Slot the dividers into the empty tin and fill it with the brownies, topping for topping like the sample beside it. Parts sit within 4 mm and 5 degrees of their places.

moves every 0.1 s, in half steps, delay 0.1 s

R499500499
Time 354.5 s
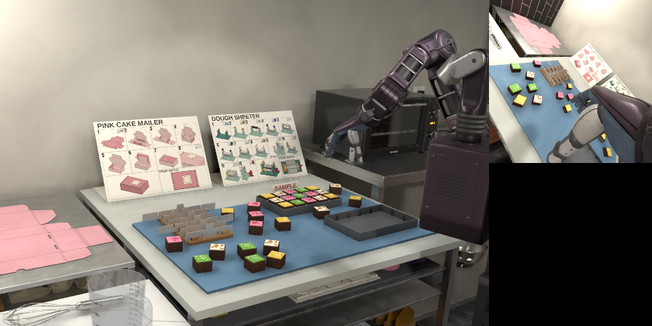C515 R568585594500600500423500564081t513490603i518589604m503590605r489590602l476588586e630515625

R499496499
R499488499e500488500
R501474499e500472500
R500462497e500458500
R500450497e501454501
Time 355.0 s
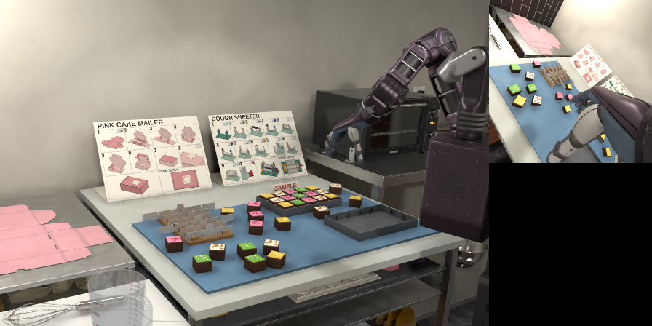C515 R568582594500600500423500564081t513490603i518589604m503590605r489590602l476588586e630513625

R499440499e504452501
R499446499e504454501
R499454499e500456500
R500458497e500456500
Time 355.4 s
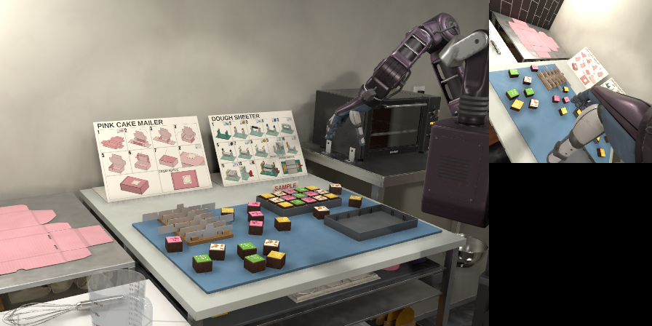C515 R568571594500600500423500564081t513490603i518589604m503590605r489590602l476588586e630503625

R499456499e500456500
R501458499e500456500
R500458500e500456500
R499458499e500456500
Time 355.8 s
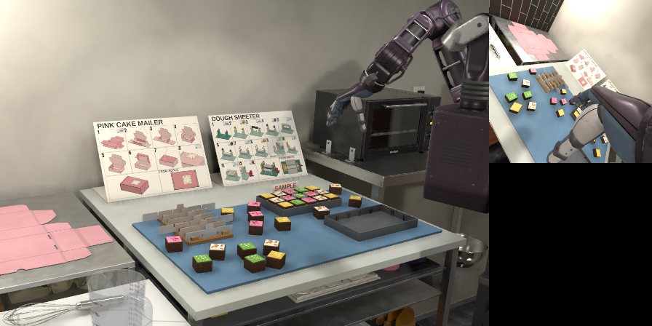C515 R568563594500600500424500564081t513490603i518589604m503590605r489590602l476588586e630494625

R499456499e499456499
R500456497e499456499
R500458497e500456500
R500458497e500456500
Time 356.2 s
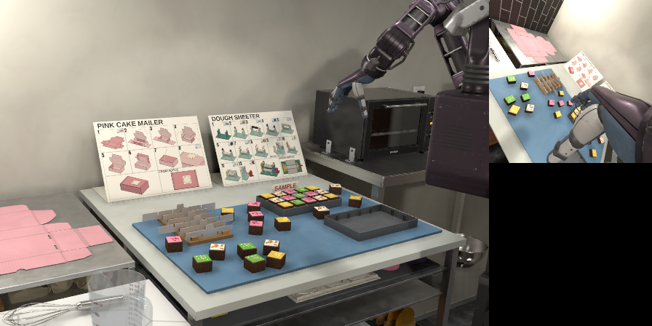C515 R568554594500600500424500564081t513490603i518589604m503590605r489590602l476588586e630485625

R499456499e500456500
R499462499e497456500
R499472499e496460499
R499486499e496476499
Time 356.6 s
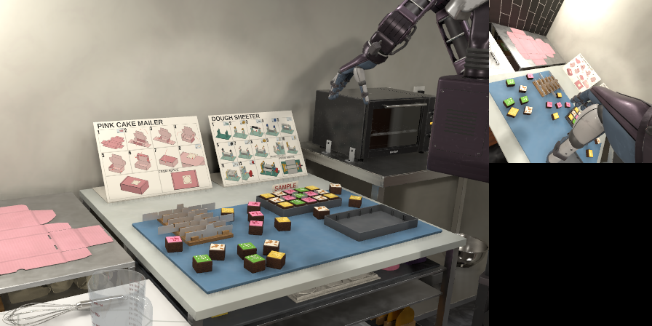C515 R568545594500600500424500564081t513490603i518589604m503590605r489590602l476588586e630477625

hold
hold
hold
hold
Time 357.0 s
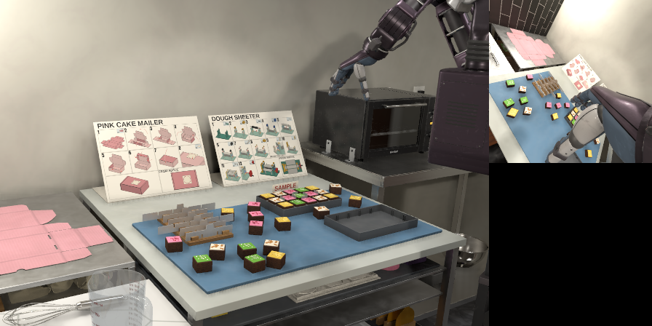C515 R568544594500600500423500564081t513490603i518589604m503590605r489590602l476588586e629474625

B501500501
B508501504
B520503510
B533504517
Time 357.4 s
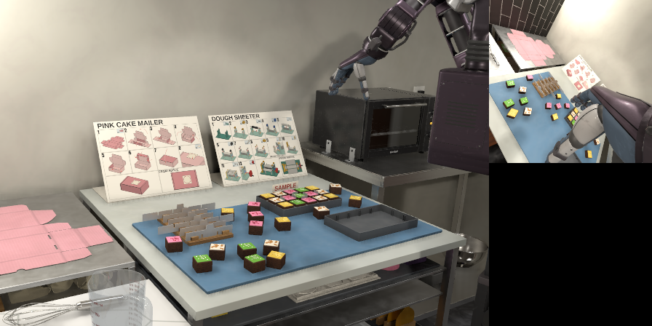C515 R567543593500600500423500564081t513490603i518589604m503590605r489590602l476588586e629474625

B544506523
B553507528
B560509532
B563509534
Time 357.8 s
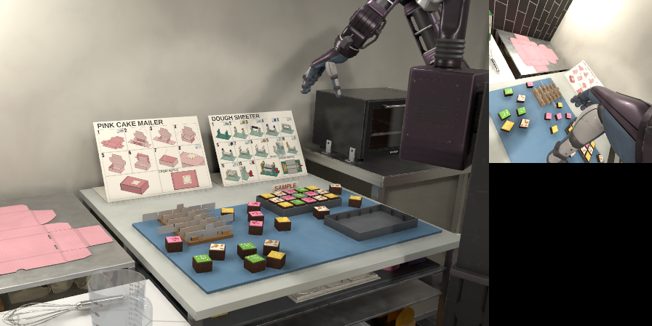C515 R548544599500600500419500558081t513490603i518589604m503590605r489590602l476588586e610474633

B564510534
B562509532
B556508530
R502498496 B549507526
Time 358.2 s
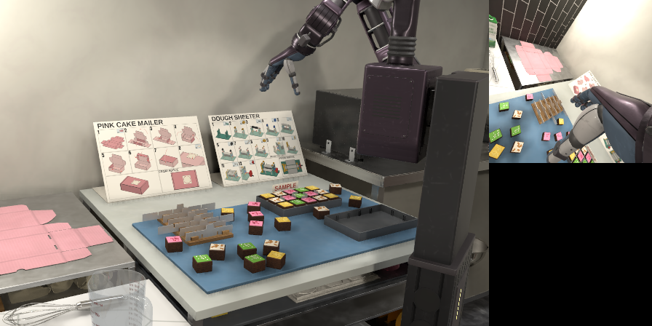C515 R522544603500600500414500550081t513490603i518589604m503590605r489590602l476588586e581474642

B539506521
B528504514
B514501508
hold
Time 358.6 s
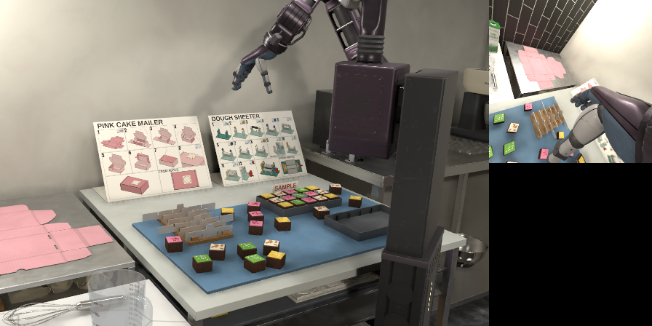C515 R506544604500600500411501546081t513490603i518589604m503590605r489590602l476588586e561473647

hold
hold
hold
hold
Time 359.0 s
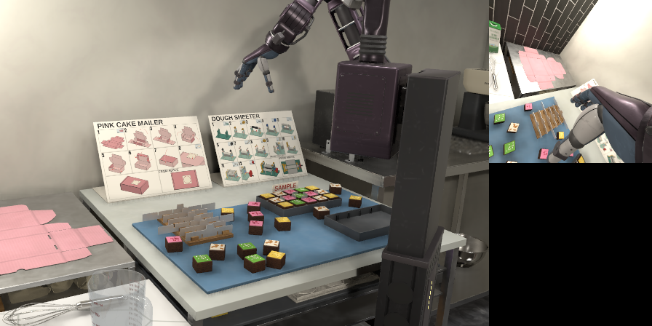C515 R508543603500600500411500545081t513490603i518589604m503590605r489590602l476588586e560473648

hold
hold
hold
E497501
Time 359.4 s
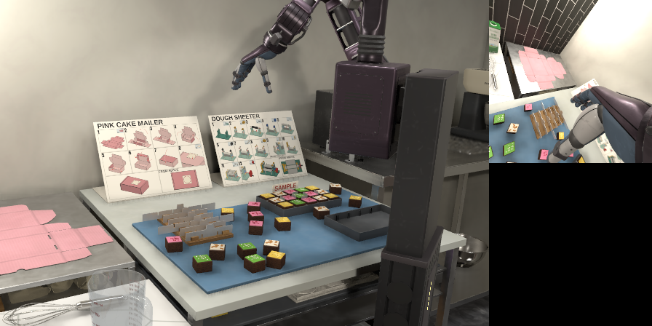C515 R507543604500600500411500545081t513490603i518589604m503590605r489590602l476588586e560474648

E479505
E449512
E414520
E389526
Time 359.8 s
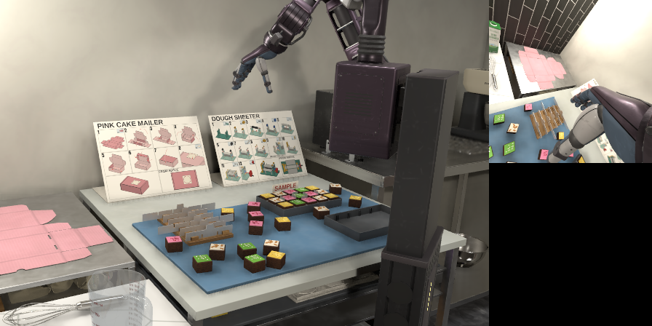C515 R507543604500600500411500545081t513490603i518589604m503590605r489590602l476588586e560474648

E379528
E390525
E419518
hold
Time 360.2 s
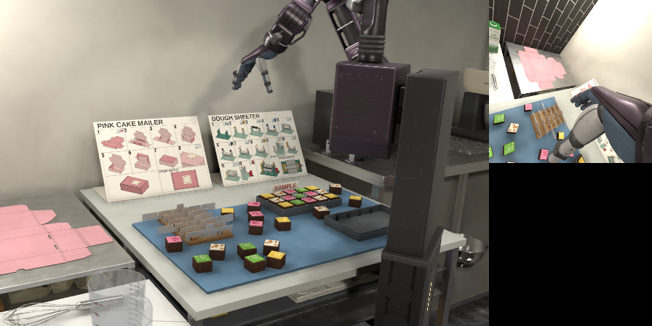C515 R507543604500600500411500545081t513490603i518589604m503590605r489590602l476588586e560474648

hold
hold
hold
hold
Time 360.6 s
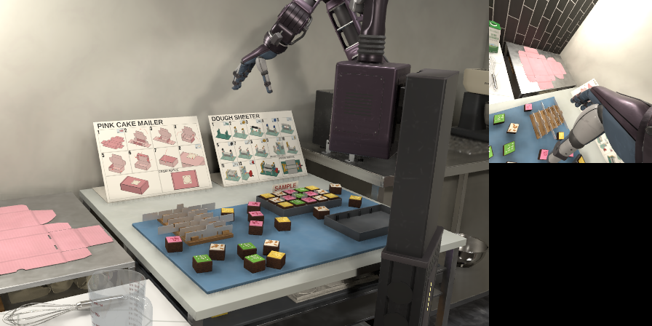C515 R507543604500600500411500545081t513490603i518589604m503590605r489590602l476588586e560474648

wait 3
Ri501500500r500493501l500499501
Rm501500500r500468497l501483506
Ri502500500m502500500r501447475l505457499
Rr502456458l506448476
Rr501479463l504467460
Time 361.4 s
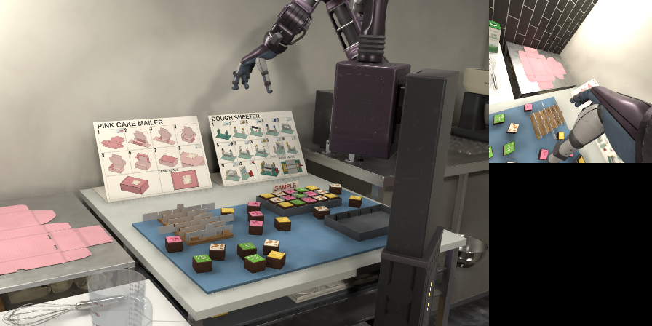C515 R507543604500600500411500545081t513490603i519589604m504590605r490554596l478566592e560474648

Rr500498480
Rr500500492l500501485
Rr501500496
R499502497498500499500r501500498
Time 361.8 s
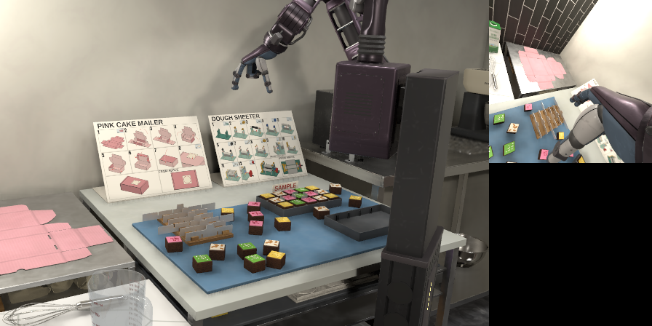C515 R507543604500600500411500545081t513489603i520589604m505590605r491534558l482533552e560474648

R501506492492504498500r500500499
R501512484481512494500r500500499
R500520473465520491500e487510508
R498526460450530486500e481514513
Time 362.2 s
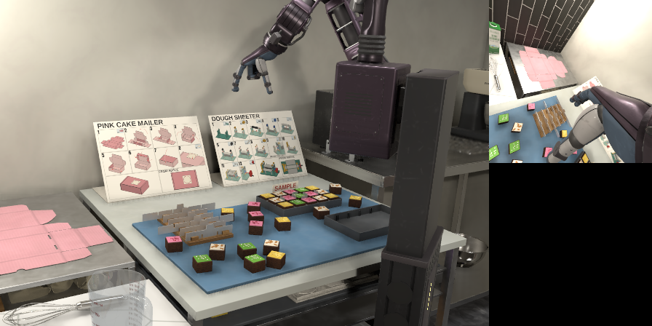C515 R507544602502600494413504548081t513489603i520589604m505590605r492534556l482533550e559474648

R498528449435542479500e475520519
R494526439425556472500e467528525
R488518433413570464500e464534528
R478510430405582455500e460540531
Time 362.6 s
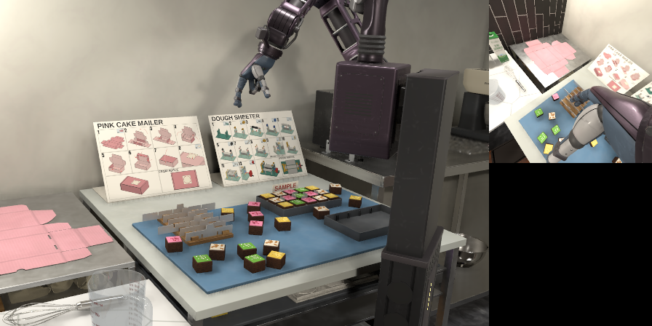C515 R507549591507588452432539562081t513489603i520589604m505590605r492534556l482533550e554478652

R463498431400596447500
R446490440397608435500
R424486456392620423500
R403490481392626413500
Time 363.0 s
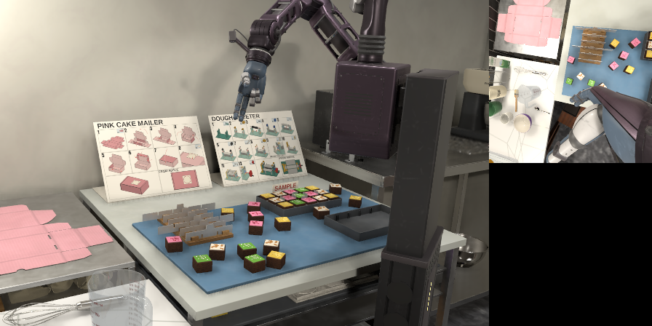C515 R499548576482538409493591540081t513489603i520589604m505590605r492534556l482533550e545487658

R388500508390630404500
R379518537389634395500
R377540563390634393500
R383568588391634394500
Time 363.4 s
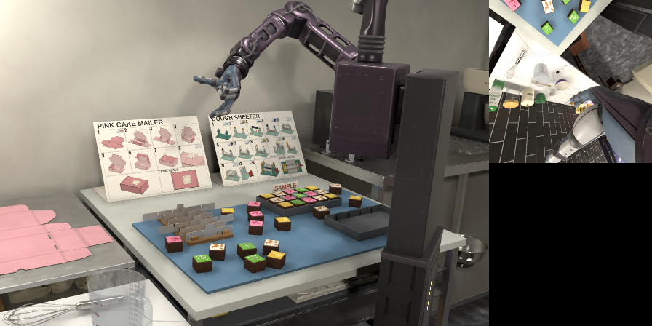C515 R476547578420510441549568446081t513489603i520589604m505590605r492534556l482533550e537501665

R399596606393634396500e474582527
R420620619395634403500e479582525
R446634623402632414500e483580520
R473646624411630423500e489578520
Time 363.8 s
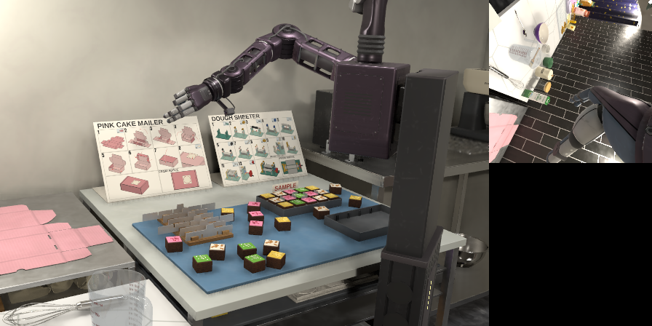C515 R454566600417555502487484402081t513489603i520589604m505590605r492534556l482533550e531517670

R498648617423624433500e491576514
R522646608435620441500e494572511
R539632594448610452500e498562508
R550620581460600460500e500556506
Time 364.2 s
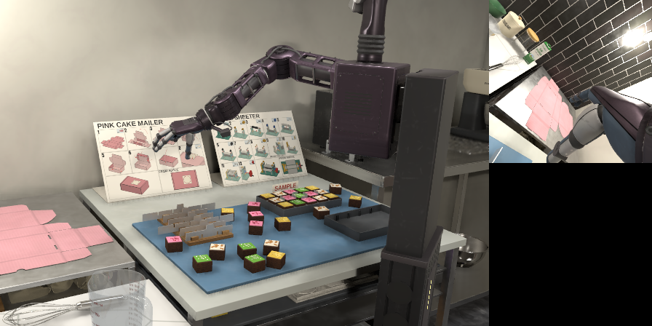C515 R454597625464593512410470467081t513489603i520589604m505590605r492534556l482533550e529533673

R554602568471588467500e501546504
R552580553481572475500e501538503
R547560538488554479500e503528503
R534540526494538486500e499520497
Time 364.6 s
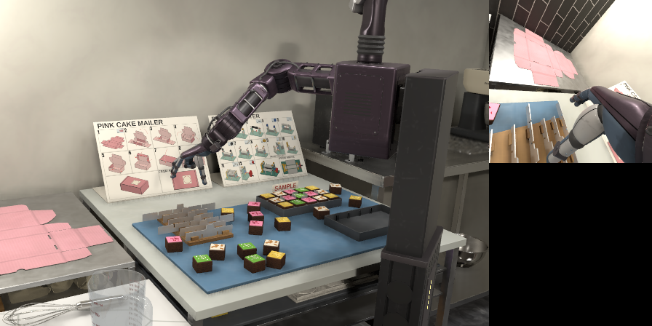C515 R465619639493600503406492532081t513489603i520589604m505590605r492534556l482533550e530543675

R519522512498522493500
hold
hold
R501498498
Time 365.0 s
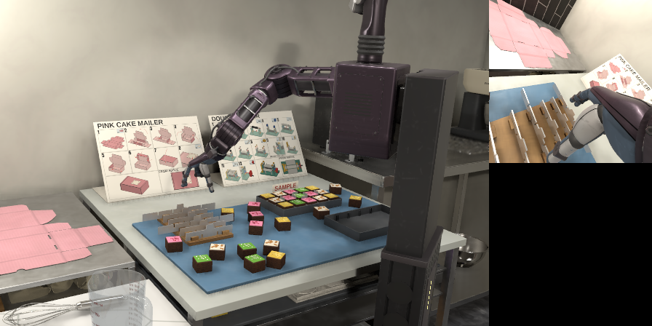C515 R470625643500600500413500549081t513489603i520589604m505590605r492534556l482533550e530546675

R501498498500500500500
R501500498500502500500t500506501i500492501m500493500
R501502496495512503500t500512501i500485501m500488500
R503510497492522504500t500514501i500487500m500488500
R503520499492528506500t500512500i500489500m500488500
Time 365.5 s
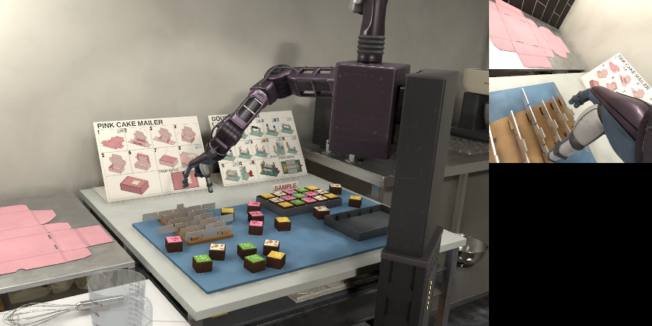C515 R469625643499600499414500552073t513496604i520580606m505583605r492534556l482533550e530547675

R503530497491528508500t500512500i500488500m500488500
R503534497491528510500t500513500i500488500m500488500
R503536499491528508500t500512500i500488500m500488500e499534489
R503536499493528508500t500510500i500489500m500488500e498532487
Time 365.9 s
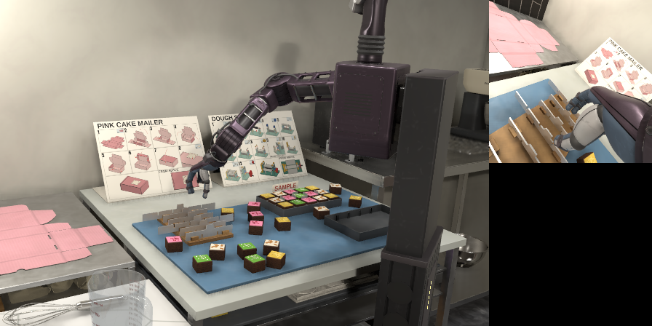C515 R470630643494600493426500567042t513512605i520564605m505567605r492534556l482533550e530553674

R503534497493528508500t500509500i500495500m500495500e500534487
R503534497493528510500t500503500i500496500m500494500e502538488
R503530499494524511500t500504500e502534488
R503520499496516505500t501507498i499495499m500495499r500500499l500500499
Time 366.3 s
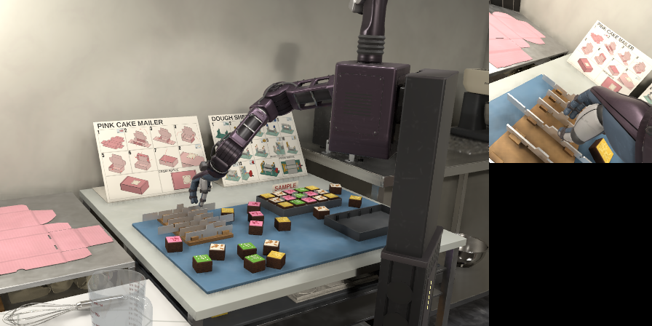C515 R470637643486598489441500581021t513522605i520555605m505557606r492534556l482533550e530560671

R501508496499506502500t500501500i500499500m500499500r499500500
Rt499500500i500501500r500500501
Rr500500501l501500500
hold
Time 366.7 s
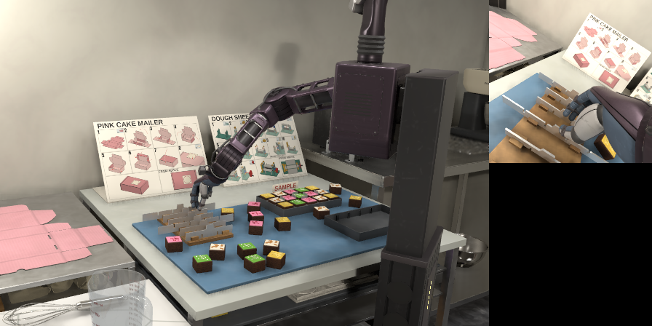C515 R470640643482598489447500585015t513525604i520553605m505553605r491534555l482533550e530563670

hold
R501498498
hold
R501498496
hold
R501498496
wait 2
R501516496
R502534494
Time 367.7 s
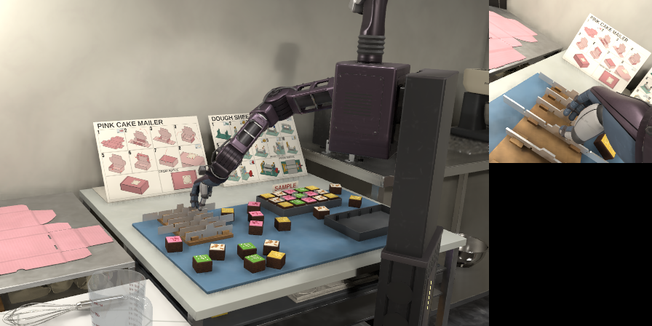C515 R470640643483598489447500584016t512525604i520554605m505554605r492534556l482533550e530563670

R502540494
R501530498t501500500
R501520498
R501512498
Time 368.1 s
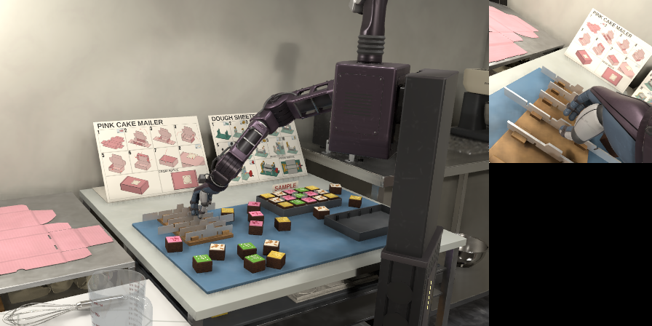C515 R470647642483598489447500585016t512525604i520554605m505554605r492534556l482533550e531568668

hold
hold
hold
Rt500505500i500495500m500495500
hold
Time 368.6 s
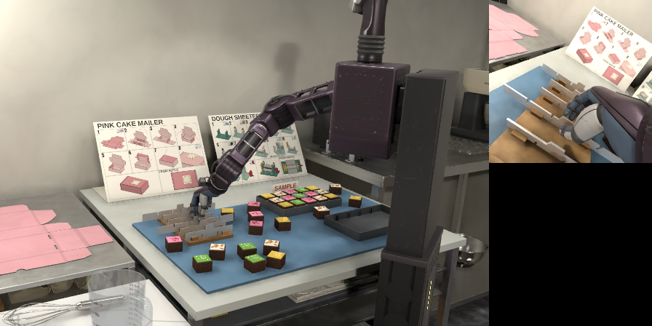C515 R470648642483598489446500584016t513525604i520554605m505554605r492534556l482533550e531569667

Ri500495500m500494500
Rt500504500i500495500m500494500
Rt500504500i500495500m500494500
Rt500504500i500494500m500495500
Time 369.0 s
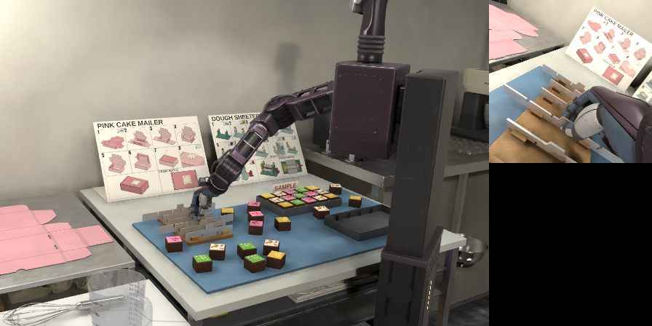C515 R470648642483598489447500584004t513530604i520548606m505547606r492534556l482533550e531569667

Rt500502500i500496500m500498499
Rt501513495i498494497m499493496r500500498
Rt503525487i497489494m499488492l500500498
Rt505533480i496485491m498484489r500500497
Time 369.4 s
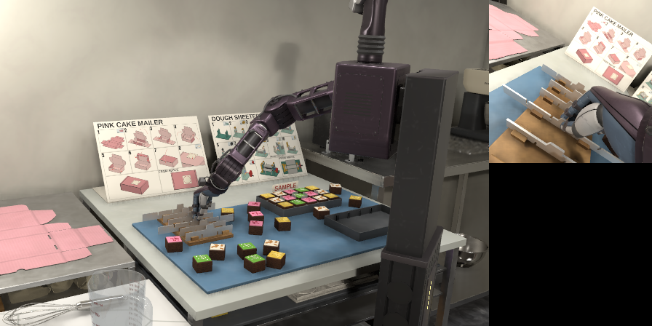C515 R470648642483598489447500585000t513532605i520543606m505544606r492534556l482533550e531569667

Rt505531482l500500498
Ri496484492m500483490r500500498l501500498
Rr500500498
Rt504530482r500500498l500500498
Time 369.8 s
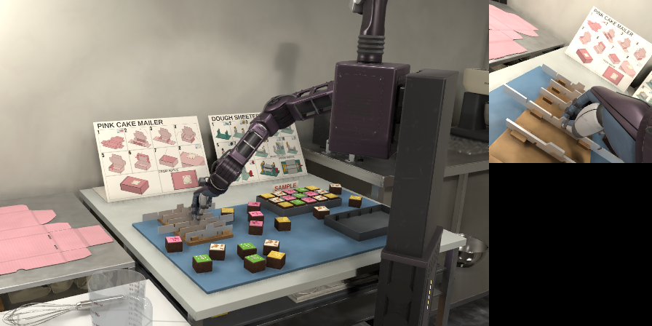C515 R470648642483598489447500584000t513535604i519544605m505544605r492533552l483533547e531569667

R502500494
Rr500500498l500500498
hold
R501498496i497483491m499483489r500501498l500501498
hold
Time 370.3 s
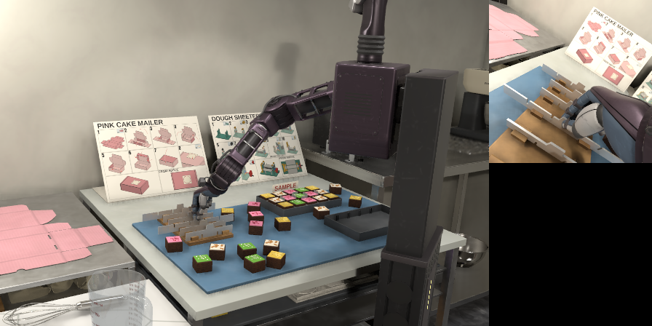C515 R470648642482598489446500584000t513535603i519544605m505544605r492534549l482533544e531569667

R501494496
R501472496498498499500e498476512
R503444497498494499500r500501499l500501499e497456522
R504426499500482500500e503442537
R508420502502470501500e511434545
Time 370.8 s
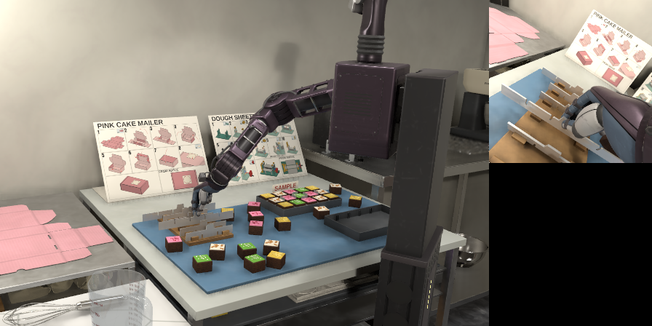C515 R470643642483598488445501583000t513535603i519544605m505544605r492534548l482534543e530565669

R510420507500462500500
R515420511500460500500t504529483r499501499
R523422514499460502500
R529426516501462503500e542436551
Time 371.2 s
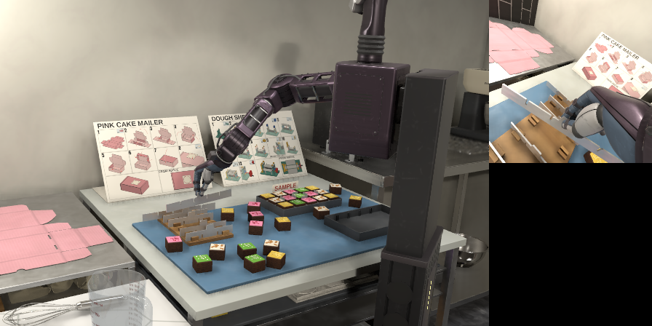C515 R472627643486598485427500568000t513535603i519544605m505544605r492535547l482535542e534552679

R534430519502462501500e549436551
R539436523500462500500e559438551
R546442525500460500500e566444549
R552446529500460500500e575446547
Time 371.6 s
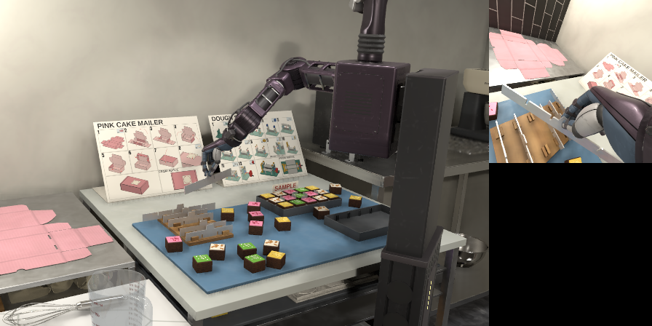C515 R478613647489598482411498546000t513535603i519544605m505544605r491536547l482535542e544539690

R555450530499462502500e581456543
R560456530499462502500e590474541
R564462529500460500500e595486539
R566466530500460500500e596492533
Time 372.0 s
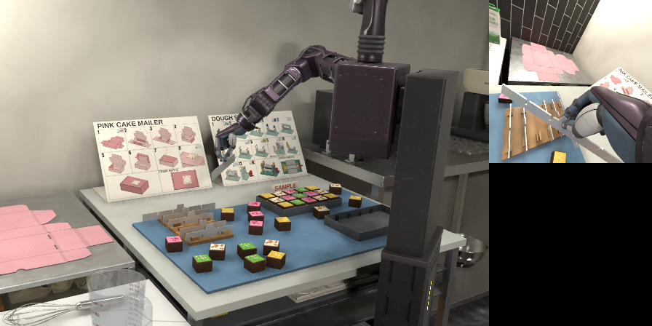C515 R490603654493598479402497520000t513535603i519544605m505544605r491536547l482535542e561531699

R568472530500460500500e596494527
R569478528502460501500e591498519
R571482527502460501500e594506515
R572486525500460500500e591518510
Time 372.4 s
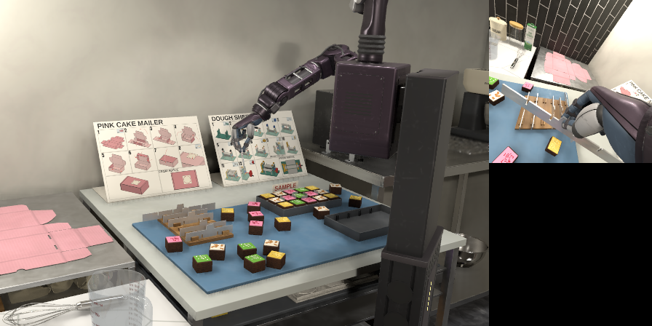C515 R504597660498598478400497493000t513535603i519544605m505544605r491536547l482535542e580530705

R574490524500460500500e592534507
R575492522499460502500e586542500
R577496521500460500500e579538496
R578500519500458500500
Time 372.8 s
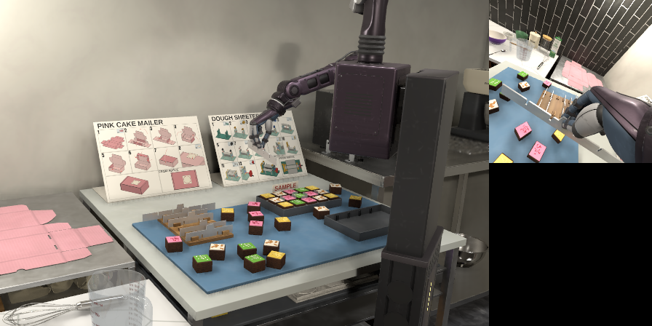C515 R519595666503598478406495467000t513535603i519544605m505544605r491536547l482535542e598535706

R577504514500458500500
R577508514500458500500
R578510512500460500500
R578512512498460499500
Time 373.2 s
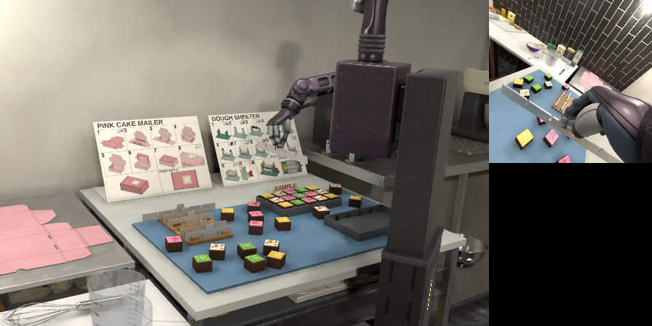C515 R534595670508598480419494442000t513535603i519544605m505544605r491536547l482535542e612540704

R579516511499460497500
R577520508501460498500
R576522506501458498500
R576524506501458498500
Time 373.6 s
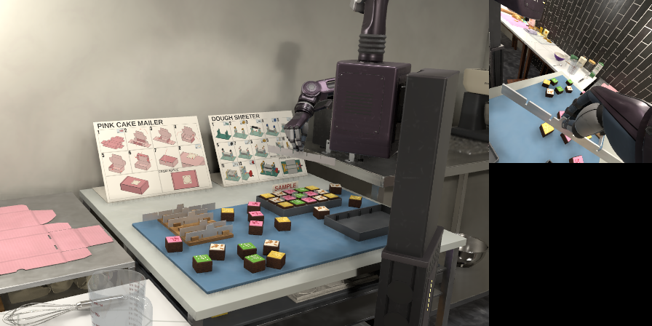C515 R550598672512597481437493422000t513535603i519544605m505544605r491536547l482535542e621543701

R574526505499460497500
R575528503499460497500
R573530501500460500500
R571534500500460500500
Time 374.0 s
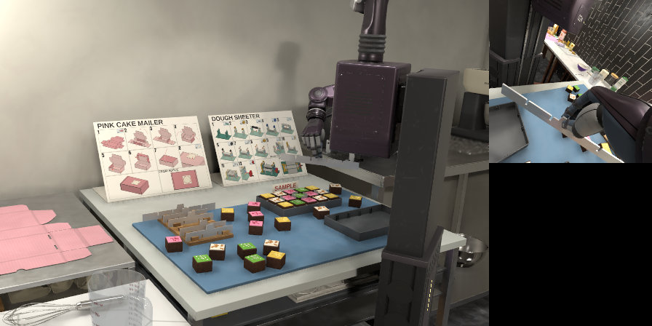C515 R566604673517597485461492408000t513535603i519544605m505544605r491536547l482535542e627544698

R570536497500460500500
R570538497499460497500
R566540498499460497500
R564544497499460497500
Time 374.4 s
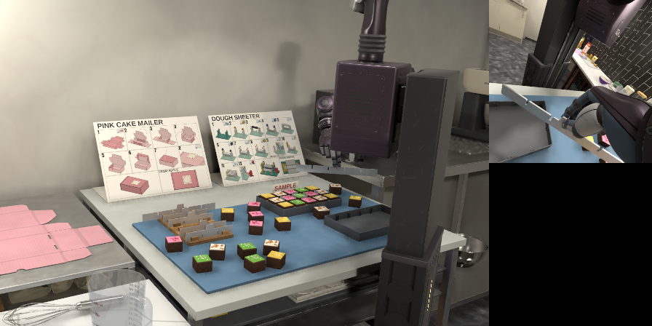C515 R581611674520597489488491401000t513535603i519544605m505544605r491536547l482535542e631545696

R562548497500460500500
R560550496500462500500
R556554497500462500500
R552556496499460497500
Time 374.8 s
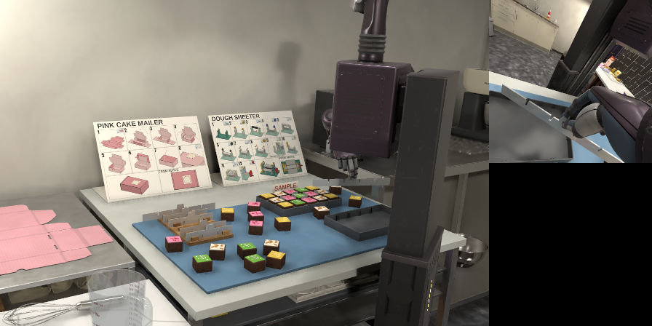C515 R594621674523597494516491402000t513535603i519544605m505544605r491536547l482535542e632545696

R547562496499460497500t503529484i496484492m499482489
R542564499500462500500
R534560500500464500500
R525552500500470500500e462522513
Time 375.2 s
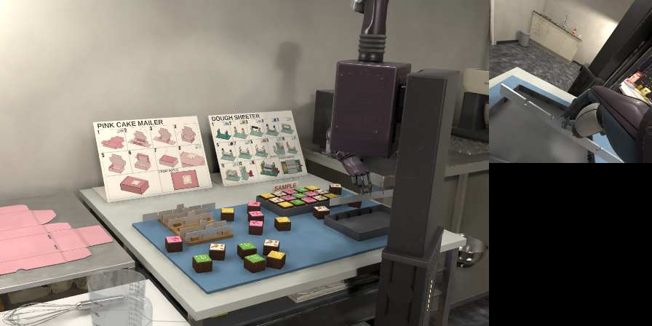C515 R604633673524597500542490410000t513535604i521543605m505543606r491536547l482535542e625546699

R513532500500482500500t503530483i495486493m499483488e477518505
Re494510500
hold
Rt504529483i497484491
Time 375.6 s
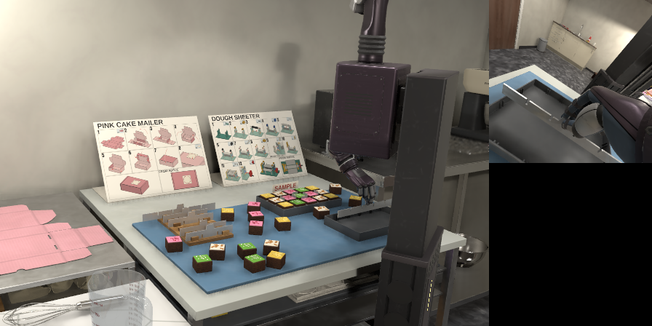C515 R608641674524597503554489417000t513535604i519544605m505543605r491536547l482535542e620549701

hold
hold
hold
R496500499
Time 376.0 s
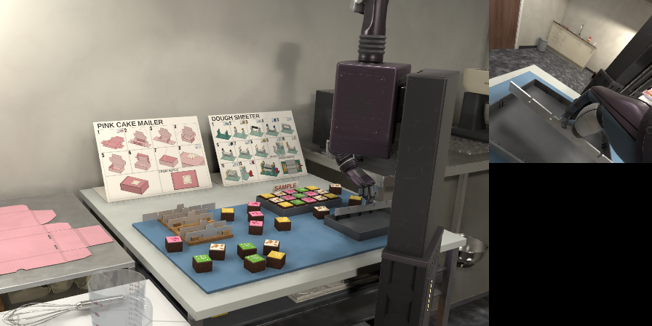C515 R608640674524597503554489417000t513535603i519544605m505543605r491536547l482535542e620549701

R496500501
hold
Rt502528484i497482491m499484489
hold
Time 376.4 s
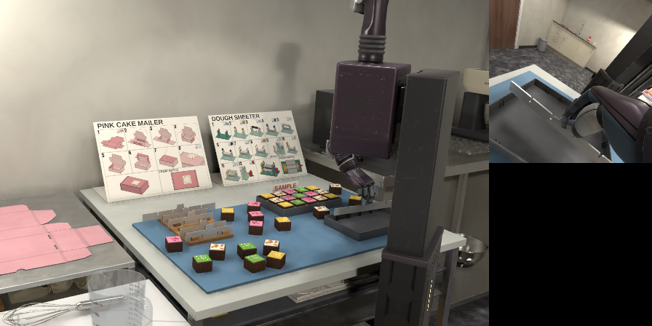C515 R607641674524597503554490416000t513535603i519545605m505543605r491536547l482535542e620549701

hold
R498502499497494497500
R496506501492484491500
R494508500489478488500
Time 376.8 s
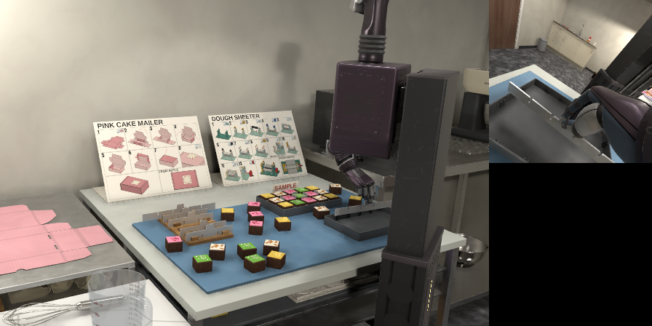C515 R607641674524597503555489417000t513535603i519544605m505543605r491536547l482535542e619550701

R494508500492484491500
R498508499
R501508498
R501508498
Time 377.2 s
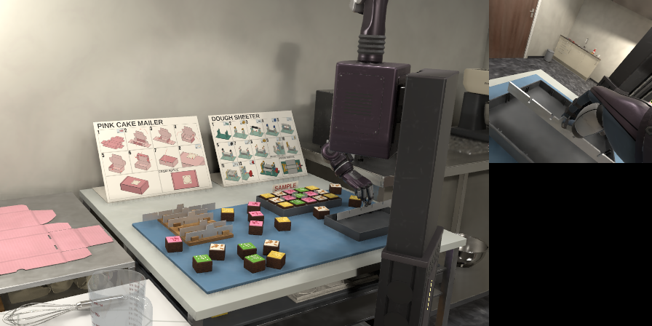C515 R607643675530596501563481424000t513535603i519544605m505543605r491536547l482535542e613553703

R497506497
R497504497499500502500
R496504499
R500504500497500503500
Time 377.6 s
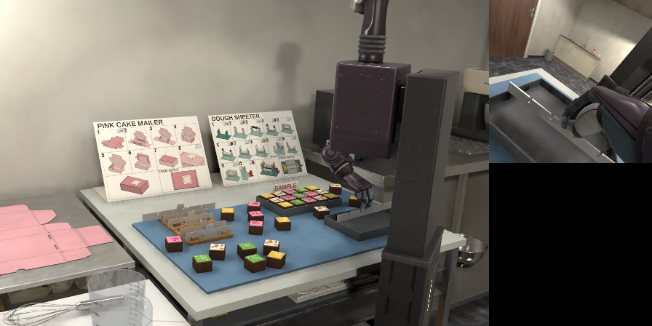C515 R606644674529596500563481424000t513535603i519544605m505543605r491536547l482535542e612554703

hold
hold
R499500497
R499500497502502501500
R501500498504504501500
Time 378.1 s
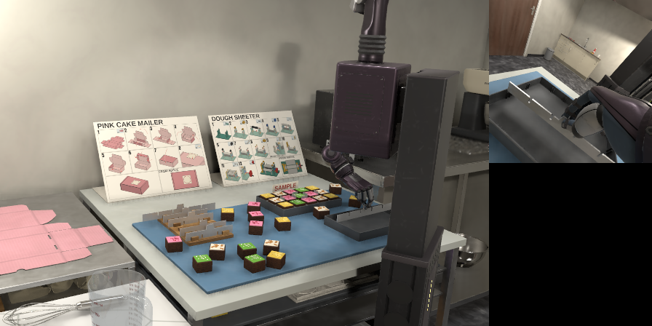C515 R607645674528596499563481424000t513535603i519544605m505543605r491536547l482535542e612554703

R501500498
R501502498502502501500
R499502497
R499502496
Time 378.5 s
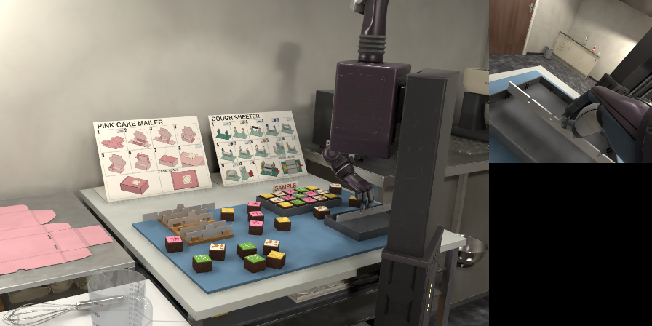C515 R607645674527596500561483423000t513535603i519544605m505543605r491536547l482535542e613554703

R499502496
R498502499
R497500503t501528484i496483491m499484490
R497500503
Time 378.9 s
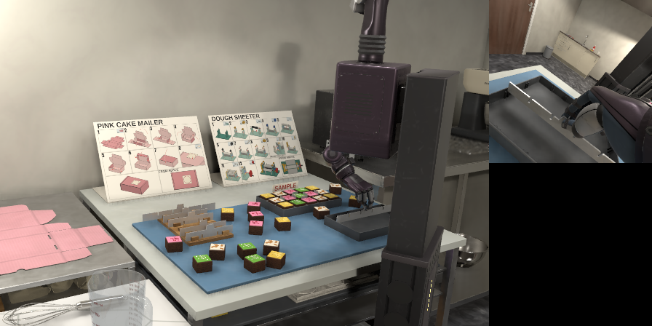C515 R607646674527596500561483423000t513535603i519544605m505543605r491536547l482535542e612554703

hold
R499500497
R500500494
R502500492
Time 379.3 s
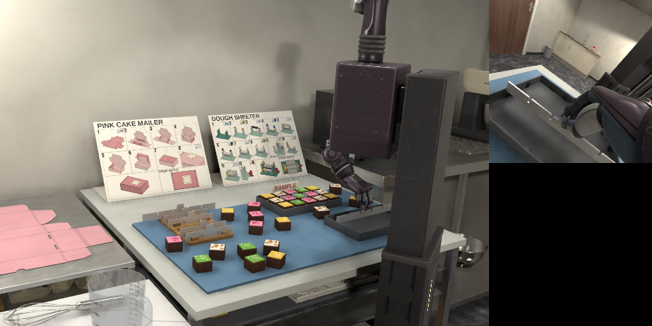C515 R607646675527596500561483423000t513535604i520544605m505543605r491536547l482535542e612554703

hold
R500500500
R497500503
R495500503
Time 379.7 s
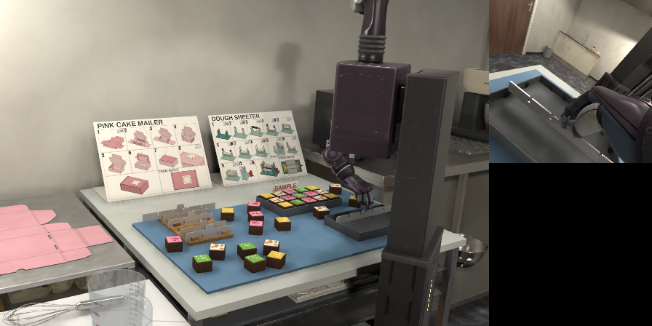C515 R607646674527596500561483423000t513535604i520544605m505542605r491536547l482535542e612554703

R496502501
R499502497
R501504496
R501506496
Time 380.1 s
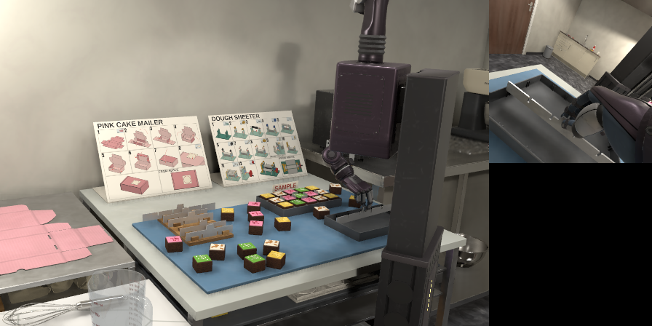C515 R606647675527596500561483423000t513535604i521544605m505543605r491536547l482535542e612554703

R501506498
hold
hold
R501498498
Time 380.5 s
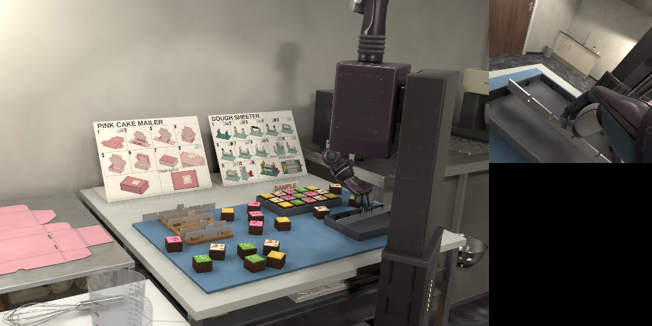C515 R607648674527596500561483423000t513535604i520544605m505543605r491536547l482535542e611555703

R501488498
R501480498
R501484498
hold
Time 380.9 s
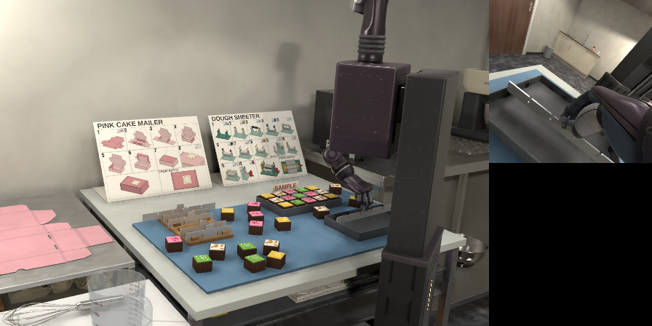C515 R607646674527596500561483423000t513535604i521544605m505542605r491536547l482535542e613554703

hold
hold
R498498499499504502500
R498498499499510502500
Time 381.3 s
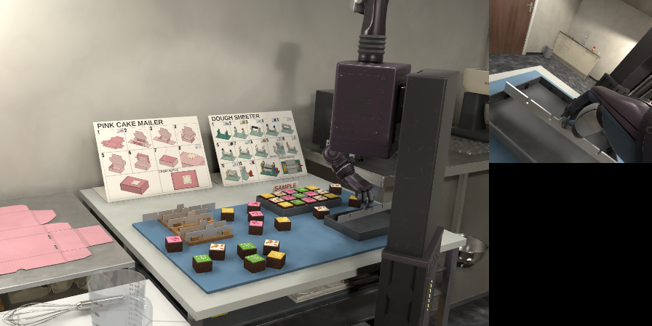C515 R607645674527596500561483423000t513535604i520544605m505543605r491536547l482535542e613553703

R498500499499510502500
hold
R498502499
R497502501
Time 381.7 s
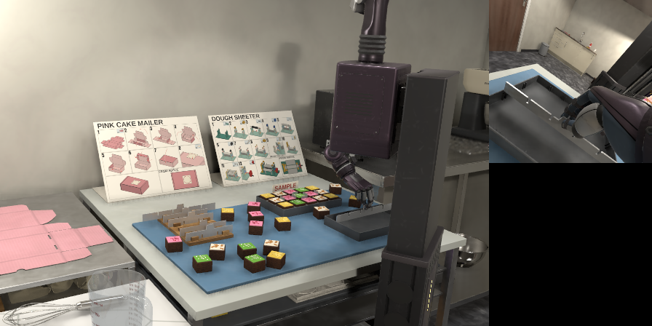C515 R607645674526597498557483420000t513535604i520544605m505543605r491536547l482535542e614553702

R498502499
hold
R502500494
R502500492
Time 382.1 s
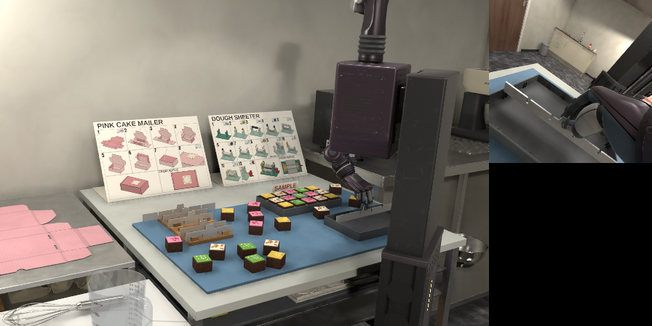C515 R607646675526597498557483420000t513535604i521544605m505543605r491536547l482535542e614553703

hold
R498500499
R497500503
R494500504
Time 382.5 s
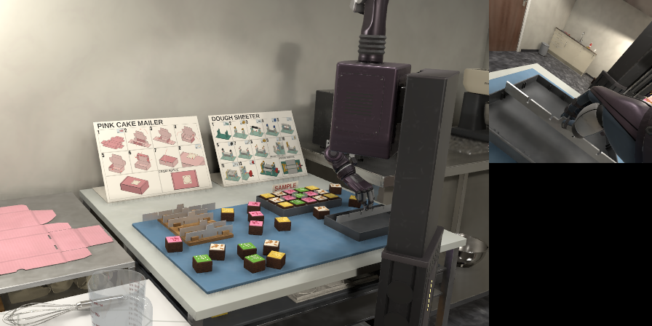C515 R607646674526597498557483420000t513535604i521544605m505543605r491536547l482535542e614553702

R496500501
R499502497
R502502494
R504500495
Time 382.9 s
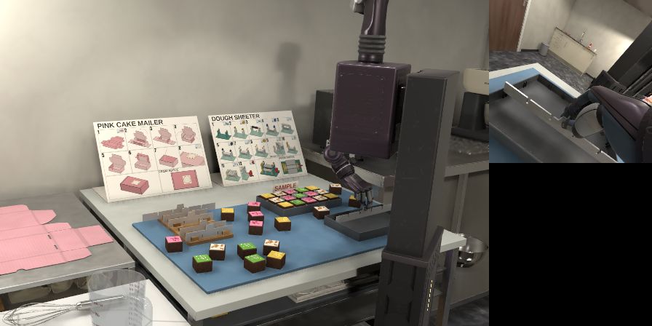C515 R606646675526597498558483420000t513535604i521544605m505543605r491536547l482535542e614553703

R501500496
R498502499
R497504501
R498506499
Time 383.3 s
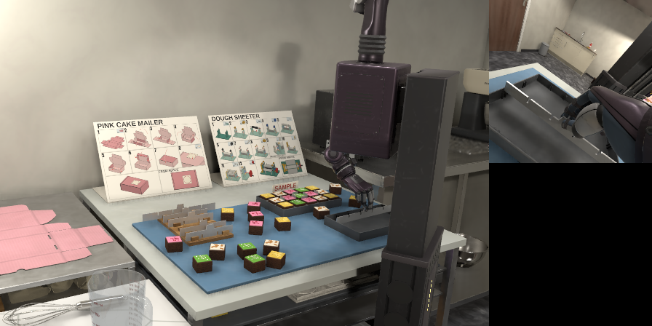C515 R607646674526597498557483420000t513535604i521544605m505543605r491536547l482535542e614554703

Ri495482491m499484489
R499502497
hold
hold
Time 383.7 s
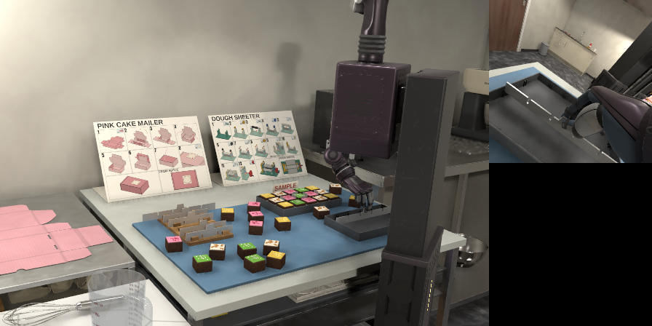C515 R607647674526597498557483420000t513535603i519544605m505543605r491536547l482535542e613554703

hold
R498508499
R498514499
R499514497
R499510497t501522489i497486493m499487492
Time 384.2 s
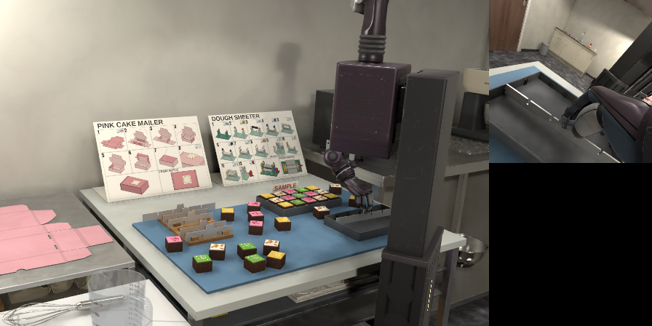C515 R607649674526597498558483420000t513535603i519544605m505543605r491536547l482535542e612555703

Rt500508497i499495498m500495498
Rt500499500i499501500m500501500
R498500499t499498500i498504500m500503500
Rt500496500i499505500m500505500
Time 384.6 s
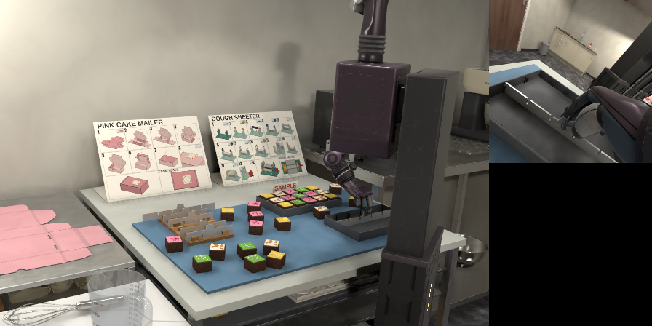C515 R607650674526597498557483420000t513533604i520545606m505544606r491536547l482535542e611556703

Rt500492500i500510500m500510499r500500503l501498502
Ri500507500m500508500r500499503l500498504
Rt500496500r500498506
Rr500500503l500499505
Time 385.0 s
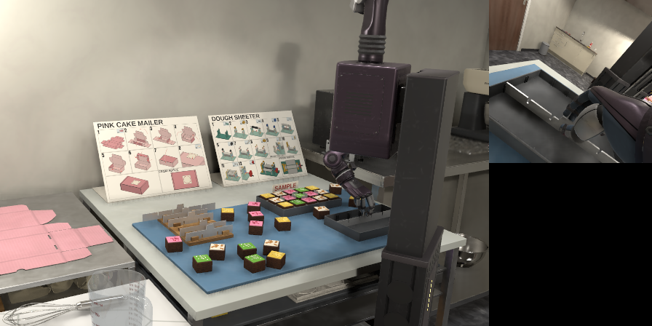C515 R607650674526597498557483420015t513526604i519553605m505553605r491535549l482533544e611556703

Ri501500500r500500503
Rl501500503
Rr500500502
hold
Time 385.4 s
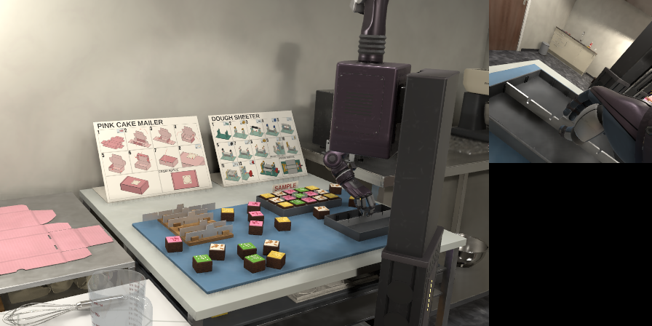C515 R607650674526597498557483420017t513525604i520554605m505554605r491535554l482533550e611556703

hold
R497472497501506498500r500499501
R493448496501512498500
R478442491502524501500
R461452485502534501500
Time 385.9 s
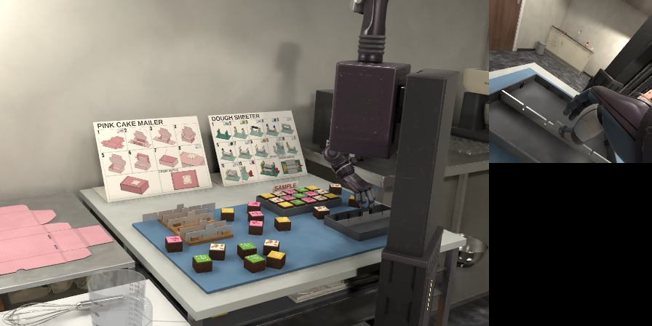C515 R606644674526597497553483417017t513525604i520554605m505554605r491534555l482533550e614553702

R447464483502538501500
R438472482500540500500
R437478482500540500500
R437482482502540501500
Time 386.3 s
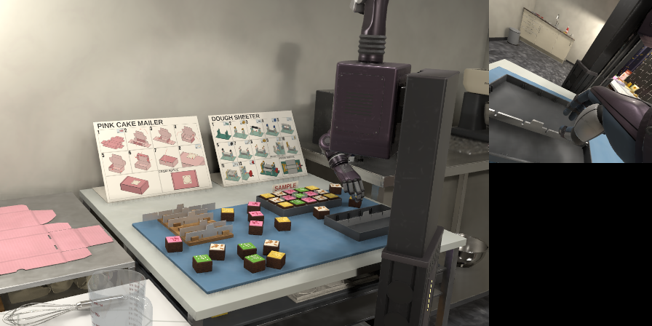C515 R595637671524597491529484406017t513525604i520554605m505554605r491534555l482533550e618550702

R437486482502538501500
R436488484502538501500
R433488485502540501500
R433488485502540501500
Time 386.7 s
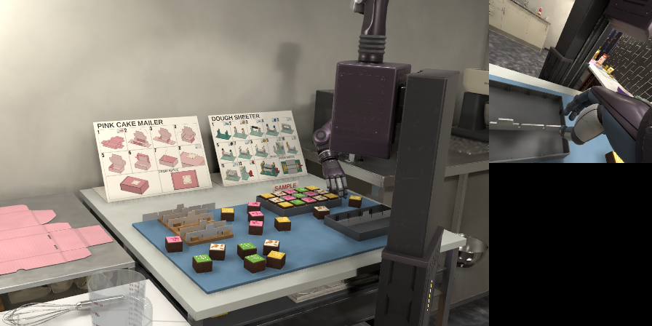C515 R582634667521597487503486401017t513525604i520554605m505554605r491534555l482533550e616550702

R433490485502540501500
R433492485502540501500
R435494487502538501500
R434494489503538499500
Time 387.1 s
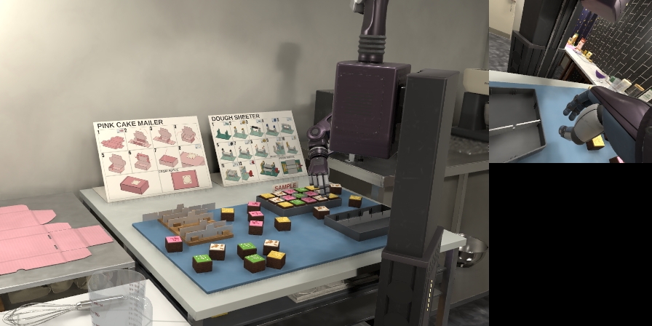C515 R569632665517597483475487404017t513525604i520554605m505554605r491534555l482533550e614550703

R434494489503540499500
R434494489502540501500
R432494491502540501500
R433496491502538501500
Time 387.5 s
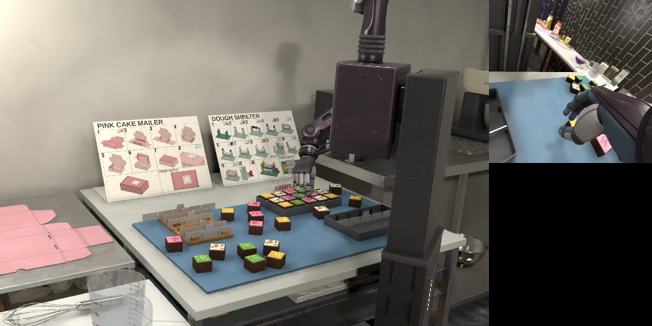C515 R555631663513597480450489414017t513525604i520554605m505554605r491534555l482533550e610552704

R433496491502538501500e471500505
R433498493503540499500
R432498495501540498500
R435498494501538498500
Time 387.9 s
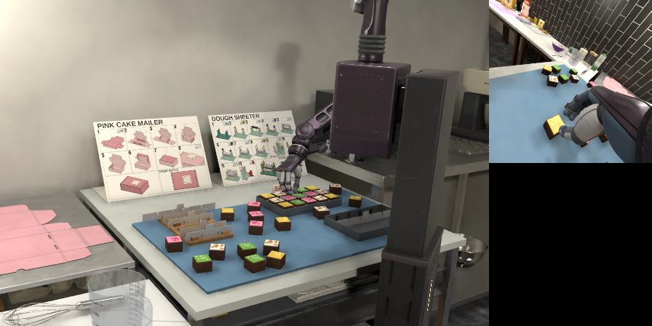C515 R541631662508597479428491431017t513525604i520554605m505554605r491534555l482533550e604552705

R434498496503538499500
R434498496503540499500
R434500498503540499500e458504501
R432500497501540498500
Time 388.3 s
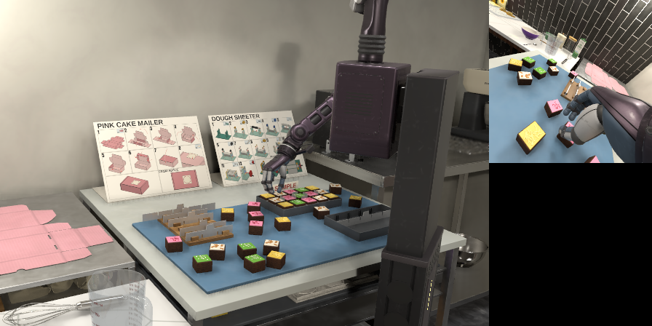C515 R528631661503598478412492453017t513525604i520554605m505554605r491534555l482533550e596551706

R434500498501540498500
R433500499500540500500
R432502501500542500500
R434502504501542498500
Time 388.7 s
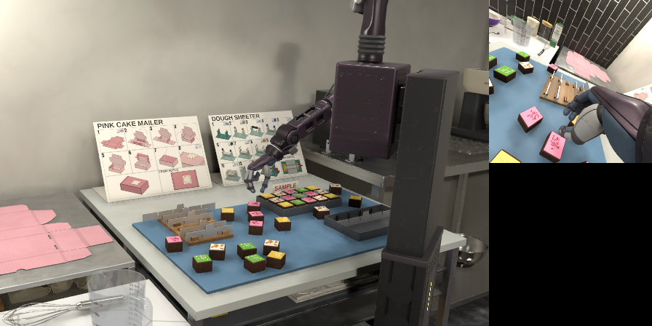C515 R514631661498598478403493478017t513525604i520554605m505554605r491534555l482533550e589557705

R432502503501542498500
R432502503501540498500
R434504504501540498500
R434504504501540498500
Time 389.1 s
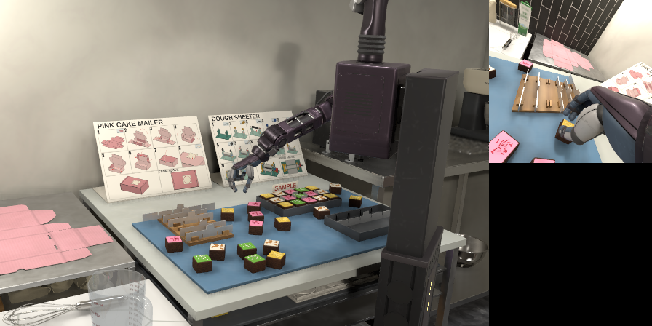C515 R500631662494598479400495506017t513525604i520554605m505554605r491534555l482533550e582566702

R433504506501540498500
R433506506501540498500e445526474
R435506506501538498500e442522471
R433506506501538498500e441522468
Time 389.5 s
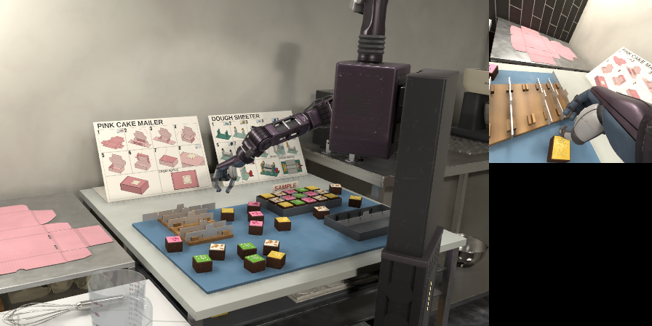C515 R487633664490598481406497533017t513525604i520554605m505554605r491534555l482533550e572573697

R436506504500540500500e441524462
R435508506500540500500
R435508506500540500500
R435510506501538498500
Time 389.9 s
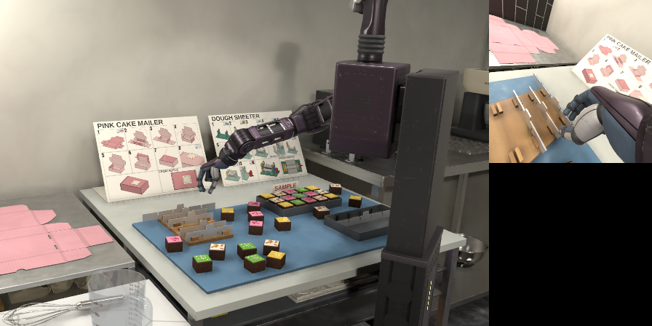C515 R473634666486598483418498557017t513525604i520554605m505554605r491534555l482533550e560577689

R436512504501538498500
R436516504501538498500
R438518503500538500500
R445518501500536500500
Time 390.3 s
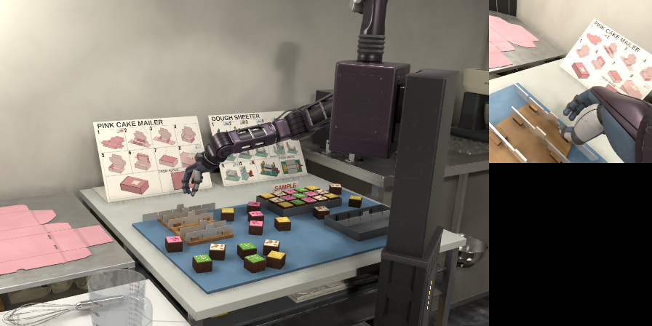C515 R460637667484598487436500577017t513525604i520554605m505554605r491534555l482533550e547580678

R466512500500522500500
hold
hold
hold
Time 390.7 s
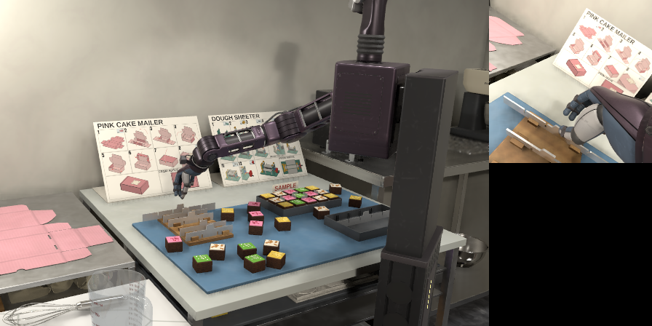C515 R454640668483598489447500585017t513525604i520554605m505554605r491534555l482533550e539581668

hold
hold
R501500496
R504500495
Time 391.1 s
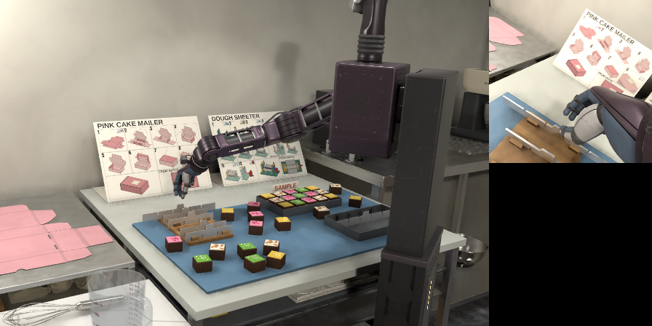C515 R454640668482598489447500585017t513525604i520554605m505554605r491534555l482533550e539581669

hold
hold
hold
R499516496
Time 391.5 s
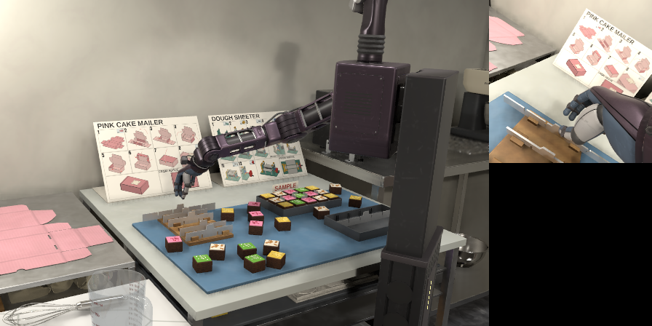C515 R454640667482598489447500585017t513525604i520554605m505554605r491534555l482533550e539581669

R499534496
R499540496
R501530496
R501520498
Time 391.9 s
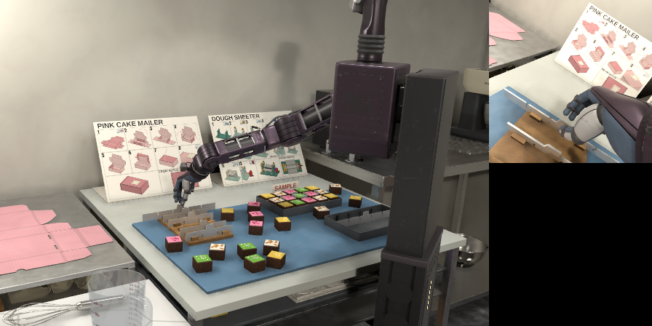C515 R454646667483598489447500585017t513525604i520554605m505554605r491534555l482533550e539583666

R501512498
hold
R501500496
hold
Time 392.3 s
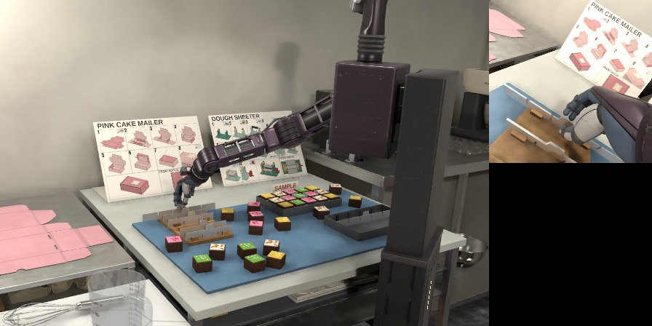C515 R454648667482598489447500585017t513525604i520554605m505554605r491534555l482533550e538584664

Rt500503501i500495500m500495500
hold
Rt500504500i500495500m500494500
Rt500506500i500494500m500494500
Rt500506500i500495500m500494500
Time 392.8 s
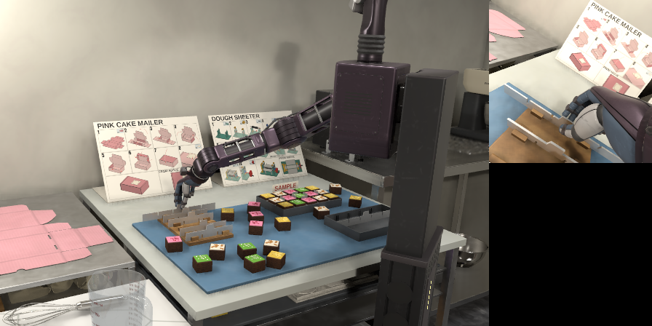C515 R454648667482598489447500585009t513527605i520549605m505549606r491534555l482533550e538584664

Rt500505500i500494500m500495500
Rt500506500m500499500
Rt501513495i498494497m499493496r500500499l500500499
Rt503525487i496488494m499487492r500500497l500500498
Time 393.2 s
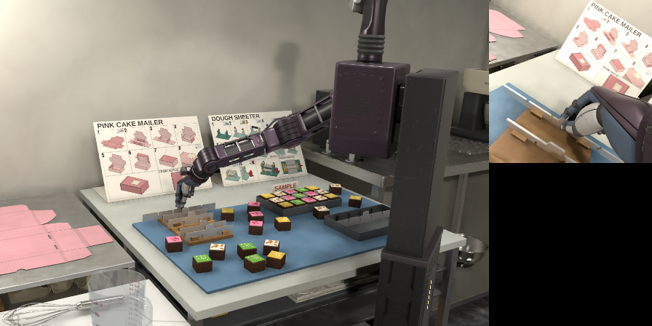C515 R454648667482598489447500585000t513532605i521544606m505545606r491534555l482533550e538584664

Rt505533479i495484490m498483488l501500498
Ri495484491r500500498l501500498
Rt505531481i495483491m500483489r500500498l501501498
Ri495483492m498483490r500500498
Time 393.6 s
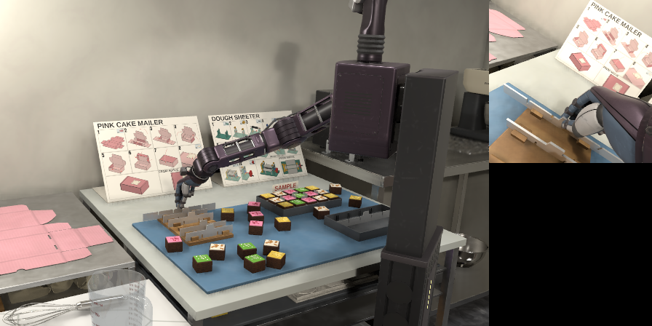C515 R454648667482598489447500585000t513535604i520544605m505544605r491534553l482533548e538584664

Rr500500498l500500498
hold
R501494498t504531482i495483491r500500498l500500498e496492505
R501470496e500484521
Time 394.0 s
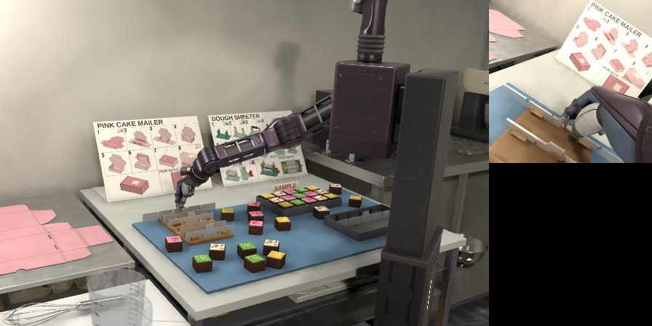C515 R454648667482598489447500585000t513535604i520544605m506544605r492534550l482533545e538584664

R501444496502494501500
R506422496502482501500r500501498l500501499
R509414497502470501500
R516412495500462500500
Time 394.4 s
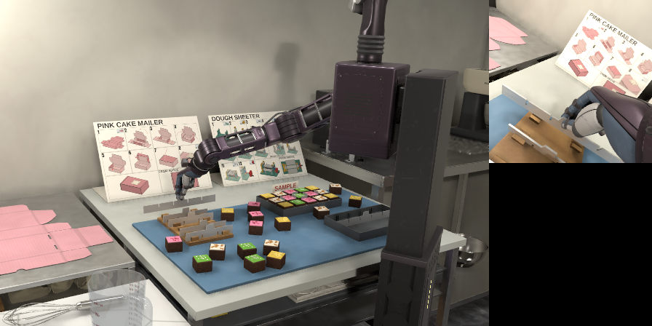C515 R454639667482598489442499582000t513535604i520543605m506543605r492534549l482534544e540581670

R523416493500460500500
R533418490500460500500e537460560
R540422488500460500500e542454560
R549428486499460502500
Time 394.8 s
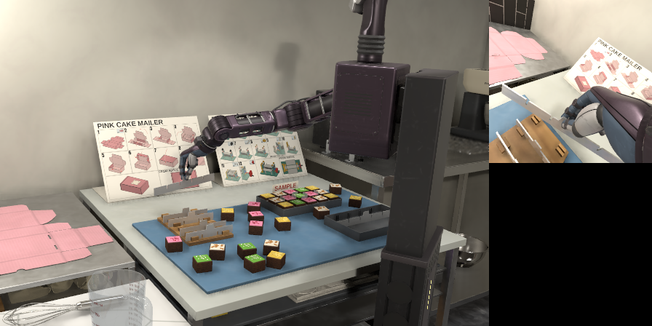C515 R459622666486598485423498564000t513535604i520543605m506543605r492535548l482534543e547573683

R556434484499460502500
R562440482500460500500
R567444482500460500500
R571452481500460500500
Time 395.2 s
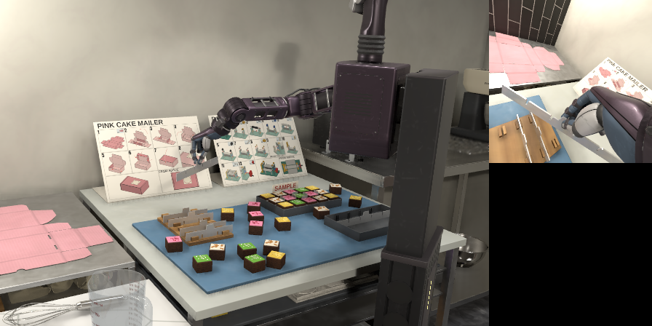C515 R469609663489598482408497540000t513535604i520543605m506543605r492535548l482534543e556566693

R575458482499460502500
R580464481499460502500
R581470482500460500500
R583474485500460500500e571466527
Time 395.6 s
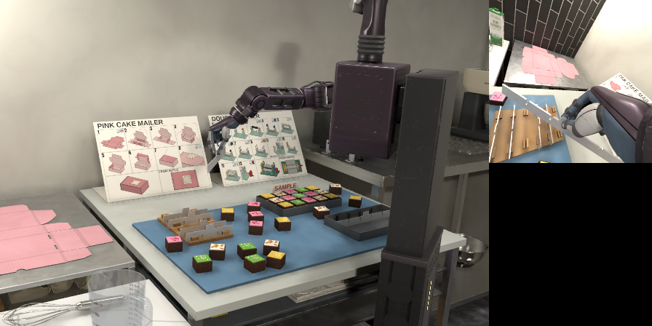C515 R485600660493598480401496513000t513535604i520543605m506543605r492535548l482534543e569560700

R584478487498460499500
R584484487497462501500
R584488487498462499500
R585492490500460500500
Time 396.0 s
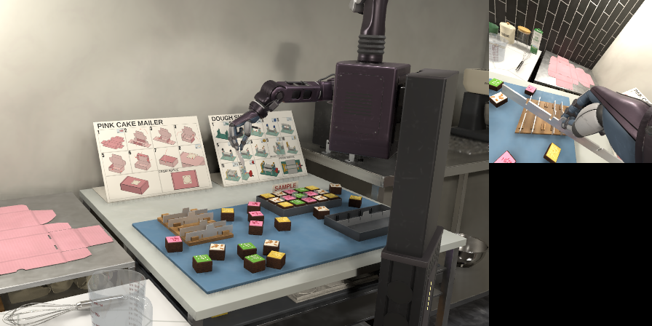C515 R502596657498598479401495486000t513535604i520543605m506543605r492535548l482534543e583555705

R587494492500460500500
R586498494497460501500
R586500494498460499500
R585504496498460499500
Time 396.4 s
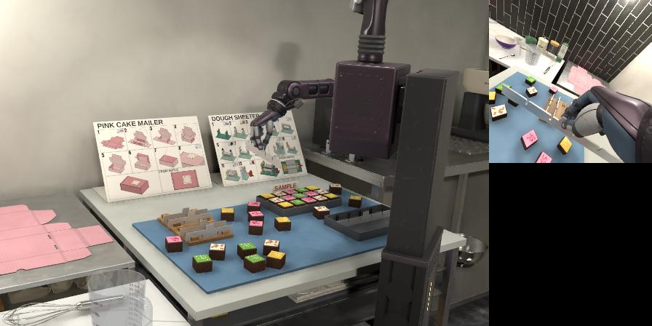C515 R519594656503598479409494460000t513535604i520543605m506543605r492535548l482534543e598551706

R585508496498460499500
R585512498498460499500
R584512500498460499500
R585516502498462499500
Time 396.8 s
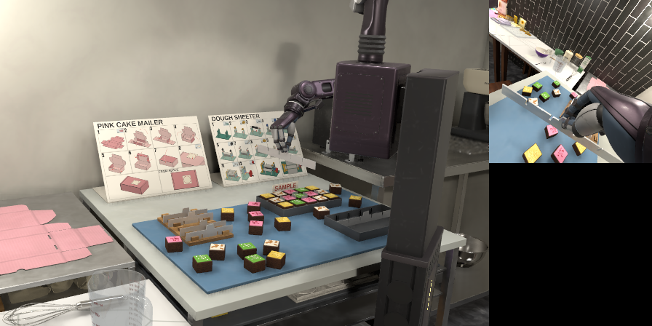C515 R537595655508598480423493436000t513535604i520543605m506543605r492535548l482534543e611548704

R585518504498462499500
R583520504498460499500
R580522505500460500500
R580526505500460500500
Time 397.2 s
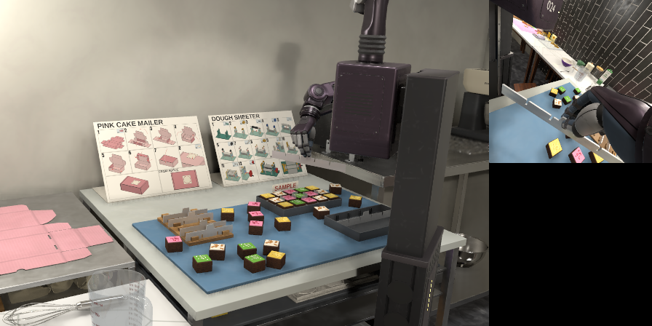C515 R555599656513597482443492418000t513535604i520543605m506543605r492535548l482534543e622543701

R580528507498460499500
R580530507498460499500
R579532509498460499500
R577536508500460500500
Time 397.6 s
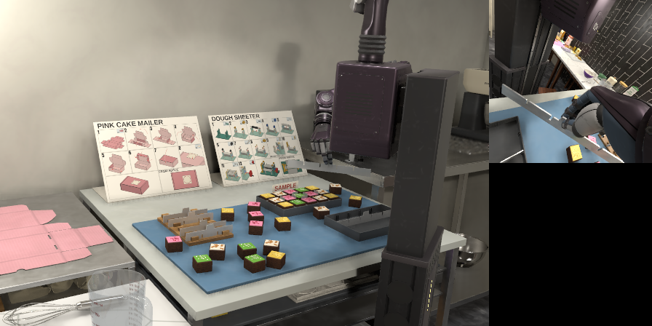C515 R572604658517597485468491406000t513535604i520543605m506543605r492535548l482534543e628540698

R575540507501460498500
R573540509501462498500
R571544508498462499500
R568548509498460499500
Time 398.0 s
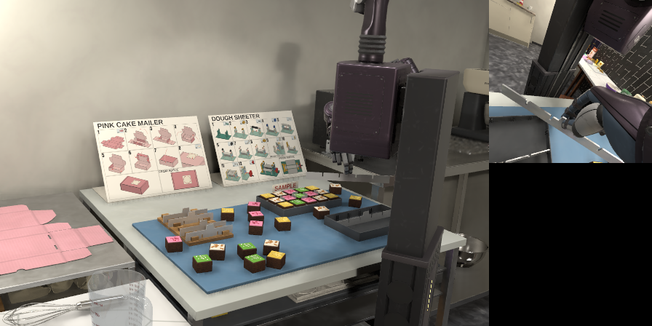C515 R588612660521597490495490401000t513535604i520543605m506543605r492535548l482534543e631538696

R567552509501460498500
R563554508501460498500
R559558506500460500500
R553564505498462499500
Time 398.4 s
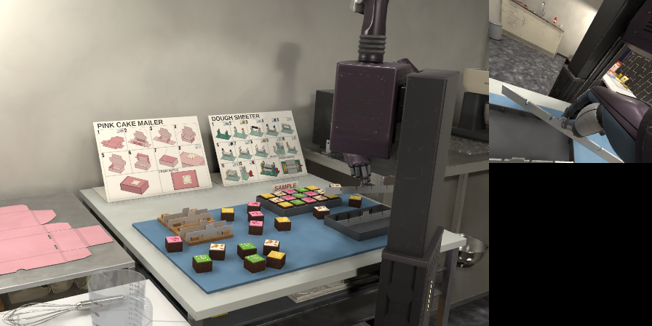C515 R602623662524597495523489403000t513535604i520543605m506543605r492535548l482534543e630539697

R547566503499462497500
R537562502501466498500
R527552500500472500500
R515532499500484500500
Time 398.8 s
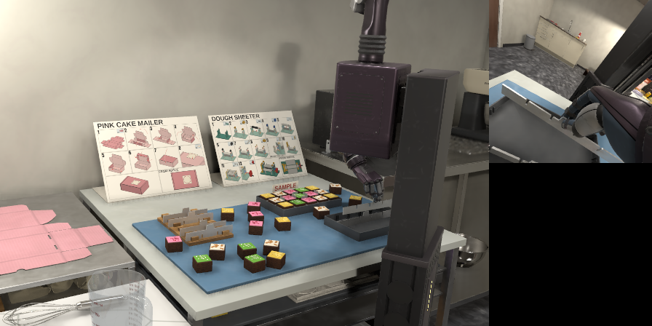C515 R612636663525597500547488412000t513535604i520543605m506543605r492535548l482534543e625547699

R505512497500492500500t504530483m498482489r500501499l500501499
hold
hold
hold
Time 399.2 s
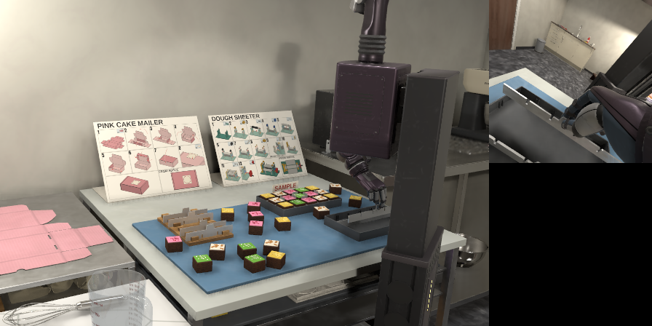C515 R614640663525597502554488416000t513534604i520543605m505543605r492535547l481535543e624550700

hold
R496500501
hold
hold
hold
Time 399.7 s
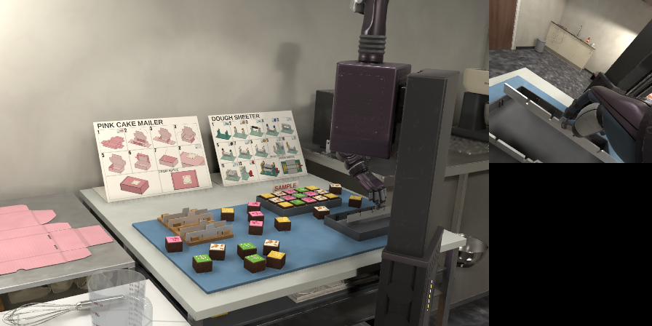C515 R614640663525597502553488416000t513534604i519543605m505543605r492535547l481535542e623550700

R498500499
R498504499
R501508498500498500500
R501510496500496500500
R501510498503496499500
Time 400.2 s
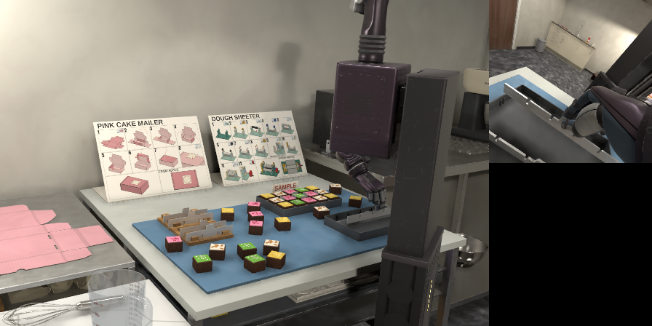C515 R614642664524597502554488417000t513534604i519543605m505543605r492535547l481535542e623551700

R501510498
R499508497500498500500
hold
R497504497
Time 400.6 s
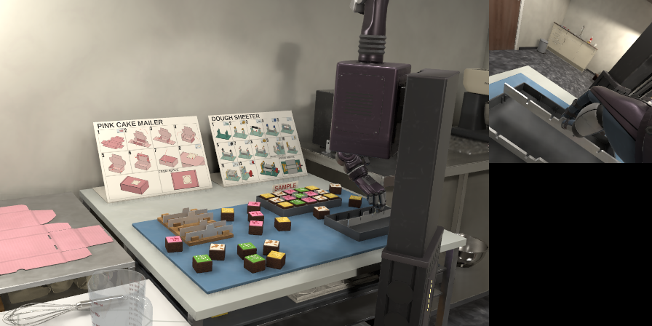C515 R614644663525597503556488418000t513534604i519543605m505543605r492535547l481535542e622553700

R498506499499500502500
R500506500499500504500
hold
hold
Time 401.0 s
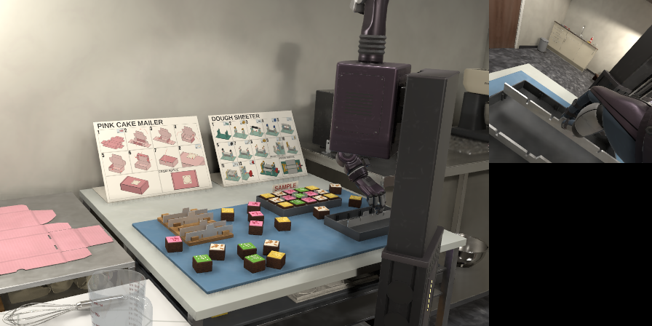C515 R614645663523597502556489418000t513534604i519543605m505543605r492535547l481535542e622553700

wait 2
R499502497
R501502498
R501504496
hold
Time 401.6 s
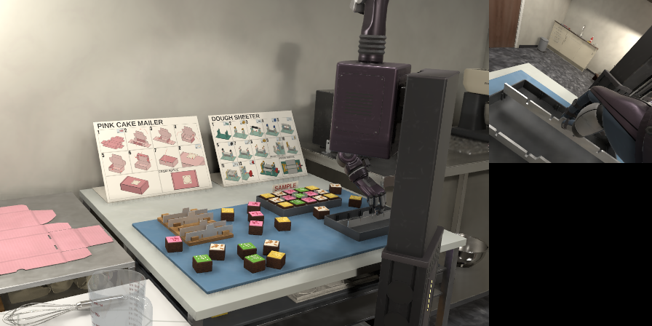C515 R614645663523597502556489418000t513534604i519543605m505543605r492535547l481535542e622553700

R498502499498500499500t503530483i496484492m499483489r500501500
R495500503
R494500504
R497500501
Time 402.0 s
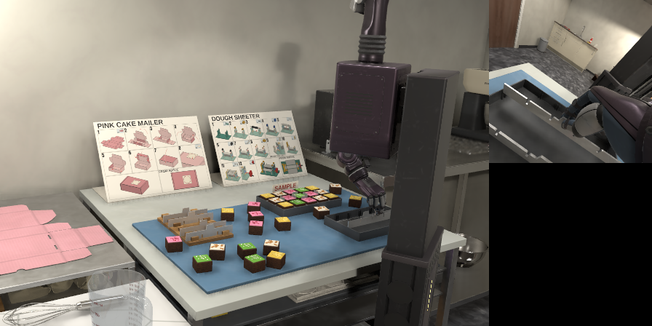C515 R614646664523597501556488418000t513534604i520543605m505543605r492536547l481535542e621553700

R499500496
R500500494
R502500494
R501500496
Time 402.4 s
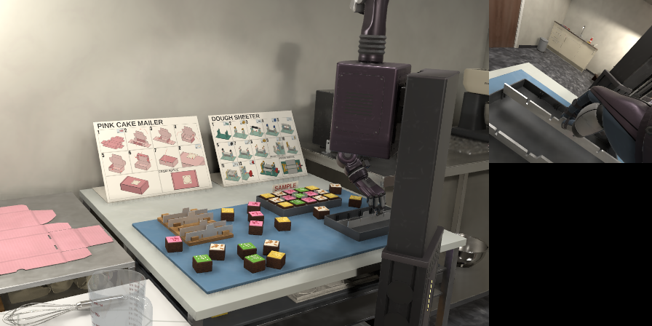C515 R614646663523597501556488418000t513534604i520543605m505543605r492536547l481535542e621554700

R498500499
R496500501
R495500503
R497502501
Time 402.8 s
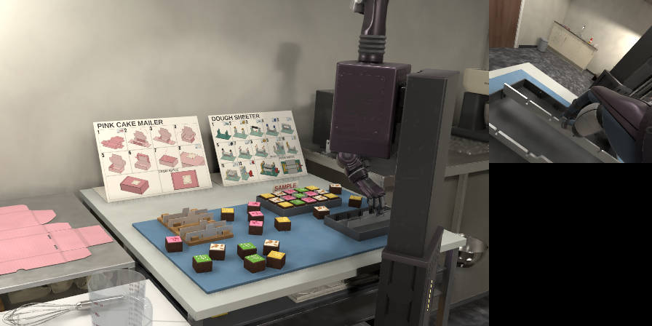C515 R614646663523597501556488418000t513534604i520543605m505543605r492536547l481535542e621554700

R499502497
R499504496
R499506497
R501506498
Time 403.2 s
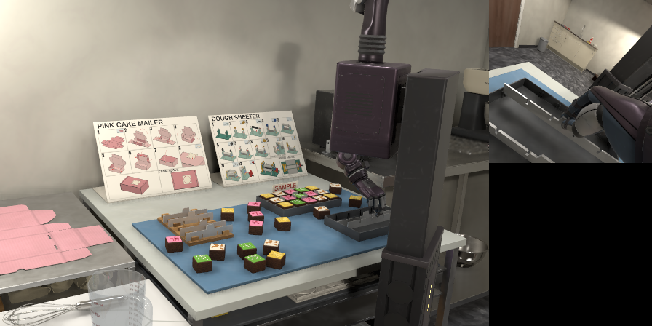C515 R614647663523597501556488418000t513534604i520544605m505543605r492536547l481535542e621554700

hold
hold
R498506499
R498512499e486506504
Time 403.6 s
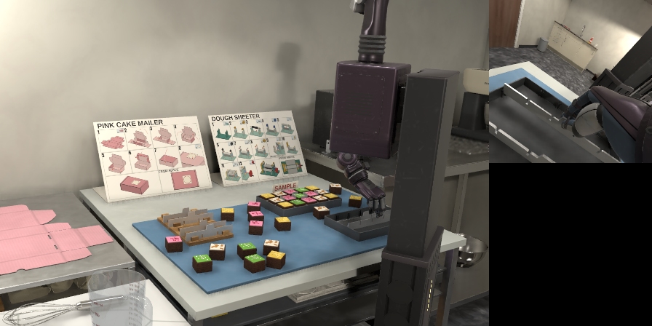C515 R614647663523597501556488418000t513534604i520544605m505543605r492536547l481535542e621555700

R498512499e486506504
R496508499t501523489i497488494m499487492e493504502
R499504497t500508497i499496498m500495497
Rt500499500i500501500m500501500
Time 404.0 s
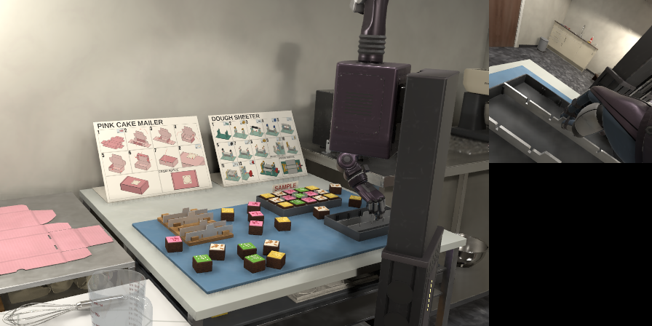C515 R614650663523597501556488418000t513534604i522543605m505543605r492536547l481535542e619556700

Rt500498500i498503500m499503500
Rt500496500i500505500m499505500
Rt500491499i499511500m499510499r500499504l500499503
Rt500493500i499508500m500508500r500499503l501497503
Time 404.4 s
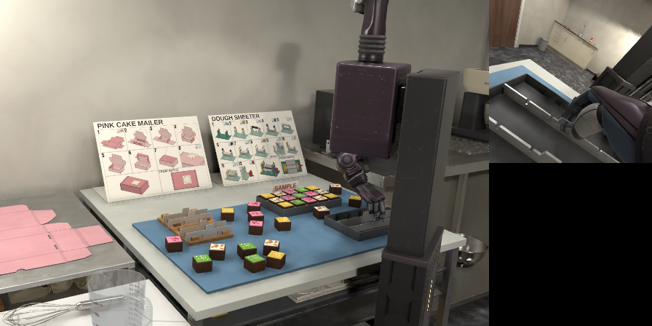C515 R614650663523597501556488418005t513530604i521548605m504547605r492536547l481535542e619556700

Rt500496500i499504500r500498506l500499504
R499496497m501501500r500500503l500500502
R499474497r500500503l500500501
R496446499501498503500t500501500l500500501
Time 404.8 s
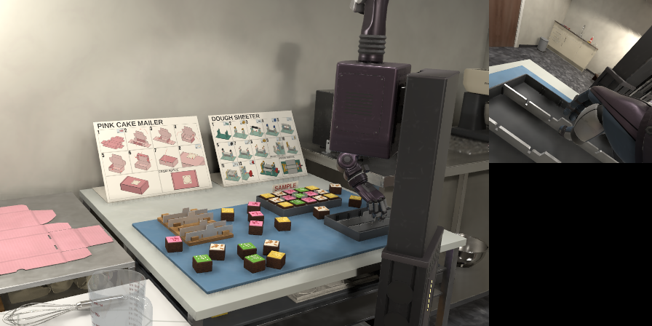C515 R614649663523597501556488418017t513524604i520554605m505554605r492535553l482534547e619556700

R485422493501496504500r500500502
R470412488500496506500l500500501
R450412480498496506500r500499502l501499503
R433416474498496506500
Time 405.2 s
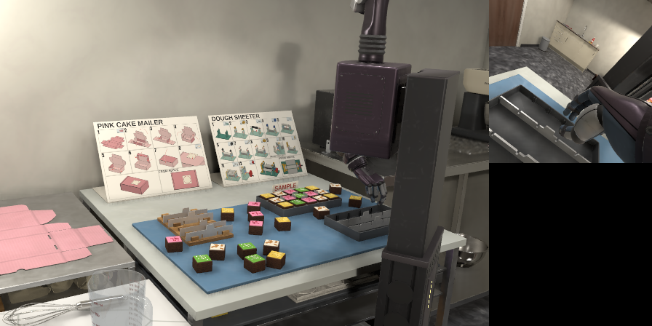C515 R610634662519598502558490419016t513525604i520554605m505554605r492535555l482533548e625547699

R417428469500494506500
R410442467500494506500
R410456465498496506500
R416464469498496506500e428526521
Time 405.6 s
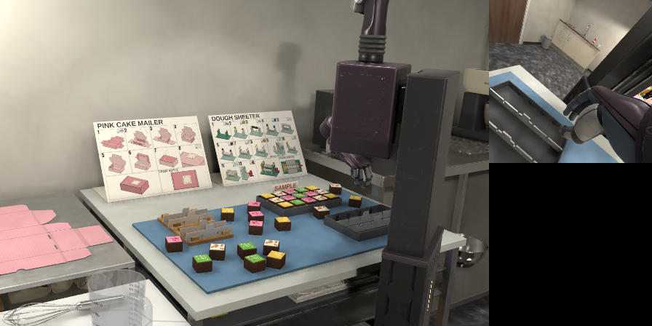C515 R594620656515599503562493422016t513525604i520554605m505554605r492534556l482532550e622548700

R416470469498496506500e415514523
R406472466500496506500e392506522
R399476461498496506500e377496517
R395478460498494508500e367482508
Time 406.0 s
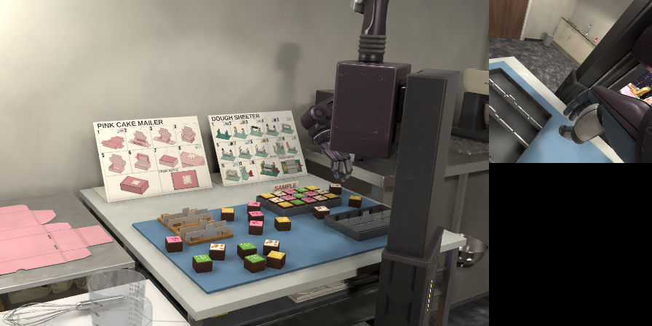C515 R576614650511599502564495423016t513525604i520554605m505554605r492534556l482533550e604552705

R395482460498494508500e368472498
R397488461499494508500e376468487
R395494460499496508500e381472477
R395498460499496508500e391484467
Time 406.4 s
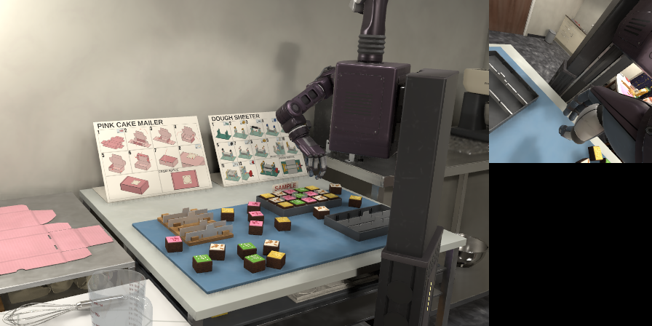C515 R555611642506600502567497426016t513525604i520554605m505554605r492534556l482533550e577547705

R398506459498496508500e405500463
R403514462498496508500
R424518469498496506500
R459512483
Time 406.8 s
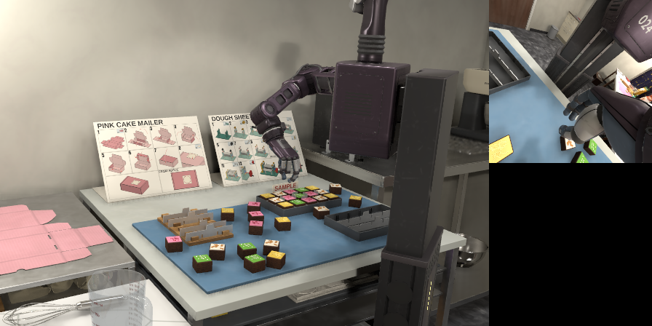C515 R535613635502600501570500428016t513525604i520554605m505554605r492534556l482533550e556546697

hold
hold
R504500499499500502500
hold
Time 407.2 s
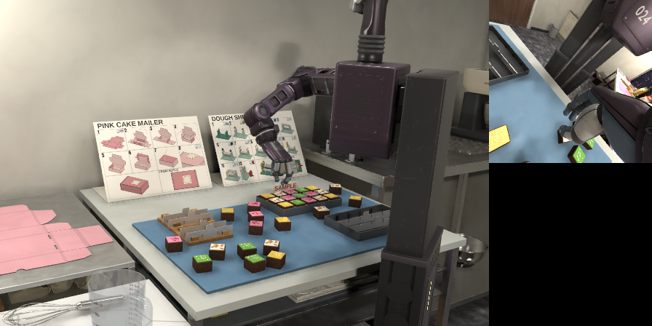C515 R532614634501600501570500429016t513525604i520554605m505554605r492534556l482533550e552548695

hold
B495502492
B487505477
R504498495 B476510458
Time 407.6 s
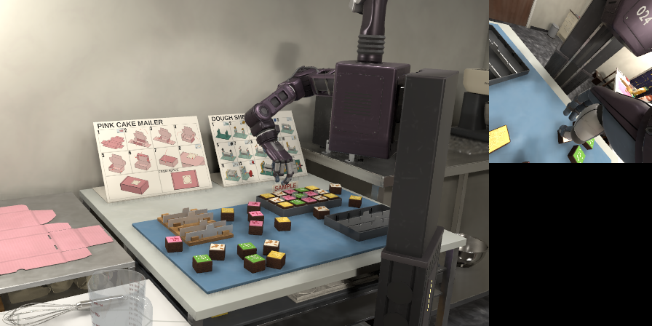C515 R532614634500600500569500428016t513525604i520554605m505554605r492534556l482533550e553548695

B468513444
B462516434
B461517431
B462517432
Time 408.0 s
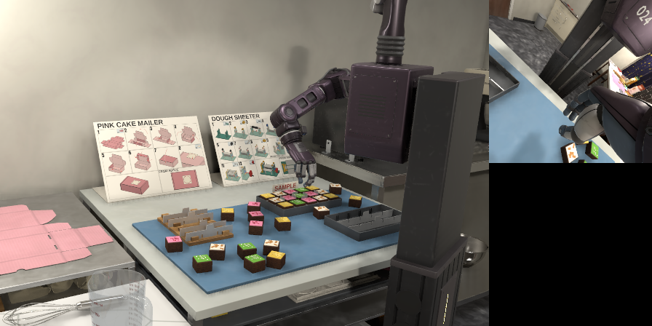C515 R551614630500600500556500417016t513525604i520554605m505554605r492534556l482533550e578548689

B466515440
B472512451
B481508468
B492503485
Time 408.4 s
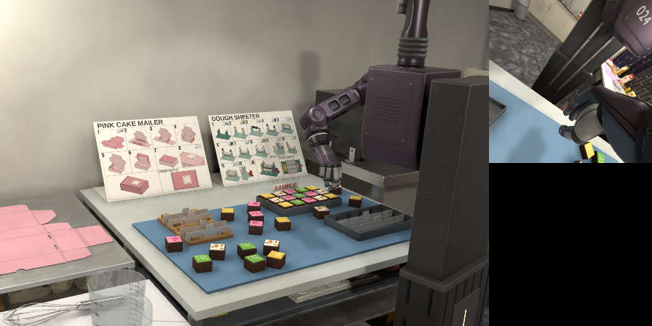C515 R568613624500600501542500409016t513525604i520554605m505554605r492534556l482533550e605548677

hold
hold
hold
hold
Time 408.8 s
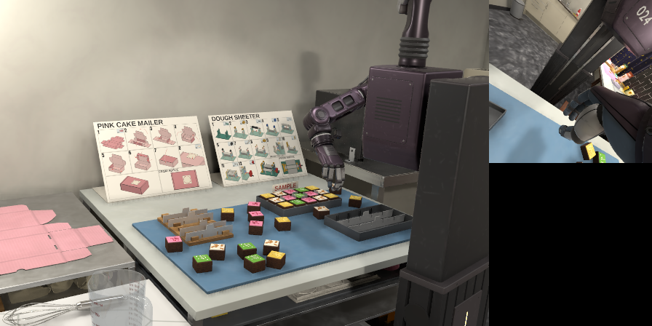C515 R568614625500600500541500409016t513525604i520554605m505554605r492534556l482533550e610548675

hold
hold
hold
hold
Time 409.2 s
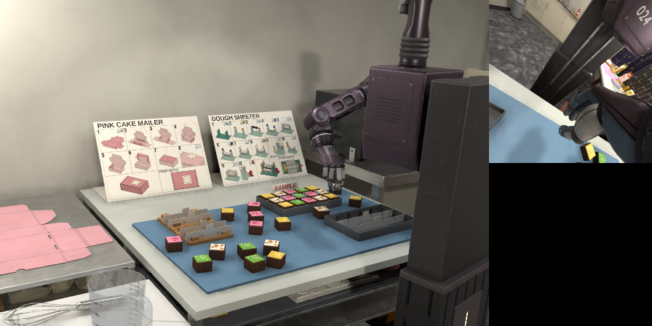C515 R569614624500600500541500409016t513525604i520554605m505554605r492534556l482533550e609548675

R500504498
R500516496e500518500
R500534496e500536500
R500548498e500550500
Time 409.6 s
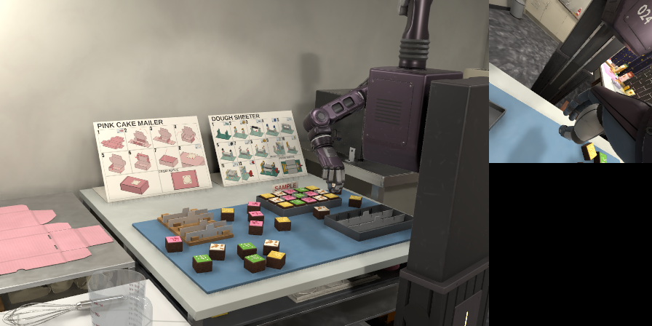C515 R569616624500600500541500409016t513525604i520554605m505554605r492534556l482533550e609549675

R498552500e500552500
R500552498e500552500
R500542498e502546500
R500524498e502528500
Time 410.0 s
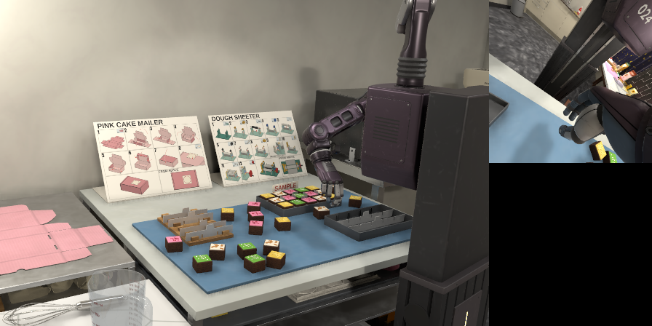C515 R569627624500600500541500409016t513525604i520554605m505554605r492534556l482533550e609559675

hold
hold
hold
hold
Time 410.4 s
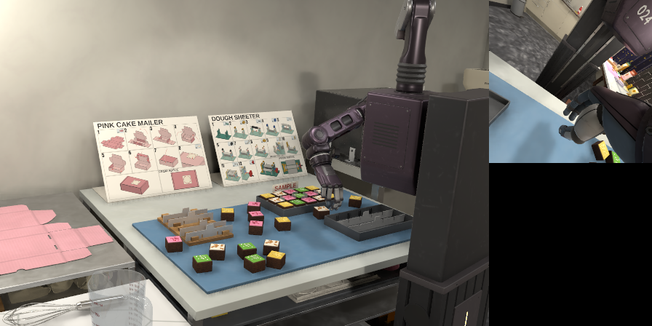C515 R569629624500600500541500409016t513525604i520554605m505554605r492534556l482533550e610563675

R484494497500516498500
R468490497500530498500
R460488498502538498500
R460490498502538498500
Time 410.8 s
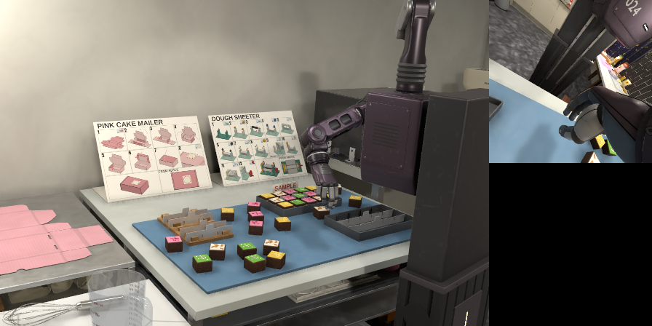C515 R565627624501600500529500404016t513525604i520554605m505554605r492534556l482533550e609563675

R460492498500540498500
R458494498500540498500e494490500
R460494498500538498500
R458494500500538498500
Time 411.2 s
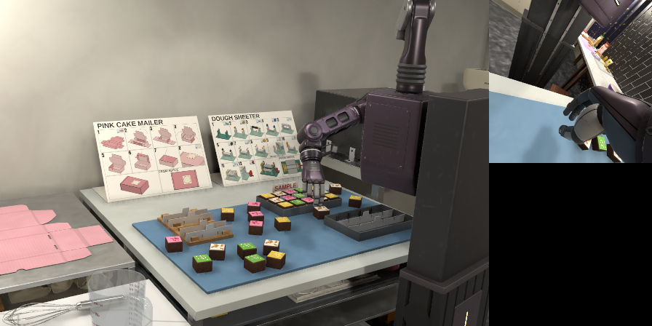C515 R557626624503600500502500400016t513525604i520554605m505554605r492534556l482533550e608562675

R458496500500540498500
R458498498500540498500
R460500498500538498500
R460500498500538498500
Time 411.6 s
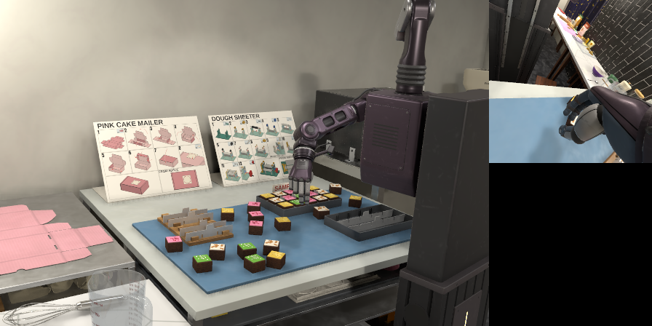C515 R548625625505600499474500403016t513525604i520554605m505554605r492534556l482533550e606561675

R460500498500538498500
R458500498500538498500e484484497
R458500498498538498500
R460500498498538498500
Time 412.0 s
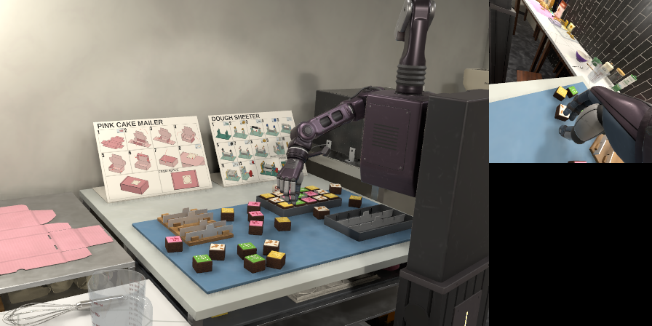C515 R540625625506600497450500414016t513525604i520554605m505554605r492534556l482533550e603559674

R460502498498538498500
R460502500500538500500
R460502500500540500500
R460502498498540498500e472470489
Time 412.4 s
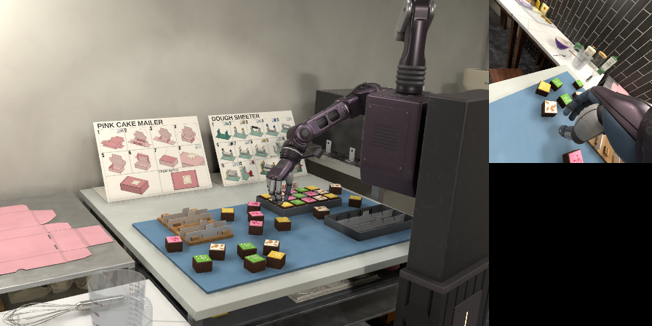C515 R532626625506600494429500430016t513525604i520554605m505554605r492534556l482533550e599557673

R460504498498540498500e463464484
R458504500498540498500e461470482
R460506498498538498500e469488485
R460504498498538500500e480504491
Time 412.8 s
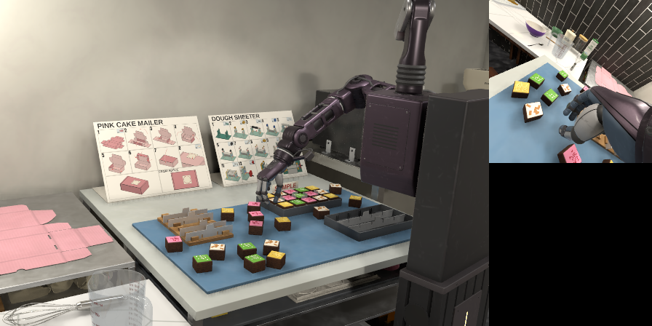C515 R524627625506599490412500452016t513525604i520554605m505554605r492534556l482533550e592551670

R462506498498540500500e480522491
R460504500498540500500
R460504498498540500500
R460506498498540500500
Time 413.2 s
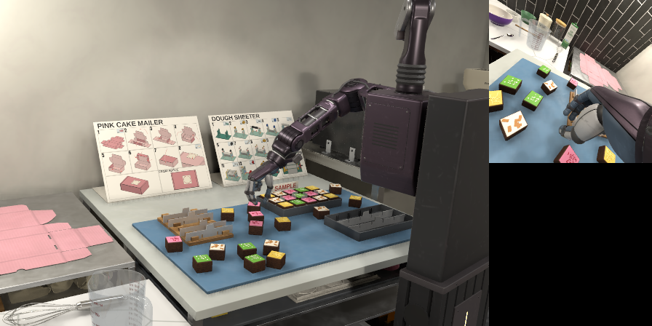C515 R516628625503599488403500477016t513525604i520554605m505554605r492534556l482533550e588553668

R460508500498540500500
R460508500498540500500
R460508498498538500500
R460508498498538500500
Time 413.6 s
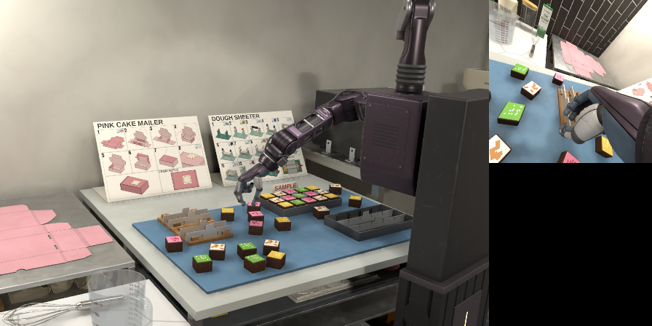C515 R507629625500599486400500505016t513525604i520554605m505554605r492534556l482533550e584561665

R462508498498538502500
R462510498498540502500e473524477
R462510498498540502500e467522471
R462510496498538502500e467520469
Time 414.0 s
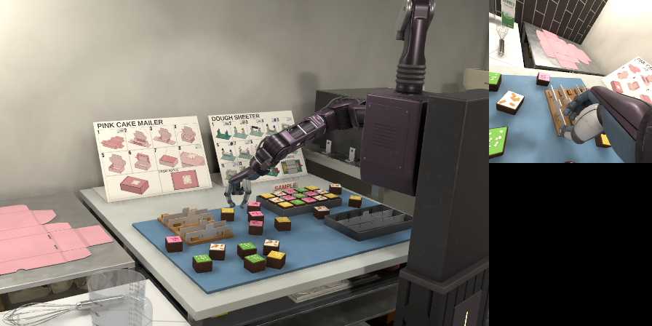C515 R499631625495599484405500532016t513525604i520554605m505554605r492534556l482533550e579567661

R462512496498538502500
R464512497498538502500
R464512497498538502500
R464514497500540502500
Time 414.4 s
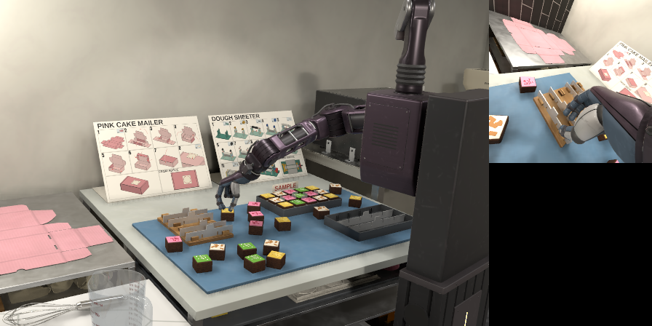C515 R491634625490598484417500556016t513525604i520554605m505554605r492534556l482533550e572572654

R464516497500540502500
R464518497498538502500e470538449
R466520497498538502500e476546445
R472522497500536502500e478546443
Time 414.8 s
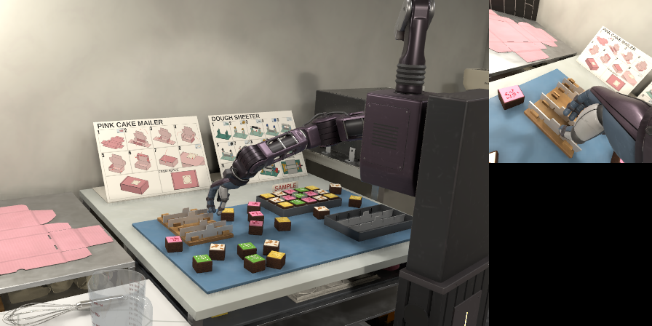C515 R484637625485598486435501576016t513525604i520554605m505554605r492534556l482533550e565577645

R482514497500524502500
hold
hold
hold
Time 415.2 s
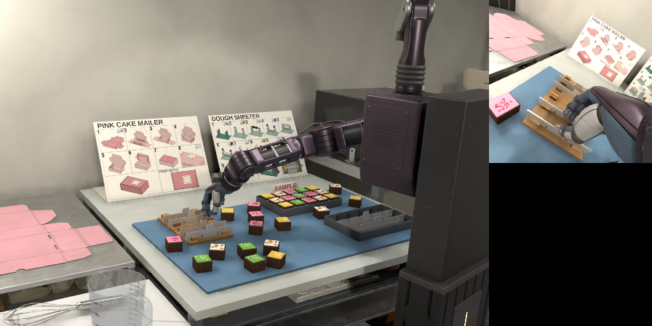C515 R480640625482598488447501585016t513525604i520554605m505554605r492534556l482533550e562583637

hold
hold
R504498498
hold
hold
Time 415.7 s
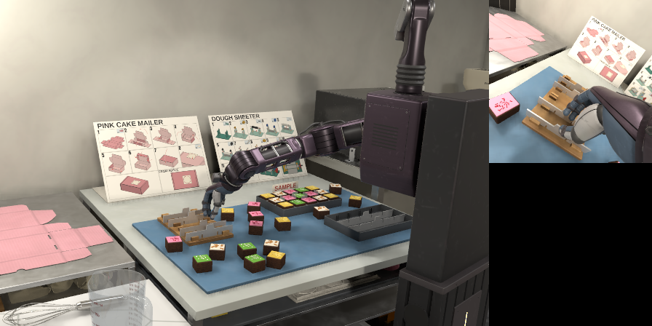C515 R481640625482598488447500585016t513525604i520554605m505554605r492534556l482533550e562583637

hold
R500518500502500500500
R502536500
R502542500e507534482
R502532498e507532484
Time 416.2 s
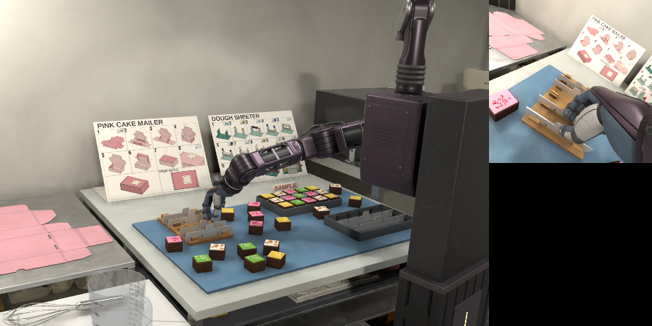C515 R481643625482598489447500585016t513525604i520554605m505554605r492534556l482533550e563585636

R502522498
R502512498
R500504500
hold
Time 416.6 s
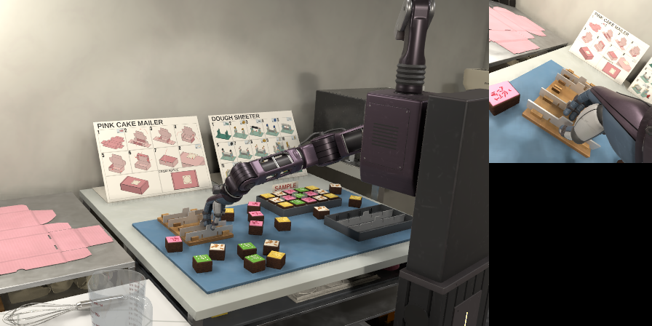C515 R481648625482598489447500585016t513525604i520554605m505554605r492534556l482533550e564590634

R500500498
Rt500504500i500495500m500495500
hold
Rt500504500i500495500m500495500
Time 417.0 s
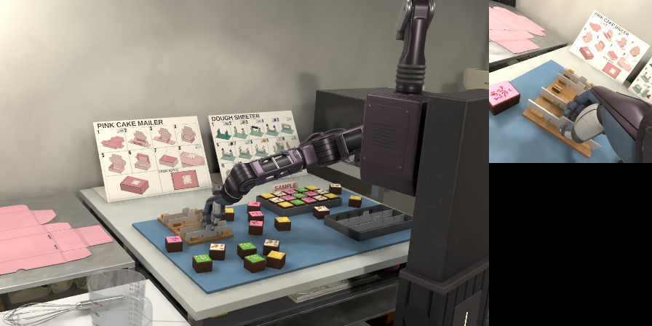C515 R481649625482598489447500585012t513527604i520551605m505551605r492534556l482533550e564590634

Rt500504500i500495500m500495500
Ri500495500m500495500
Rt499504500i500494500m500495500
R502494498t499504500m500496500
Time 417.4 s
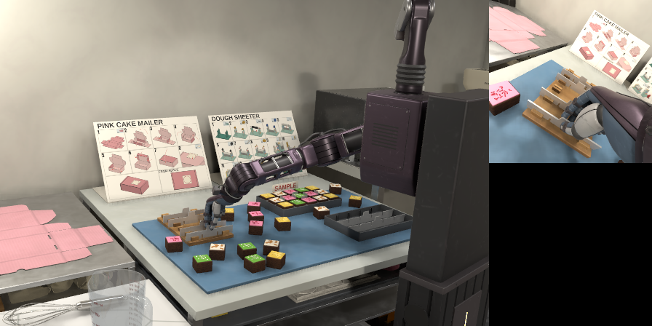C515 R481649625482598489447500585002t513531604i520545606m505545605r492534556l482533550e564590634

R502470498500498500500t500505498i499496498m500497498
R502442500500496500500t502517492i497490495m499491494r500500498l500500498
R506412502500488500500t504529484i496485492m498486490
R512396503502480500500t505531482i496485492m498485491r500500497l501500498e514448555
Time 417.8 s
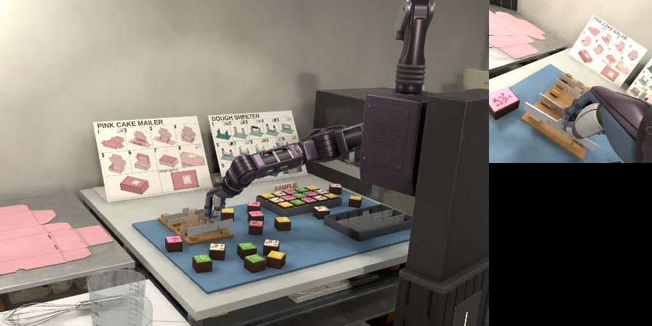C515 R481641625483598489445500583000t512533604i520543605m505543605r492534555l482533549e564588636

R524388509502474502500i496484492m498485491l501500498e521430569
R539390512502472502500r500500498e529406577
R555398520500472502500r500500498l500500498e539388578
R569406523500472500500m498484490r500500498l500500498e559392578
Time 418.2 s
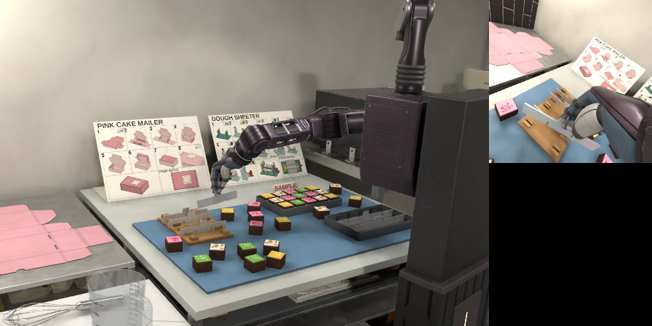C515 R487619627483598488431497572000t512534603i521543605m506544605r492534552l483533547e568574649

R581416529500472500500e575416573
R589428532500472500500r500500498l500501498
R598442536500474500500
R602452536500474500500
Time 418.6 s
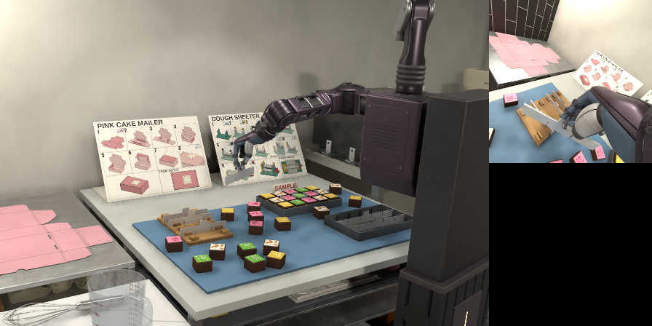C515 R503603634485598485419496558000t512534603i521543605m505544605r492533550l482533544e582557664

R606462538500472500500t506529483r499501498l500501499
R608470538500472500500
R610478539500472502500
R612486539500472502500
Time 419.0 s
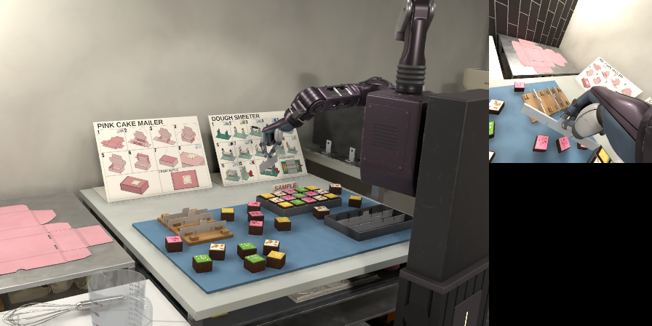C515 R525596641487598483409495542000t513534603i521543605m505544605r491534548l482534543e606553675

R612494539500472500500
R610500539500472500500
R610506539500472500500r500501499l500501499
R610512541500472500500
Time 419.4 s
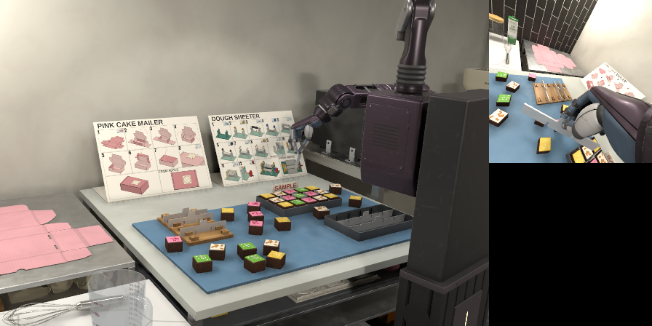C515 R547595650489598481403494524000t513534603i521543605m505544605r491534548l482534543e635553676

R612516541500472502500
R610520539498472502500
R608526540500472502500
R604532540500472500500
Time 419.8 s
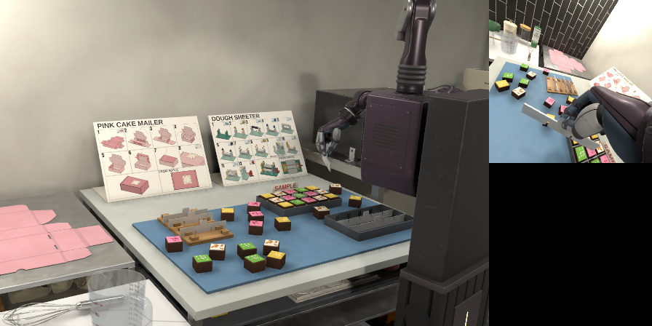C515 R570598658491597479400492504000t513534603i521543605m505544605r491535547l482535542e660556668

R602538540500472500500
R602542538500472500500
R600546536500472500500
R598550536500472500500
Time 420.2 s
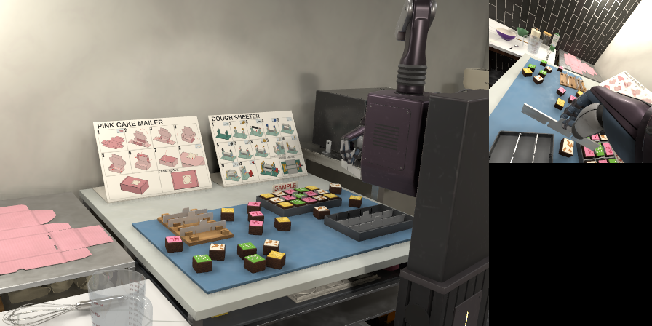C515 R591606666494597477401491486000t513534603i521543605m505544605r491535547l482535542e675558658

R596558536500472502500
R591564534500470502500
R585572532500470500500
R577578529500472500500t506529483i494483491r500501500
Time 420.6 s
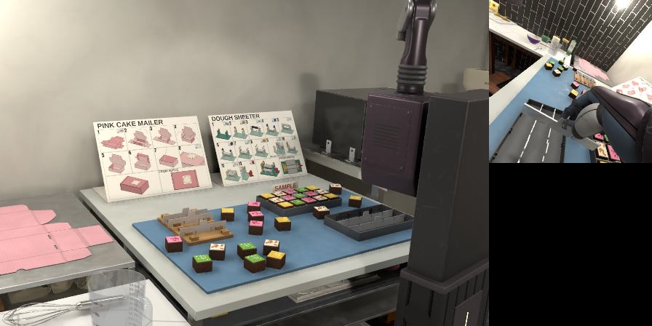C515 R611618673497597476406489467000t513534603i521543605m505544605r491535547l482535542e680558653

R567582527502474500500
R557580522502476500500
R543572514502478500500
R528558509500484500500
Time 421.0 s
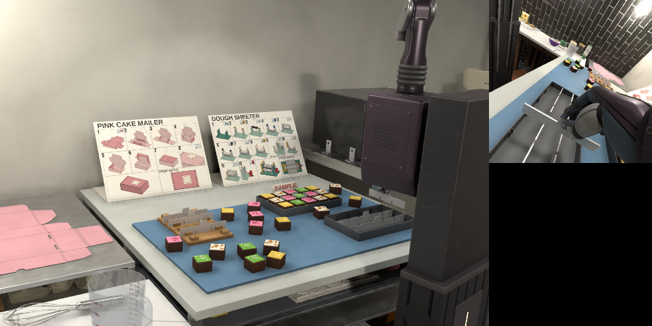C515 R624634679501597475413488451000t513534603i520543605m505543605r492536547l482535542e676561657

R512532503500490500500e479510519
R502512500e488500508
R498500500
hold
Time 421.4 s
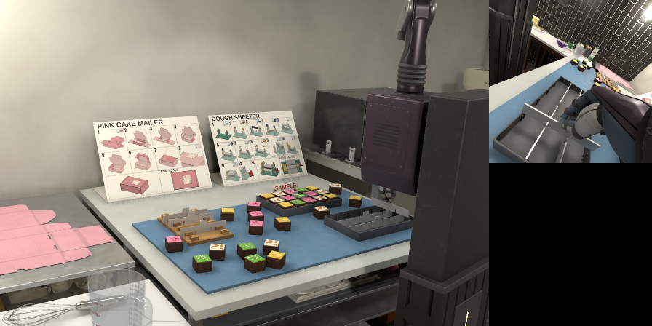C515 R627640680502597475417488446000t513534603i520543605m505543605r492536547l482535542e672563660

hold
R498500498498504500500
R498502500494512500500
R498504500494514500500
R498506500496508502500
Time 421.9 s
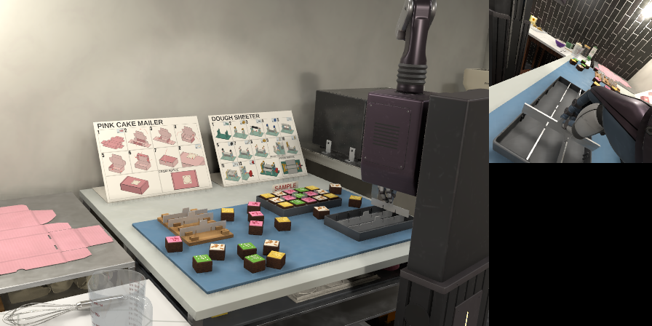C515 R627641680501596474415487449000t513534603i520543605m505543605r492536547l482535542e672563660

R498508498
R498508498
R498506498
R498504500
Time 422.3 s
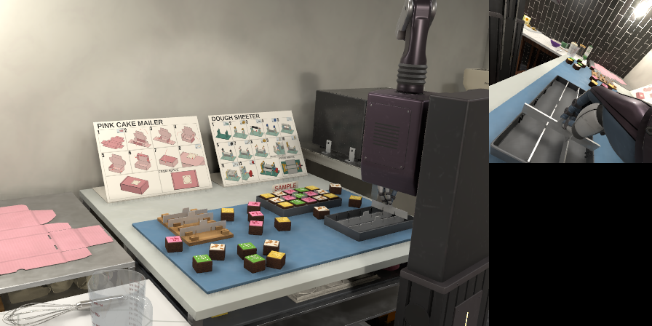C515 R627643680499596472413485452000t513534603i520543605m505543605r492536547l482535542e671564661

R498504500502500500500
R500504498504500502500
R500504496506500504500
hold
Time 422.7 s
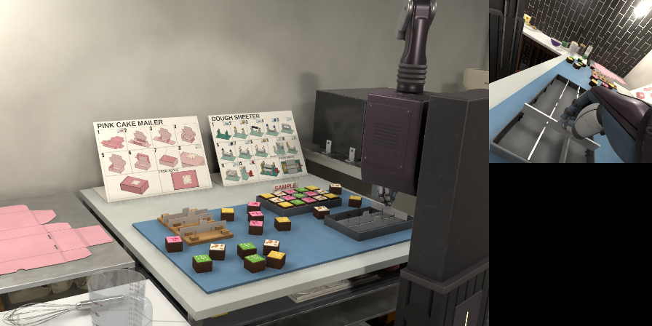C515 R627644680499596473413485452000t513534603i520543605m505543605r492536547l482535542e671564661

hold
hold
hold
hold
R498500498
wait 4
R498500498
R498502498498500502500
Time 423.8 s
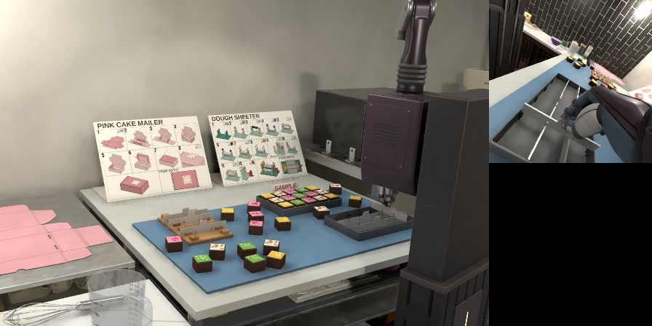C515 R627644680497597475414485452000t513534603i520543605m505543605r492536547l482535542e671564660

R496502496t507529483i495482490m499483489
R496502496
R498500498
R502500500
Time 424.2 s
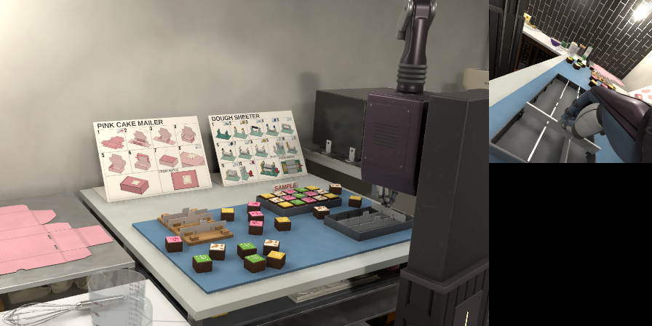C515 R626645679497596474414484452000t513534603i519543605m505543605r492536547l482535542e671564661

R504500502
hold
R498500498
R494500496
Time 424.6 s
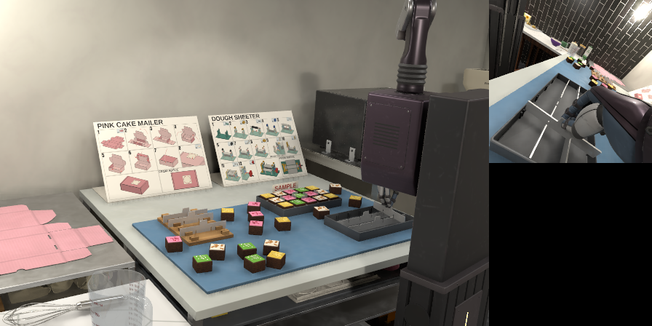C515 R627645680497596474414484452000t513534603i519543605m504542604r492536547l482535542e671564661

R494500494i496482490m499485490
R496500496
R500500500
R502500502
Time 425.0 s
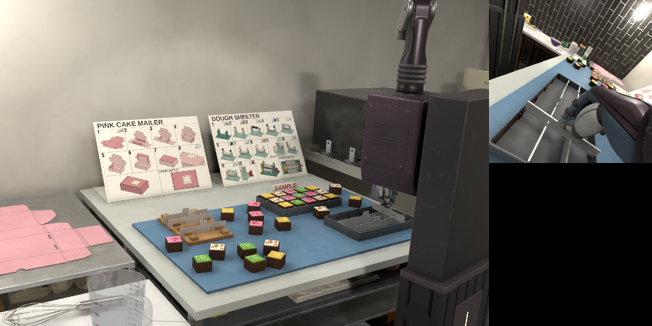C515 R626645679497596474414484452000t514534603i520543605m505542605r492536547l482535542e671564661

R504500502
R502500500
R498502498
R496504496
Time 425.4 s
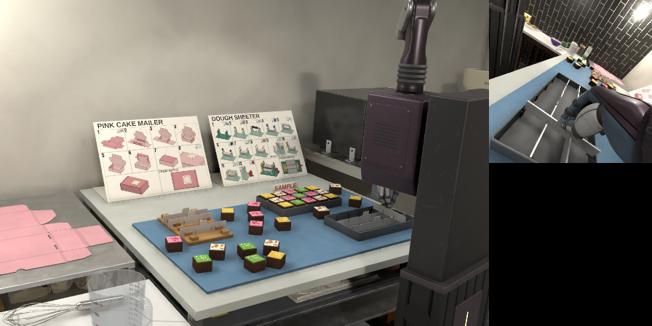C515 R627645680496596474414484452000t514534603i520543605m505542605r492536547l482535542e670565661

R496506496t505529483
hold
R498502498
hold
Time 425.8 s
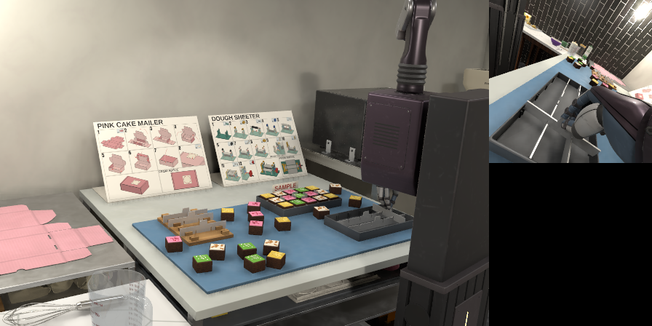C515 R627647680497596474414484452000t514534603i520543605m505542605r492536547l482535542e670565661

hold
hold
R500488498
R500480498
R500482498
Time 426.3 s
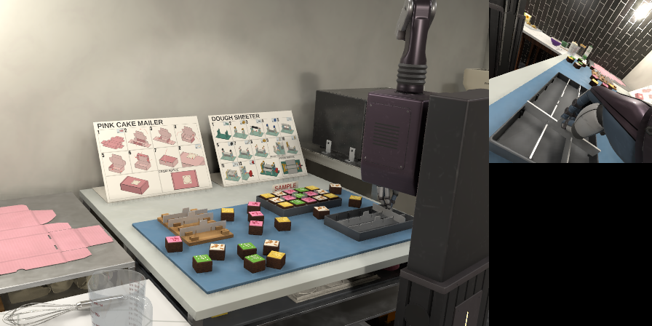C515 R627645680497596474414484452000t514534603i520543605m505542605r492536547l482535542e670565661

hold
hold
hold
R498500500500494500500
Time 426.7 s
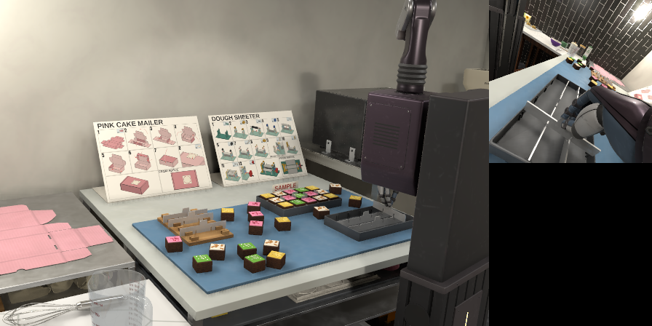C515 R627644680497596474414484452000t514534603i520543605m505542605r492536547l482535542e671564660

R496500500498484500500
R496500500496480500500
hold
R500502500
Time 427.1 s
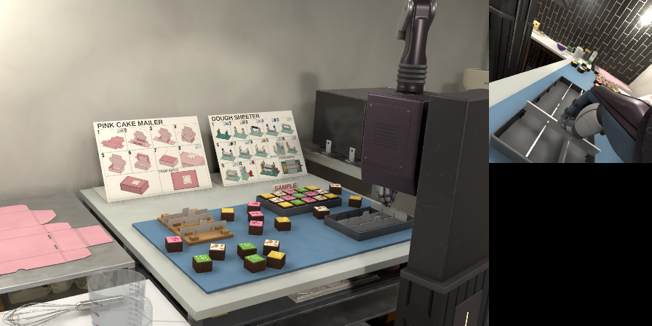C515 R626644680499596472419483444000t514534603i520543605m505542605r492536547l482535542e669565662

R502502500
R502502498t504529483
R498502496
R494500496
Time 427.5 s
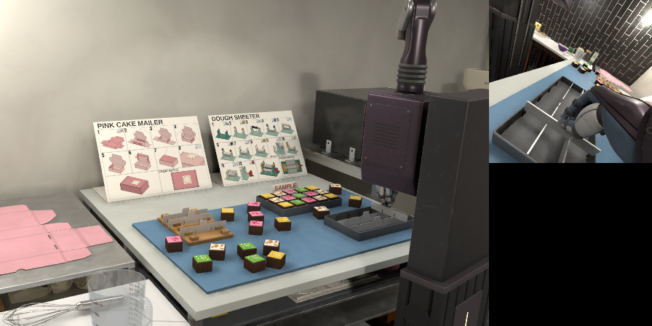C515 R627645680499596472419483444000t513534603i520543605m505542605r492536547l482535542e668566663

R494500496
hold
R500500498
R502500500
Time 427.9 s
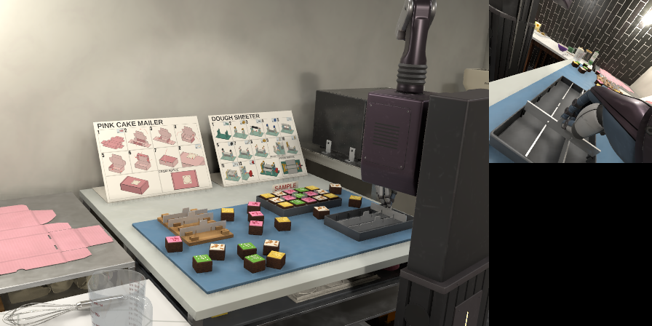C515 R626645680499596472419483444000t513534603i520543605m505542605r492536547l482535542e668566663

R504500500
R502500500
R498500498
R494500496
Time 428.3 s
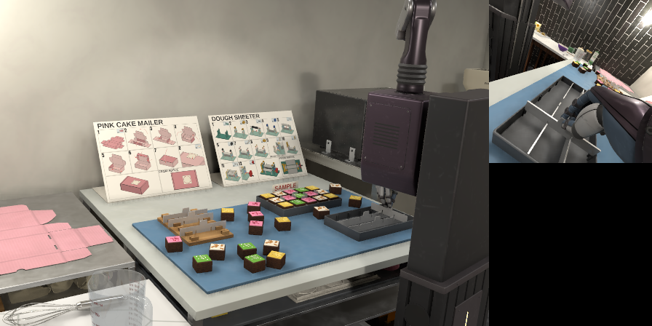C515 R627645680499596472419483444000t513534603i520543605m505542605r492536547l482535542e668566663

R494500496
hold
R500500498
R500504500
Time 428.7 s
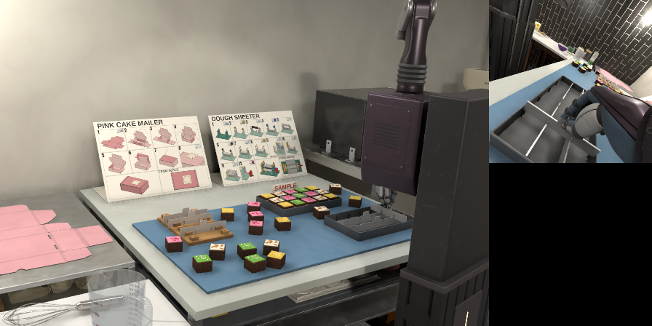C515 R626646680499596472419483444000t513534603i520543605m505542605r492536547l482535542e668566663

R500506500
R500506498
hold
hold
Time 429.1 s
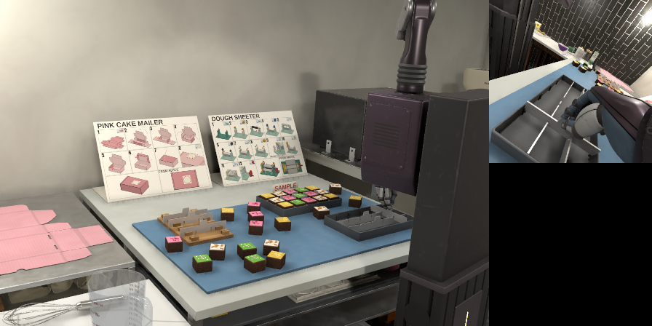C515 R627647680499596472419483444000t513534603i520543605m505542605r492536547l482535542e667567663

hold
R498506498502500500500
R498514498504500502500
R498516498
R500510498t503523489i496487493m499489493
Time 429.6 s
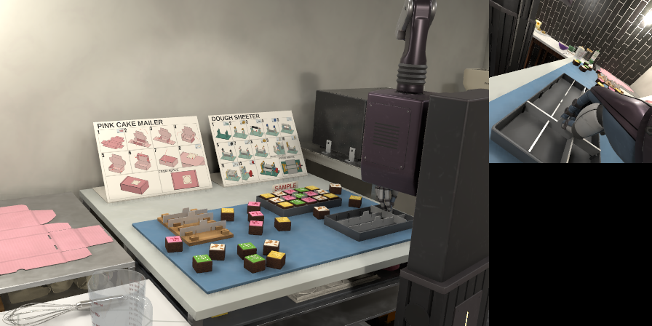C515 R626649680498596473419483444000t513534603i520543605m505542605r492536547l482535542e667567663

R498504500t501508497i499495498m500496498
Rt500499500i500501500m500501500
Rt500497500i498503500m501503500
R500498498t500496500i499505500m500505500
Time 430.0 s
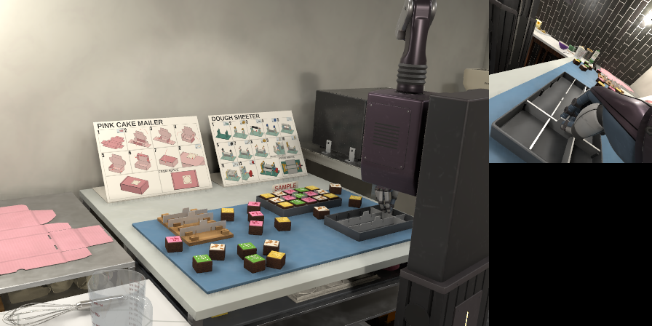C515 R626650680498596473419483444000t514532604i521545605m505544605r492536547l482535542e666568663

Rt499492500i499511500m500510500r500500503l500499503
Rt499494500i500508500m500508500r500499503l500499502
Rt499497500i500504500r500498506l501498505
R498494498r500499503l500499502
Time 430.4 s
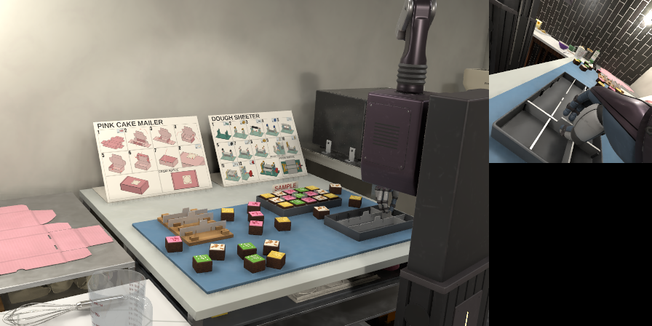C515 R627650680498596473419483444016t513525604i520554605m505553605r492535550l482534545e666568663

R496470498500502500500r500500503l501498503
R490444494500508500500r500500502l500499502
R465428487500518498500t500500501r500499502
R435426477502526496500r500500502l500500501
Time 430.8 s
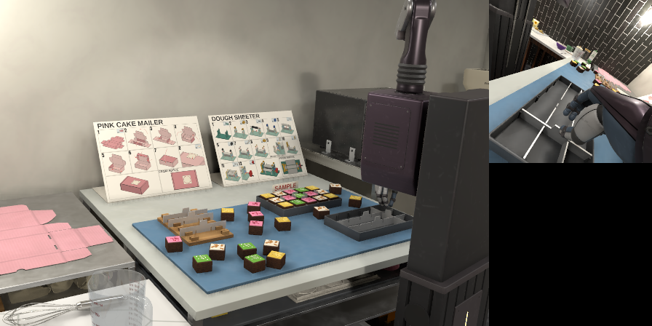C515 R625643679497596474417483447016t512525604i520554605m506554605r492534554l482532548e669565662

R409436470502532496500l500500501
R397452466502534498500r500500501
R391466467500534498500
R384472465500534498500
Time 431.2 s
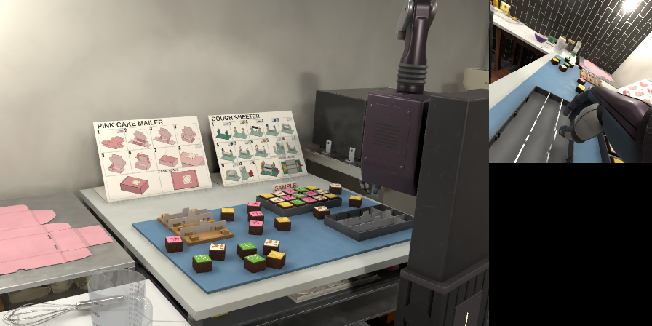C515 R607631674495597476407486466016t512525605i520554605m506554605r492534555l482532549e675561658

R384480465500534498500
R384484463500534498500e459500532
R382488463502534496500e444496540
R382490463502534496500e428494545
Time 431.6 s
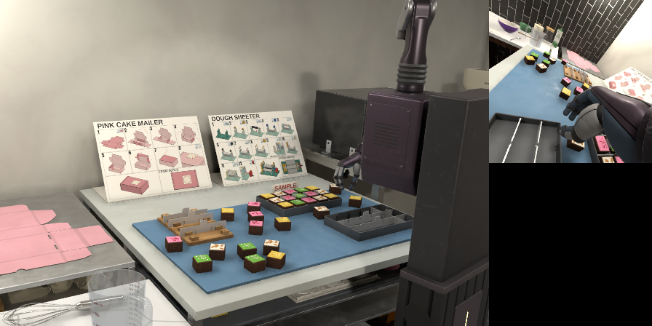C515 R584627667491597478401489488016t512525605i520554605m506554605r492534556l482532549e669561662

R386494463500534498500
R392494462498532498500e415512538
R390498463500532498500e411526534
R386500465500534496500
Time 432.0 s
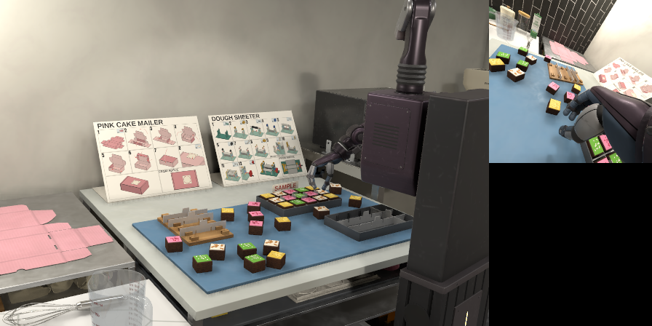C515 R562626660489597480401491510016t512525605i520554605m506554605r492534556l482532549e654561671

R382500465500536498500
R382502465500536498500
R384506465500536498500
R384508465500536498500
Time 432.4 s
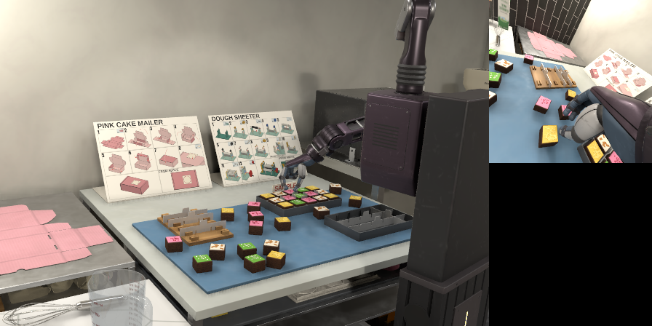C515 R538626653487598482406493533016t512525605i520554605m506554605r492534556l482532549e632569675

R384510463500536496500e367536477
R384512465500536496500e364528466
R384516465500536496500e368526453
R386520465498536496500e376524443
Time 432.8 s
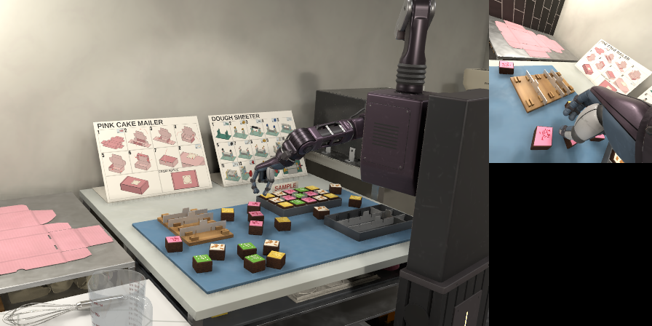C515 R515628646485598485416496554016t512525605i520554605m506554605r492534556l482532549e605576671

R386522465498536498500
R388526465500534498500
R392530464500534496500
R401532468498532496500
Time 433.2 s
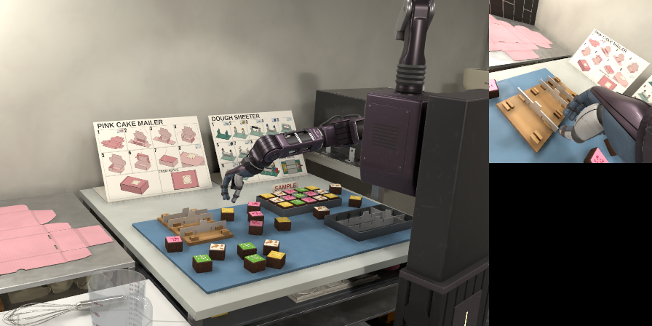C515 R492632639483598487431498572016t512525605i520554605m506554605r492534556l482532549e580581658

R419536473498528498500
R439536481500522498500
R466526489500516498500
R488512497
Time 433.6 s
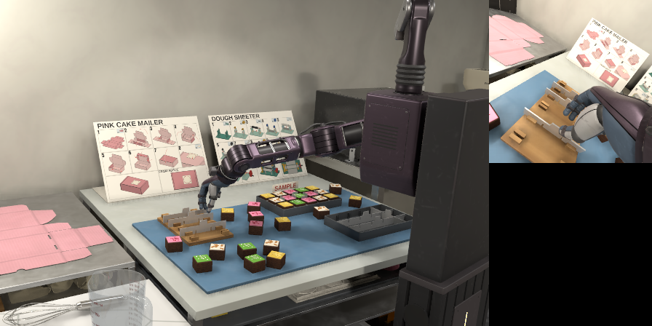C515 R476639634483598488445500583016t512525605i520554605m506554605r492534556l482532549e563584638

hold
hold
hold
hold
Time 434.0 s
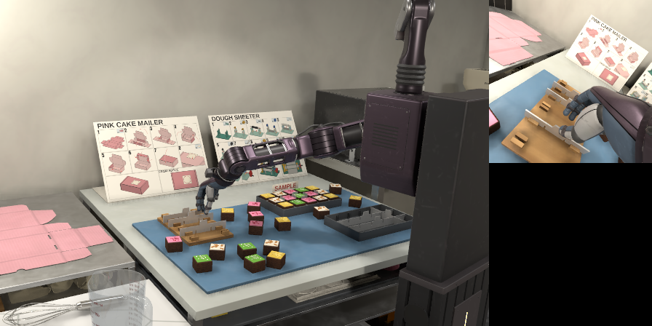C515 R475639634483598488446501584016t512525605i520554605m506554605r492534556l482532549e561585635

hold
R504500500
hold
hold
hold
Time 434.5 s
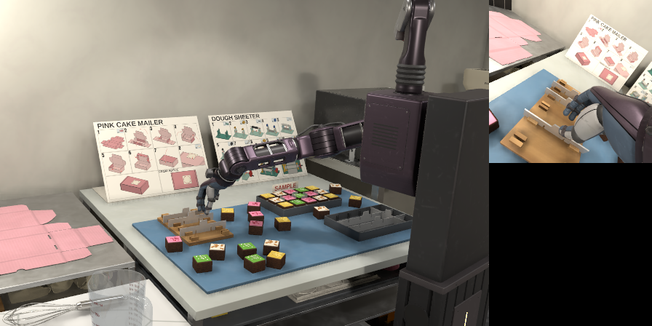C515 R476640634483598489446501584016t512525605i520554605m506554605r492534556l482532549e562585635

R500520496
R500538496502500502500
R500542496e497514482
R502530498
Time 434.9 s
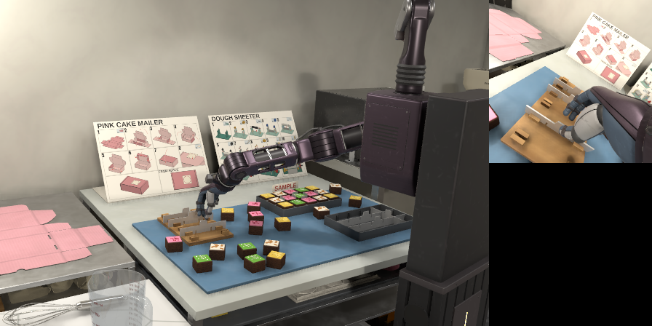C515 R476645634482598489446500584016t512525605i520554605m506554605r492534556l482532549e561587633

R502520498
R502512498
R500506498
hold
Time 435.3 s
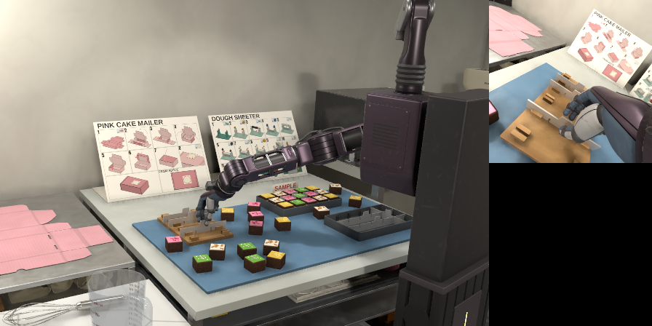C515 R476648634482598489446500584016t512525605i520554605m506554605r492534556l482532549e561588631

hold
Rt500506500i500495500m500496501
hold
Rt500506500i500495500m500495500
Rt500506500i500495500m500494500
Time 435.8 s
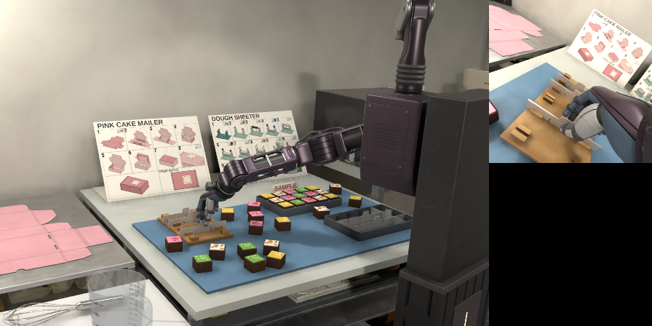C515 R475649634482598489446499584009t512529605i520550605m506551606r492534556l482532549e561588631

Rt500506500i500495500m500494500
Ri500494500m500494500
Rt501508497i499497499m499497498
Rt503522489i497491495m499492494r500500498l501501499
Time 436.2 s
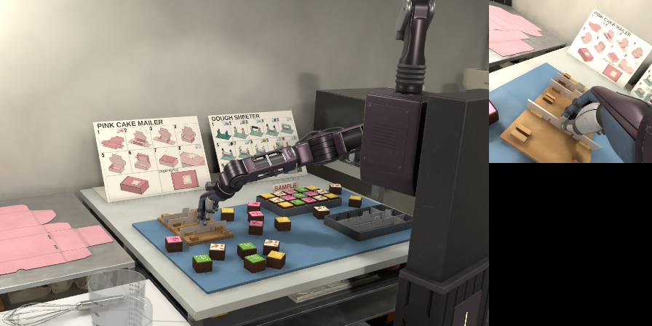C515 R475649634482598489446499584000t512533606i521545606m506545606r492534556l482532549e561588631

Rt505532481i496486491m498486490l501501498
Rt505533480i496484490m499485490r500500497
R502494498i497482490m498484490l500500498
R502470498500498500500i499482491r500500498l500500498
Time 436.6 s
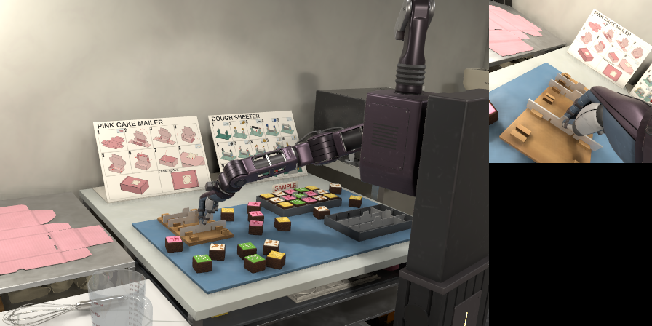C515 R475649634482598489446499584000t512537604i516545605m506545605r492534553l482533548e561588631

R502440498500496500500r500500498
R506410500500488500500i496483492r500500498l500501498
R514392503500478502500e521448569
R526386507502472502500r500500498l500501498
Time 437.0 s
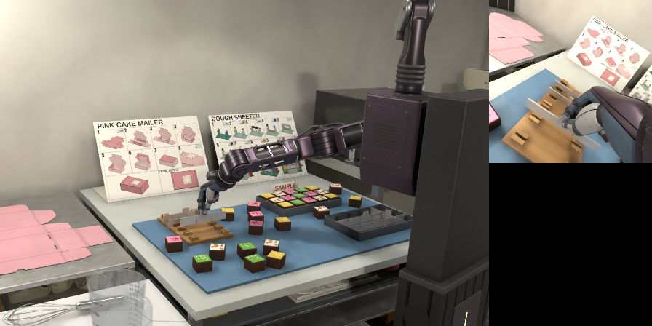C515 R476638634483598489443499582000t513536604i520545605m505545605r492534551l482533546e562584637

R540388510502470502500
R557396514502470500500e555446580
R571402519500470500500t504531482r500501498l500501499e563432581
R583416523500472500500e577434579
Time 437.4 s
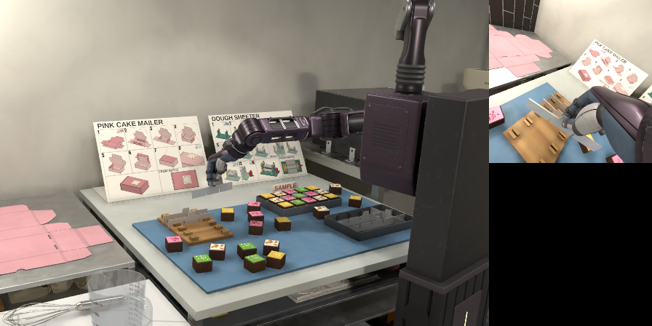C515 R483616636483598487428497570000t513536604i519545605m505545605r492534549l482534544e571573653

R593428524500472502500e589448572
R603440526500470500500e603460568
R607452528500470500500m499484491r499501499
R611464529500470500500
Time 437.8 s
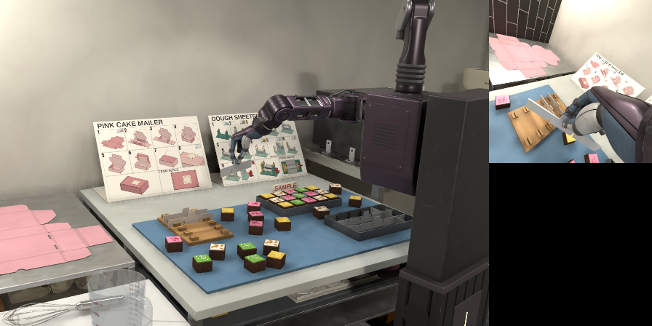C515 R501601641485598484416496554000t512536604i519545605m505545605r492535547l482535543e588562668

R613472529500470502500
R615482529500470500500
R615492529500470500500
R615498531500470500500
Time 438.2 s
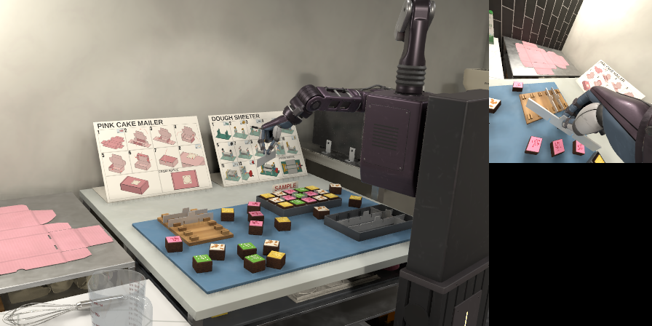C515 R524595647487598482407494536000t512536604i519545605m505545605r491535547l482535543e613560676

R615506531500470502500
R617512531498470502500
R615518531498470502500
R613524531500470500500
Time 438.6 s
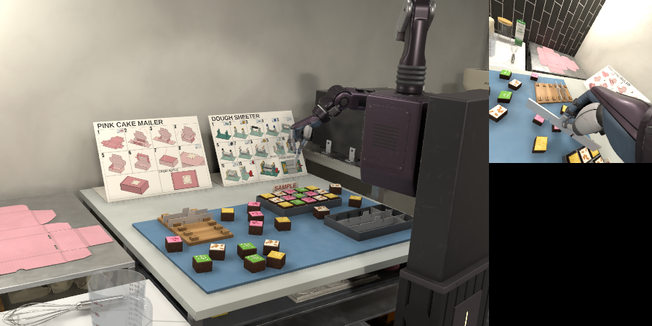C515 R548596654490597480402493516000t512536604i519545605m505545605r491535547l482535543e640560675

R611530529500470500500t503531482r500501500
R609536529500472500500
R609540529498472502500
R605546530498470502500
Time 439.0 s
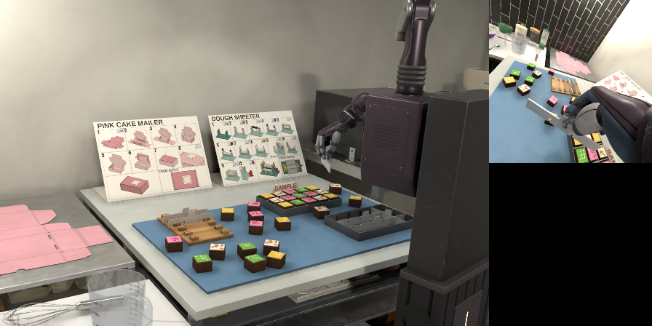C515 R571602660493597478400492495000t512536604i519545605m505545605r491536547l482535543e663561667

R603552530500470502500
R599560528500470500500
R595566526500470500500
R589576524500470500500
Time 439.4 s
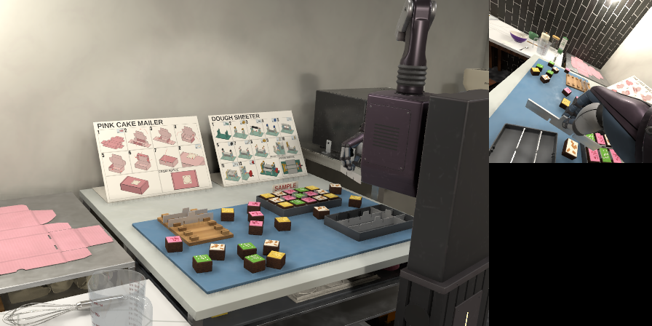C515 R592612666496597476403490476000t512536604i519545605m505545605r491536547l482535543e675559658

R583582525500470502500
R571584519500472502500
R559584516500474500500
R542576510502476500500
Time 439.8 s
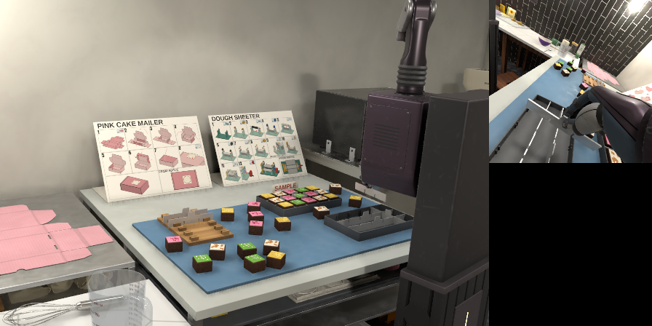C515 R609628671499597475410488457000t512536604i519545605m505545605r491536547l482535543e676561657

R526560507502482500500
R512534503500490500500
hold
Rt503530482m499484490
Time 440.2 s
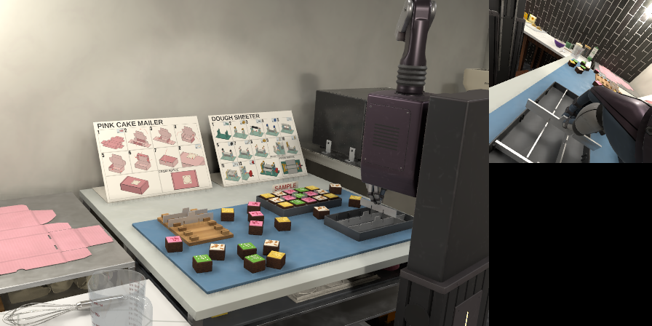C515 R616640673502597475416488447000t512536604i519545605m505545605r491536547l482535543e672565660

R498498498502500498500
hold
hold
hold
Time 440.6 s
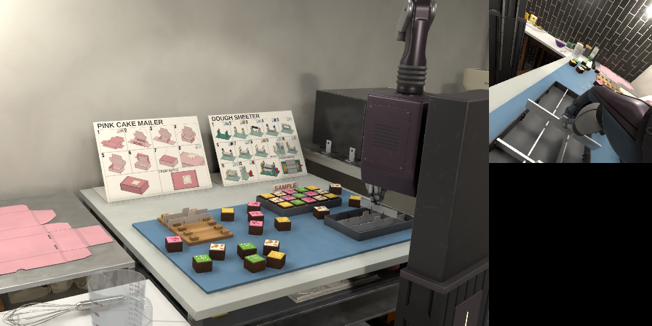C515 R616641673503597475416488446000t512536604i519545605m505545605r491536547l482535543e672565660

hold
hold
R498498498
R496498498
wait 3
R500502498
R500506498
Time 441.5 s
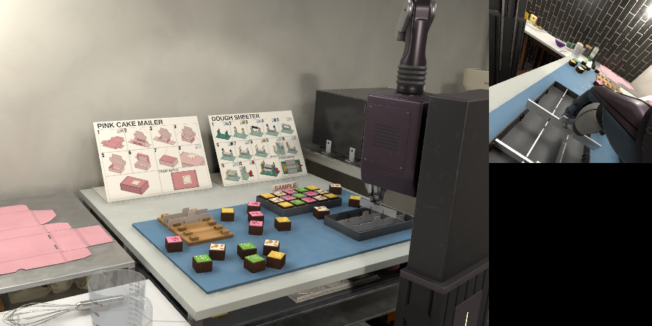C515 R616640673503597475416489446000t512536604i519545605m505545605r491536547l482535543e672565660

R500510498500502498500
R500512500
R500512500502502498500t502530483
R500510500
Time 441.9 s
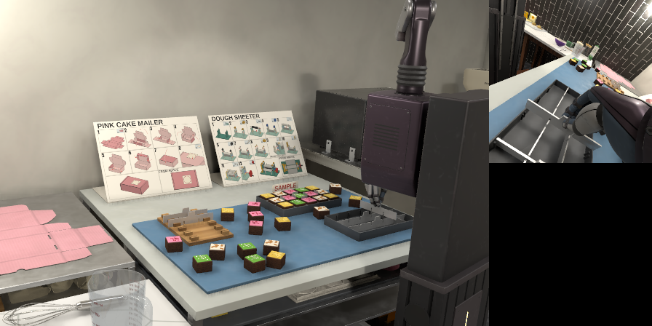C515 R616642673503597475416489447000t512536604i519545605m505545605r491536547l482535543e671566660

R500506498
R498504500
R498504500
R498506498504500502500
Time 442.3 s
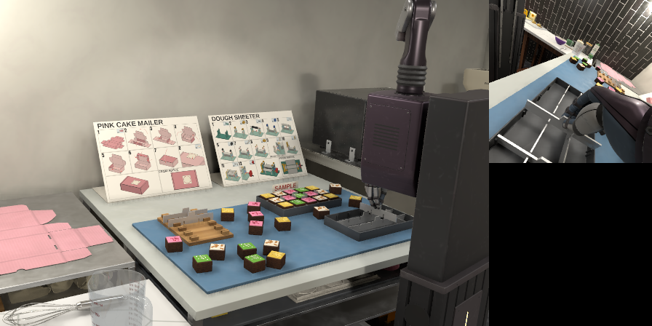C515 R616644673503597476416490447000t511536604i519545605m505545605r491536547l482535543e671566660

R500506496506500504500
hold
hold
hold
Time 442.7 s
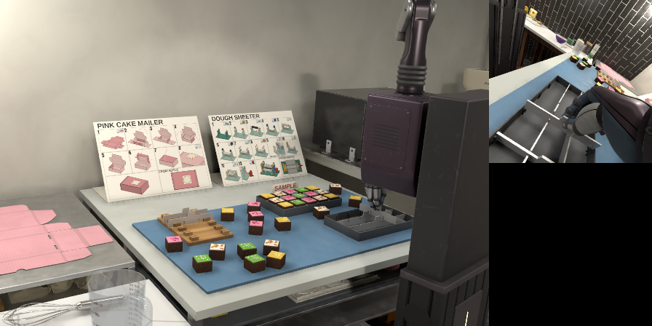C515 R616645673502598479416490447000t511536604i519545605m505545605r491536547l482535543e671566660

R498498498500502500500
R498500498502506500500
R500500496502508500500
R500500496
R498502498
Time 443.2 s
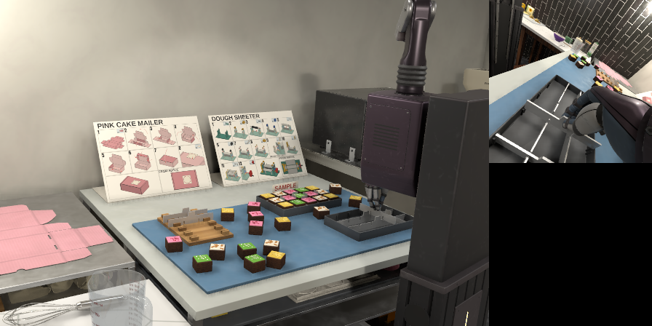C515 R616645673501598479414490450000t511536604i519545605m505545605r491536547l482535543e672566660

R496502498
R496502496
R498502498
R500502500
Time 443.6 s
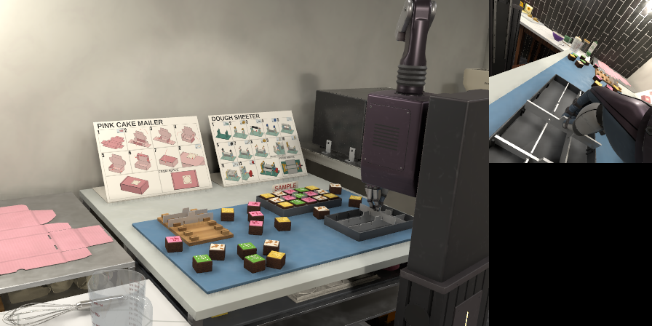C515 R616646672501598479414490450000t511536604i519545605m505545605r491536547l482535543e672566660

R502500502
R504500502
R502502500
R496500496
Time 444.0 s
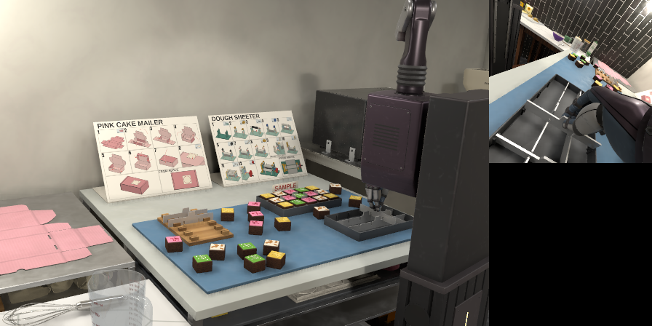C515 R616646673501598479414490450000t511536604i519545605m505545605r491536547l482535543e672566660

R494500494
R494500494
R498500498
R500500500
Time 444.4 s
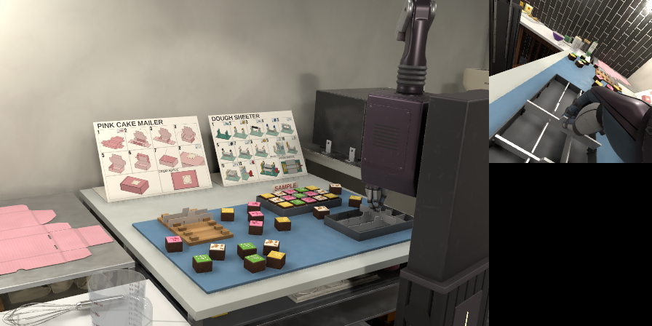C515 R616646672501598479414490450000t511536604i519545605m505545605r491536547l482535543e672566660

R502500502
R502500500
R500500500
R498502498
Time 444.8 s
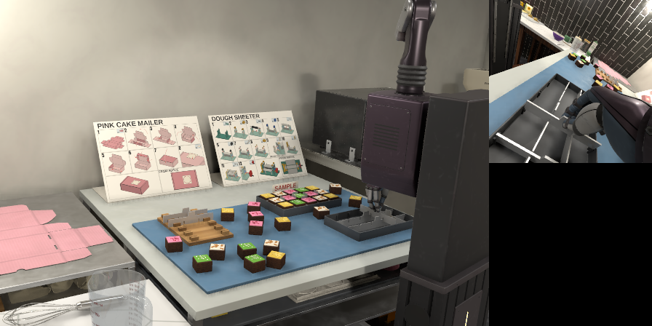C515 R616647673501598479414490450000t511536604i519545605m505545605r491536547l482535543e672566660

R496506496e494498504
R498506496
R498504498
hold
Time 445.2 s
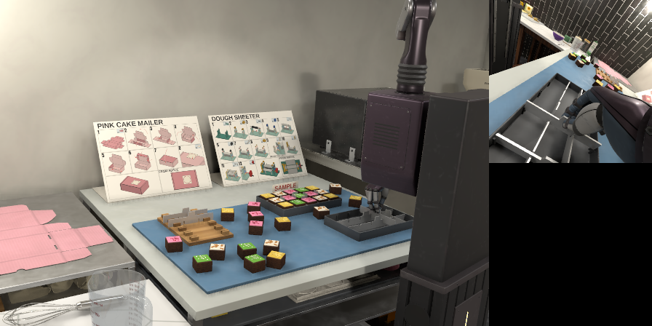C515 R616647672501598479414490450000t511536604i519545605m505545605r491536547l482535543e671566660

hold
hold
R498508500
R498514500500500498500
R498516498
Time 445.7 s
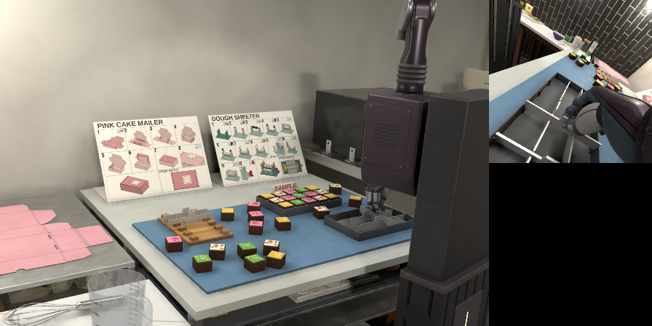C515 R616648673501598479414490450000t511536604i519545605m505545605r491536547l482535543e671566660

R500510498t502523489i498487494m499487493
Rt500508497i499495498m500495498
Rt500499500i499501500m500501500
Rt500498500i498504500m500503500
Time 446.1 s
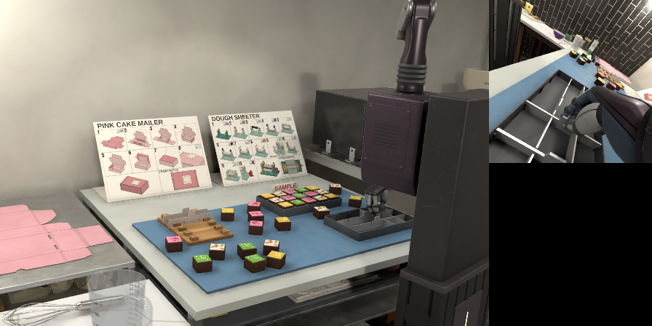C515 R616651673502598479414491450000t512535604i521544605m505545605r491536547l482535543e670568661

Rt500496500i500505500m500505500
Rt501491500i500509500m500509500r500498502l500498502
Ri500506500m500506500r500497503l500499502
Rt501495500m500503500r500500504l501498504
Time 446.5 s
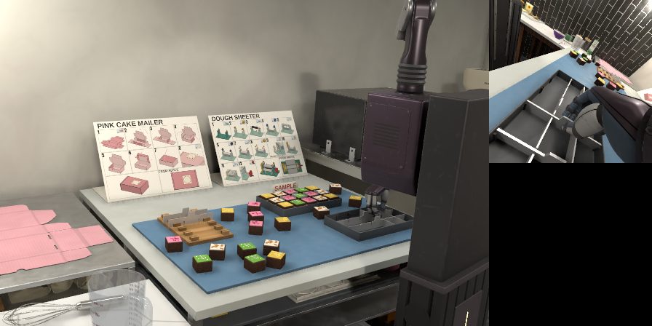C515 R616651673502598479414491450008t512530605i520551605m505551605r491536548l482535543e670568661

Rr500500503
Rm500499500l500500502
R498496498r500500502l500500501
R498472498r500500502l500500501
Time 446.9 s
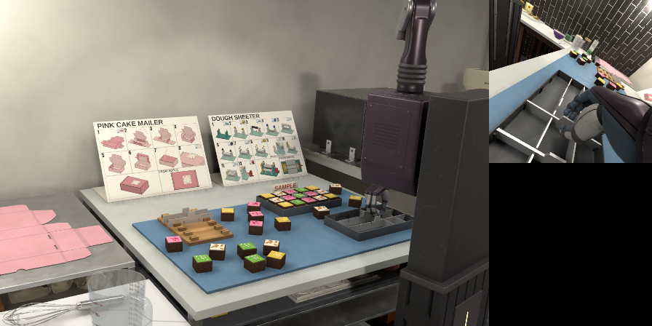C515 R616651673502598479414491450016t512525605i520554605m505554605r491534552l482533547e670568661

R496446498504500500500l500500501
R488420493510500502500r500500502l500500501
R473408487516500501500l500500501
R449412478518502501500l501500501
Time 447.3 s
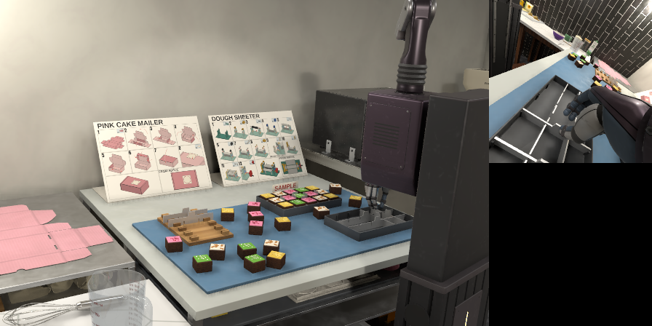C515 R615642672501598482414492450016t513525605i520554605m505553605r491534554l482533548e674563659

R429428471518502501500r500500501l501500501
R415462468518500501500
R417494469516500501500l500500501
R443508478510500502500
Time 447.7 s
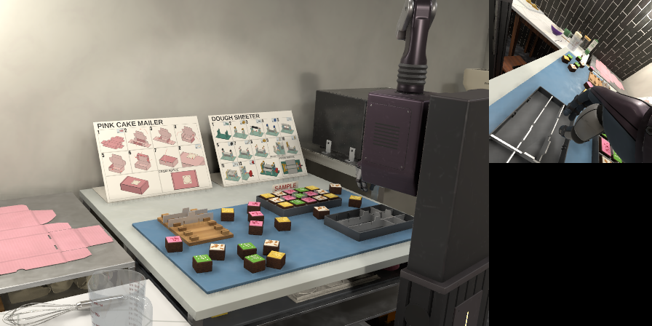C515 R603627668501600496413498450016t513525605i520554605m505553605r491534555l482533550e676559657

hold
hold
hold
hold
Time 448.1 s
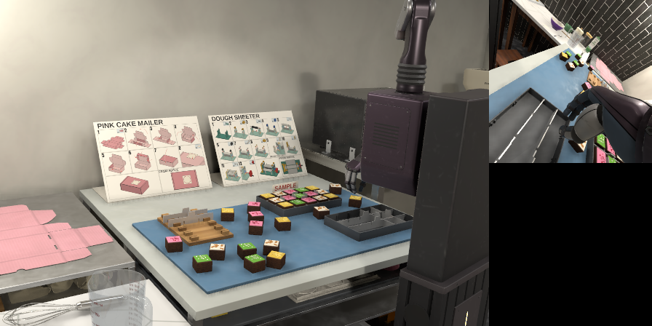C515 R596628665500600500414500450016t513525605i520554605m505553605r491534555l482533550e673562659

R498500498 B501500500
B509499500
B524496500
B540493500
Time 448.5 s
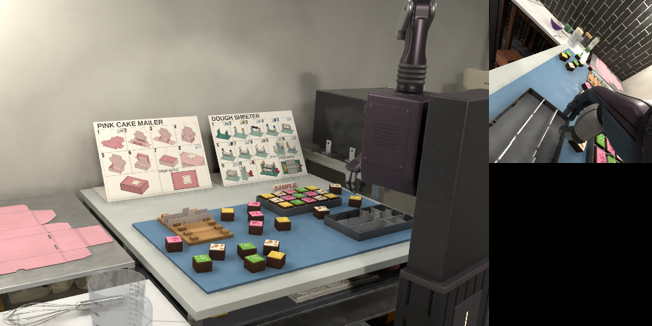C515 R596628666500600500413500450016t513525605i520554605m505553605r491534555l482533550e672562660

B551492500
B554492499
B549492499
B538494499
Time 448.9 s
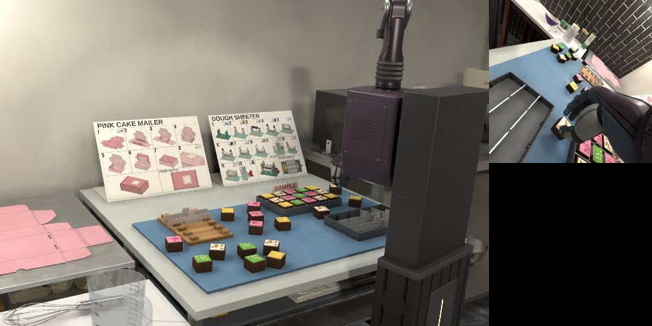C515 R584629683500600500413500450016t513525605i520554605m505553605r491534555l482533550e662562676

B522496500
hold
hold
hold
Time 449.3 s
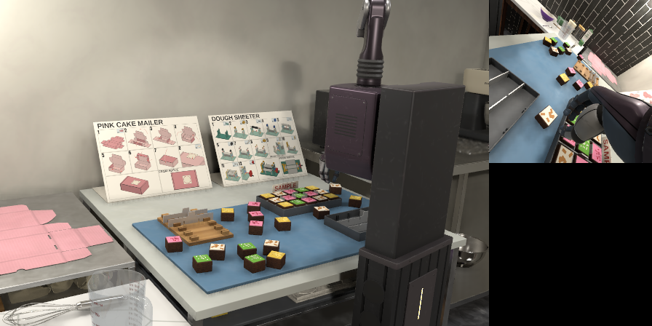C515 R579629692500600500413500450016t513525605i520554605m505553605r491534555l482533550e656561685

hold
hold
hold
hold
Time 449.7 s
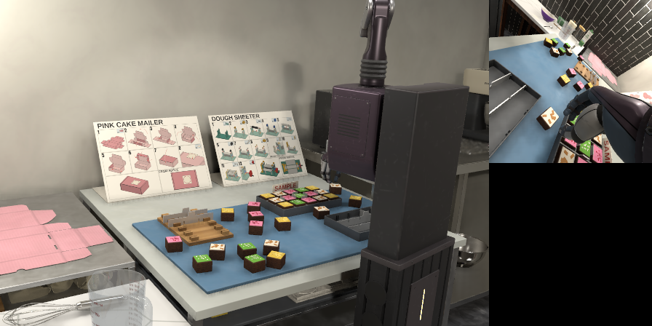C515 R579628691500600500413500450016t513525605i520554605m505553605r491534555l482533550e656562685

hold
R474492489500510500500
R447484480498520498500
R421480471496528498500
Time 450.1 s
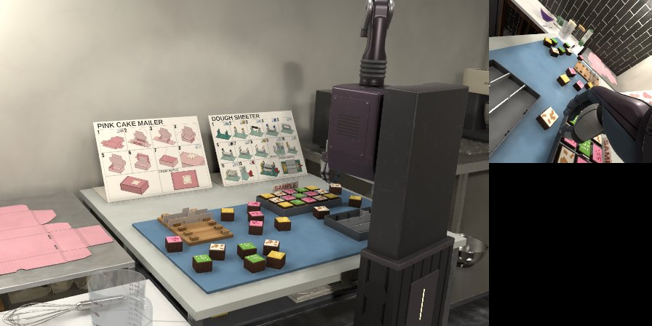C515 R578628690500600500412500452016t513525605i520554605m505553605r491534555l482533550e656562685

R411484470496532498500
R406488466496536498500
R406492466494536498500
R404494464494536500500
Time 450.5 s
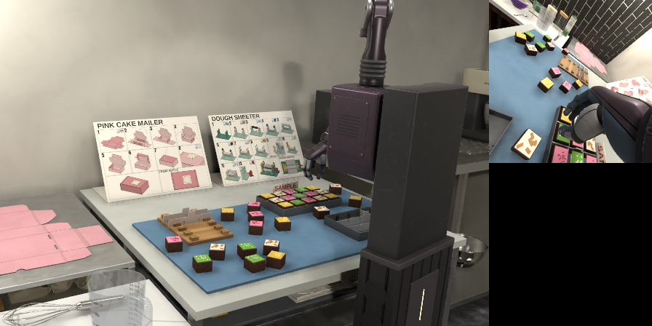C515 R561625685502600497404501472016t513525605i520554605m505553605r491534555l482533550e646566691

R404498466496536500500
R404500466496538500500
R406502466496536500500
R404502464496536502500e402538512
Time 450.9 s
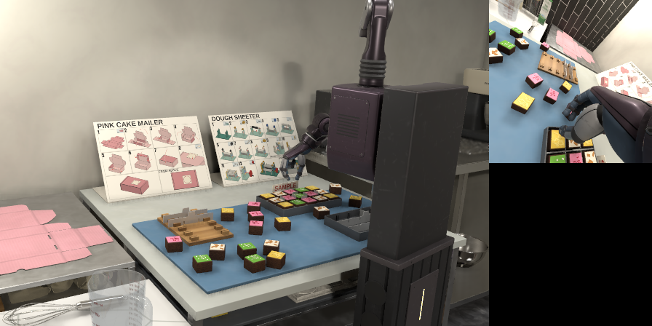C515 R542624678501600493400501496016t513525605i520554605m505553605r491534555l482533550e630574697

R404504464496536502500e398536504
R406506466494538502500
R408508466494536502500
R408510466496536502500
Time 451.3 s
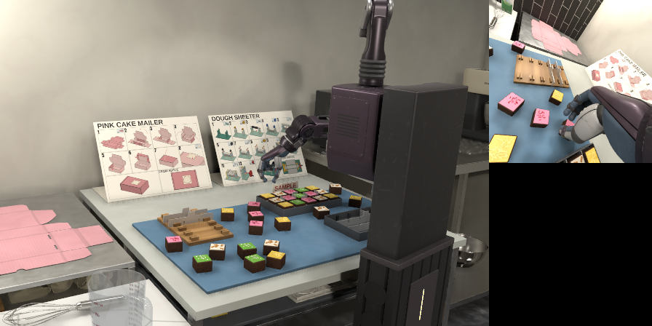C515 R523625671498599490402500521016t513525605i520554605m505553605r491534555l482533550e609581698

R408512466496536502500e399532472
R406514464496536502500e393508473
R408514464496536502500e393484473
R408514466498536502500e391468469
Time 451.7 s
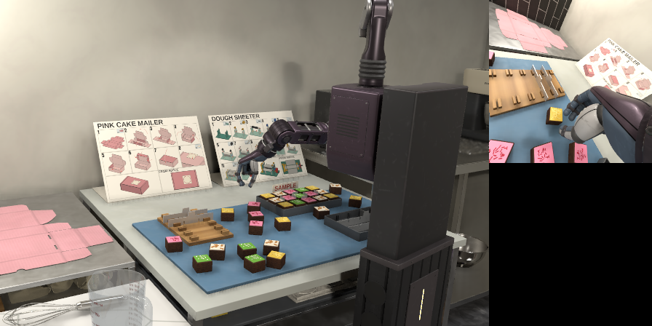C515 R504628665494599487411501545016t513525605i520554605m505553605r491534555l482533550e587587693

R410516466498536502500e394468461
R410520466496534504500e400474450
R410522466496534504500e405484438
R412526466498534504500e417504426
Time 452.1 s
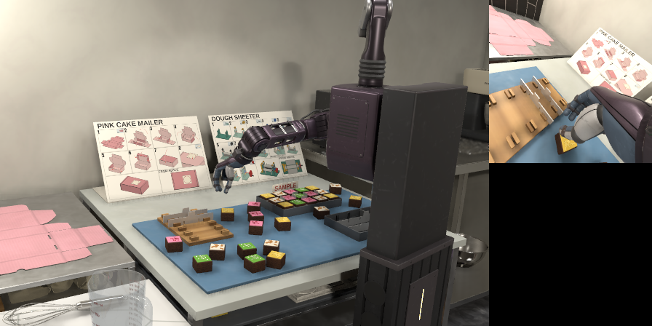C515 R485632658490599487424501565016t513525605i520554605m505553605r491534555l482533550e566581685

R419528468498534504500e426518417
R431530471498530504500
R447528478498524504500
R471520487500514502500
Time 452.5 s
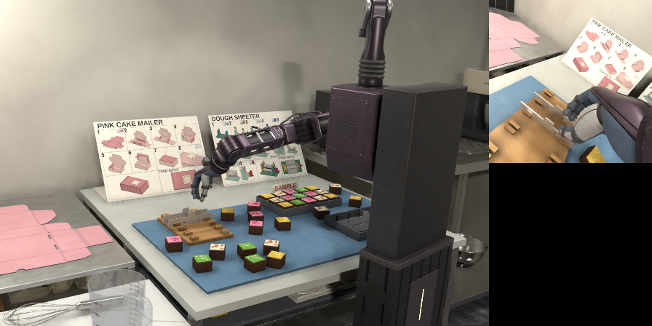C515 R469637652485598488441501581016t513525605i520554605m505553605r491534555l482533550e550583669

R492508494
hold
hold
hold
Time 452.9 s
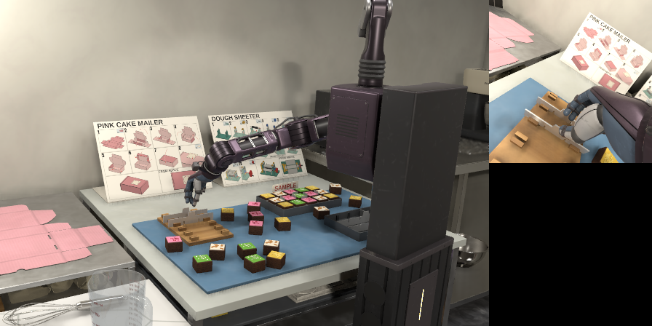C515 R465639651483598489446500584016t513525605i520554605m505553605r491534555l482533550e547585663

hold
R502500498
hold
R502500498
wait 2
R500520498500500502500
R500538498500502502500
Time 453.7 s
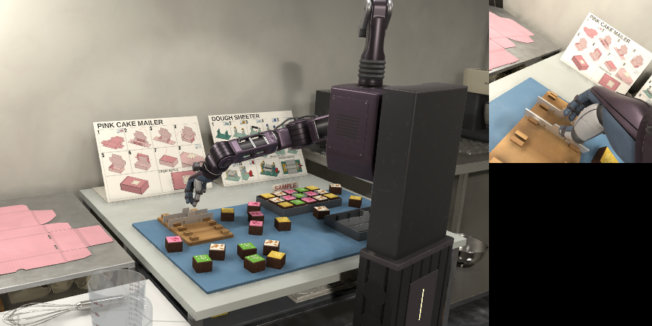C515 R465640651483598489446500584016t513525605i520554605m505553605r491534555l482533550e547585663

R502542496
R502530496
R502520498
R500512500
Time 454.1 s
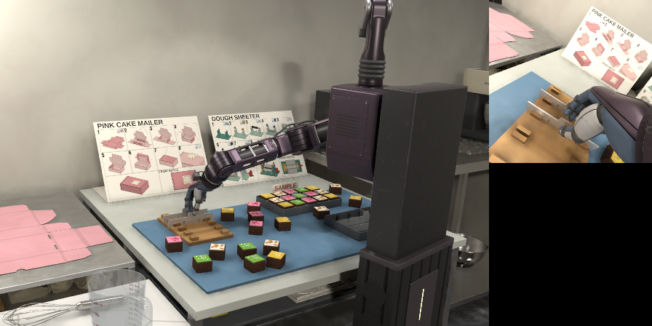C515 R465647650482598489447500585016t513525605i520554605m505553605r491534555l482533550e547589661

hold
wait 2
R502500498t500505500i500496500m500495500
hold
Rt500505500i500495500m500494500
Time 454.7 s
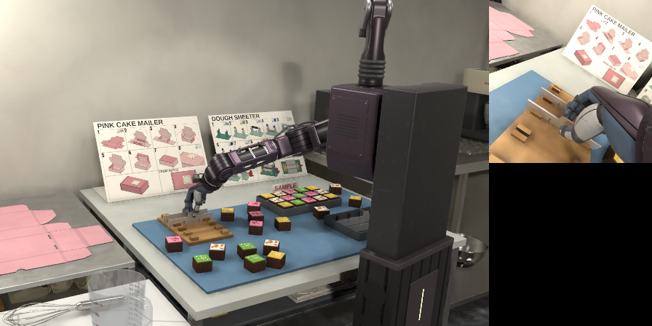C515 R465648650482598489447500585014t513526605i520553605m505552606r491534555l482533550e547590660

Rt500505500i500495500m500494500
Rt500505500i500495500m500494500
Rt500505500i500495500m500495500
R500484498t500501499i500496500m500498499
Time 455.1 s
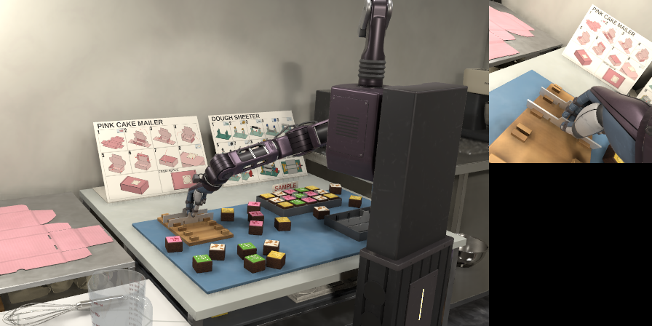C515 R465649650482598489447500585001t513532605i520547605m506545606r491534555l482533550e547590660

R500456498500498500500t501514494i499495497m499493495r500500499l500500499e501474520
R502424500500492500500t503526487i497490494m498487491r500500497l500500498e502456536
R508402504500482500500t505534480i496486492m498484490l501500498e510448552
R518390509500474502500t505532481r500500498l501500498e521440565
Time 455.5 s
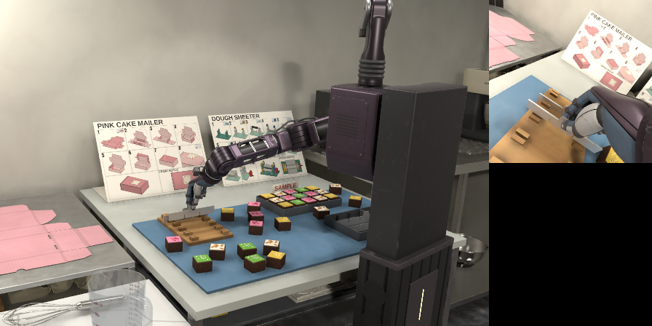C515 R465641650482598489445500584000t513534604i519544605m506543605r491534554l482533549e547585664

R531388515502472502500t504531482r500500498l501501498e531430573
R547392520502472502500m498483490r500500498e541428574
R559400525502470500500i494488494m498483489r500500498l500500498
R571410531500470500500
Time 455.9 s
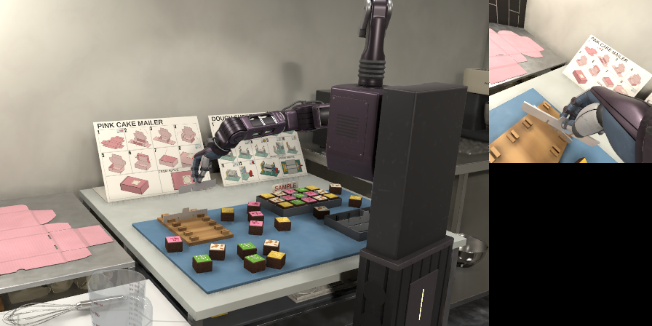C515 R470619653483598487431498572000t513535604i523542604m506544606r492534551l483534547e553572677

R584422534500470500500t506531482r500500498l500500498
R594434536500470502500i496485493r500500498
R602446536500470502500
R608456533500470502500e620470555
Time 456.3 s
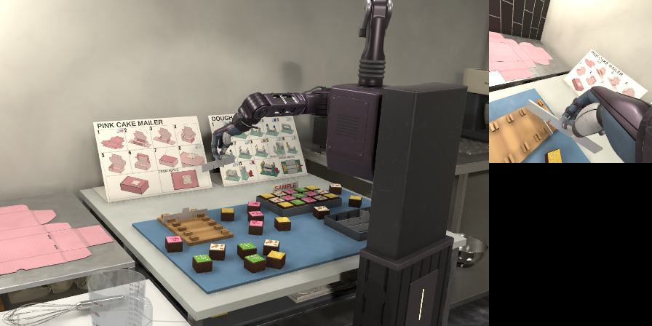C515 R486603660485598484418496557000t513535604i520544605m505544605r492534549l482534545e569564692

R611468529500470500500i495485492r500501499l500501499
R613476525500470500500
R613484521500470500500
R617494519500470500500
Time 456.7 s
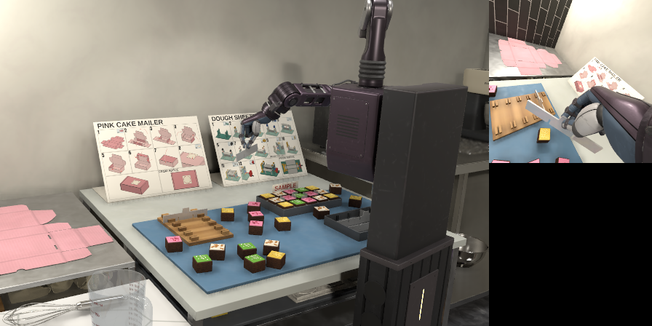C515 R509596667487597482408495538000t513535604i519544605m505544605r492535548l482535544e594559701

R617502515500470500500t505530482m499484490r500501499
R619508511500470502500
R618516507500470502500
R616522503498470500500
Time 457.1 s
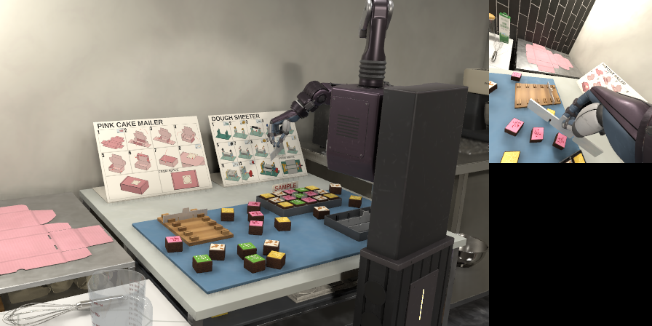C515 R532595670490597480402493519000t513535604i519545605m505543605r492536547l482535543e622559701

R616528499498470500500
R614534495498470500500
R612540493500472502500
R608546491500472502500
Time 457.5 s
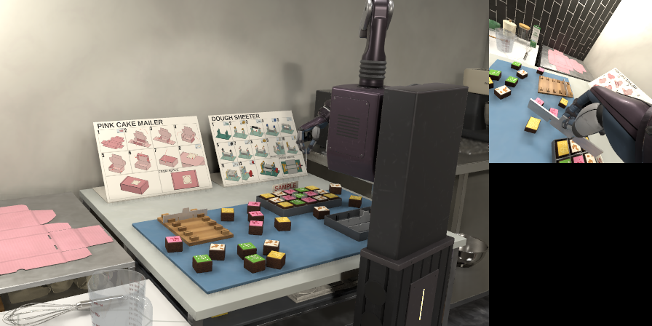C515 R556601670493597478400492498000t513535604i519545605m505543605r492536547l482535543e648559691

R606550489498470500500
R602556488498470500500
R600564488498470500500
R594572488500470500500
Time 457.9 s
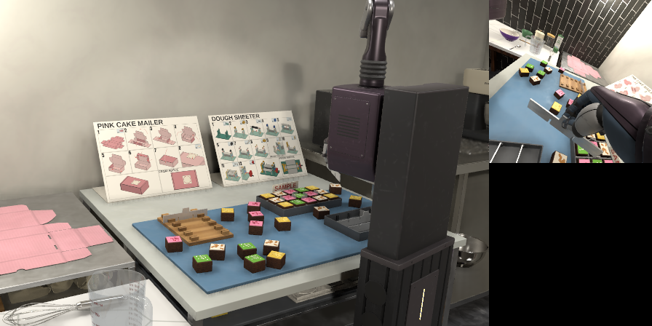C515 R578610668496597476403491478000t513535604i519545605m505543605r492536547l482535543e665556676

R588578488500470500500t504530482
R580582491500472502500e513504483
R568584493500472502500
R552580496500474500500
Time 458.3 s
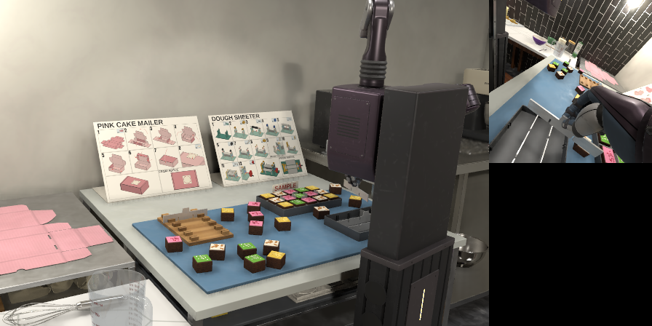C515 R596626666499597475409489460000t513535604i519545605m505543605r492536547l482535543e671554670

R534568497500478500500
R518548499502486500500
R508522500
hold
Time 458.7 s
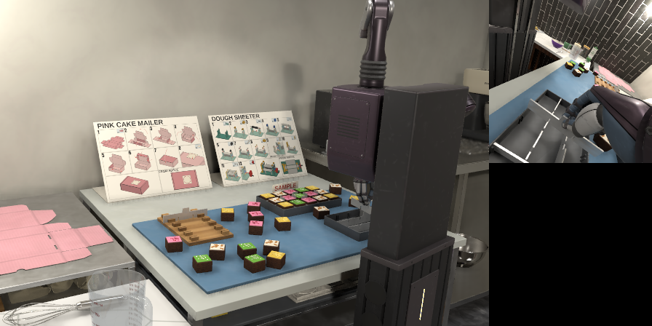C515 R605640665502597475416488447000t513535604i519545605m505543605r492536547l482535543e668557673

Rt503529483
hold
hold
hold
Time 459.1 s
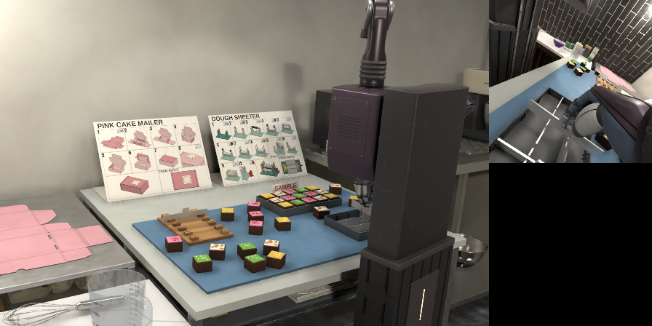C515 R605640666502597475416489446000t512535604i519545605m505543605r492536547l482535543e668557673

R496498500
R494498500
hold
hold
hold
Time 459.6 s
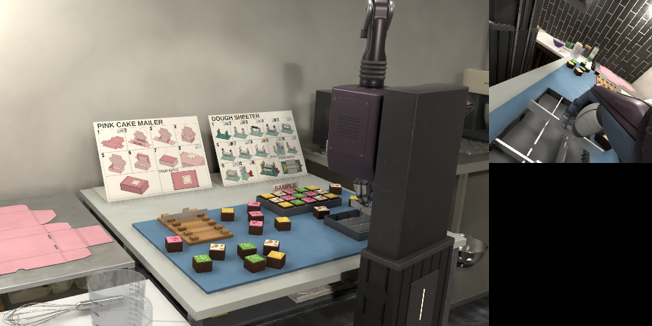C515 R605640666502597475416489447000t512535604i519545605m505543605r492536547l482535543e668558674

R498500498498498500500
R500504498498494502500
R500510498496490506500
R500512500496488508500
R500510498498490506500
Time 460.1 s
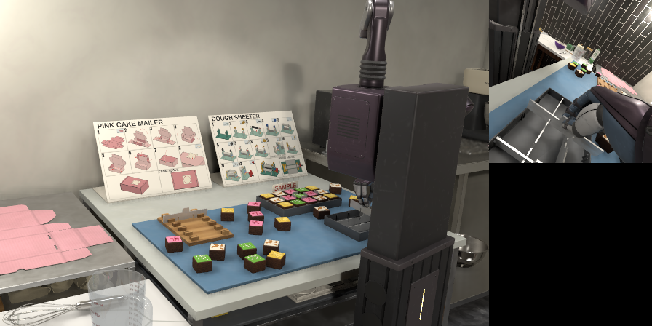C515 R605641666502597474419486444000t512535604i519545605m505543605r492536547l482535543e667558675

R500508498
R498508498
R498508498
R500506498
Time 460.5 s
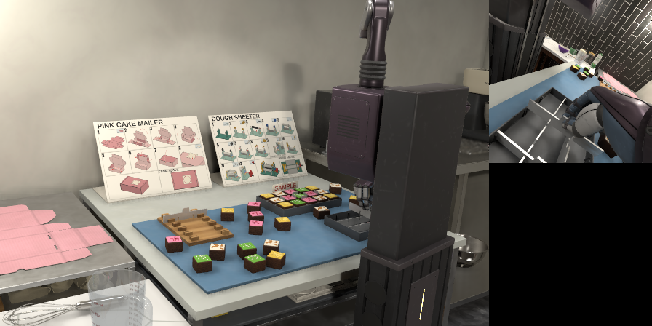C515 R605643665500596473422483440000t512535604i519545605m505543605r492536547l482535543e665559676

R500506498
R500506498496500498500
R498506500494500496500
hold
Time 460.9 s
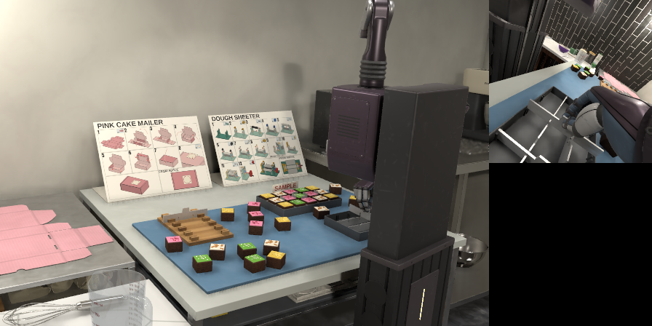C515 R605645665500596473421483440000t512535604i519545605m505543605r492536547l482535543e665560677

R496502500498500498500
hold
hold
hold
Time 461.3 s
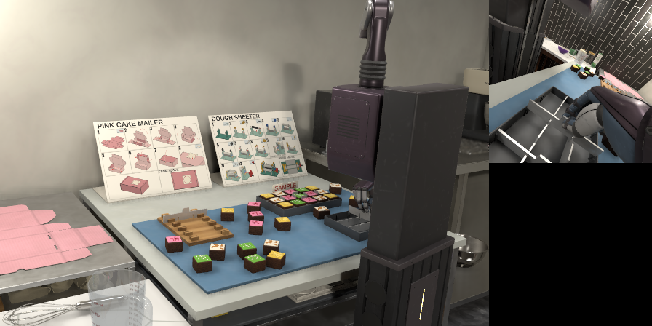C515 R605645665502595470421483441000t512535604i519545605m505543605r492536547l482535543e663561678

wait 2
R498502498500500498500
R496504498
hold
R500500500
R502500500
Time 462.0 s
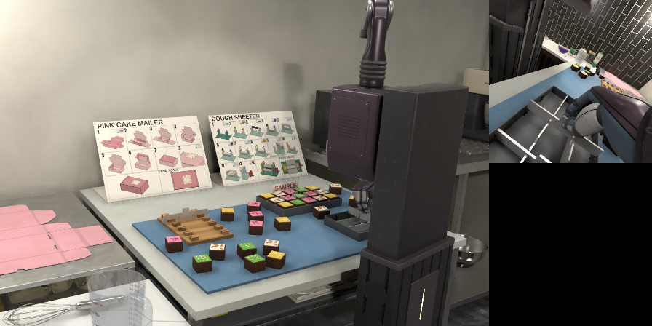C515 R605646665502595470421484441000t512535604i519545605m505543605r492536547l482535543e663561679

R502500502
R500500500
R496500498
R494500496
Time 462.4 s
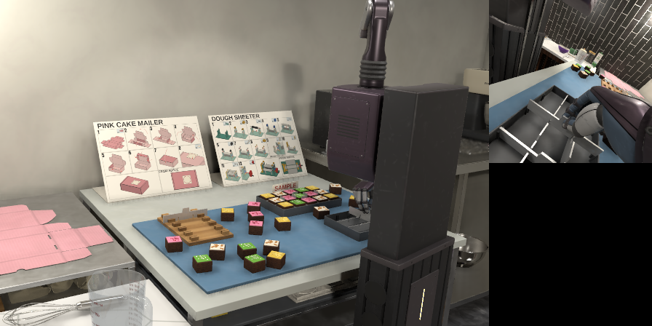C515 R605646666502595470421484441000t512535604i519545605m505543605r492536547l482535543e663561679

R494500496
Rt502529484i497483491
R500500500
R502500500
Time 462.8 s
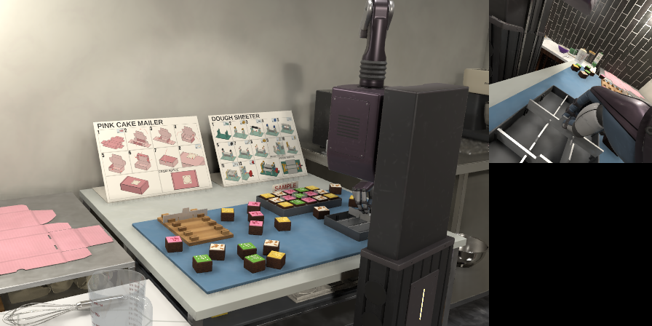C515 R605646665502595470421484441000t512535604i519545605m505543605r492536547l482535543e663561679

R504502502i496484491
R500502500
R496502498
R496504496
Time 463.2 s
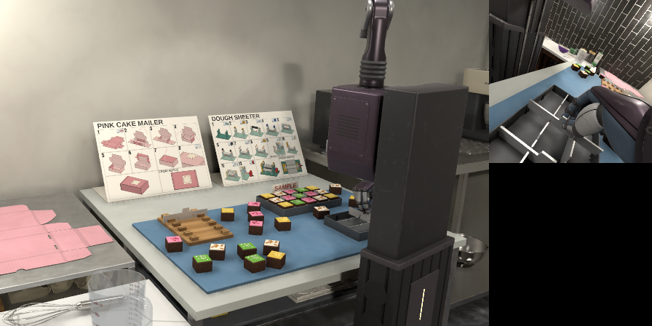C515 R606646666502595470421484441000t512535604i520544605m505543605r492536547l482535543e663561679

R498506498
R498506498
hold
Rt503530483m499485491
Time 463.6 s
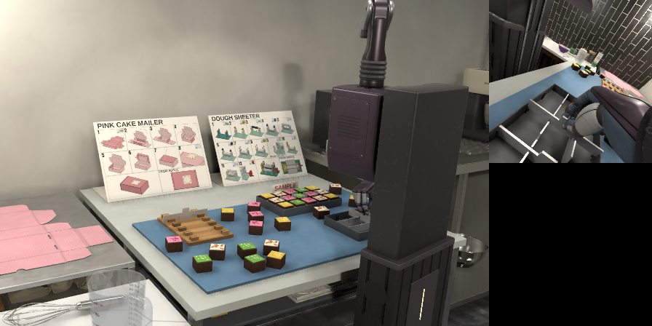C515 R605648666502595470421484441000t512534604i520544604m505543605r492536547l482535543e662562679

hold
hold
R498506498
R498514498502500500500
R498514498
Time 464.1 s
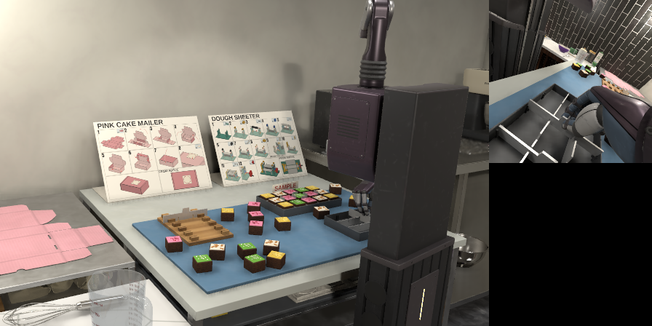C515 R605648666502595470421484441000t512534604i520544604m505543605r492536547l482535543e662562680

R498510498t502524488i497488494m499489493
Rt500508497i499496498m500496498
Rt500499500i501501500m500501500
Rt500497500i501503500m499503500
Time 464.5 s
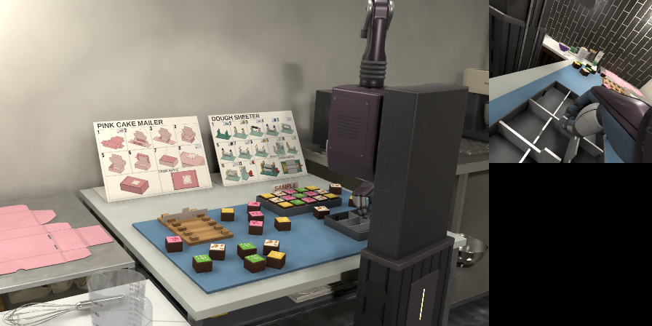C515 R605650666502596471421484441000t512534604i518545605m506543605r492536547l482535543e661563681

Rt500496500i500505500m499505500
Rt500492500i500509500m500510500r500500501l500500501
R498500500t501493500i501506501m500508500r500498505l500498505
Rt501496500m500504500r500499504
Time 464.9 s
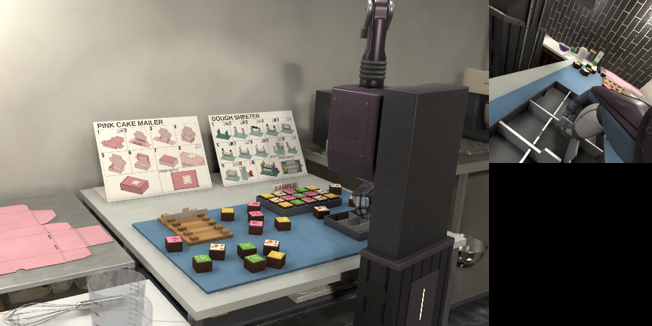C515 R605650665502596471421484441009t512529604i519550605m505549605r492536547l482535543e661563681

R498496500l500500502
R498474498500502500500r500500502l501500501
R492448498500508500500l501500501
R470430497502518500500
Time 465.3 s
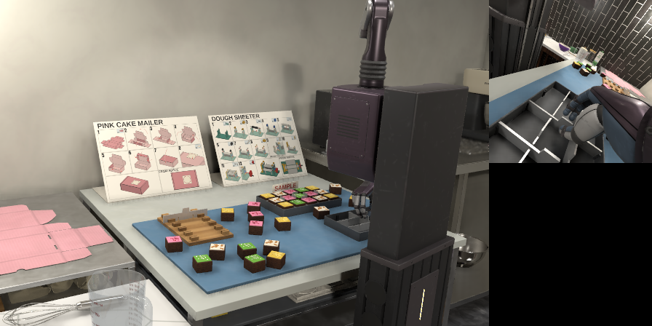C515 R605649666502596471421484441016t513525604i520554606m505554605r492534552l482533547e662562680

R444428496502526498500r500500502l500500502
R418438496502532498500
R400450494502534498500
R392464495502536496500r500500501
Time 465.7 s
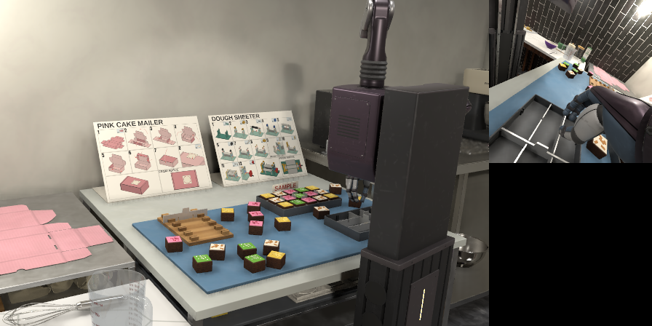C515 R595635665499596472412486454016t513525604i520554606m505554605r492534554l482533550e666558676

R390472493502536496500
R388478493500536498500e440522553
R388480493500534498500e426518557
R386486493502534498500e414524558
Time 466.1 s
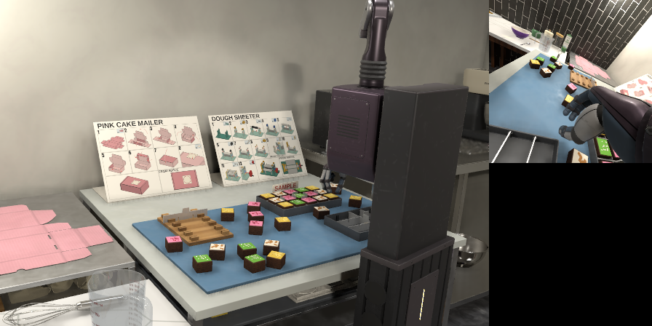C515 R574629664495597474403489477016t513525604i520554606m505554605r492534555l482533550e657562684

R385490491502536498500e408534552
R385492491500538498500
R386494493500538498500
R386498495502538496500
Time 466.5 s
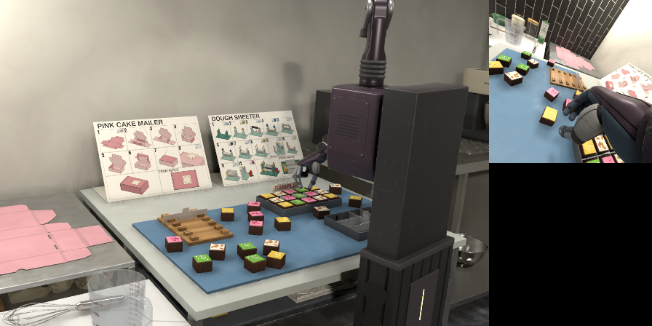C515 R551626663491597477400490500016t513525604i520554606m505554605r492534555l482533550e638568695

R386500495502536496500
R386502495502536496500
R386506495500536496500
R388508493500538496500e373534486
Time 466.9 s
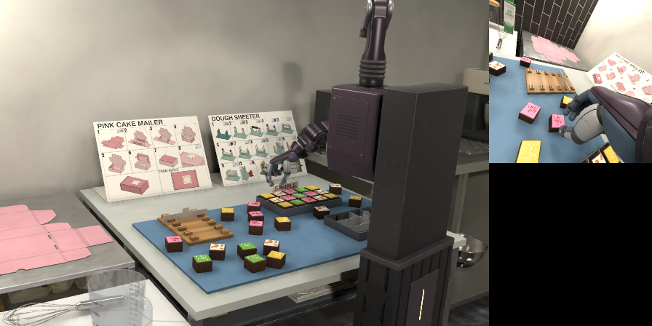C515 R528626662488597480403493524016t513525604i520554606m505554605r492534555l482533550e614578699

R388510493500538496500
R388512493502536496500
R388516493500536496500
R388516493500536496500
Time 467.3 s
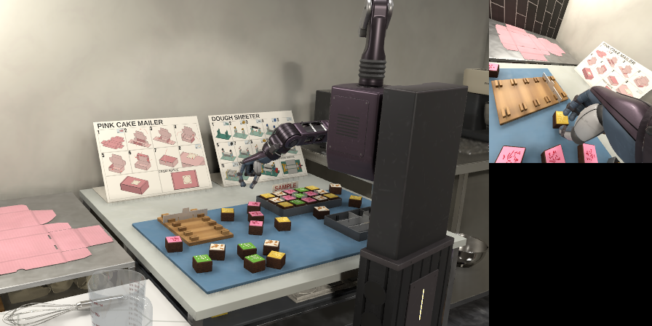C515 R505627661485597482412495547016t513525604i520554606m505554605r492534555l482533550e589584695

R390520495500536496500e389512441
R390524495500536496500e391506433
R394528495500536496500
R400532492500534494500
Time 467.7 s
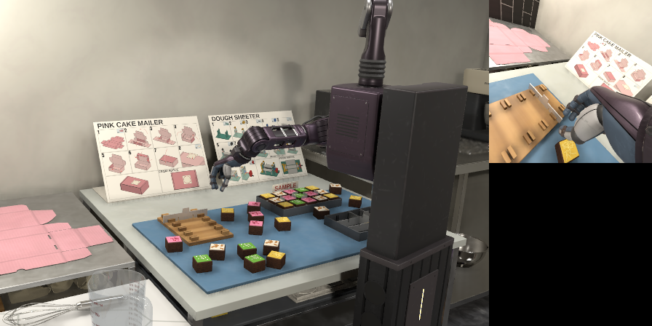C515 R482630660483597485426497567016t513525604i520554606m505554605r492534555l482533550e567587683

R408534492500532496500e408486412
R426536495500526498500e424482419
R446532498500522498500
R474524499
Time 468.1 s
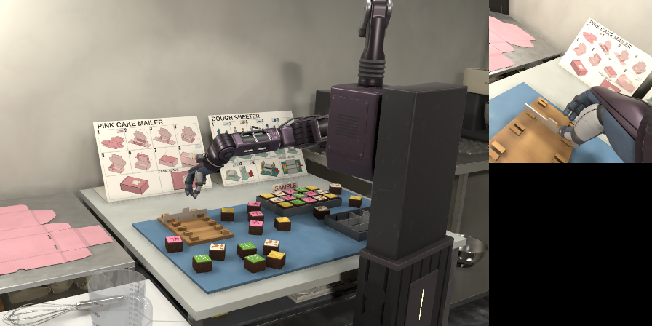C515 R463636659482598488441500581016t513525604i520554606m505554605r492534555l482533550e549585666

hold
R502504502
hold
hold
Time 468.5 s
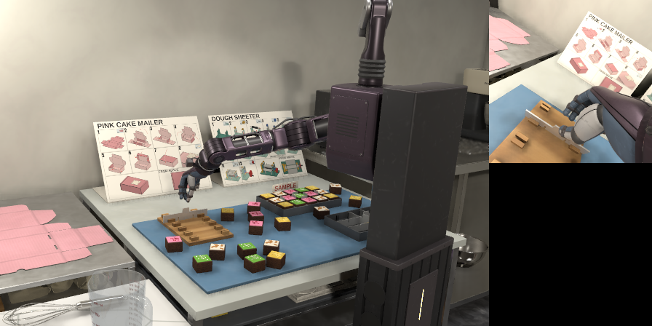C515 R459639659483598488446500584016t513525604i520554606m505554605r492534555l482533550e545585660

hold
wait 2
R506500498
hold
hold
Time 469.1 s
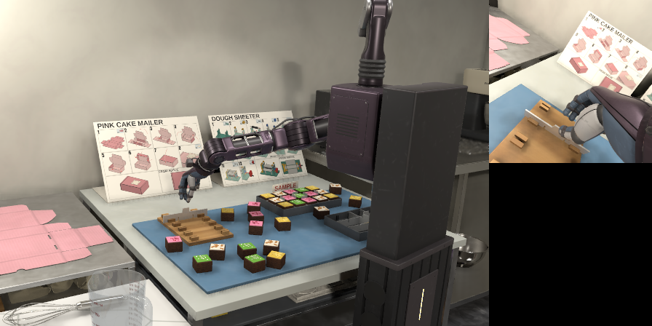C515 R459640659483598488446500584016t513525604i520554606m505554605r492534555l482533550e545585661

hold
R500518498
R500538496502502502500
R502542496
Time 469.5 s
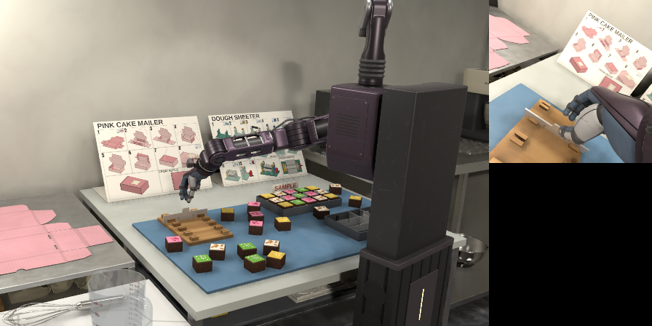C515 R460641659483598488446501584016t513525604i520554606m505554605r492534555l482533550e546586660

R502530498
R500518500
R500512498
R500506498
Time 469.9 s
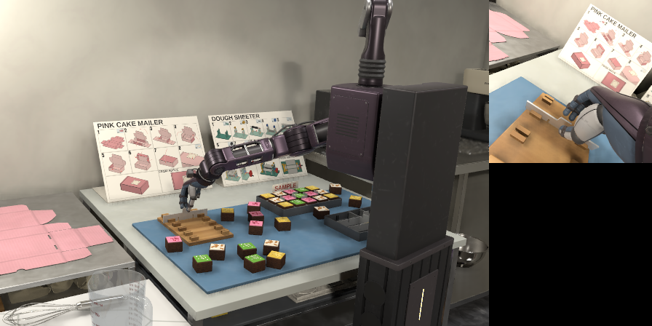C515 R460648659482598489447499585016t513525604i520554606m505554605r492534555l482533550e545589657

hold
hold
Rt500504500i500494500m500495500
hold
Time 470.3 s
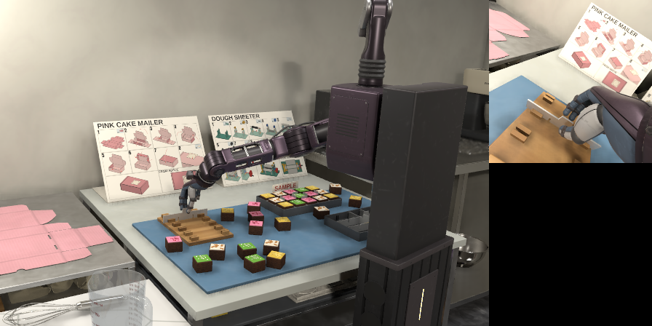C515 R459649659482598489447499585016t513525604i520553606m505553605r492534555l482533550e545590656

Rt500504500i500493500m500495500
Rt500504500i499493500m500495500
Rt500504500i499494499m500495500
Rt500504500m500495500
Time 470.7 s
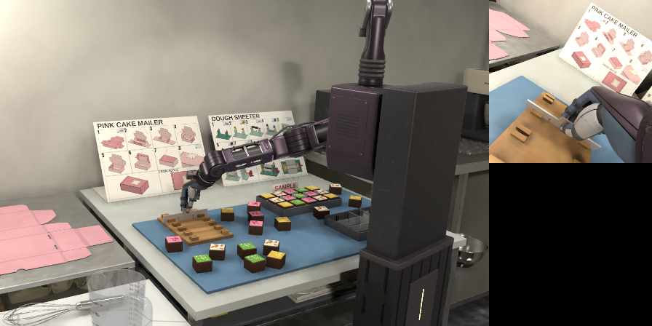C515 R459648659482598489447499585003t513530604i520545606m505546606r492534555l482533550e545590656

R502494498t500504500m500496500
R502472498t501511496i498493498m500495497r500500499l500500499
R502442500500496500500t503523488i497487494m499489492r500500497l500500498
R506414506500488500500t505532481i495482491m498485489e510460554
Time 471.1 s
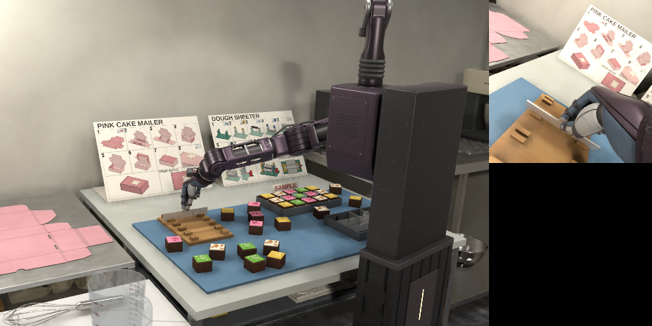C515 R459645659482598489447499585000t513532604i520543606m505543605r492534555l482533549e546589658

R513396513502480500500t504531482r500500498l501500498e519450567
R523392527502474500500m498484490r500500498l501501498e530432581
R534394539500472502500t505531482r500500498e540430584
R546402550500472502500r500500498l500500498e554440584
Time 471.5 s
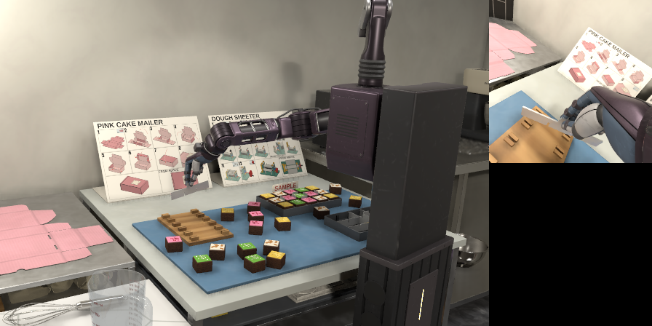C515 R462625663483598488435498576000t512534603i520542605m505543605r492534551l483534547e549579670

R557412558500472500500e568450579
R565422563502472500500i494483491r500500498l500500498e579458575
R571432567502472502500e585462568
R577442567500472502500e595472562
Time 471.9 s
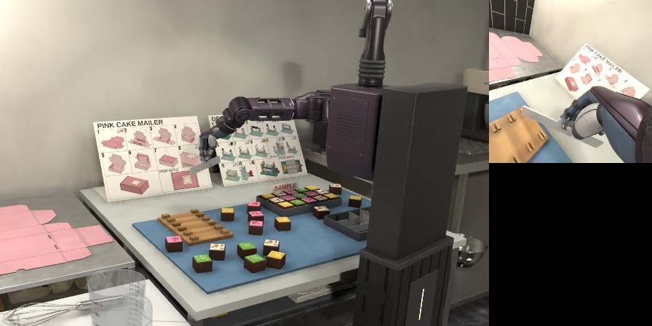C515 R474608675485598486422497562000t512534604i520542605m504543605r492534549l482534545e562569686

R585450566500472500500r499501499l500501499e602484554
R591458560500474500500
R597466556500474502500
R602474548500472502500t506531482r500501499l500501499
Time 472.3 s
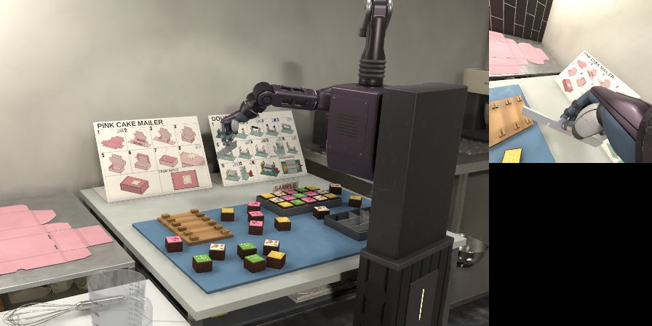C515 R491599688487598483411496546000t512534604i520541605m504543605r491535548l482535544e582564697

R608480539500472502500
R611488527500472500500
R617496517500472500500
R616504503500472500500
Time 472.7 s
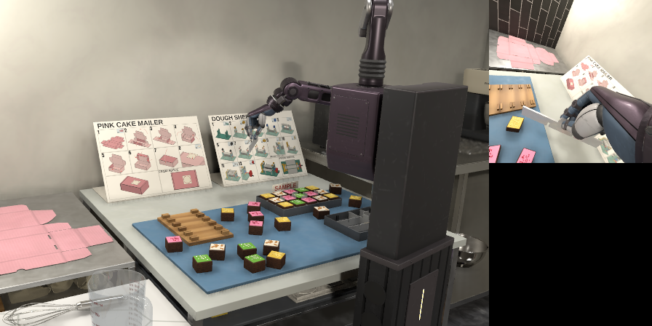C515 R514595696488598481404494528000t512534604i520542605m504543605r492536547l482536543e605564702

R616510493500472502500
R613520479500472500500
R611524469498474500500
R606530459498472500500
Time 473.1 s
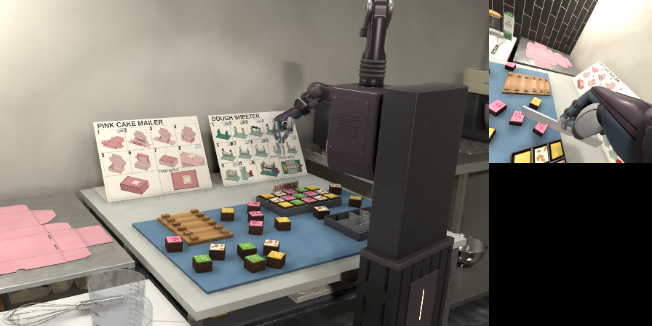C515 R537598694491598480401492509000t512534604i520542605m504543605r492536547l482536543e628564699

R602534452498472500500
R598540446498472500500
R595544440498472500500
R589548438498472500500
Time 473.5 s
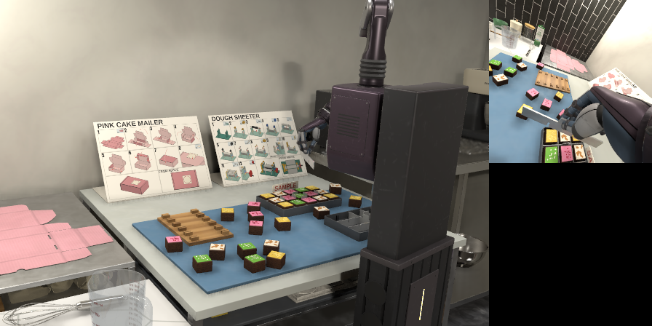C515 R558604684493597478401491490000t512534604i520542605m504543605r492536547l482536543e647563691

R585552436498472500500
R581556436498472500500i494482490
R577562437500472502500
R573568439500472502500
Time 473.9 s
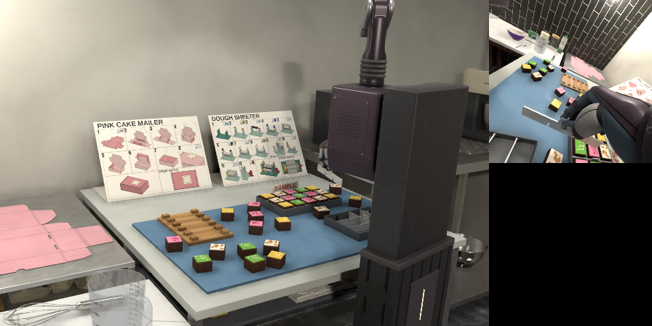C515 R576615672497597477405490471000t512534604i520542605m504543605r492536547l482536543e660558682

R568574443498474500500
R560578451498474500500
R552580462500476500500
R539572476500478500500
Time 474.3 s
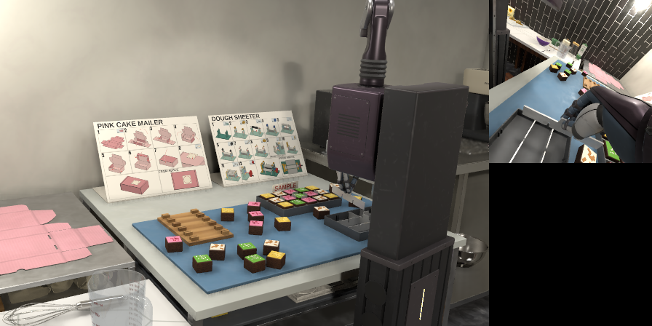C515 R589630661500597475412488455000t512534604i520542605m504543605r492536547l482536543e664556678

R525558487500484500500
R512534495500490500500
hold
hold
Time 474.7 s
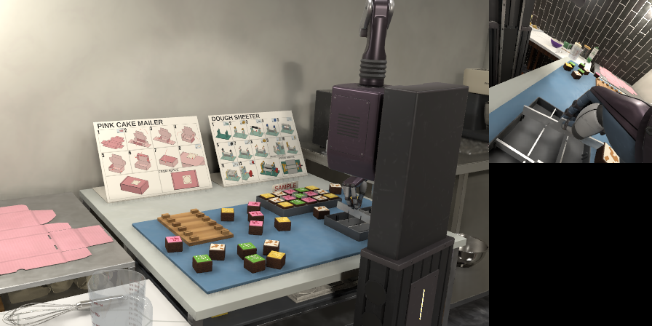C515 R594640659502597475416488447000t512534604i520542605m504543605r492536547l482536543e662560679

hold
hold
hold
R494498500
hold
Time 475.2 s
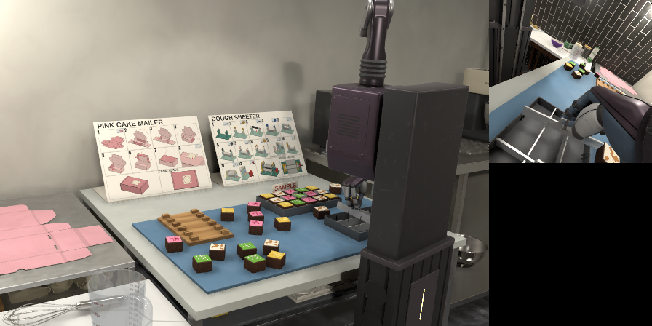C515 R594640659502597475416488446000t512534604i520542605m504543605r492536547l482536543e662560680

hold
hold
R498502498498502500500
R498506498496508498500
R498510498494514498500
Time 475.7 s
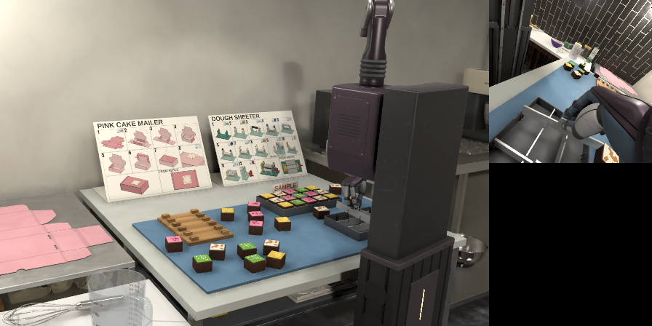C515 R594640659502597475416488447000t512534604i520542605m504543605r492536547l482536543e662560680

R498510496494512498500
R500510496
R498508498
R498508500
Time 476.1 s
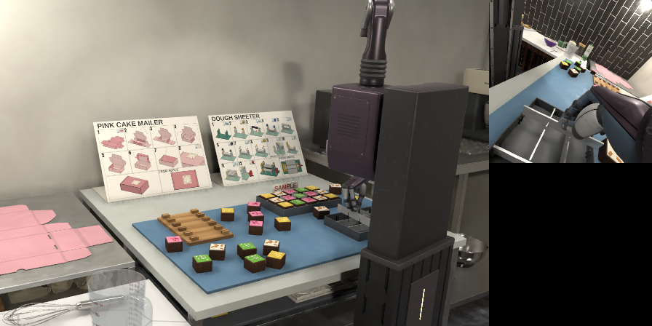C515 R594642658501596471413487453000t512534604i520542605m504543605r492536547l482536543e662561680

R498506498
R500504496
R498504498498500498500
R498506500496500496500
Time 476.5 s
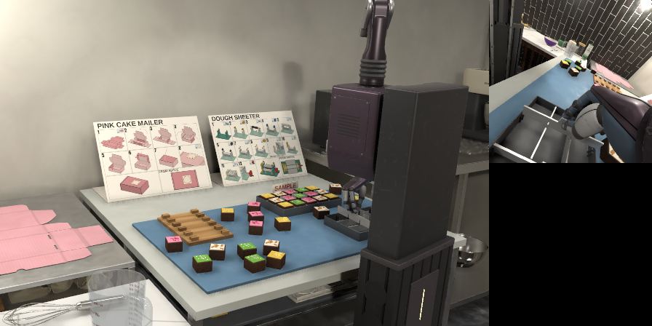C515 R594644658501596471412487453000t512534604i520542605m504543605r492536547l482536543e661561680

R496506502496500496500
hold
hold
hold
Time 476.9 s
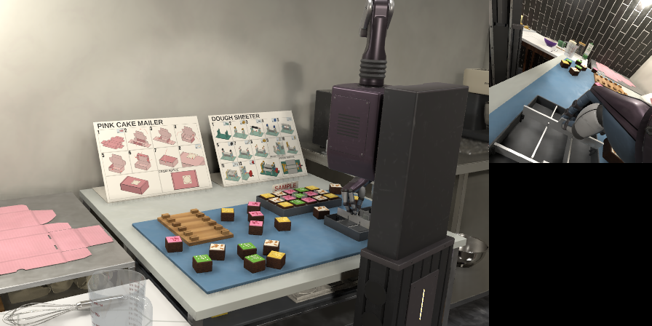C515 R594645658503595469412488454000t512534604i520542605m504543605r492536547l482536543e660563681

Rt507531482m499485491
hold
R498500498
R500500496
hold
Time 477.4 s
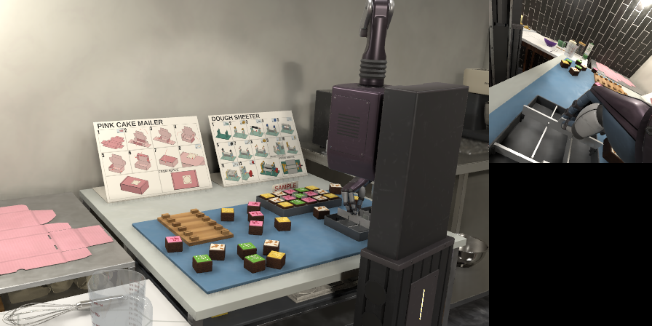C515 R594645658503595469412488454000t513534604i520542605m506543605r492536547l482536543e660563681

hold
hold
R498500500498500500500
R496502500496500498500
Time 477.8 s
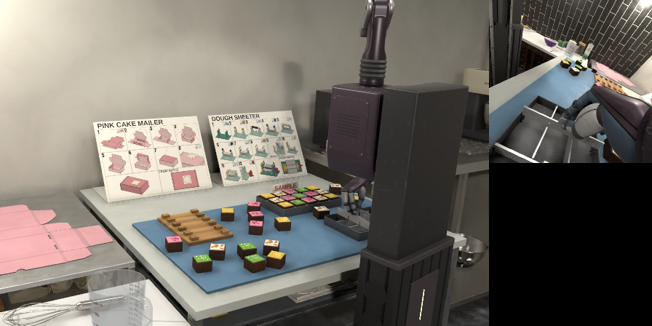C515 R594645658503595469412488454000t513534604i520542605m506543605r492536547l482536543e661563681

hold
R494502496498500498500
R496502498
R498502500
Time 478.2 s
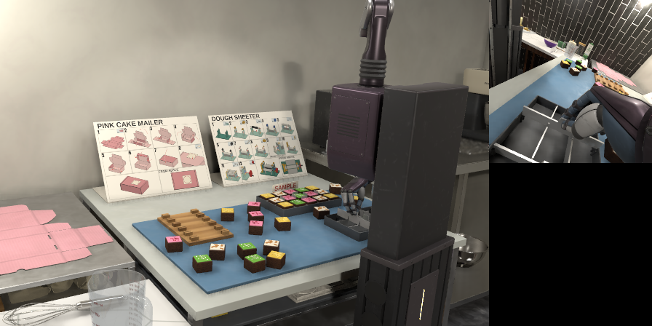C515 R594645658504594467412487454000t513534604i520542605m506543605r492536547l482536543e660564681

R502502500
R504502502
hold
R498500498
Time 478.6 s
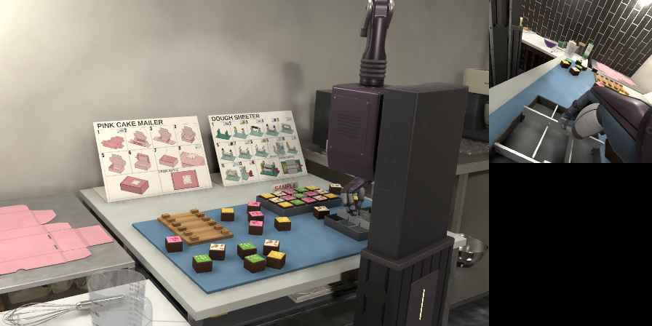C515 R594646658504594467412487454000t513534604i520542605m506543605r492536547l482536543e660564681

R494500494
R494500494
hold
R500500500
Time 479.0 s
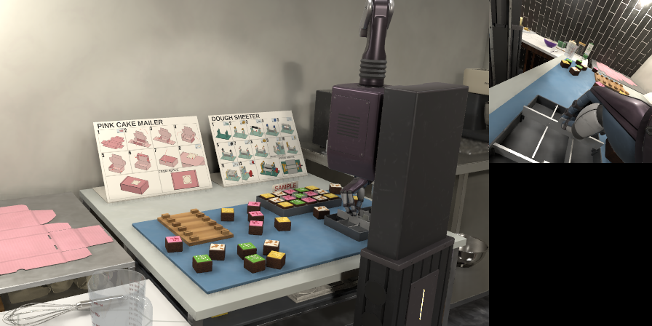C515 R594646658504594467412488454000t513533604i520542605m506543605r492536547l482536543e660564682

R502500500
R502502502
hold
R498502498
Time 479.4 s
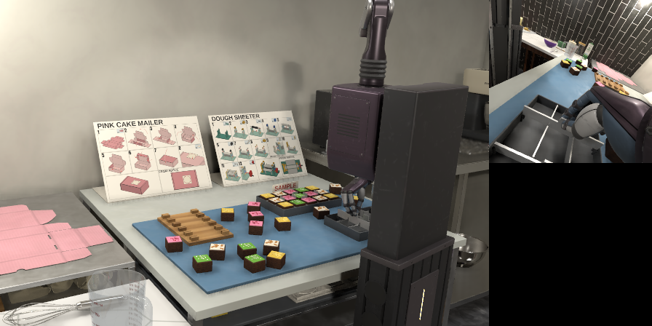C515 R594646659504594467412488454000t513534604i520542605m506543605r492536547l482536543e660564681

R496504496
R498506496
R498506498
hold
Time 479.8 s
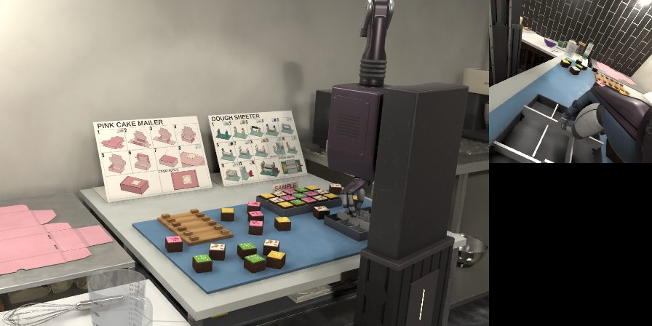C515 R594647658504594467412488454000t513534604i520542605m506543605r492536547l482536543e659565682

hold
R500500498
R500508498
R500514498502500502500
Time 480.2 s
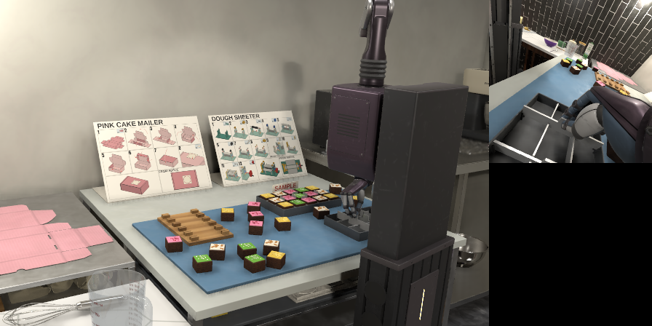C515 R594648658504594467412487454000t513534604i520542605m506543605r492536547l482536543e659565682

R498514498
R498510498t505524488i496486493m498489493
Rt501509497i499495498m499496498
Rt500499500i500501500m500501500
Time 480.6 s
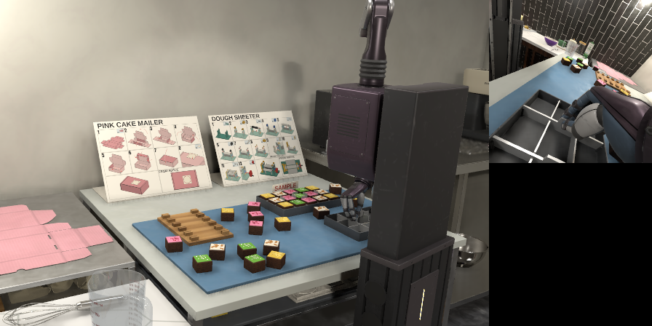C515 R594650658503595468412487454000t513533604i520542605m507543605r492536547l482536543e658566682

Rt500497500i500504500m499503500
Rt500496500i499505500m500505500
Rt500491500i500510500m500510500r500500501l500498502
Rt500494500m499508500r500498505l500499502
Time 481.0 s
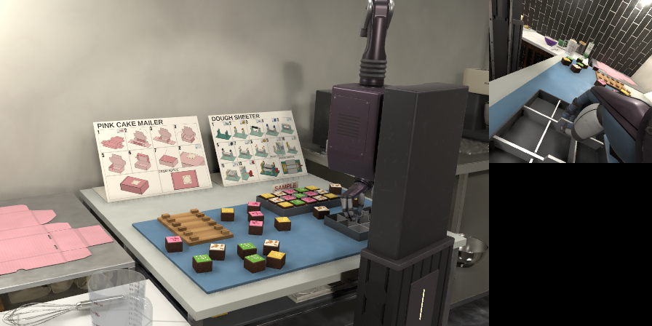C515 R594650658503595468412487454005t513529604i520547605m506548605r492536547l482535543e658566682

Rt500497500m499504500r500499504l500499503
R498496498
R498474498502500500500r500500502l501498503
R494450502504502500500l501498503
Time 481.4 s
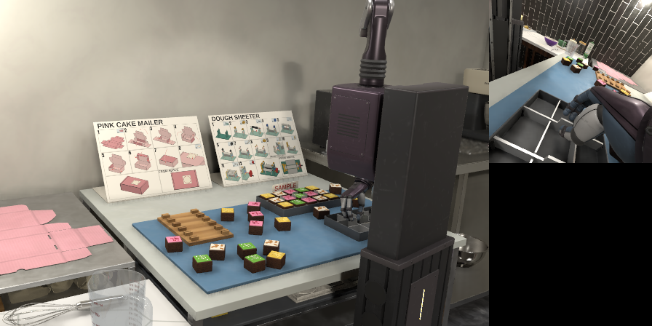C515 R594650658503595468412487454017t513524604i520554606m505554605r492535551l482534546e659566682

R483430519508506500500r500500502
R468424535510508500500r500500502
R448432548514510501500l500500501
R432442555514510501500r500500502
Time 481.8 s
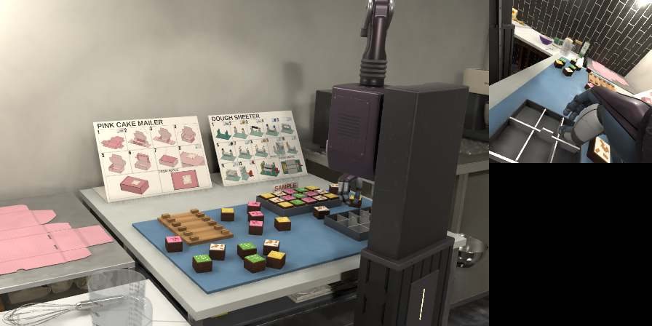C515 R590636663502596474410490457017t513524604i520554606m505554605r492534554l482532549e662560680

R416456550516510499500l500501501
R406464538516512499500
R397474517516512499500
R394482497514512501500
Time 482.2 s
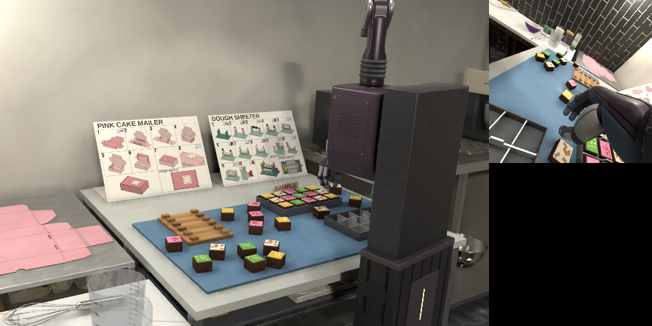C515 R573627673500599484407494463017t513524604i520554606m505554605r492534556l482533550e657563684

R393492475514512499500e416548544
R398500462516512499500e406546540
R404510456516510499500
R416518460514510499500
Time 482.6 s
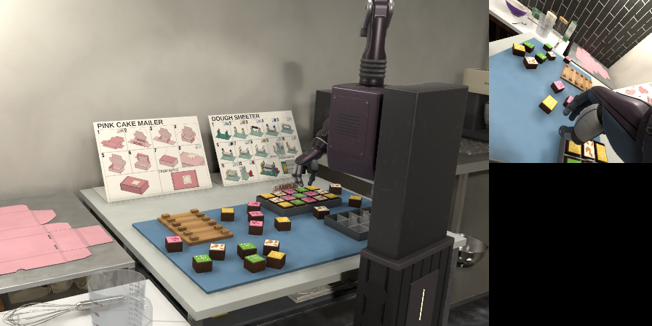C515 R552626668500600495405499469017t513524604i520554606m505554605r492534556l482533550e640573693

R447514472
R477506489504504502500
hold
hold
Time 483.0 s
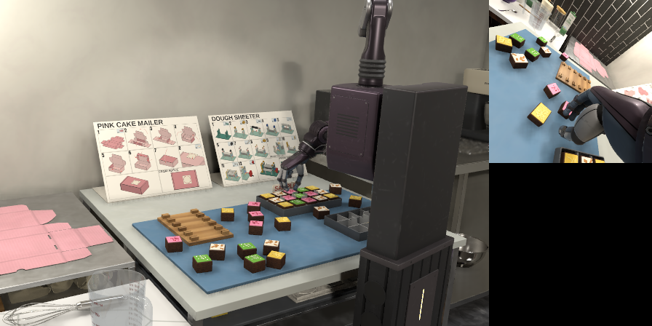C515 R542629664500600500404500473017t513524604i520554606m505554605r492534556l482533550e626580696

hold
hold
R500498498
R500490498e502488500
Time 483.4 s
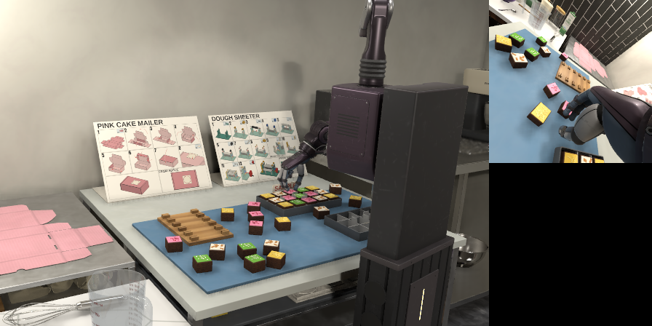C515 R543629664500600500404500473017t513524604i520554606m505554605r492534556l482533550e627581696

R500474498e502472500
R500458498e502458500
R500446498e502452500
R498444498e500450502
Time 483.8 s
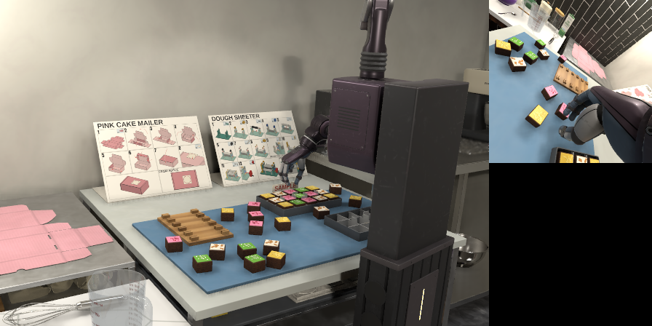C515 R543623664500600500404500473017t513524604i520554606m505554605r492534556l482533550e627576696

R498452498e500454500
R500464498e502458498
R500480498e502470498
Re502488498
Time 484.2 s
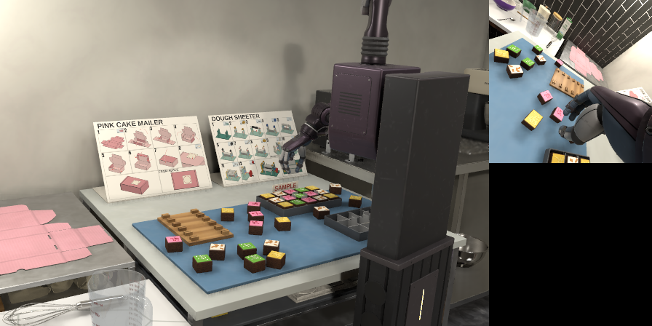C515 R543613664500600500404500473017t513524604i520554606m505554605r492534556l482533550e627567696

hold
hold
hold
hold
hold
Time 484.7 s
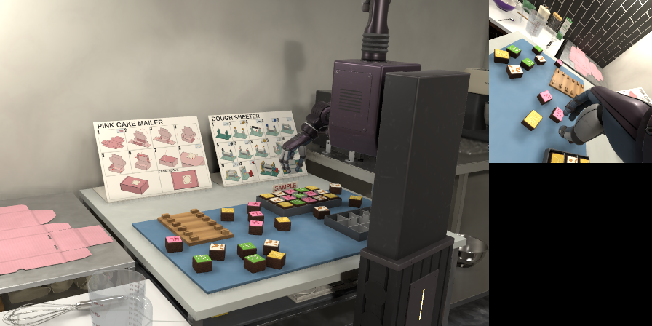C515 R543613664500600500404500473017t513524604i520554606m505554605r492534556l482533550e627565696

Rt499495502i499507502m500496497
Rt499484502i498519502m499486485
Rt500473500i496528499m499484471
Rt500472498i496526497m501489464
Rt501480497i495516496m501498476
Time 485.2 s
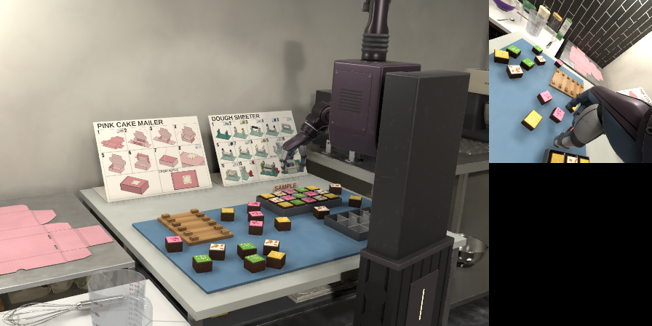C515 R543613665500600500404500473041t512504606i517578607m504537581r492534556l482533550e627565696

Rm501500488
Rm500500496
Ri499501500
hold
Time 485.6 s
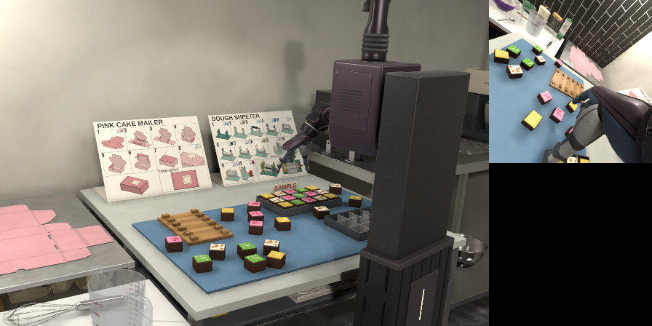C515 R543613665500600500404500473060t513490603i513589604m505536563r492534556l482533550e627565696

hold
R476494499500502500500t500504501i500497501
R450490502500504500500t500517501i500488501
R424498505500508500500i500489501
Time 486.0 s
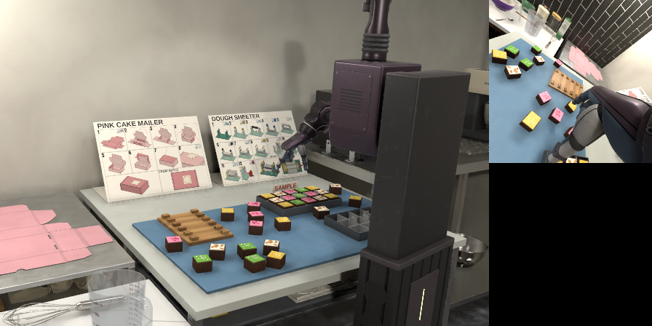C515 R540613665500600500403500474057t513492604i513587605m505536562r492534556l482533550e625565696

R412512508500510500500t500512500i500487500
R406528510500510500500
R404538510502510500500t500516499i501481499m500500498r500500498l500500498
R406548508502510500500t500501500i500498500m500501500r500499500l501500500
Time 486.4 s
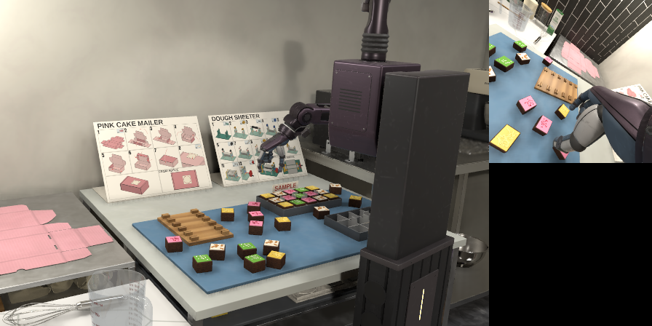C515 R523616667500600499402500480033t513508604i513571605m505536562r492534556l482533550e610570696

R410556506500510500500m500500501l500500501
R414562508500510502500m500500501r500500501l500500501
R420566507502510502500
R428566507502510502500
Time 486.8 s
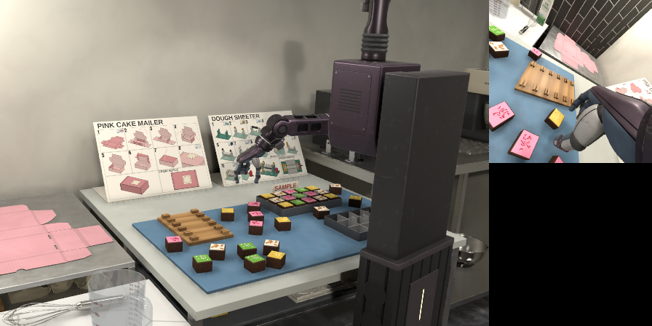C515 R505627669501600499401500487032t513509604i513570605m505537562r492534556l482533550e593577692

R438566505502510500500
R454560504502508500500
R468550501502506502500
R484530499
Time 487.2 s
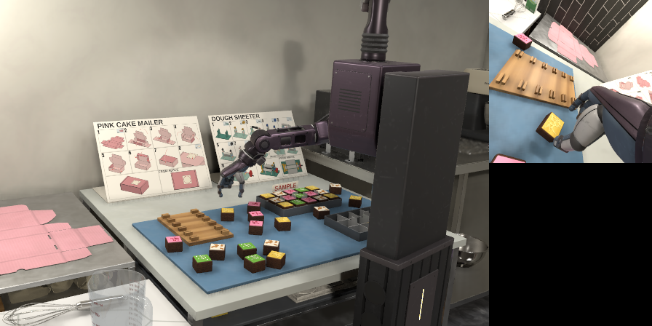C515 R493640670501600500400501493033t513508604i513570605m505537562r492534556l482533550e581583684

Re494500498
hold
hold
hold
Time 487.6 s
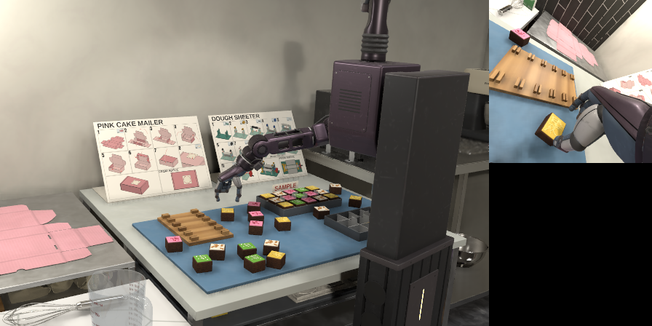C515 R492642670500600500400500494033t513508604i513570605m505537562r492534556l482533550e579584683

hold
hold
R502500498
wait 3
R500518494
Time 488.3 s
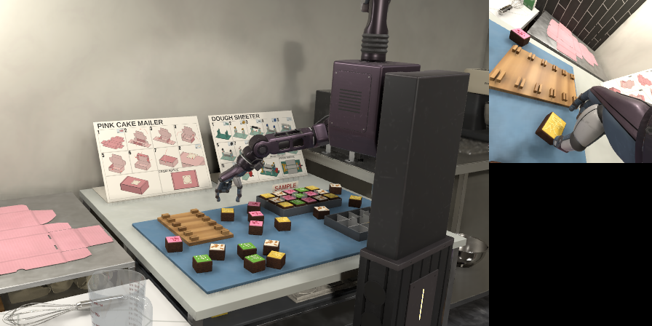C515 R492643670500600500400500494033t513508604i513570605m505537562r492534556l482533550e580584683

R500536492
R500544494
R500536496
R500528496
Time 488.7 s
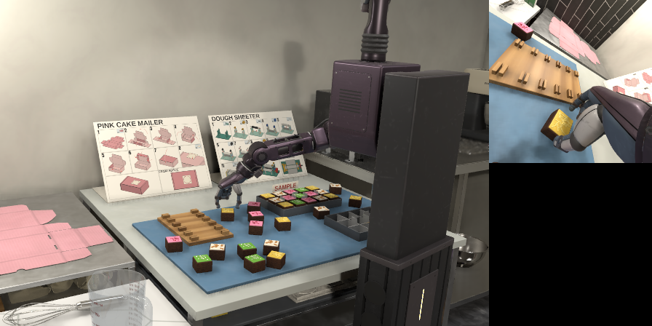C515 R492649670500600500400500494033t513508604i513570605m505537562r492534556l482533550e579586680

R500518498
R500508498
hold
hold
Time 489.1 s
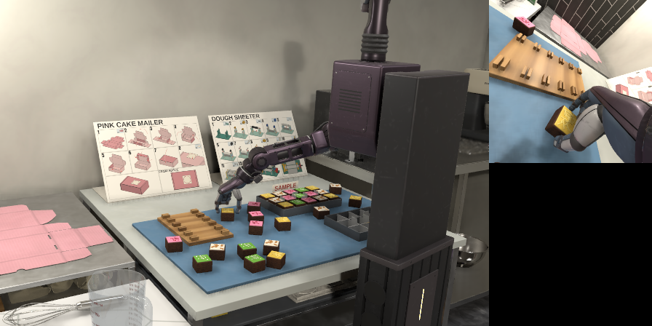C515 R492653669500600500400500494033t513508604i513570605m505537562r492534556l482533550e578588679

Rt500506500i500495500
hold
Ri500495500
Rt500504500i500495500
Rt500503500i500497500r500500499
Rt500505500i500496500m500500498r500500498l500500498
R500494498t500506499i501495499m500500497r500500497
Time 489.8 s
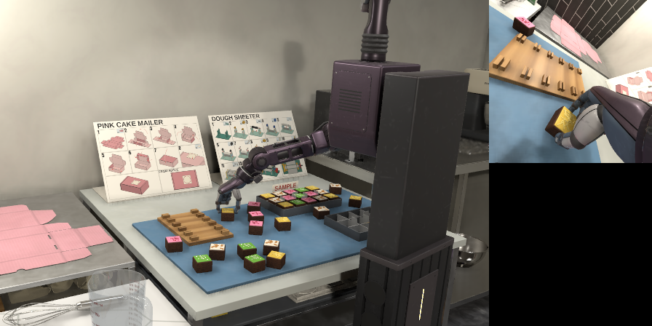C515 R492653669500600500400500494026t513513605i513565605m505537562r492534555l482533550e578588679

R504472498500498500500i501494499l501500498
R514446497500496500500m500500497r500500498l501500498
R546436496500490500500i500495500r500500498
R580440495500484500500t500505500m500500498
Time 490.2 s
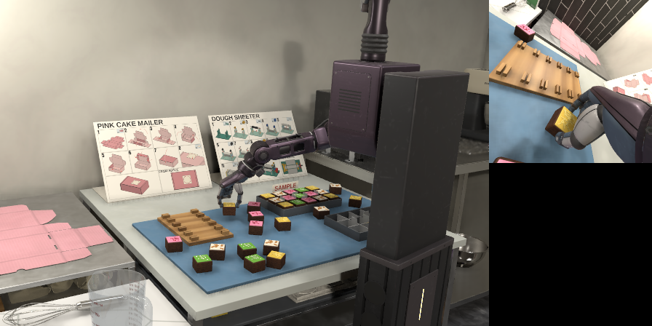C515 R494646669500600500400500492024t513514604i513564605m505537558r492534552l482533547e580586681

R606452493500482500500
R616464493500480500500m500500499r500501499l500501499
R620476491500480498500
R622484491498480498500e605462525
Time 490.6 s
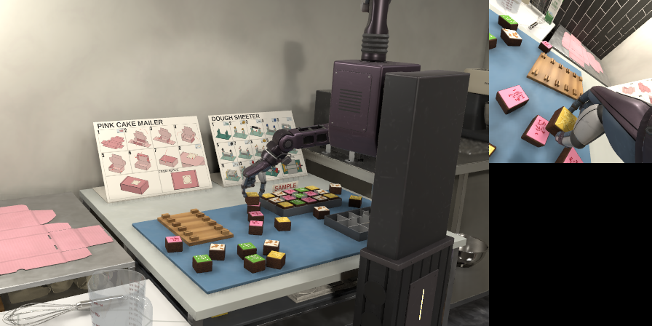C515 R515637669499600501402499479023t513515605i513564605m505537557r492534551l482534546e598582690

R622488491498480498500
R620492493500480498500t500506499i500494499
R622496491500480498500
R622498491500482500500
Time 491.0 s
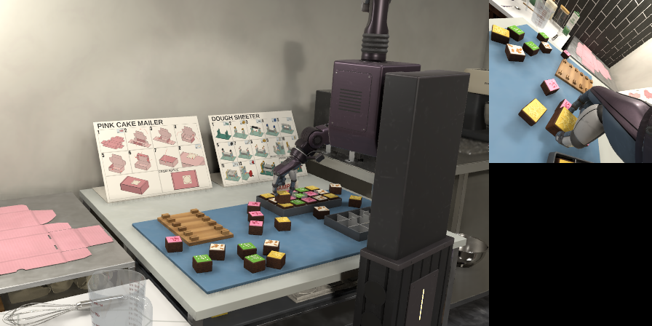C515 R539634667500600501406500466022t513515605i513563605m505537557r492535551l482534546e620574694

R622502493498482500500
R620506493498480498500
R614510493500480498500
R608516493500482498500
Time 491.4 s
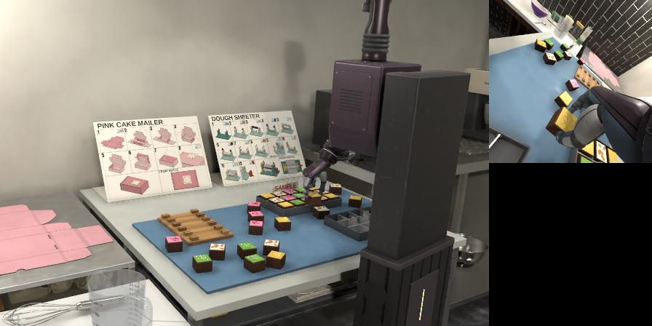C515 R564635666500600500411500454022t513516604i512563605m505537557r492535551l482534546e640564691

R590520494500486500500
R568520495500490500500
R536514496500494498500
hold
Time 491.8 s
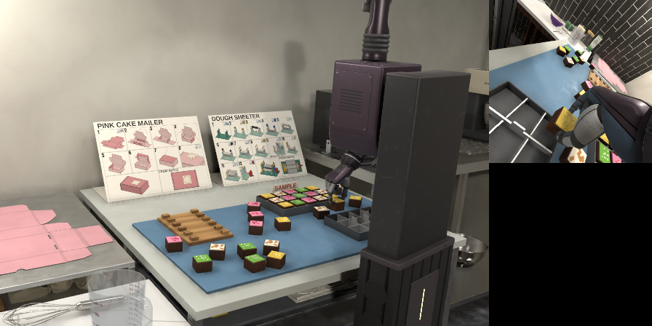C515 R581639665500600500416500446022t513516604i512563605m505537557r492535551l482534546e652556686

R498500498
hold
hold
R500516498500498500500
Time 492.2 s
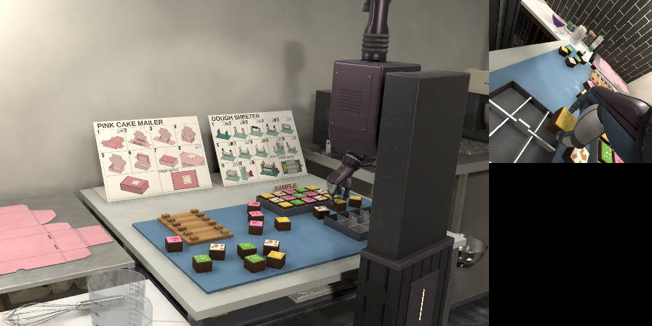C515 R582639665500600500416500446021t513516604i512563605m505537557r492535551l482534546e652556686

R498532498500496500500
R498544498500496500500
R498544498
R498534498
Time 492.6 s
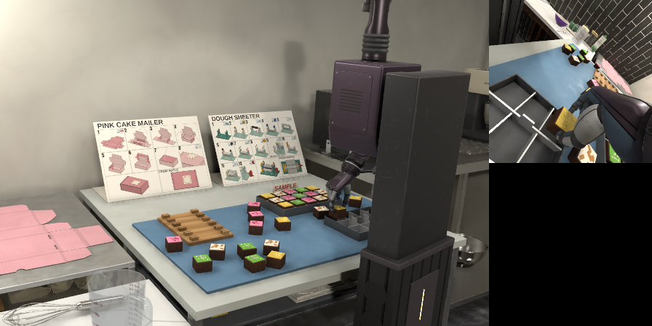C515 R582646665500600500417500444021t513516604i512563605m505537557r492535551l482534546e650559687

R500524498t500504500i501496500
Rt500501500i500499500
R498504498t500499500i500501500
Rt500497500i500503500
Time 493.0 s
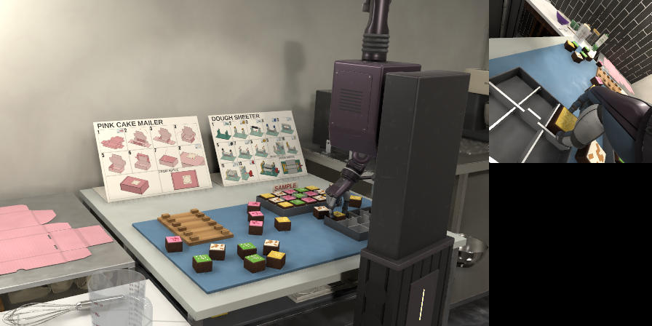C515 R582650665500600500417500444022t513515605i513564605m505537557r492535551l482534546e648562687

Rt500496500i500504500
hold
Rm500500503r500500502l500500501
Rm500500504r500499503l500499503
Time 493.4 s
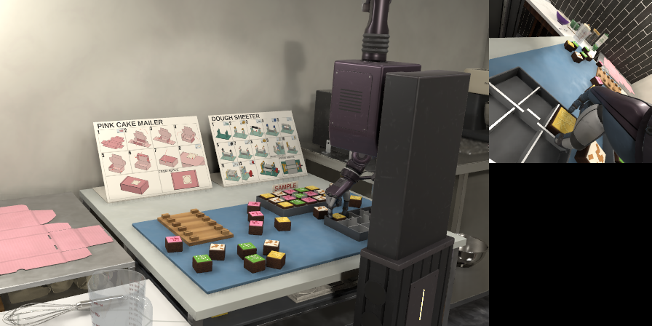C515 R582650665500600500417500444028t513511605i512567605m505537557r492535551l482534546e648562687

R500496498t500499500m500500504l500499503
R500478498m500500503
R498456498r500500502l500500501
R492434498l500500501
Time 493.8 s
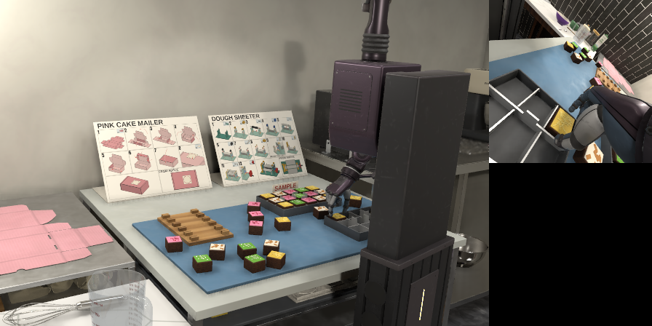C515 R582647665500600500417500444029t513511605i512568605m505536562r492534554l482533549e649561687

R484422497
R468418495500502500500
R452426494
R436456493
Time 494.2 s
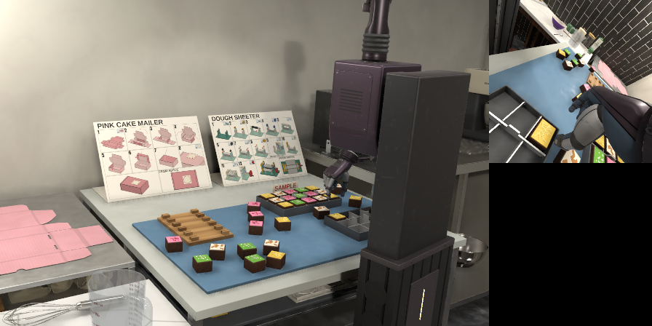C515 R578632665500600500417500445029t513511605i512568605m505536562r492534555l482533550e652555686

R432488491498502500500e451524526
R452502494
hold
hold
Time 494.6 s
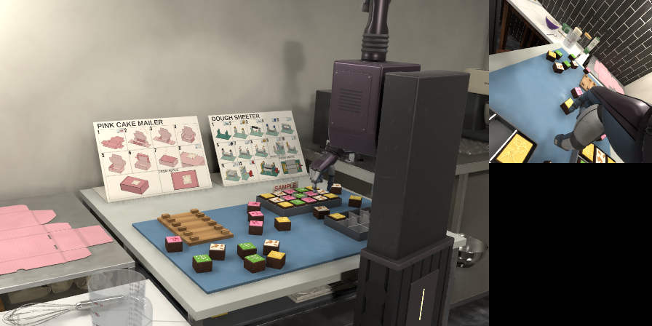C515 R567629664500600499416500446029t513511605i512568605m505536562r492534555l482533550e645558690

hold
hold
B499500499
B493496489
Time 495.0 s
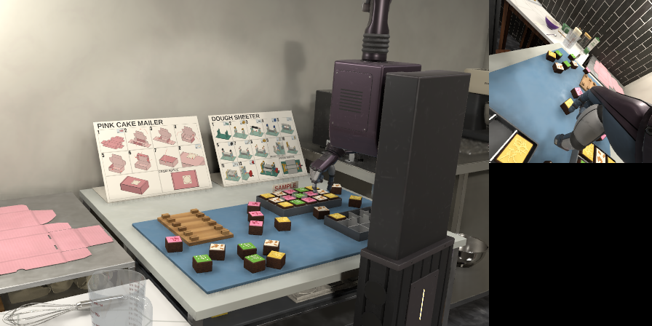C515 R567629664500600499416500446029t513511605i512568605m505536562r492534555l482533550e644558690

B482491472
B470485454
B464483446
B467484449
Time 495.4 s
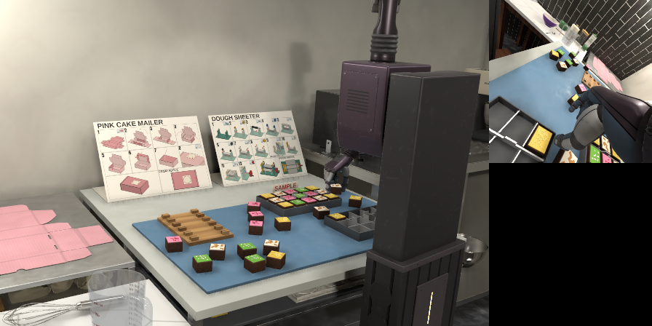C515 R583629662500600499411500453029t513511605i512568605m505536562r492534555l482533550e659558684

B476488462
B489494482
hold
hold
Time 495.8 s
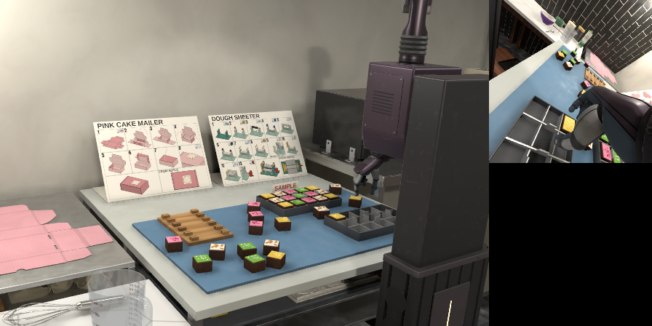C515 R600628658499600500408499462029t513511605i512568605m505536562r492534555l482533550e680559671

hold
hold
hold
hold
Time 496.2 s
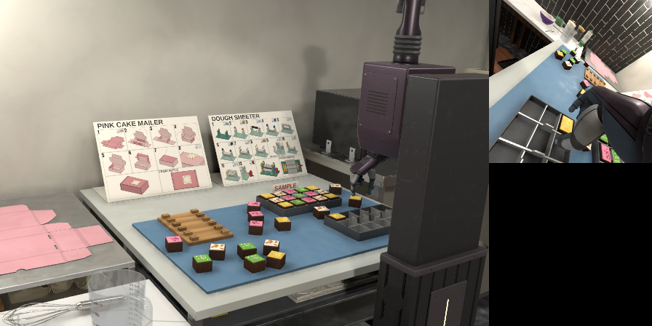C515 R598629659500600499408500461029t513511605i512568605m505536562r492534555l482533550e679558672

hold
hold
R474492502t500497500i500503500
R449484501500502500500
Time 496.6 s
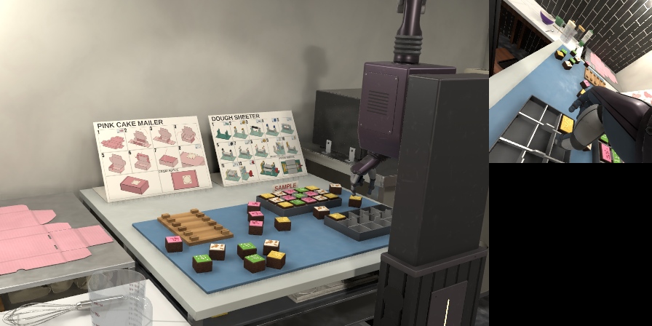C515 R598629659500600499408500461029t513510605i512568605m505536562r492534555l482533550e679558672

R423484503t500498500
R407490506500504500500
R395496507
R391500506502504500500
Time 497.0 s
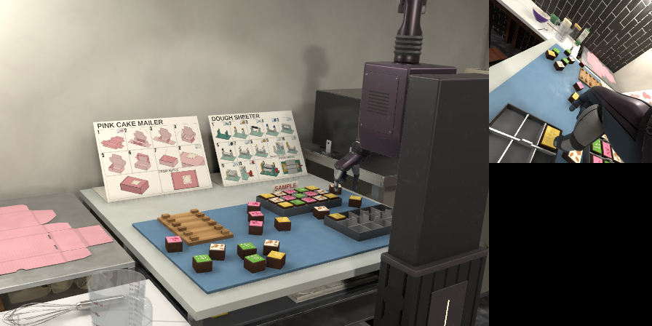C515 R582626660500600499407500463033t513508605i512571605m505536562r492534555l482533550e668564677

R393504506502504500500
R393508506
R393512506500504502500
R393516506500504500500
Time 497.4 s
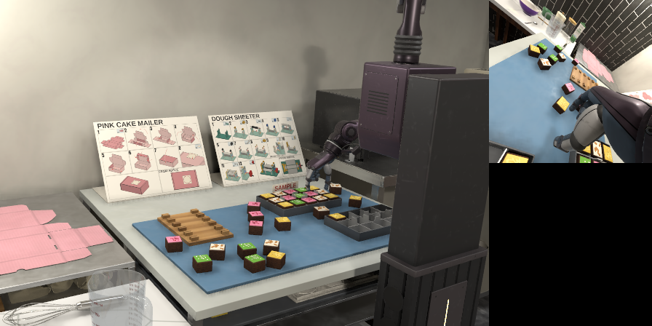C515 R560627662500600499406500465033t513508605i512571605m505536562r492534555l482533550e648571683

R393520506502504500500e400518500
R395524505502504502500e402514493
R395528507502504502500
R399532506500504502500
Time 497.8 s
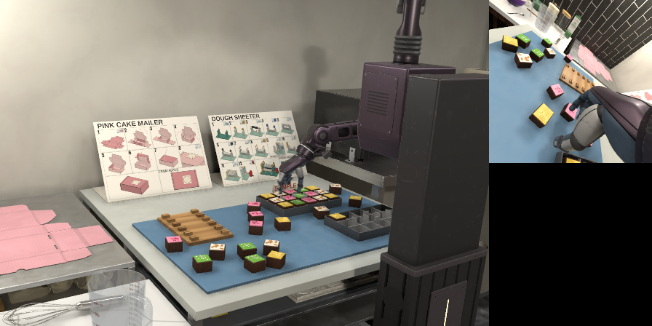C515 R539632663501600500405500468033t513508605i512571605m505536562r492534555l482533550e627575683

R405536505500504502500
R415538505502504502500
R433538503
R449534503502502500500
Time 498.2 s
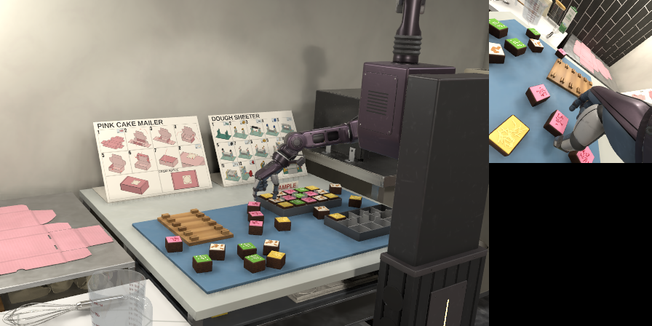C515 R520639665501600500405500470033t513508605i512571605m505536562r492534555l482533550e608579677

R473522500
hold
R500502500
R502500500
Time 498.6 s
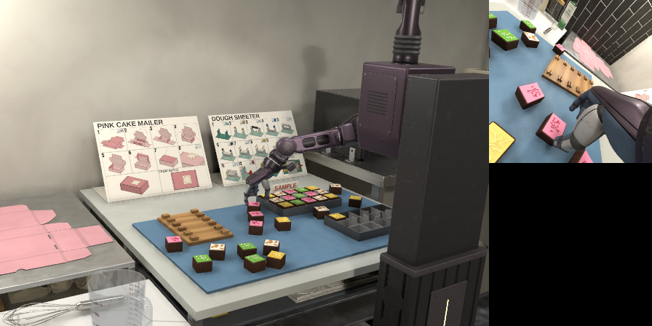C515 R515643665501600500404501471033t513508605i512571605m505536562r492534555l482533550e600581672

hold
R500510498500500502500
R500528498
R500540498500500502500
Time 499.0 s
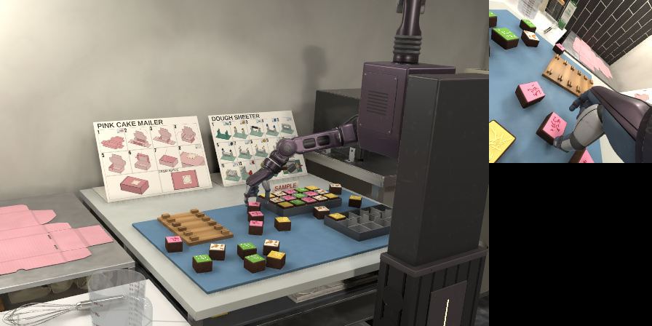C515 R515644665500600500404500471033t513508605i512571605m505536562r492534555l482533550e600581672

R499540496
R500532498
R502522498
R500512498
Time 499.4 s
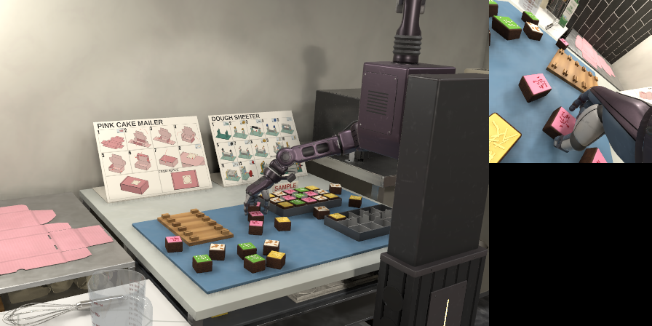C515 R515652665500600500404500471033t513508605i512571605m505536562r492534555l482533550e599585669

hold
hold
hold
Rt500505500i500495500
hold
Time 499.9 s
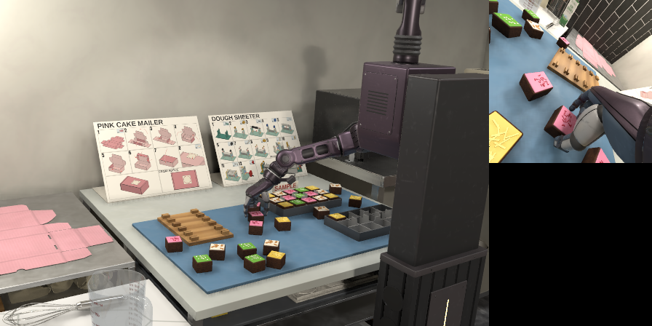C515 R515653665499600500404499471033t513508605i512570605m505536562r492534555l482533550e599586668

Rt500505500i500495500
Rt500504500i500495500
Rt500500499i500499500
Rt500504499i501495499m500500499r500500499
R502486498t500505499m500500497r500500498l500500498
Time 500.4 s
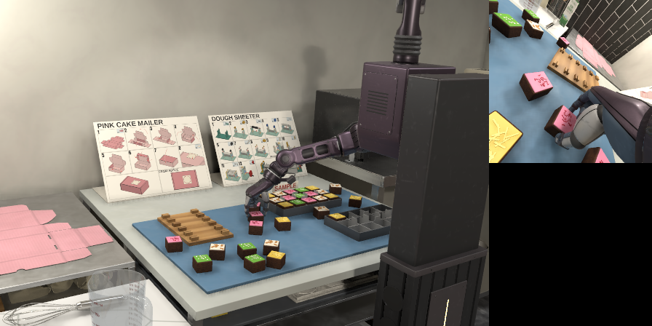C515 R515653665499600500404500471026t513512605i512565606m505536562r492534555l482533550e599586668

R503462497500498500500t500506500i500494500r500500497l501500498
R519440502500496500500i500495500m500500497
R546432506500494500500r500500498l500500498e555464551
R574438510500492500500m500500498
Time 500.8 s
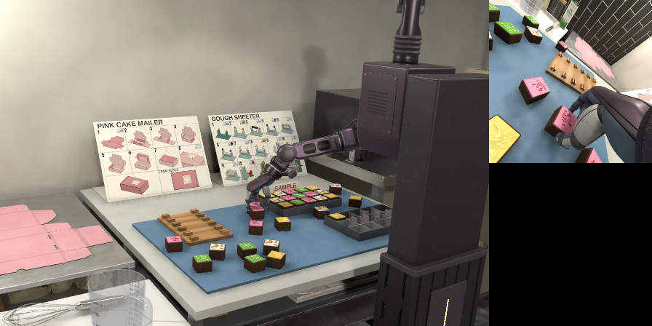C515 R517646665499600500405499469024t513513604i512564606m505537559r492534552l482533548e602583671

R593450512500492500500
R602462514500490500500i501495499r499501499l500501499
R606472515500490498500t501506499i501493499
R608480517500490498500
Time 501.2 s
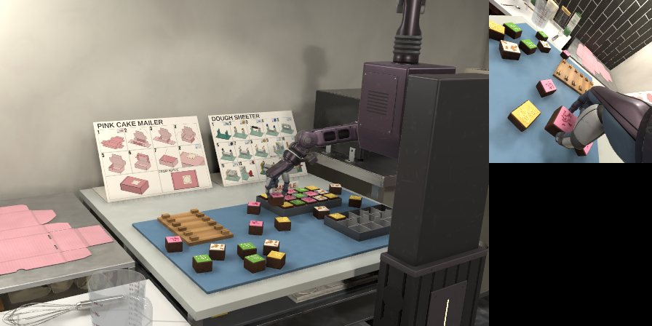C515 R534636668499600501407499464023t513514605i513563605m505537557r492534551l482533546e619577681

R608488515498490498500
R610492514498490498500
R610494516500490498500
R610498516500492500500
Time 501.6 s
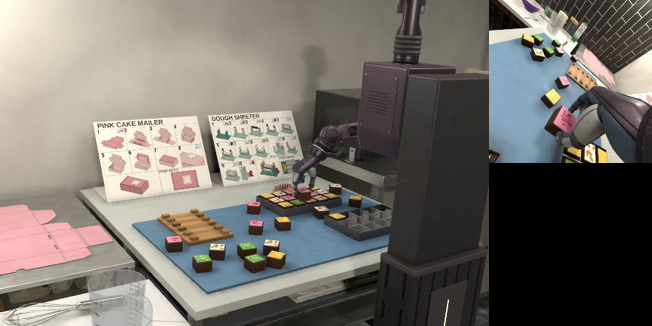C515 R555633672499600500409499458022t513515604i513563605m505537557r491535551l482534546e640573683

R610502514500492500500e593470485
R610506514500490498500
R608508517500490498500
R604514516500492498500
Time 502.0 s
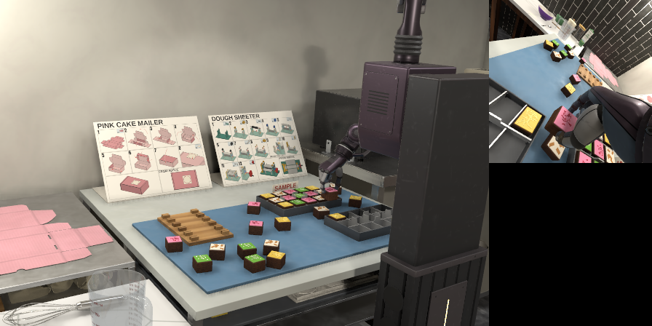C515 R578633675499600501412499453022t513515604i513562605m505537557r491535551l482534546e659568680

R596518515500492500500
R583522512500492500500
R564524510500494500500
R543522507500496498500
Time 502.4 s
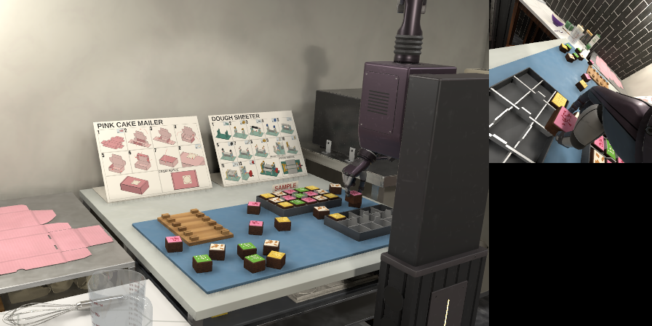C515 R598636679499600500415499447022t513515604i513562605m505537557r491535551l482534546e673564675

R519512502
hold
hold
hold
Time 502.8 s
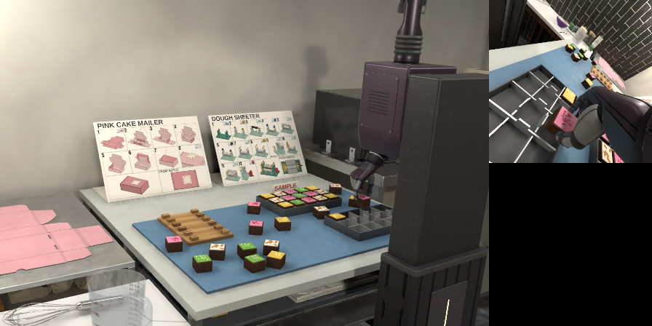C515 R603639680499600500416499446022t513515604i513562605m505537557r491535551l482534546e675563673

hold
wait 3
R496514501
R496530501
R496544499500502498500
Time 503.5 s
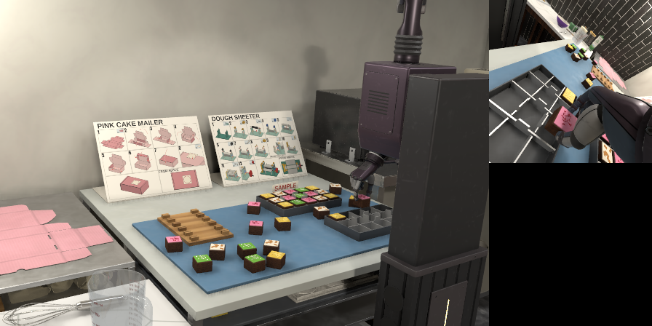C515 R603640680499600500416500446022t513515604i513562605m505537557r491535551l482534546e675564673

R498546498
R500538498
R500526498t500504500i500497500
R500512498t500501500i500499500
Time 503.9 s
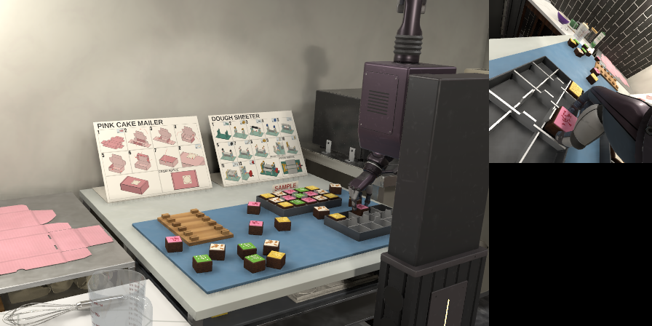C515 R603649680500600500415500447022t513515604i513562605m505537557r491535551l482534546e672569673

Rt500499500i500501500
Rt500497500i500503500
Rt500496500i500504500
hold
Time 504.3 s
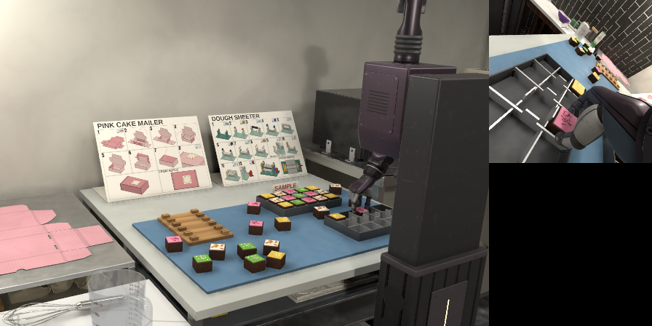C515 R603650680500600500415500447024t513513604i513564605m505537557r491535551l482534546e671570673

Ri500502500m500500502r500500502l500500501
Rm500500504l501499502
R498496498t500497500i500504500m500500504r500500503l501499503
R496476499m500500503
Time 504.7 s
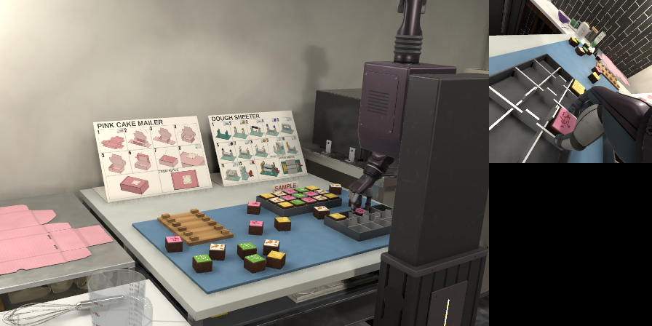C515 R603650680500600500415500447029t513511604i513567605m505536559r491534552l482534547e671570673

R490456500500504500500r500500502
R466448504500510500500l500500501e499476513
R438452506500516500500l500500501
R414466511500518500500r500499501
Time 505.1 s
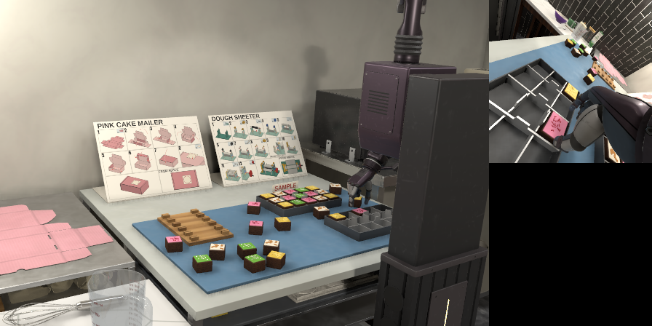C515 R600644680500600500414500449033t513508604i513571605m505536562r491534554l482533549e672566674

R405480513500520500500
R407496513500520500500
R416506509500518500500
R432516507500514502500
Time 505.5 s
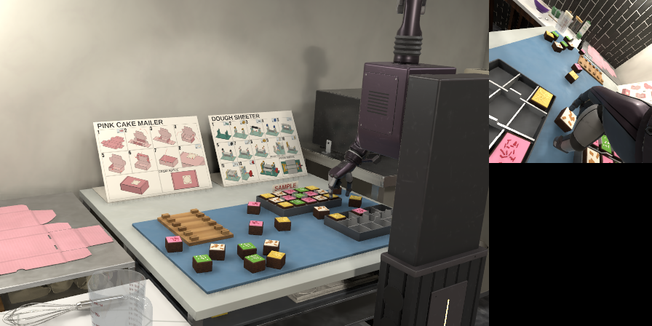C515 R583639683500600500408500461033t513508604i513571605m505536562r491533555l482533550e661569679

R450520505502512502500
R472516502
hold
hold
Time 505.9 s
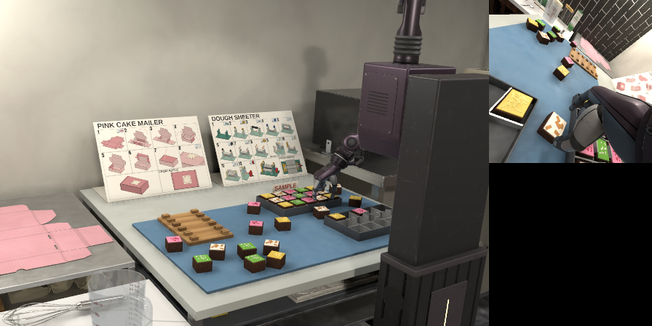C515 R572642684500600500405500469033t513508604i513571605m505536562r491533555l482533550e653573681

R500500498500500500500
hold
hold
R497518497
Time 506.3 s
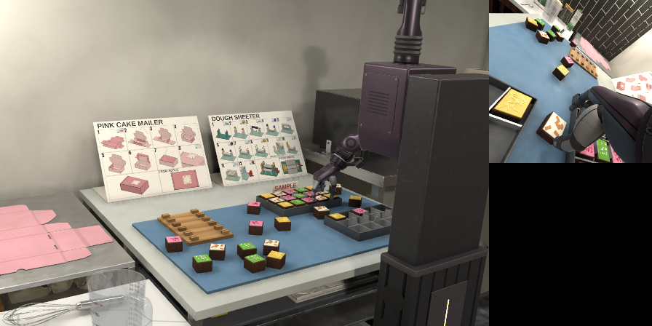C515 R572643684500600500405500469033t513508604i513571605m505536562r491533555l482533550e652573681

R497536495500502500500
R497542497
R498536498
R500526498
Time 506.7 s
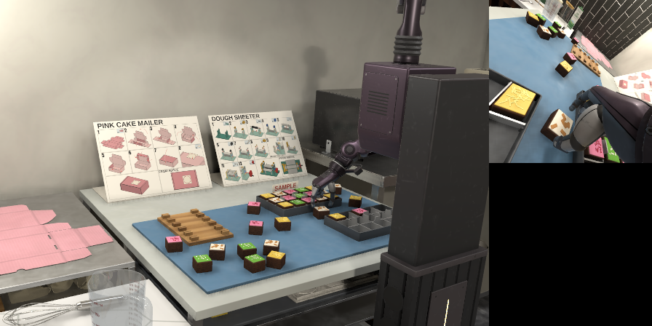C515 R571649684500600500405500470033t513508604i513571605m505536562r491533555l482533550e651576680

R499518496
R500508498e494498501
hold
hold
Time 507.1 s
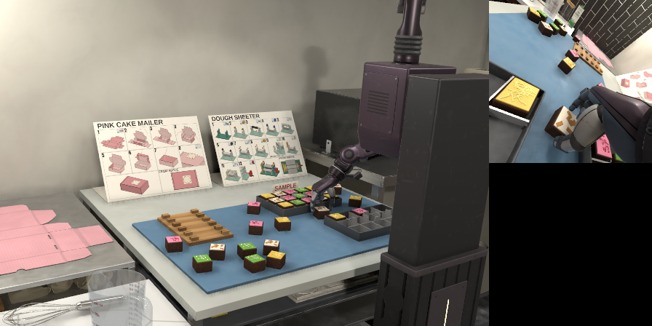C515 R571653684500600500405500470033t513508604i513571605m505536562r491533555l482533550e649578679

Rt500505500i500495500
hold
R500500498t500505500
Rt500504500i500495500
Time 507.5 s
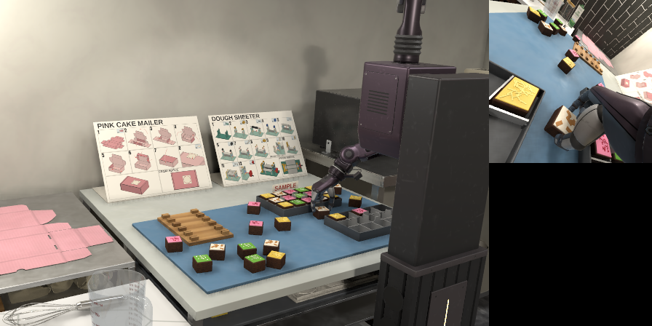C515 R571653684500600500405500470027t513512604i513566606m505536562r491533555l482533550e649577679

Rt500504500i500495500
Rt500502500i500497500
R500494498t500505499i501496499m500500498r500501498l500500498
R502474498500506500500m500500497r500500497
R506452499500514500500t500506499i500494499
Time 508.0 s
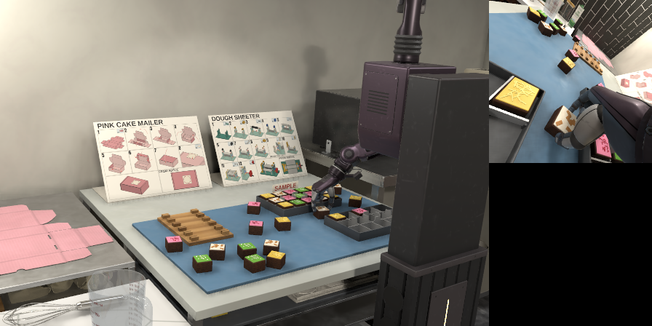C515 R571652684500600500405500470025t513513604i513565605m505536561r491534554l482533549e649577679

R522442497500526500500m500500497r500500498l501501498
R540446497500534500500t500505500r500501498
R556458496500538500500l500501498
R563468496500540500500
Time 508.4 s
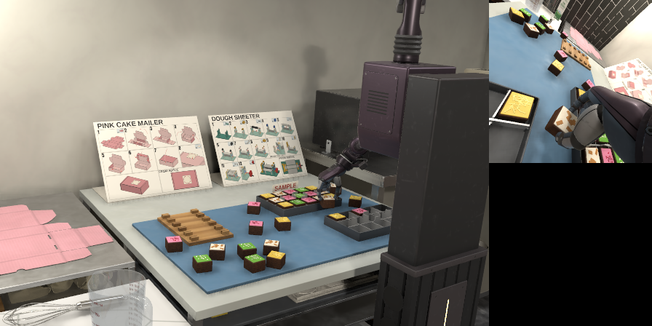C515 R577641684500600500401500489024t513514604i512564605m505536558r492534552l482534546e658571679

R565476496500542500500
R565480498500540500500
R567486497500540500500
R569488497498540500500
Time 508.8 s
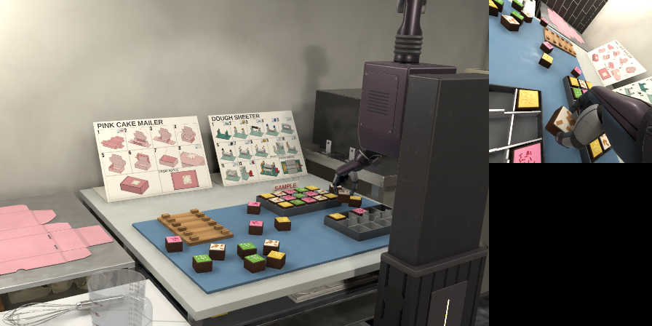C515 R591637684500600500401500517023t513514604i512563605m505536557r492534551l482534546e672567674

R569492497498540500500t500506499i501495499m500500499r500501499
R569494497500540500500
R567496497500540498500
R569498497500540498500
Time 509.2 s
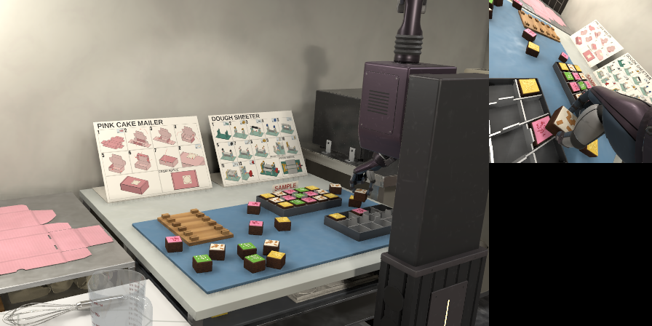C515 R605635683500600500410500543022t513515604i513563605m505536557r492535550l482534545e684561666

R569500497500540500500
R569502499500542500500
R569506499500542500500
R567510497500540500500
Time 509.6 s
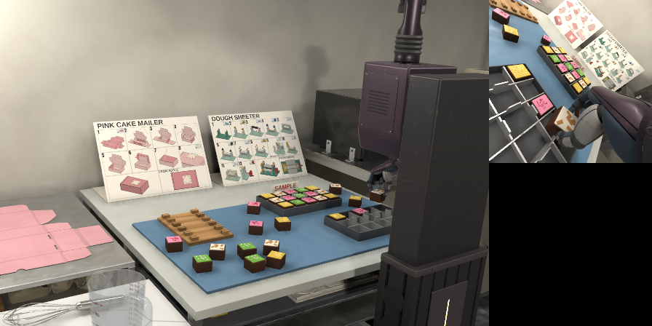C515 R619635683500600500426500567022t513515604i513563605m505536556r492535550l482534545e691554661

R563516496500538500500
R553518498500534500500
R533514499500522500500
hold
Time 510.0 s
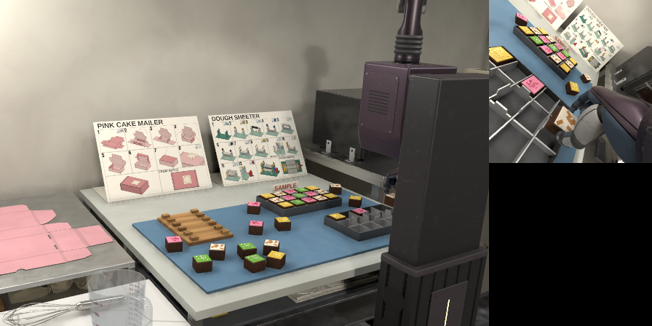C515 R632639683499600500445500583022t513516604i513563605m505536556r492535550l482534545e694549658

hold
hold
R496504501500500498500
R497508503
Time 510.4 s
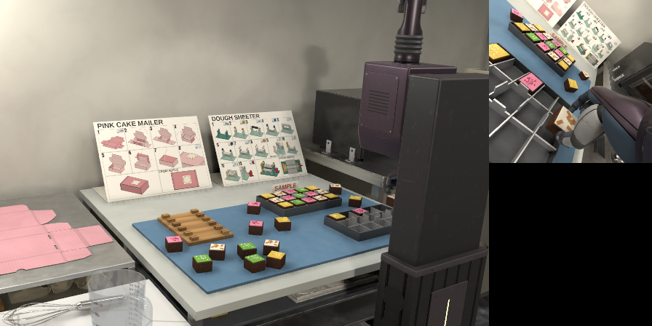C515 R632639683499600500446500584022t513516604i513563605m505536556r492535550l482534545e694549658

R497518503500500498500
R498526500
R498536498
R498542498
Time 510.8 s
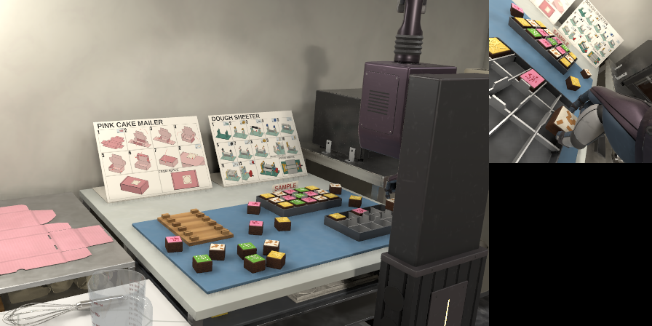C515 R632643683500600500446501584022t513516604i513563605m505536556r492535550l482534545e693552659

R498538500
R498526500t501503500i500496500
R498512498t500501500i500499500
Rt500499500i500501500
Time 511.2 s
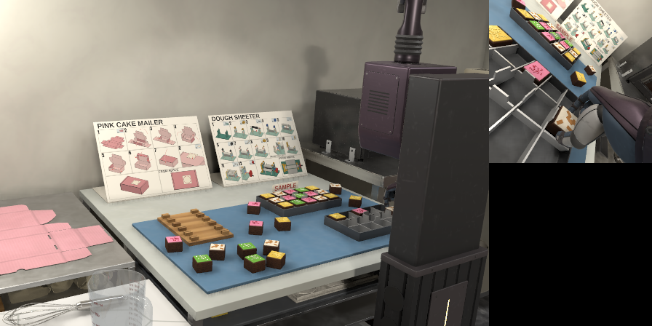C515 R632650683500600500446501584022t513515604i513563605m505536556r492535550l482534545e692558659

Rt500497500i500503500
Rt500497500i500503500
Rt500497500
Ri500502500m500500503r500499502l500500501
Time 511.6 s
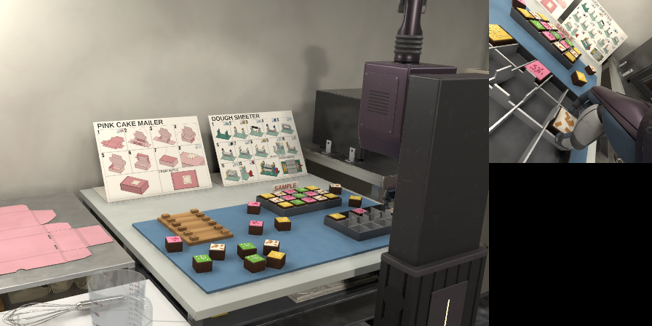C515 R632650683500600500446501584027t513512604i513566605m505536556r492535550l482534545e692558659

Rm500500504r500499504
R498496500t500497500i500504500m500500504l500500501
R498472500500496500500m500500503r500499502l500500501
R493446506500488500500r500500502l500500501
R481432525500476500500l500500501
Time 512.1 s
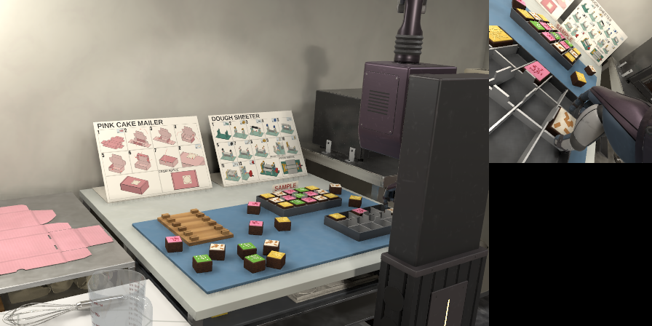C515 R632649683500600500445500584031t513509604i513570605m505536561r492534554l482534547e692557659

R465434547500468498500t500499500r500500501l500500501
R452448568500462498500l501499503
R444466578500460500500
R439486583500460502500l500500501
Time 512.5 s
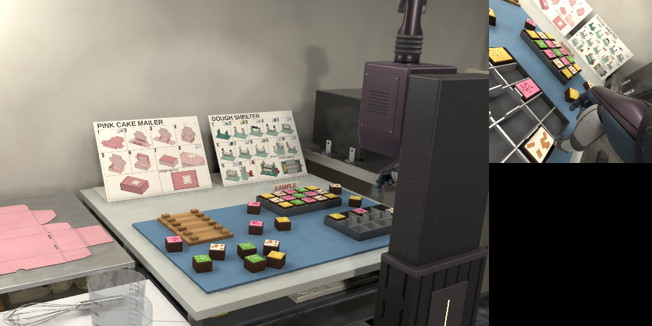C515 R626636692502600500430501571033t513508604i513571605m505536562r492534555l482534549e692550660

R437500584500460500500l500499500
R438518580500460500500
R442528572500462500500e431542550
R455536557500468500500e437540539
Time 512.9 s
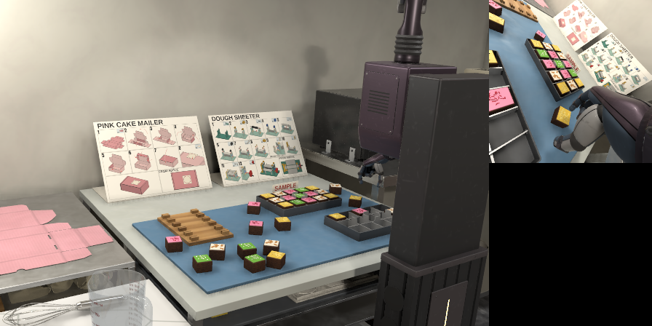C515 R614636709501600500413501549033t513508604i513571605m505536562r492534555l482533550e683559668

R468536540502474500500e448538526
R483526516502484500500
R495510503
hold
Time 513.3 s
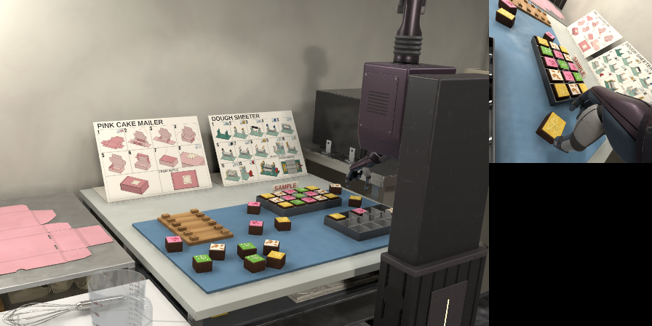C515 R607643718501600500405501532033t513508604i513571605m505536562r492534555l482532550e673567674

hold
hold
hold
R497518497500500502500
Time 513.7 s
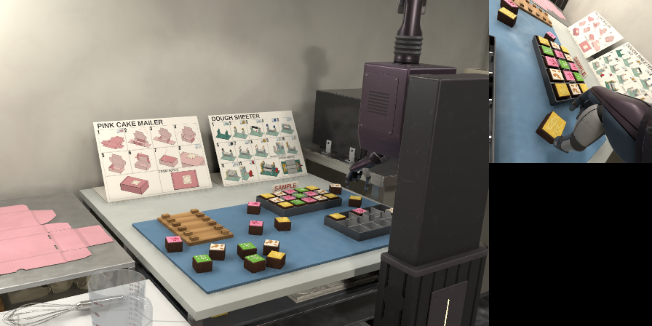C515 R607643718501600500405501532033t513508604i513571605m505536562r492534555l482532550e673567674

R495536495
R495542495498500502500
R497536497
R498526498
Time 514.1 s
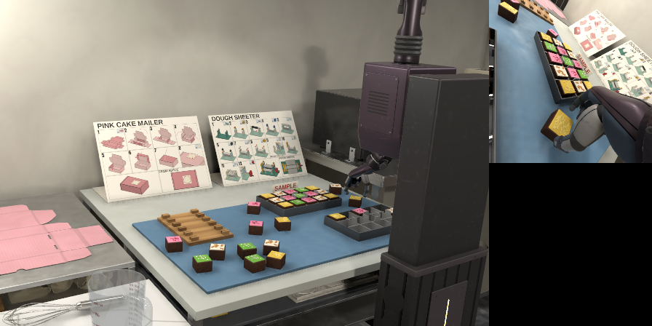C515 R607649718500600500405500532033t513508604i513571605m505536562r492534555l482532550e671570673

R500518498
hold
hold
hold
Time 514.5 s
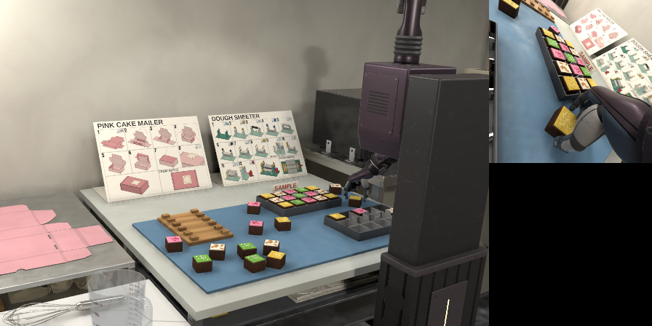C515 R607653717499600500405500532033t513508604i513571605m505536562r492534555l482532550e669573673

Rt500505500i500494500
hold
Rt500505500i500495500
Rt500504500i500495500
Rt500502500i500497500
Rt500504500i500495500m500500498r500500498l500501498
R500486498500498500500m500500497l501500498
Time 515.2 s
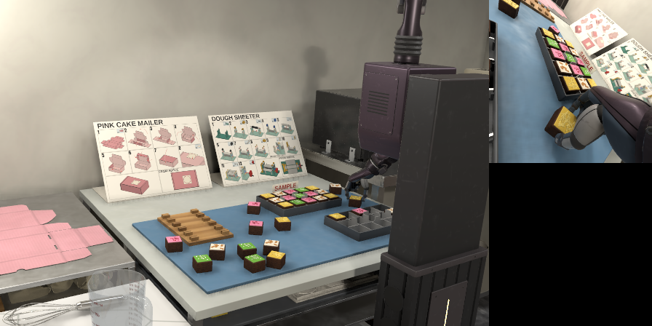C515 R607653717500600500405500532026t513512605i512565605m505536562r492534555l482532550e669573673

R501462496500494500500t500506499i501495499r500500497l501500498
R509442484500484500500t500507499i501495499m500500498l500500498
R521438465500474500500i501495499m500500498r500500498
R535446447500466500500r500501498l500501499
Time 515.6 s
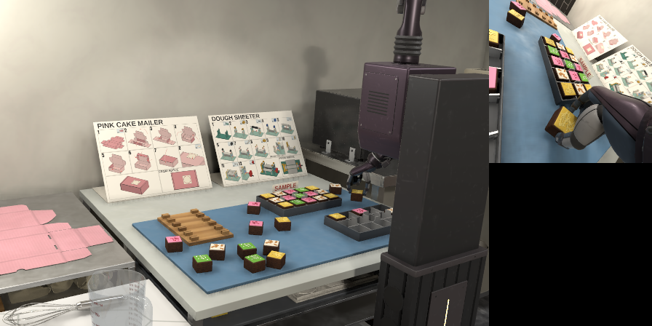C515 R608645716500600500403500525024t513514604i513564605m505536558r492534552l482533547e672569673

R543458437500464500500
R546470430500462500500
R547478428500462500500
R549484427498462500500
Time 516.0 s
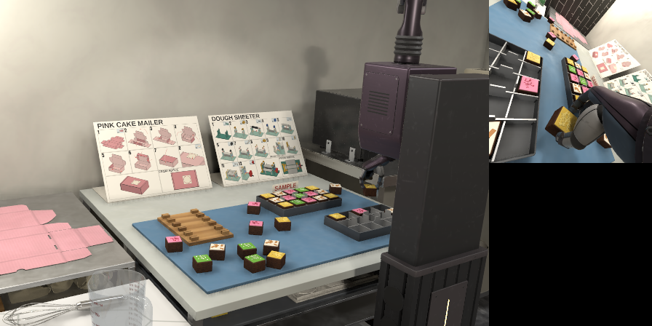C515 R617637703500600500400500500023t513514604i513563605m505536557r492535551l482534546e682561668

R549490427498462500500
R549496425500462498500
R549498425500462498500
R549502427498464500500
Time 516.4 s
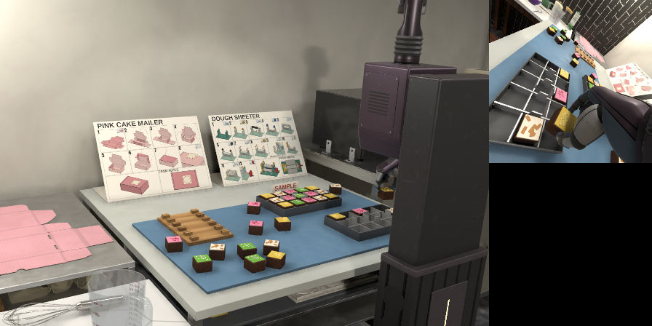C515 R627635689500600501404500474023t513515604i513563605m505536557r492535551l482534546e689554663

R550508429498464500500
R543514437500468500500
R535518447500470498500
R523516464500480498500
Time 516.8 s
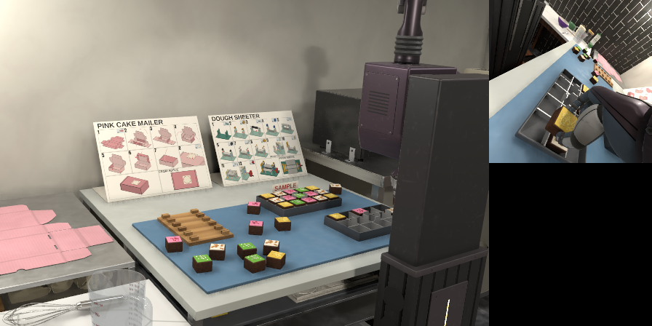C515 R637637675499600500412500452022t513515604i513563605m505536557r492535551l482534546e693548660

R510510481
R501502494500498500500
hold
hold
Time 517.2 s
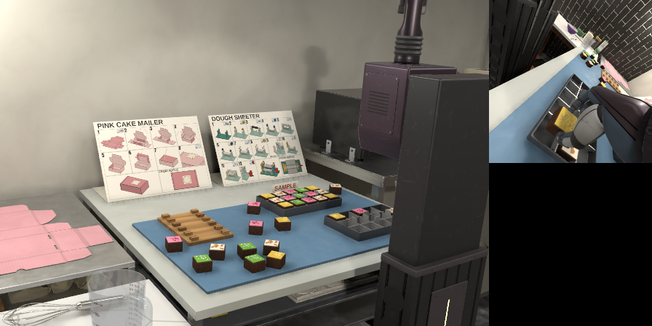C515 R639639672500600500416500446022t513515604i513563605m505536557r492535551l482534546e693548659

R498514500
R498532502
R498544500t502504500i500495500m500501499l500500499
R498544500
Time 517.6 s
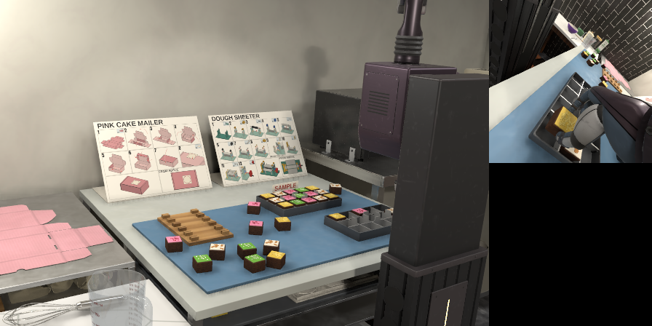C515 R639643672500600500416500446022t513515604i513563605m505536557r492535551l482534546e693550660

R498534498
R498524498t500504500
Rt499501500i500499500
R498504500t499499500i500502500
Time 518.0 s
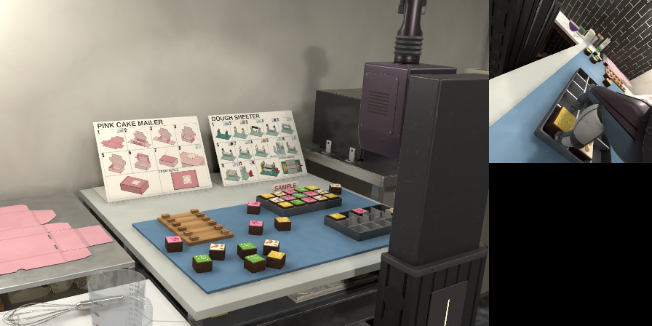C515 R639650672500600500416500446023t514514605i513562605m505537556r492535551l482534545e691556661

Rt500497500i500504500
Rt500496500i500504500
Rt500497500m500500501r500500501l500500501
Ri500502500m500499504r500499502l500499502
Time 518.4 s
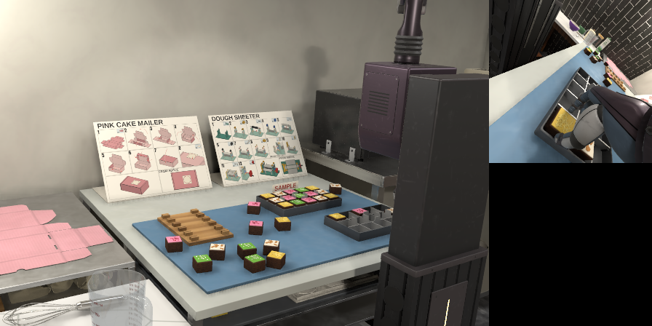C515 R639650672500600500416500446028t513511605i513567605m505537556r492535551l482534545e691556661

Rt499500500r500499503
R498496498t499498500i500503500m500500504l501499502
R493474497r500500502l500500501
R485450497500502500500t500498500r500500502l500500501
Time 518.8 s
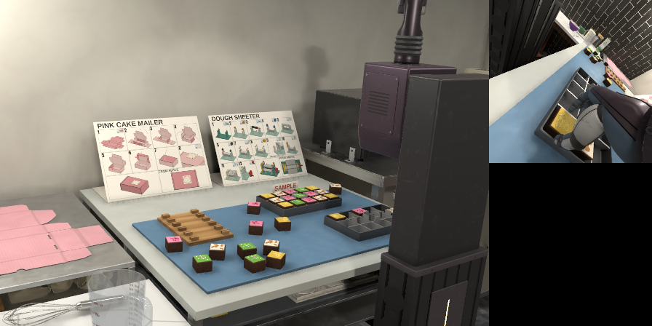C515 R639649672500600500416500446031t513510605i513569605m505537561r492534553l482532548e691556661

R457442491500504498500m500500501l500500501
R425450486500508500500l500500501
R402462483500510500500l500500501
R393472481498510500500l500500501e474532522
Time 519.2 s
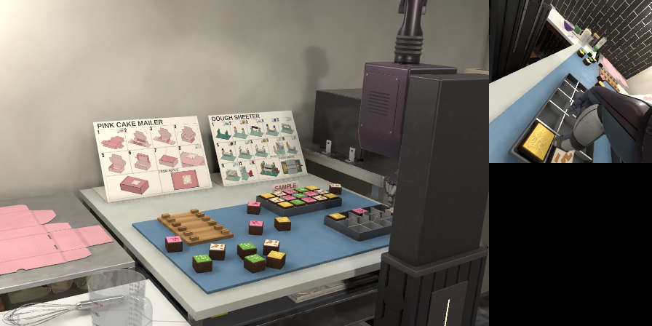C515 R629639670500600500414500449033t513508605i513570605m505537562r492534555l482533549e692552661

R389480480498510500500e463542529
R387484480500510500500e454548533
R388490478500510500500
R388494478500510500500
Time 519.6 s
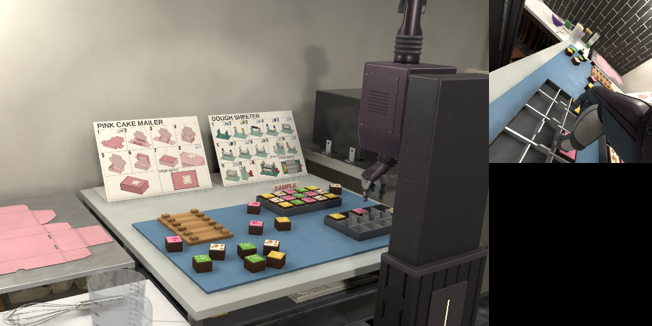C515 R607635667501600500411500455033t513508605i513570605m505537562r492534555l482532550e685560666

R386496478500510500500
R389498480500510500500
R389500480500510502500
R389502480500512502500
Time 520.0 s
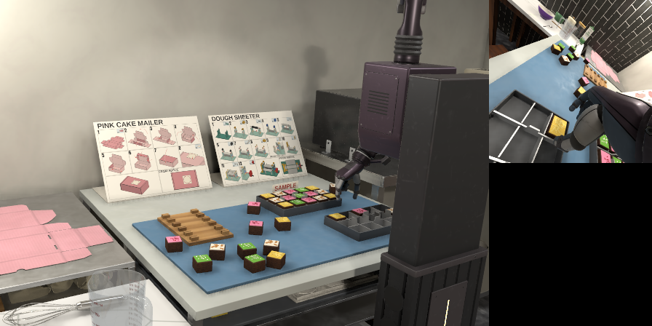C515 R585635663501600500408501461033t513508605i513570605m505537562r492534555l482532550e670573672

R388506478500510500500
R388508478500510500500
R389512480500510500500
R391514479500510500500
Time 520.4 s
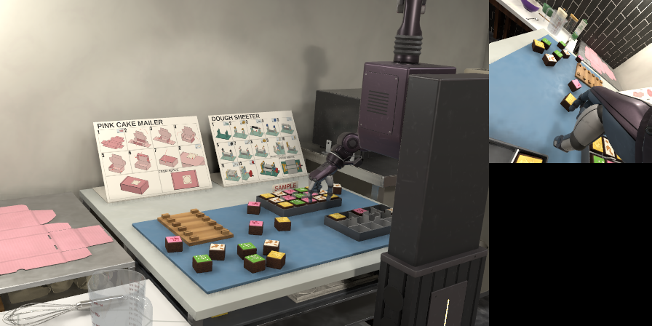C515 R562636659500600499405500467033t513508605i513570605m505537562r492534555l482532550e651584674

R399518480502510502500
R408522482502508502500
R425524484500506502500
R442524488500506500500
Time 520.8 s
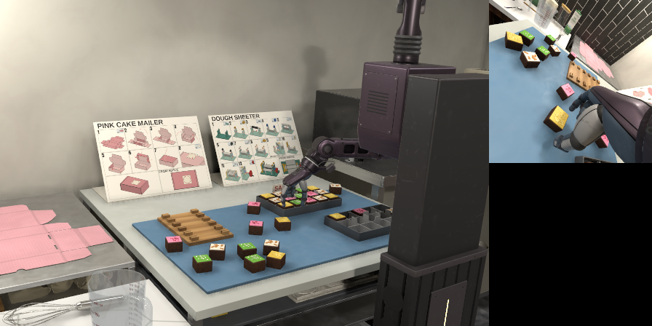C515 R542640655500600500404500473033t513508605i513570605m505537562r492534555l482532550e631592672

R468516493
hold
hold
R500498498
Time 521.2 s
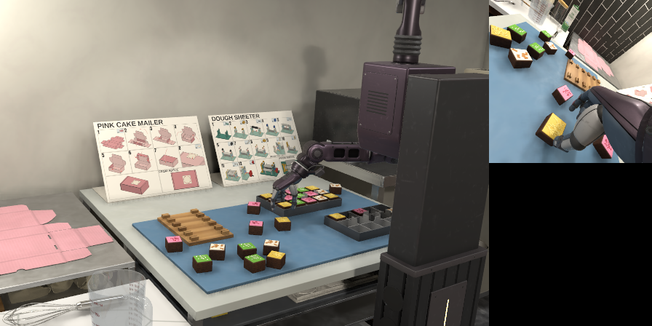C515 R536643654501600499403500475033t513508605i513570605m505537562r492534555l482532550e624594669

hold
R500510498
R502530498502498502500
R502542498
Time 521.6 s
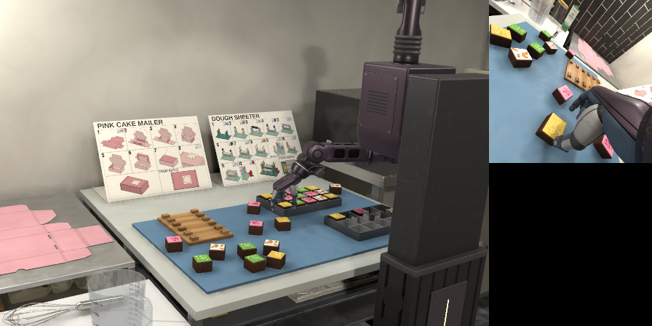C515 R536644654500600500403500475033t513508605i513570605m505537562r492534555l482532550e624594669

R502540498
R500530498
R500524498
R500514498
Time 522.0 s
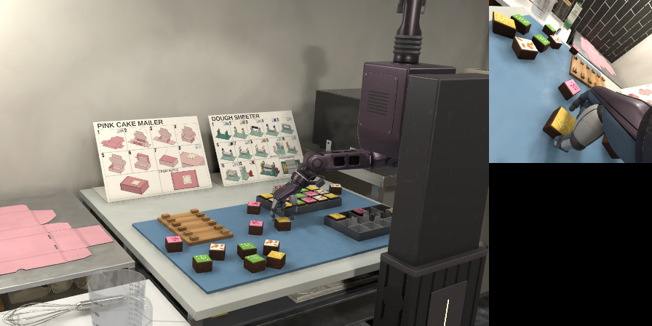C515 R537651654500600500403500475033t513508605i513570605m505537562r492534555l482532550e624596667

R500506498
hold
Rt500504500i500495500
hold
Rt500504500i500495500
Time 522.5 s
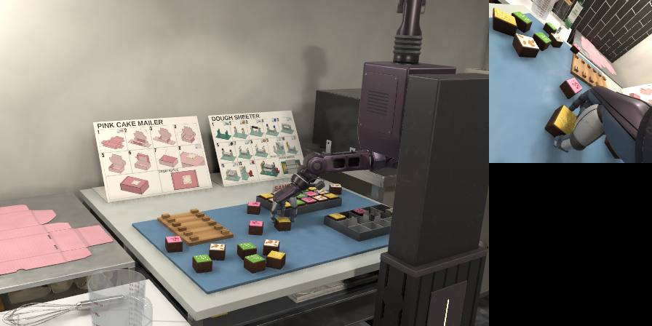C515 R537653654500600500403500475031t513509605i513569605m505537562r492534555l482532550e624597666

Rt500504500i500495500
Rt500500499i500497500
Rt500504499i500496499m500500499
R500496498t500505499i501495499m500500497r500500498l501501498
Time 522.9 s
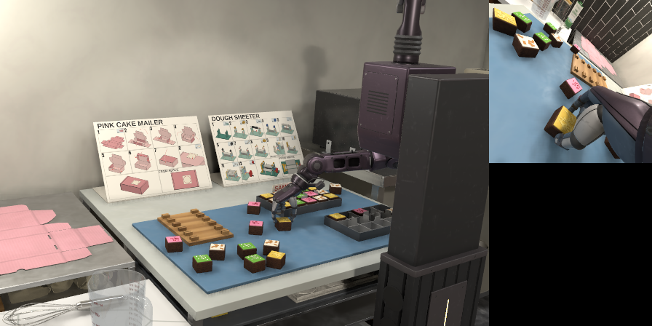C515 R537653654500600500403500475027t513511604i512565606m505537562r492534555l482532550e624597666

R502472500t500507500i500495500
R511448504500498500500t500506500i500495500m500500497r500500497l501500498
R538438516500494500500m500500497l500500498
R568442528500492500500i501494499r500500498e566458540
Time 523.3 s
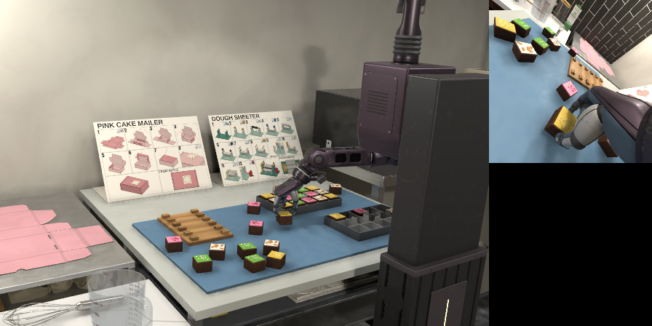C515 R538646655500600500404500474024t513513604i512564606m505537559r492534553l483533547e625595668

R589454540500490500500r500501498
R600466543500490500500
R602476545498488498500
R604480544498488498500
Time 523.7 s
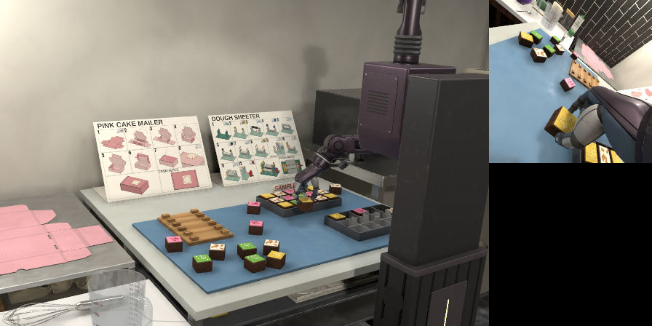C515 R557637663499600501405499467024t513513605i513563605m505537557r492534551l482533546e641587675

R604486544500490500500
R605490546500490500500t500506499i500495499l500501499
R605494546500490498500
R605494546500488498500
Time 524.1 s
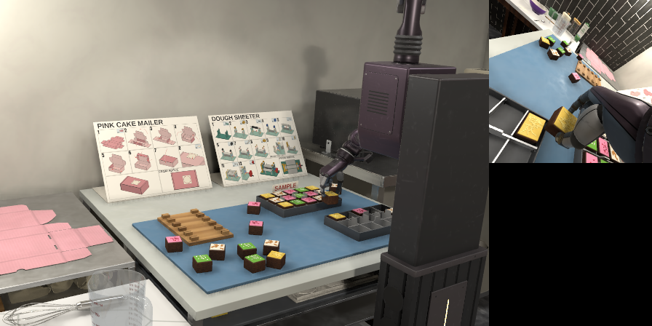C515 R578635673499600500408499460023t513514604i513562605m505537557r492534550l482534546e660577676

R603498547500488500500
R605500546500490500500
R605504546500490498500
R602508545500488498500
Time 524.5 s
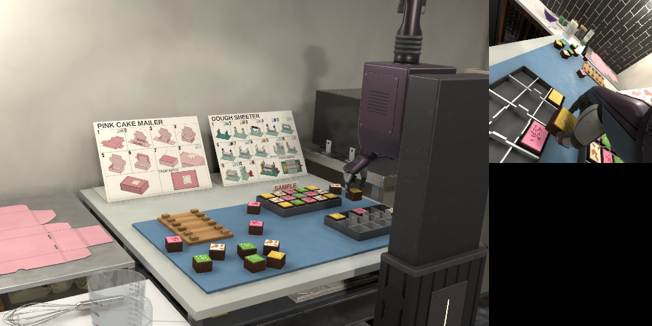C515 R599634682499600500411499454022t513515604i512562605m505537557r492534550l482534545e674568672

R598510544500488500500
R593514541502490500500
R575518532502492500500
R557518526
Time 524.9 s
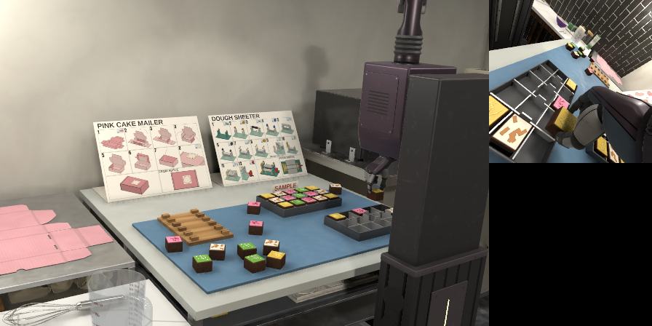C515 R619637691499600500415499447022t513515604i512562605m505537557r492534550l482534545e681563668

R532512513500496498500
hold
hold
hold
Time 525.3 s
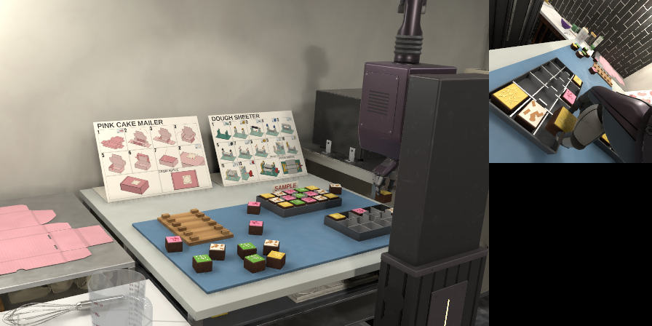C515 R625639694499600500416499445022t513515604i512562605m505537557r492534550l482534545e682563667

R498516498
R498532500502500498500
R498544500
R498544498e483522506
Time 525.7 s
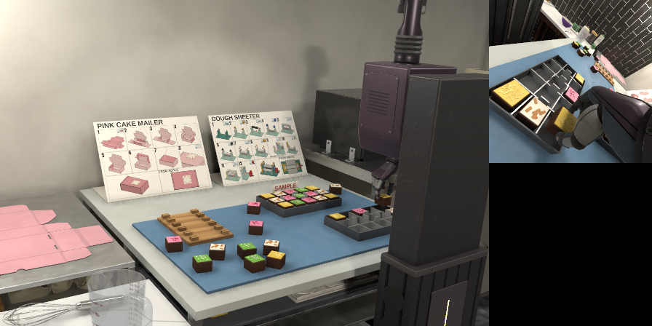C515 R625643694500600500416500446022t513515604i512562605m505537557r492534550l482534545e681564668

R500534498
R500522498t501503500i501496500
R500512498t500501500i500499500
Rt500499500i500501500
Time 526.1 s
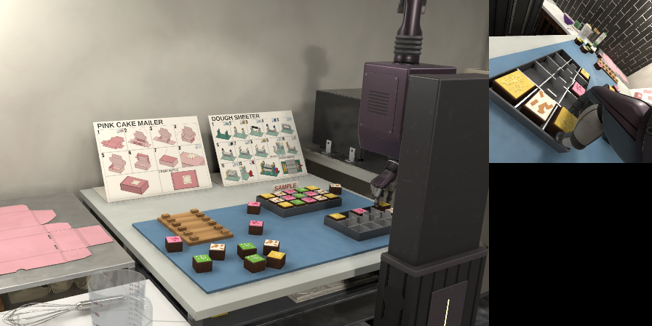C515 R625650694500600500416501445023t513514604i513562605m505537557r492534550l482534545e679568668

Rt500497500i500503500
Rt500496500i500504500
hold
Rt500499500m500500503r500500502l500500501
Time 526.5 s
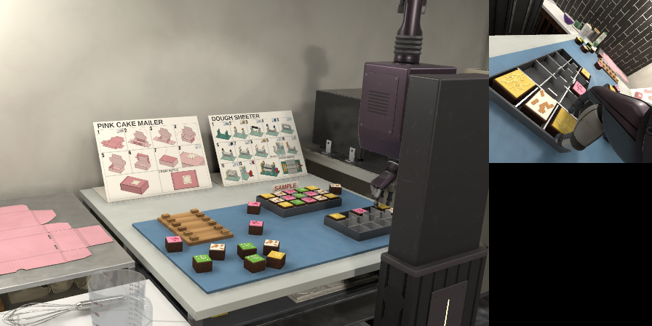C515 R625650694500600500416501445028t513511604i512566605m505537557r492534550l482534545e678569668

Ri500502500m500500504r500499504
R498494498t500498500i500504500m500500504l500500501
R493472497500502500500l500500501
R484450491500504500500t500498500r500500501l500500501
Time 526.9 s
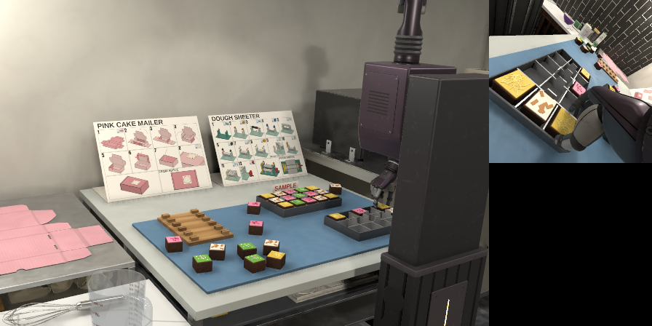C515 R625649694500600500416501445031t513510604i512569605m505537561r492533554l482534546e678568668

R458442479500510500500m500500501r500500501l500499503
R427448465500514500500
R406462457500518500500
R395472452500518502500
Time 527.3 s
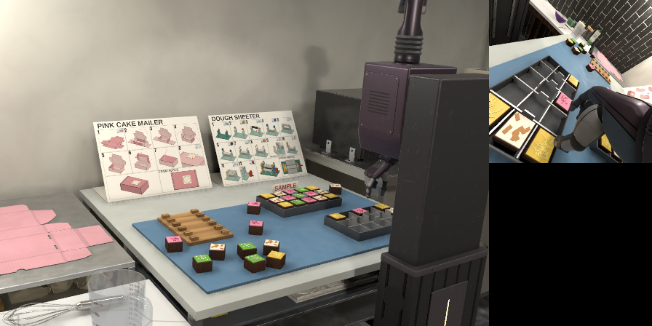C515 R615639689501600501412501452033t513508604i512570605m505537562r492533555l482533549e681564668

R394480450500518502500
R394484450498518500500e458524522
R393488450498518500500
R391492451500518500500
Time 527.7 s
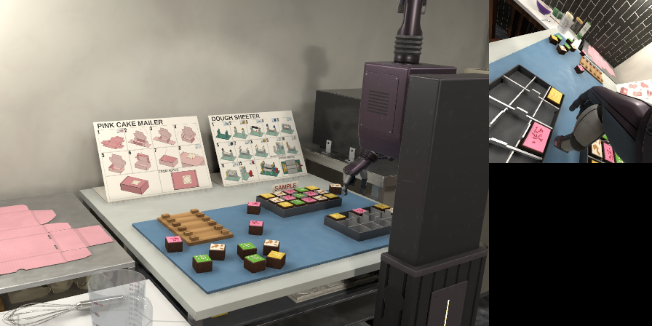C515 R594635680501600500407501463033t513508604i512570605m505537562r492533555l482533549e675568672

R392496448500520500500
R394496450500520500500
R394498450500518502500
R393500450500518502500
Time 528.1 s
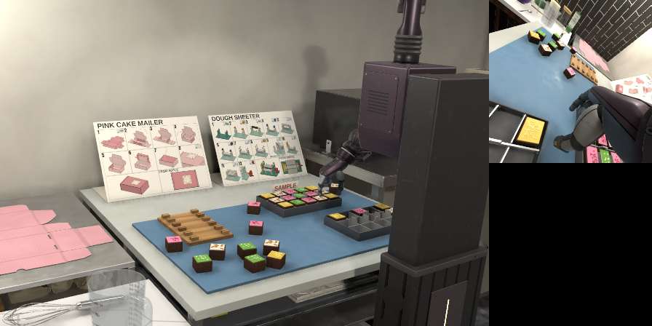C515 R572634670501600500403501475033t513508604i512570605m505537562r492533555l482533549e661577675

R393504450500518500500
R394504450500520500500
R394506450500518500500
R394508450500518500500
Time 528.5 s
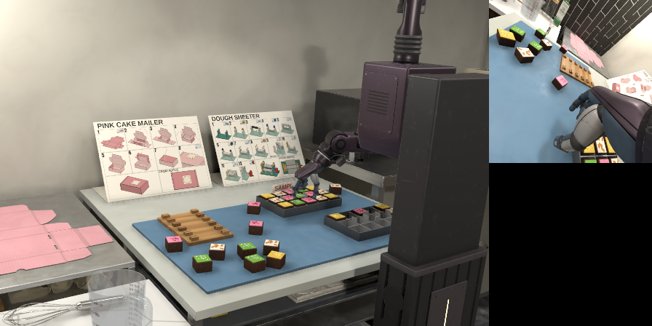C515 R551635660501600500401501488033t513508604i512570605m505537562r492533555l482533549e642588674

R394512450500518500500
R397516451502518502500
R401520452502518502500
R410522457500516502500e412516454
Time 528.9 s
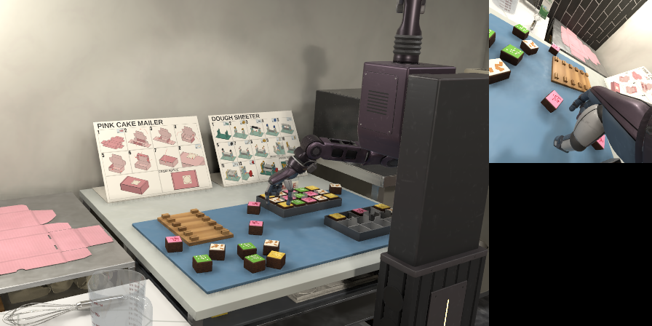C515 R529638650501600500400501500033t513508604i512570605m505537562r492533555l482533549e620596666

R426524463500514500500
R445524473502510500500
R470516484
R488506492500502502500
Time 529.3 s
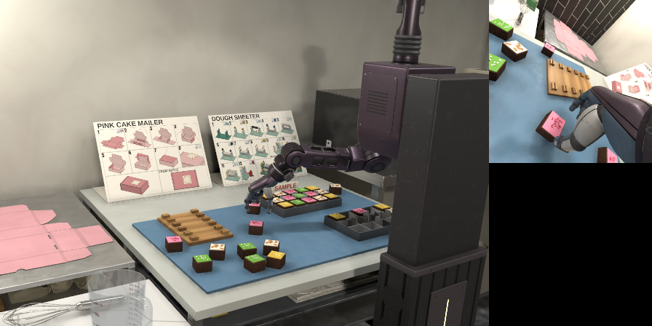C515 R515642644501600500400501509033t513508604i512570605m505537562r492533555l482533549e605599658

R500500498
hold
hold
hold
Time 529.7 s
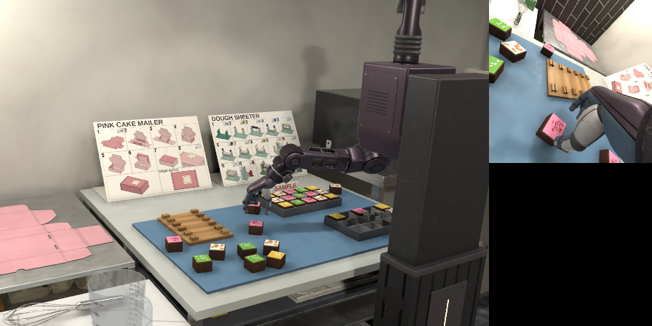C515 R515643643500600500400500510033t513508604i512570605m505537562r492533555l482533549e604599656

hold
hold
R500500500
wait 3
R502520498
R502538498
R502544498
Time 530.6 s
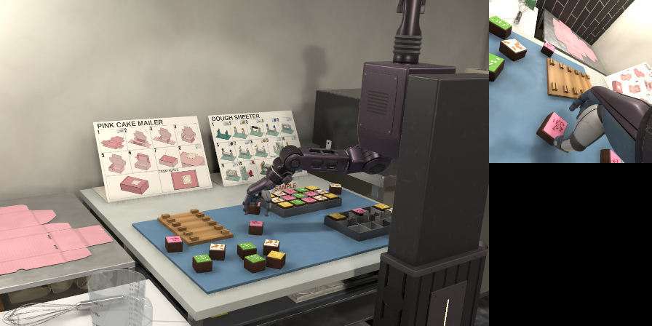C515 R515645644500600500400500510033t513508604i512570605m505537562r492533555l482533549e604599656

R500536498
R500528498
R500518498
hold
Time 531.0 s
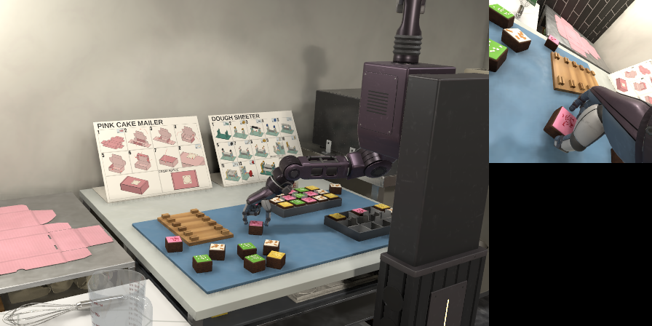C515 R515652644500600500400500510033t513508604i512570605m505537562r492533555l482533549e604601654

R500502498
hold
Rt500506500i500495500
hold
Ri500495500
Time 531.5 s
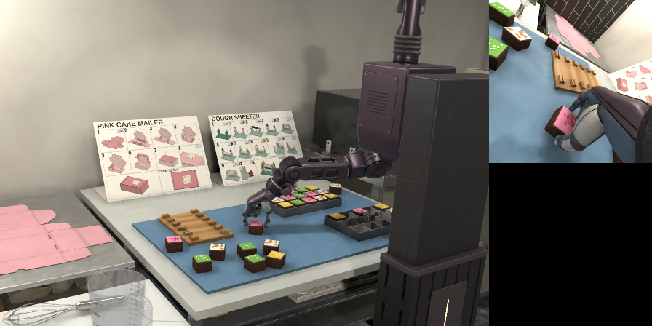C515 R515653643500600500400500510029t513511604i512568605m505537562r492533555l482533549e604601653

Rt500504500i500495500
Rt500503500i500496500
Rt500505500i501495500m500500498r500501498l501500499
R502486500500498500500t500506499i501494499m500500497r500500498l501500498
R506462499500496500500t500506499r500500497
R523444503500492500500m500500497l500500498
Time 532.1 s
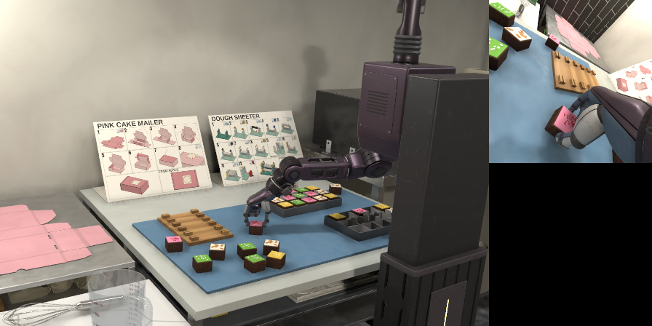C515 R515652643500600500400500509025t513514605i513565605m505537561r492534554l482533548e604601654

R553440507500486500500
R582448510500482500500m500500498r499501498l500500498
R599460513500482500500
R606470515500480500500e597476550
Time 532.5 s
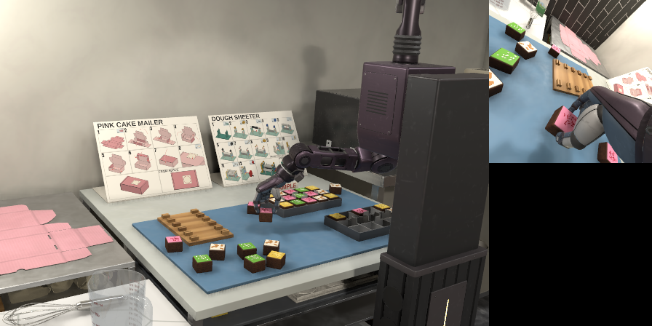C515 R525641645500600500400500501023t512514604i513564605m505537558r492534551l482533546e613599661

R608478515500480498500
R608484515500480498500
R609488512498480498500
R609492512498480498500
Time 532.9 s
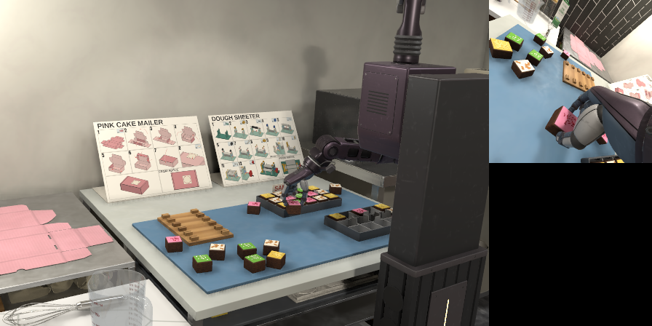C515 R546636648500600501401500487023t512515604i513564605m505537557r491534550l482533545e634594670

R612494514500480498500t501505500i500495500m500500499l500501500
R610496514500480500500
R610496514500480500500
R608500515500480498500
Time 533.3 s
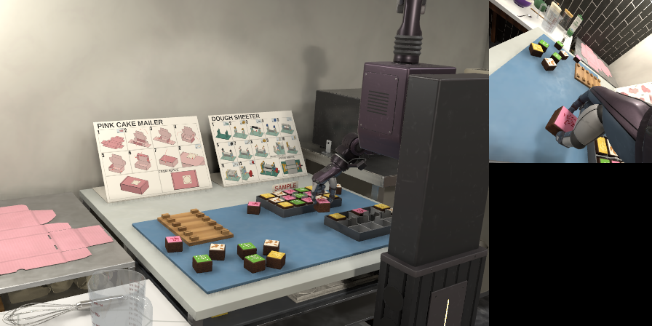C515 R569634651500600500404500474022t513515604i513563605m505537556r491535550l482534545e655584673

R607502513500480498500
R607504513500480498500
R608506515500480500500
R606510515500480500500
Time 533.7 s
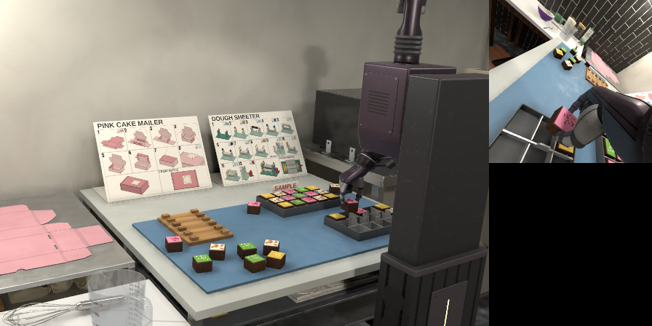C515 R591635654500600500408500460022t513515605i513563605m505537556r491535550l482534545e674570671

R597514513500482498500
R584516510500484498500
R568518509500486500500
R546516506500490500500
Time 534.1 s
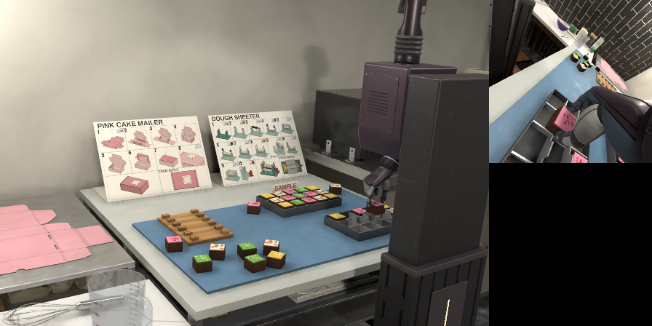C515 R611637657500600500414500450022t513515605i513563605m505537556r491535550l482534545e686559665

hold
hold
hold
R498498498
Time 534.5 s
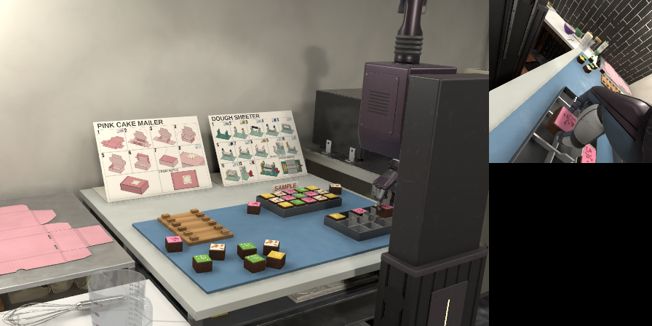C515 R618639658500600500416500446022t513515605i513563605m505537556r491535550l482534545e688556664

hold
R498508500
R498522500500500498500
R498536498
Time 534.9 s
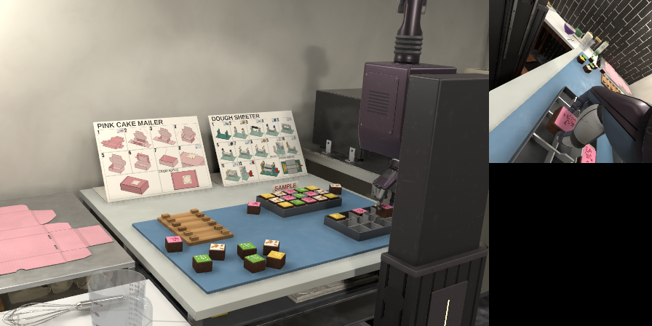C515 R618640658500600500416500446022t513515605i513563605m505537556r491535550l482534545e688557664

R498546498
R498542498
R498532498
R498518498t500502500i500498500
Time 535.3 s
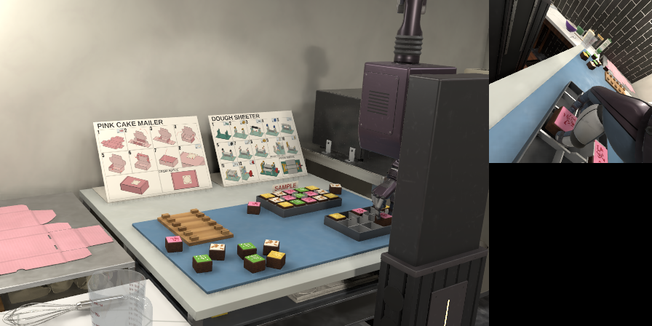C515 R617648658501600500416500446022t513515605i513563605m505537556r491535550l482534545e685562665

R498508498t500499500i500499500
Rt500498500i500502500
Rt500496500i500504500
Rt500496500i500504500
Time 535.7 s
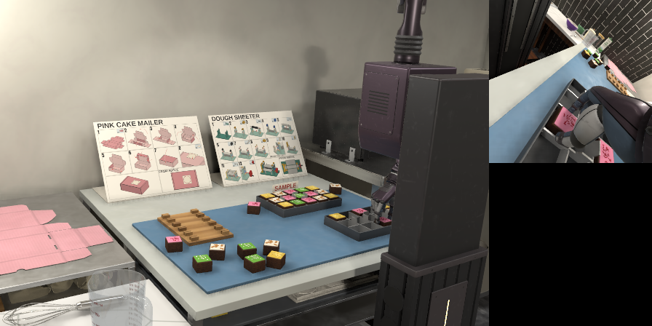C515 R617650658501600500416500446024t513514605i512564606m505537556r491535550l482534545e684563665

Rt500497500m500500502r500500501l500500501
Rt500499500m500500504r500499502
Rm500500504r500499504l500500501
R498486498500498500500t500498500i500503500m500500504l500500501
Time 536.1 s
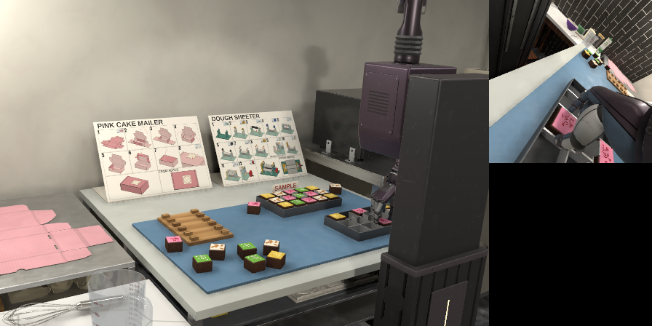C515 R617650658501600500416500446029t513510605i512568606m505536558r491534551l481534546e684563665

R495460497500496500500l500500501
R477440487500490500500t500498500r500500502l500500501
R448436471500482500500l500500501
R423444458500478500500l500500501e465520526
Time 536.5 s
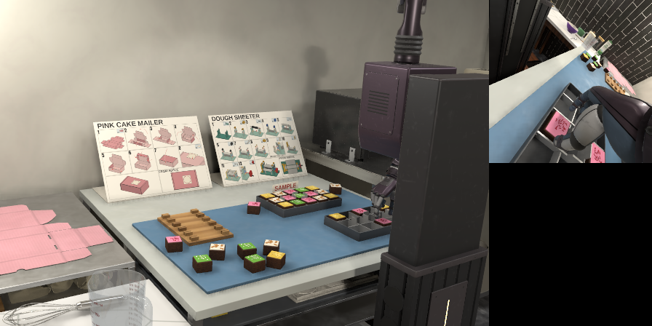C515 R616644657500600500418500443032t513509605i512570606m505536562r491534555l481534547e686560665

R409456451500476500500l501499502e443536537
R404470448500474500500
R401480444500474500500
R399486443500474500500
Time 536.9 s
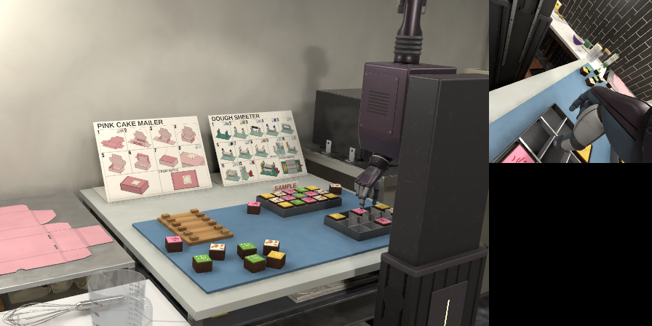C515 R599634648500600500428501430033t513508605i512571606m505536562r491533556l482533549e675567672

R399490441500476500500
R399494441500476500500
R399496443500474500500
R399500443498474500500
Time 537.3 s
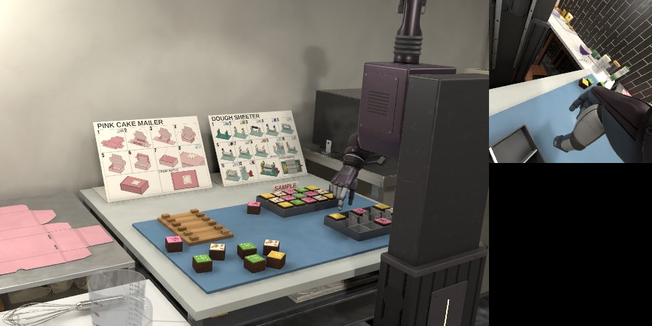C515 R579632637501600501442501419033t513508605i512571606m505536562r491533556l482533550e652580677

R399502443498476500500
R399506441500476502500
R399508443500474502500
R401514442500474502500
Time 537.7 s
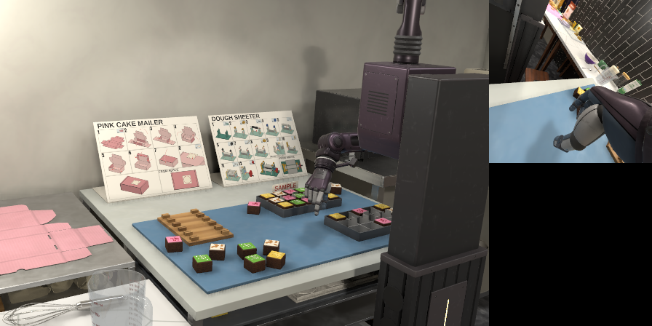C515 R559633625501600500457500410033t513508605i512571606m505536562r491533556l482533550e625587676

R401516442500474500500
R403520444500476500500
R408526447500478502500
R422530454500480502500
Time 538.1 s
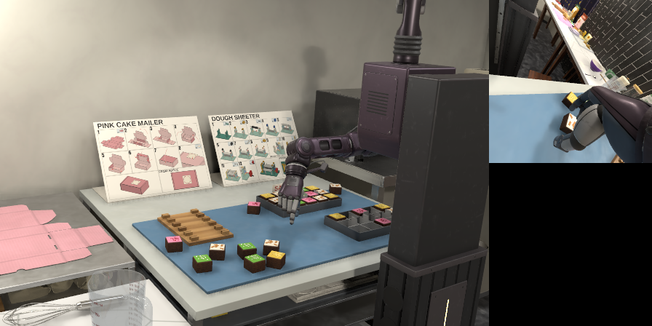C515 R539636614501600500474500403033t513508605i512571606m505536562r491533556l482533550e601589666

R441532466500484502500
R462524478500488502500
R483512489
hold
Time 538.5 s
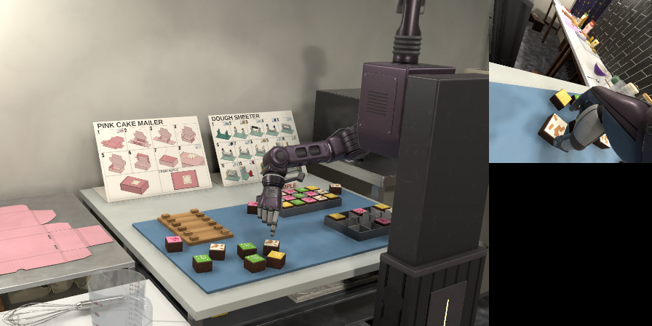C515 R526642607501600500486500401033t513508605i512571606m505536562r491533556l482533550e587589655

hold
hold
R502522500500504500500
R502540500502506500500
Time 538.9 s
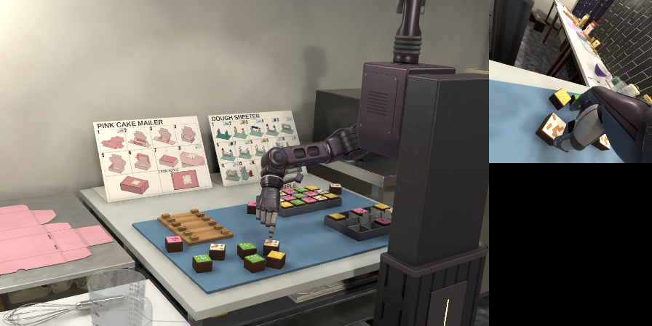C515 R526642607500600500487500401033t513508605i512571606m505536562r491533556l482533550e586589654

R502546500e504512489
R502536500e500508490
R500528500e500506490
R500518498
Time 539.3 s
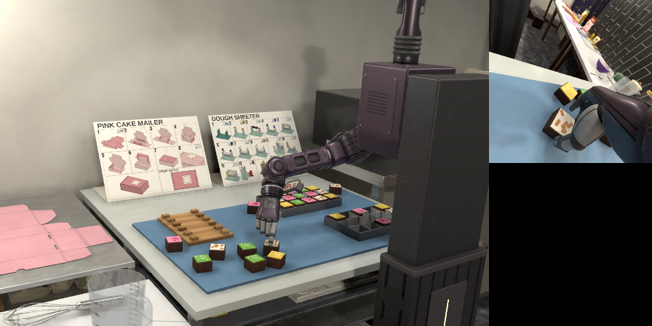C515 R526650607500600501484501401033t513508605i512571606m505536562r491533556l482533550e587591652

R500510498
hold
hold
Rt500504500i500496500
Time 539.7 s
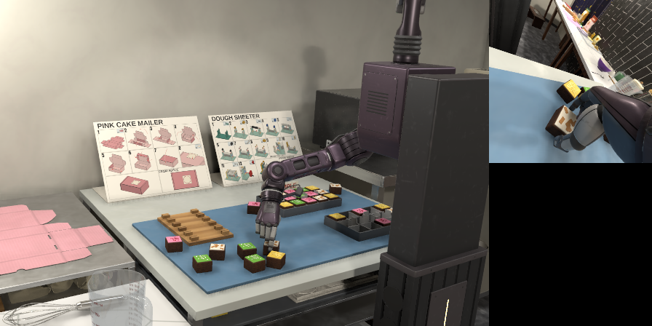C515 R526653607500600501484501401033t513508605i512571606m505536562r491533556l482533550e587592651

hold
Rt500504500i500496500
Rt500504500i500495500
Rt500504500i500495500
Rt500501500i501498500
Rt500505499i501495499m500500499r500500498l500500499
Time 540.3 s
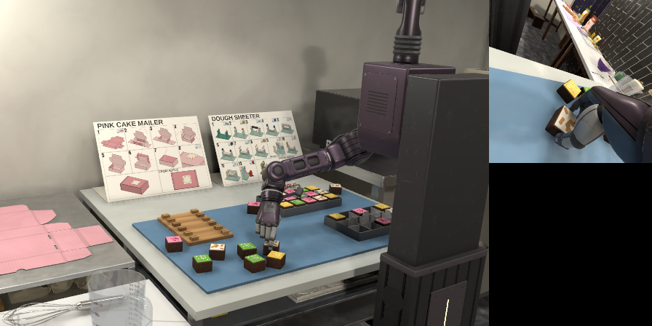C515 R526653607500600501484501401026t513512605i512565606m505536562r491533556l482533550e587592651

Rm500500497l500500498
R500494500t500506499i500494499r500500497
R504474501500498500500m500500497l500500498
R512450506500496502500r500500498
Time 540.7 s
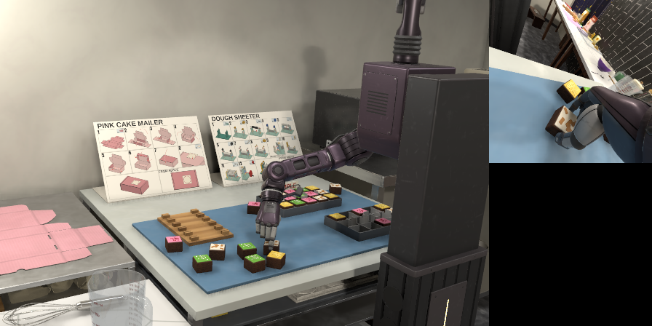C515 R526653607500600501484501401024t513513604i513564605m505537560r491533554l482533548e587592651

R535440521500490502500m500500498r500501498l500501498
R563444535500484500500
R584456547500480498500e561478570
R596466552500480498500e564464576
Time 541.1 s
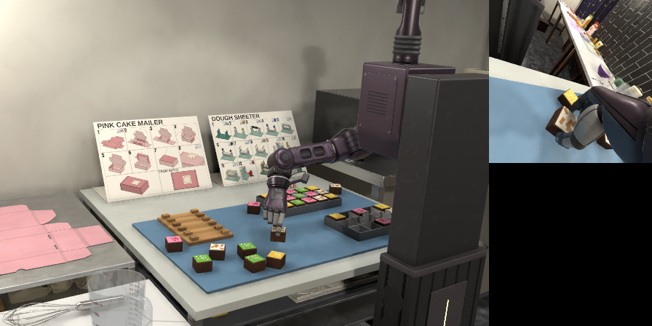C515 R532642611499600501490501400023t513514604i512564605m505537557r491534551l482534546e592589660

R599476556500480498500t501506500r500501499e572462572
R599480556498480498500e572458566
R600486553498480498500e575458559
R600488553500480498500e578462548
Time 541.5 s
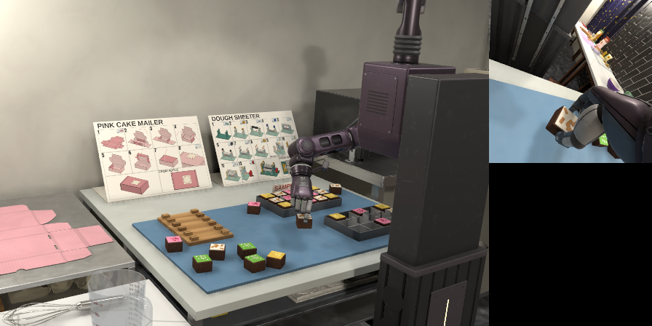C515 R552636622499600501504501400023t513515605i512563605m505537557r492535550l482534545e606582674

R601492555500480498500e579458542
R599492556500480498500e578452538
R599496556500480498500e580458529
R599498556502480498500e581458523
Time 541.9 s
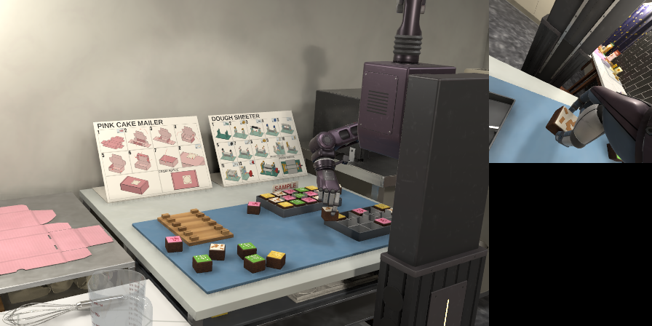C515 R572634633499600500518500402022t513515605i512563605m505537557r492535550l482534545e622573683

R601500555502480500500e580454517
R598500554500480500500e575448514
R598502554500480498500e574450508
R599504556500480498500e576458499
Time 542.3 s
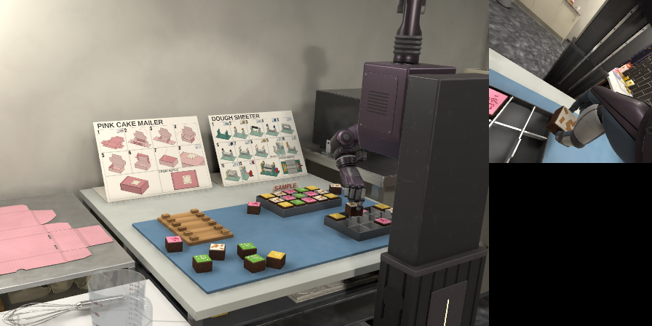C515 R592634644499600500531501405022t513516605i512563605m505537557r492535550l482534545e638564687

R599506556502480498500e574462494
R599508556502480498500e572462490
R594512553502480500500e562470486
R585516549500482500500
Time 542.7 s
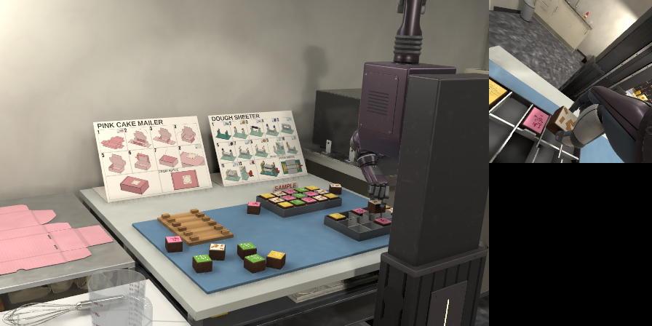C515 R612635656499600500544500410022t513516605i512563605m505537557r492535550l482534545e653556686

R570518540500486498500
R554518531502488498500
R530512516
R512504506
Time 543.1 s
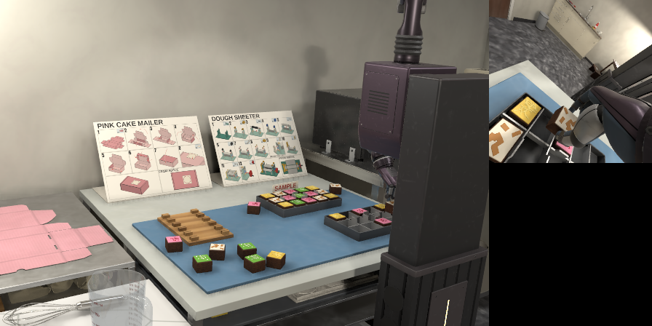C515 R627639664499600500553500415022t513516605i512563605m505537557r492535550l482534545e663554683

Rt499504499i501494499
hold
hold
hold
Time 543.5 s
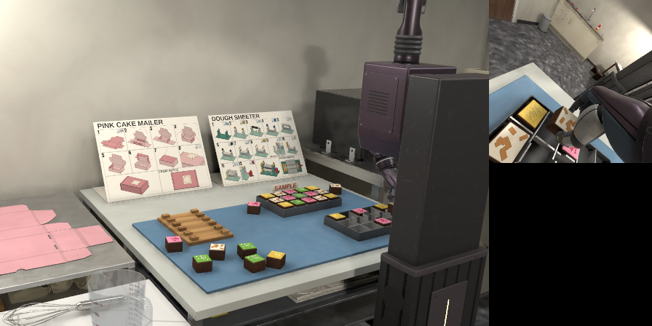C515 R629639665500600500554501416022t513515604i513563605m505537557r492535550l482534545e664554683

hold
R495498497t501505499i500496500
hold
hold
hold
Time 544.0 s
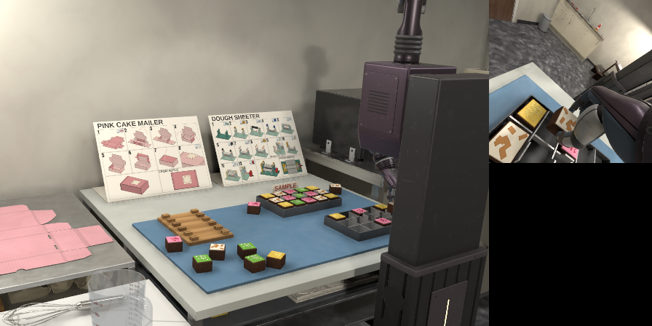C515 R628639665500600500554501416022t513516604i513563605m505537557r492535550l482534545e664554683

R500514500500498500500
R500530500
R498542498
R498544498
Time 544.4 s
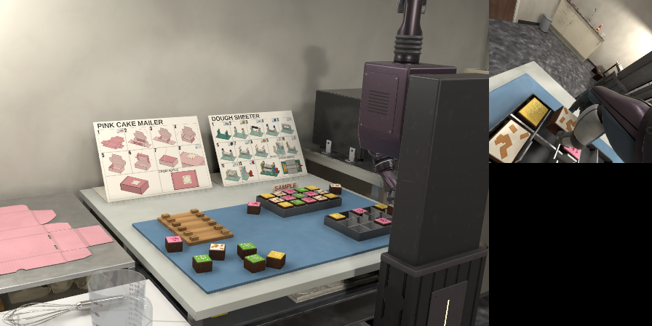C515 R629642665500600500555500416022t513516604i513563605m505537557r492535550l482534545e662555683

R498536498
R500524498500500500500t500503500i500496500
Rt500501500i500499500
Rt500499500i500501500
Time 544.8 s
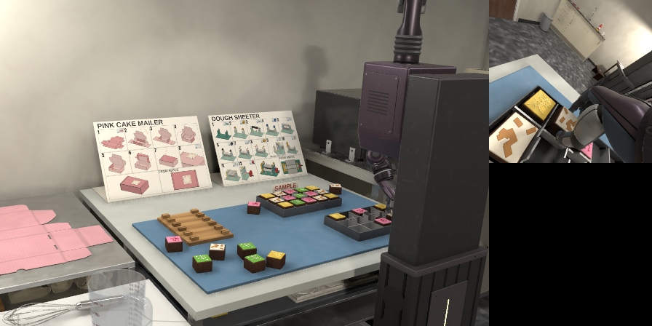C515 R628650665500600500555500416022t513516604i512563605m505537557r492535550l482534545e659559683

Rt500497500i500503500
Rt500496500i500504500
hold
Rm500500502r500500502l500499502
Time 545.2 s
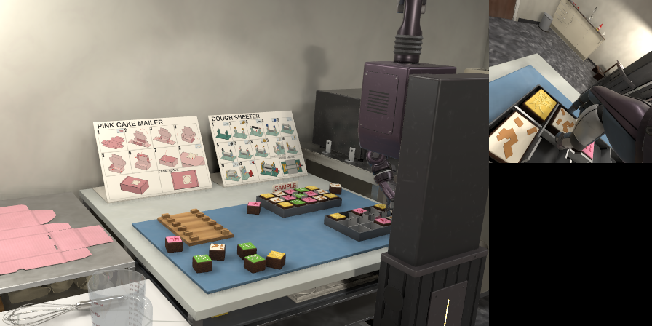C515 R628650665500600500555500416026t513513604i512566606m505537557r492535550l482534545e659560683

Rm500500504l500499503
R498496498t500497500i500503500m500500504
R495474497500502500500m500500503r500500502l501499502
R488452490500506500500l501500501
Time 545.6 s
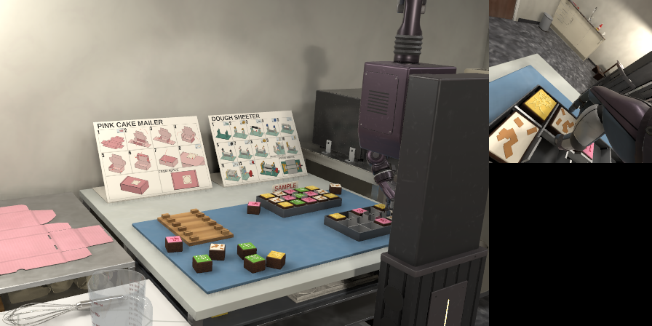C515 R628650665500600500555500416030t513510604i512569606m505536561r492535552l482533548e659560683

R465444473500512500500l500500501e499474506
R440450452500518498500r500500501l500500501
R423462439500522498500
R415472433500524500500r500499501
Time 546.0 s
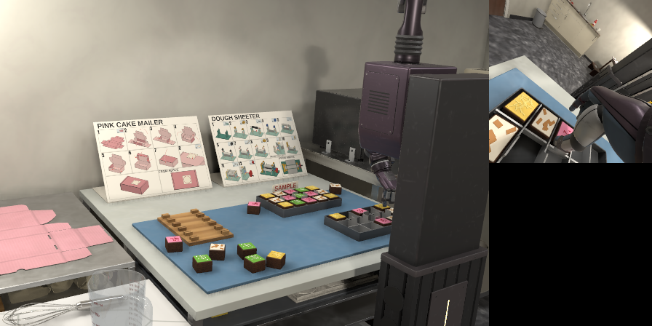C515 R622640660500600500548500412033t513508604i512570606m505536562r492535554l482533549e659555684

R411480432498524500500
R412486429498524500500e431518513
R410488430498524500500r500499501
R408490428500524502500
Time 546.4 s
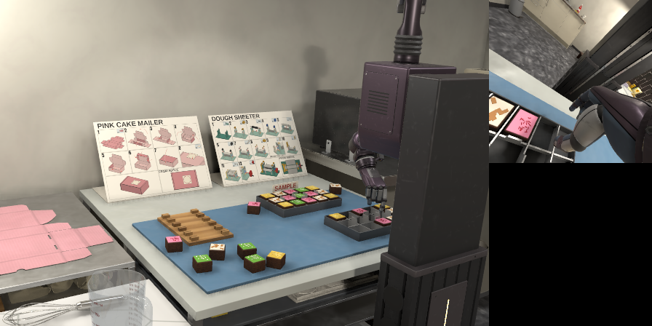C515 R605635647500600500533500406033t513508604i512570606m505536562r492534555l482533550e647559687

R408494428500524502500
R410498428500524500500
R410500430500524500500e416526490
R410500430498524502500e414524484
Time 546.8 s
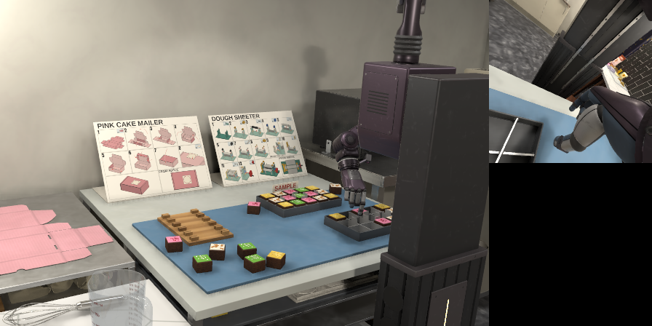C515 R587634633501600500517500401033t513508604i512570606m505536562r492533556l482533550e630564687

R410500430498524502500e418524480
R410502430500526502500e418526473
R410504430500526502500e416526465
R410508430500524502500
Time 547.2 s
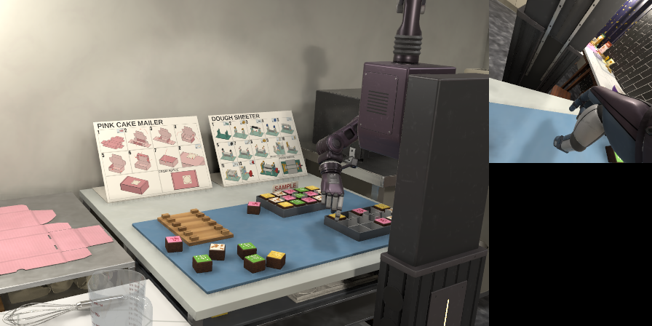C515 R569634619500600500500500400033t513508604i512570606m505536562r492533556l482533550e613569683

R410510430500524500500
R410512430500524500500
R410514430500524502500
R411516432500524502500
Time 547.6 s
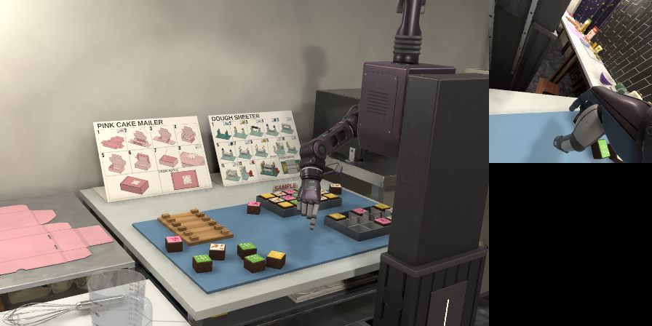C515 R551636605501600500484500401033t513508604i512570606m505536562r492533556l482533550e596574674

R416520435500524502500e451546429
R423522441500522502500e472564422
R438524452500518502500e486564427
R453526463500514502500e492550438
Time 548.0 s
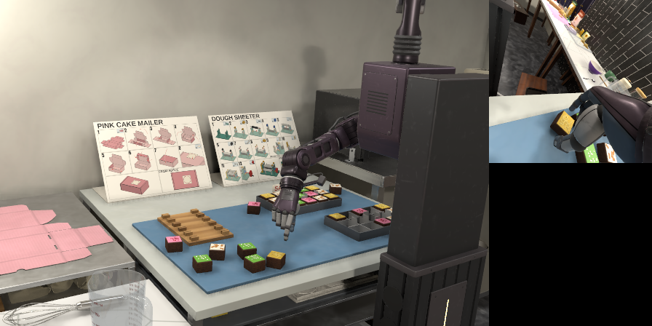C515 R534639592501600499468500405033t513508604i512570606m505536562r492533556l482533550e586583660

R473518481502508502500e496528464
hold
R498502500
hold
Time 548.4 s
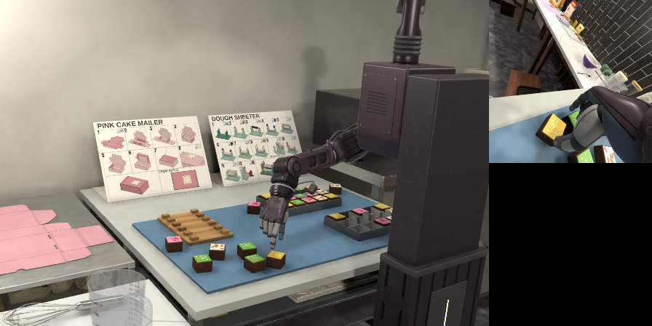C515 R528642587500600500462500408033t513508604i512570606m505536562r492533556l482533550e585590652

hold
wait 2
R502502500
hold
hold
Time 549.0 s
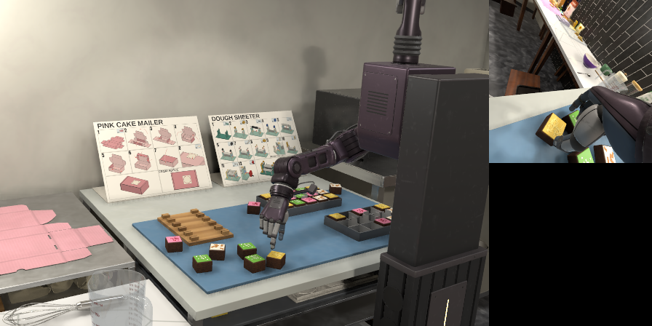C515 R528643587500600500462500408033t513508604i512570606m505536562r492533556l482533550e585590652

R500500500
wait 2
R500518500e510516490
R500536500500498500500e518530478
R502542500e522536470
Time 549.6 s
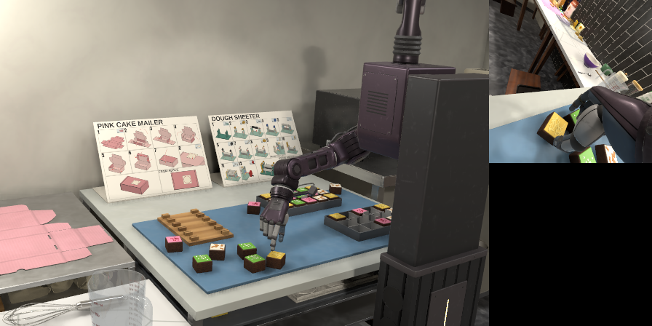C515 R528645587500600500462500408033t513508604i512570606m505536562r492533556l482533550e585591651

R500536500e520534471
R500528500e515526476
R500520498e511518483
Re506510490
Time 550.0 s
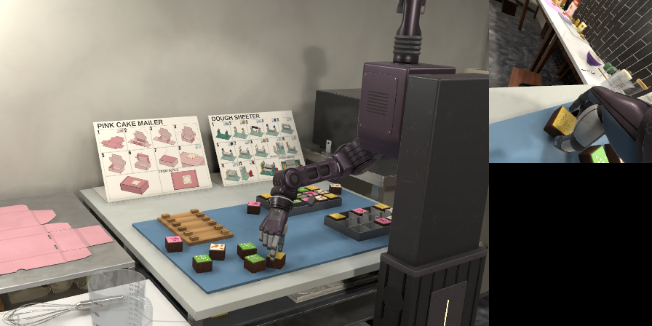C515 R528652587500600500463500407033t513508604i512570606m505536562r492533556l482533550e589598645

hold
R500500500
Rt500506500i500496500
hold
Ri500496500
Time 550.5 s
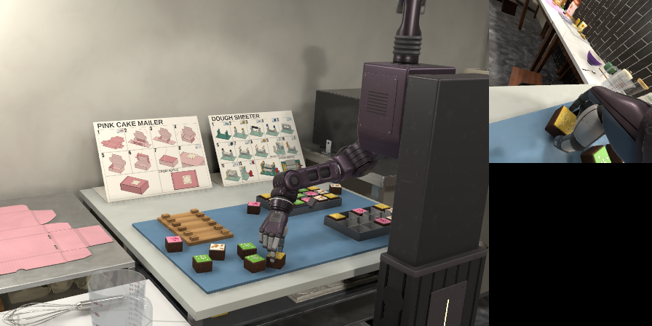C515 R528653587500600500463500407031t513509604i512570606m505536562r492533556l482533550e590599644

Rt500504500i500495500
Rt500499500i500499500
Rt500504499i501495499m500500499r500501499l500500499
R500496500m500500498r500500498l500500498
R501474504500502500500t500506500i500495500m500500497r500500497
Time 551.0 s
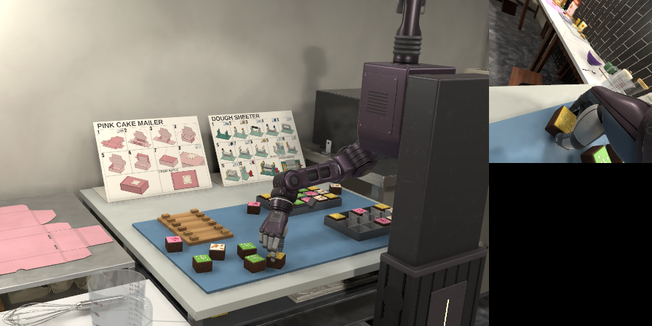C515 R528653587500600500463500407026t513513604i512566605m505536562r492534555l482533550e590599644

R505450511500504500500i500495500m500500497l501500498
R515442538500510500500r500500498l501501498
R525444564500516500500t501506499i501494499m500500498r500501498
R538456586500520500500
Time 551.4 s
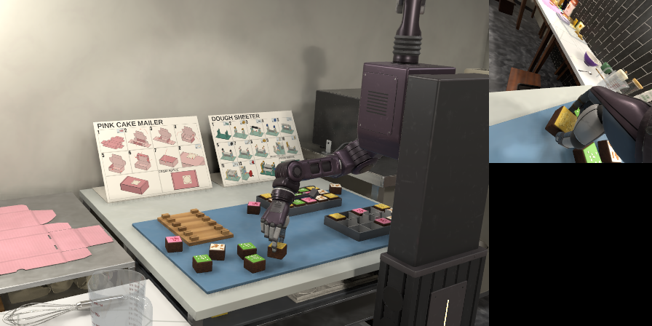C515 R529645590500600500460500408024t513514605i512565606m505536558r492534552l482533547e592597649

R547466592500520500500
R556476592500520500500
R563480588500520498500
R570486583500520498500
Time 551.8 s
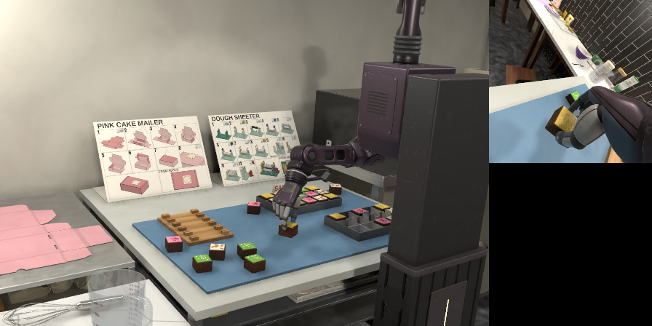C515 R538637608499600500447500415023t513515604i513564605m505536557r492534551l482534546e606595663

R575490577500520500500
R581492570500520500500
R588496564500520498500
R593498557500520498500
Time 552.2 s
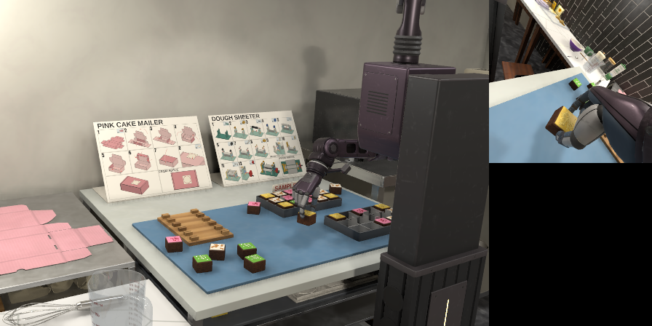C515 R554635625499600500436499424022t513515604i513564605m505536557r492534551l482534546e627591672

R597502550502520500500
R600504543502520500500
R601508539500520498500
R596510534500518498500
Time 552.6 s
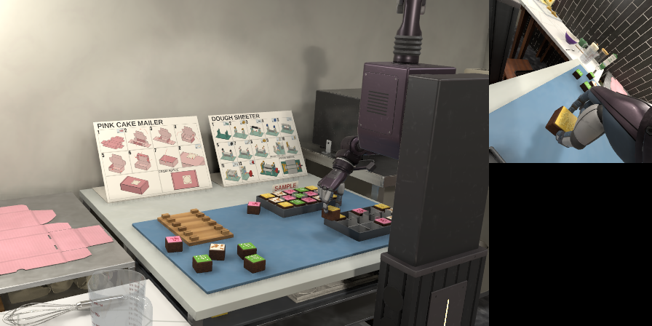C515 R573635636499600500425500434022t513516604i513564605m505536557r492534551l482534546e652585674

R589514529500518500500
R573518525500514500500
R556518520500512498500
R530512514
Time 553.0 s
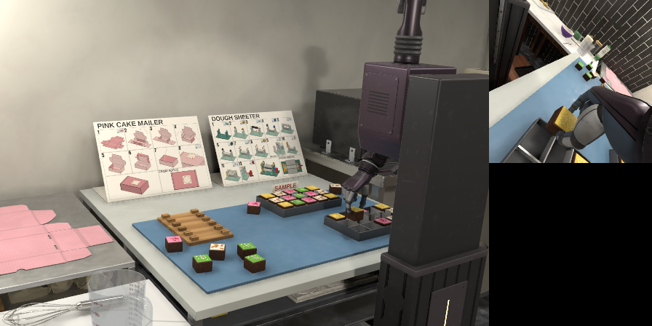C515 R592637642499600500418499443022t513516604i513564605m505536557r492534551l482534546e672575670

hold
hold
R498500498
hold
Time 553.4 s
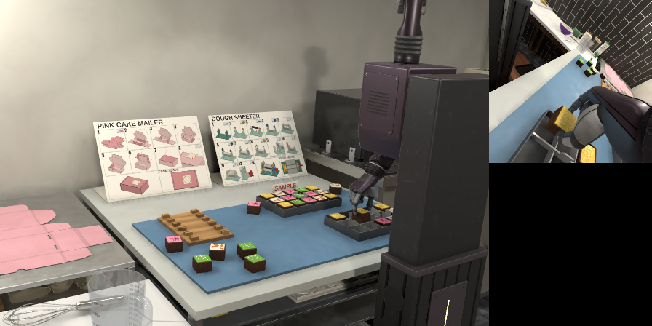C515 R596639644500600500416500446022t513516604i513564605m505536557r492534551l482534546e675573669

hold
hold
hold
R495500497
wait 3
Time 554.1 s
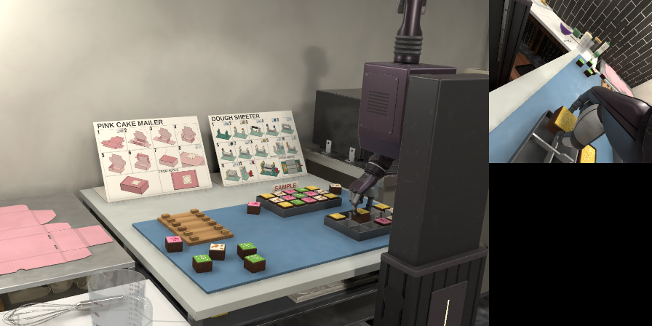C515 R595639644500600500416500446022t513516604i513564605m505536557r492534551l482534546e675573669

R500514498
R500530498502500502500
R500542498
R500544498
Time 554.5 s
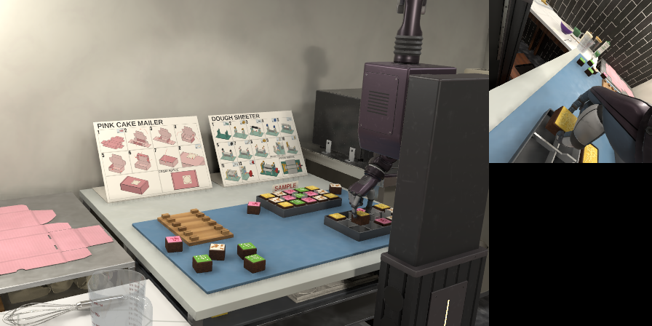C515 R596642644500600500416500446022t513516604i513564605m505536557r492534551l482534546e675575668

R500536498
R500524498t500504500i500496500r500500499
R498512498t500501500i500499500
Rt500499500i500501500r500500501
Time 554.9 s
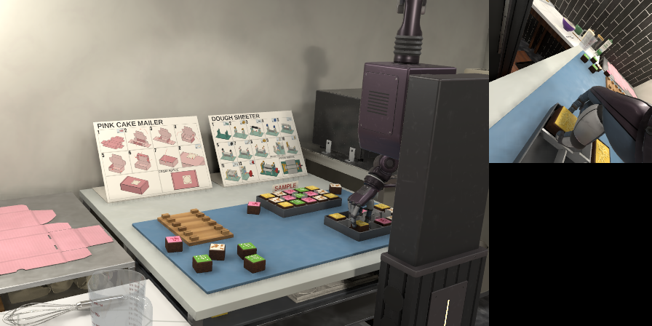C515 R596649644499600501416500446022t513516604i513564605m505536557r492534551l482534546e673578667

Rt500497500i500503500r500500501
Rt500497500i500503500
Rt500497500
Rm500500503r500500502l500500501
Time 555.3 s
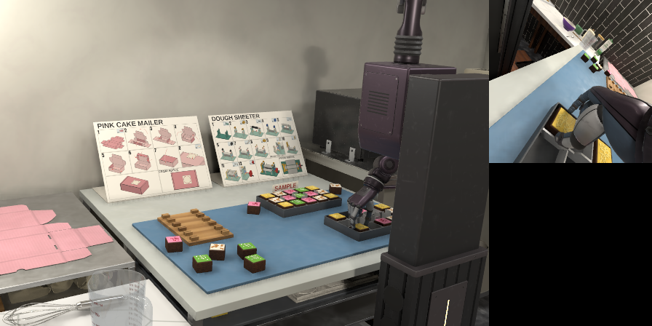C515 R596650644499600501416500446026t513513604i513566605m505536557r492534552l482534546e673578667

Ri500501500m500500504
R498494500t500496500i500503500m500500504l500500501
R494472499500502500500i500503500r500500502l500500501
R482448500l500500501
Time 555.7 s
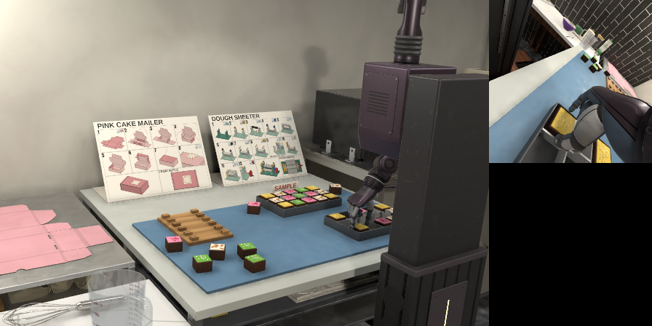C515 R596649644499600501416500446030t513510604i513569605m505536561r492534553l482534547e673578667

R449442499500504500500m500500501l500500501
R413450497500504498500l500500501
R390464492500504498500e410542526
R382472487500506500500r500500501e394544522
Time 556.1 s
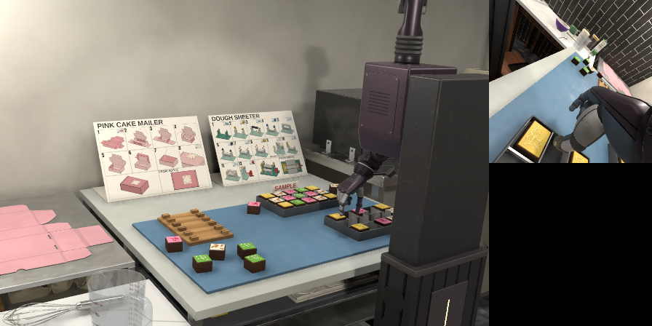C515 R584638644500600501415500448033t513508604i513570605m505536562r492534555l482534549e668579670

R382482477500506500500l500499501
R382486469500506500500
R385490460500506502500
R389494453500506502500
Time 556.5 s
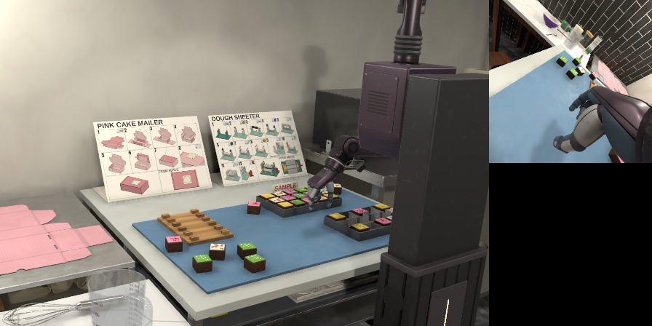C515 R560635639500600500413500451033t513508604i513570605m505536562r492534556l482533550e645589673

R393498444500506502500
R398502437500506500500
R400504430
R405506425500504502500
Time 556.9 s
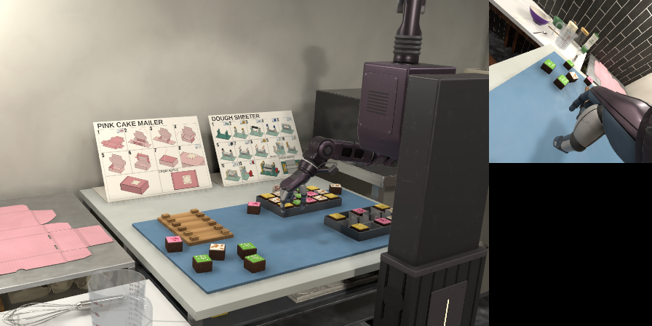C515 R538635628500600500411500455033t513508604i513570605m505536562r492534556l482533550e622596667

R410510420500506502500
R414514417500506502500
R420518418500506500500e414500437
R427522422500506500500e416480455
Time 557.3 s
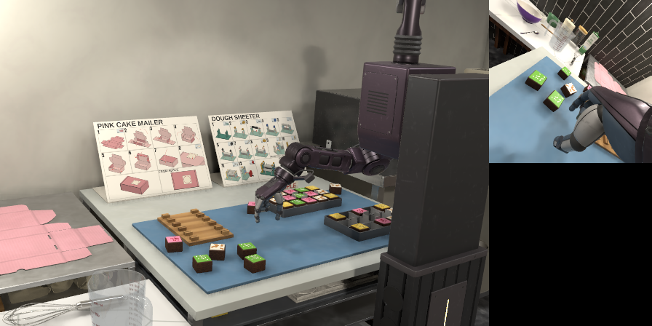C515 R520637612500600500409500458033t513508604i513570605m505536562r492534556l482533550e602600654

R439526438e429474467
R453528457500502502500e451484466
R474518477500502502500e476496477
hold
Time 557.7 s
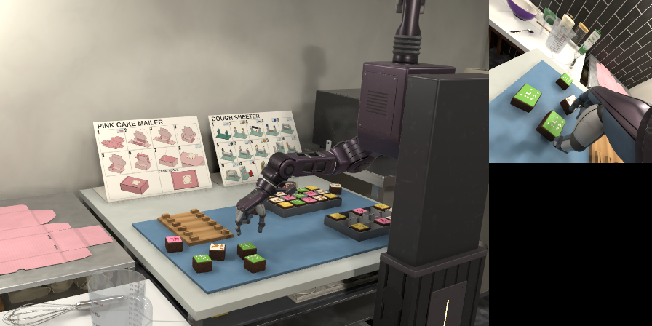C515 R509642600500600500408500460033t513508604i513570605m505536562r492534556l482533550e588596646

hold
hold
hold
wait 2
R502502500
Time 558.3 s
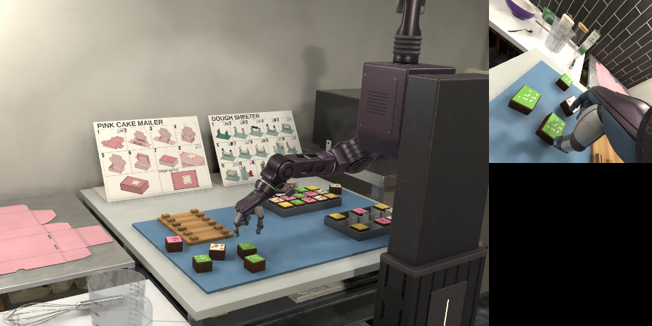C515 R508642600500600500408500461033t513508604i513570605m505536562r492534556l482533550e587596644

hold
R502500500
hold
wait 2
R500520498
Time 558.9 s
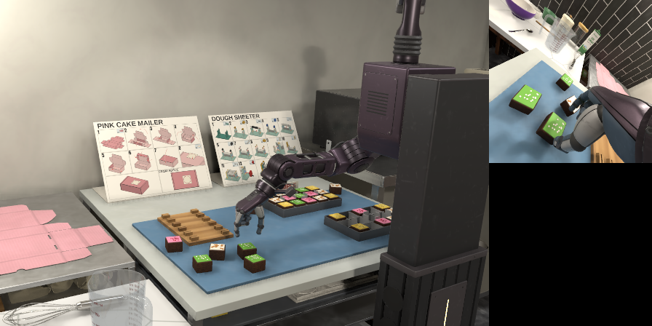C515 R509642600500600500408500461033t513508604i513570605m505536562r492534556l482533550e587596645

R499540496
R499546496
R500536498
R500526500
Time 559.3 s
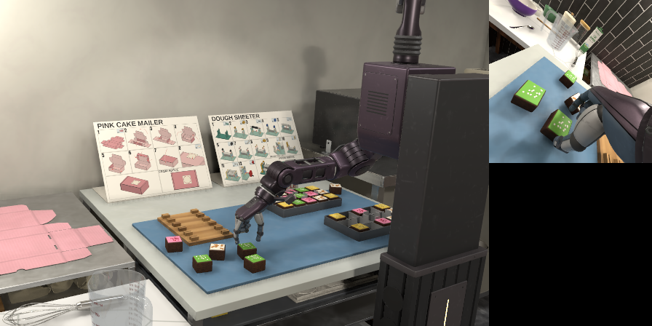C515 R508649600500600500408500461033t513508604i513570605m505536562r492534556l482533550e587598642

R500518500
R500510498
hold
R500500500
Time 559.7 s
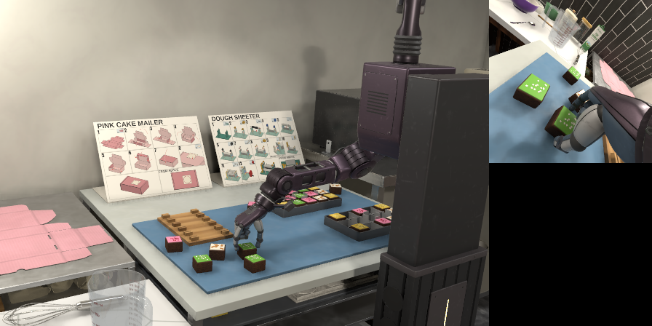C515 R508653600500600500408500461033t513508604i513570605m505536562r492534556l482533550e588599641

Rt500506500i500495500
hold
Ri500495500
Rt500504500i500495500
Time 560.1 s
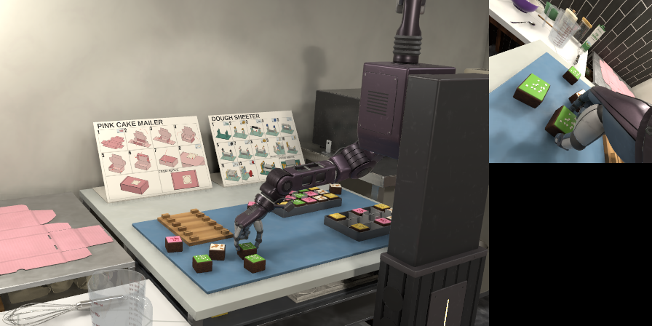C515 R508653600500600500408500461026t513512604i513566605m505536562r492534556l482533550e588599641

Rt500502500i500497500
Rt500505500i501495500m500500498r500500498l500500499
R500496500500502500500m500500497l501500498
R503474503500504500500t500506499i500494499r500500497
R507452511500508500500t500506499i500494499m500500497l501500498
R520442536500516500500t500506499i500494499r500500498
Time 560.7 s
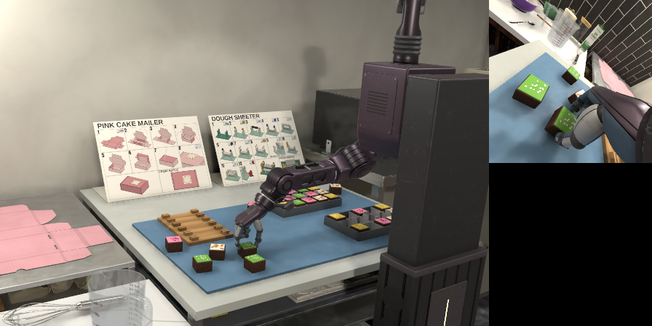C515 R509651600500600500408500462024t513513605i513564606m505536560r492534554l482533548e588599642

R537446563500524500500m500500498r499500498
R551456583500530500500
R559466589500532500500r500501498l500501499
R563476590500532498500e573500553
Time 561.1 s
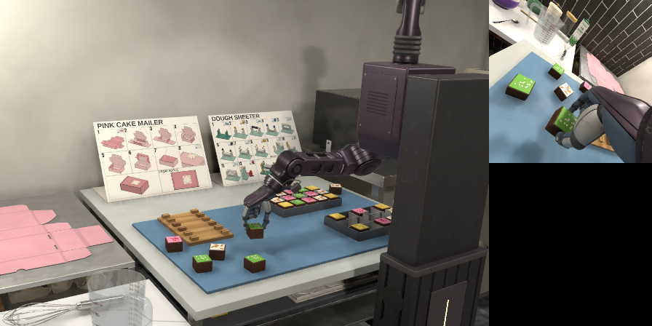C515 R515640611499600500403499476023t513514604i512563605m505536557r491534551l483533547e596599650

R567482587500532498500e575498549
R571484587502532498500
R572488582502530500500
R576490581500530500500
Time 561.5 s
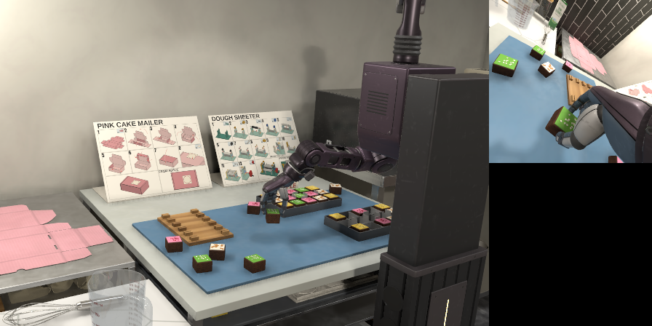C515 R529636629500600500400500498023t513515604i512563605m505536557r492535550l482534546e612599660

R579492579500532500500
R583494576500532498500
R584494571502532498500e592482518
R585496569502530500500e594476516
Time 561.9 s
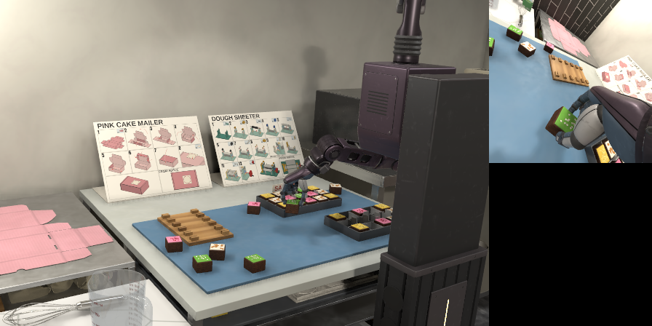C515 R545634646500600500402500520022t513515604i512563605m505536557r492535550l482534546e630598665

R587496567500530500500
R592500563500532498500
R592500561500532498500
R593502557502532500500
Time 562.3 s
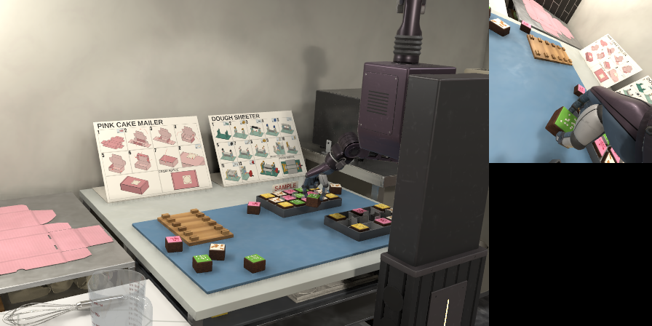C515 R563633660500600500409500541022t513515604i512563605m505536557r492535550l482534546e650593667

R594502555502530500500
R598504552500530500500
R600506551500532498500e586438489
R599508548500532498500
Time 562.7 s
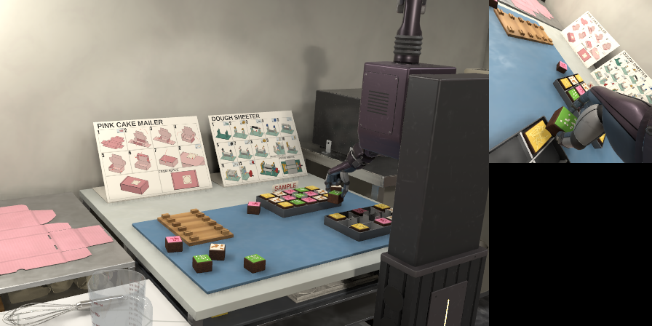C515 R582634671500600500420500560022t513515604i512563605m505536557r492535550l482534546e669585665

R598510546500530500500
R594514544500530500500
R587516542502528500500
R572518537502524498500
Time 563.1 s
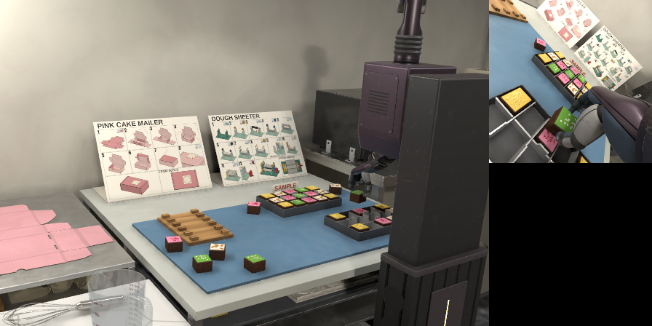C515 R603636681500600500435500576022t513515604i512563605m505536557r492535550l482534546e683572662

R554516529500518498500
R528510516
R510504506502504500500
hold
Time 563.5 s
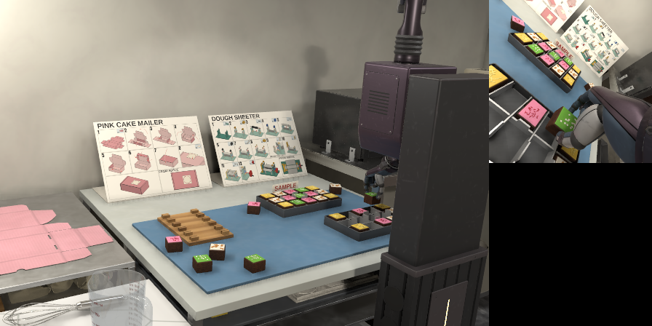C515 R614639687500600500445501584022t513515604i512563605m505536557r492535550l482534546e688566660

R498500498
hold
hold
hold
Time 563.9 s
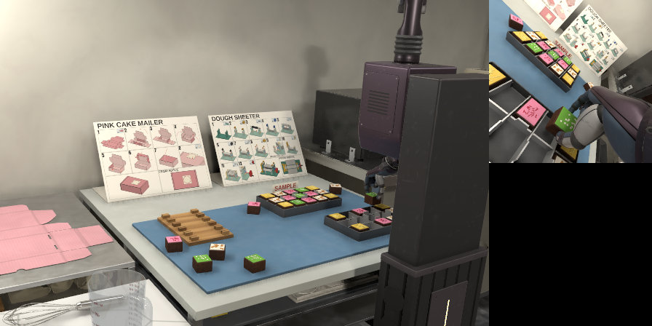C515 R614639687500600501445500584022t513515604i512563605m505536557r492535550l482534546e688566660

R496498499
hold
hold
hold
R498514498498500500500
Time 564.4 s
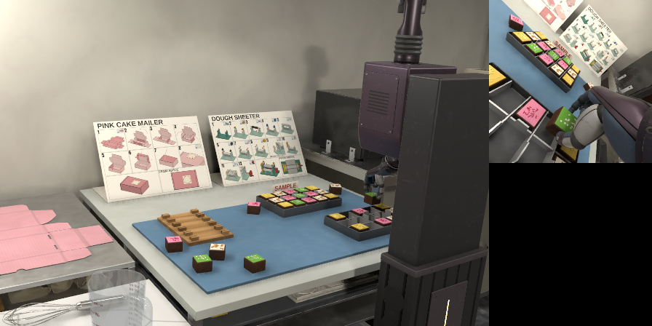C515 R614639687500600501445500584022t513515604i512563605m505536557r492535550l482534546e688566660

R498530498
R497544497
R500544498
R500536498
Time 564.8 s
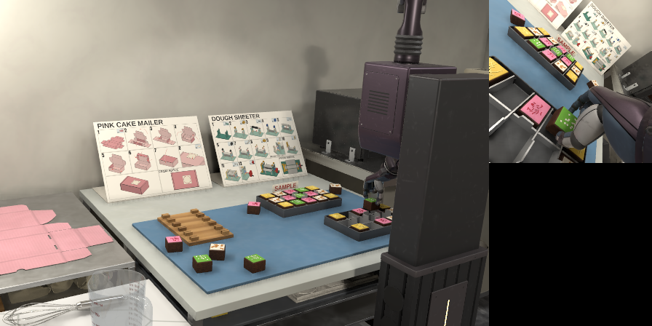C515 R614646687500600500445500584022t513515604i512563605m505536557r492535550l482534546e687569659

R500524500
R498512498t500501500i500499500
Rt500499500i500501500
Rt500497500i500503500
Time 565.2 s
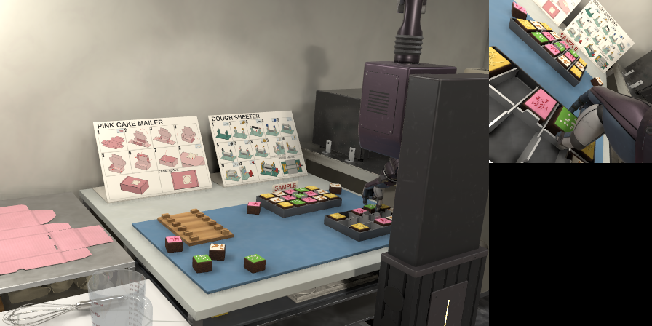C515 R614650687500600500445500584023t513514604i512563605m505536557r492535550l482534546e685573658

Rt500496500i500504500
Rt500497500
Ri500502500m500500503r500500502l500500501
Rm500500504l500500502
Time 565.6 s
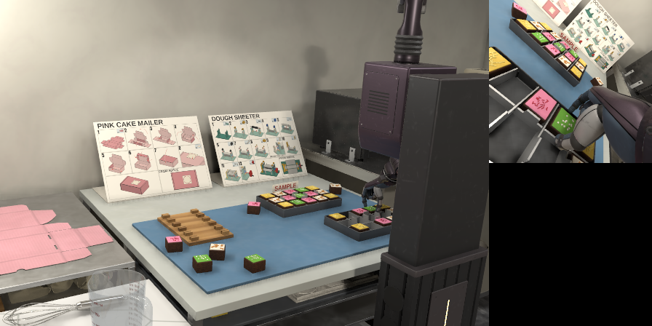C515 R614650687500600500445500584028t513511604i512567605m505536557r492535550l482534546e685573658

R498494500t500497500i500503500m500500504l500500502
R497474503500502500500r500500502
R494452512500506500500l500500501
R488442538500512500500m500500501l500500501
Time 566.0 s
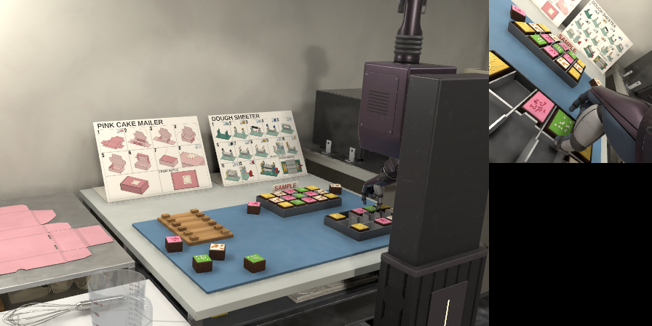C515 R614647688500600500446500584032t512508604i512570605m505536562r492535553l482534548e686572659

R480448566500520500500r500500502l500500501
R473460590500524500500e468506532
R469474599500524500500
R466482604500524500500r500499501l500499501
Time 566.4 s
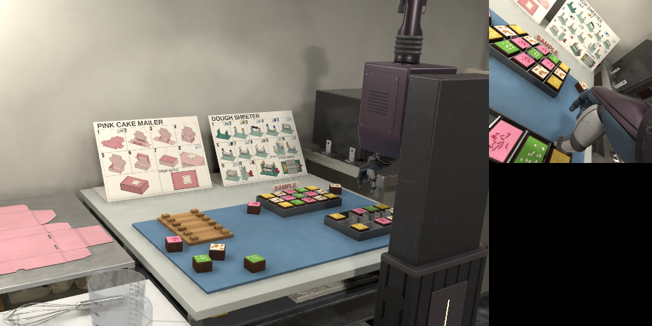C515 R610637702500600500458500591033t512508604i512570605m505536562r492535555l482534549e683570663

R466490604500524500500
R466496606500526500500
R468500604502526500500
R466506604502526500500
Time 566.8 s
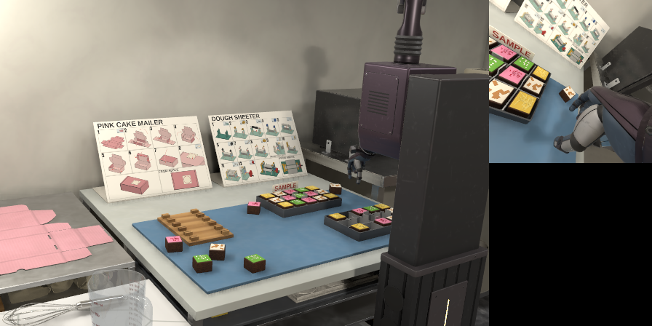C515 R603636723499600499475501597033t512508604i512570605m505536562r492534556l482533550e671576670

R468512604502524500500
R469516599502524500500
R473522588502522500500
R479526572502520500500
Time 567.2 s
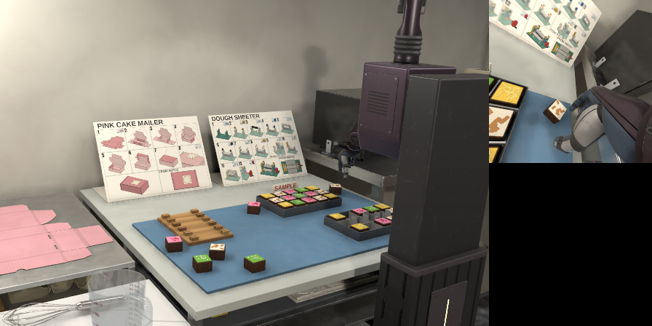C515 R597638744499600498491502600033t512508604i512570605m505536562r492534556l482533550e653581676

R485528553502514500500
R492518528504508499500
hold
hold
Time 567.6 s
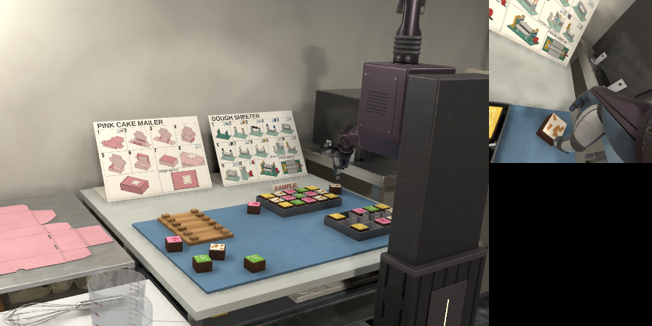C515 R594643753499600499500501600033t512508604i512570605m505536562r492534556l482533550e637582679

hold
hold
hold
R501498496
hold
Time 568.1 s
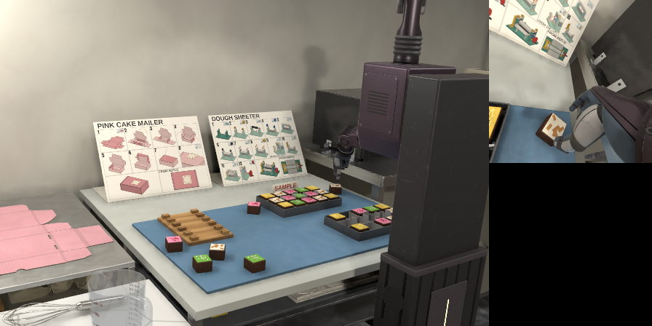C515 R594643753499600500500500600033t512508604i512570605m505536562r492534556l482533550e637582679

hold
hold
R497518497500500498500
R495536497
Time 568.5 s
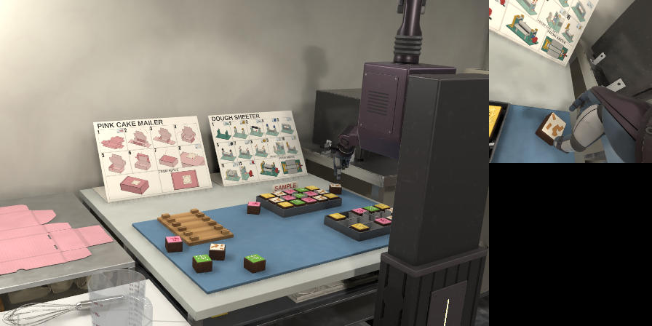C515 R595643753499600500500500600033t512508604i512570605m505536562r492534556l482533550e637582679

R495544497
R497536497
R499526496502502500500
R502516498
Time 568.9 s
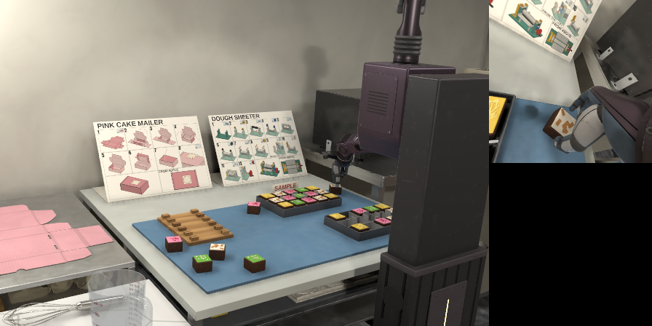C515 R594651753500600499500501600033t512508604i512570605m505536562r492534556l482533550e632584678

R500506498
hold
hold
Rt500506500i500495500
hold
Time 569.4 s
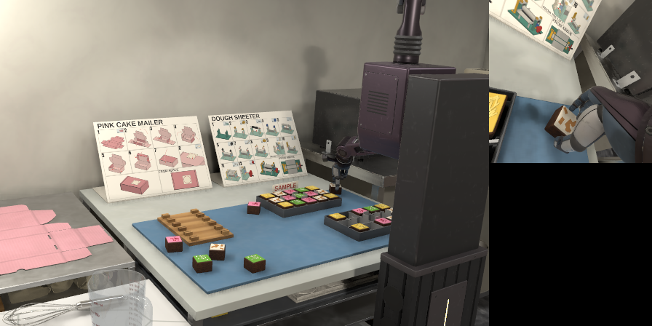C515 R594653753500600500501500600033t512508604i512570605m505536562r492534556l482533550e631585677

Ri500495500
Rt500504500i500495500
Rt500502500i500497500
Rt501505500i501495500m500500498r500500498l501500498
R499494496t500505500m500500497
R499472494500498500500t500506499i500494499r500500497l501500498e524488507
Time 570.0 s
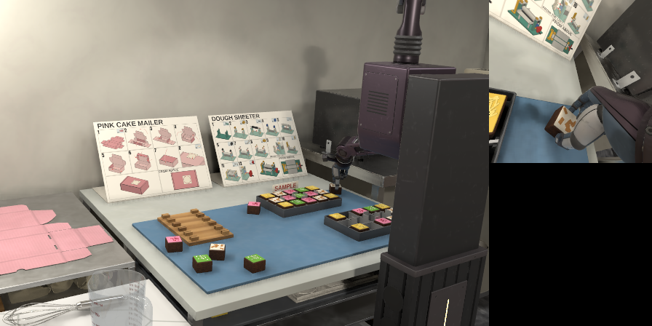C515 R594653753500600500501500600025t513513604i512565606m505536562r492534555l482533549e631585677

R499448488500494500500t500507499i500494499m500500497l500500498
R500432465500488500500r500500498
R500430434500482500500m500500498r499500498l500501499
R498440410500480500500
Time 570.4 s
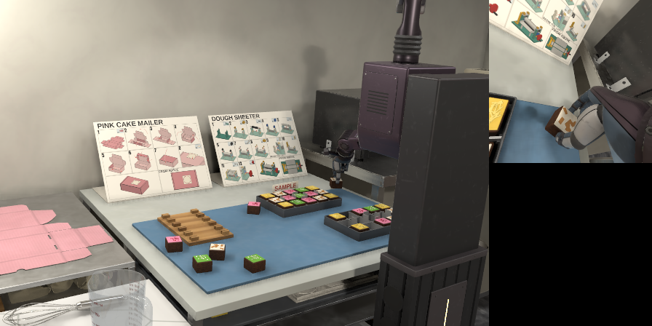C515 R594644750500600500497500600023t513514604i512564605m505536558r492534552l482533547e639583678

R497454394498478500500
R495470388498478498500i501494499m500501499r500501499l500500499
R496478384498478498500
R496484384500478500500e557488481
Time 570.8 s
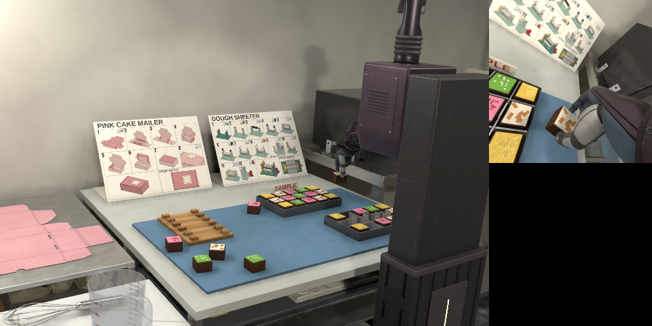C515 R594635731500600500482500598023t513515604i512563605m505537557r491534551l482534546e657581674

R496490384500478500500
R496496384498478500500
R496500384498478500500
R495504384498478500500
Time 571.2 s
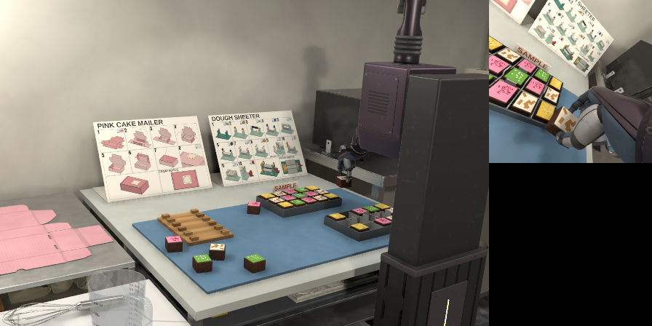C515 R593632708501600501468500595023t513515604i513563605m505537556r492535550l482533545e667580670

R495510386498478500500
R496516390498480500500
R496520400500482500500
R496526419500484500500
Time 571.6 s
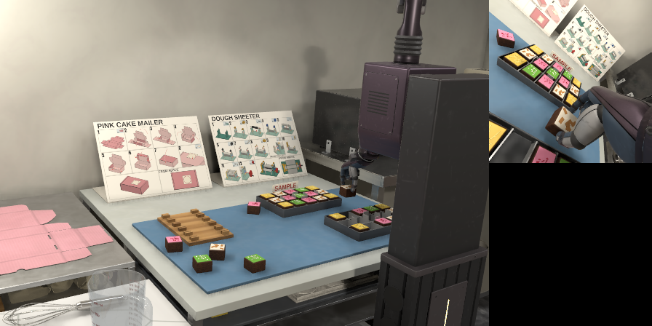C515 R593634686500600500454500589022t513515604i513563605m505537556r492535550l482533545e672582665

R497526441500486498500e503512485
R496518466e501506494
hold
R498500498498500500500
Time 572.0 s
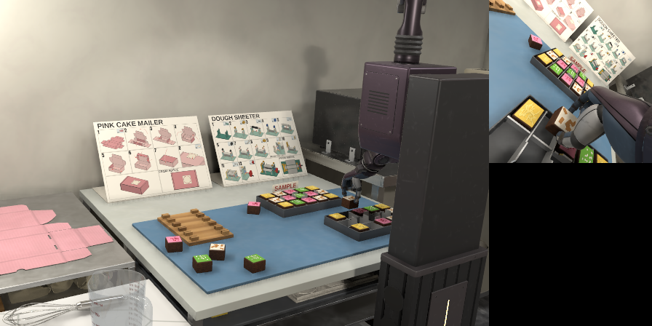C515 R593639673501600501446500584022t513515604i513563605m505537556r492535550l482533545e672586661

hold
hold
R500516498
R500532498
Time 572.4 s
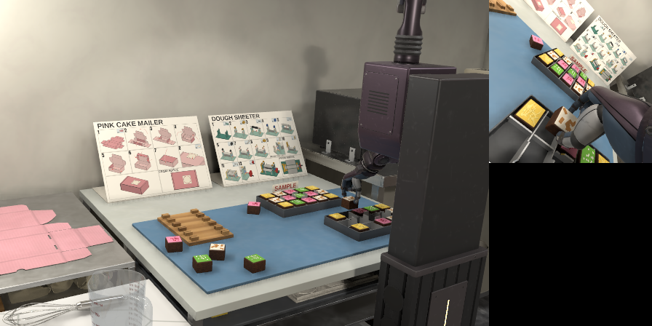C515 R592639673500600500446500584022t513515604i513563605m505537556r492535550l482533545e672586661

R500544498500500502500
R500544498
R500536498
R498524498t501504500i500497500
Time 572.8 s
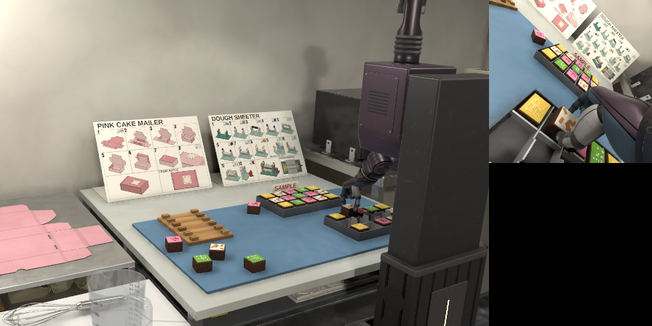C515 R593647673500600500446500584022t513515604i513563605m505537556r492535550l482533545e672588659

R498512500t500501500i500499500
Rt500499500i500501500
Rt500497500i500503500
Rt500496500i500503500
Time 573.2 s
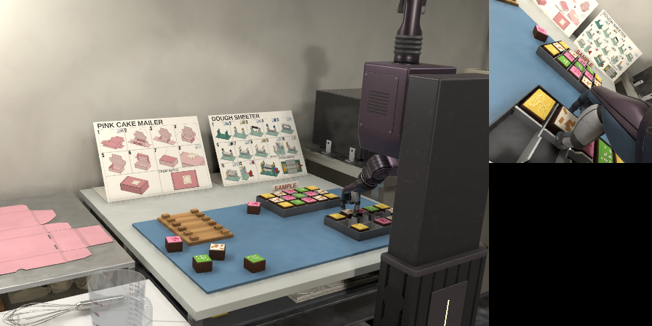C515 R593650673500600500446500584024t513514604i513564605m505537556r492535550l482533545e672589658

Rt500497500
Ri500502500m500500503r500500502l500500501
Rm500499504l500499503
R498496498t500497500i500504500m500500504
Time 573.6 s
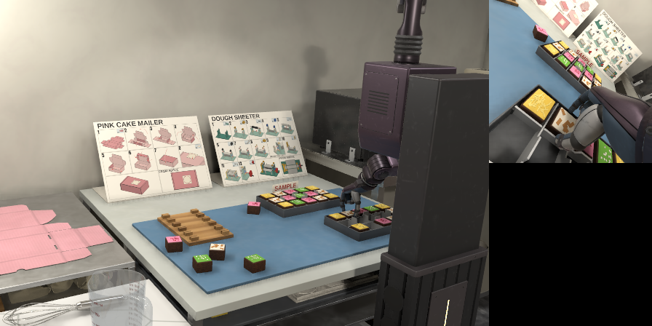C515 R593650673500600500446500584028t513511604i513567605m505537557r492535551l482533546e672589658

R496474499500496500500m500500503r500500502l501500503
R486452501500492500500m500500502
R459442509500482500500r500500502
R429448514500474500500l500500501
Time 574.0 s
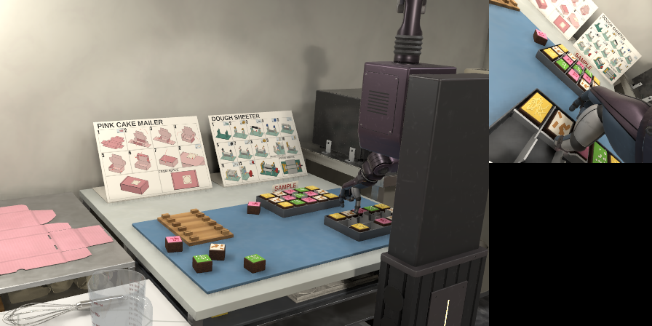C515 R592645673499600500444500583032t512508604i512570605m505537562r492534553l482533549e672588660

R406460519500468498500e432504544
R394472522500468498500r500499501e418506545
R390482523500468500500
R392488520500468502500
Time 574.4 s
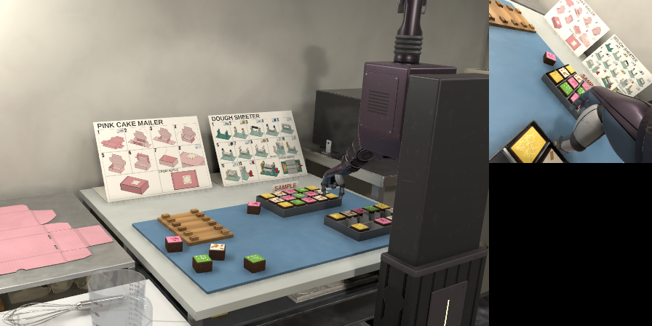C515 R575637677500600500428500570033t512508604i512570605m505537562r492534555l482533550e659588668

R392492520500466502500
R390496521500466500500
R390500523500468500500
R392504522502468502500
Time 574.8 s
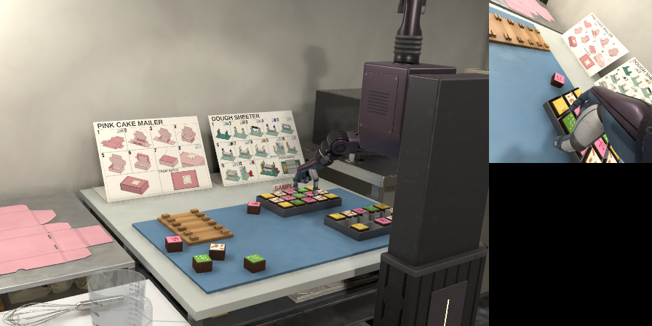C515 R553635681500600499414500551033t512508604i512571605m505537562r492534555l482533550e641589673

R392508520502468502500
R394512520500468502500
R400518518500468500500
R408522519500470500500
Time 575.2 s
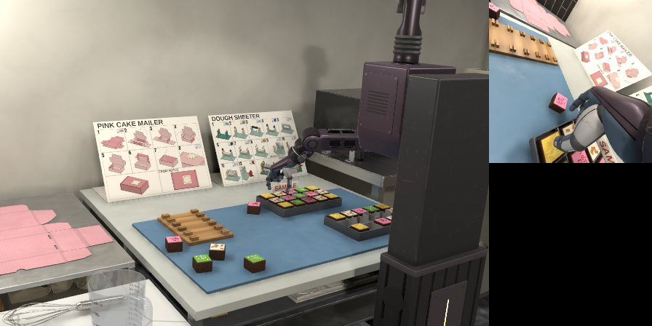C515 R531637686500600500405500531033t512508604i512571605m505537562r492534555l482533550e620586675

R425526515500476502500
R445526510500482502500
R470518505
R490506500502496500500
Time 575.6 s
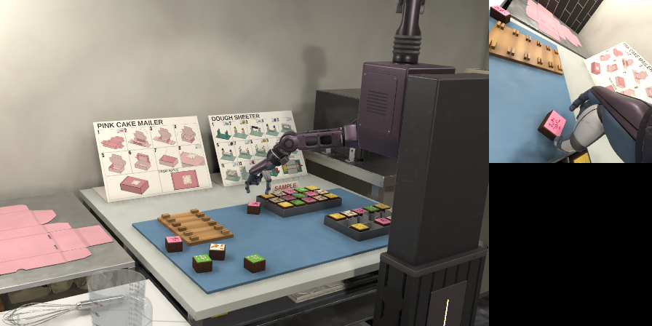C515 R516642689500600499401500513033t512508604i512571605m505537562r492534555l482533550e602582672

hold
R502500498
hold
hold
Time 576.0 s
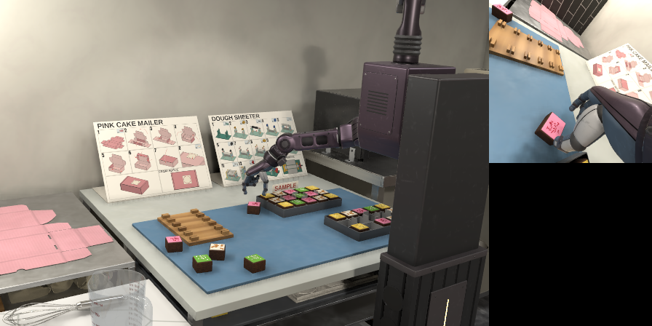C515 R514642690500600500401500511033t512508604i512571605m505537562r492534555l482533550e599582671

R501520496500502500500
R503540493
R501546494
R499536496
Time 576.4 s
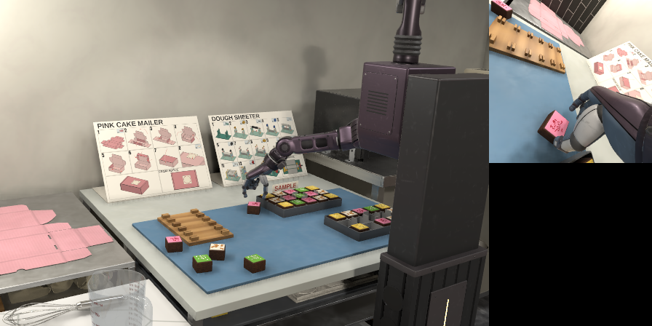C515 R514647689500600500401500512033t512508604i512571605m505537562r492534555l482533550e598584669

R500526498
R499516496
R500508498
hold
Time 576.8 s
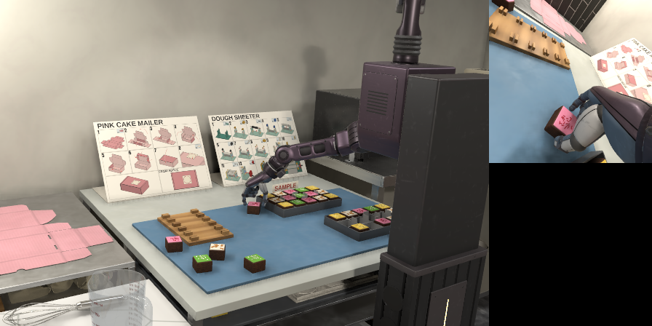C515 R514652689500600500401500512033t512508604i512571605m505537562r492534555l482533550e596586666

hold
Rt500505500i500495500
hold
Rt500505500i500495500
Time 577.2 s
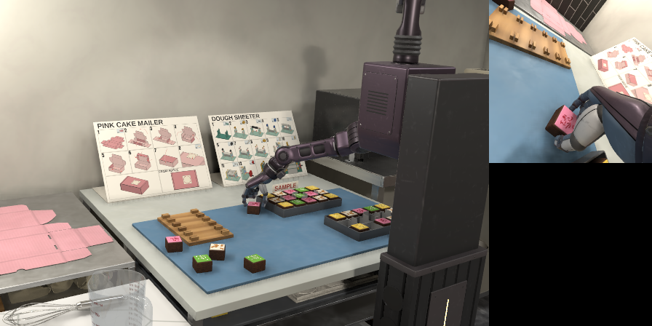C515 R514653689500600500401500512029t513510604i512568605m505537562r492534555l482533550e596586666

Rt500504500i500495500
Rt500501500i500499500
Rt500505500i500495500m500500499r500500499l500500499
R500494498500502500500m500500497r500500498l500500498
R502470498500504500500t501506499i501494499r500500497
R503442497500506500500t500506499i501493499m500500497l501500498e532480534
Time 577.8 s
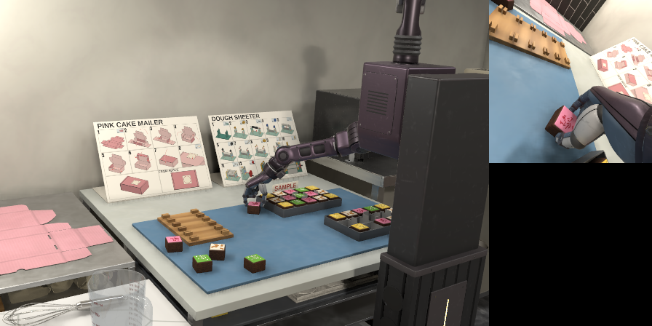C515 R514652689500600500401500513025t513513605i512565606m505537560r492534554l482533549e596586666

R520418496500512500500i501494499r500500498l501500498
R538408494500518500500m500500498r500501498
R561408490500522500500
R581418488500524500500
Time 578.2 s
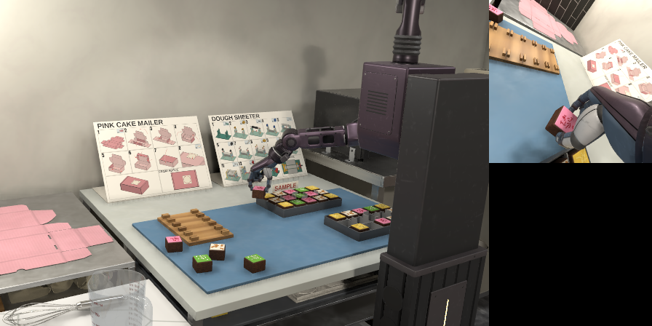C515 R519636688500600500403500522023t512514604i513564605m505537557r492534551l482533547e605582674

R597436486500524500500
R605452485500522500500l500501499
R611464483498522498500
R615474482498522498500
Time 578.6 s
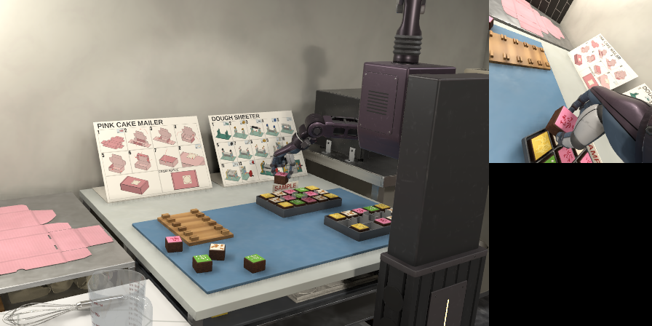C515 R539624686499600501407499538023t512514604i513563605m505537557r492534551l482534546e626580680

R615480484500524498500
R615490484500524498500e606484490
R617496484500524498500
R619502482498522498500
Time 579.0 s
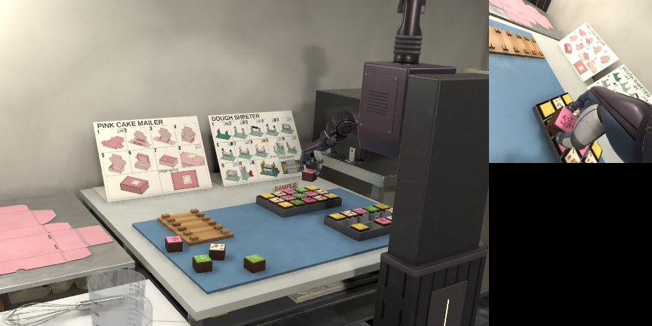C515 R562620683499600501415499553023t512515604i513563605m505537557r492534551l482534546e647579679

R617508484500522498500t501506500
R615514484500524498500
R615520484500524498500
R613524485500522498500
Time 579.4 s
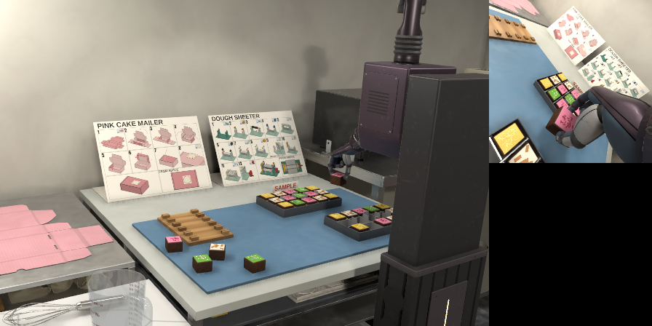C515 R586622680499600500425499566022t513515605i513563605m505537557r492534551l482534546e669574673

R610530486500522500500
R605538485500524500500
R597546486500522498500
R588552489500520498500
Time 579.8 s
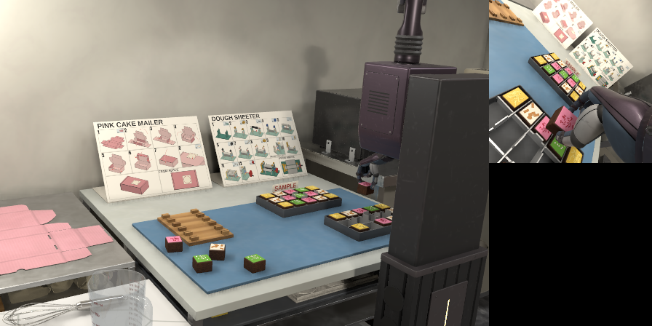C515 R608629677499600501436499577022t513516605i513563605m505537557r492534551l482534546e686563664

R568552491500518498500
R546546494500514498500
R524530497
hold
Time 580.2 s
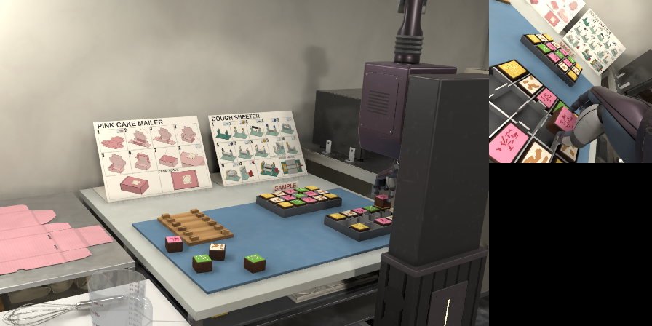C515 R621639676500600500445500584022t513516605i513563605m505537557r492534551l482534546e691558659

R498500498500500500500
hold
hold
hold
hold
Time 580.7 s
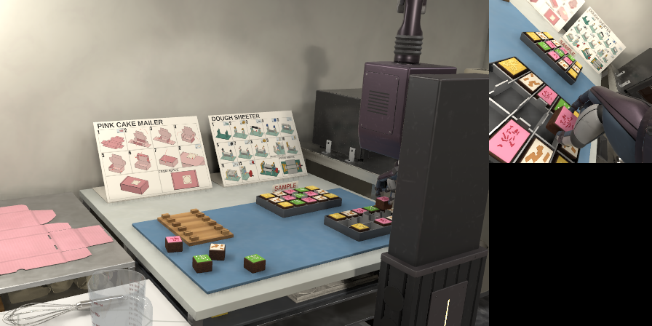C515 R621639676500600500446500584022t513516605i513563605m505537557r492534551l482534546e691558659

R496500501
hold
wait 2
R498514500
R498528500
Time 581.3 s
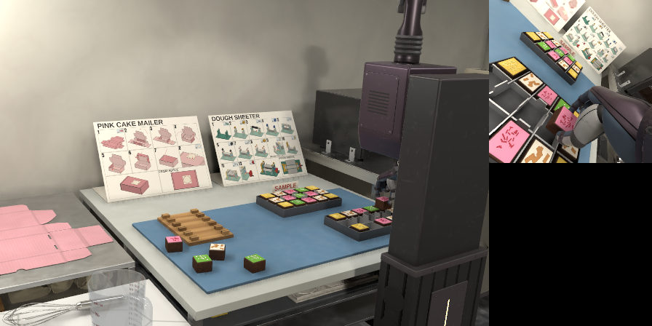C515 R621639676500600500446500584022t513516605i513563605m505537557r492534551l482534546e691559659

R498538500
R498536500
R498528498
R498518498t500503500i500496500
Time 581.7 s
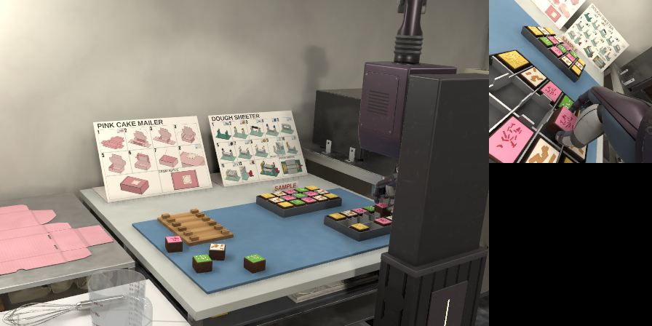C515 R621646676500600500446500584022t513516605i513563605m505537557r492534551l482534546e690563659

R498508500500502500500t500501500i500499500
R500502500t500499500i500501500
Rt500497500i500503500
Rt500496500i500504500
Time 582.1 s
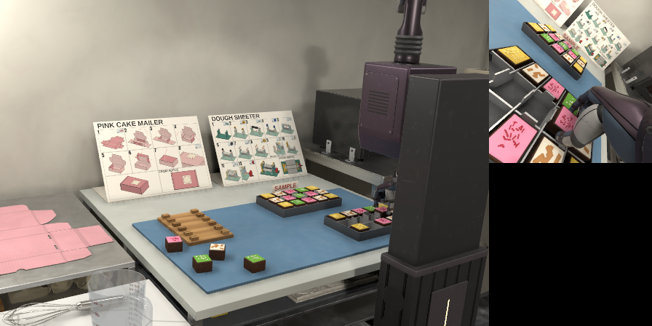C515 R621648676500600500446500584023t513515605i513564605m505537557r492534551l482534546e689565659

hold
Rm500500503r500500502l500500501
Rm500500504r500499503
R498494500m500500504r500499504l500500501
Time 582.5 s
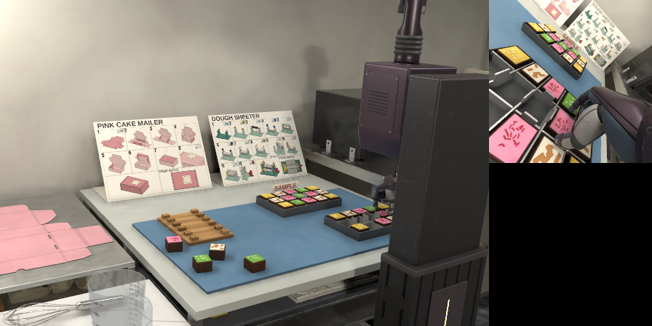C515 R621648676500600500446500584028t513511605i513568605m505537558r492534551l482534546e689565658

R495472503500498500500r500500502l500500501
R488446509500494500500m500500502r500500502l500500501
R465432528500490500500m500500501l500500501
R441434548500486500500l500500501
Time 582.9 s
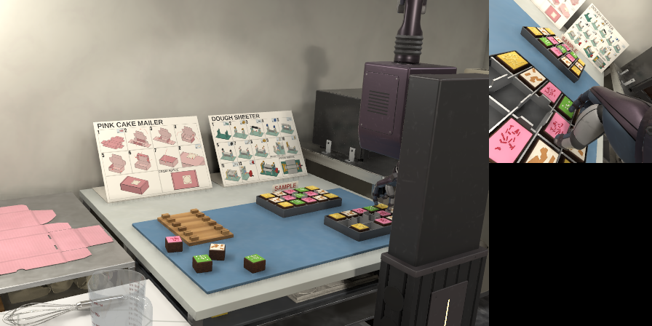C515 R620643677500600500445500583029t513511605i513568605m505536562r492534555l482534547e690562659

R419444561500484500500l500499502e467510534
R407454562500482500500
R397462552500482500500
R391468533500484500500
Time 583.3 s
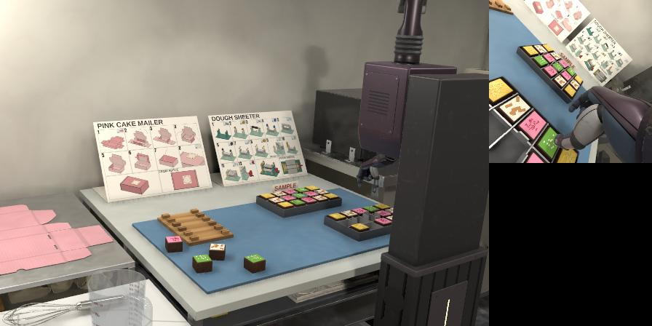C515 R606632688500600500436500577029t513511605i513568605m505536562r492533556l482533549e684563665

R388474503500484500500
R391480471500484500500
R404486438500482502500
R417494414500482502500e431544511
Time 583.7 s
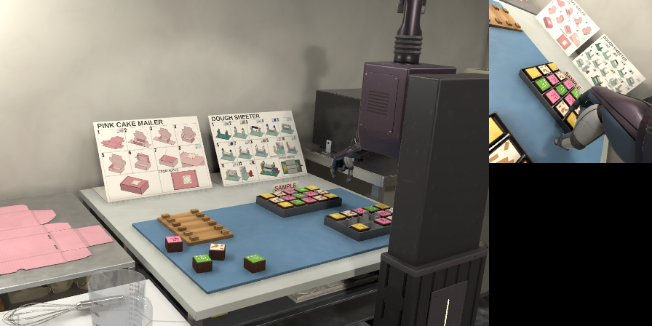C515 R584626690500600499428501569029t513511605i513568605m505536562r492533556l482533550e669573673

R432500398502484500500
R441504394502484500500
R448514397500484500500
R453520408498484500500
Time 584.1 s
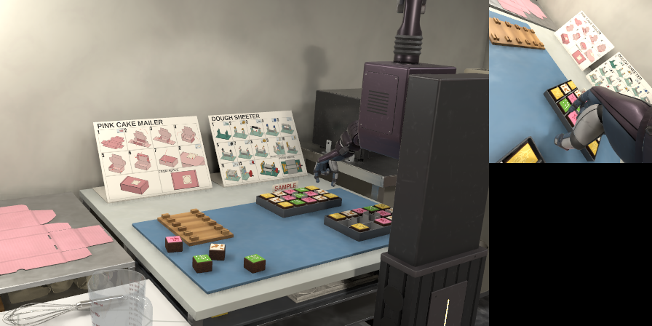C515 R570626672500600500420500560029t513511605i513568605m505536562r492533556l482533550e654583674

R468516441
R486506476500496500500
hold
hold
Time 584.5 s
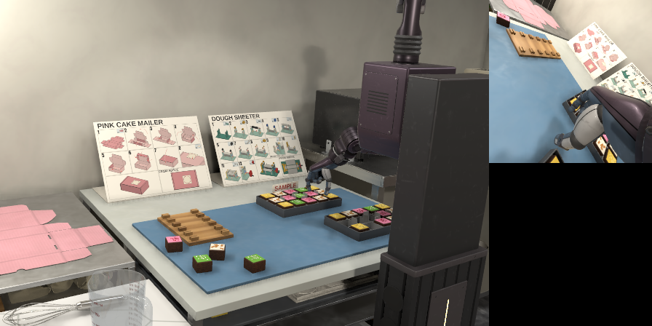C515 R563629659500600500416500554029t513511605i513568605m505536562r492534556l482533550e646590671

hold
B500501503
B501502513
B501504528
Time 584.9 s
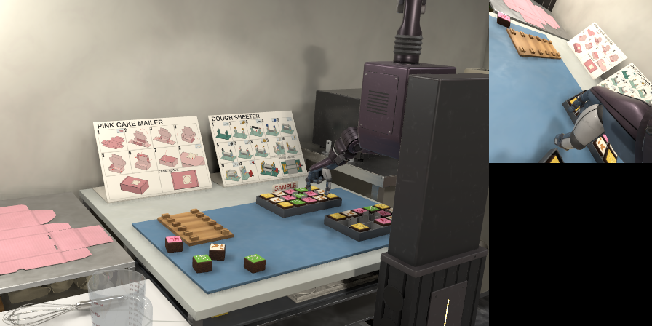C515 R563629659500600500416500554029t513511605i513568605m505536562r492533556l482533550e646590671

R498500498 B501505544
B501507557
B502509566
B502510573
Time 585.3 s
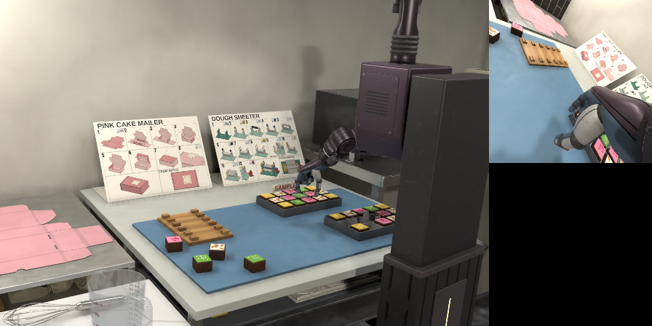C515 R553629653500600500410500544029t513511605i513568605m505536562r492533556l482533550e634590674

B502510576
B502510577
B502510574
B501509566
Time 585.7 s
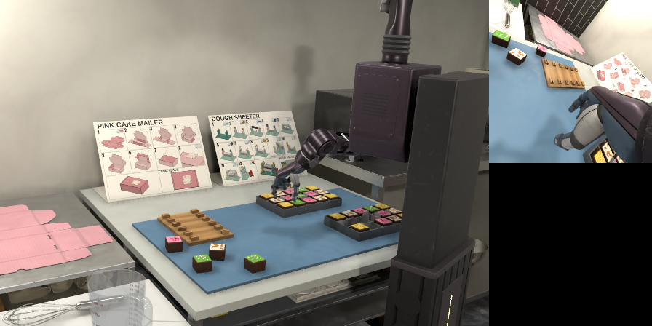C515 R534629638500600500403500524029t513511605i513568605m505536562r492533556l482533550e608590676

B501507557
B501506544
B501504530
B501502514
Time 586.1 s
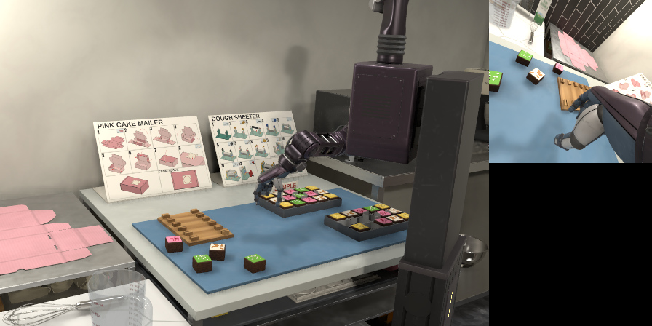C515 R521629624500600500400500508029t513511605i513568605m505536562r492533556l482533550e589590674

hold
hold
hold
hold
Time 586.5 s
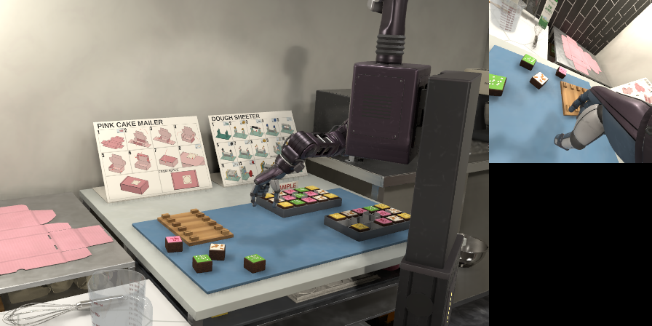C515 R520629622500600500400500505029t513511605i513568605m505536562r492533556l482533550e586590673

hold
hold
hold
R483492480500496500500t500497500i500503500
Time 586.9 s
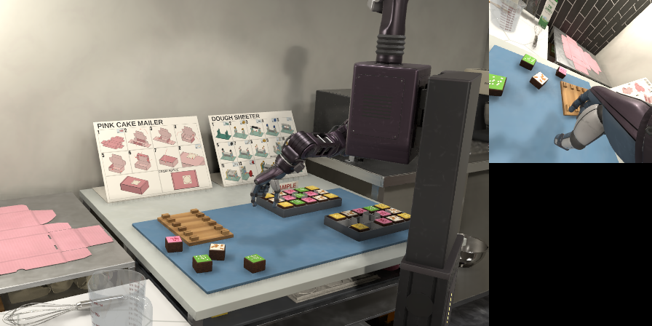C515 R520629622500600500400500505029t513511605i513568605m505536562r492534556l482533550e586590673

R466484460500490500500e446496485
R445486439500484500500e413480484
R436492430500482500500e395462482
R429502424500480500500e397466468
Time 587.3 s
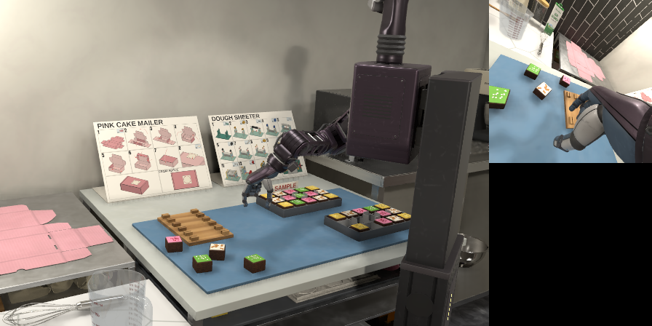C515 R512627613500600500400500497033t513508605i513570605m505536562r492533556l482533550e576589671

R428510421500480500500e410482451
R429518419500480500500e427498440
R429522419500478500500
R430528420499478502500
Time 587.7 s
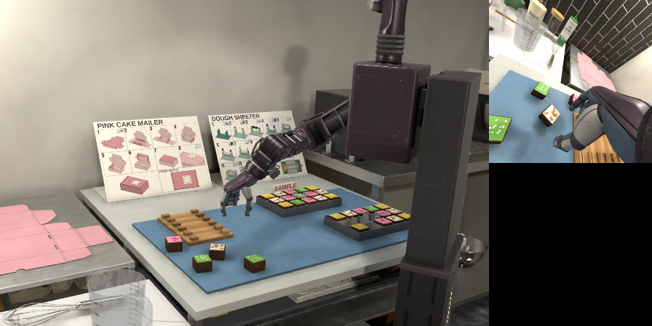C515 R498629598501600500401501483033t513508605i513571605m505536562r492534556l482533550e557585662

R432534422499480502500
R436540428499480502500
R444542437500482500500
R456542451500484500500
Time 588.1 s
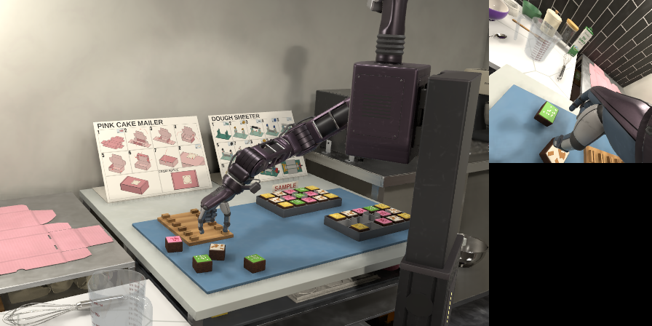C515 R484636583500600500405501469033t513508605i513571605m505536562r492534556l482533550e546586647

R469538463499488502500
R485526481
R496512492
hold
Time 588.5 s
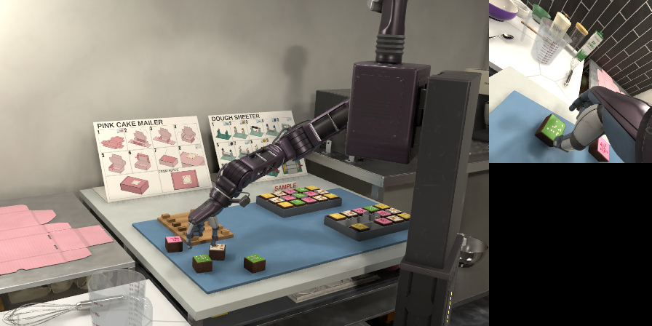C515 R478643577500600500407500463033t513508605i513571605m505536562r492534556l482533550e543587637

hold
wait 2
R503500499
R504500499
hold
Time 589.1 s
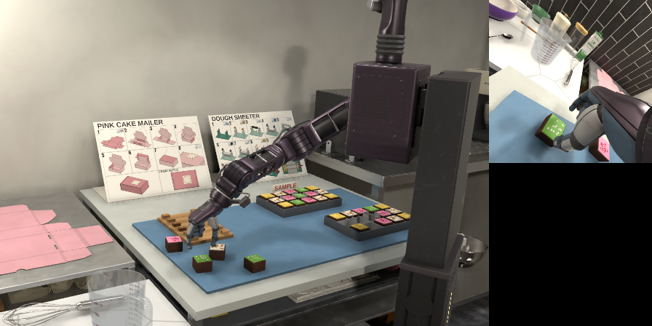C515 R479643577500600500407500463033t513508605i513571605m505536562r492534556l482533550e543587637

hold
hold
R503520499
R505538497
R505544497
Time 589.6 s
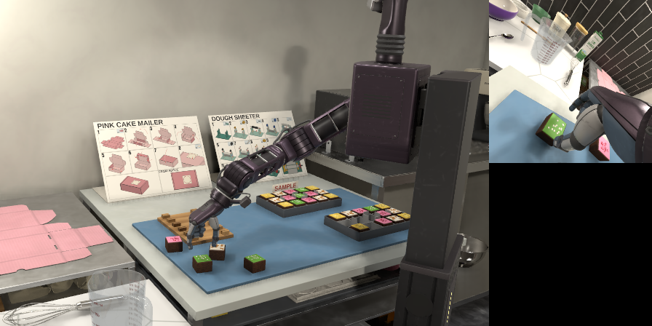C515 R479644577500600500407500463033t513508605i513571605m505536562r492534556l482533550e543587637

R501534498
R501526498
R501518498
hold
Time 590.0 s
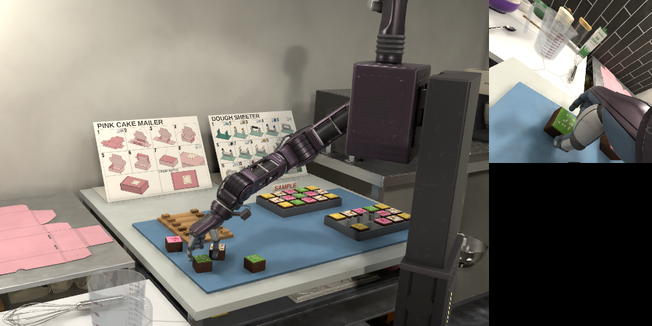C515 R479651577500600500407500463033t513508605i513571605m505536562r492534556l482533550e545591634

hold
R501500498
Rt500504500i500495500
hold
Rt500504500i500495500
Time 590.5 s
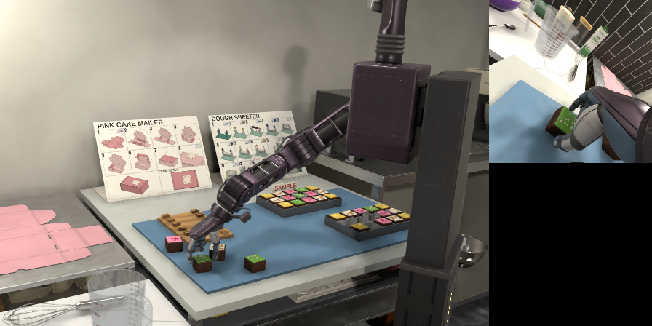C515 R479653577500600500407500463032t513509605i513569605m505536562r492534556l482533550e545591633

Rt500504500i500495500
Ri500495500
Rt500502500i500497500
Rt500505499i500496499m500500498r500500498l501500499
Rm500500497l501500498
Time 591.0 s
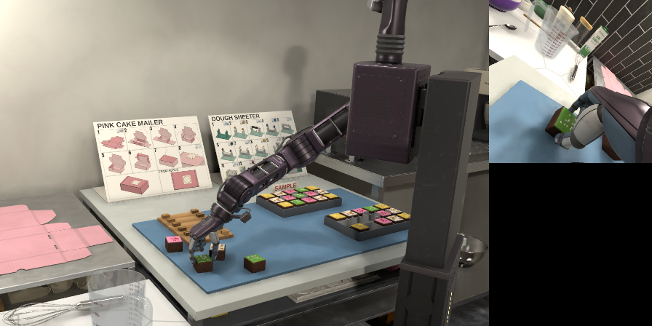C515 R479653577500600500407500463026t513512605i512564605m505536562r492534556l482533550e545591633

R500488500t500506499i501494499r500500497
R500468500m500500497l500500498
R500448500r500500498
R501430498m500500498r500501498
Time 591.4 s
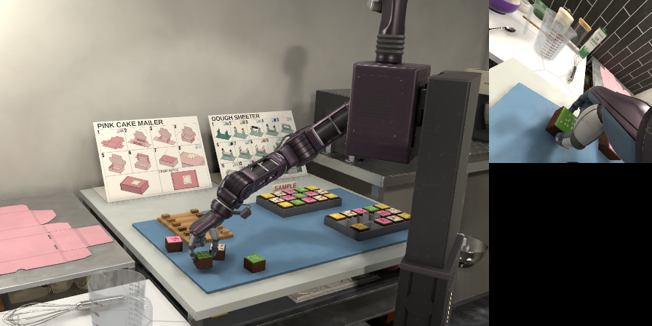C515 R479649577500600500407500463024t513513604i513563605m505537558r492533552l482533547e545590635

R501424498
R501424498l500501499
R501442498501500498500
R501466498
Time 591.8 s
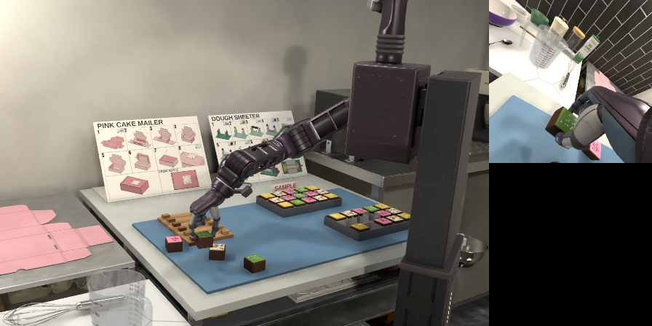C515 R479634577500600500407500463023t513514604i513563605m505537557r492534551l482534546e543585639

R501488498e492488504
hold
R500500500
Rt501506500
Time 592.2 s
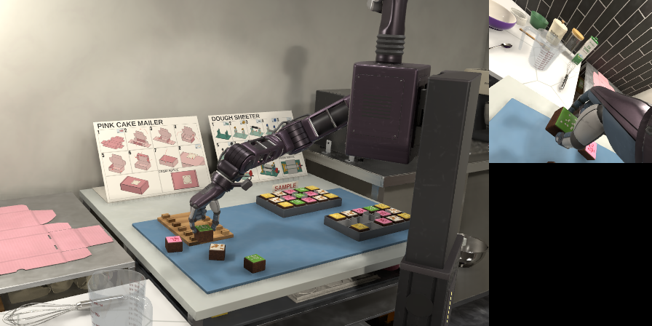C515 R479632577500600500407500463023t513514604i513562605m505537557r492534551l482534546e541583640

hold
R501498498 B500500499
B500500492
B500500479
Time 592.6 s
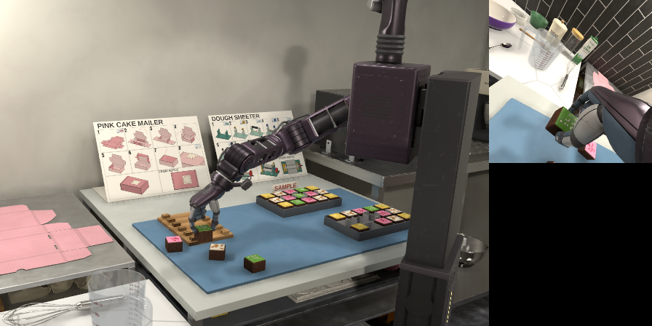C515 R479631577501600500407501463022t513515605i513563605m505537557r492534551l482534546e541583640

B500500463
B500500449
B499499438
B499499430
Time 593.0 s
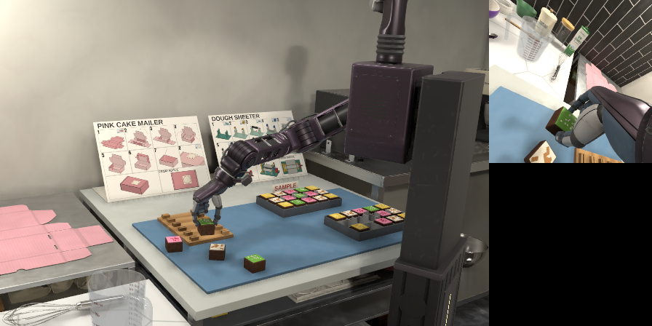C515 R480631590501600500403501474022t513515605i513563605m505537557r492534551l482534546e548583645

B499499426
B500500424
B500500425
B500500430
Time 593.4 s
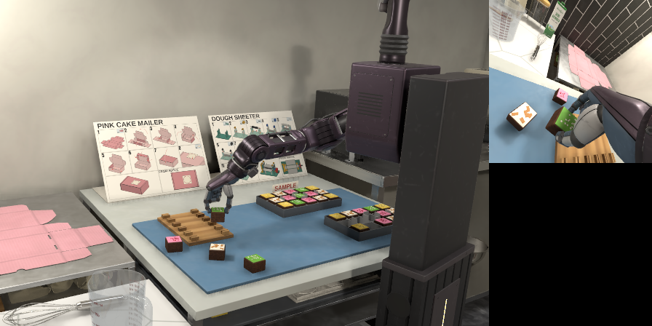C515 R488631615500600500400500495022t513515605i513562605m505537557r492534551l482534546e564583654

B499500440
B500500452
B500500465
B500499481
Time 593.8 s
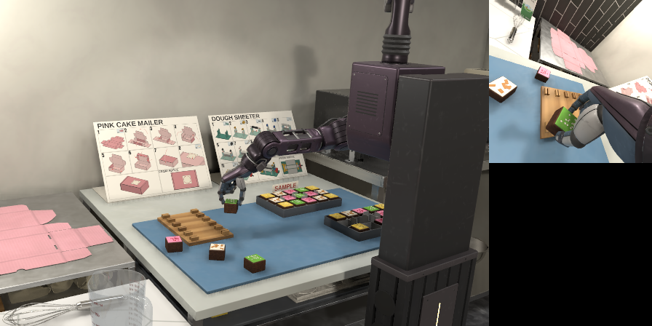C515 R496631632500600500401500511022t513515605i513562605m505537557r492534551l482534546e579583658

hold
hold
hold
hold
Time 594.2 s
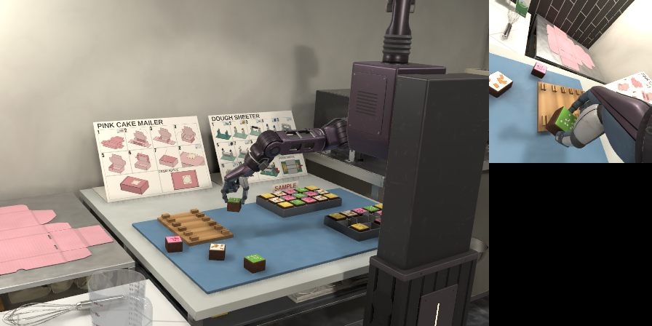C515 R498631635500600500401500513022t513515605i513562605m505537557r492534551l482534546e583583659

R500500498
hold
hold
R526490507500496500500
R554482515500490500500
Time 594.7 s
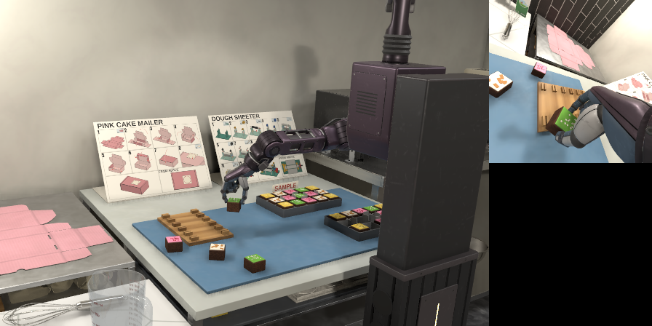C515 R498631634500600500401500513022t513515605i513563605m505537557r492534551l482534546e582583659

R583480525500484500500
R599482530500482500500
R609486532500480500500
R613490531500480500500e610474552
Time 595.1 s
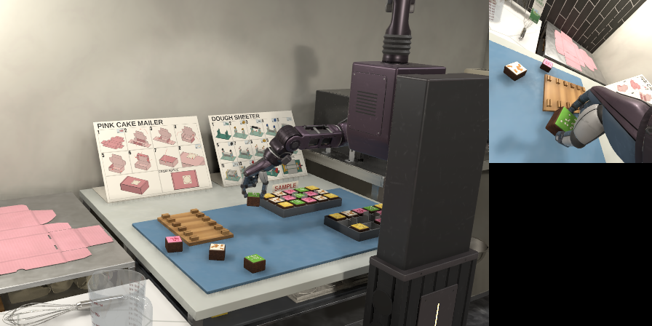C515 R515628640500600500400500503022t513515605i513562605m505537557r492534551l482534546e596582668

R615494532500480498500
R614498533500480498500
R614500533500478498500
R614502533500478498500
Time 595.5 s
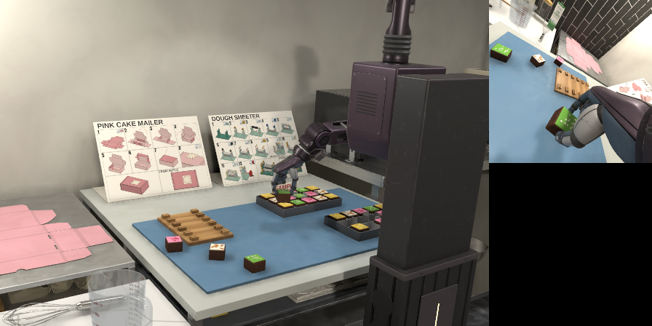C515 R538627647500600500401500489022t513515605i513562605m505537557r492534551l482534546e619576677

R614506533500480498500
R614508533500480500500
R613510531498480500500
R612510533500480498500
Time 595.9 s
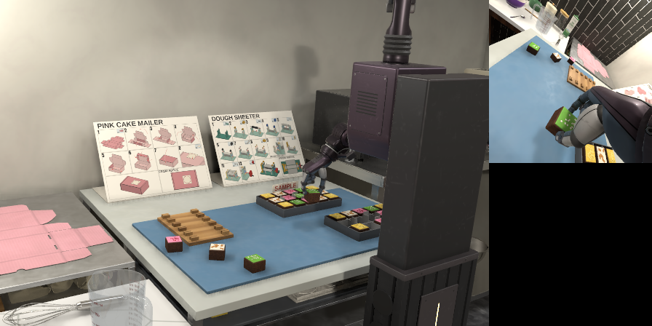C515 R561628654500600501403500474022t513515605i513562605m505537557r492534551l482534546e642568678

R611514531500480498500e588444479
R612516533500480498500
R610518533500480500500
R607522532500478500500
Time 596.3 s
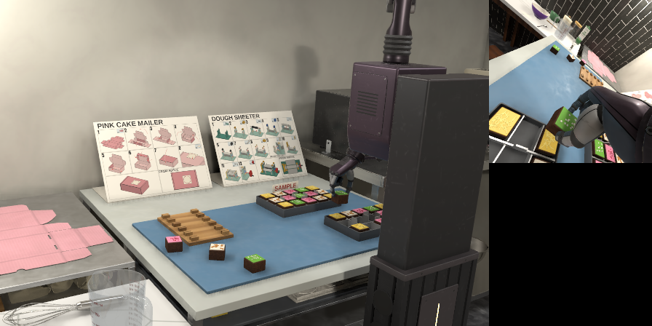C515 R584631661500600500408500461022t513515605i513562605m505537557r492534551l482534546e661557674

R602526529500480500500
R594528527500480498500
R579528524500484498500
R559526518500486500500
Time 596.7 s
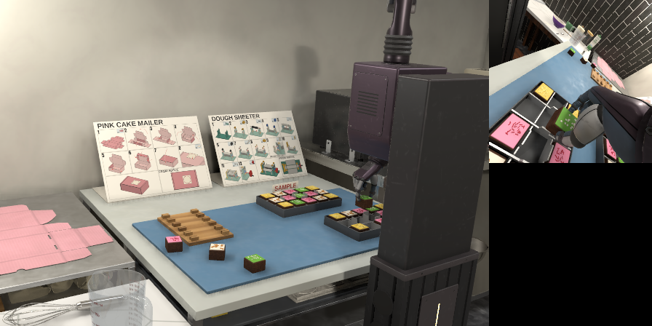C515 R604636667500600500414500449022t513515605i513562605m505537557r492534551l482534546e673553666

R533518509
hold
hold
hold
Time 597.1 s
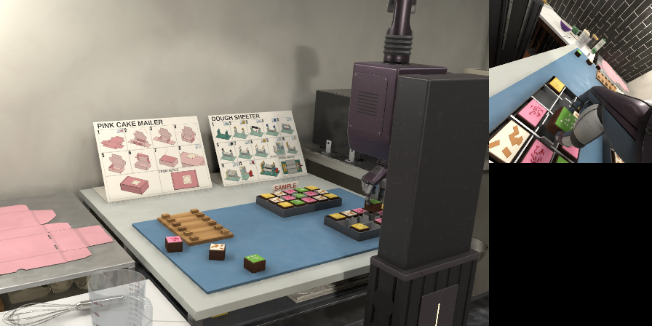C515 R611639669500600500416499446022t513515605i513562605m505537557r492534551l482534546e675553664

hold
hold
R496498499
hold
hold
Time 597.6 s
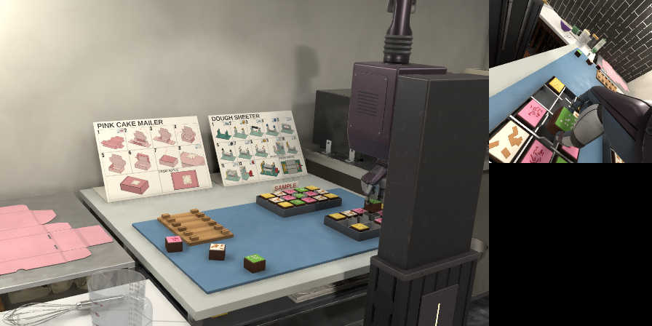C515 R610639669500600500416500446022t513515605i513562605m505537557r492534551l482534546e675553664

hold
R498514498502496500500
R498530498502494500500
R498536498
R498530500
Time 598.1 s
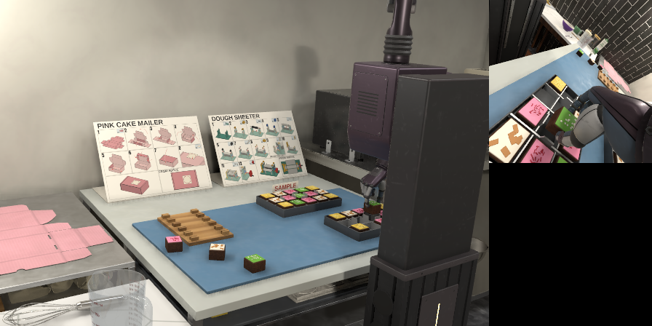C515 R610642669500600500417500444022t513515605i513562605m505537557r492534551l482534546e674555665

R498520498
R500512498t500503499i500496500
Rt500501500i500499500
Rt500499500i500501500
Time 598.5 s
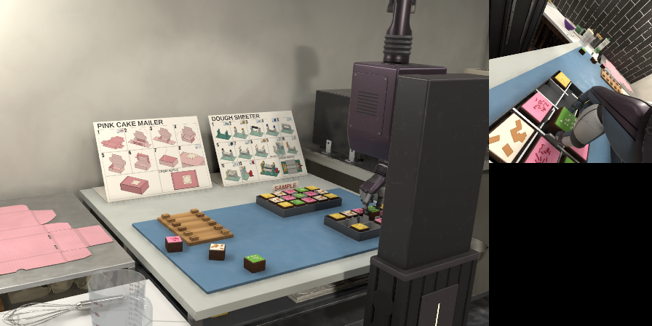C515 R610647669500600500417500444022t513515605i513563605m505537557r492534551l482534546e672558666

Rt500497500i500503500
Rt500496500i500504500
hold
Rm500500503r500500502l500500501
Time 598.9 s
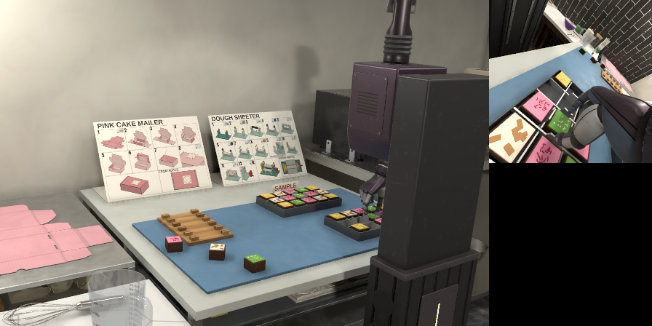C515 R610647669500600500417500444026t513512605i513566605m505537557r492534551l482534546e672558666

Ri500501500m500500504r500499502l500499503
R496496499t500497500i500503500m500500504r500499503l500499503
R489476496i500503500
R477456491r500500502l500500501
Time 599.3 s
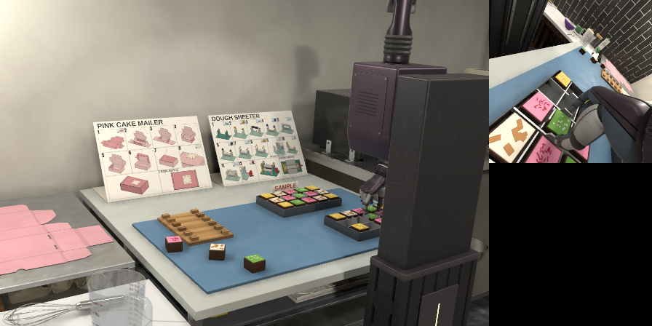C515 R610647669500600500417500444030t513510605i513568605m505536561r492534553l482533548e672558666

R448454479m500500501l500500501e488486513
R419466464
R400476456500498500500
R397484451
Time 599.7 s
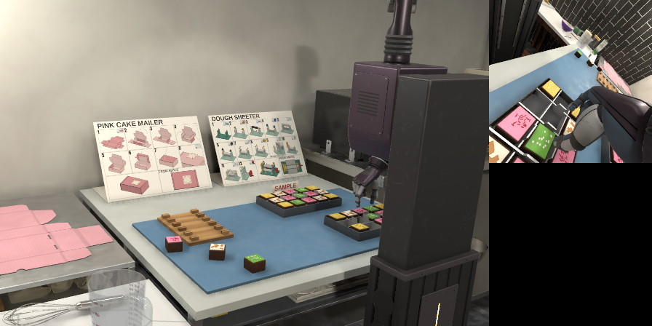C515 R601639665500600501417500443033t513508605i513570605m505536562r492533555l482533550e670555669

R396488445
R399490440
R400492436e411528532
R404494433500500500500
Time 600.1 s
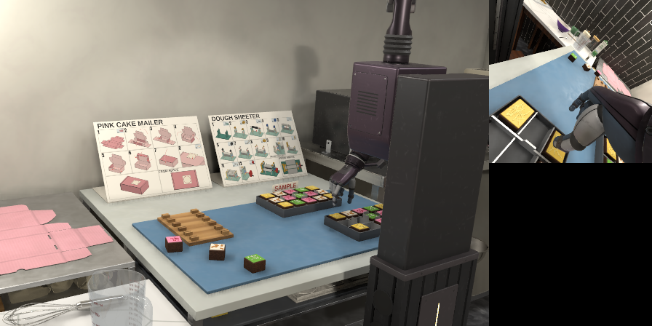C515 R580636655500600501418501443033t513508605i513570605m505536562r492534555l482533550e655561676

R407496430
R410498425
R413498421
R415500418
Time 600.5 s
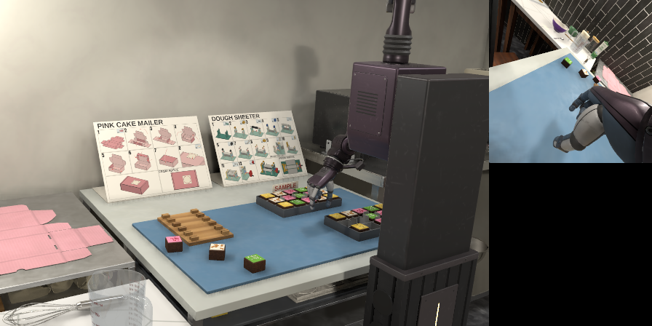C515 R561636641500600501418501442033t513508605i513570605m505536562r492534555l482533550e636569680

R418502415
R422502413
R425504410500498500500
R429504409
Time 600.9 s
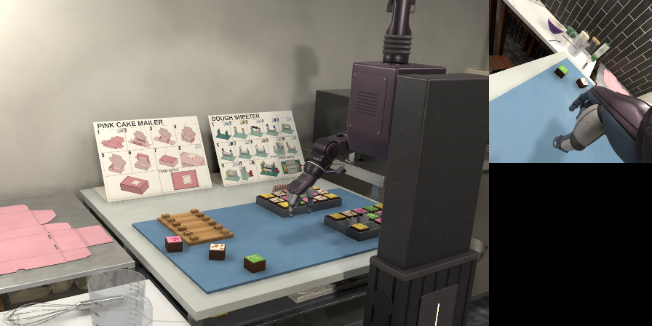C515 R545636624501600501418501443033t513508605i513570605m505536562r492534555l482533550e616580675

R433506406
R432508404e413534439
R434510404e416530434
R438512403e421526429
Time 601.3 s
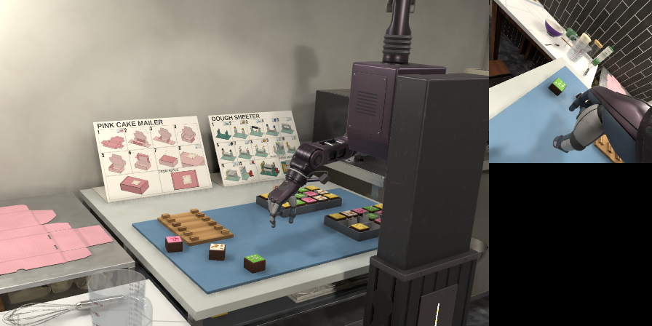C515 R531637606501600501419501442033t513508605i513570605m505536562r492534555l482533550e598588664

R443514406e432528423
R446516413500498502500e453538414
R452518431e472542416
R464518448e484536428
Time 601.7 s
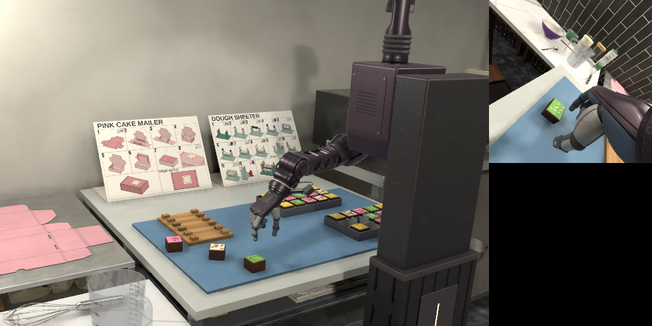C515 R518640587501600501419501441033t513508605i513570605m505536562r492534555l482533550e584594649

R480512472e493518459
Re498508482
hold
hold
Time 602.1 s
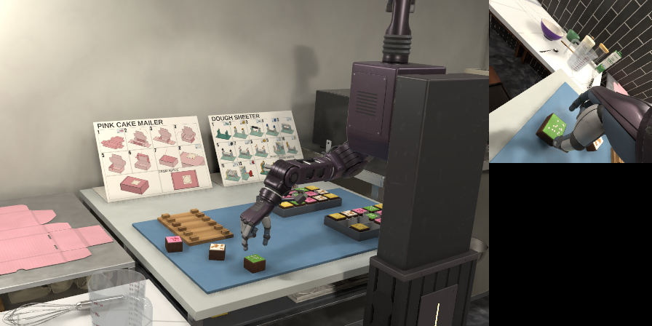C515 R513643580500600501419501441033t513508605i513570605m505536562r492534555l482533550e581598639

R500500500
hold
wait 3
R502520500e514514489
R502540502498502500500e524526478
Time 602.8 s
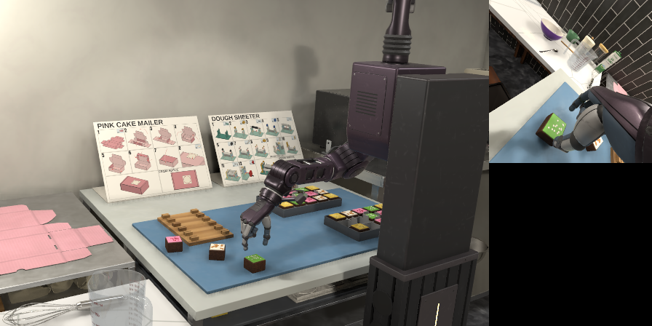C515 R513643580500600501419500441033t513508605i513570605m505536562r492534555l482533550e581599639

R502546500e524526476
R500538500e518520478
R500526500e514516479
R500518500e511514483
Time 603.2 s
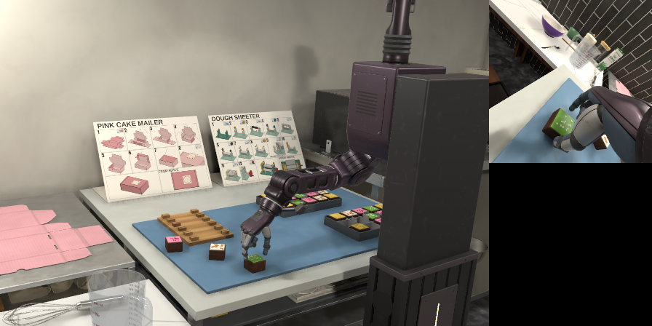C515 R514650580500600500419500442033t513508605i513570605m505536562r492534555l482533550e585603634

R500510500e506508490
hold
hold
Rt500505500i500495500
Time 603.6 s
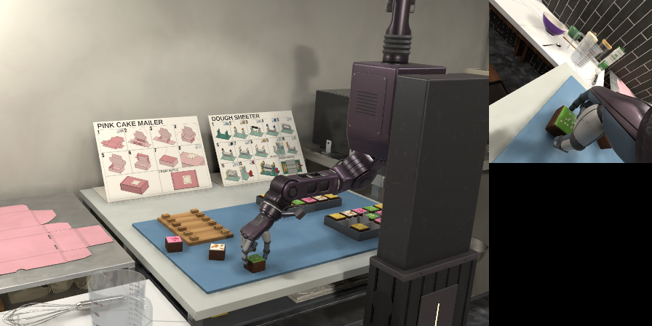C515 R514653580500600500419500442033t513508605i513570605m505536562r492534555l482533550e587605632

hold
Ri500495500
Rt500504500i500495500
Rt500499500i500499500
Rt500504499i500496499m500500499
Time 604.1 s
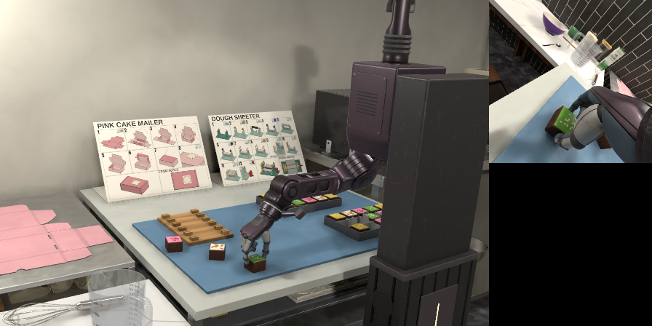C515 R514653580500600500419500442026t513512605i513565605m505536562r492534555l482533550e587605632

R500496500500498500500t500505499m500500497r500500498l501500498
R504474501500494500500t500506499i500495499
R512450508500490500500i501495500m500500497r500500497
R534440525500478500500l500500498
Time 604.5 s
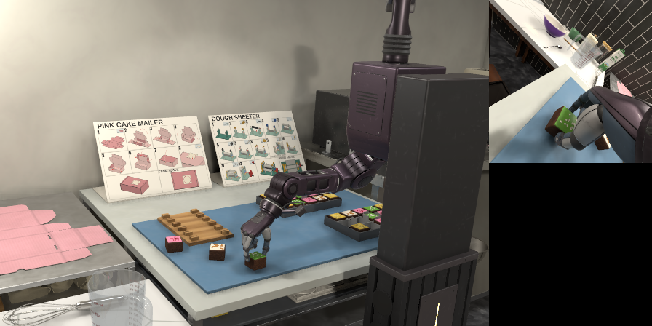C515 R514649581500600500420500440025t513513604i512564605m505536559r492533553l482533548e587604633

R559444545500468500500t500505500m500500498
R576456559500462498500r499501499l500501499
R586466565500460498500
R588476567500458498500
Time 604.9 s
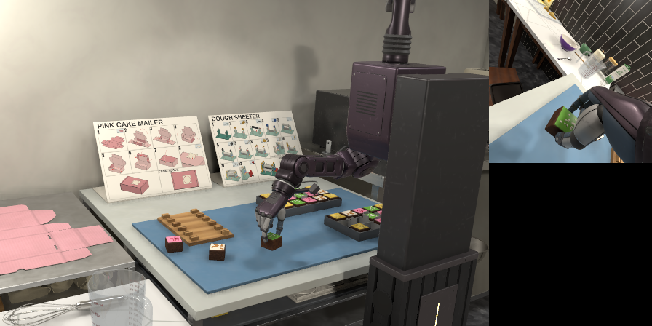C515 R526639590500600500435500424024t513514604i513563605m505536557r492534551l482534546e591600647

R590482566500458498500t500505499i500494499r500501499l500500499
R588486567500458498500
R588488567500458498500
R588492567500460498500
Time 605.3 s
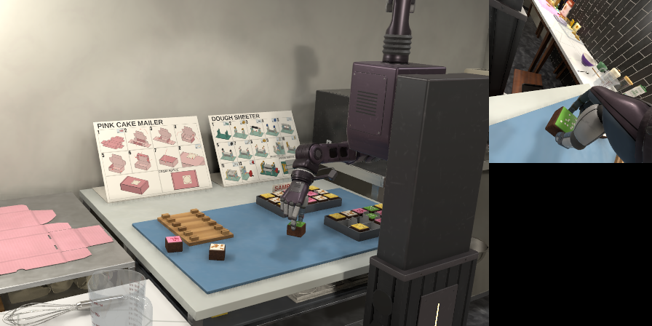C515 R544635603500600500459500409023t513514604i513563605m505536557r492535550l482534546e603592663

R590494566500460498500
R590496566500460498500
R590498566500458500500
R588500567500458500500
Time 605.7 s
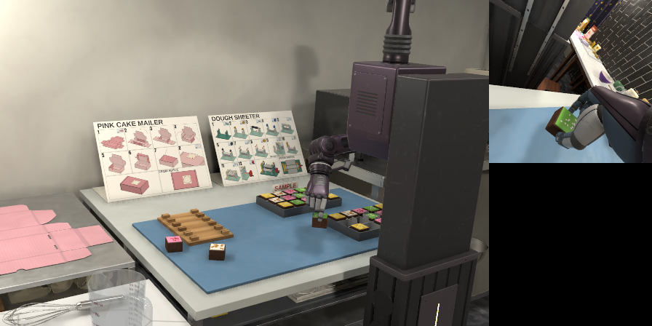C515 R562634617500600500486500401023t513514604i513562605m505536557r492535550l482534545e618584673

R590502566502458498500
R590504566502458498500e555444525
R590504566500460498500e547428529
R589506569500460498500e542426526
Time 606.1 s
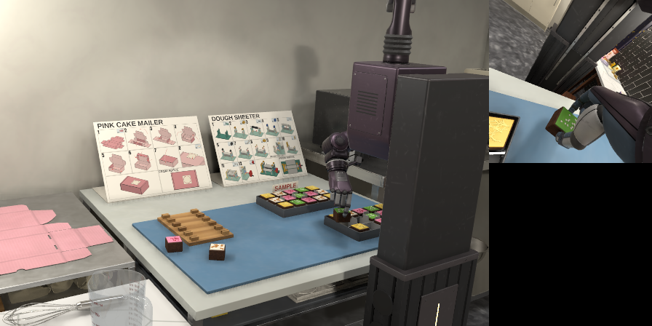C515 R580634631499600500515500401022t513514604i513562605m505536557r492535550l482534545e631575677

R589510569500460498500e539434518
R586514565502460498500e533444511
R581516560502462498500e528450508
R568518551502468498500e523468503
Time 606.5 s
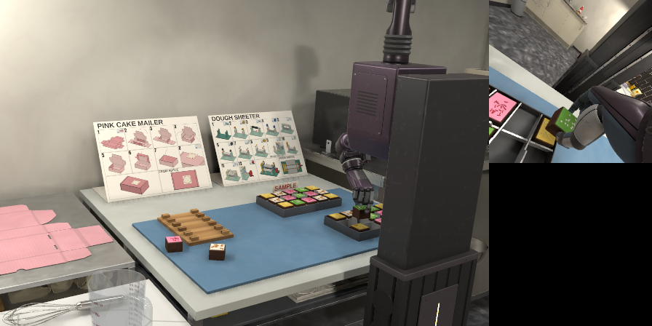C515 R598636644500600500541500409022t513514604i513562605m505536557r492535550l482534545e639562681

R552518540500476500500e518486498
R529512522500486500500e514496497
R510504508
R500502500502498498500
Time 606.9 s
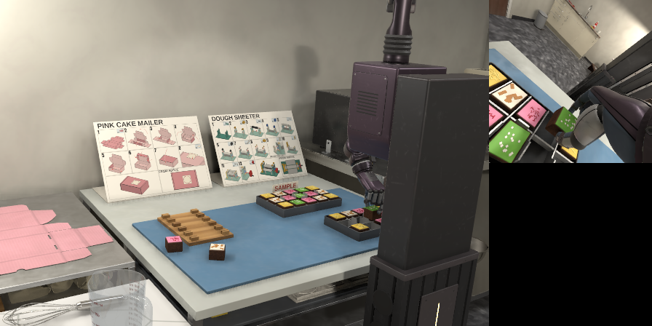C515 R607639651499600499554500416022t513514604i513562605m505536557r492535550l482534545e643557681

hold
R500500498
R500506498
R499520496502498500500
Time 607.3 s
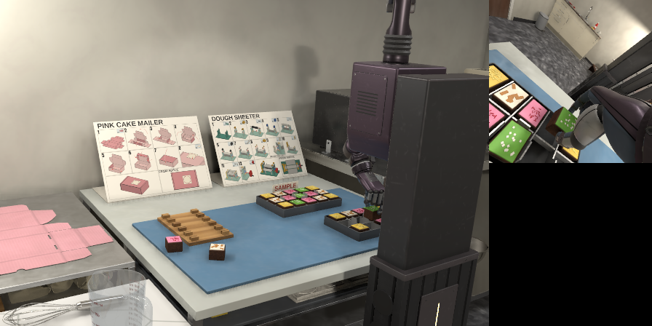C515 R607639651500600500554500416022t513514604i513562605m505536557r492535550l482534545e643557681

R499536496502496500500
R498544498
R500540498
R500530498t501505500
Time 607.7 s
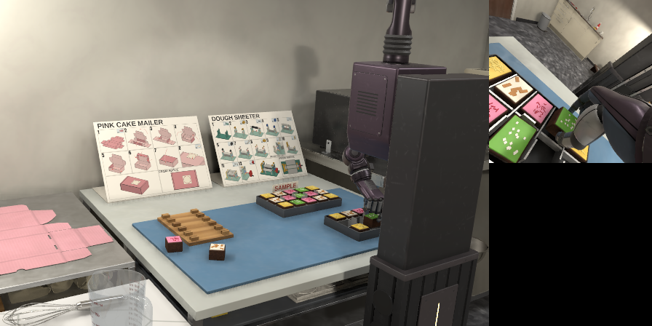C515 R607647651501600500556500417022t513514604i513562605m505536557r492535550l482534545e640561681

R500516498t500502500i500498500
R498506498t499500500i500499500
Rt500498500i500502500
Rt500496500i500504500
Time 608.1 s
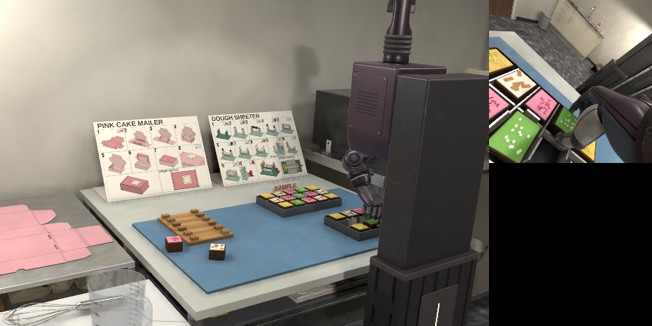C515 R607650651501600501556500417024t512514604i513563605m505536557r492535550l482534545e639564681

Ri500503500
Rt500498500i500503500m500500501r500500501l500500501
Rm500500503r500500502
Rm500500504l500500501
R500488498i500501500r500500502l500500501
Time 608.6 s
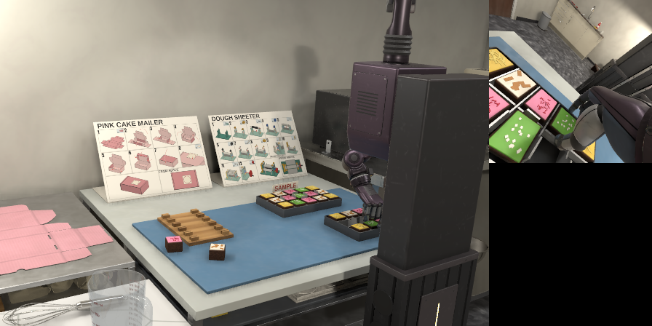C515 R607650651501600501556500417029t513510604i513567605m505536558r492535551l482534546e639564681

R500468498500502500500m500500502l500500501
R497444497500506500500r500500502l500500501
R491428496500510500500m500500501l500500501
R480420494500514500500l500500501e516454507
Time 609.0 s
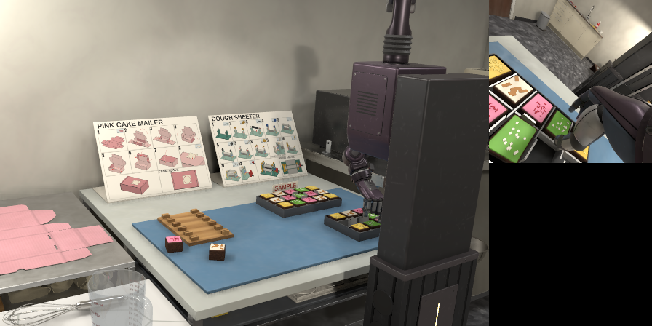C515 R607644651500600501554500416029t513510604i513568605m505536562r492535553l481534547e642561681

R463418492500514500500r500499501l500500501e494450511
R448438489500516500500r500499501l501499502e470458515
R433472486498516500500e448484513
R444498488498512498500
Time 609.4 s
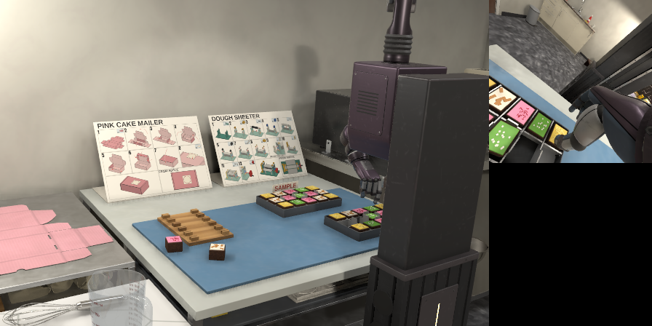C515 R600629650500600501546501411029t513510604i512568605m505536562r492534555l482533549e641551683

R470504492
hold
hold
hold
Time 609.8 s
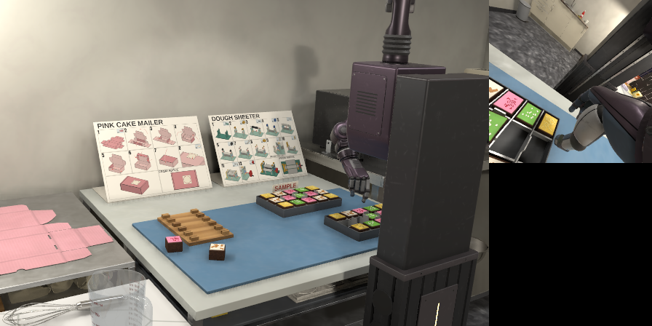C515 R593629648501600500541500409029t513510604i513568605m505536562r492534555l482533550e634552684

B500500501
B502500508
B504499521
B507498536
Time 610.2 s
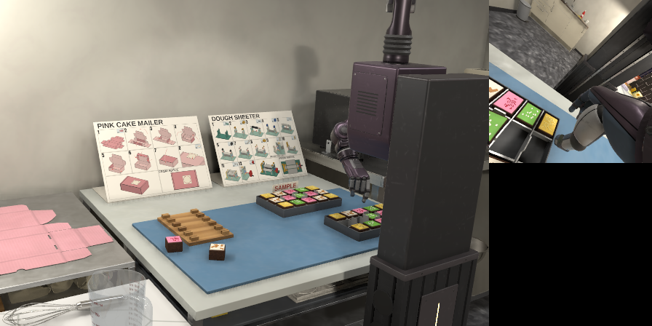C515 R593629648500600500542500409029t513510604i512568605m505536562r492534555l482533550e634552685

B510498550
B513498561
B514498569
B515498575
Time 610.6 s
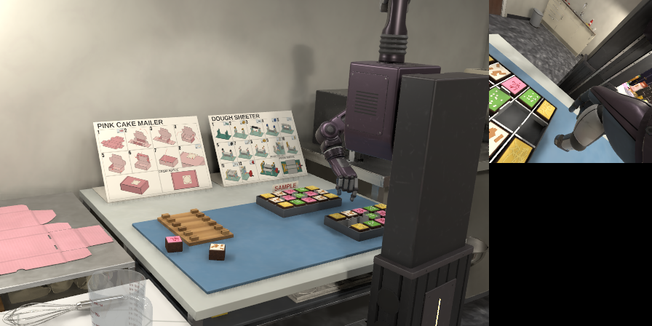C515 R582629650500600500553500415029t513510604i513568605m505536562r492534555l482533550e617552692

B516498577
B516497576
B514497571
B512498562
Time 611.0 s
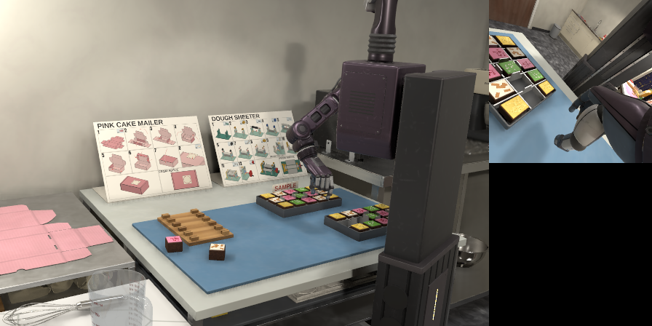C515 R562629650501600500570500429029t513510604i512568605m505536562r492534555l482533550e588552699

B510499552
B508499539
B505499525
hold
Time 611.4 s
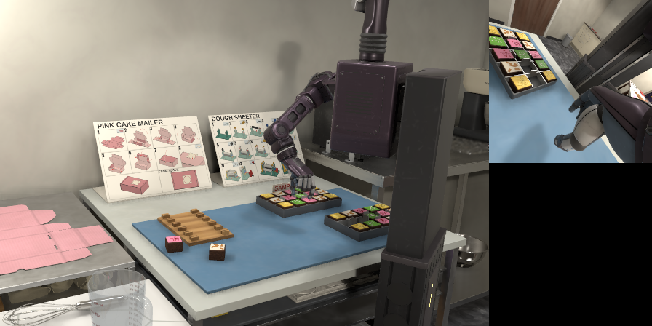C515 R548629648501600500580500440029t513510604i512568605m505536562r492534555l482533550e567552700

R503498499
hold
hold
hold
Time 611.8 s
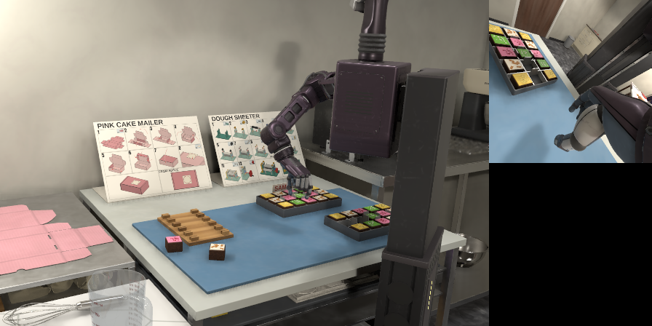C515 R547629648500600500581500442029t513510604i513568605m505536562r492534555l482533550e565552700

R479492481500510500500t500498500i500502500
R458484461500520500500i500503500
R437484442500528500500
R425490432500534500500
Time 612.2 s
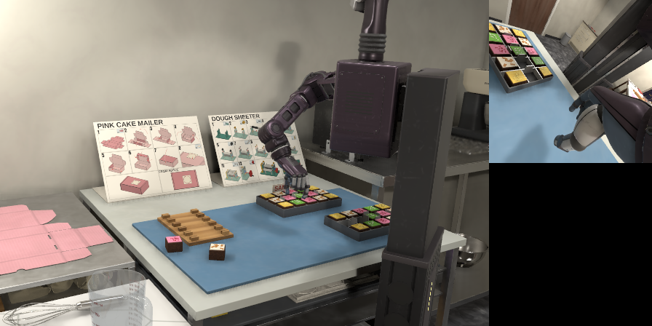C515 R543627644500600500577500437031t512509604i512569605m505536562r492534555l482533550e562552698

R417498425500538500500e438512463
R413504424500538500500e438512459
R412510421499540502500e438516453
R414514422499540502500e443520450
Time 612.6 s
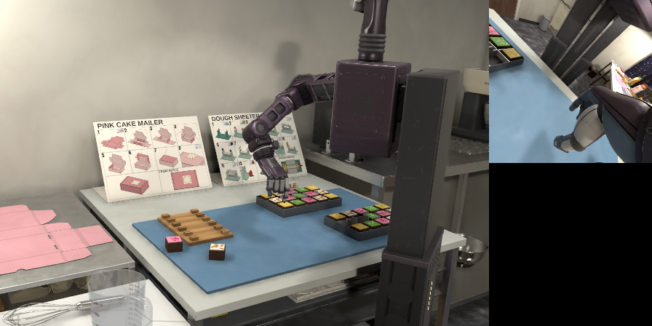C515 R527626630501600500559500420032t512508604i512571605m505536562r492534555l482533550e549554691

R414520422499540502500e448524447
R417524425499540502500e451526444
R415530424499540502500e453528438
R417534425501540503500e456528435
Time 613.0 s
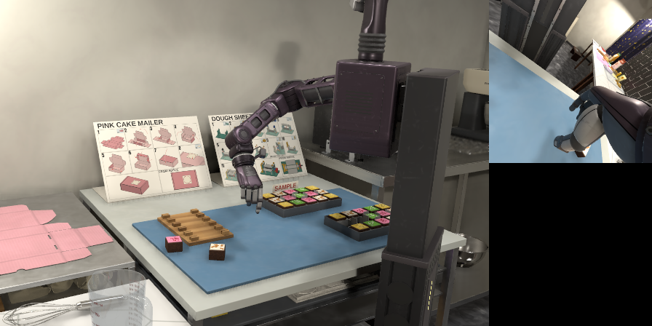C515 R510630615501600500535499406032t512508604i512571605m505536562r492534555l482533550e538559680

R422538429501538503500e461530433
R430542436501536503500e468532435
R443542450499530502500e477530442
R459540464499524502500
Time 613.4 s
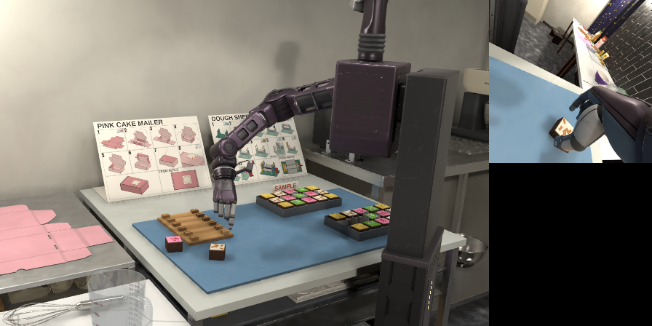C515 R494637601501600500509500400032t512508604i512571605m505536562r492534555l482533550e530565667

R479524481
R492510491501506503500
hold
hold
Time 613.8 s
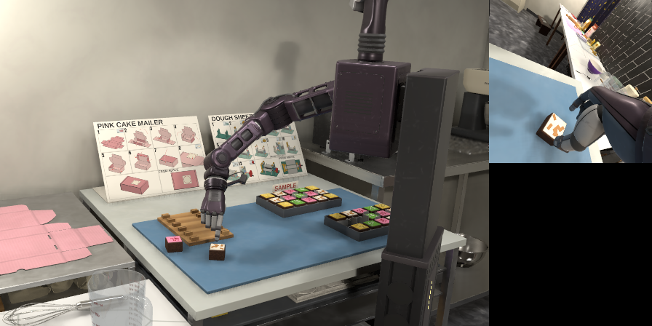C515 R488643596501600500498500400032t512508604i512571605m505536562r492534555l482533550e528569660

hold
R503520499500498500500
R501538498
R501544496
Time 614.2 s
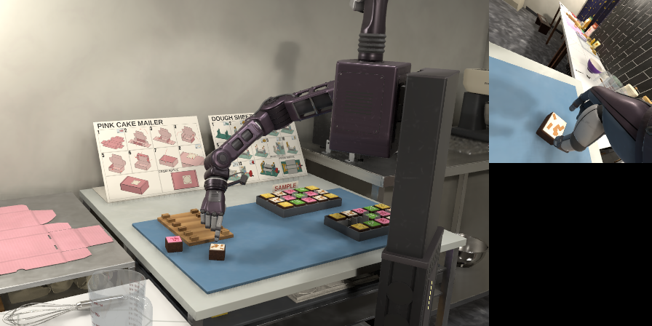C515 R488644596500600500498500400032t512508604i512571605m505536562r492534555l482533550e528569660

R501536496
R503528499
R500518500
hold
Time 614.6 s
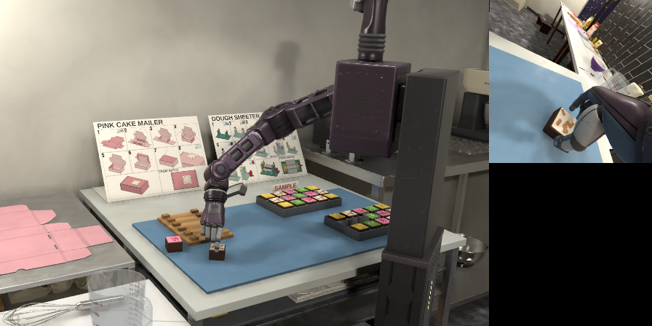C515 R488651596500600500499500400032t512508604i512571605m505536562r492534555l482533550e529575656

R501502498
hold
Rt500506500i500494500
hold
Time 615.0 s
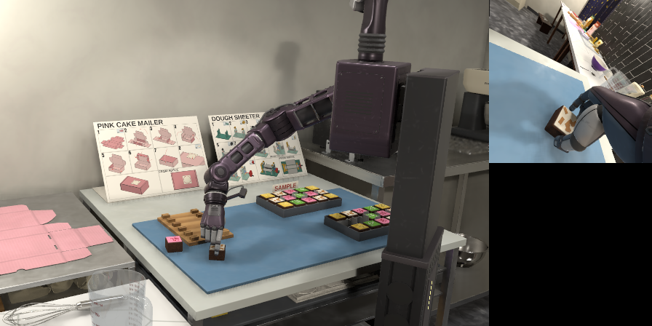C515 R488653596500600500499500400032t512509604i512570605m505536562r492534555l482533550e530576656

Ri500495500
Rt500499500
Rt500504500i500496500m500500499
Ri501495500m500500498r500500498l500500498
R502486501500498500500t501506500m500500497
R506460502t501506499i501495499m500500497r500500497
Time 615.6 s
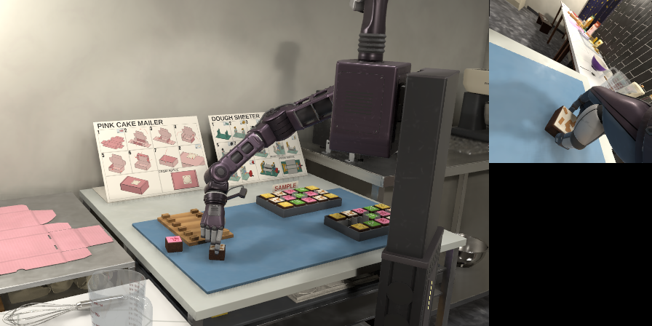C515 R488653596500600500499500400025t512513605i513565605m505536561r492534554l482533549e530576656

R524442512500494500500t500506499i500494499m500500497l501501498e497452543
R550442527500490500500r500500498e507444563
R575450541500486500500r500501498l500501498
R589462550500484500500
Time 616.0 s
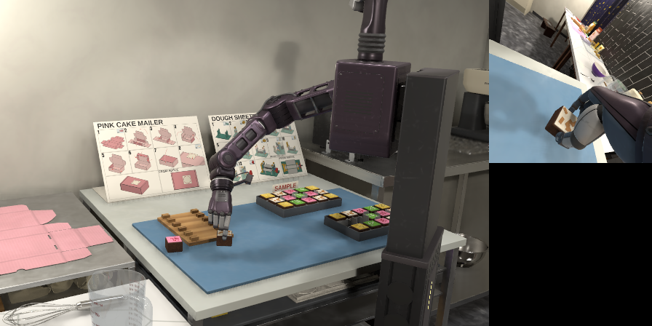C515 R494642600500600500504500400023t513514604i512564605m505536557r492534552l482534547e530568664

R596470554500484500500
R600478555501484498500e550470573
R600482555501484498500e553472565
R600488553501482498500e556476560
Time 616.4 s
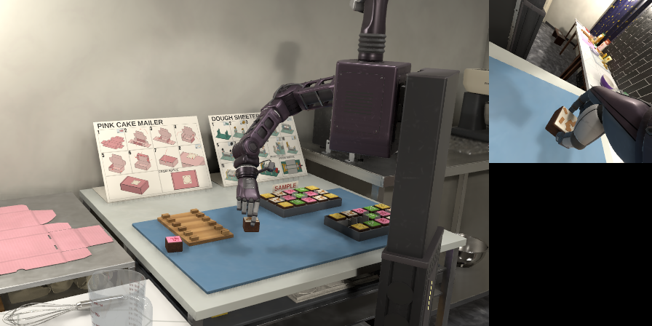C515 R513636611499600500515500401023t513515604i512563605m505536557r492535550l482534546e538561680

R599490553501482498500e563480558
R600492555501484498500e569486554
R600494555501484498500e574486551
R600496553501484498500
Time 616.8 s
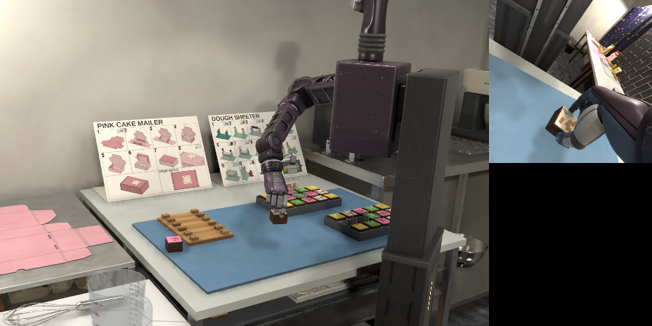C515 R533634622500600500526500403023t512515604i512563605m505536557r492535550l482534546e551556692

R599496553500484500500e598498546
R596498554500484500500t501506500i501495500m500501499e611508540
R598502555501484498500e617508534
R598504555501484498500e617502523
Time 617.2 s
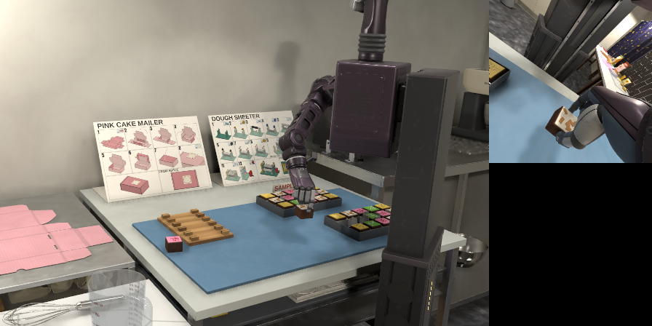C515 R553634634499600500536500407022t513515604i513563605m505537557r492535550l482534546e570556701

R598506555501484498500e619496515
R598508555501484498500e616490506
R595510552501484498500e612488498
R589514550503484499500
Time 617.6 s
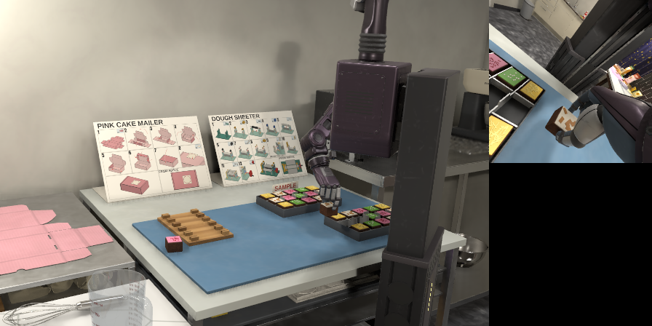C515 R573635645500600499546500411022t513516605i513563606m505537556r492535550l482534546e594555704

R576516544503486499500
R562518535501490498500
R541514524500494500500
R518508510
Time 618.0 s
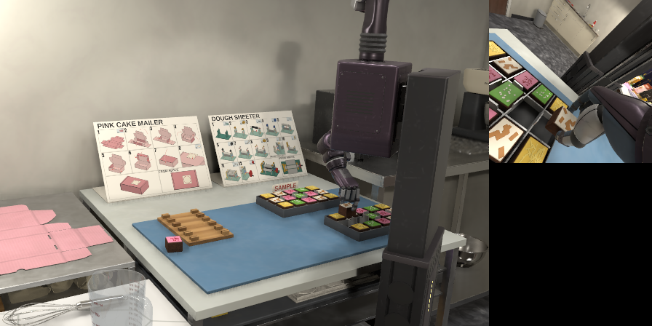C515 R588638654500600499554499416022t513516605i513563606m505537556r492535550l482534546e611552703

hold
hold
hold
hold
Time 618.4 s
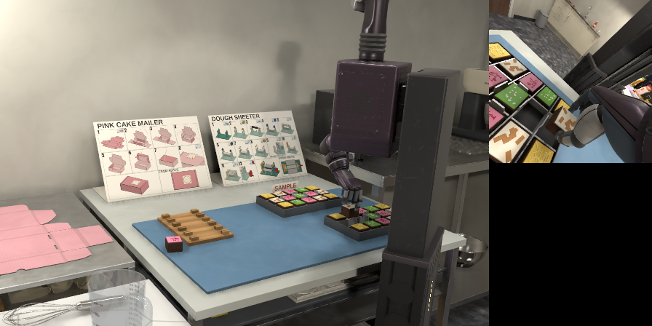C515 R589639655500600500554500416022t513516605i513563606m505537556r492535550l482534546e613552702

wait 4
R497514497
R497530497501498498500
R496538499
R498536499
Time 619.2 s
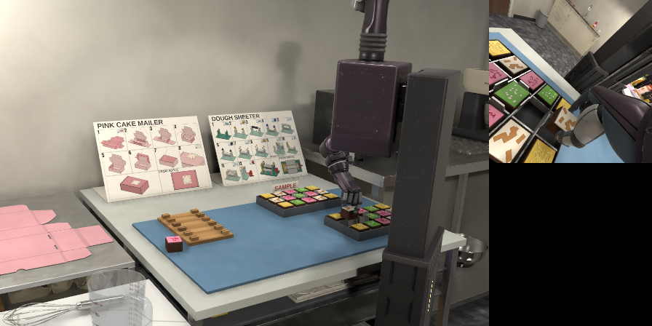C515 R589642654500600500555500416022t513516605i513563606m505537556r492535550l482534546e610553703

R501526498
R501516498t500503499i500496499
R499508497t500501500i500499500
Rt500499500i500501500
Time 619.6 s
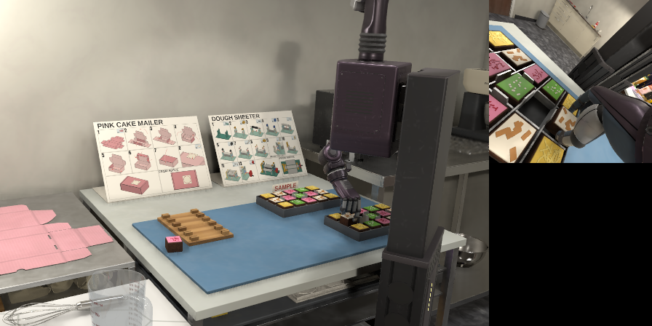C515 R589648655501600500555500416022t513516605i513563605m505537556r492535550l482534546e607557703

Rt500497500i500504500
Rt500495500i500505500
hold
Rt500498500m500499503r500500502l500499502
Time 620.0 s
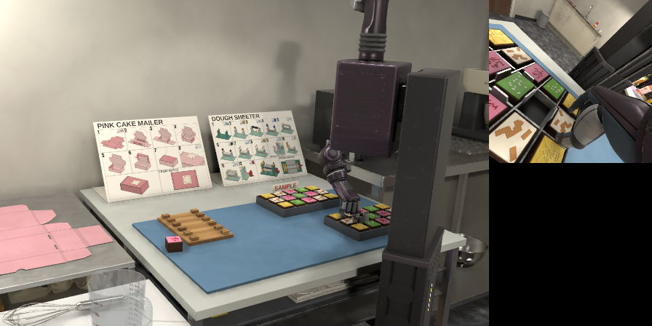C515 R589648654500600500555500417027t513512605i513567605m505537556r492535550l482534546e606557703

Rm500499504r500500503l500499503
R498496499502502501500t500498500i500502500m500500504l500499503
R490474497502506501500m500500503r500500502
R480454491500512500500t500498500l501500501
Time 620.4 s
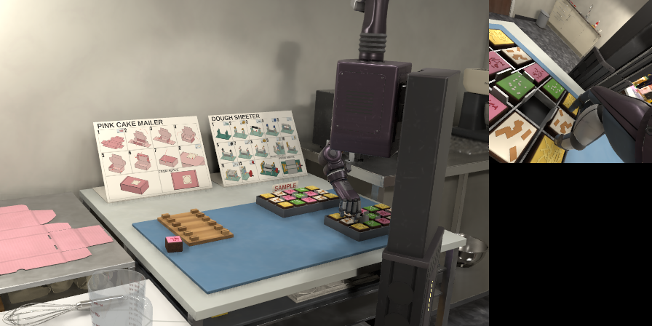C515 R589648654500600500555500416030t513510605i513569606m505537560r492535553l482533548e606557703

R450450480500522500500r500500501l501500501
R422464469500532500500r500500501
R400474464500538500500l500500501
R393482461498542499500r500499501
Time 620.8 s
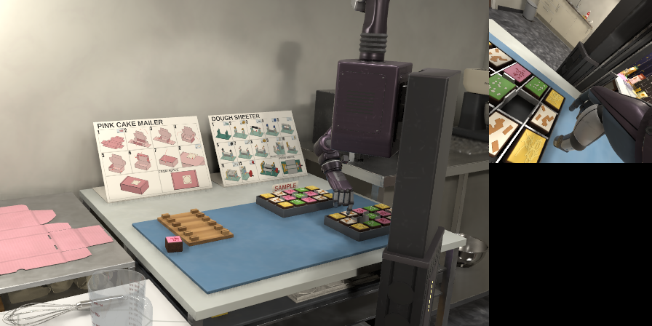C515 R580640651500600501542501409032t513508605i513570606m505536562r492534555l482533550e606554703

R393486461500542500500
R395490460500542500500
R395492460499540502500
R395494460499540502500
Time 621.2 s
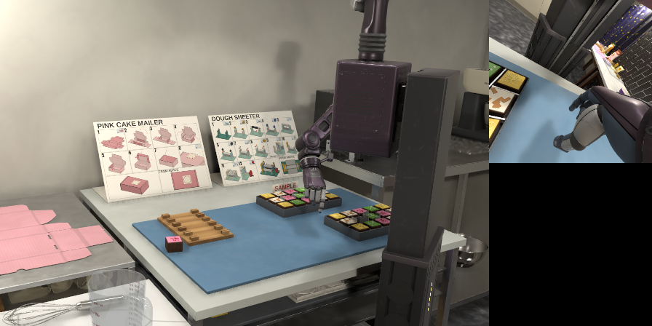C515 R559636644501600501515500401033t513508605i513570606m505536562r492534556l482533550e593558704

R397496461500540500500e430516490
R397498461500542500500e427516485
R395498460499542502500
R395498460499540502500
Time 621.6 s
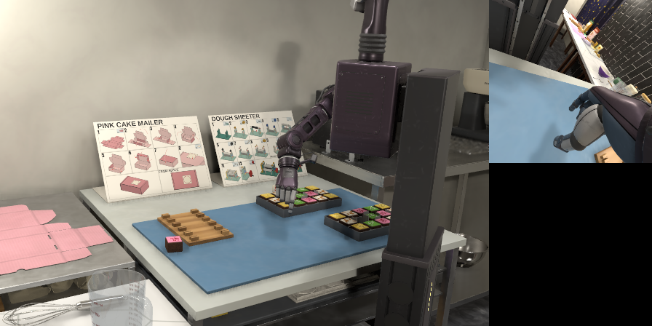C515 R538636636501600500486500401033t513508605i513570606m505536562r492534556l482533550e578562701

R397500461500540500500
R395502460502542501500
R397502461501542503500
R397504461501542503500
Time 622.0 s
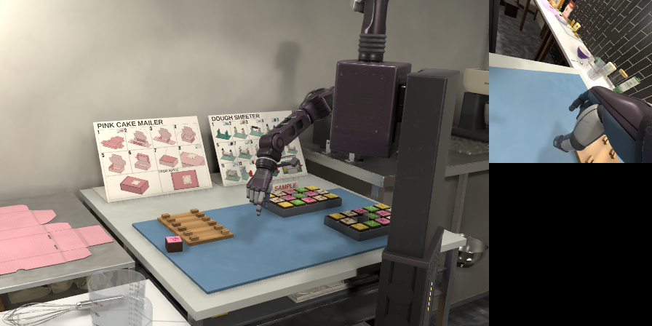C515 R516635628501600500459500409033t513508605i513570606m505536562r492534556l482533550e564567696

R397506462501542503500
R397506462502540501500
R395506462502540501500
R395510460502542501500
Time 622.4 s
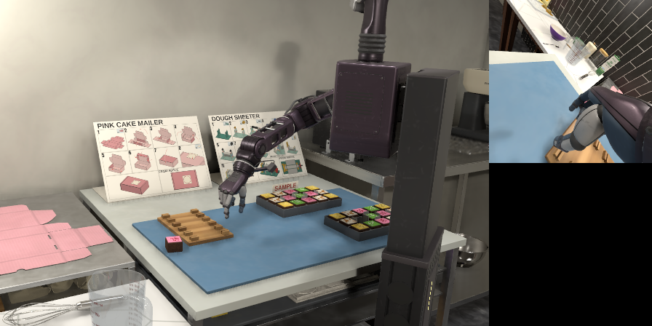C515 R495636620501600499435500424033t513508605i513570606m505536562r492534556l482533550e552573686

R397512461501542503500
R399514461501542503500
R402516464501540503500e447516416
R408518466502538501500
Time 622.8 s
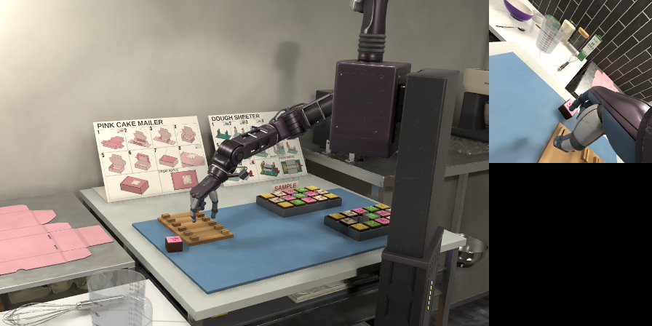C515 R474638612501600499416500446033t513508605i513570606m505536562r492534556l482533550e540579671

R421520472502532501500
R440520478502524501500
R466514489501514503500
hold
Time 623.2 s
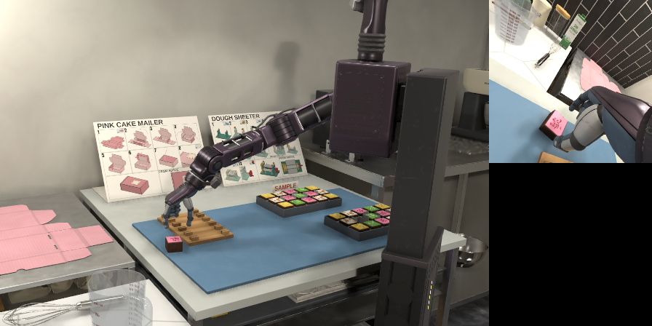C515 R458642606501600499406501466033t513508605i513570606m505536562r492534556l482533550e532581654

R502502501502502501500
hold
hold
hold
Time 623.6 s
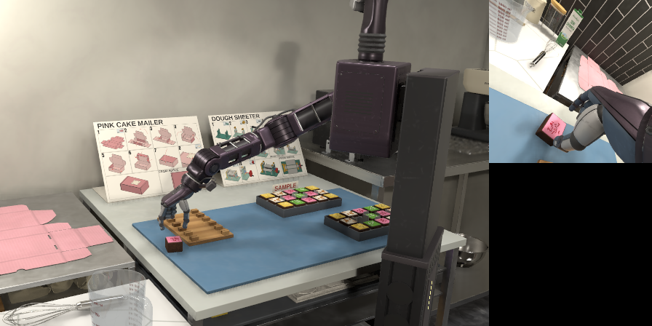C515 R456642606501600499405500468033t513508605i513570606m505536562r492534556l482533550e531581652

hold
hold
R502500501
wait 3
R501518496501502503500
R501538496
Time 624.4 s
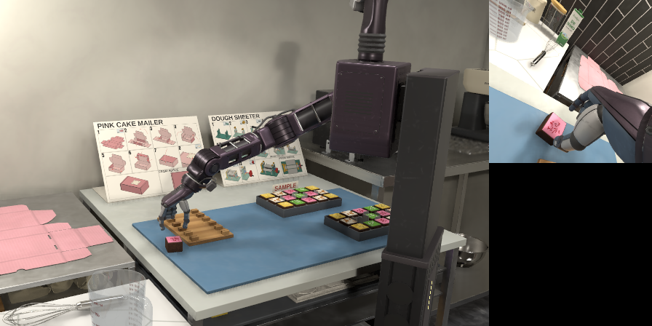C515 R456643606501600499405500468033t513508605i513570606m505536562r492534556l482533550e531581652

R504544495
R503536499
R501528498
R501518498
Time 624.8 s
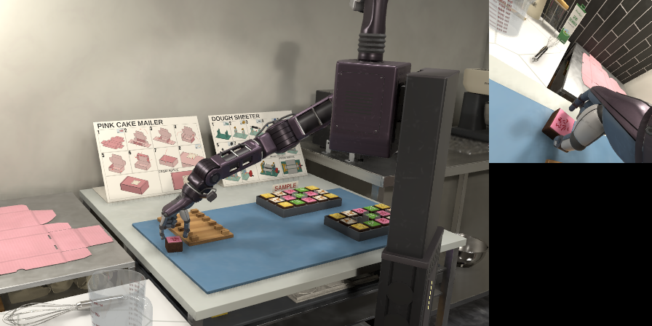C515 R457650606500600500405500469033t513508605i513570606m505536562r492534556l482533550e532585648

R501510498
hold
hold
Rt500505500i500496500
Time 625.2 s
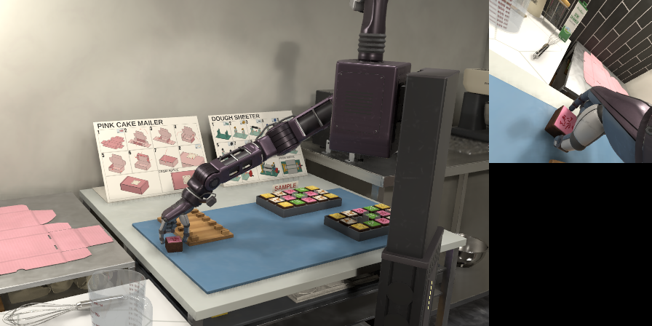C515 R456653606500600500405500469033t513508605i513570606m505536562r492534556l482533550e532586646

hold
Ri500496500
Rt500504500i500495500
Rt500504500i500495500
Rt500502500i500497500
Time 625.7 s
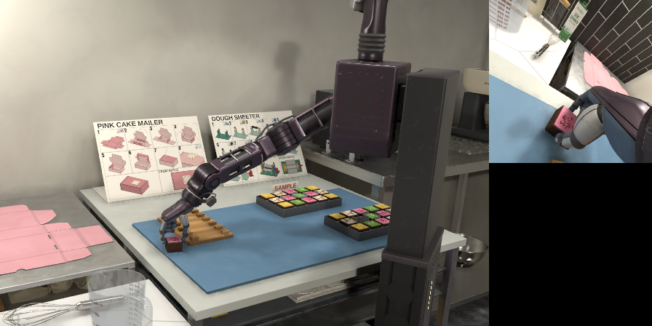C515 R456653606500600500405500469026t513513605i513565606m505536562r492534556l482533550e532586646

R503494499t500505499i500496499m500500498r500500498l500500498
R506472500500496500500m500500497
R513450504500490500500t500507499i500494499r500500497
R541442515500480500500m500500497l501500498
R571444527500470500500r500500498e529474600
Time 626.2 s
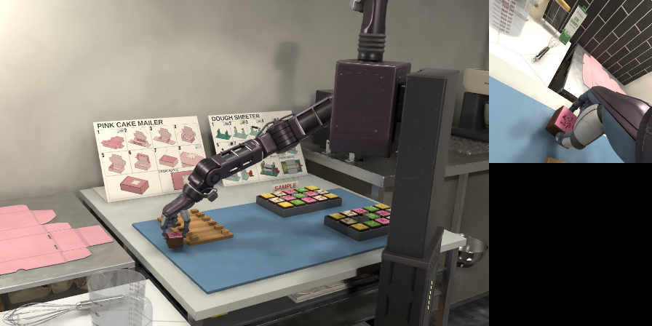C515 R458648606499600500406499466024t513514604i512565605m505536559r492534553l482533548e533584651

R593456536500464500500r500501498l500501498e543472608
R603466539501462498500
R607476539501462498500
R610478537499460497500
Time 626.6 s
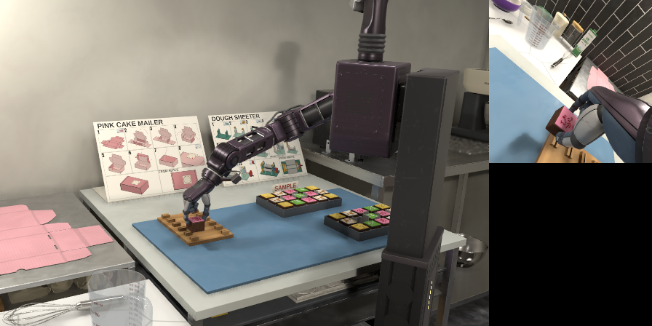C515 R474639613499600500416499446023t513515604i512564605m505537557r492534551l482534546e541579671

R608484537499460497500
R607486539501462498500
R609490539501462498500
R609490539500460500500e563454558
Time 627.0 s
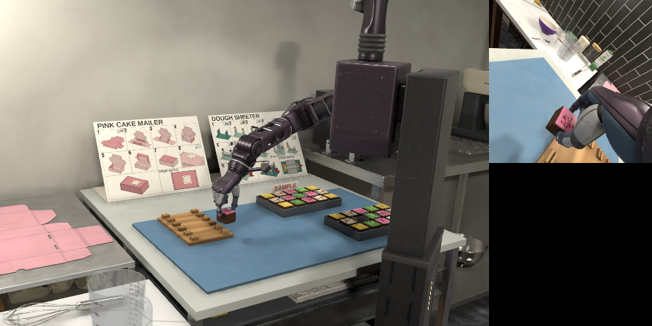C515 R495635621499600500433500426022t513515604i512564605m505536557r492534551l482534546e553573686

R609492539498460499500e563452552
R607494539499462497500e566458544
R609496539501462498500
R607496539501460498500
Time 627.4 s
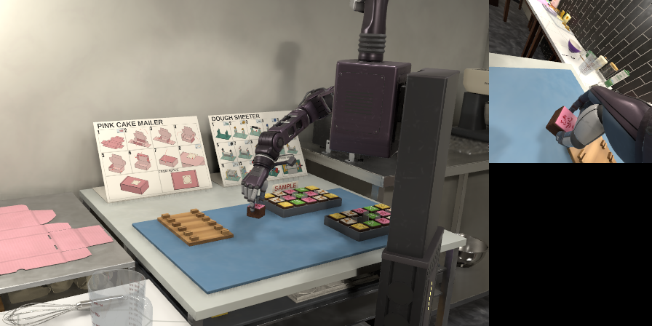C515 R517633630499600500455499411022t513515604i512563605m505536557r492534551l482534546e567565697

R609498539501460498500i501494499m500500499
R609500541501460498500
R607502541501460498500
R607502541501460498500
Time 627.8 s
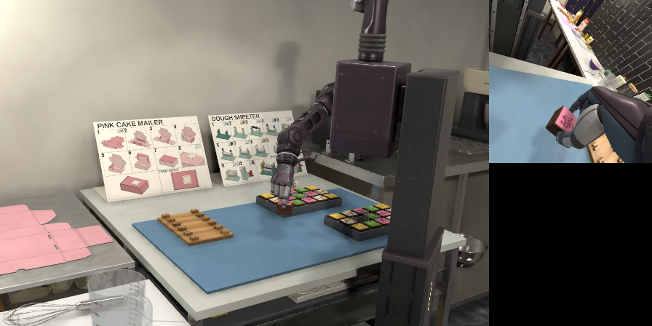C515 R539633638499600500481500402022t513515604i513563605m505537556r492534551l482534546e582559703

R609502539501462498500
R609504539499462497500
R607506539501462498500
R607508541501460498500
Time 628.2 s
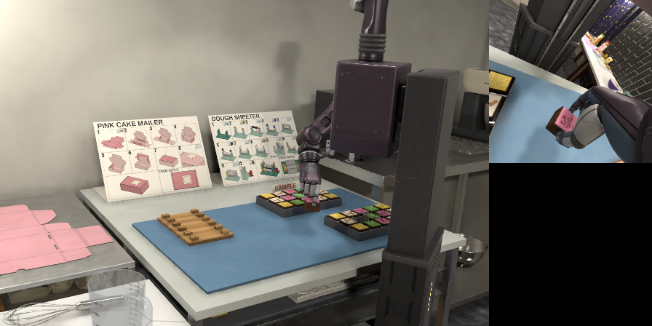C515 R561633646499600500507500400022t513515604i513563605m505536556r492534551l482534546e600555704

R607510541501460498500
R607512541501460498500
R603516539500462500500
R596518535501466498500
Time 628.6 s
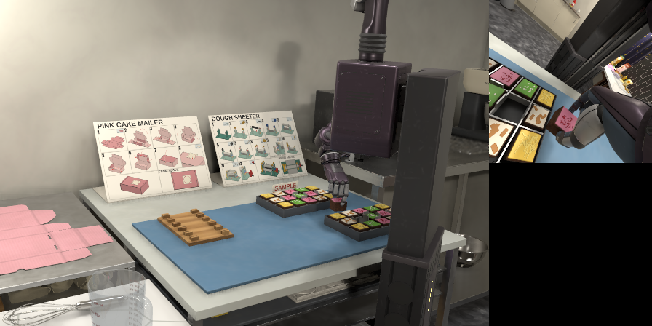C515 R582635655499600499534500406022t513515604i513562605m505536556r492534551l482534546e615550702

R577518529501472498500
R558516523501478498500
R532512512501486498500
hold
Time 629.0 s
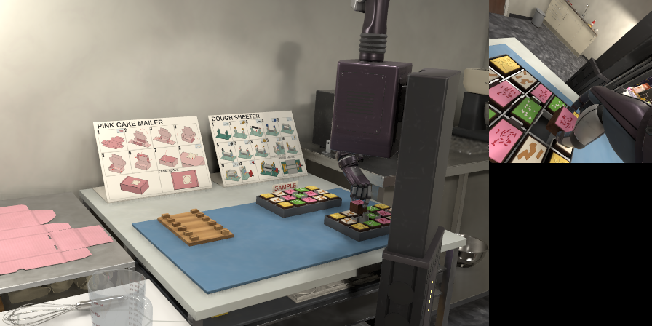C515 R598638661500600499552499415022t513515604i513562605m505536556r492534551l482534546e624547699

R500500500
hold
hold
R497514497502500501500
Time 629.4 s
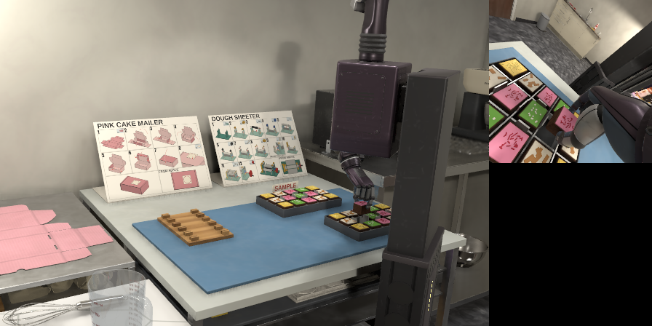C515 R600639662500600499555499416022t513515604i513562605m505536556r492534551l482534546e624547699

R494530498
R496538499502500501500
R498536499
R499528497
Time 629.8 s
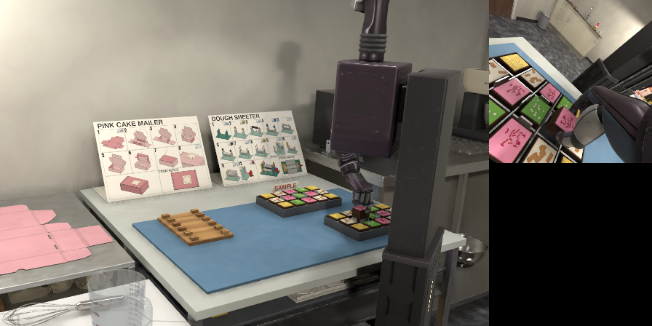C515 R600644662500600500555500416022t513515604i513562605m505536556r492534551l482534546e621550700

R499518497t500504500i501497500
Rt500501500i500499500
Rt500499500i500501500
Rt500497500i500503500
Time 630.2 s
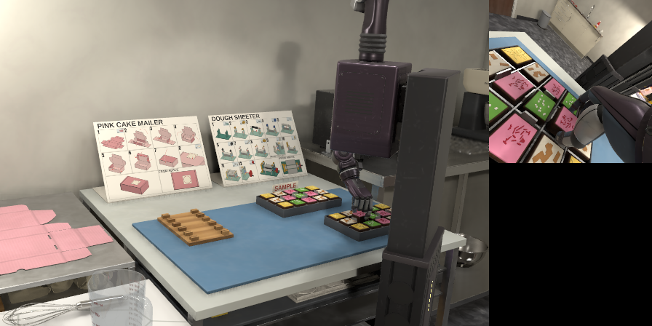C515 R600648662500600500555500416022t513515605i513563605m505536556r492534551l482534546e618552701

Rt500496500i500503500
hold
Ri500502500m500500503r500500502l500500501
Rm500500504r500499503l500499502
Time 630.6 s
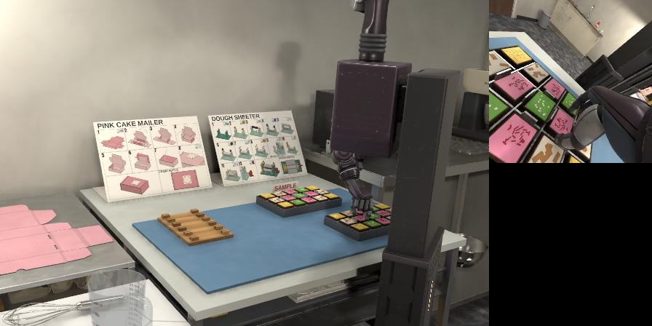C515 R600648662500600500555500416028t512511605i513566605m505536556r492534551l482534546e618552701

R498496499t500497500i500504500m500500504r500499504l501499502
R499478497m500500503r500500502l501499502
R497454497r500500501
R490432497r500500501l500500501
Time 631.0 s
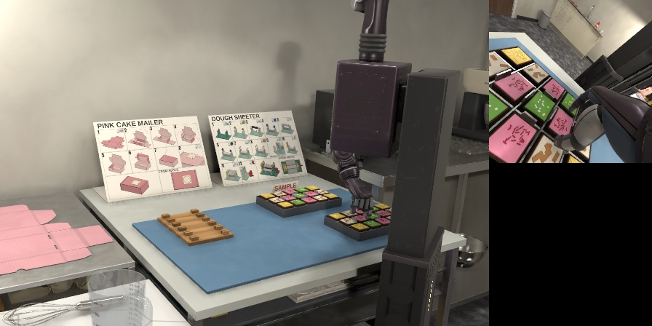C515 R600647662500600500555500416032t512509605i513570605m505536561r492533554l482533548e619551701

R480420496m500500501l500500501
R459420491
R439428487
R419444484
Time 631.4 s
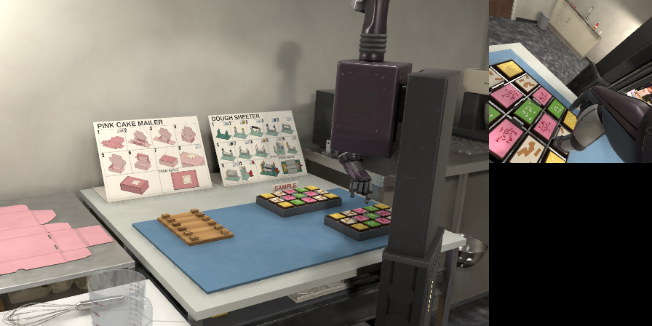C515 R596632661499600501555501416033t512508605i513570605m505536562r492533555l482532550e626545698

R409464483
R407490483
R417510484
R447512489
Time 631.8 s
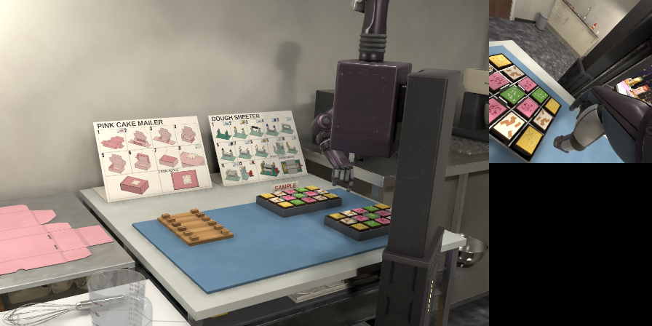C515 R579624658500600501555500416033t512508605i513570605m505536562r492533555l482532550e614549702

R479504493
hold
hold
hold
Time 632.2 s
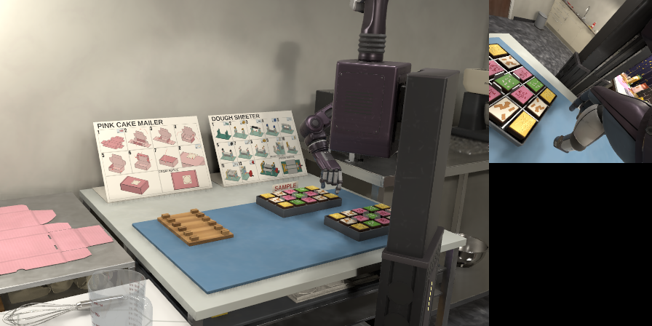C515 R572626656500600500555500416033t512508605i513570605m505536562r492533555l482532550e607551704

hold
hold
hold
hold
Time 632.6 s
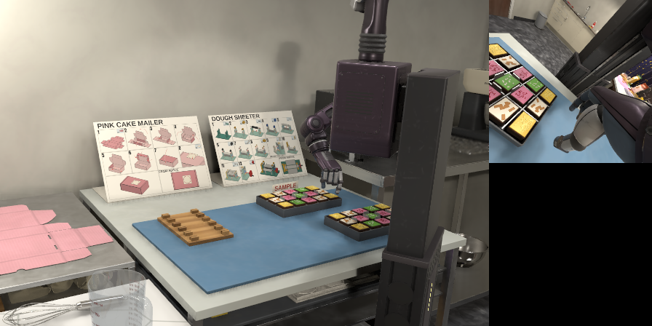C515 R572626656500600500555500416033t512508605i513570605m505536562r492533555l482532550e607551704

hold
hold
hold
hold
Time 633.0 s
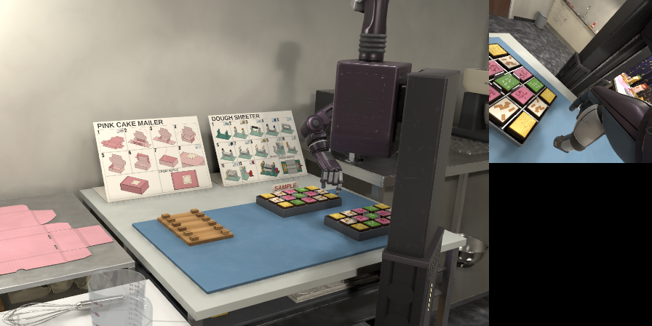C515 R573626656500600500555500416033t512508605i513570605m505536562r492533555l482532550e607551704

done
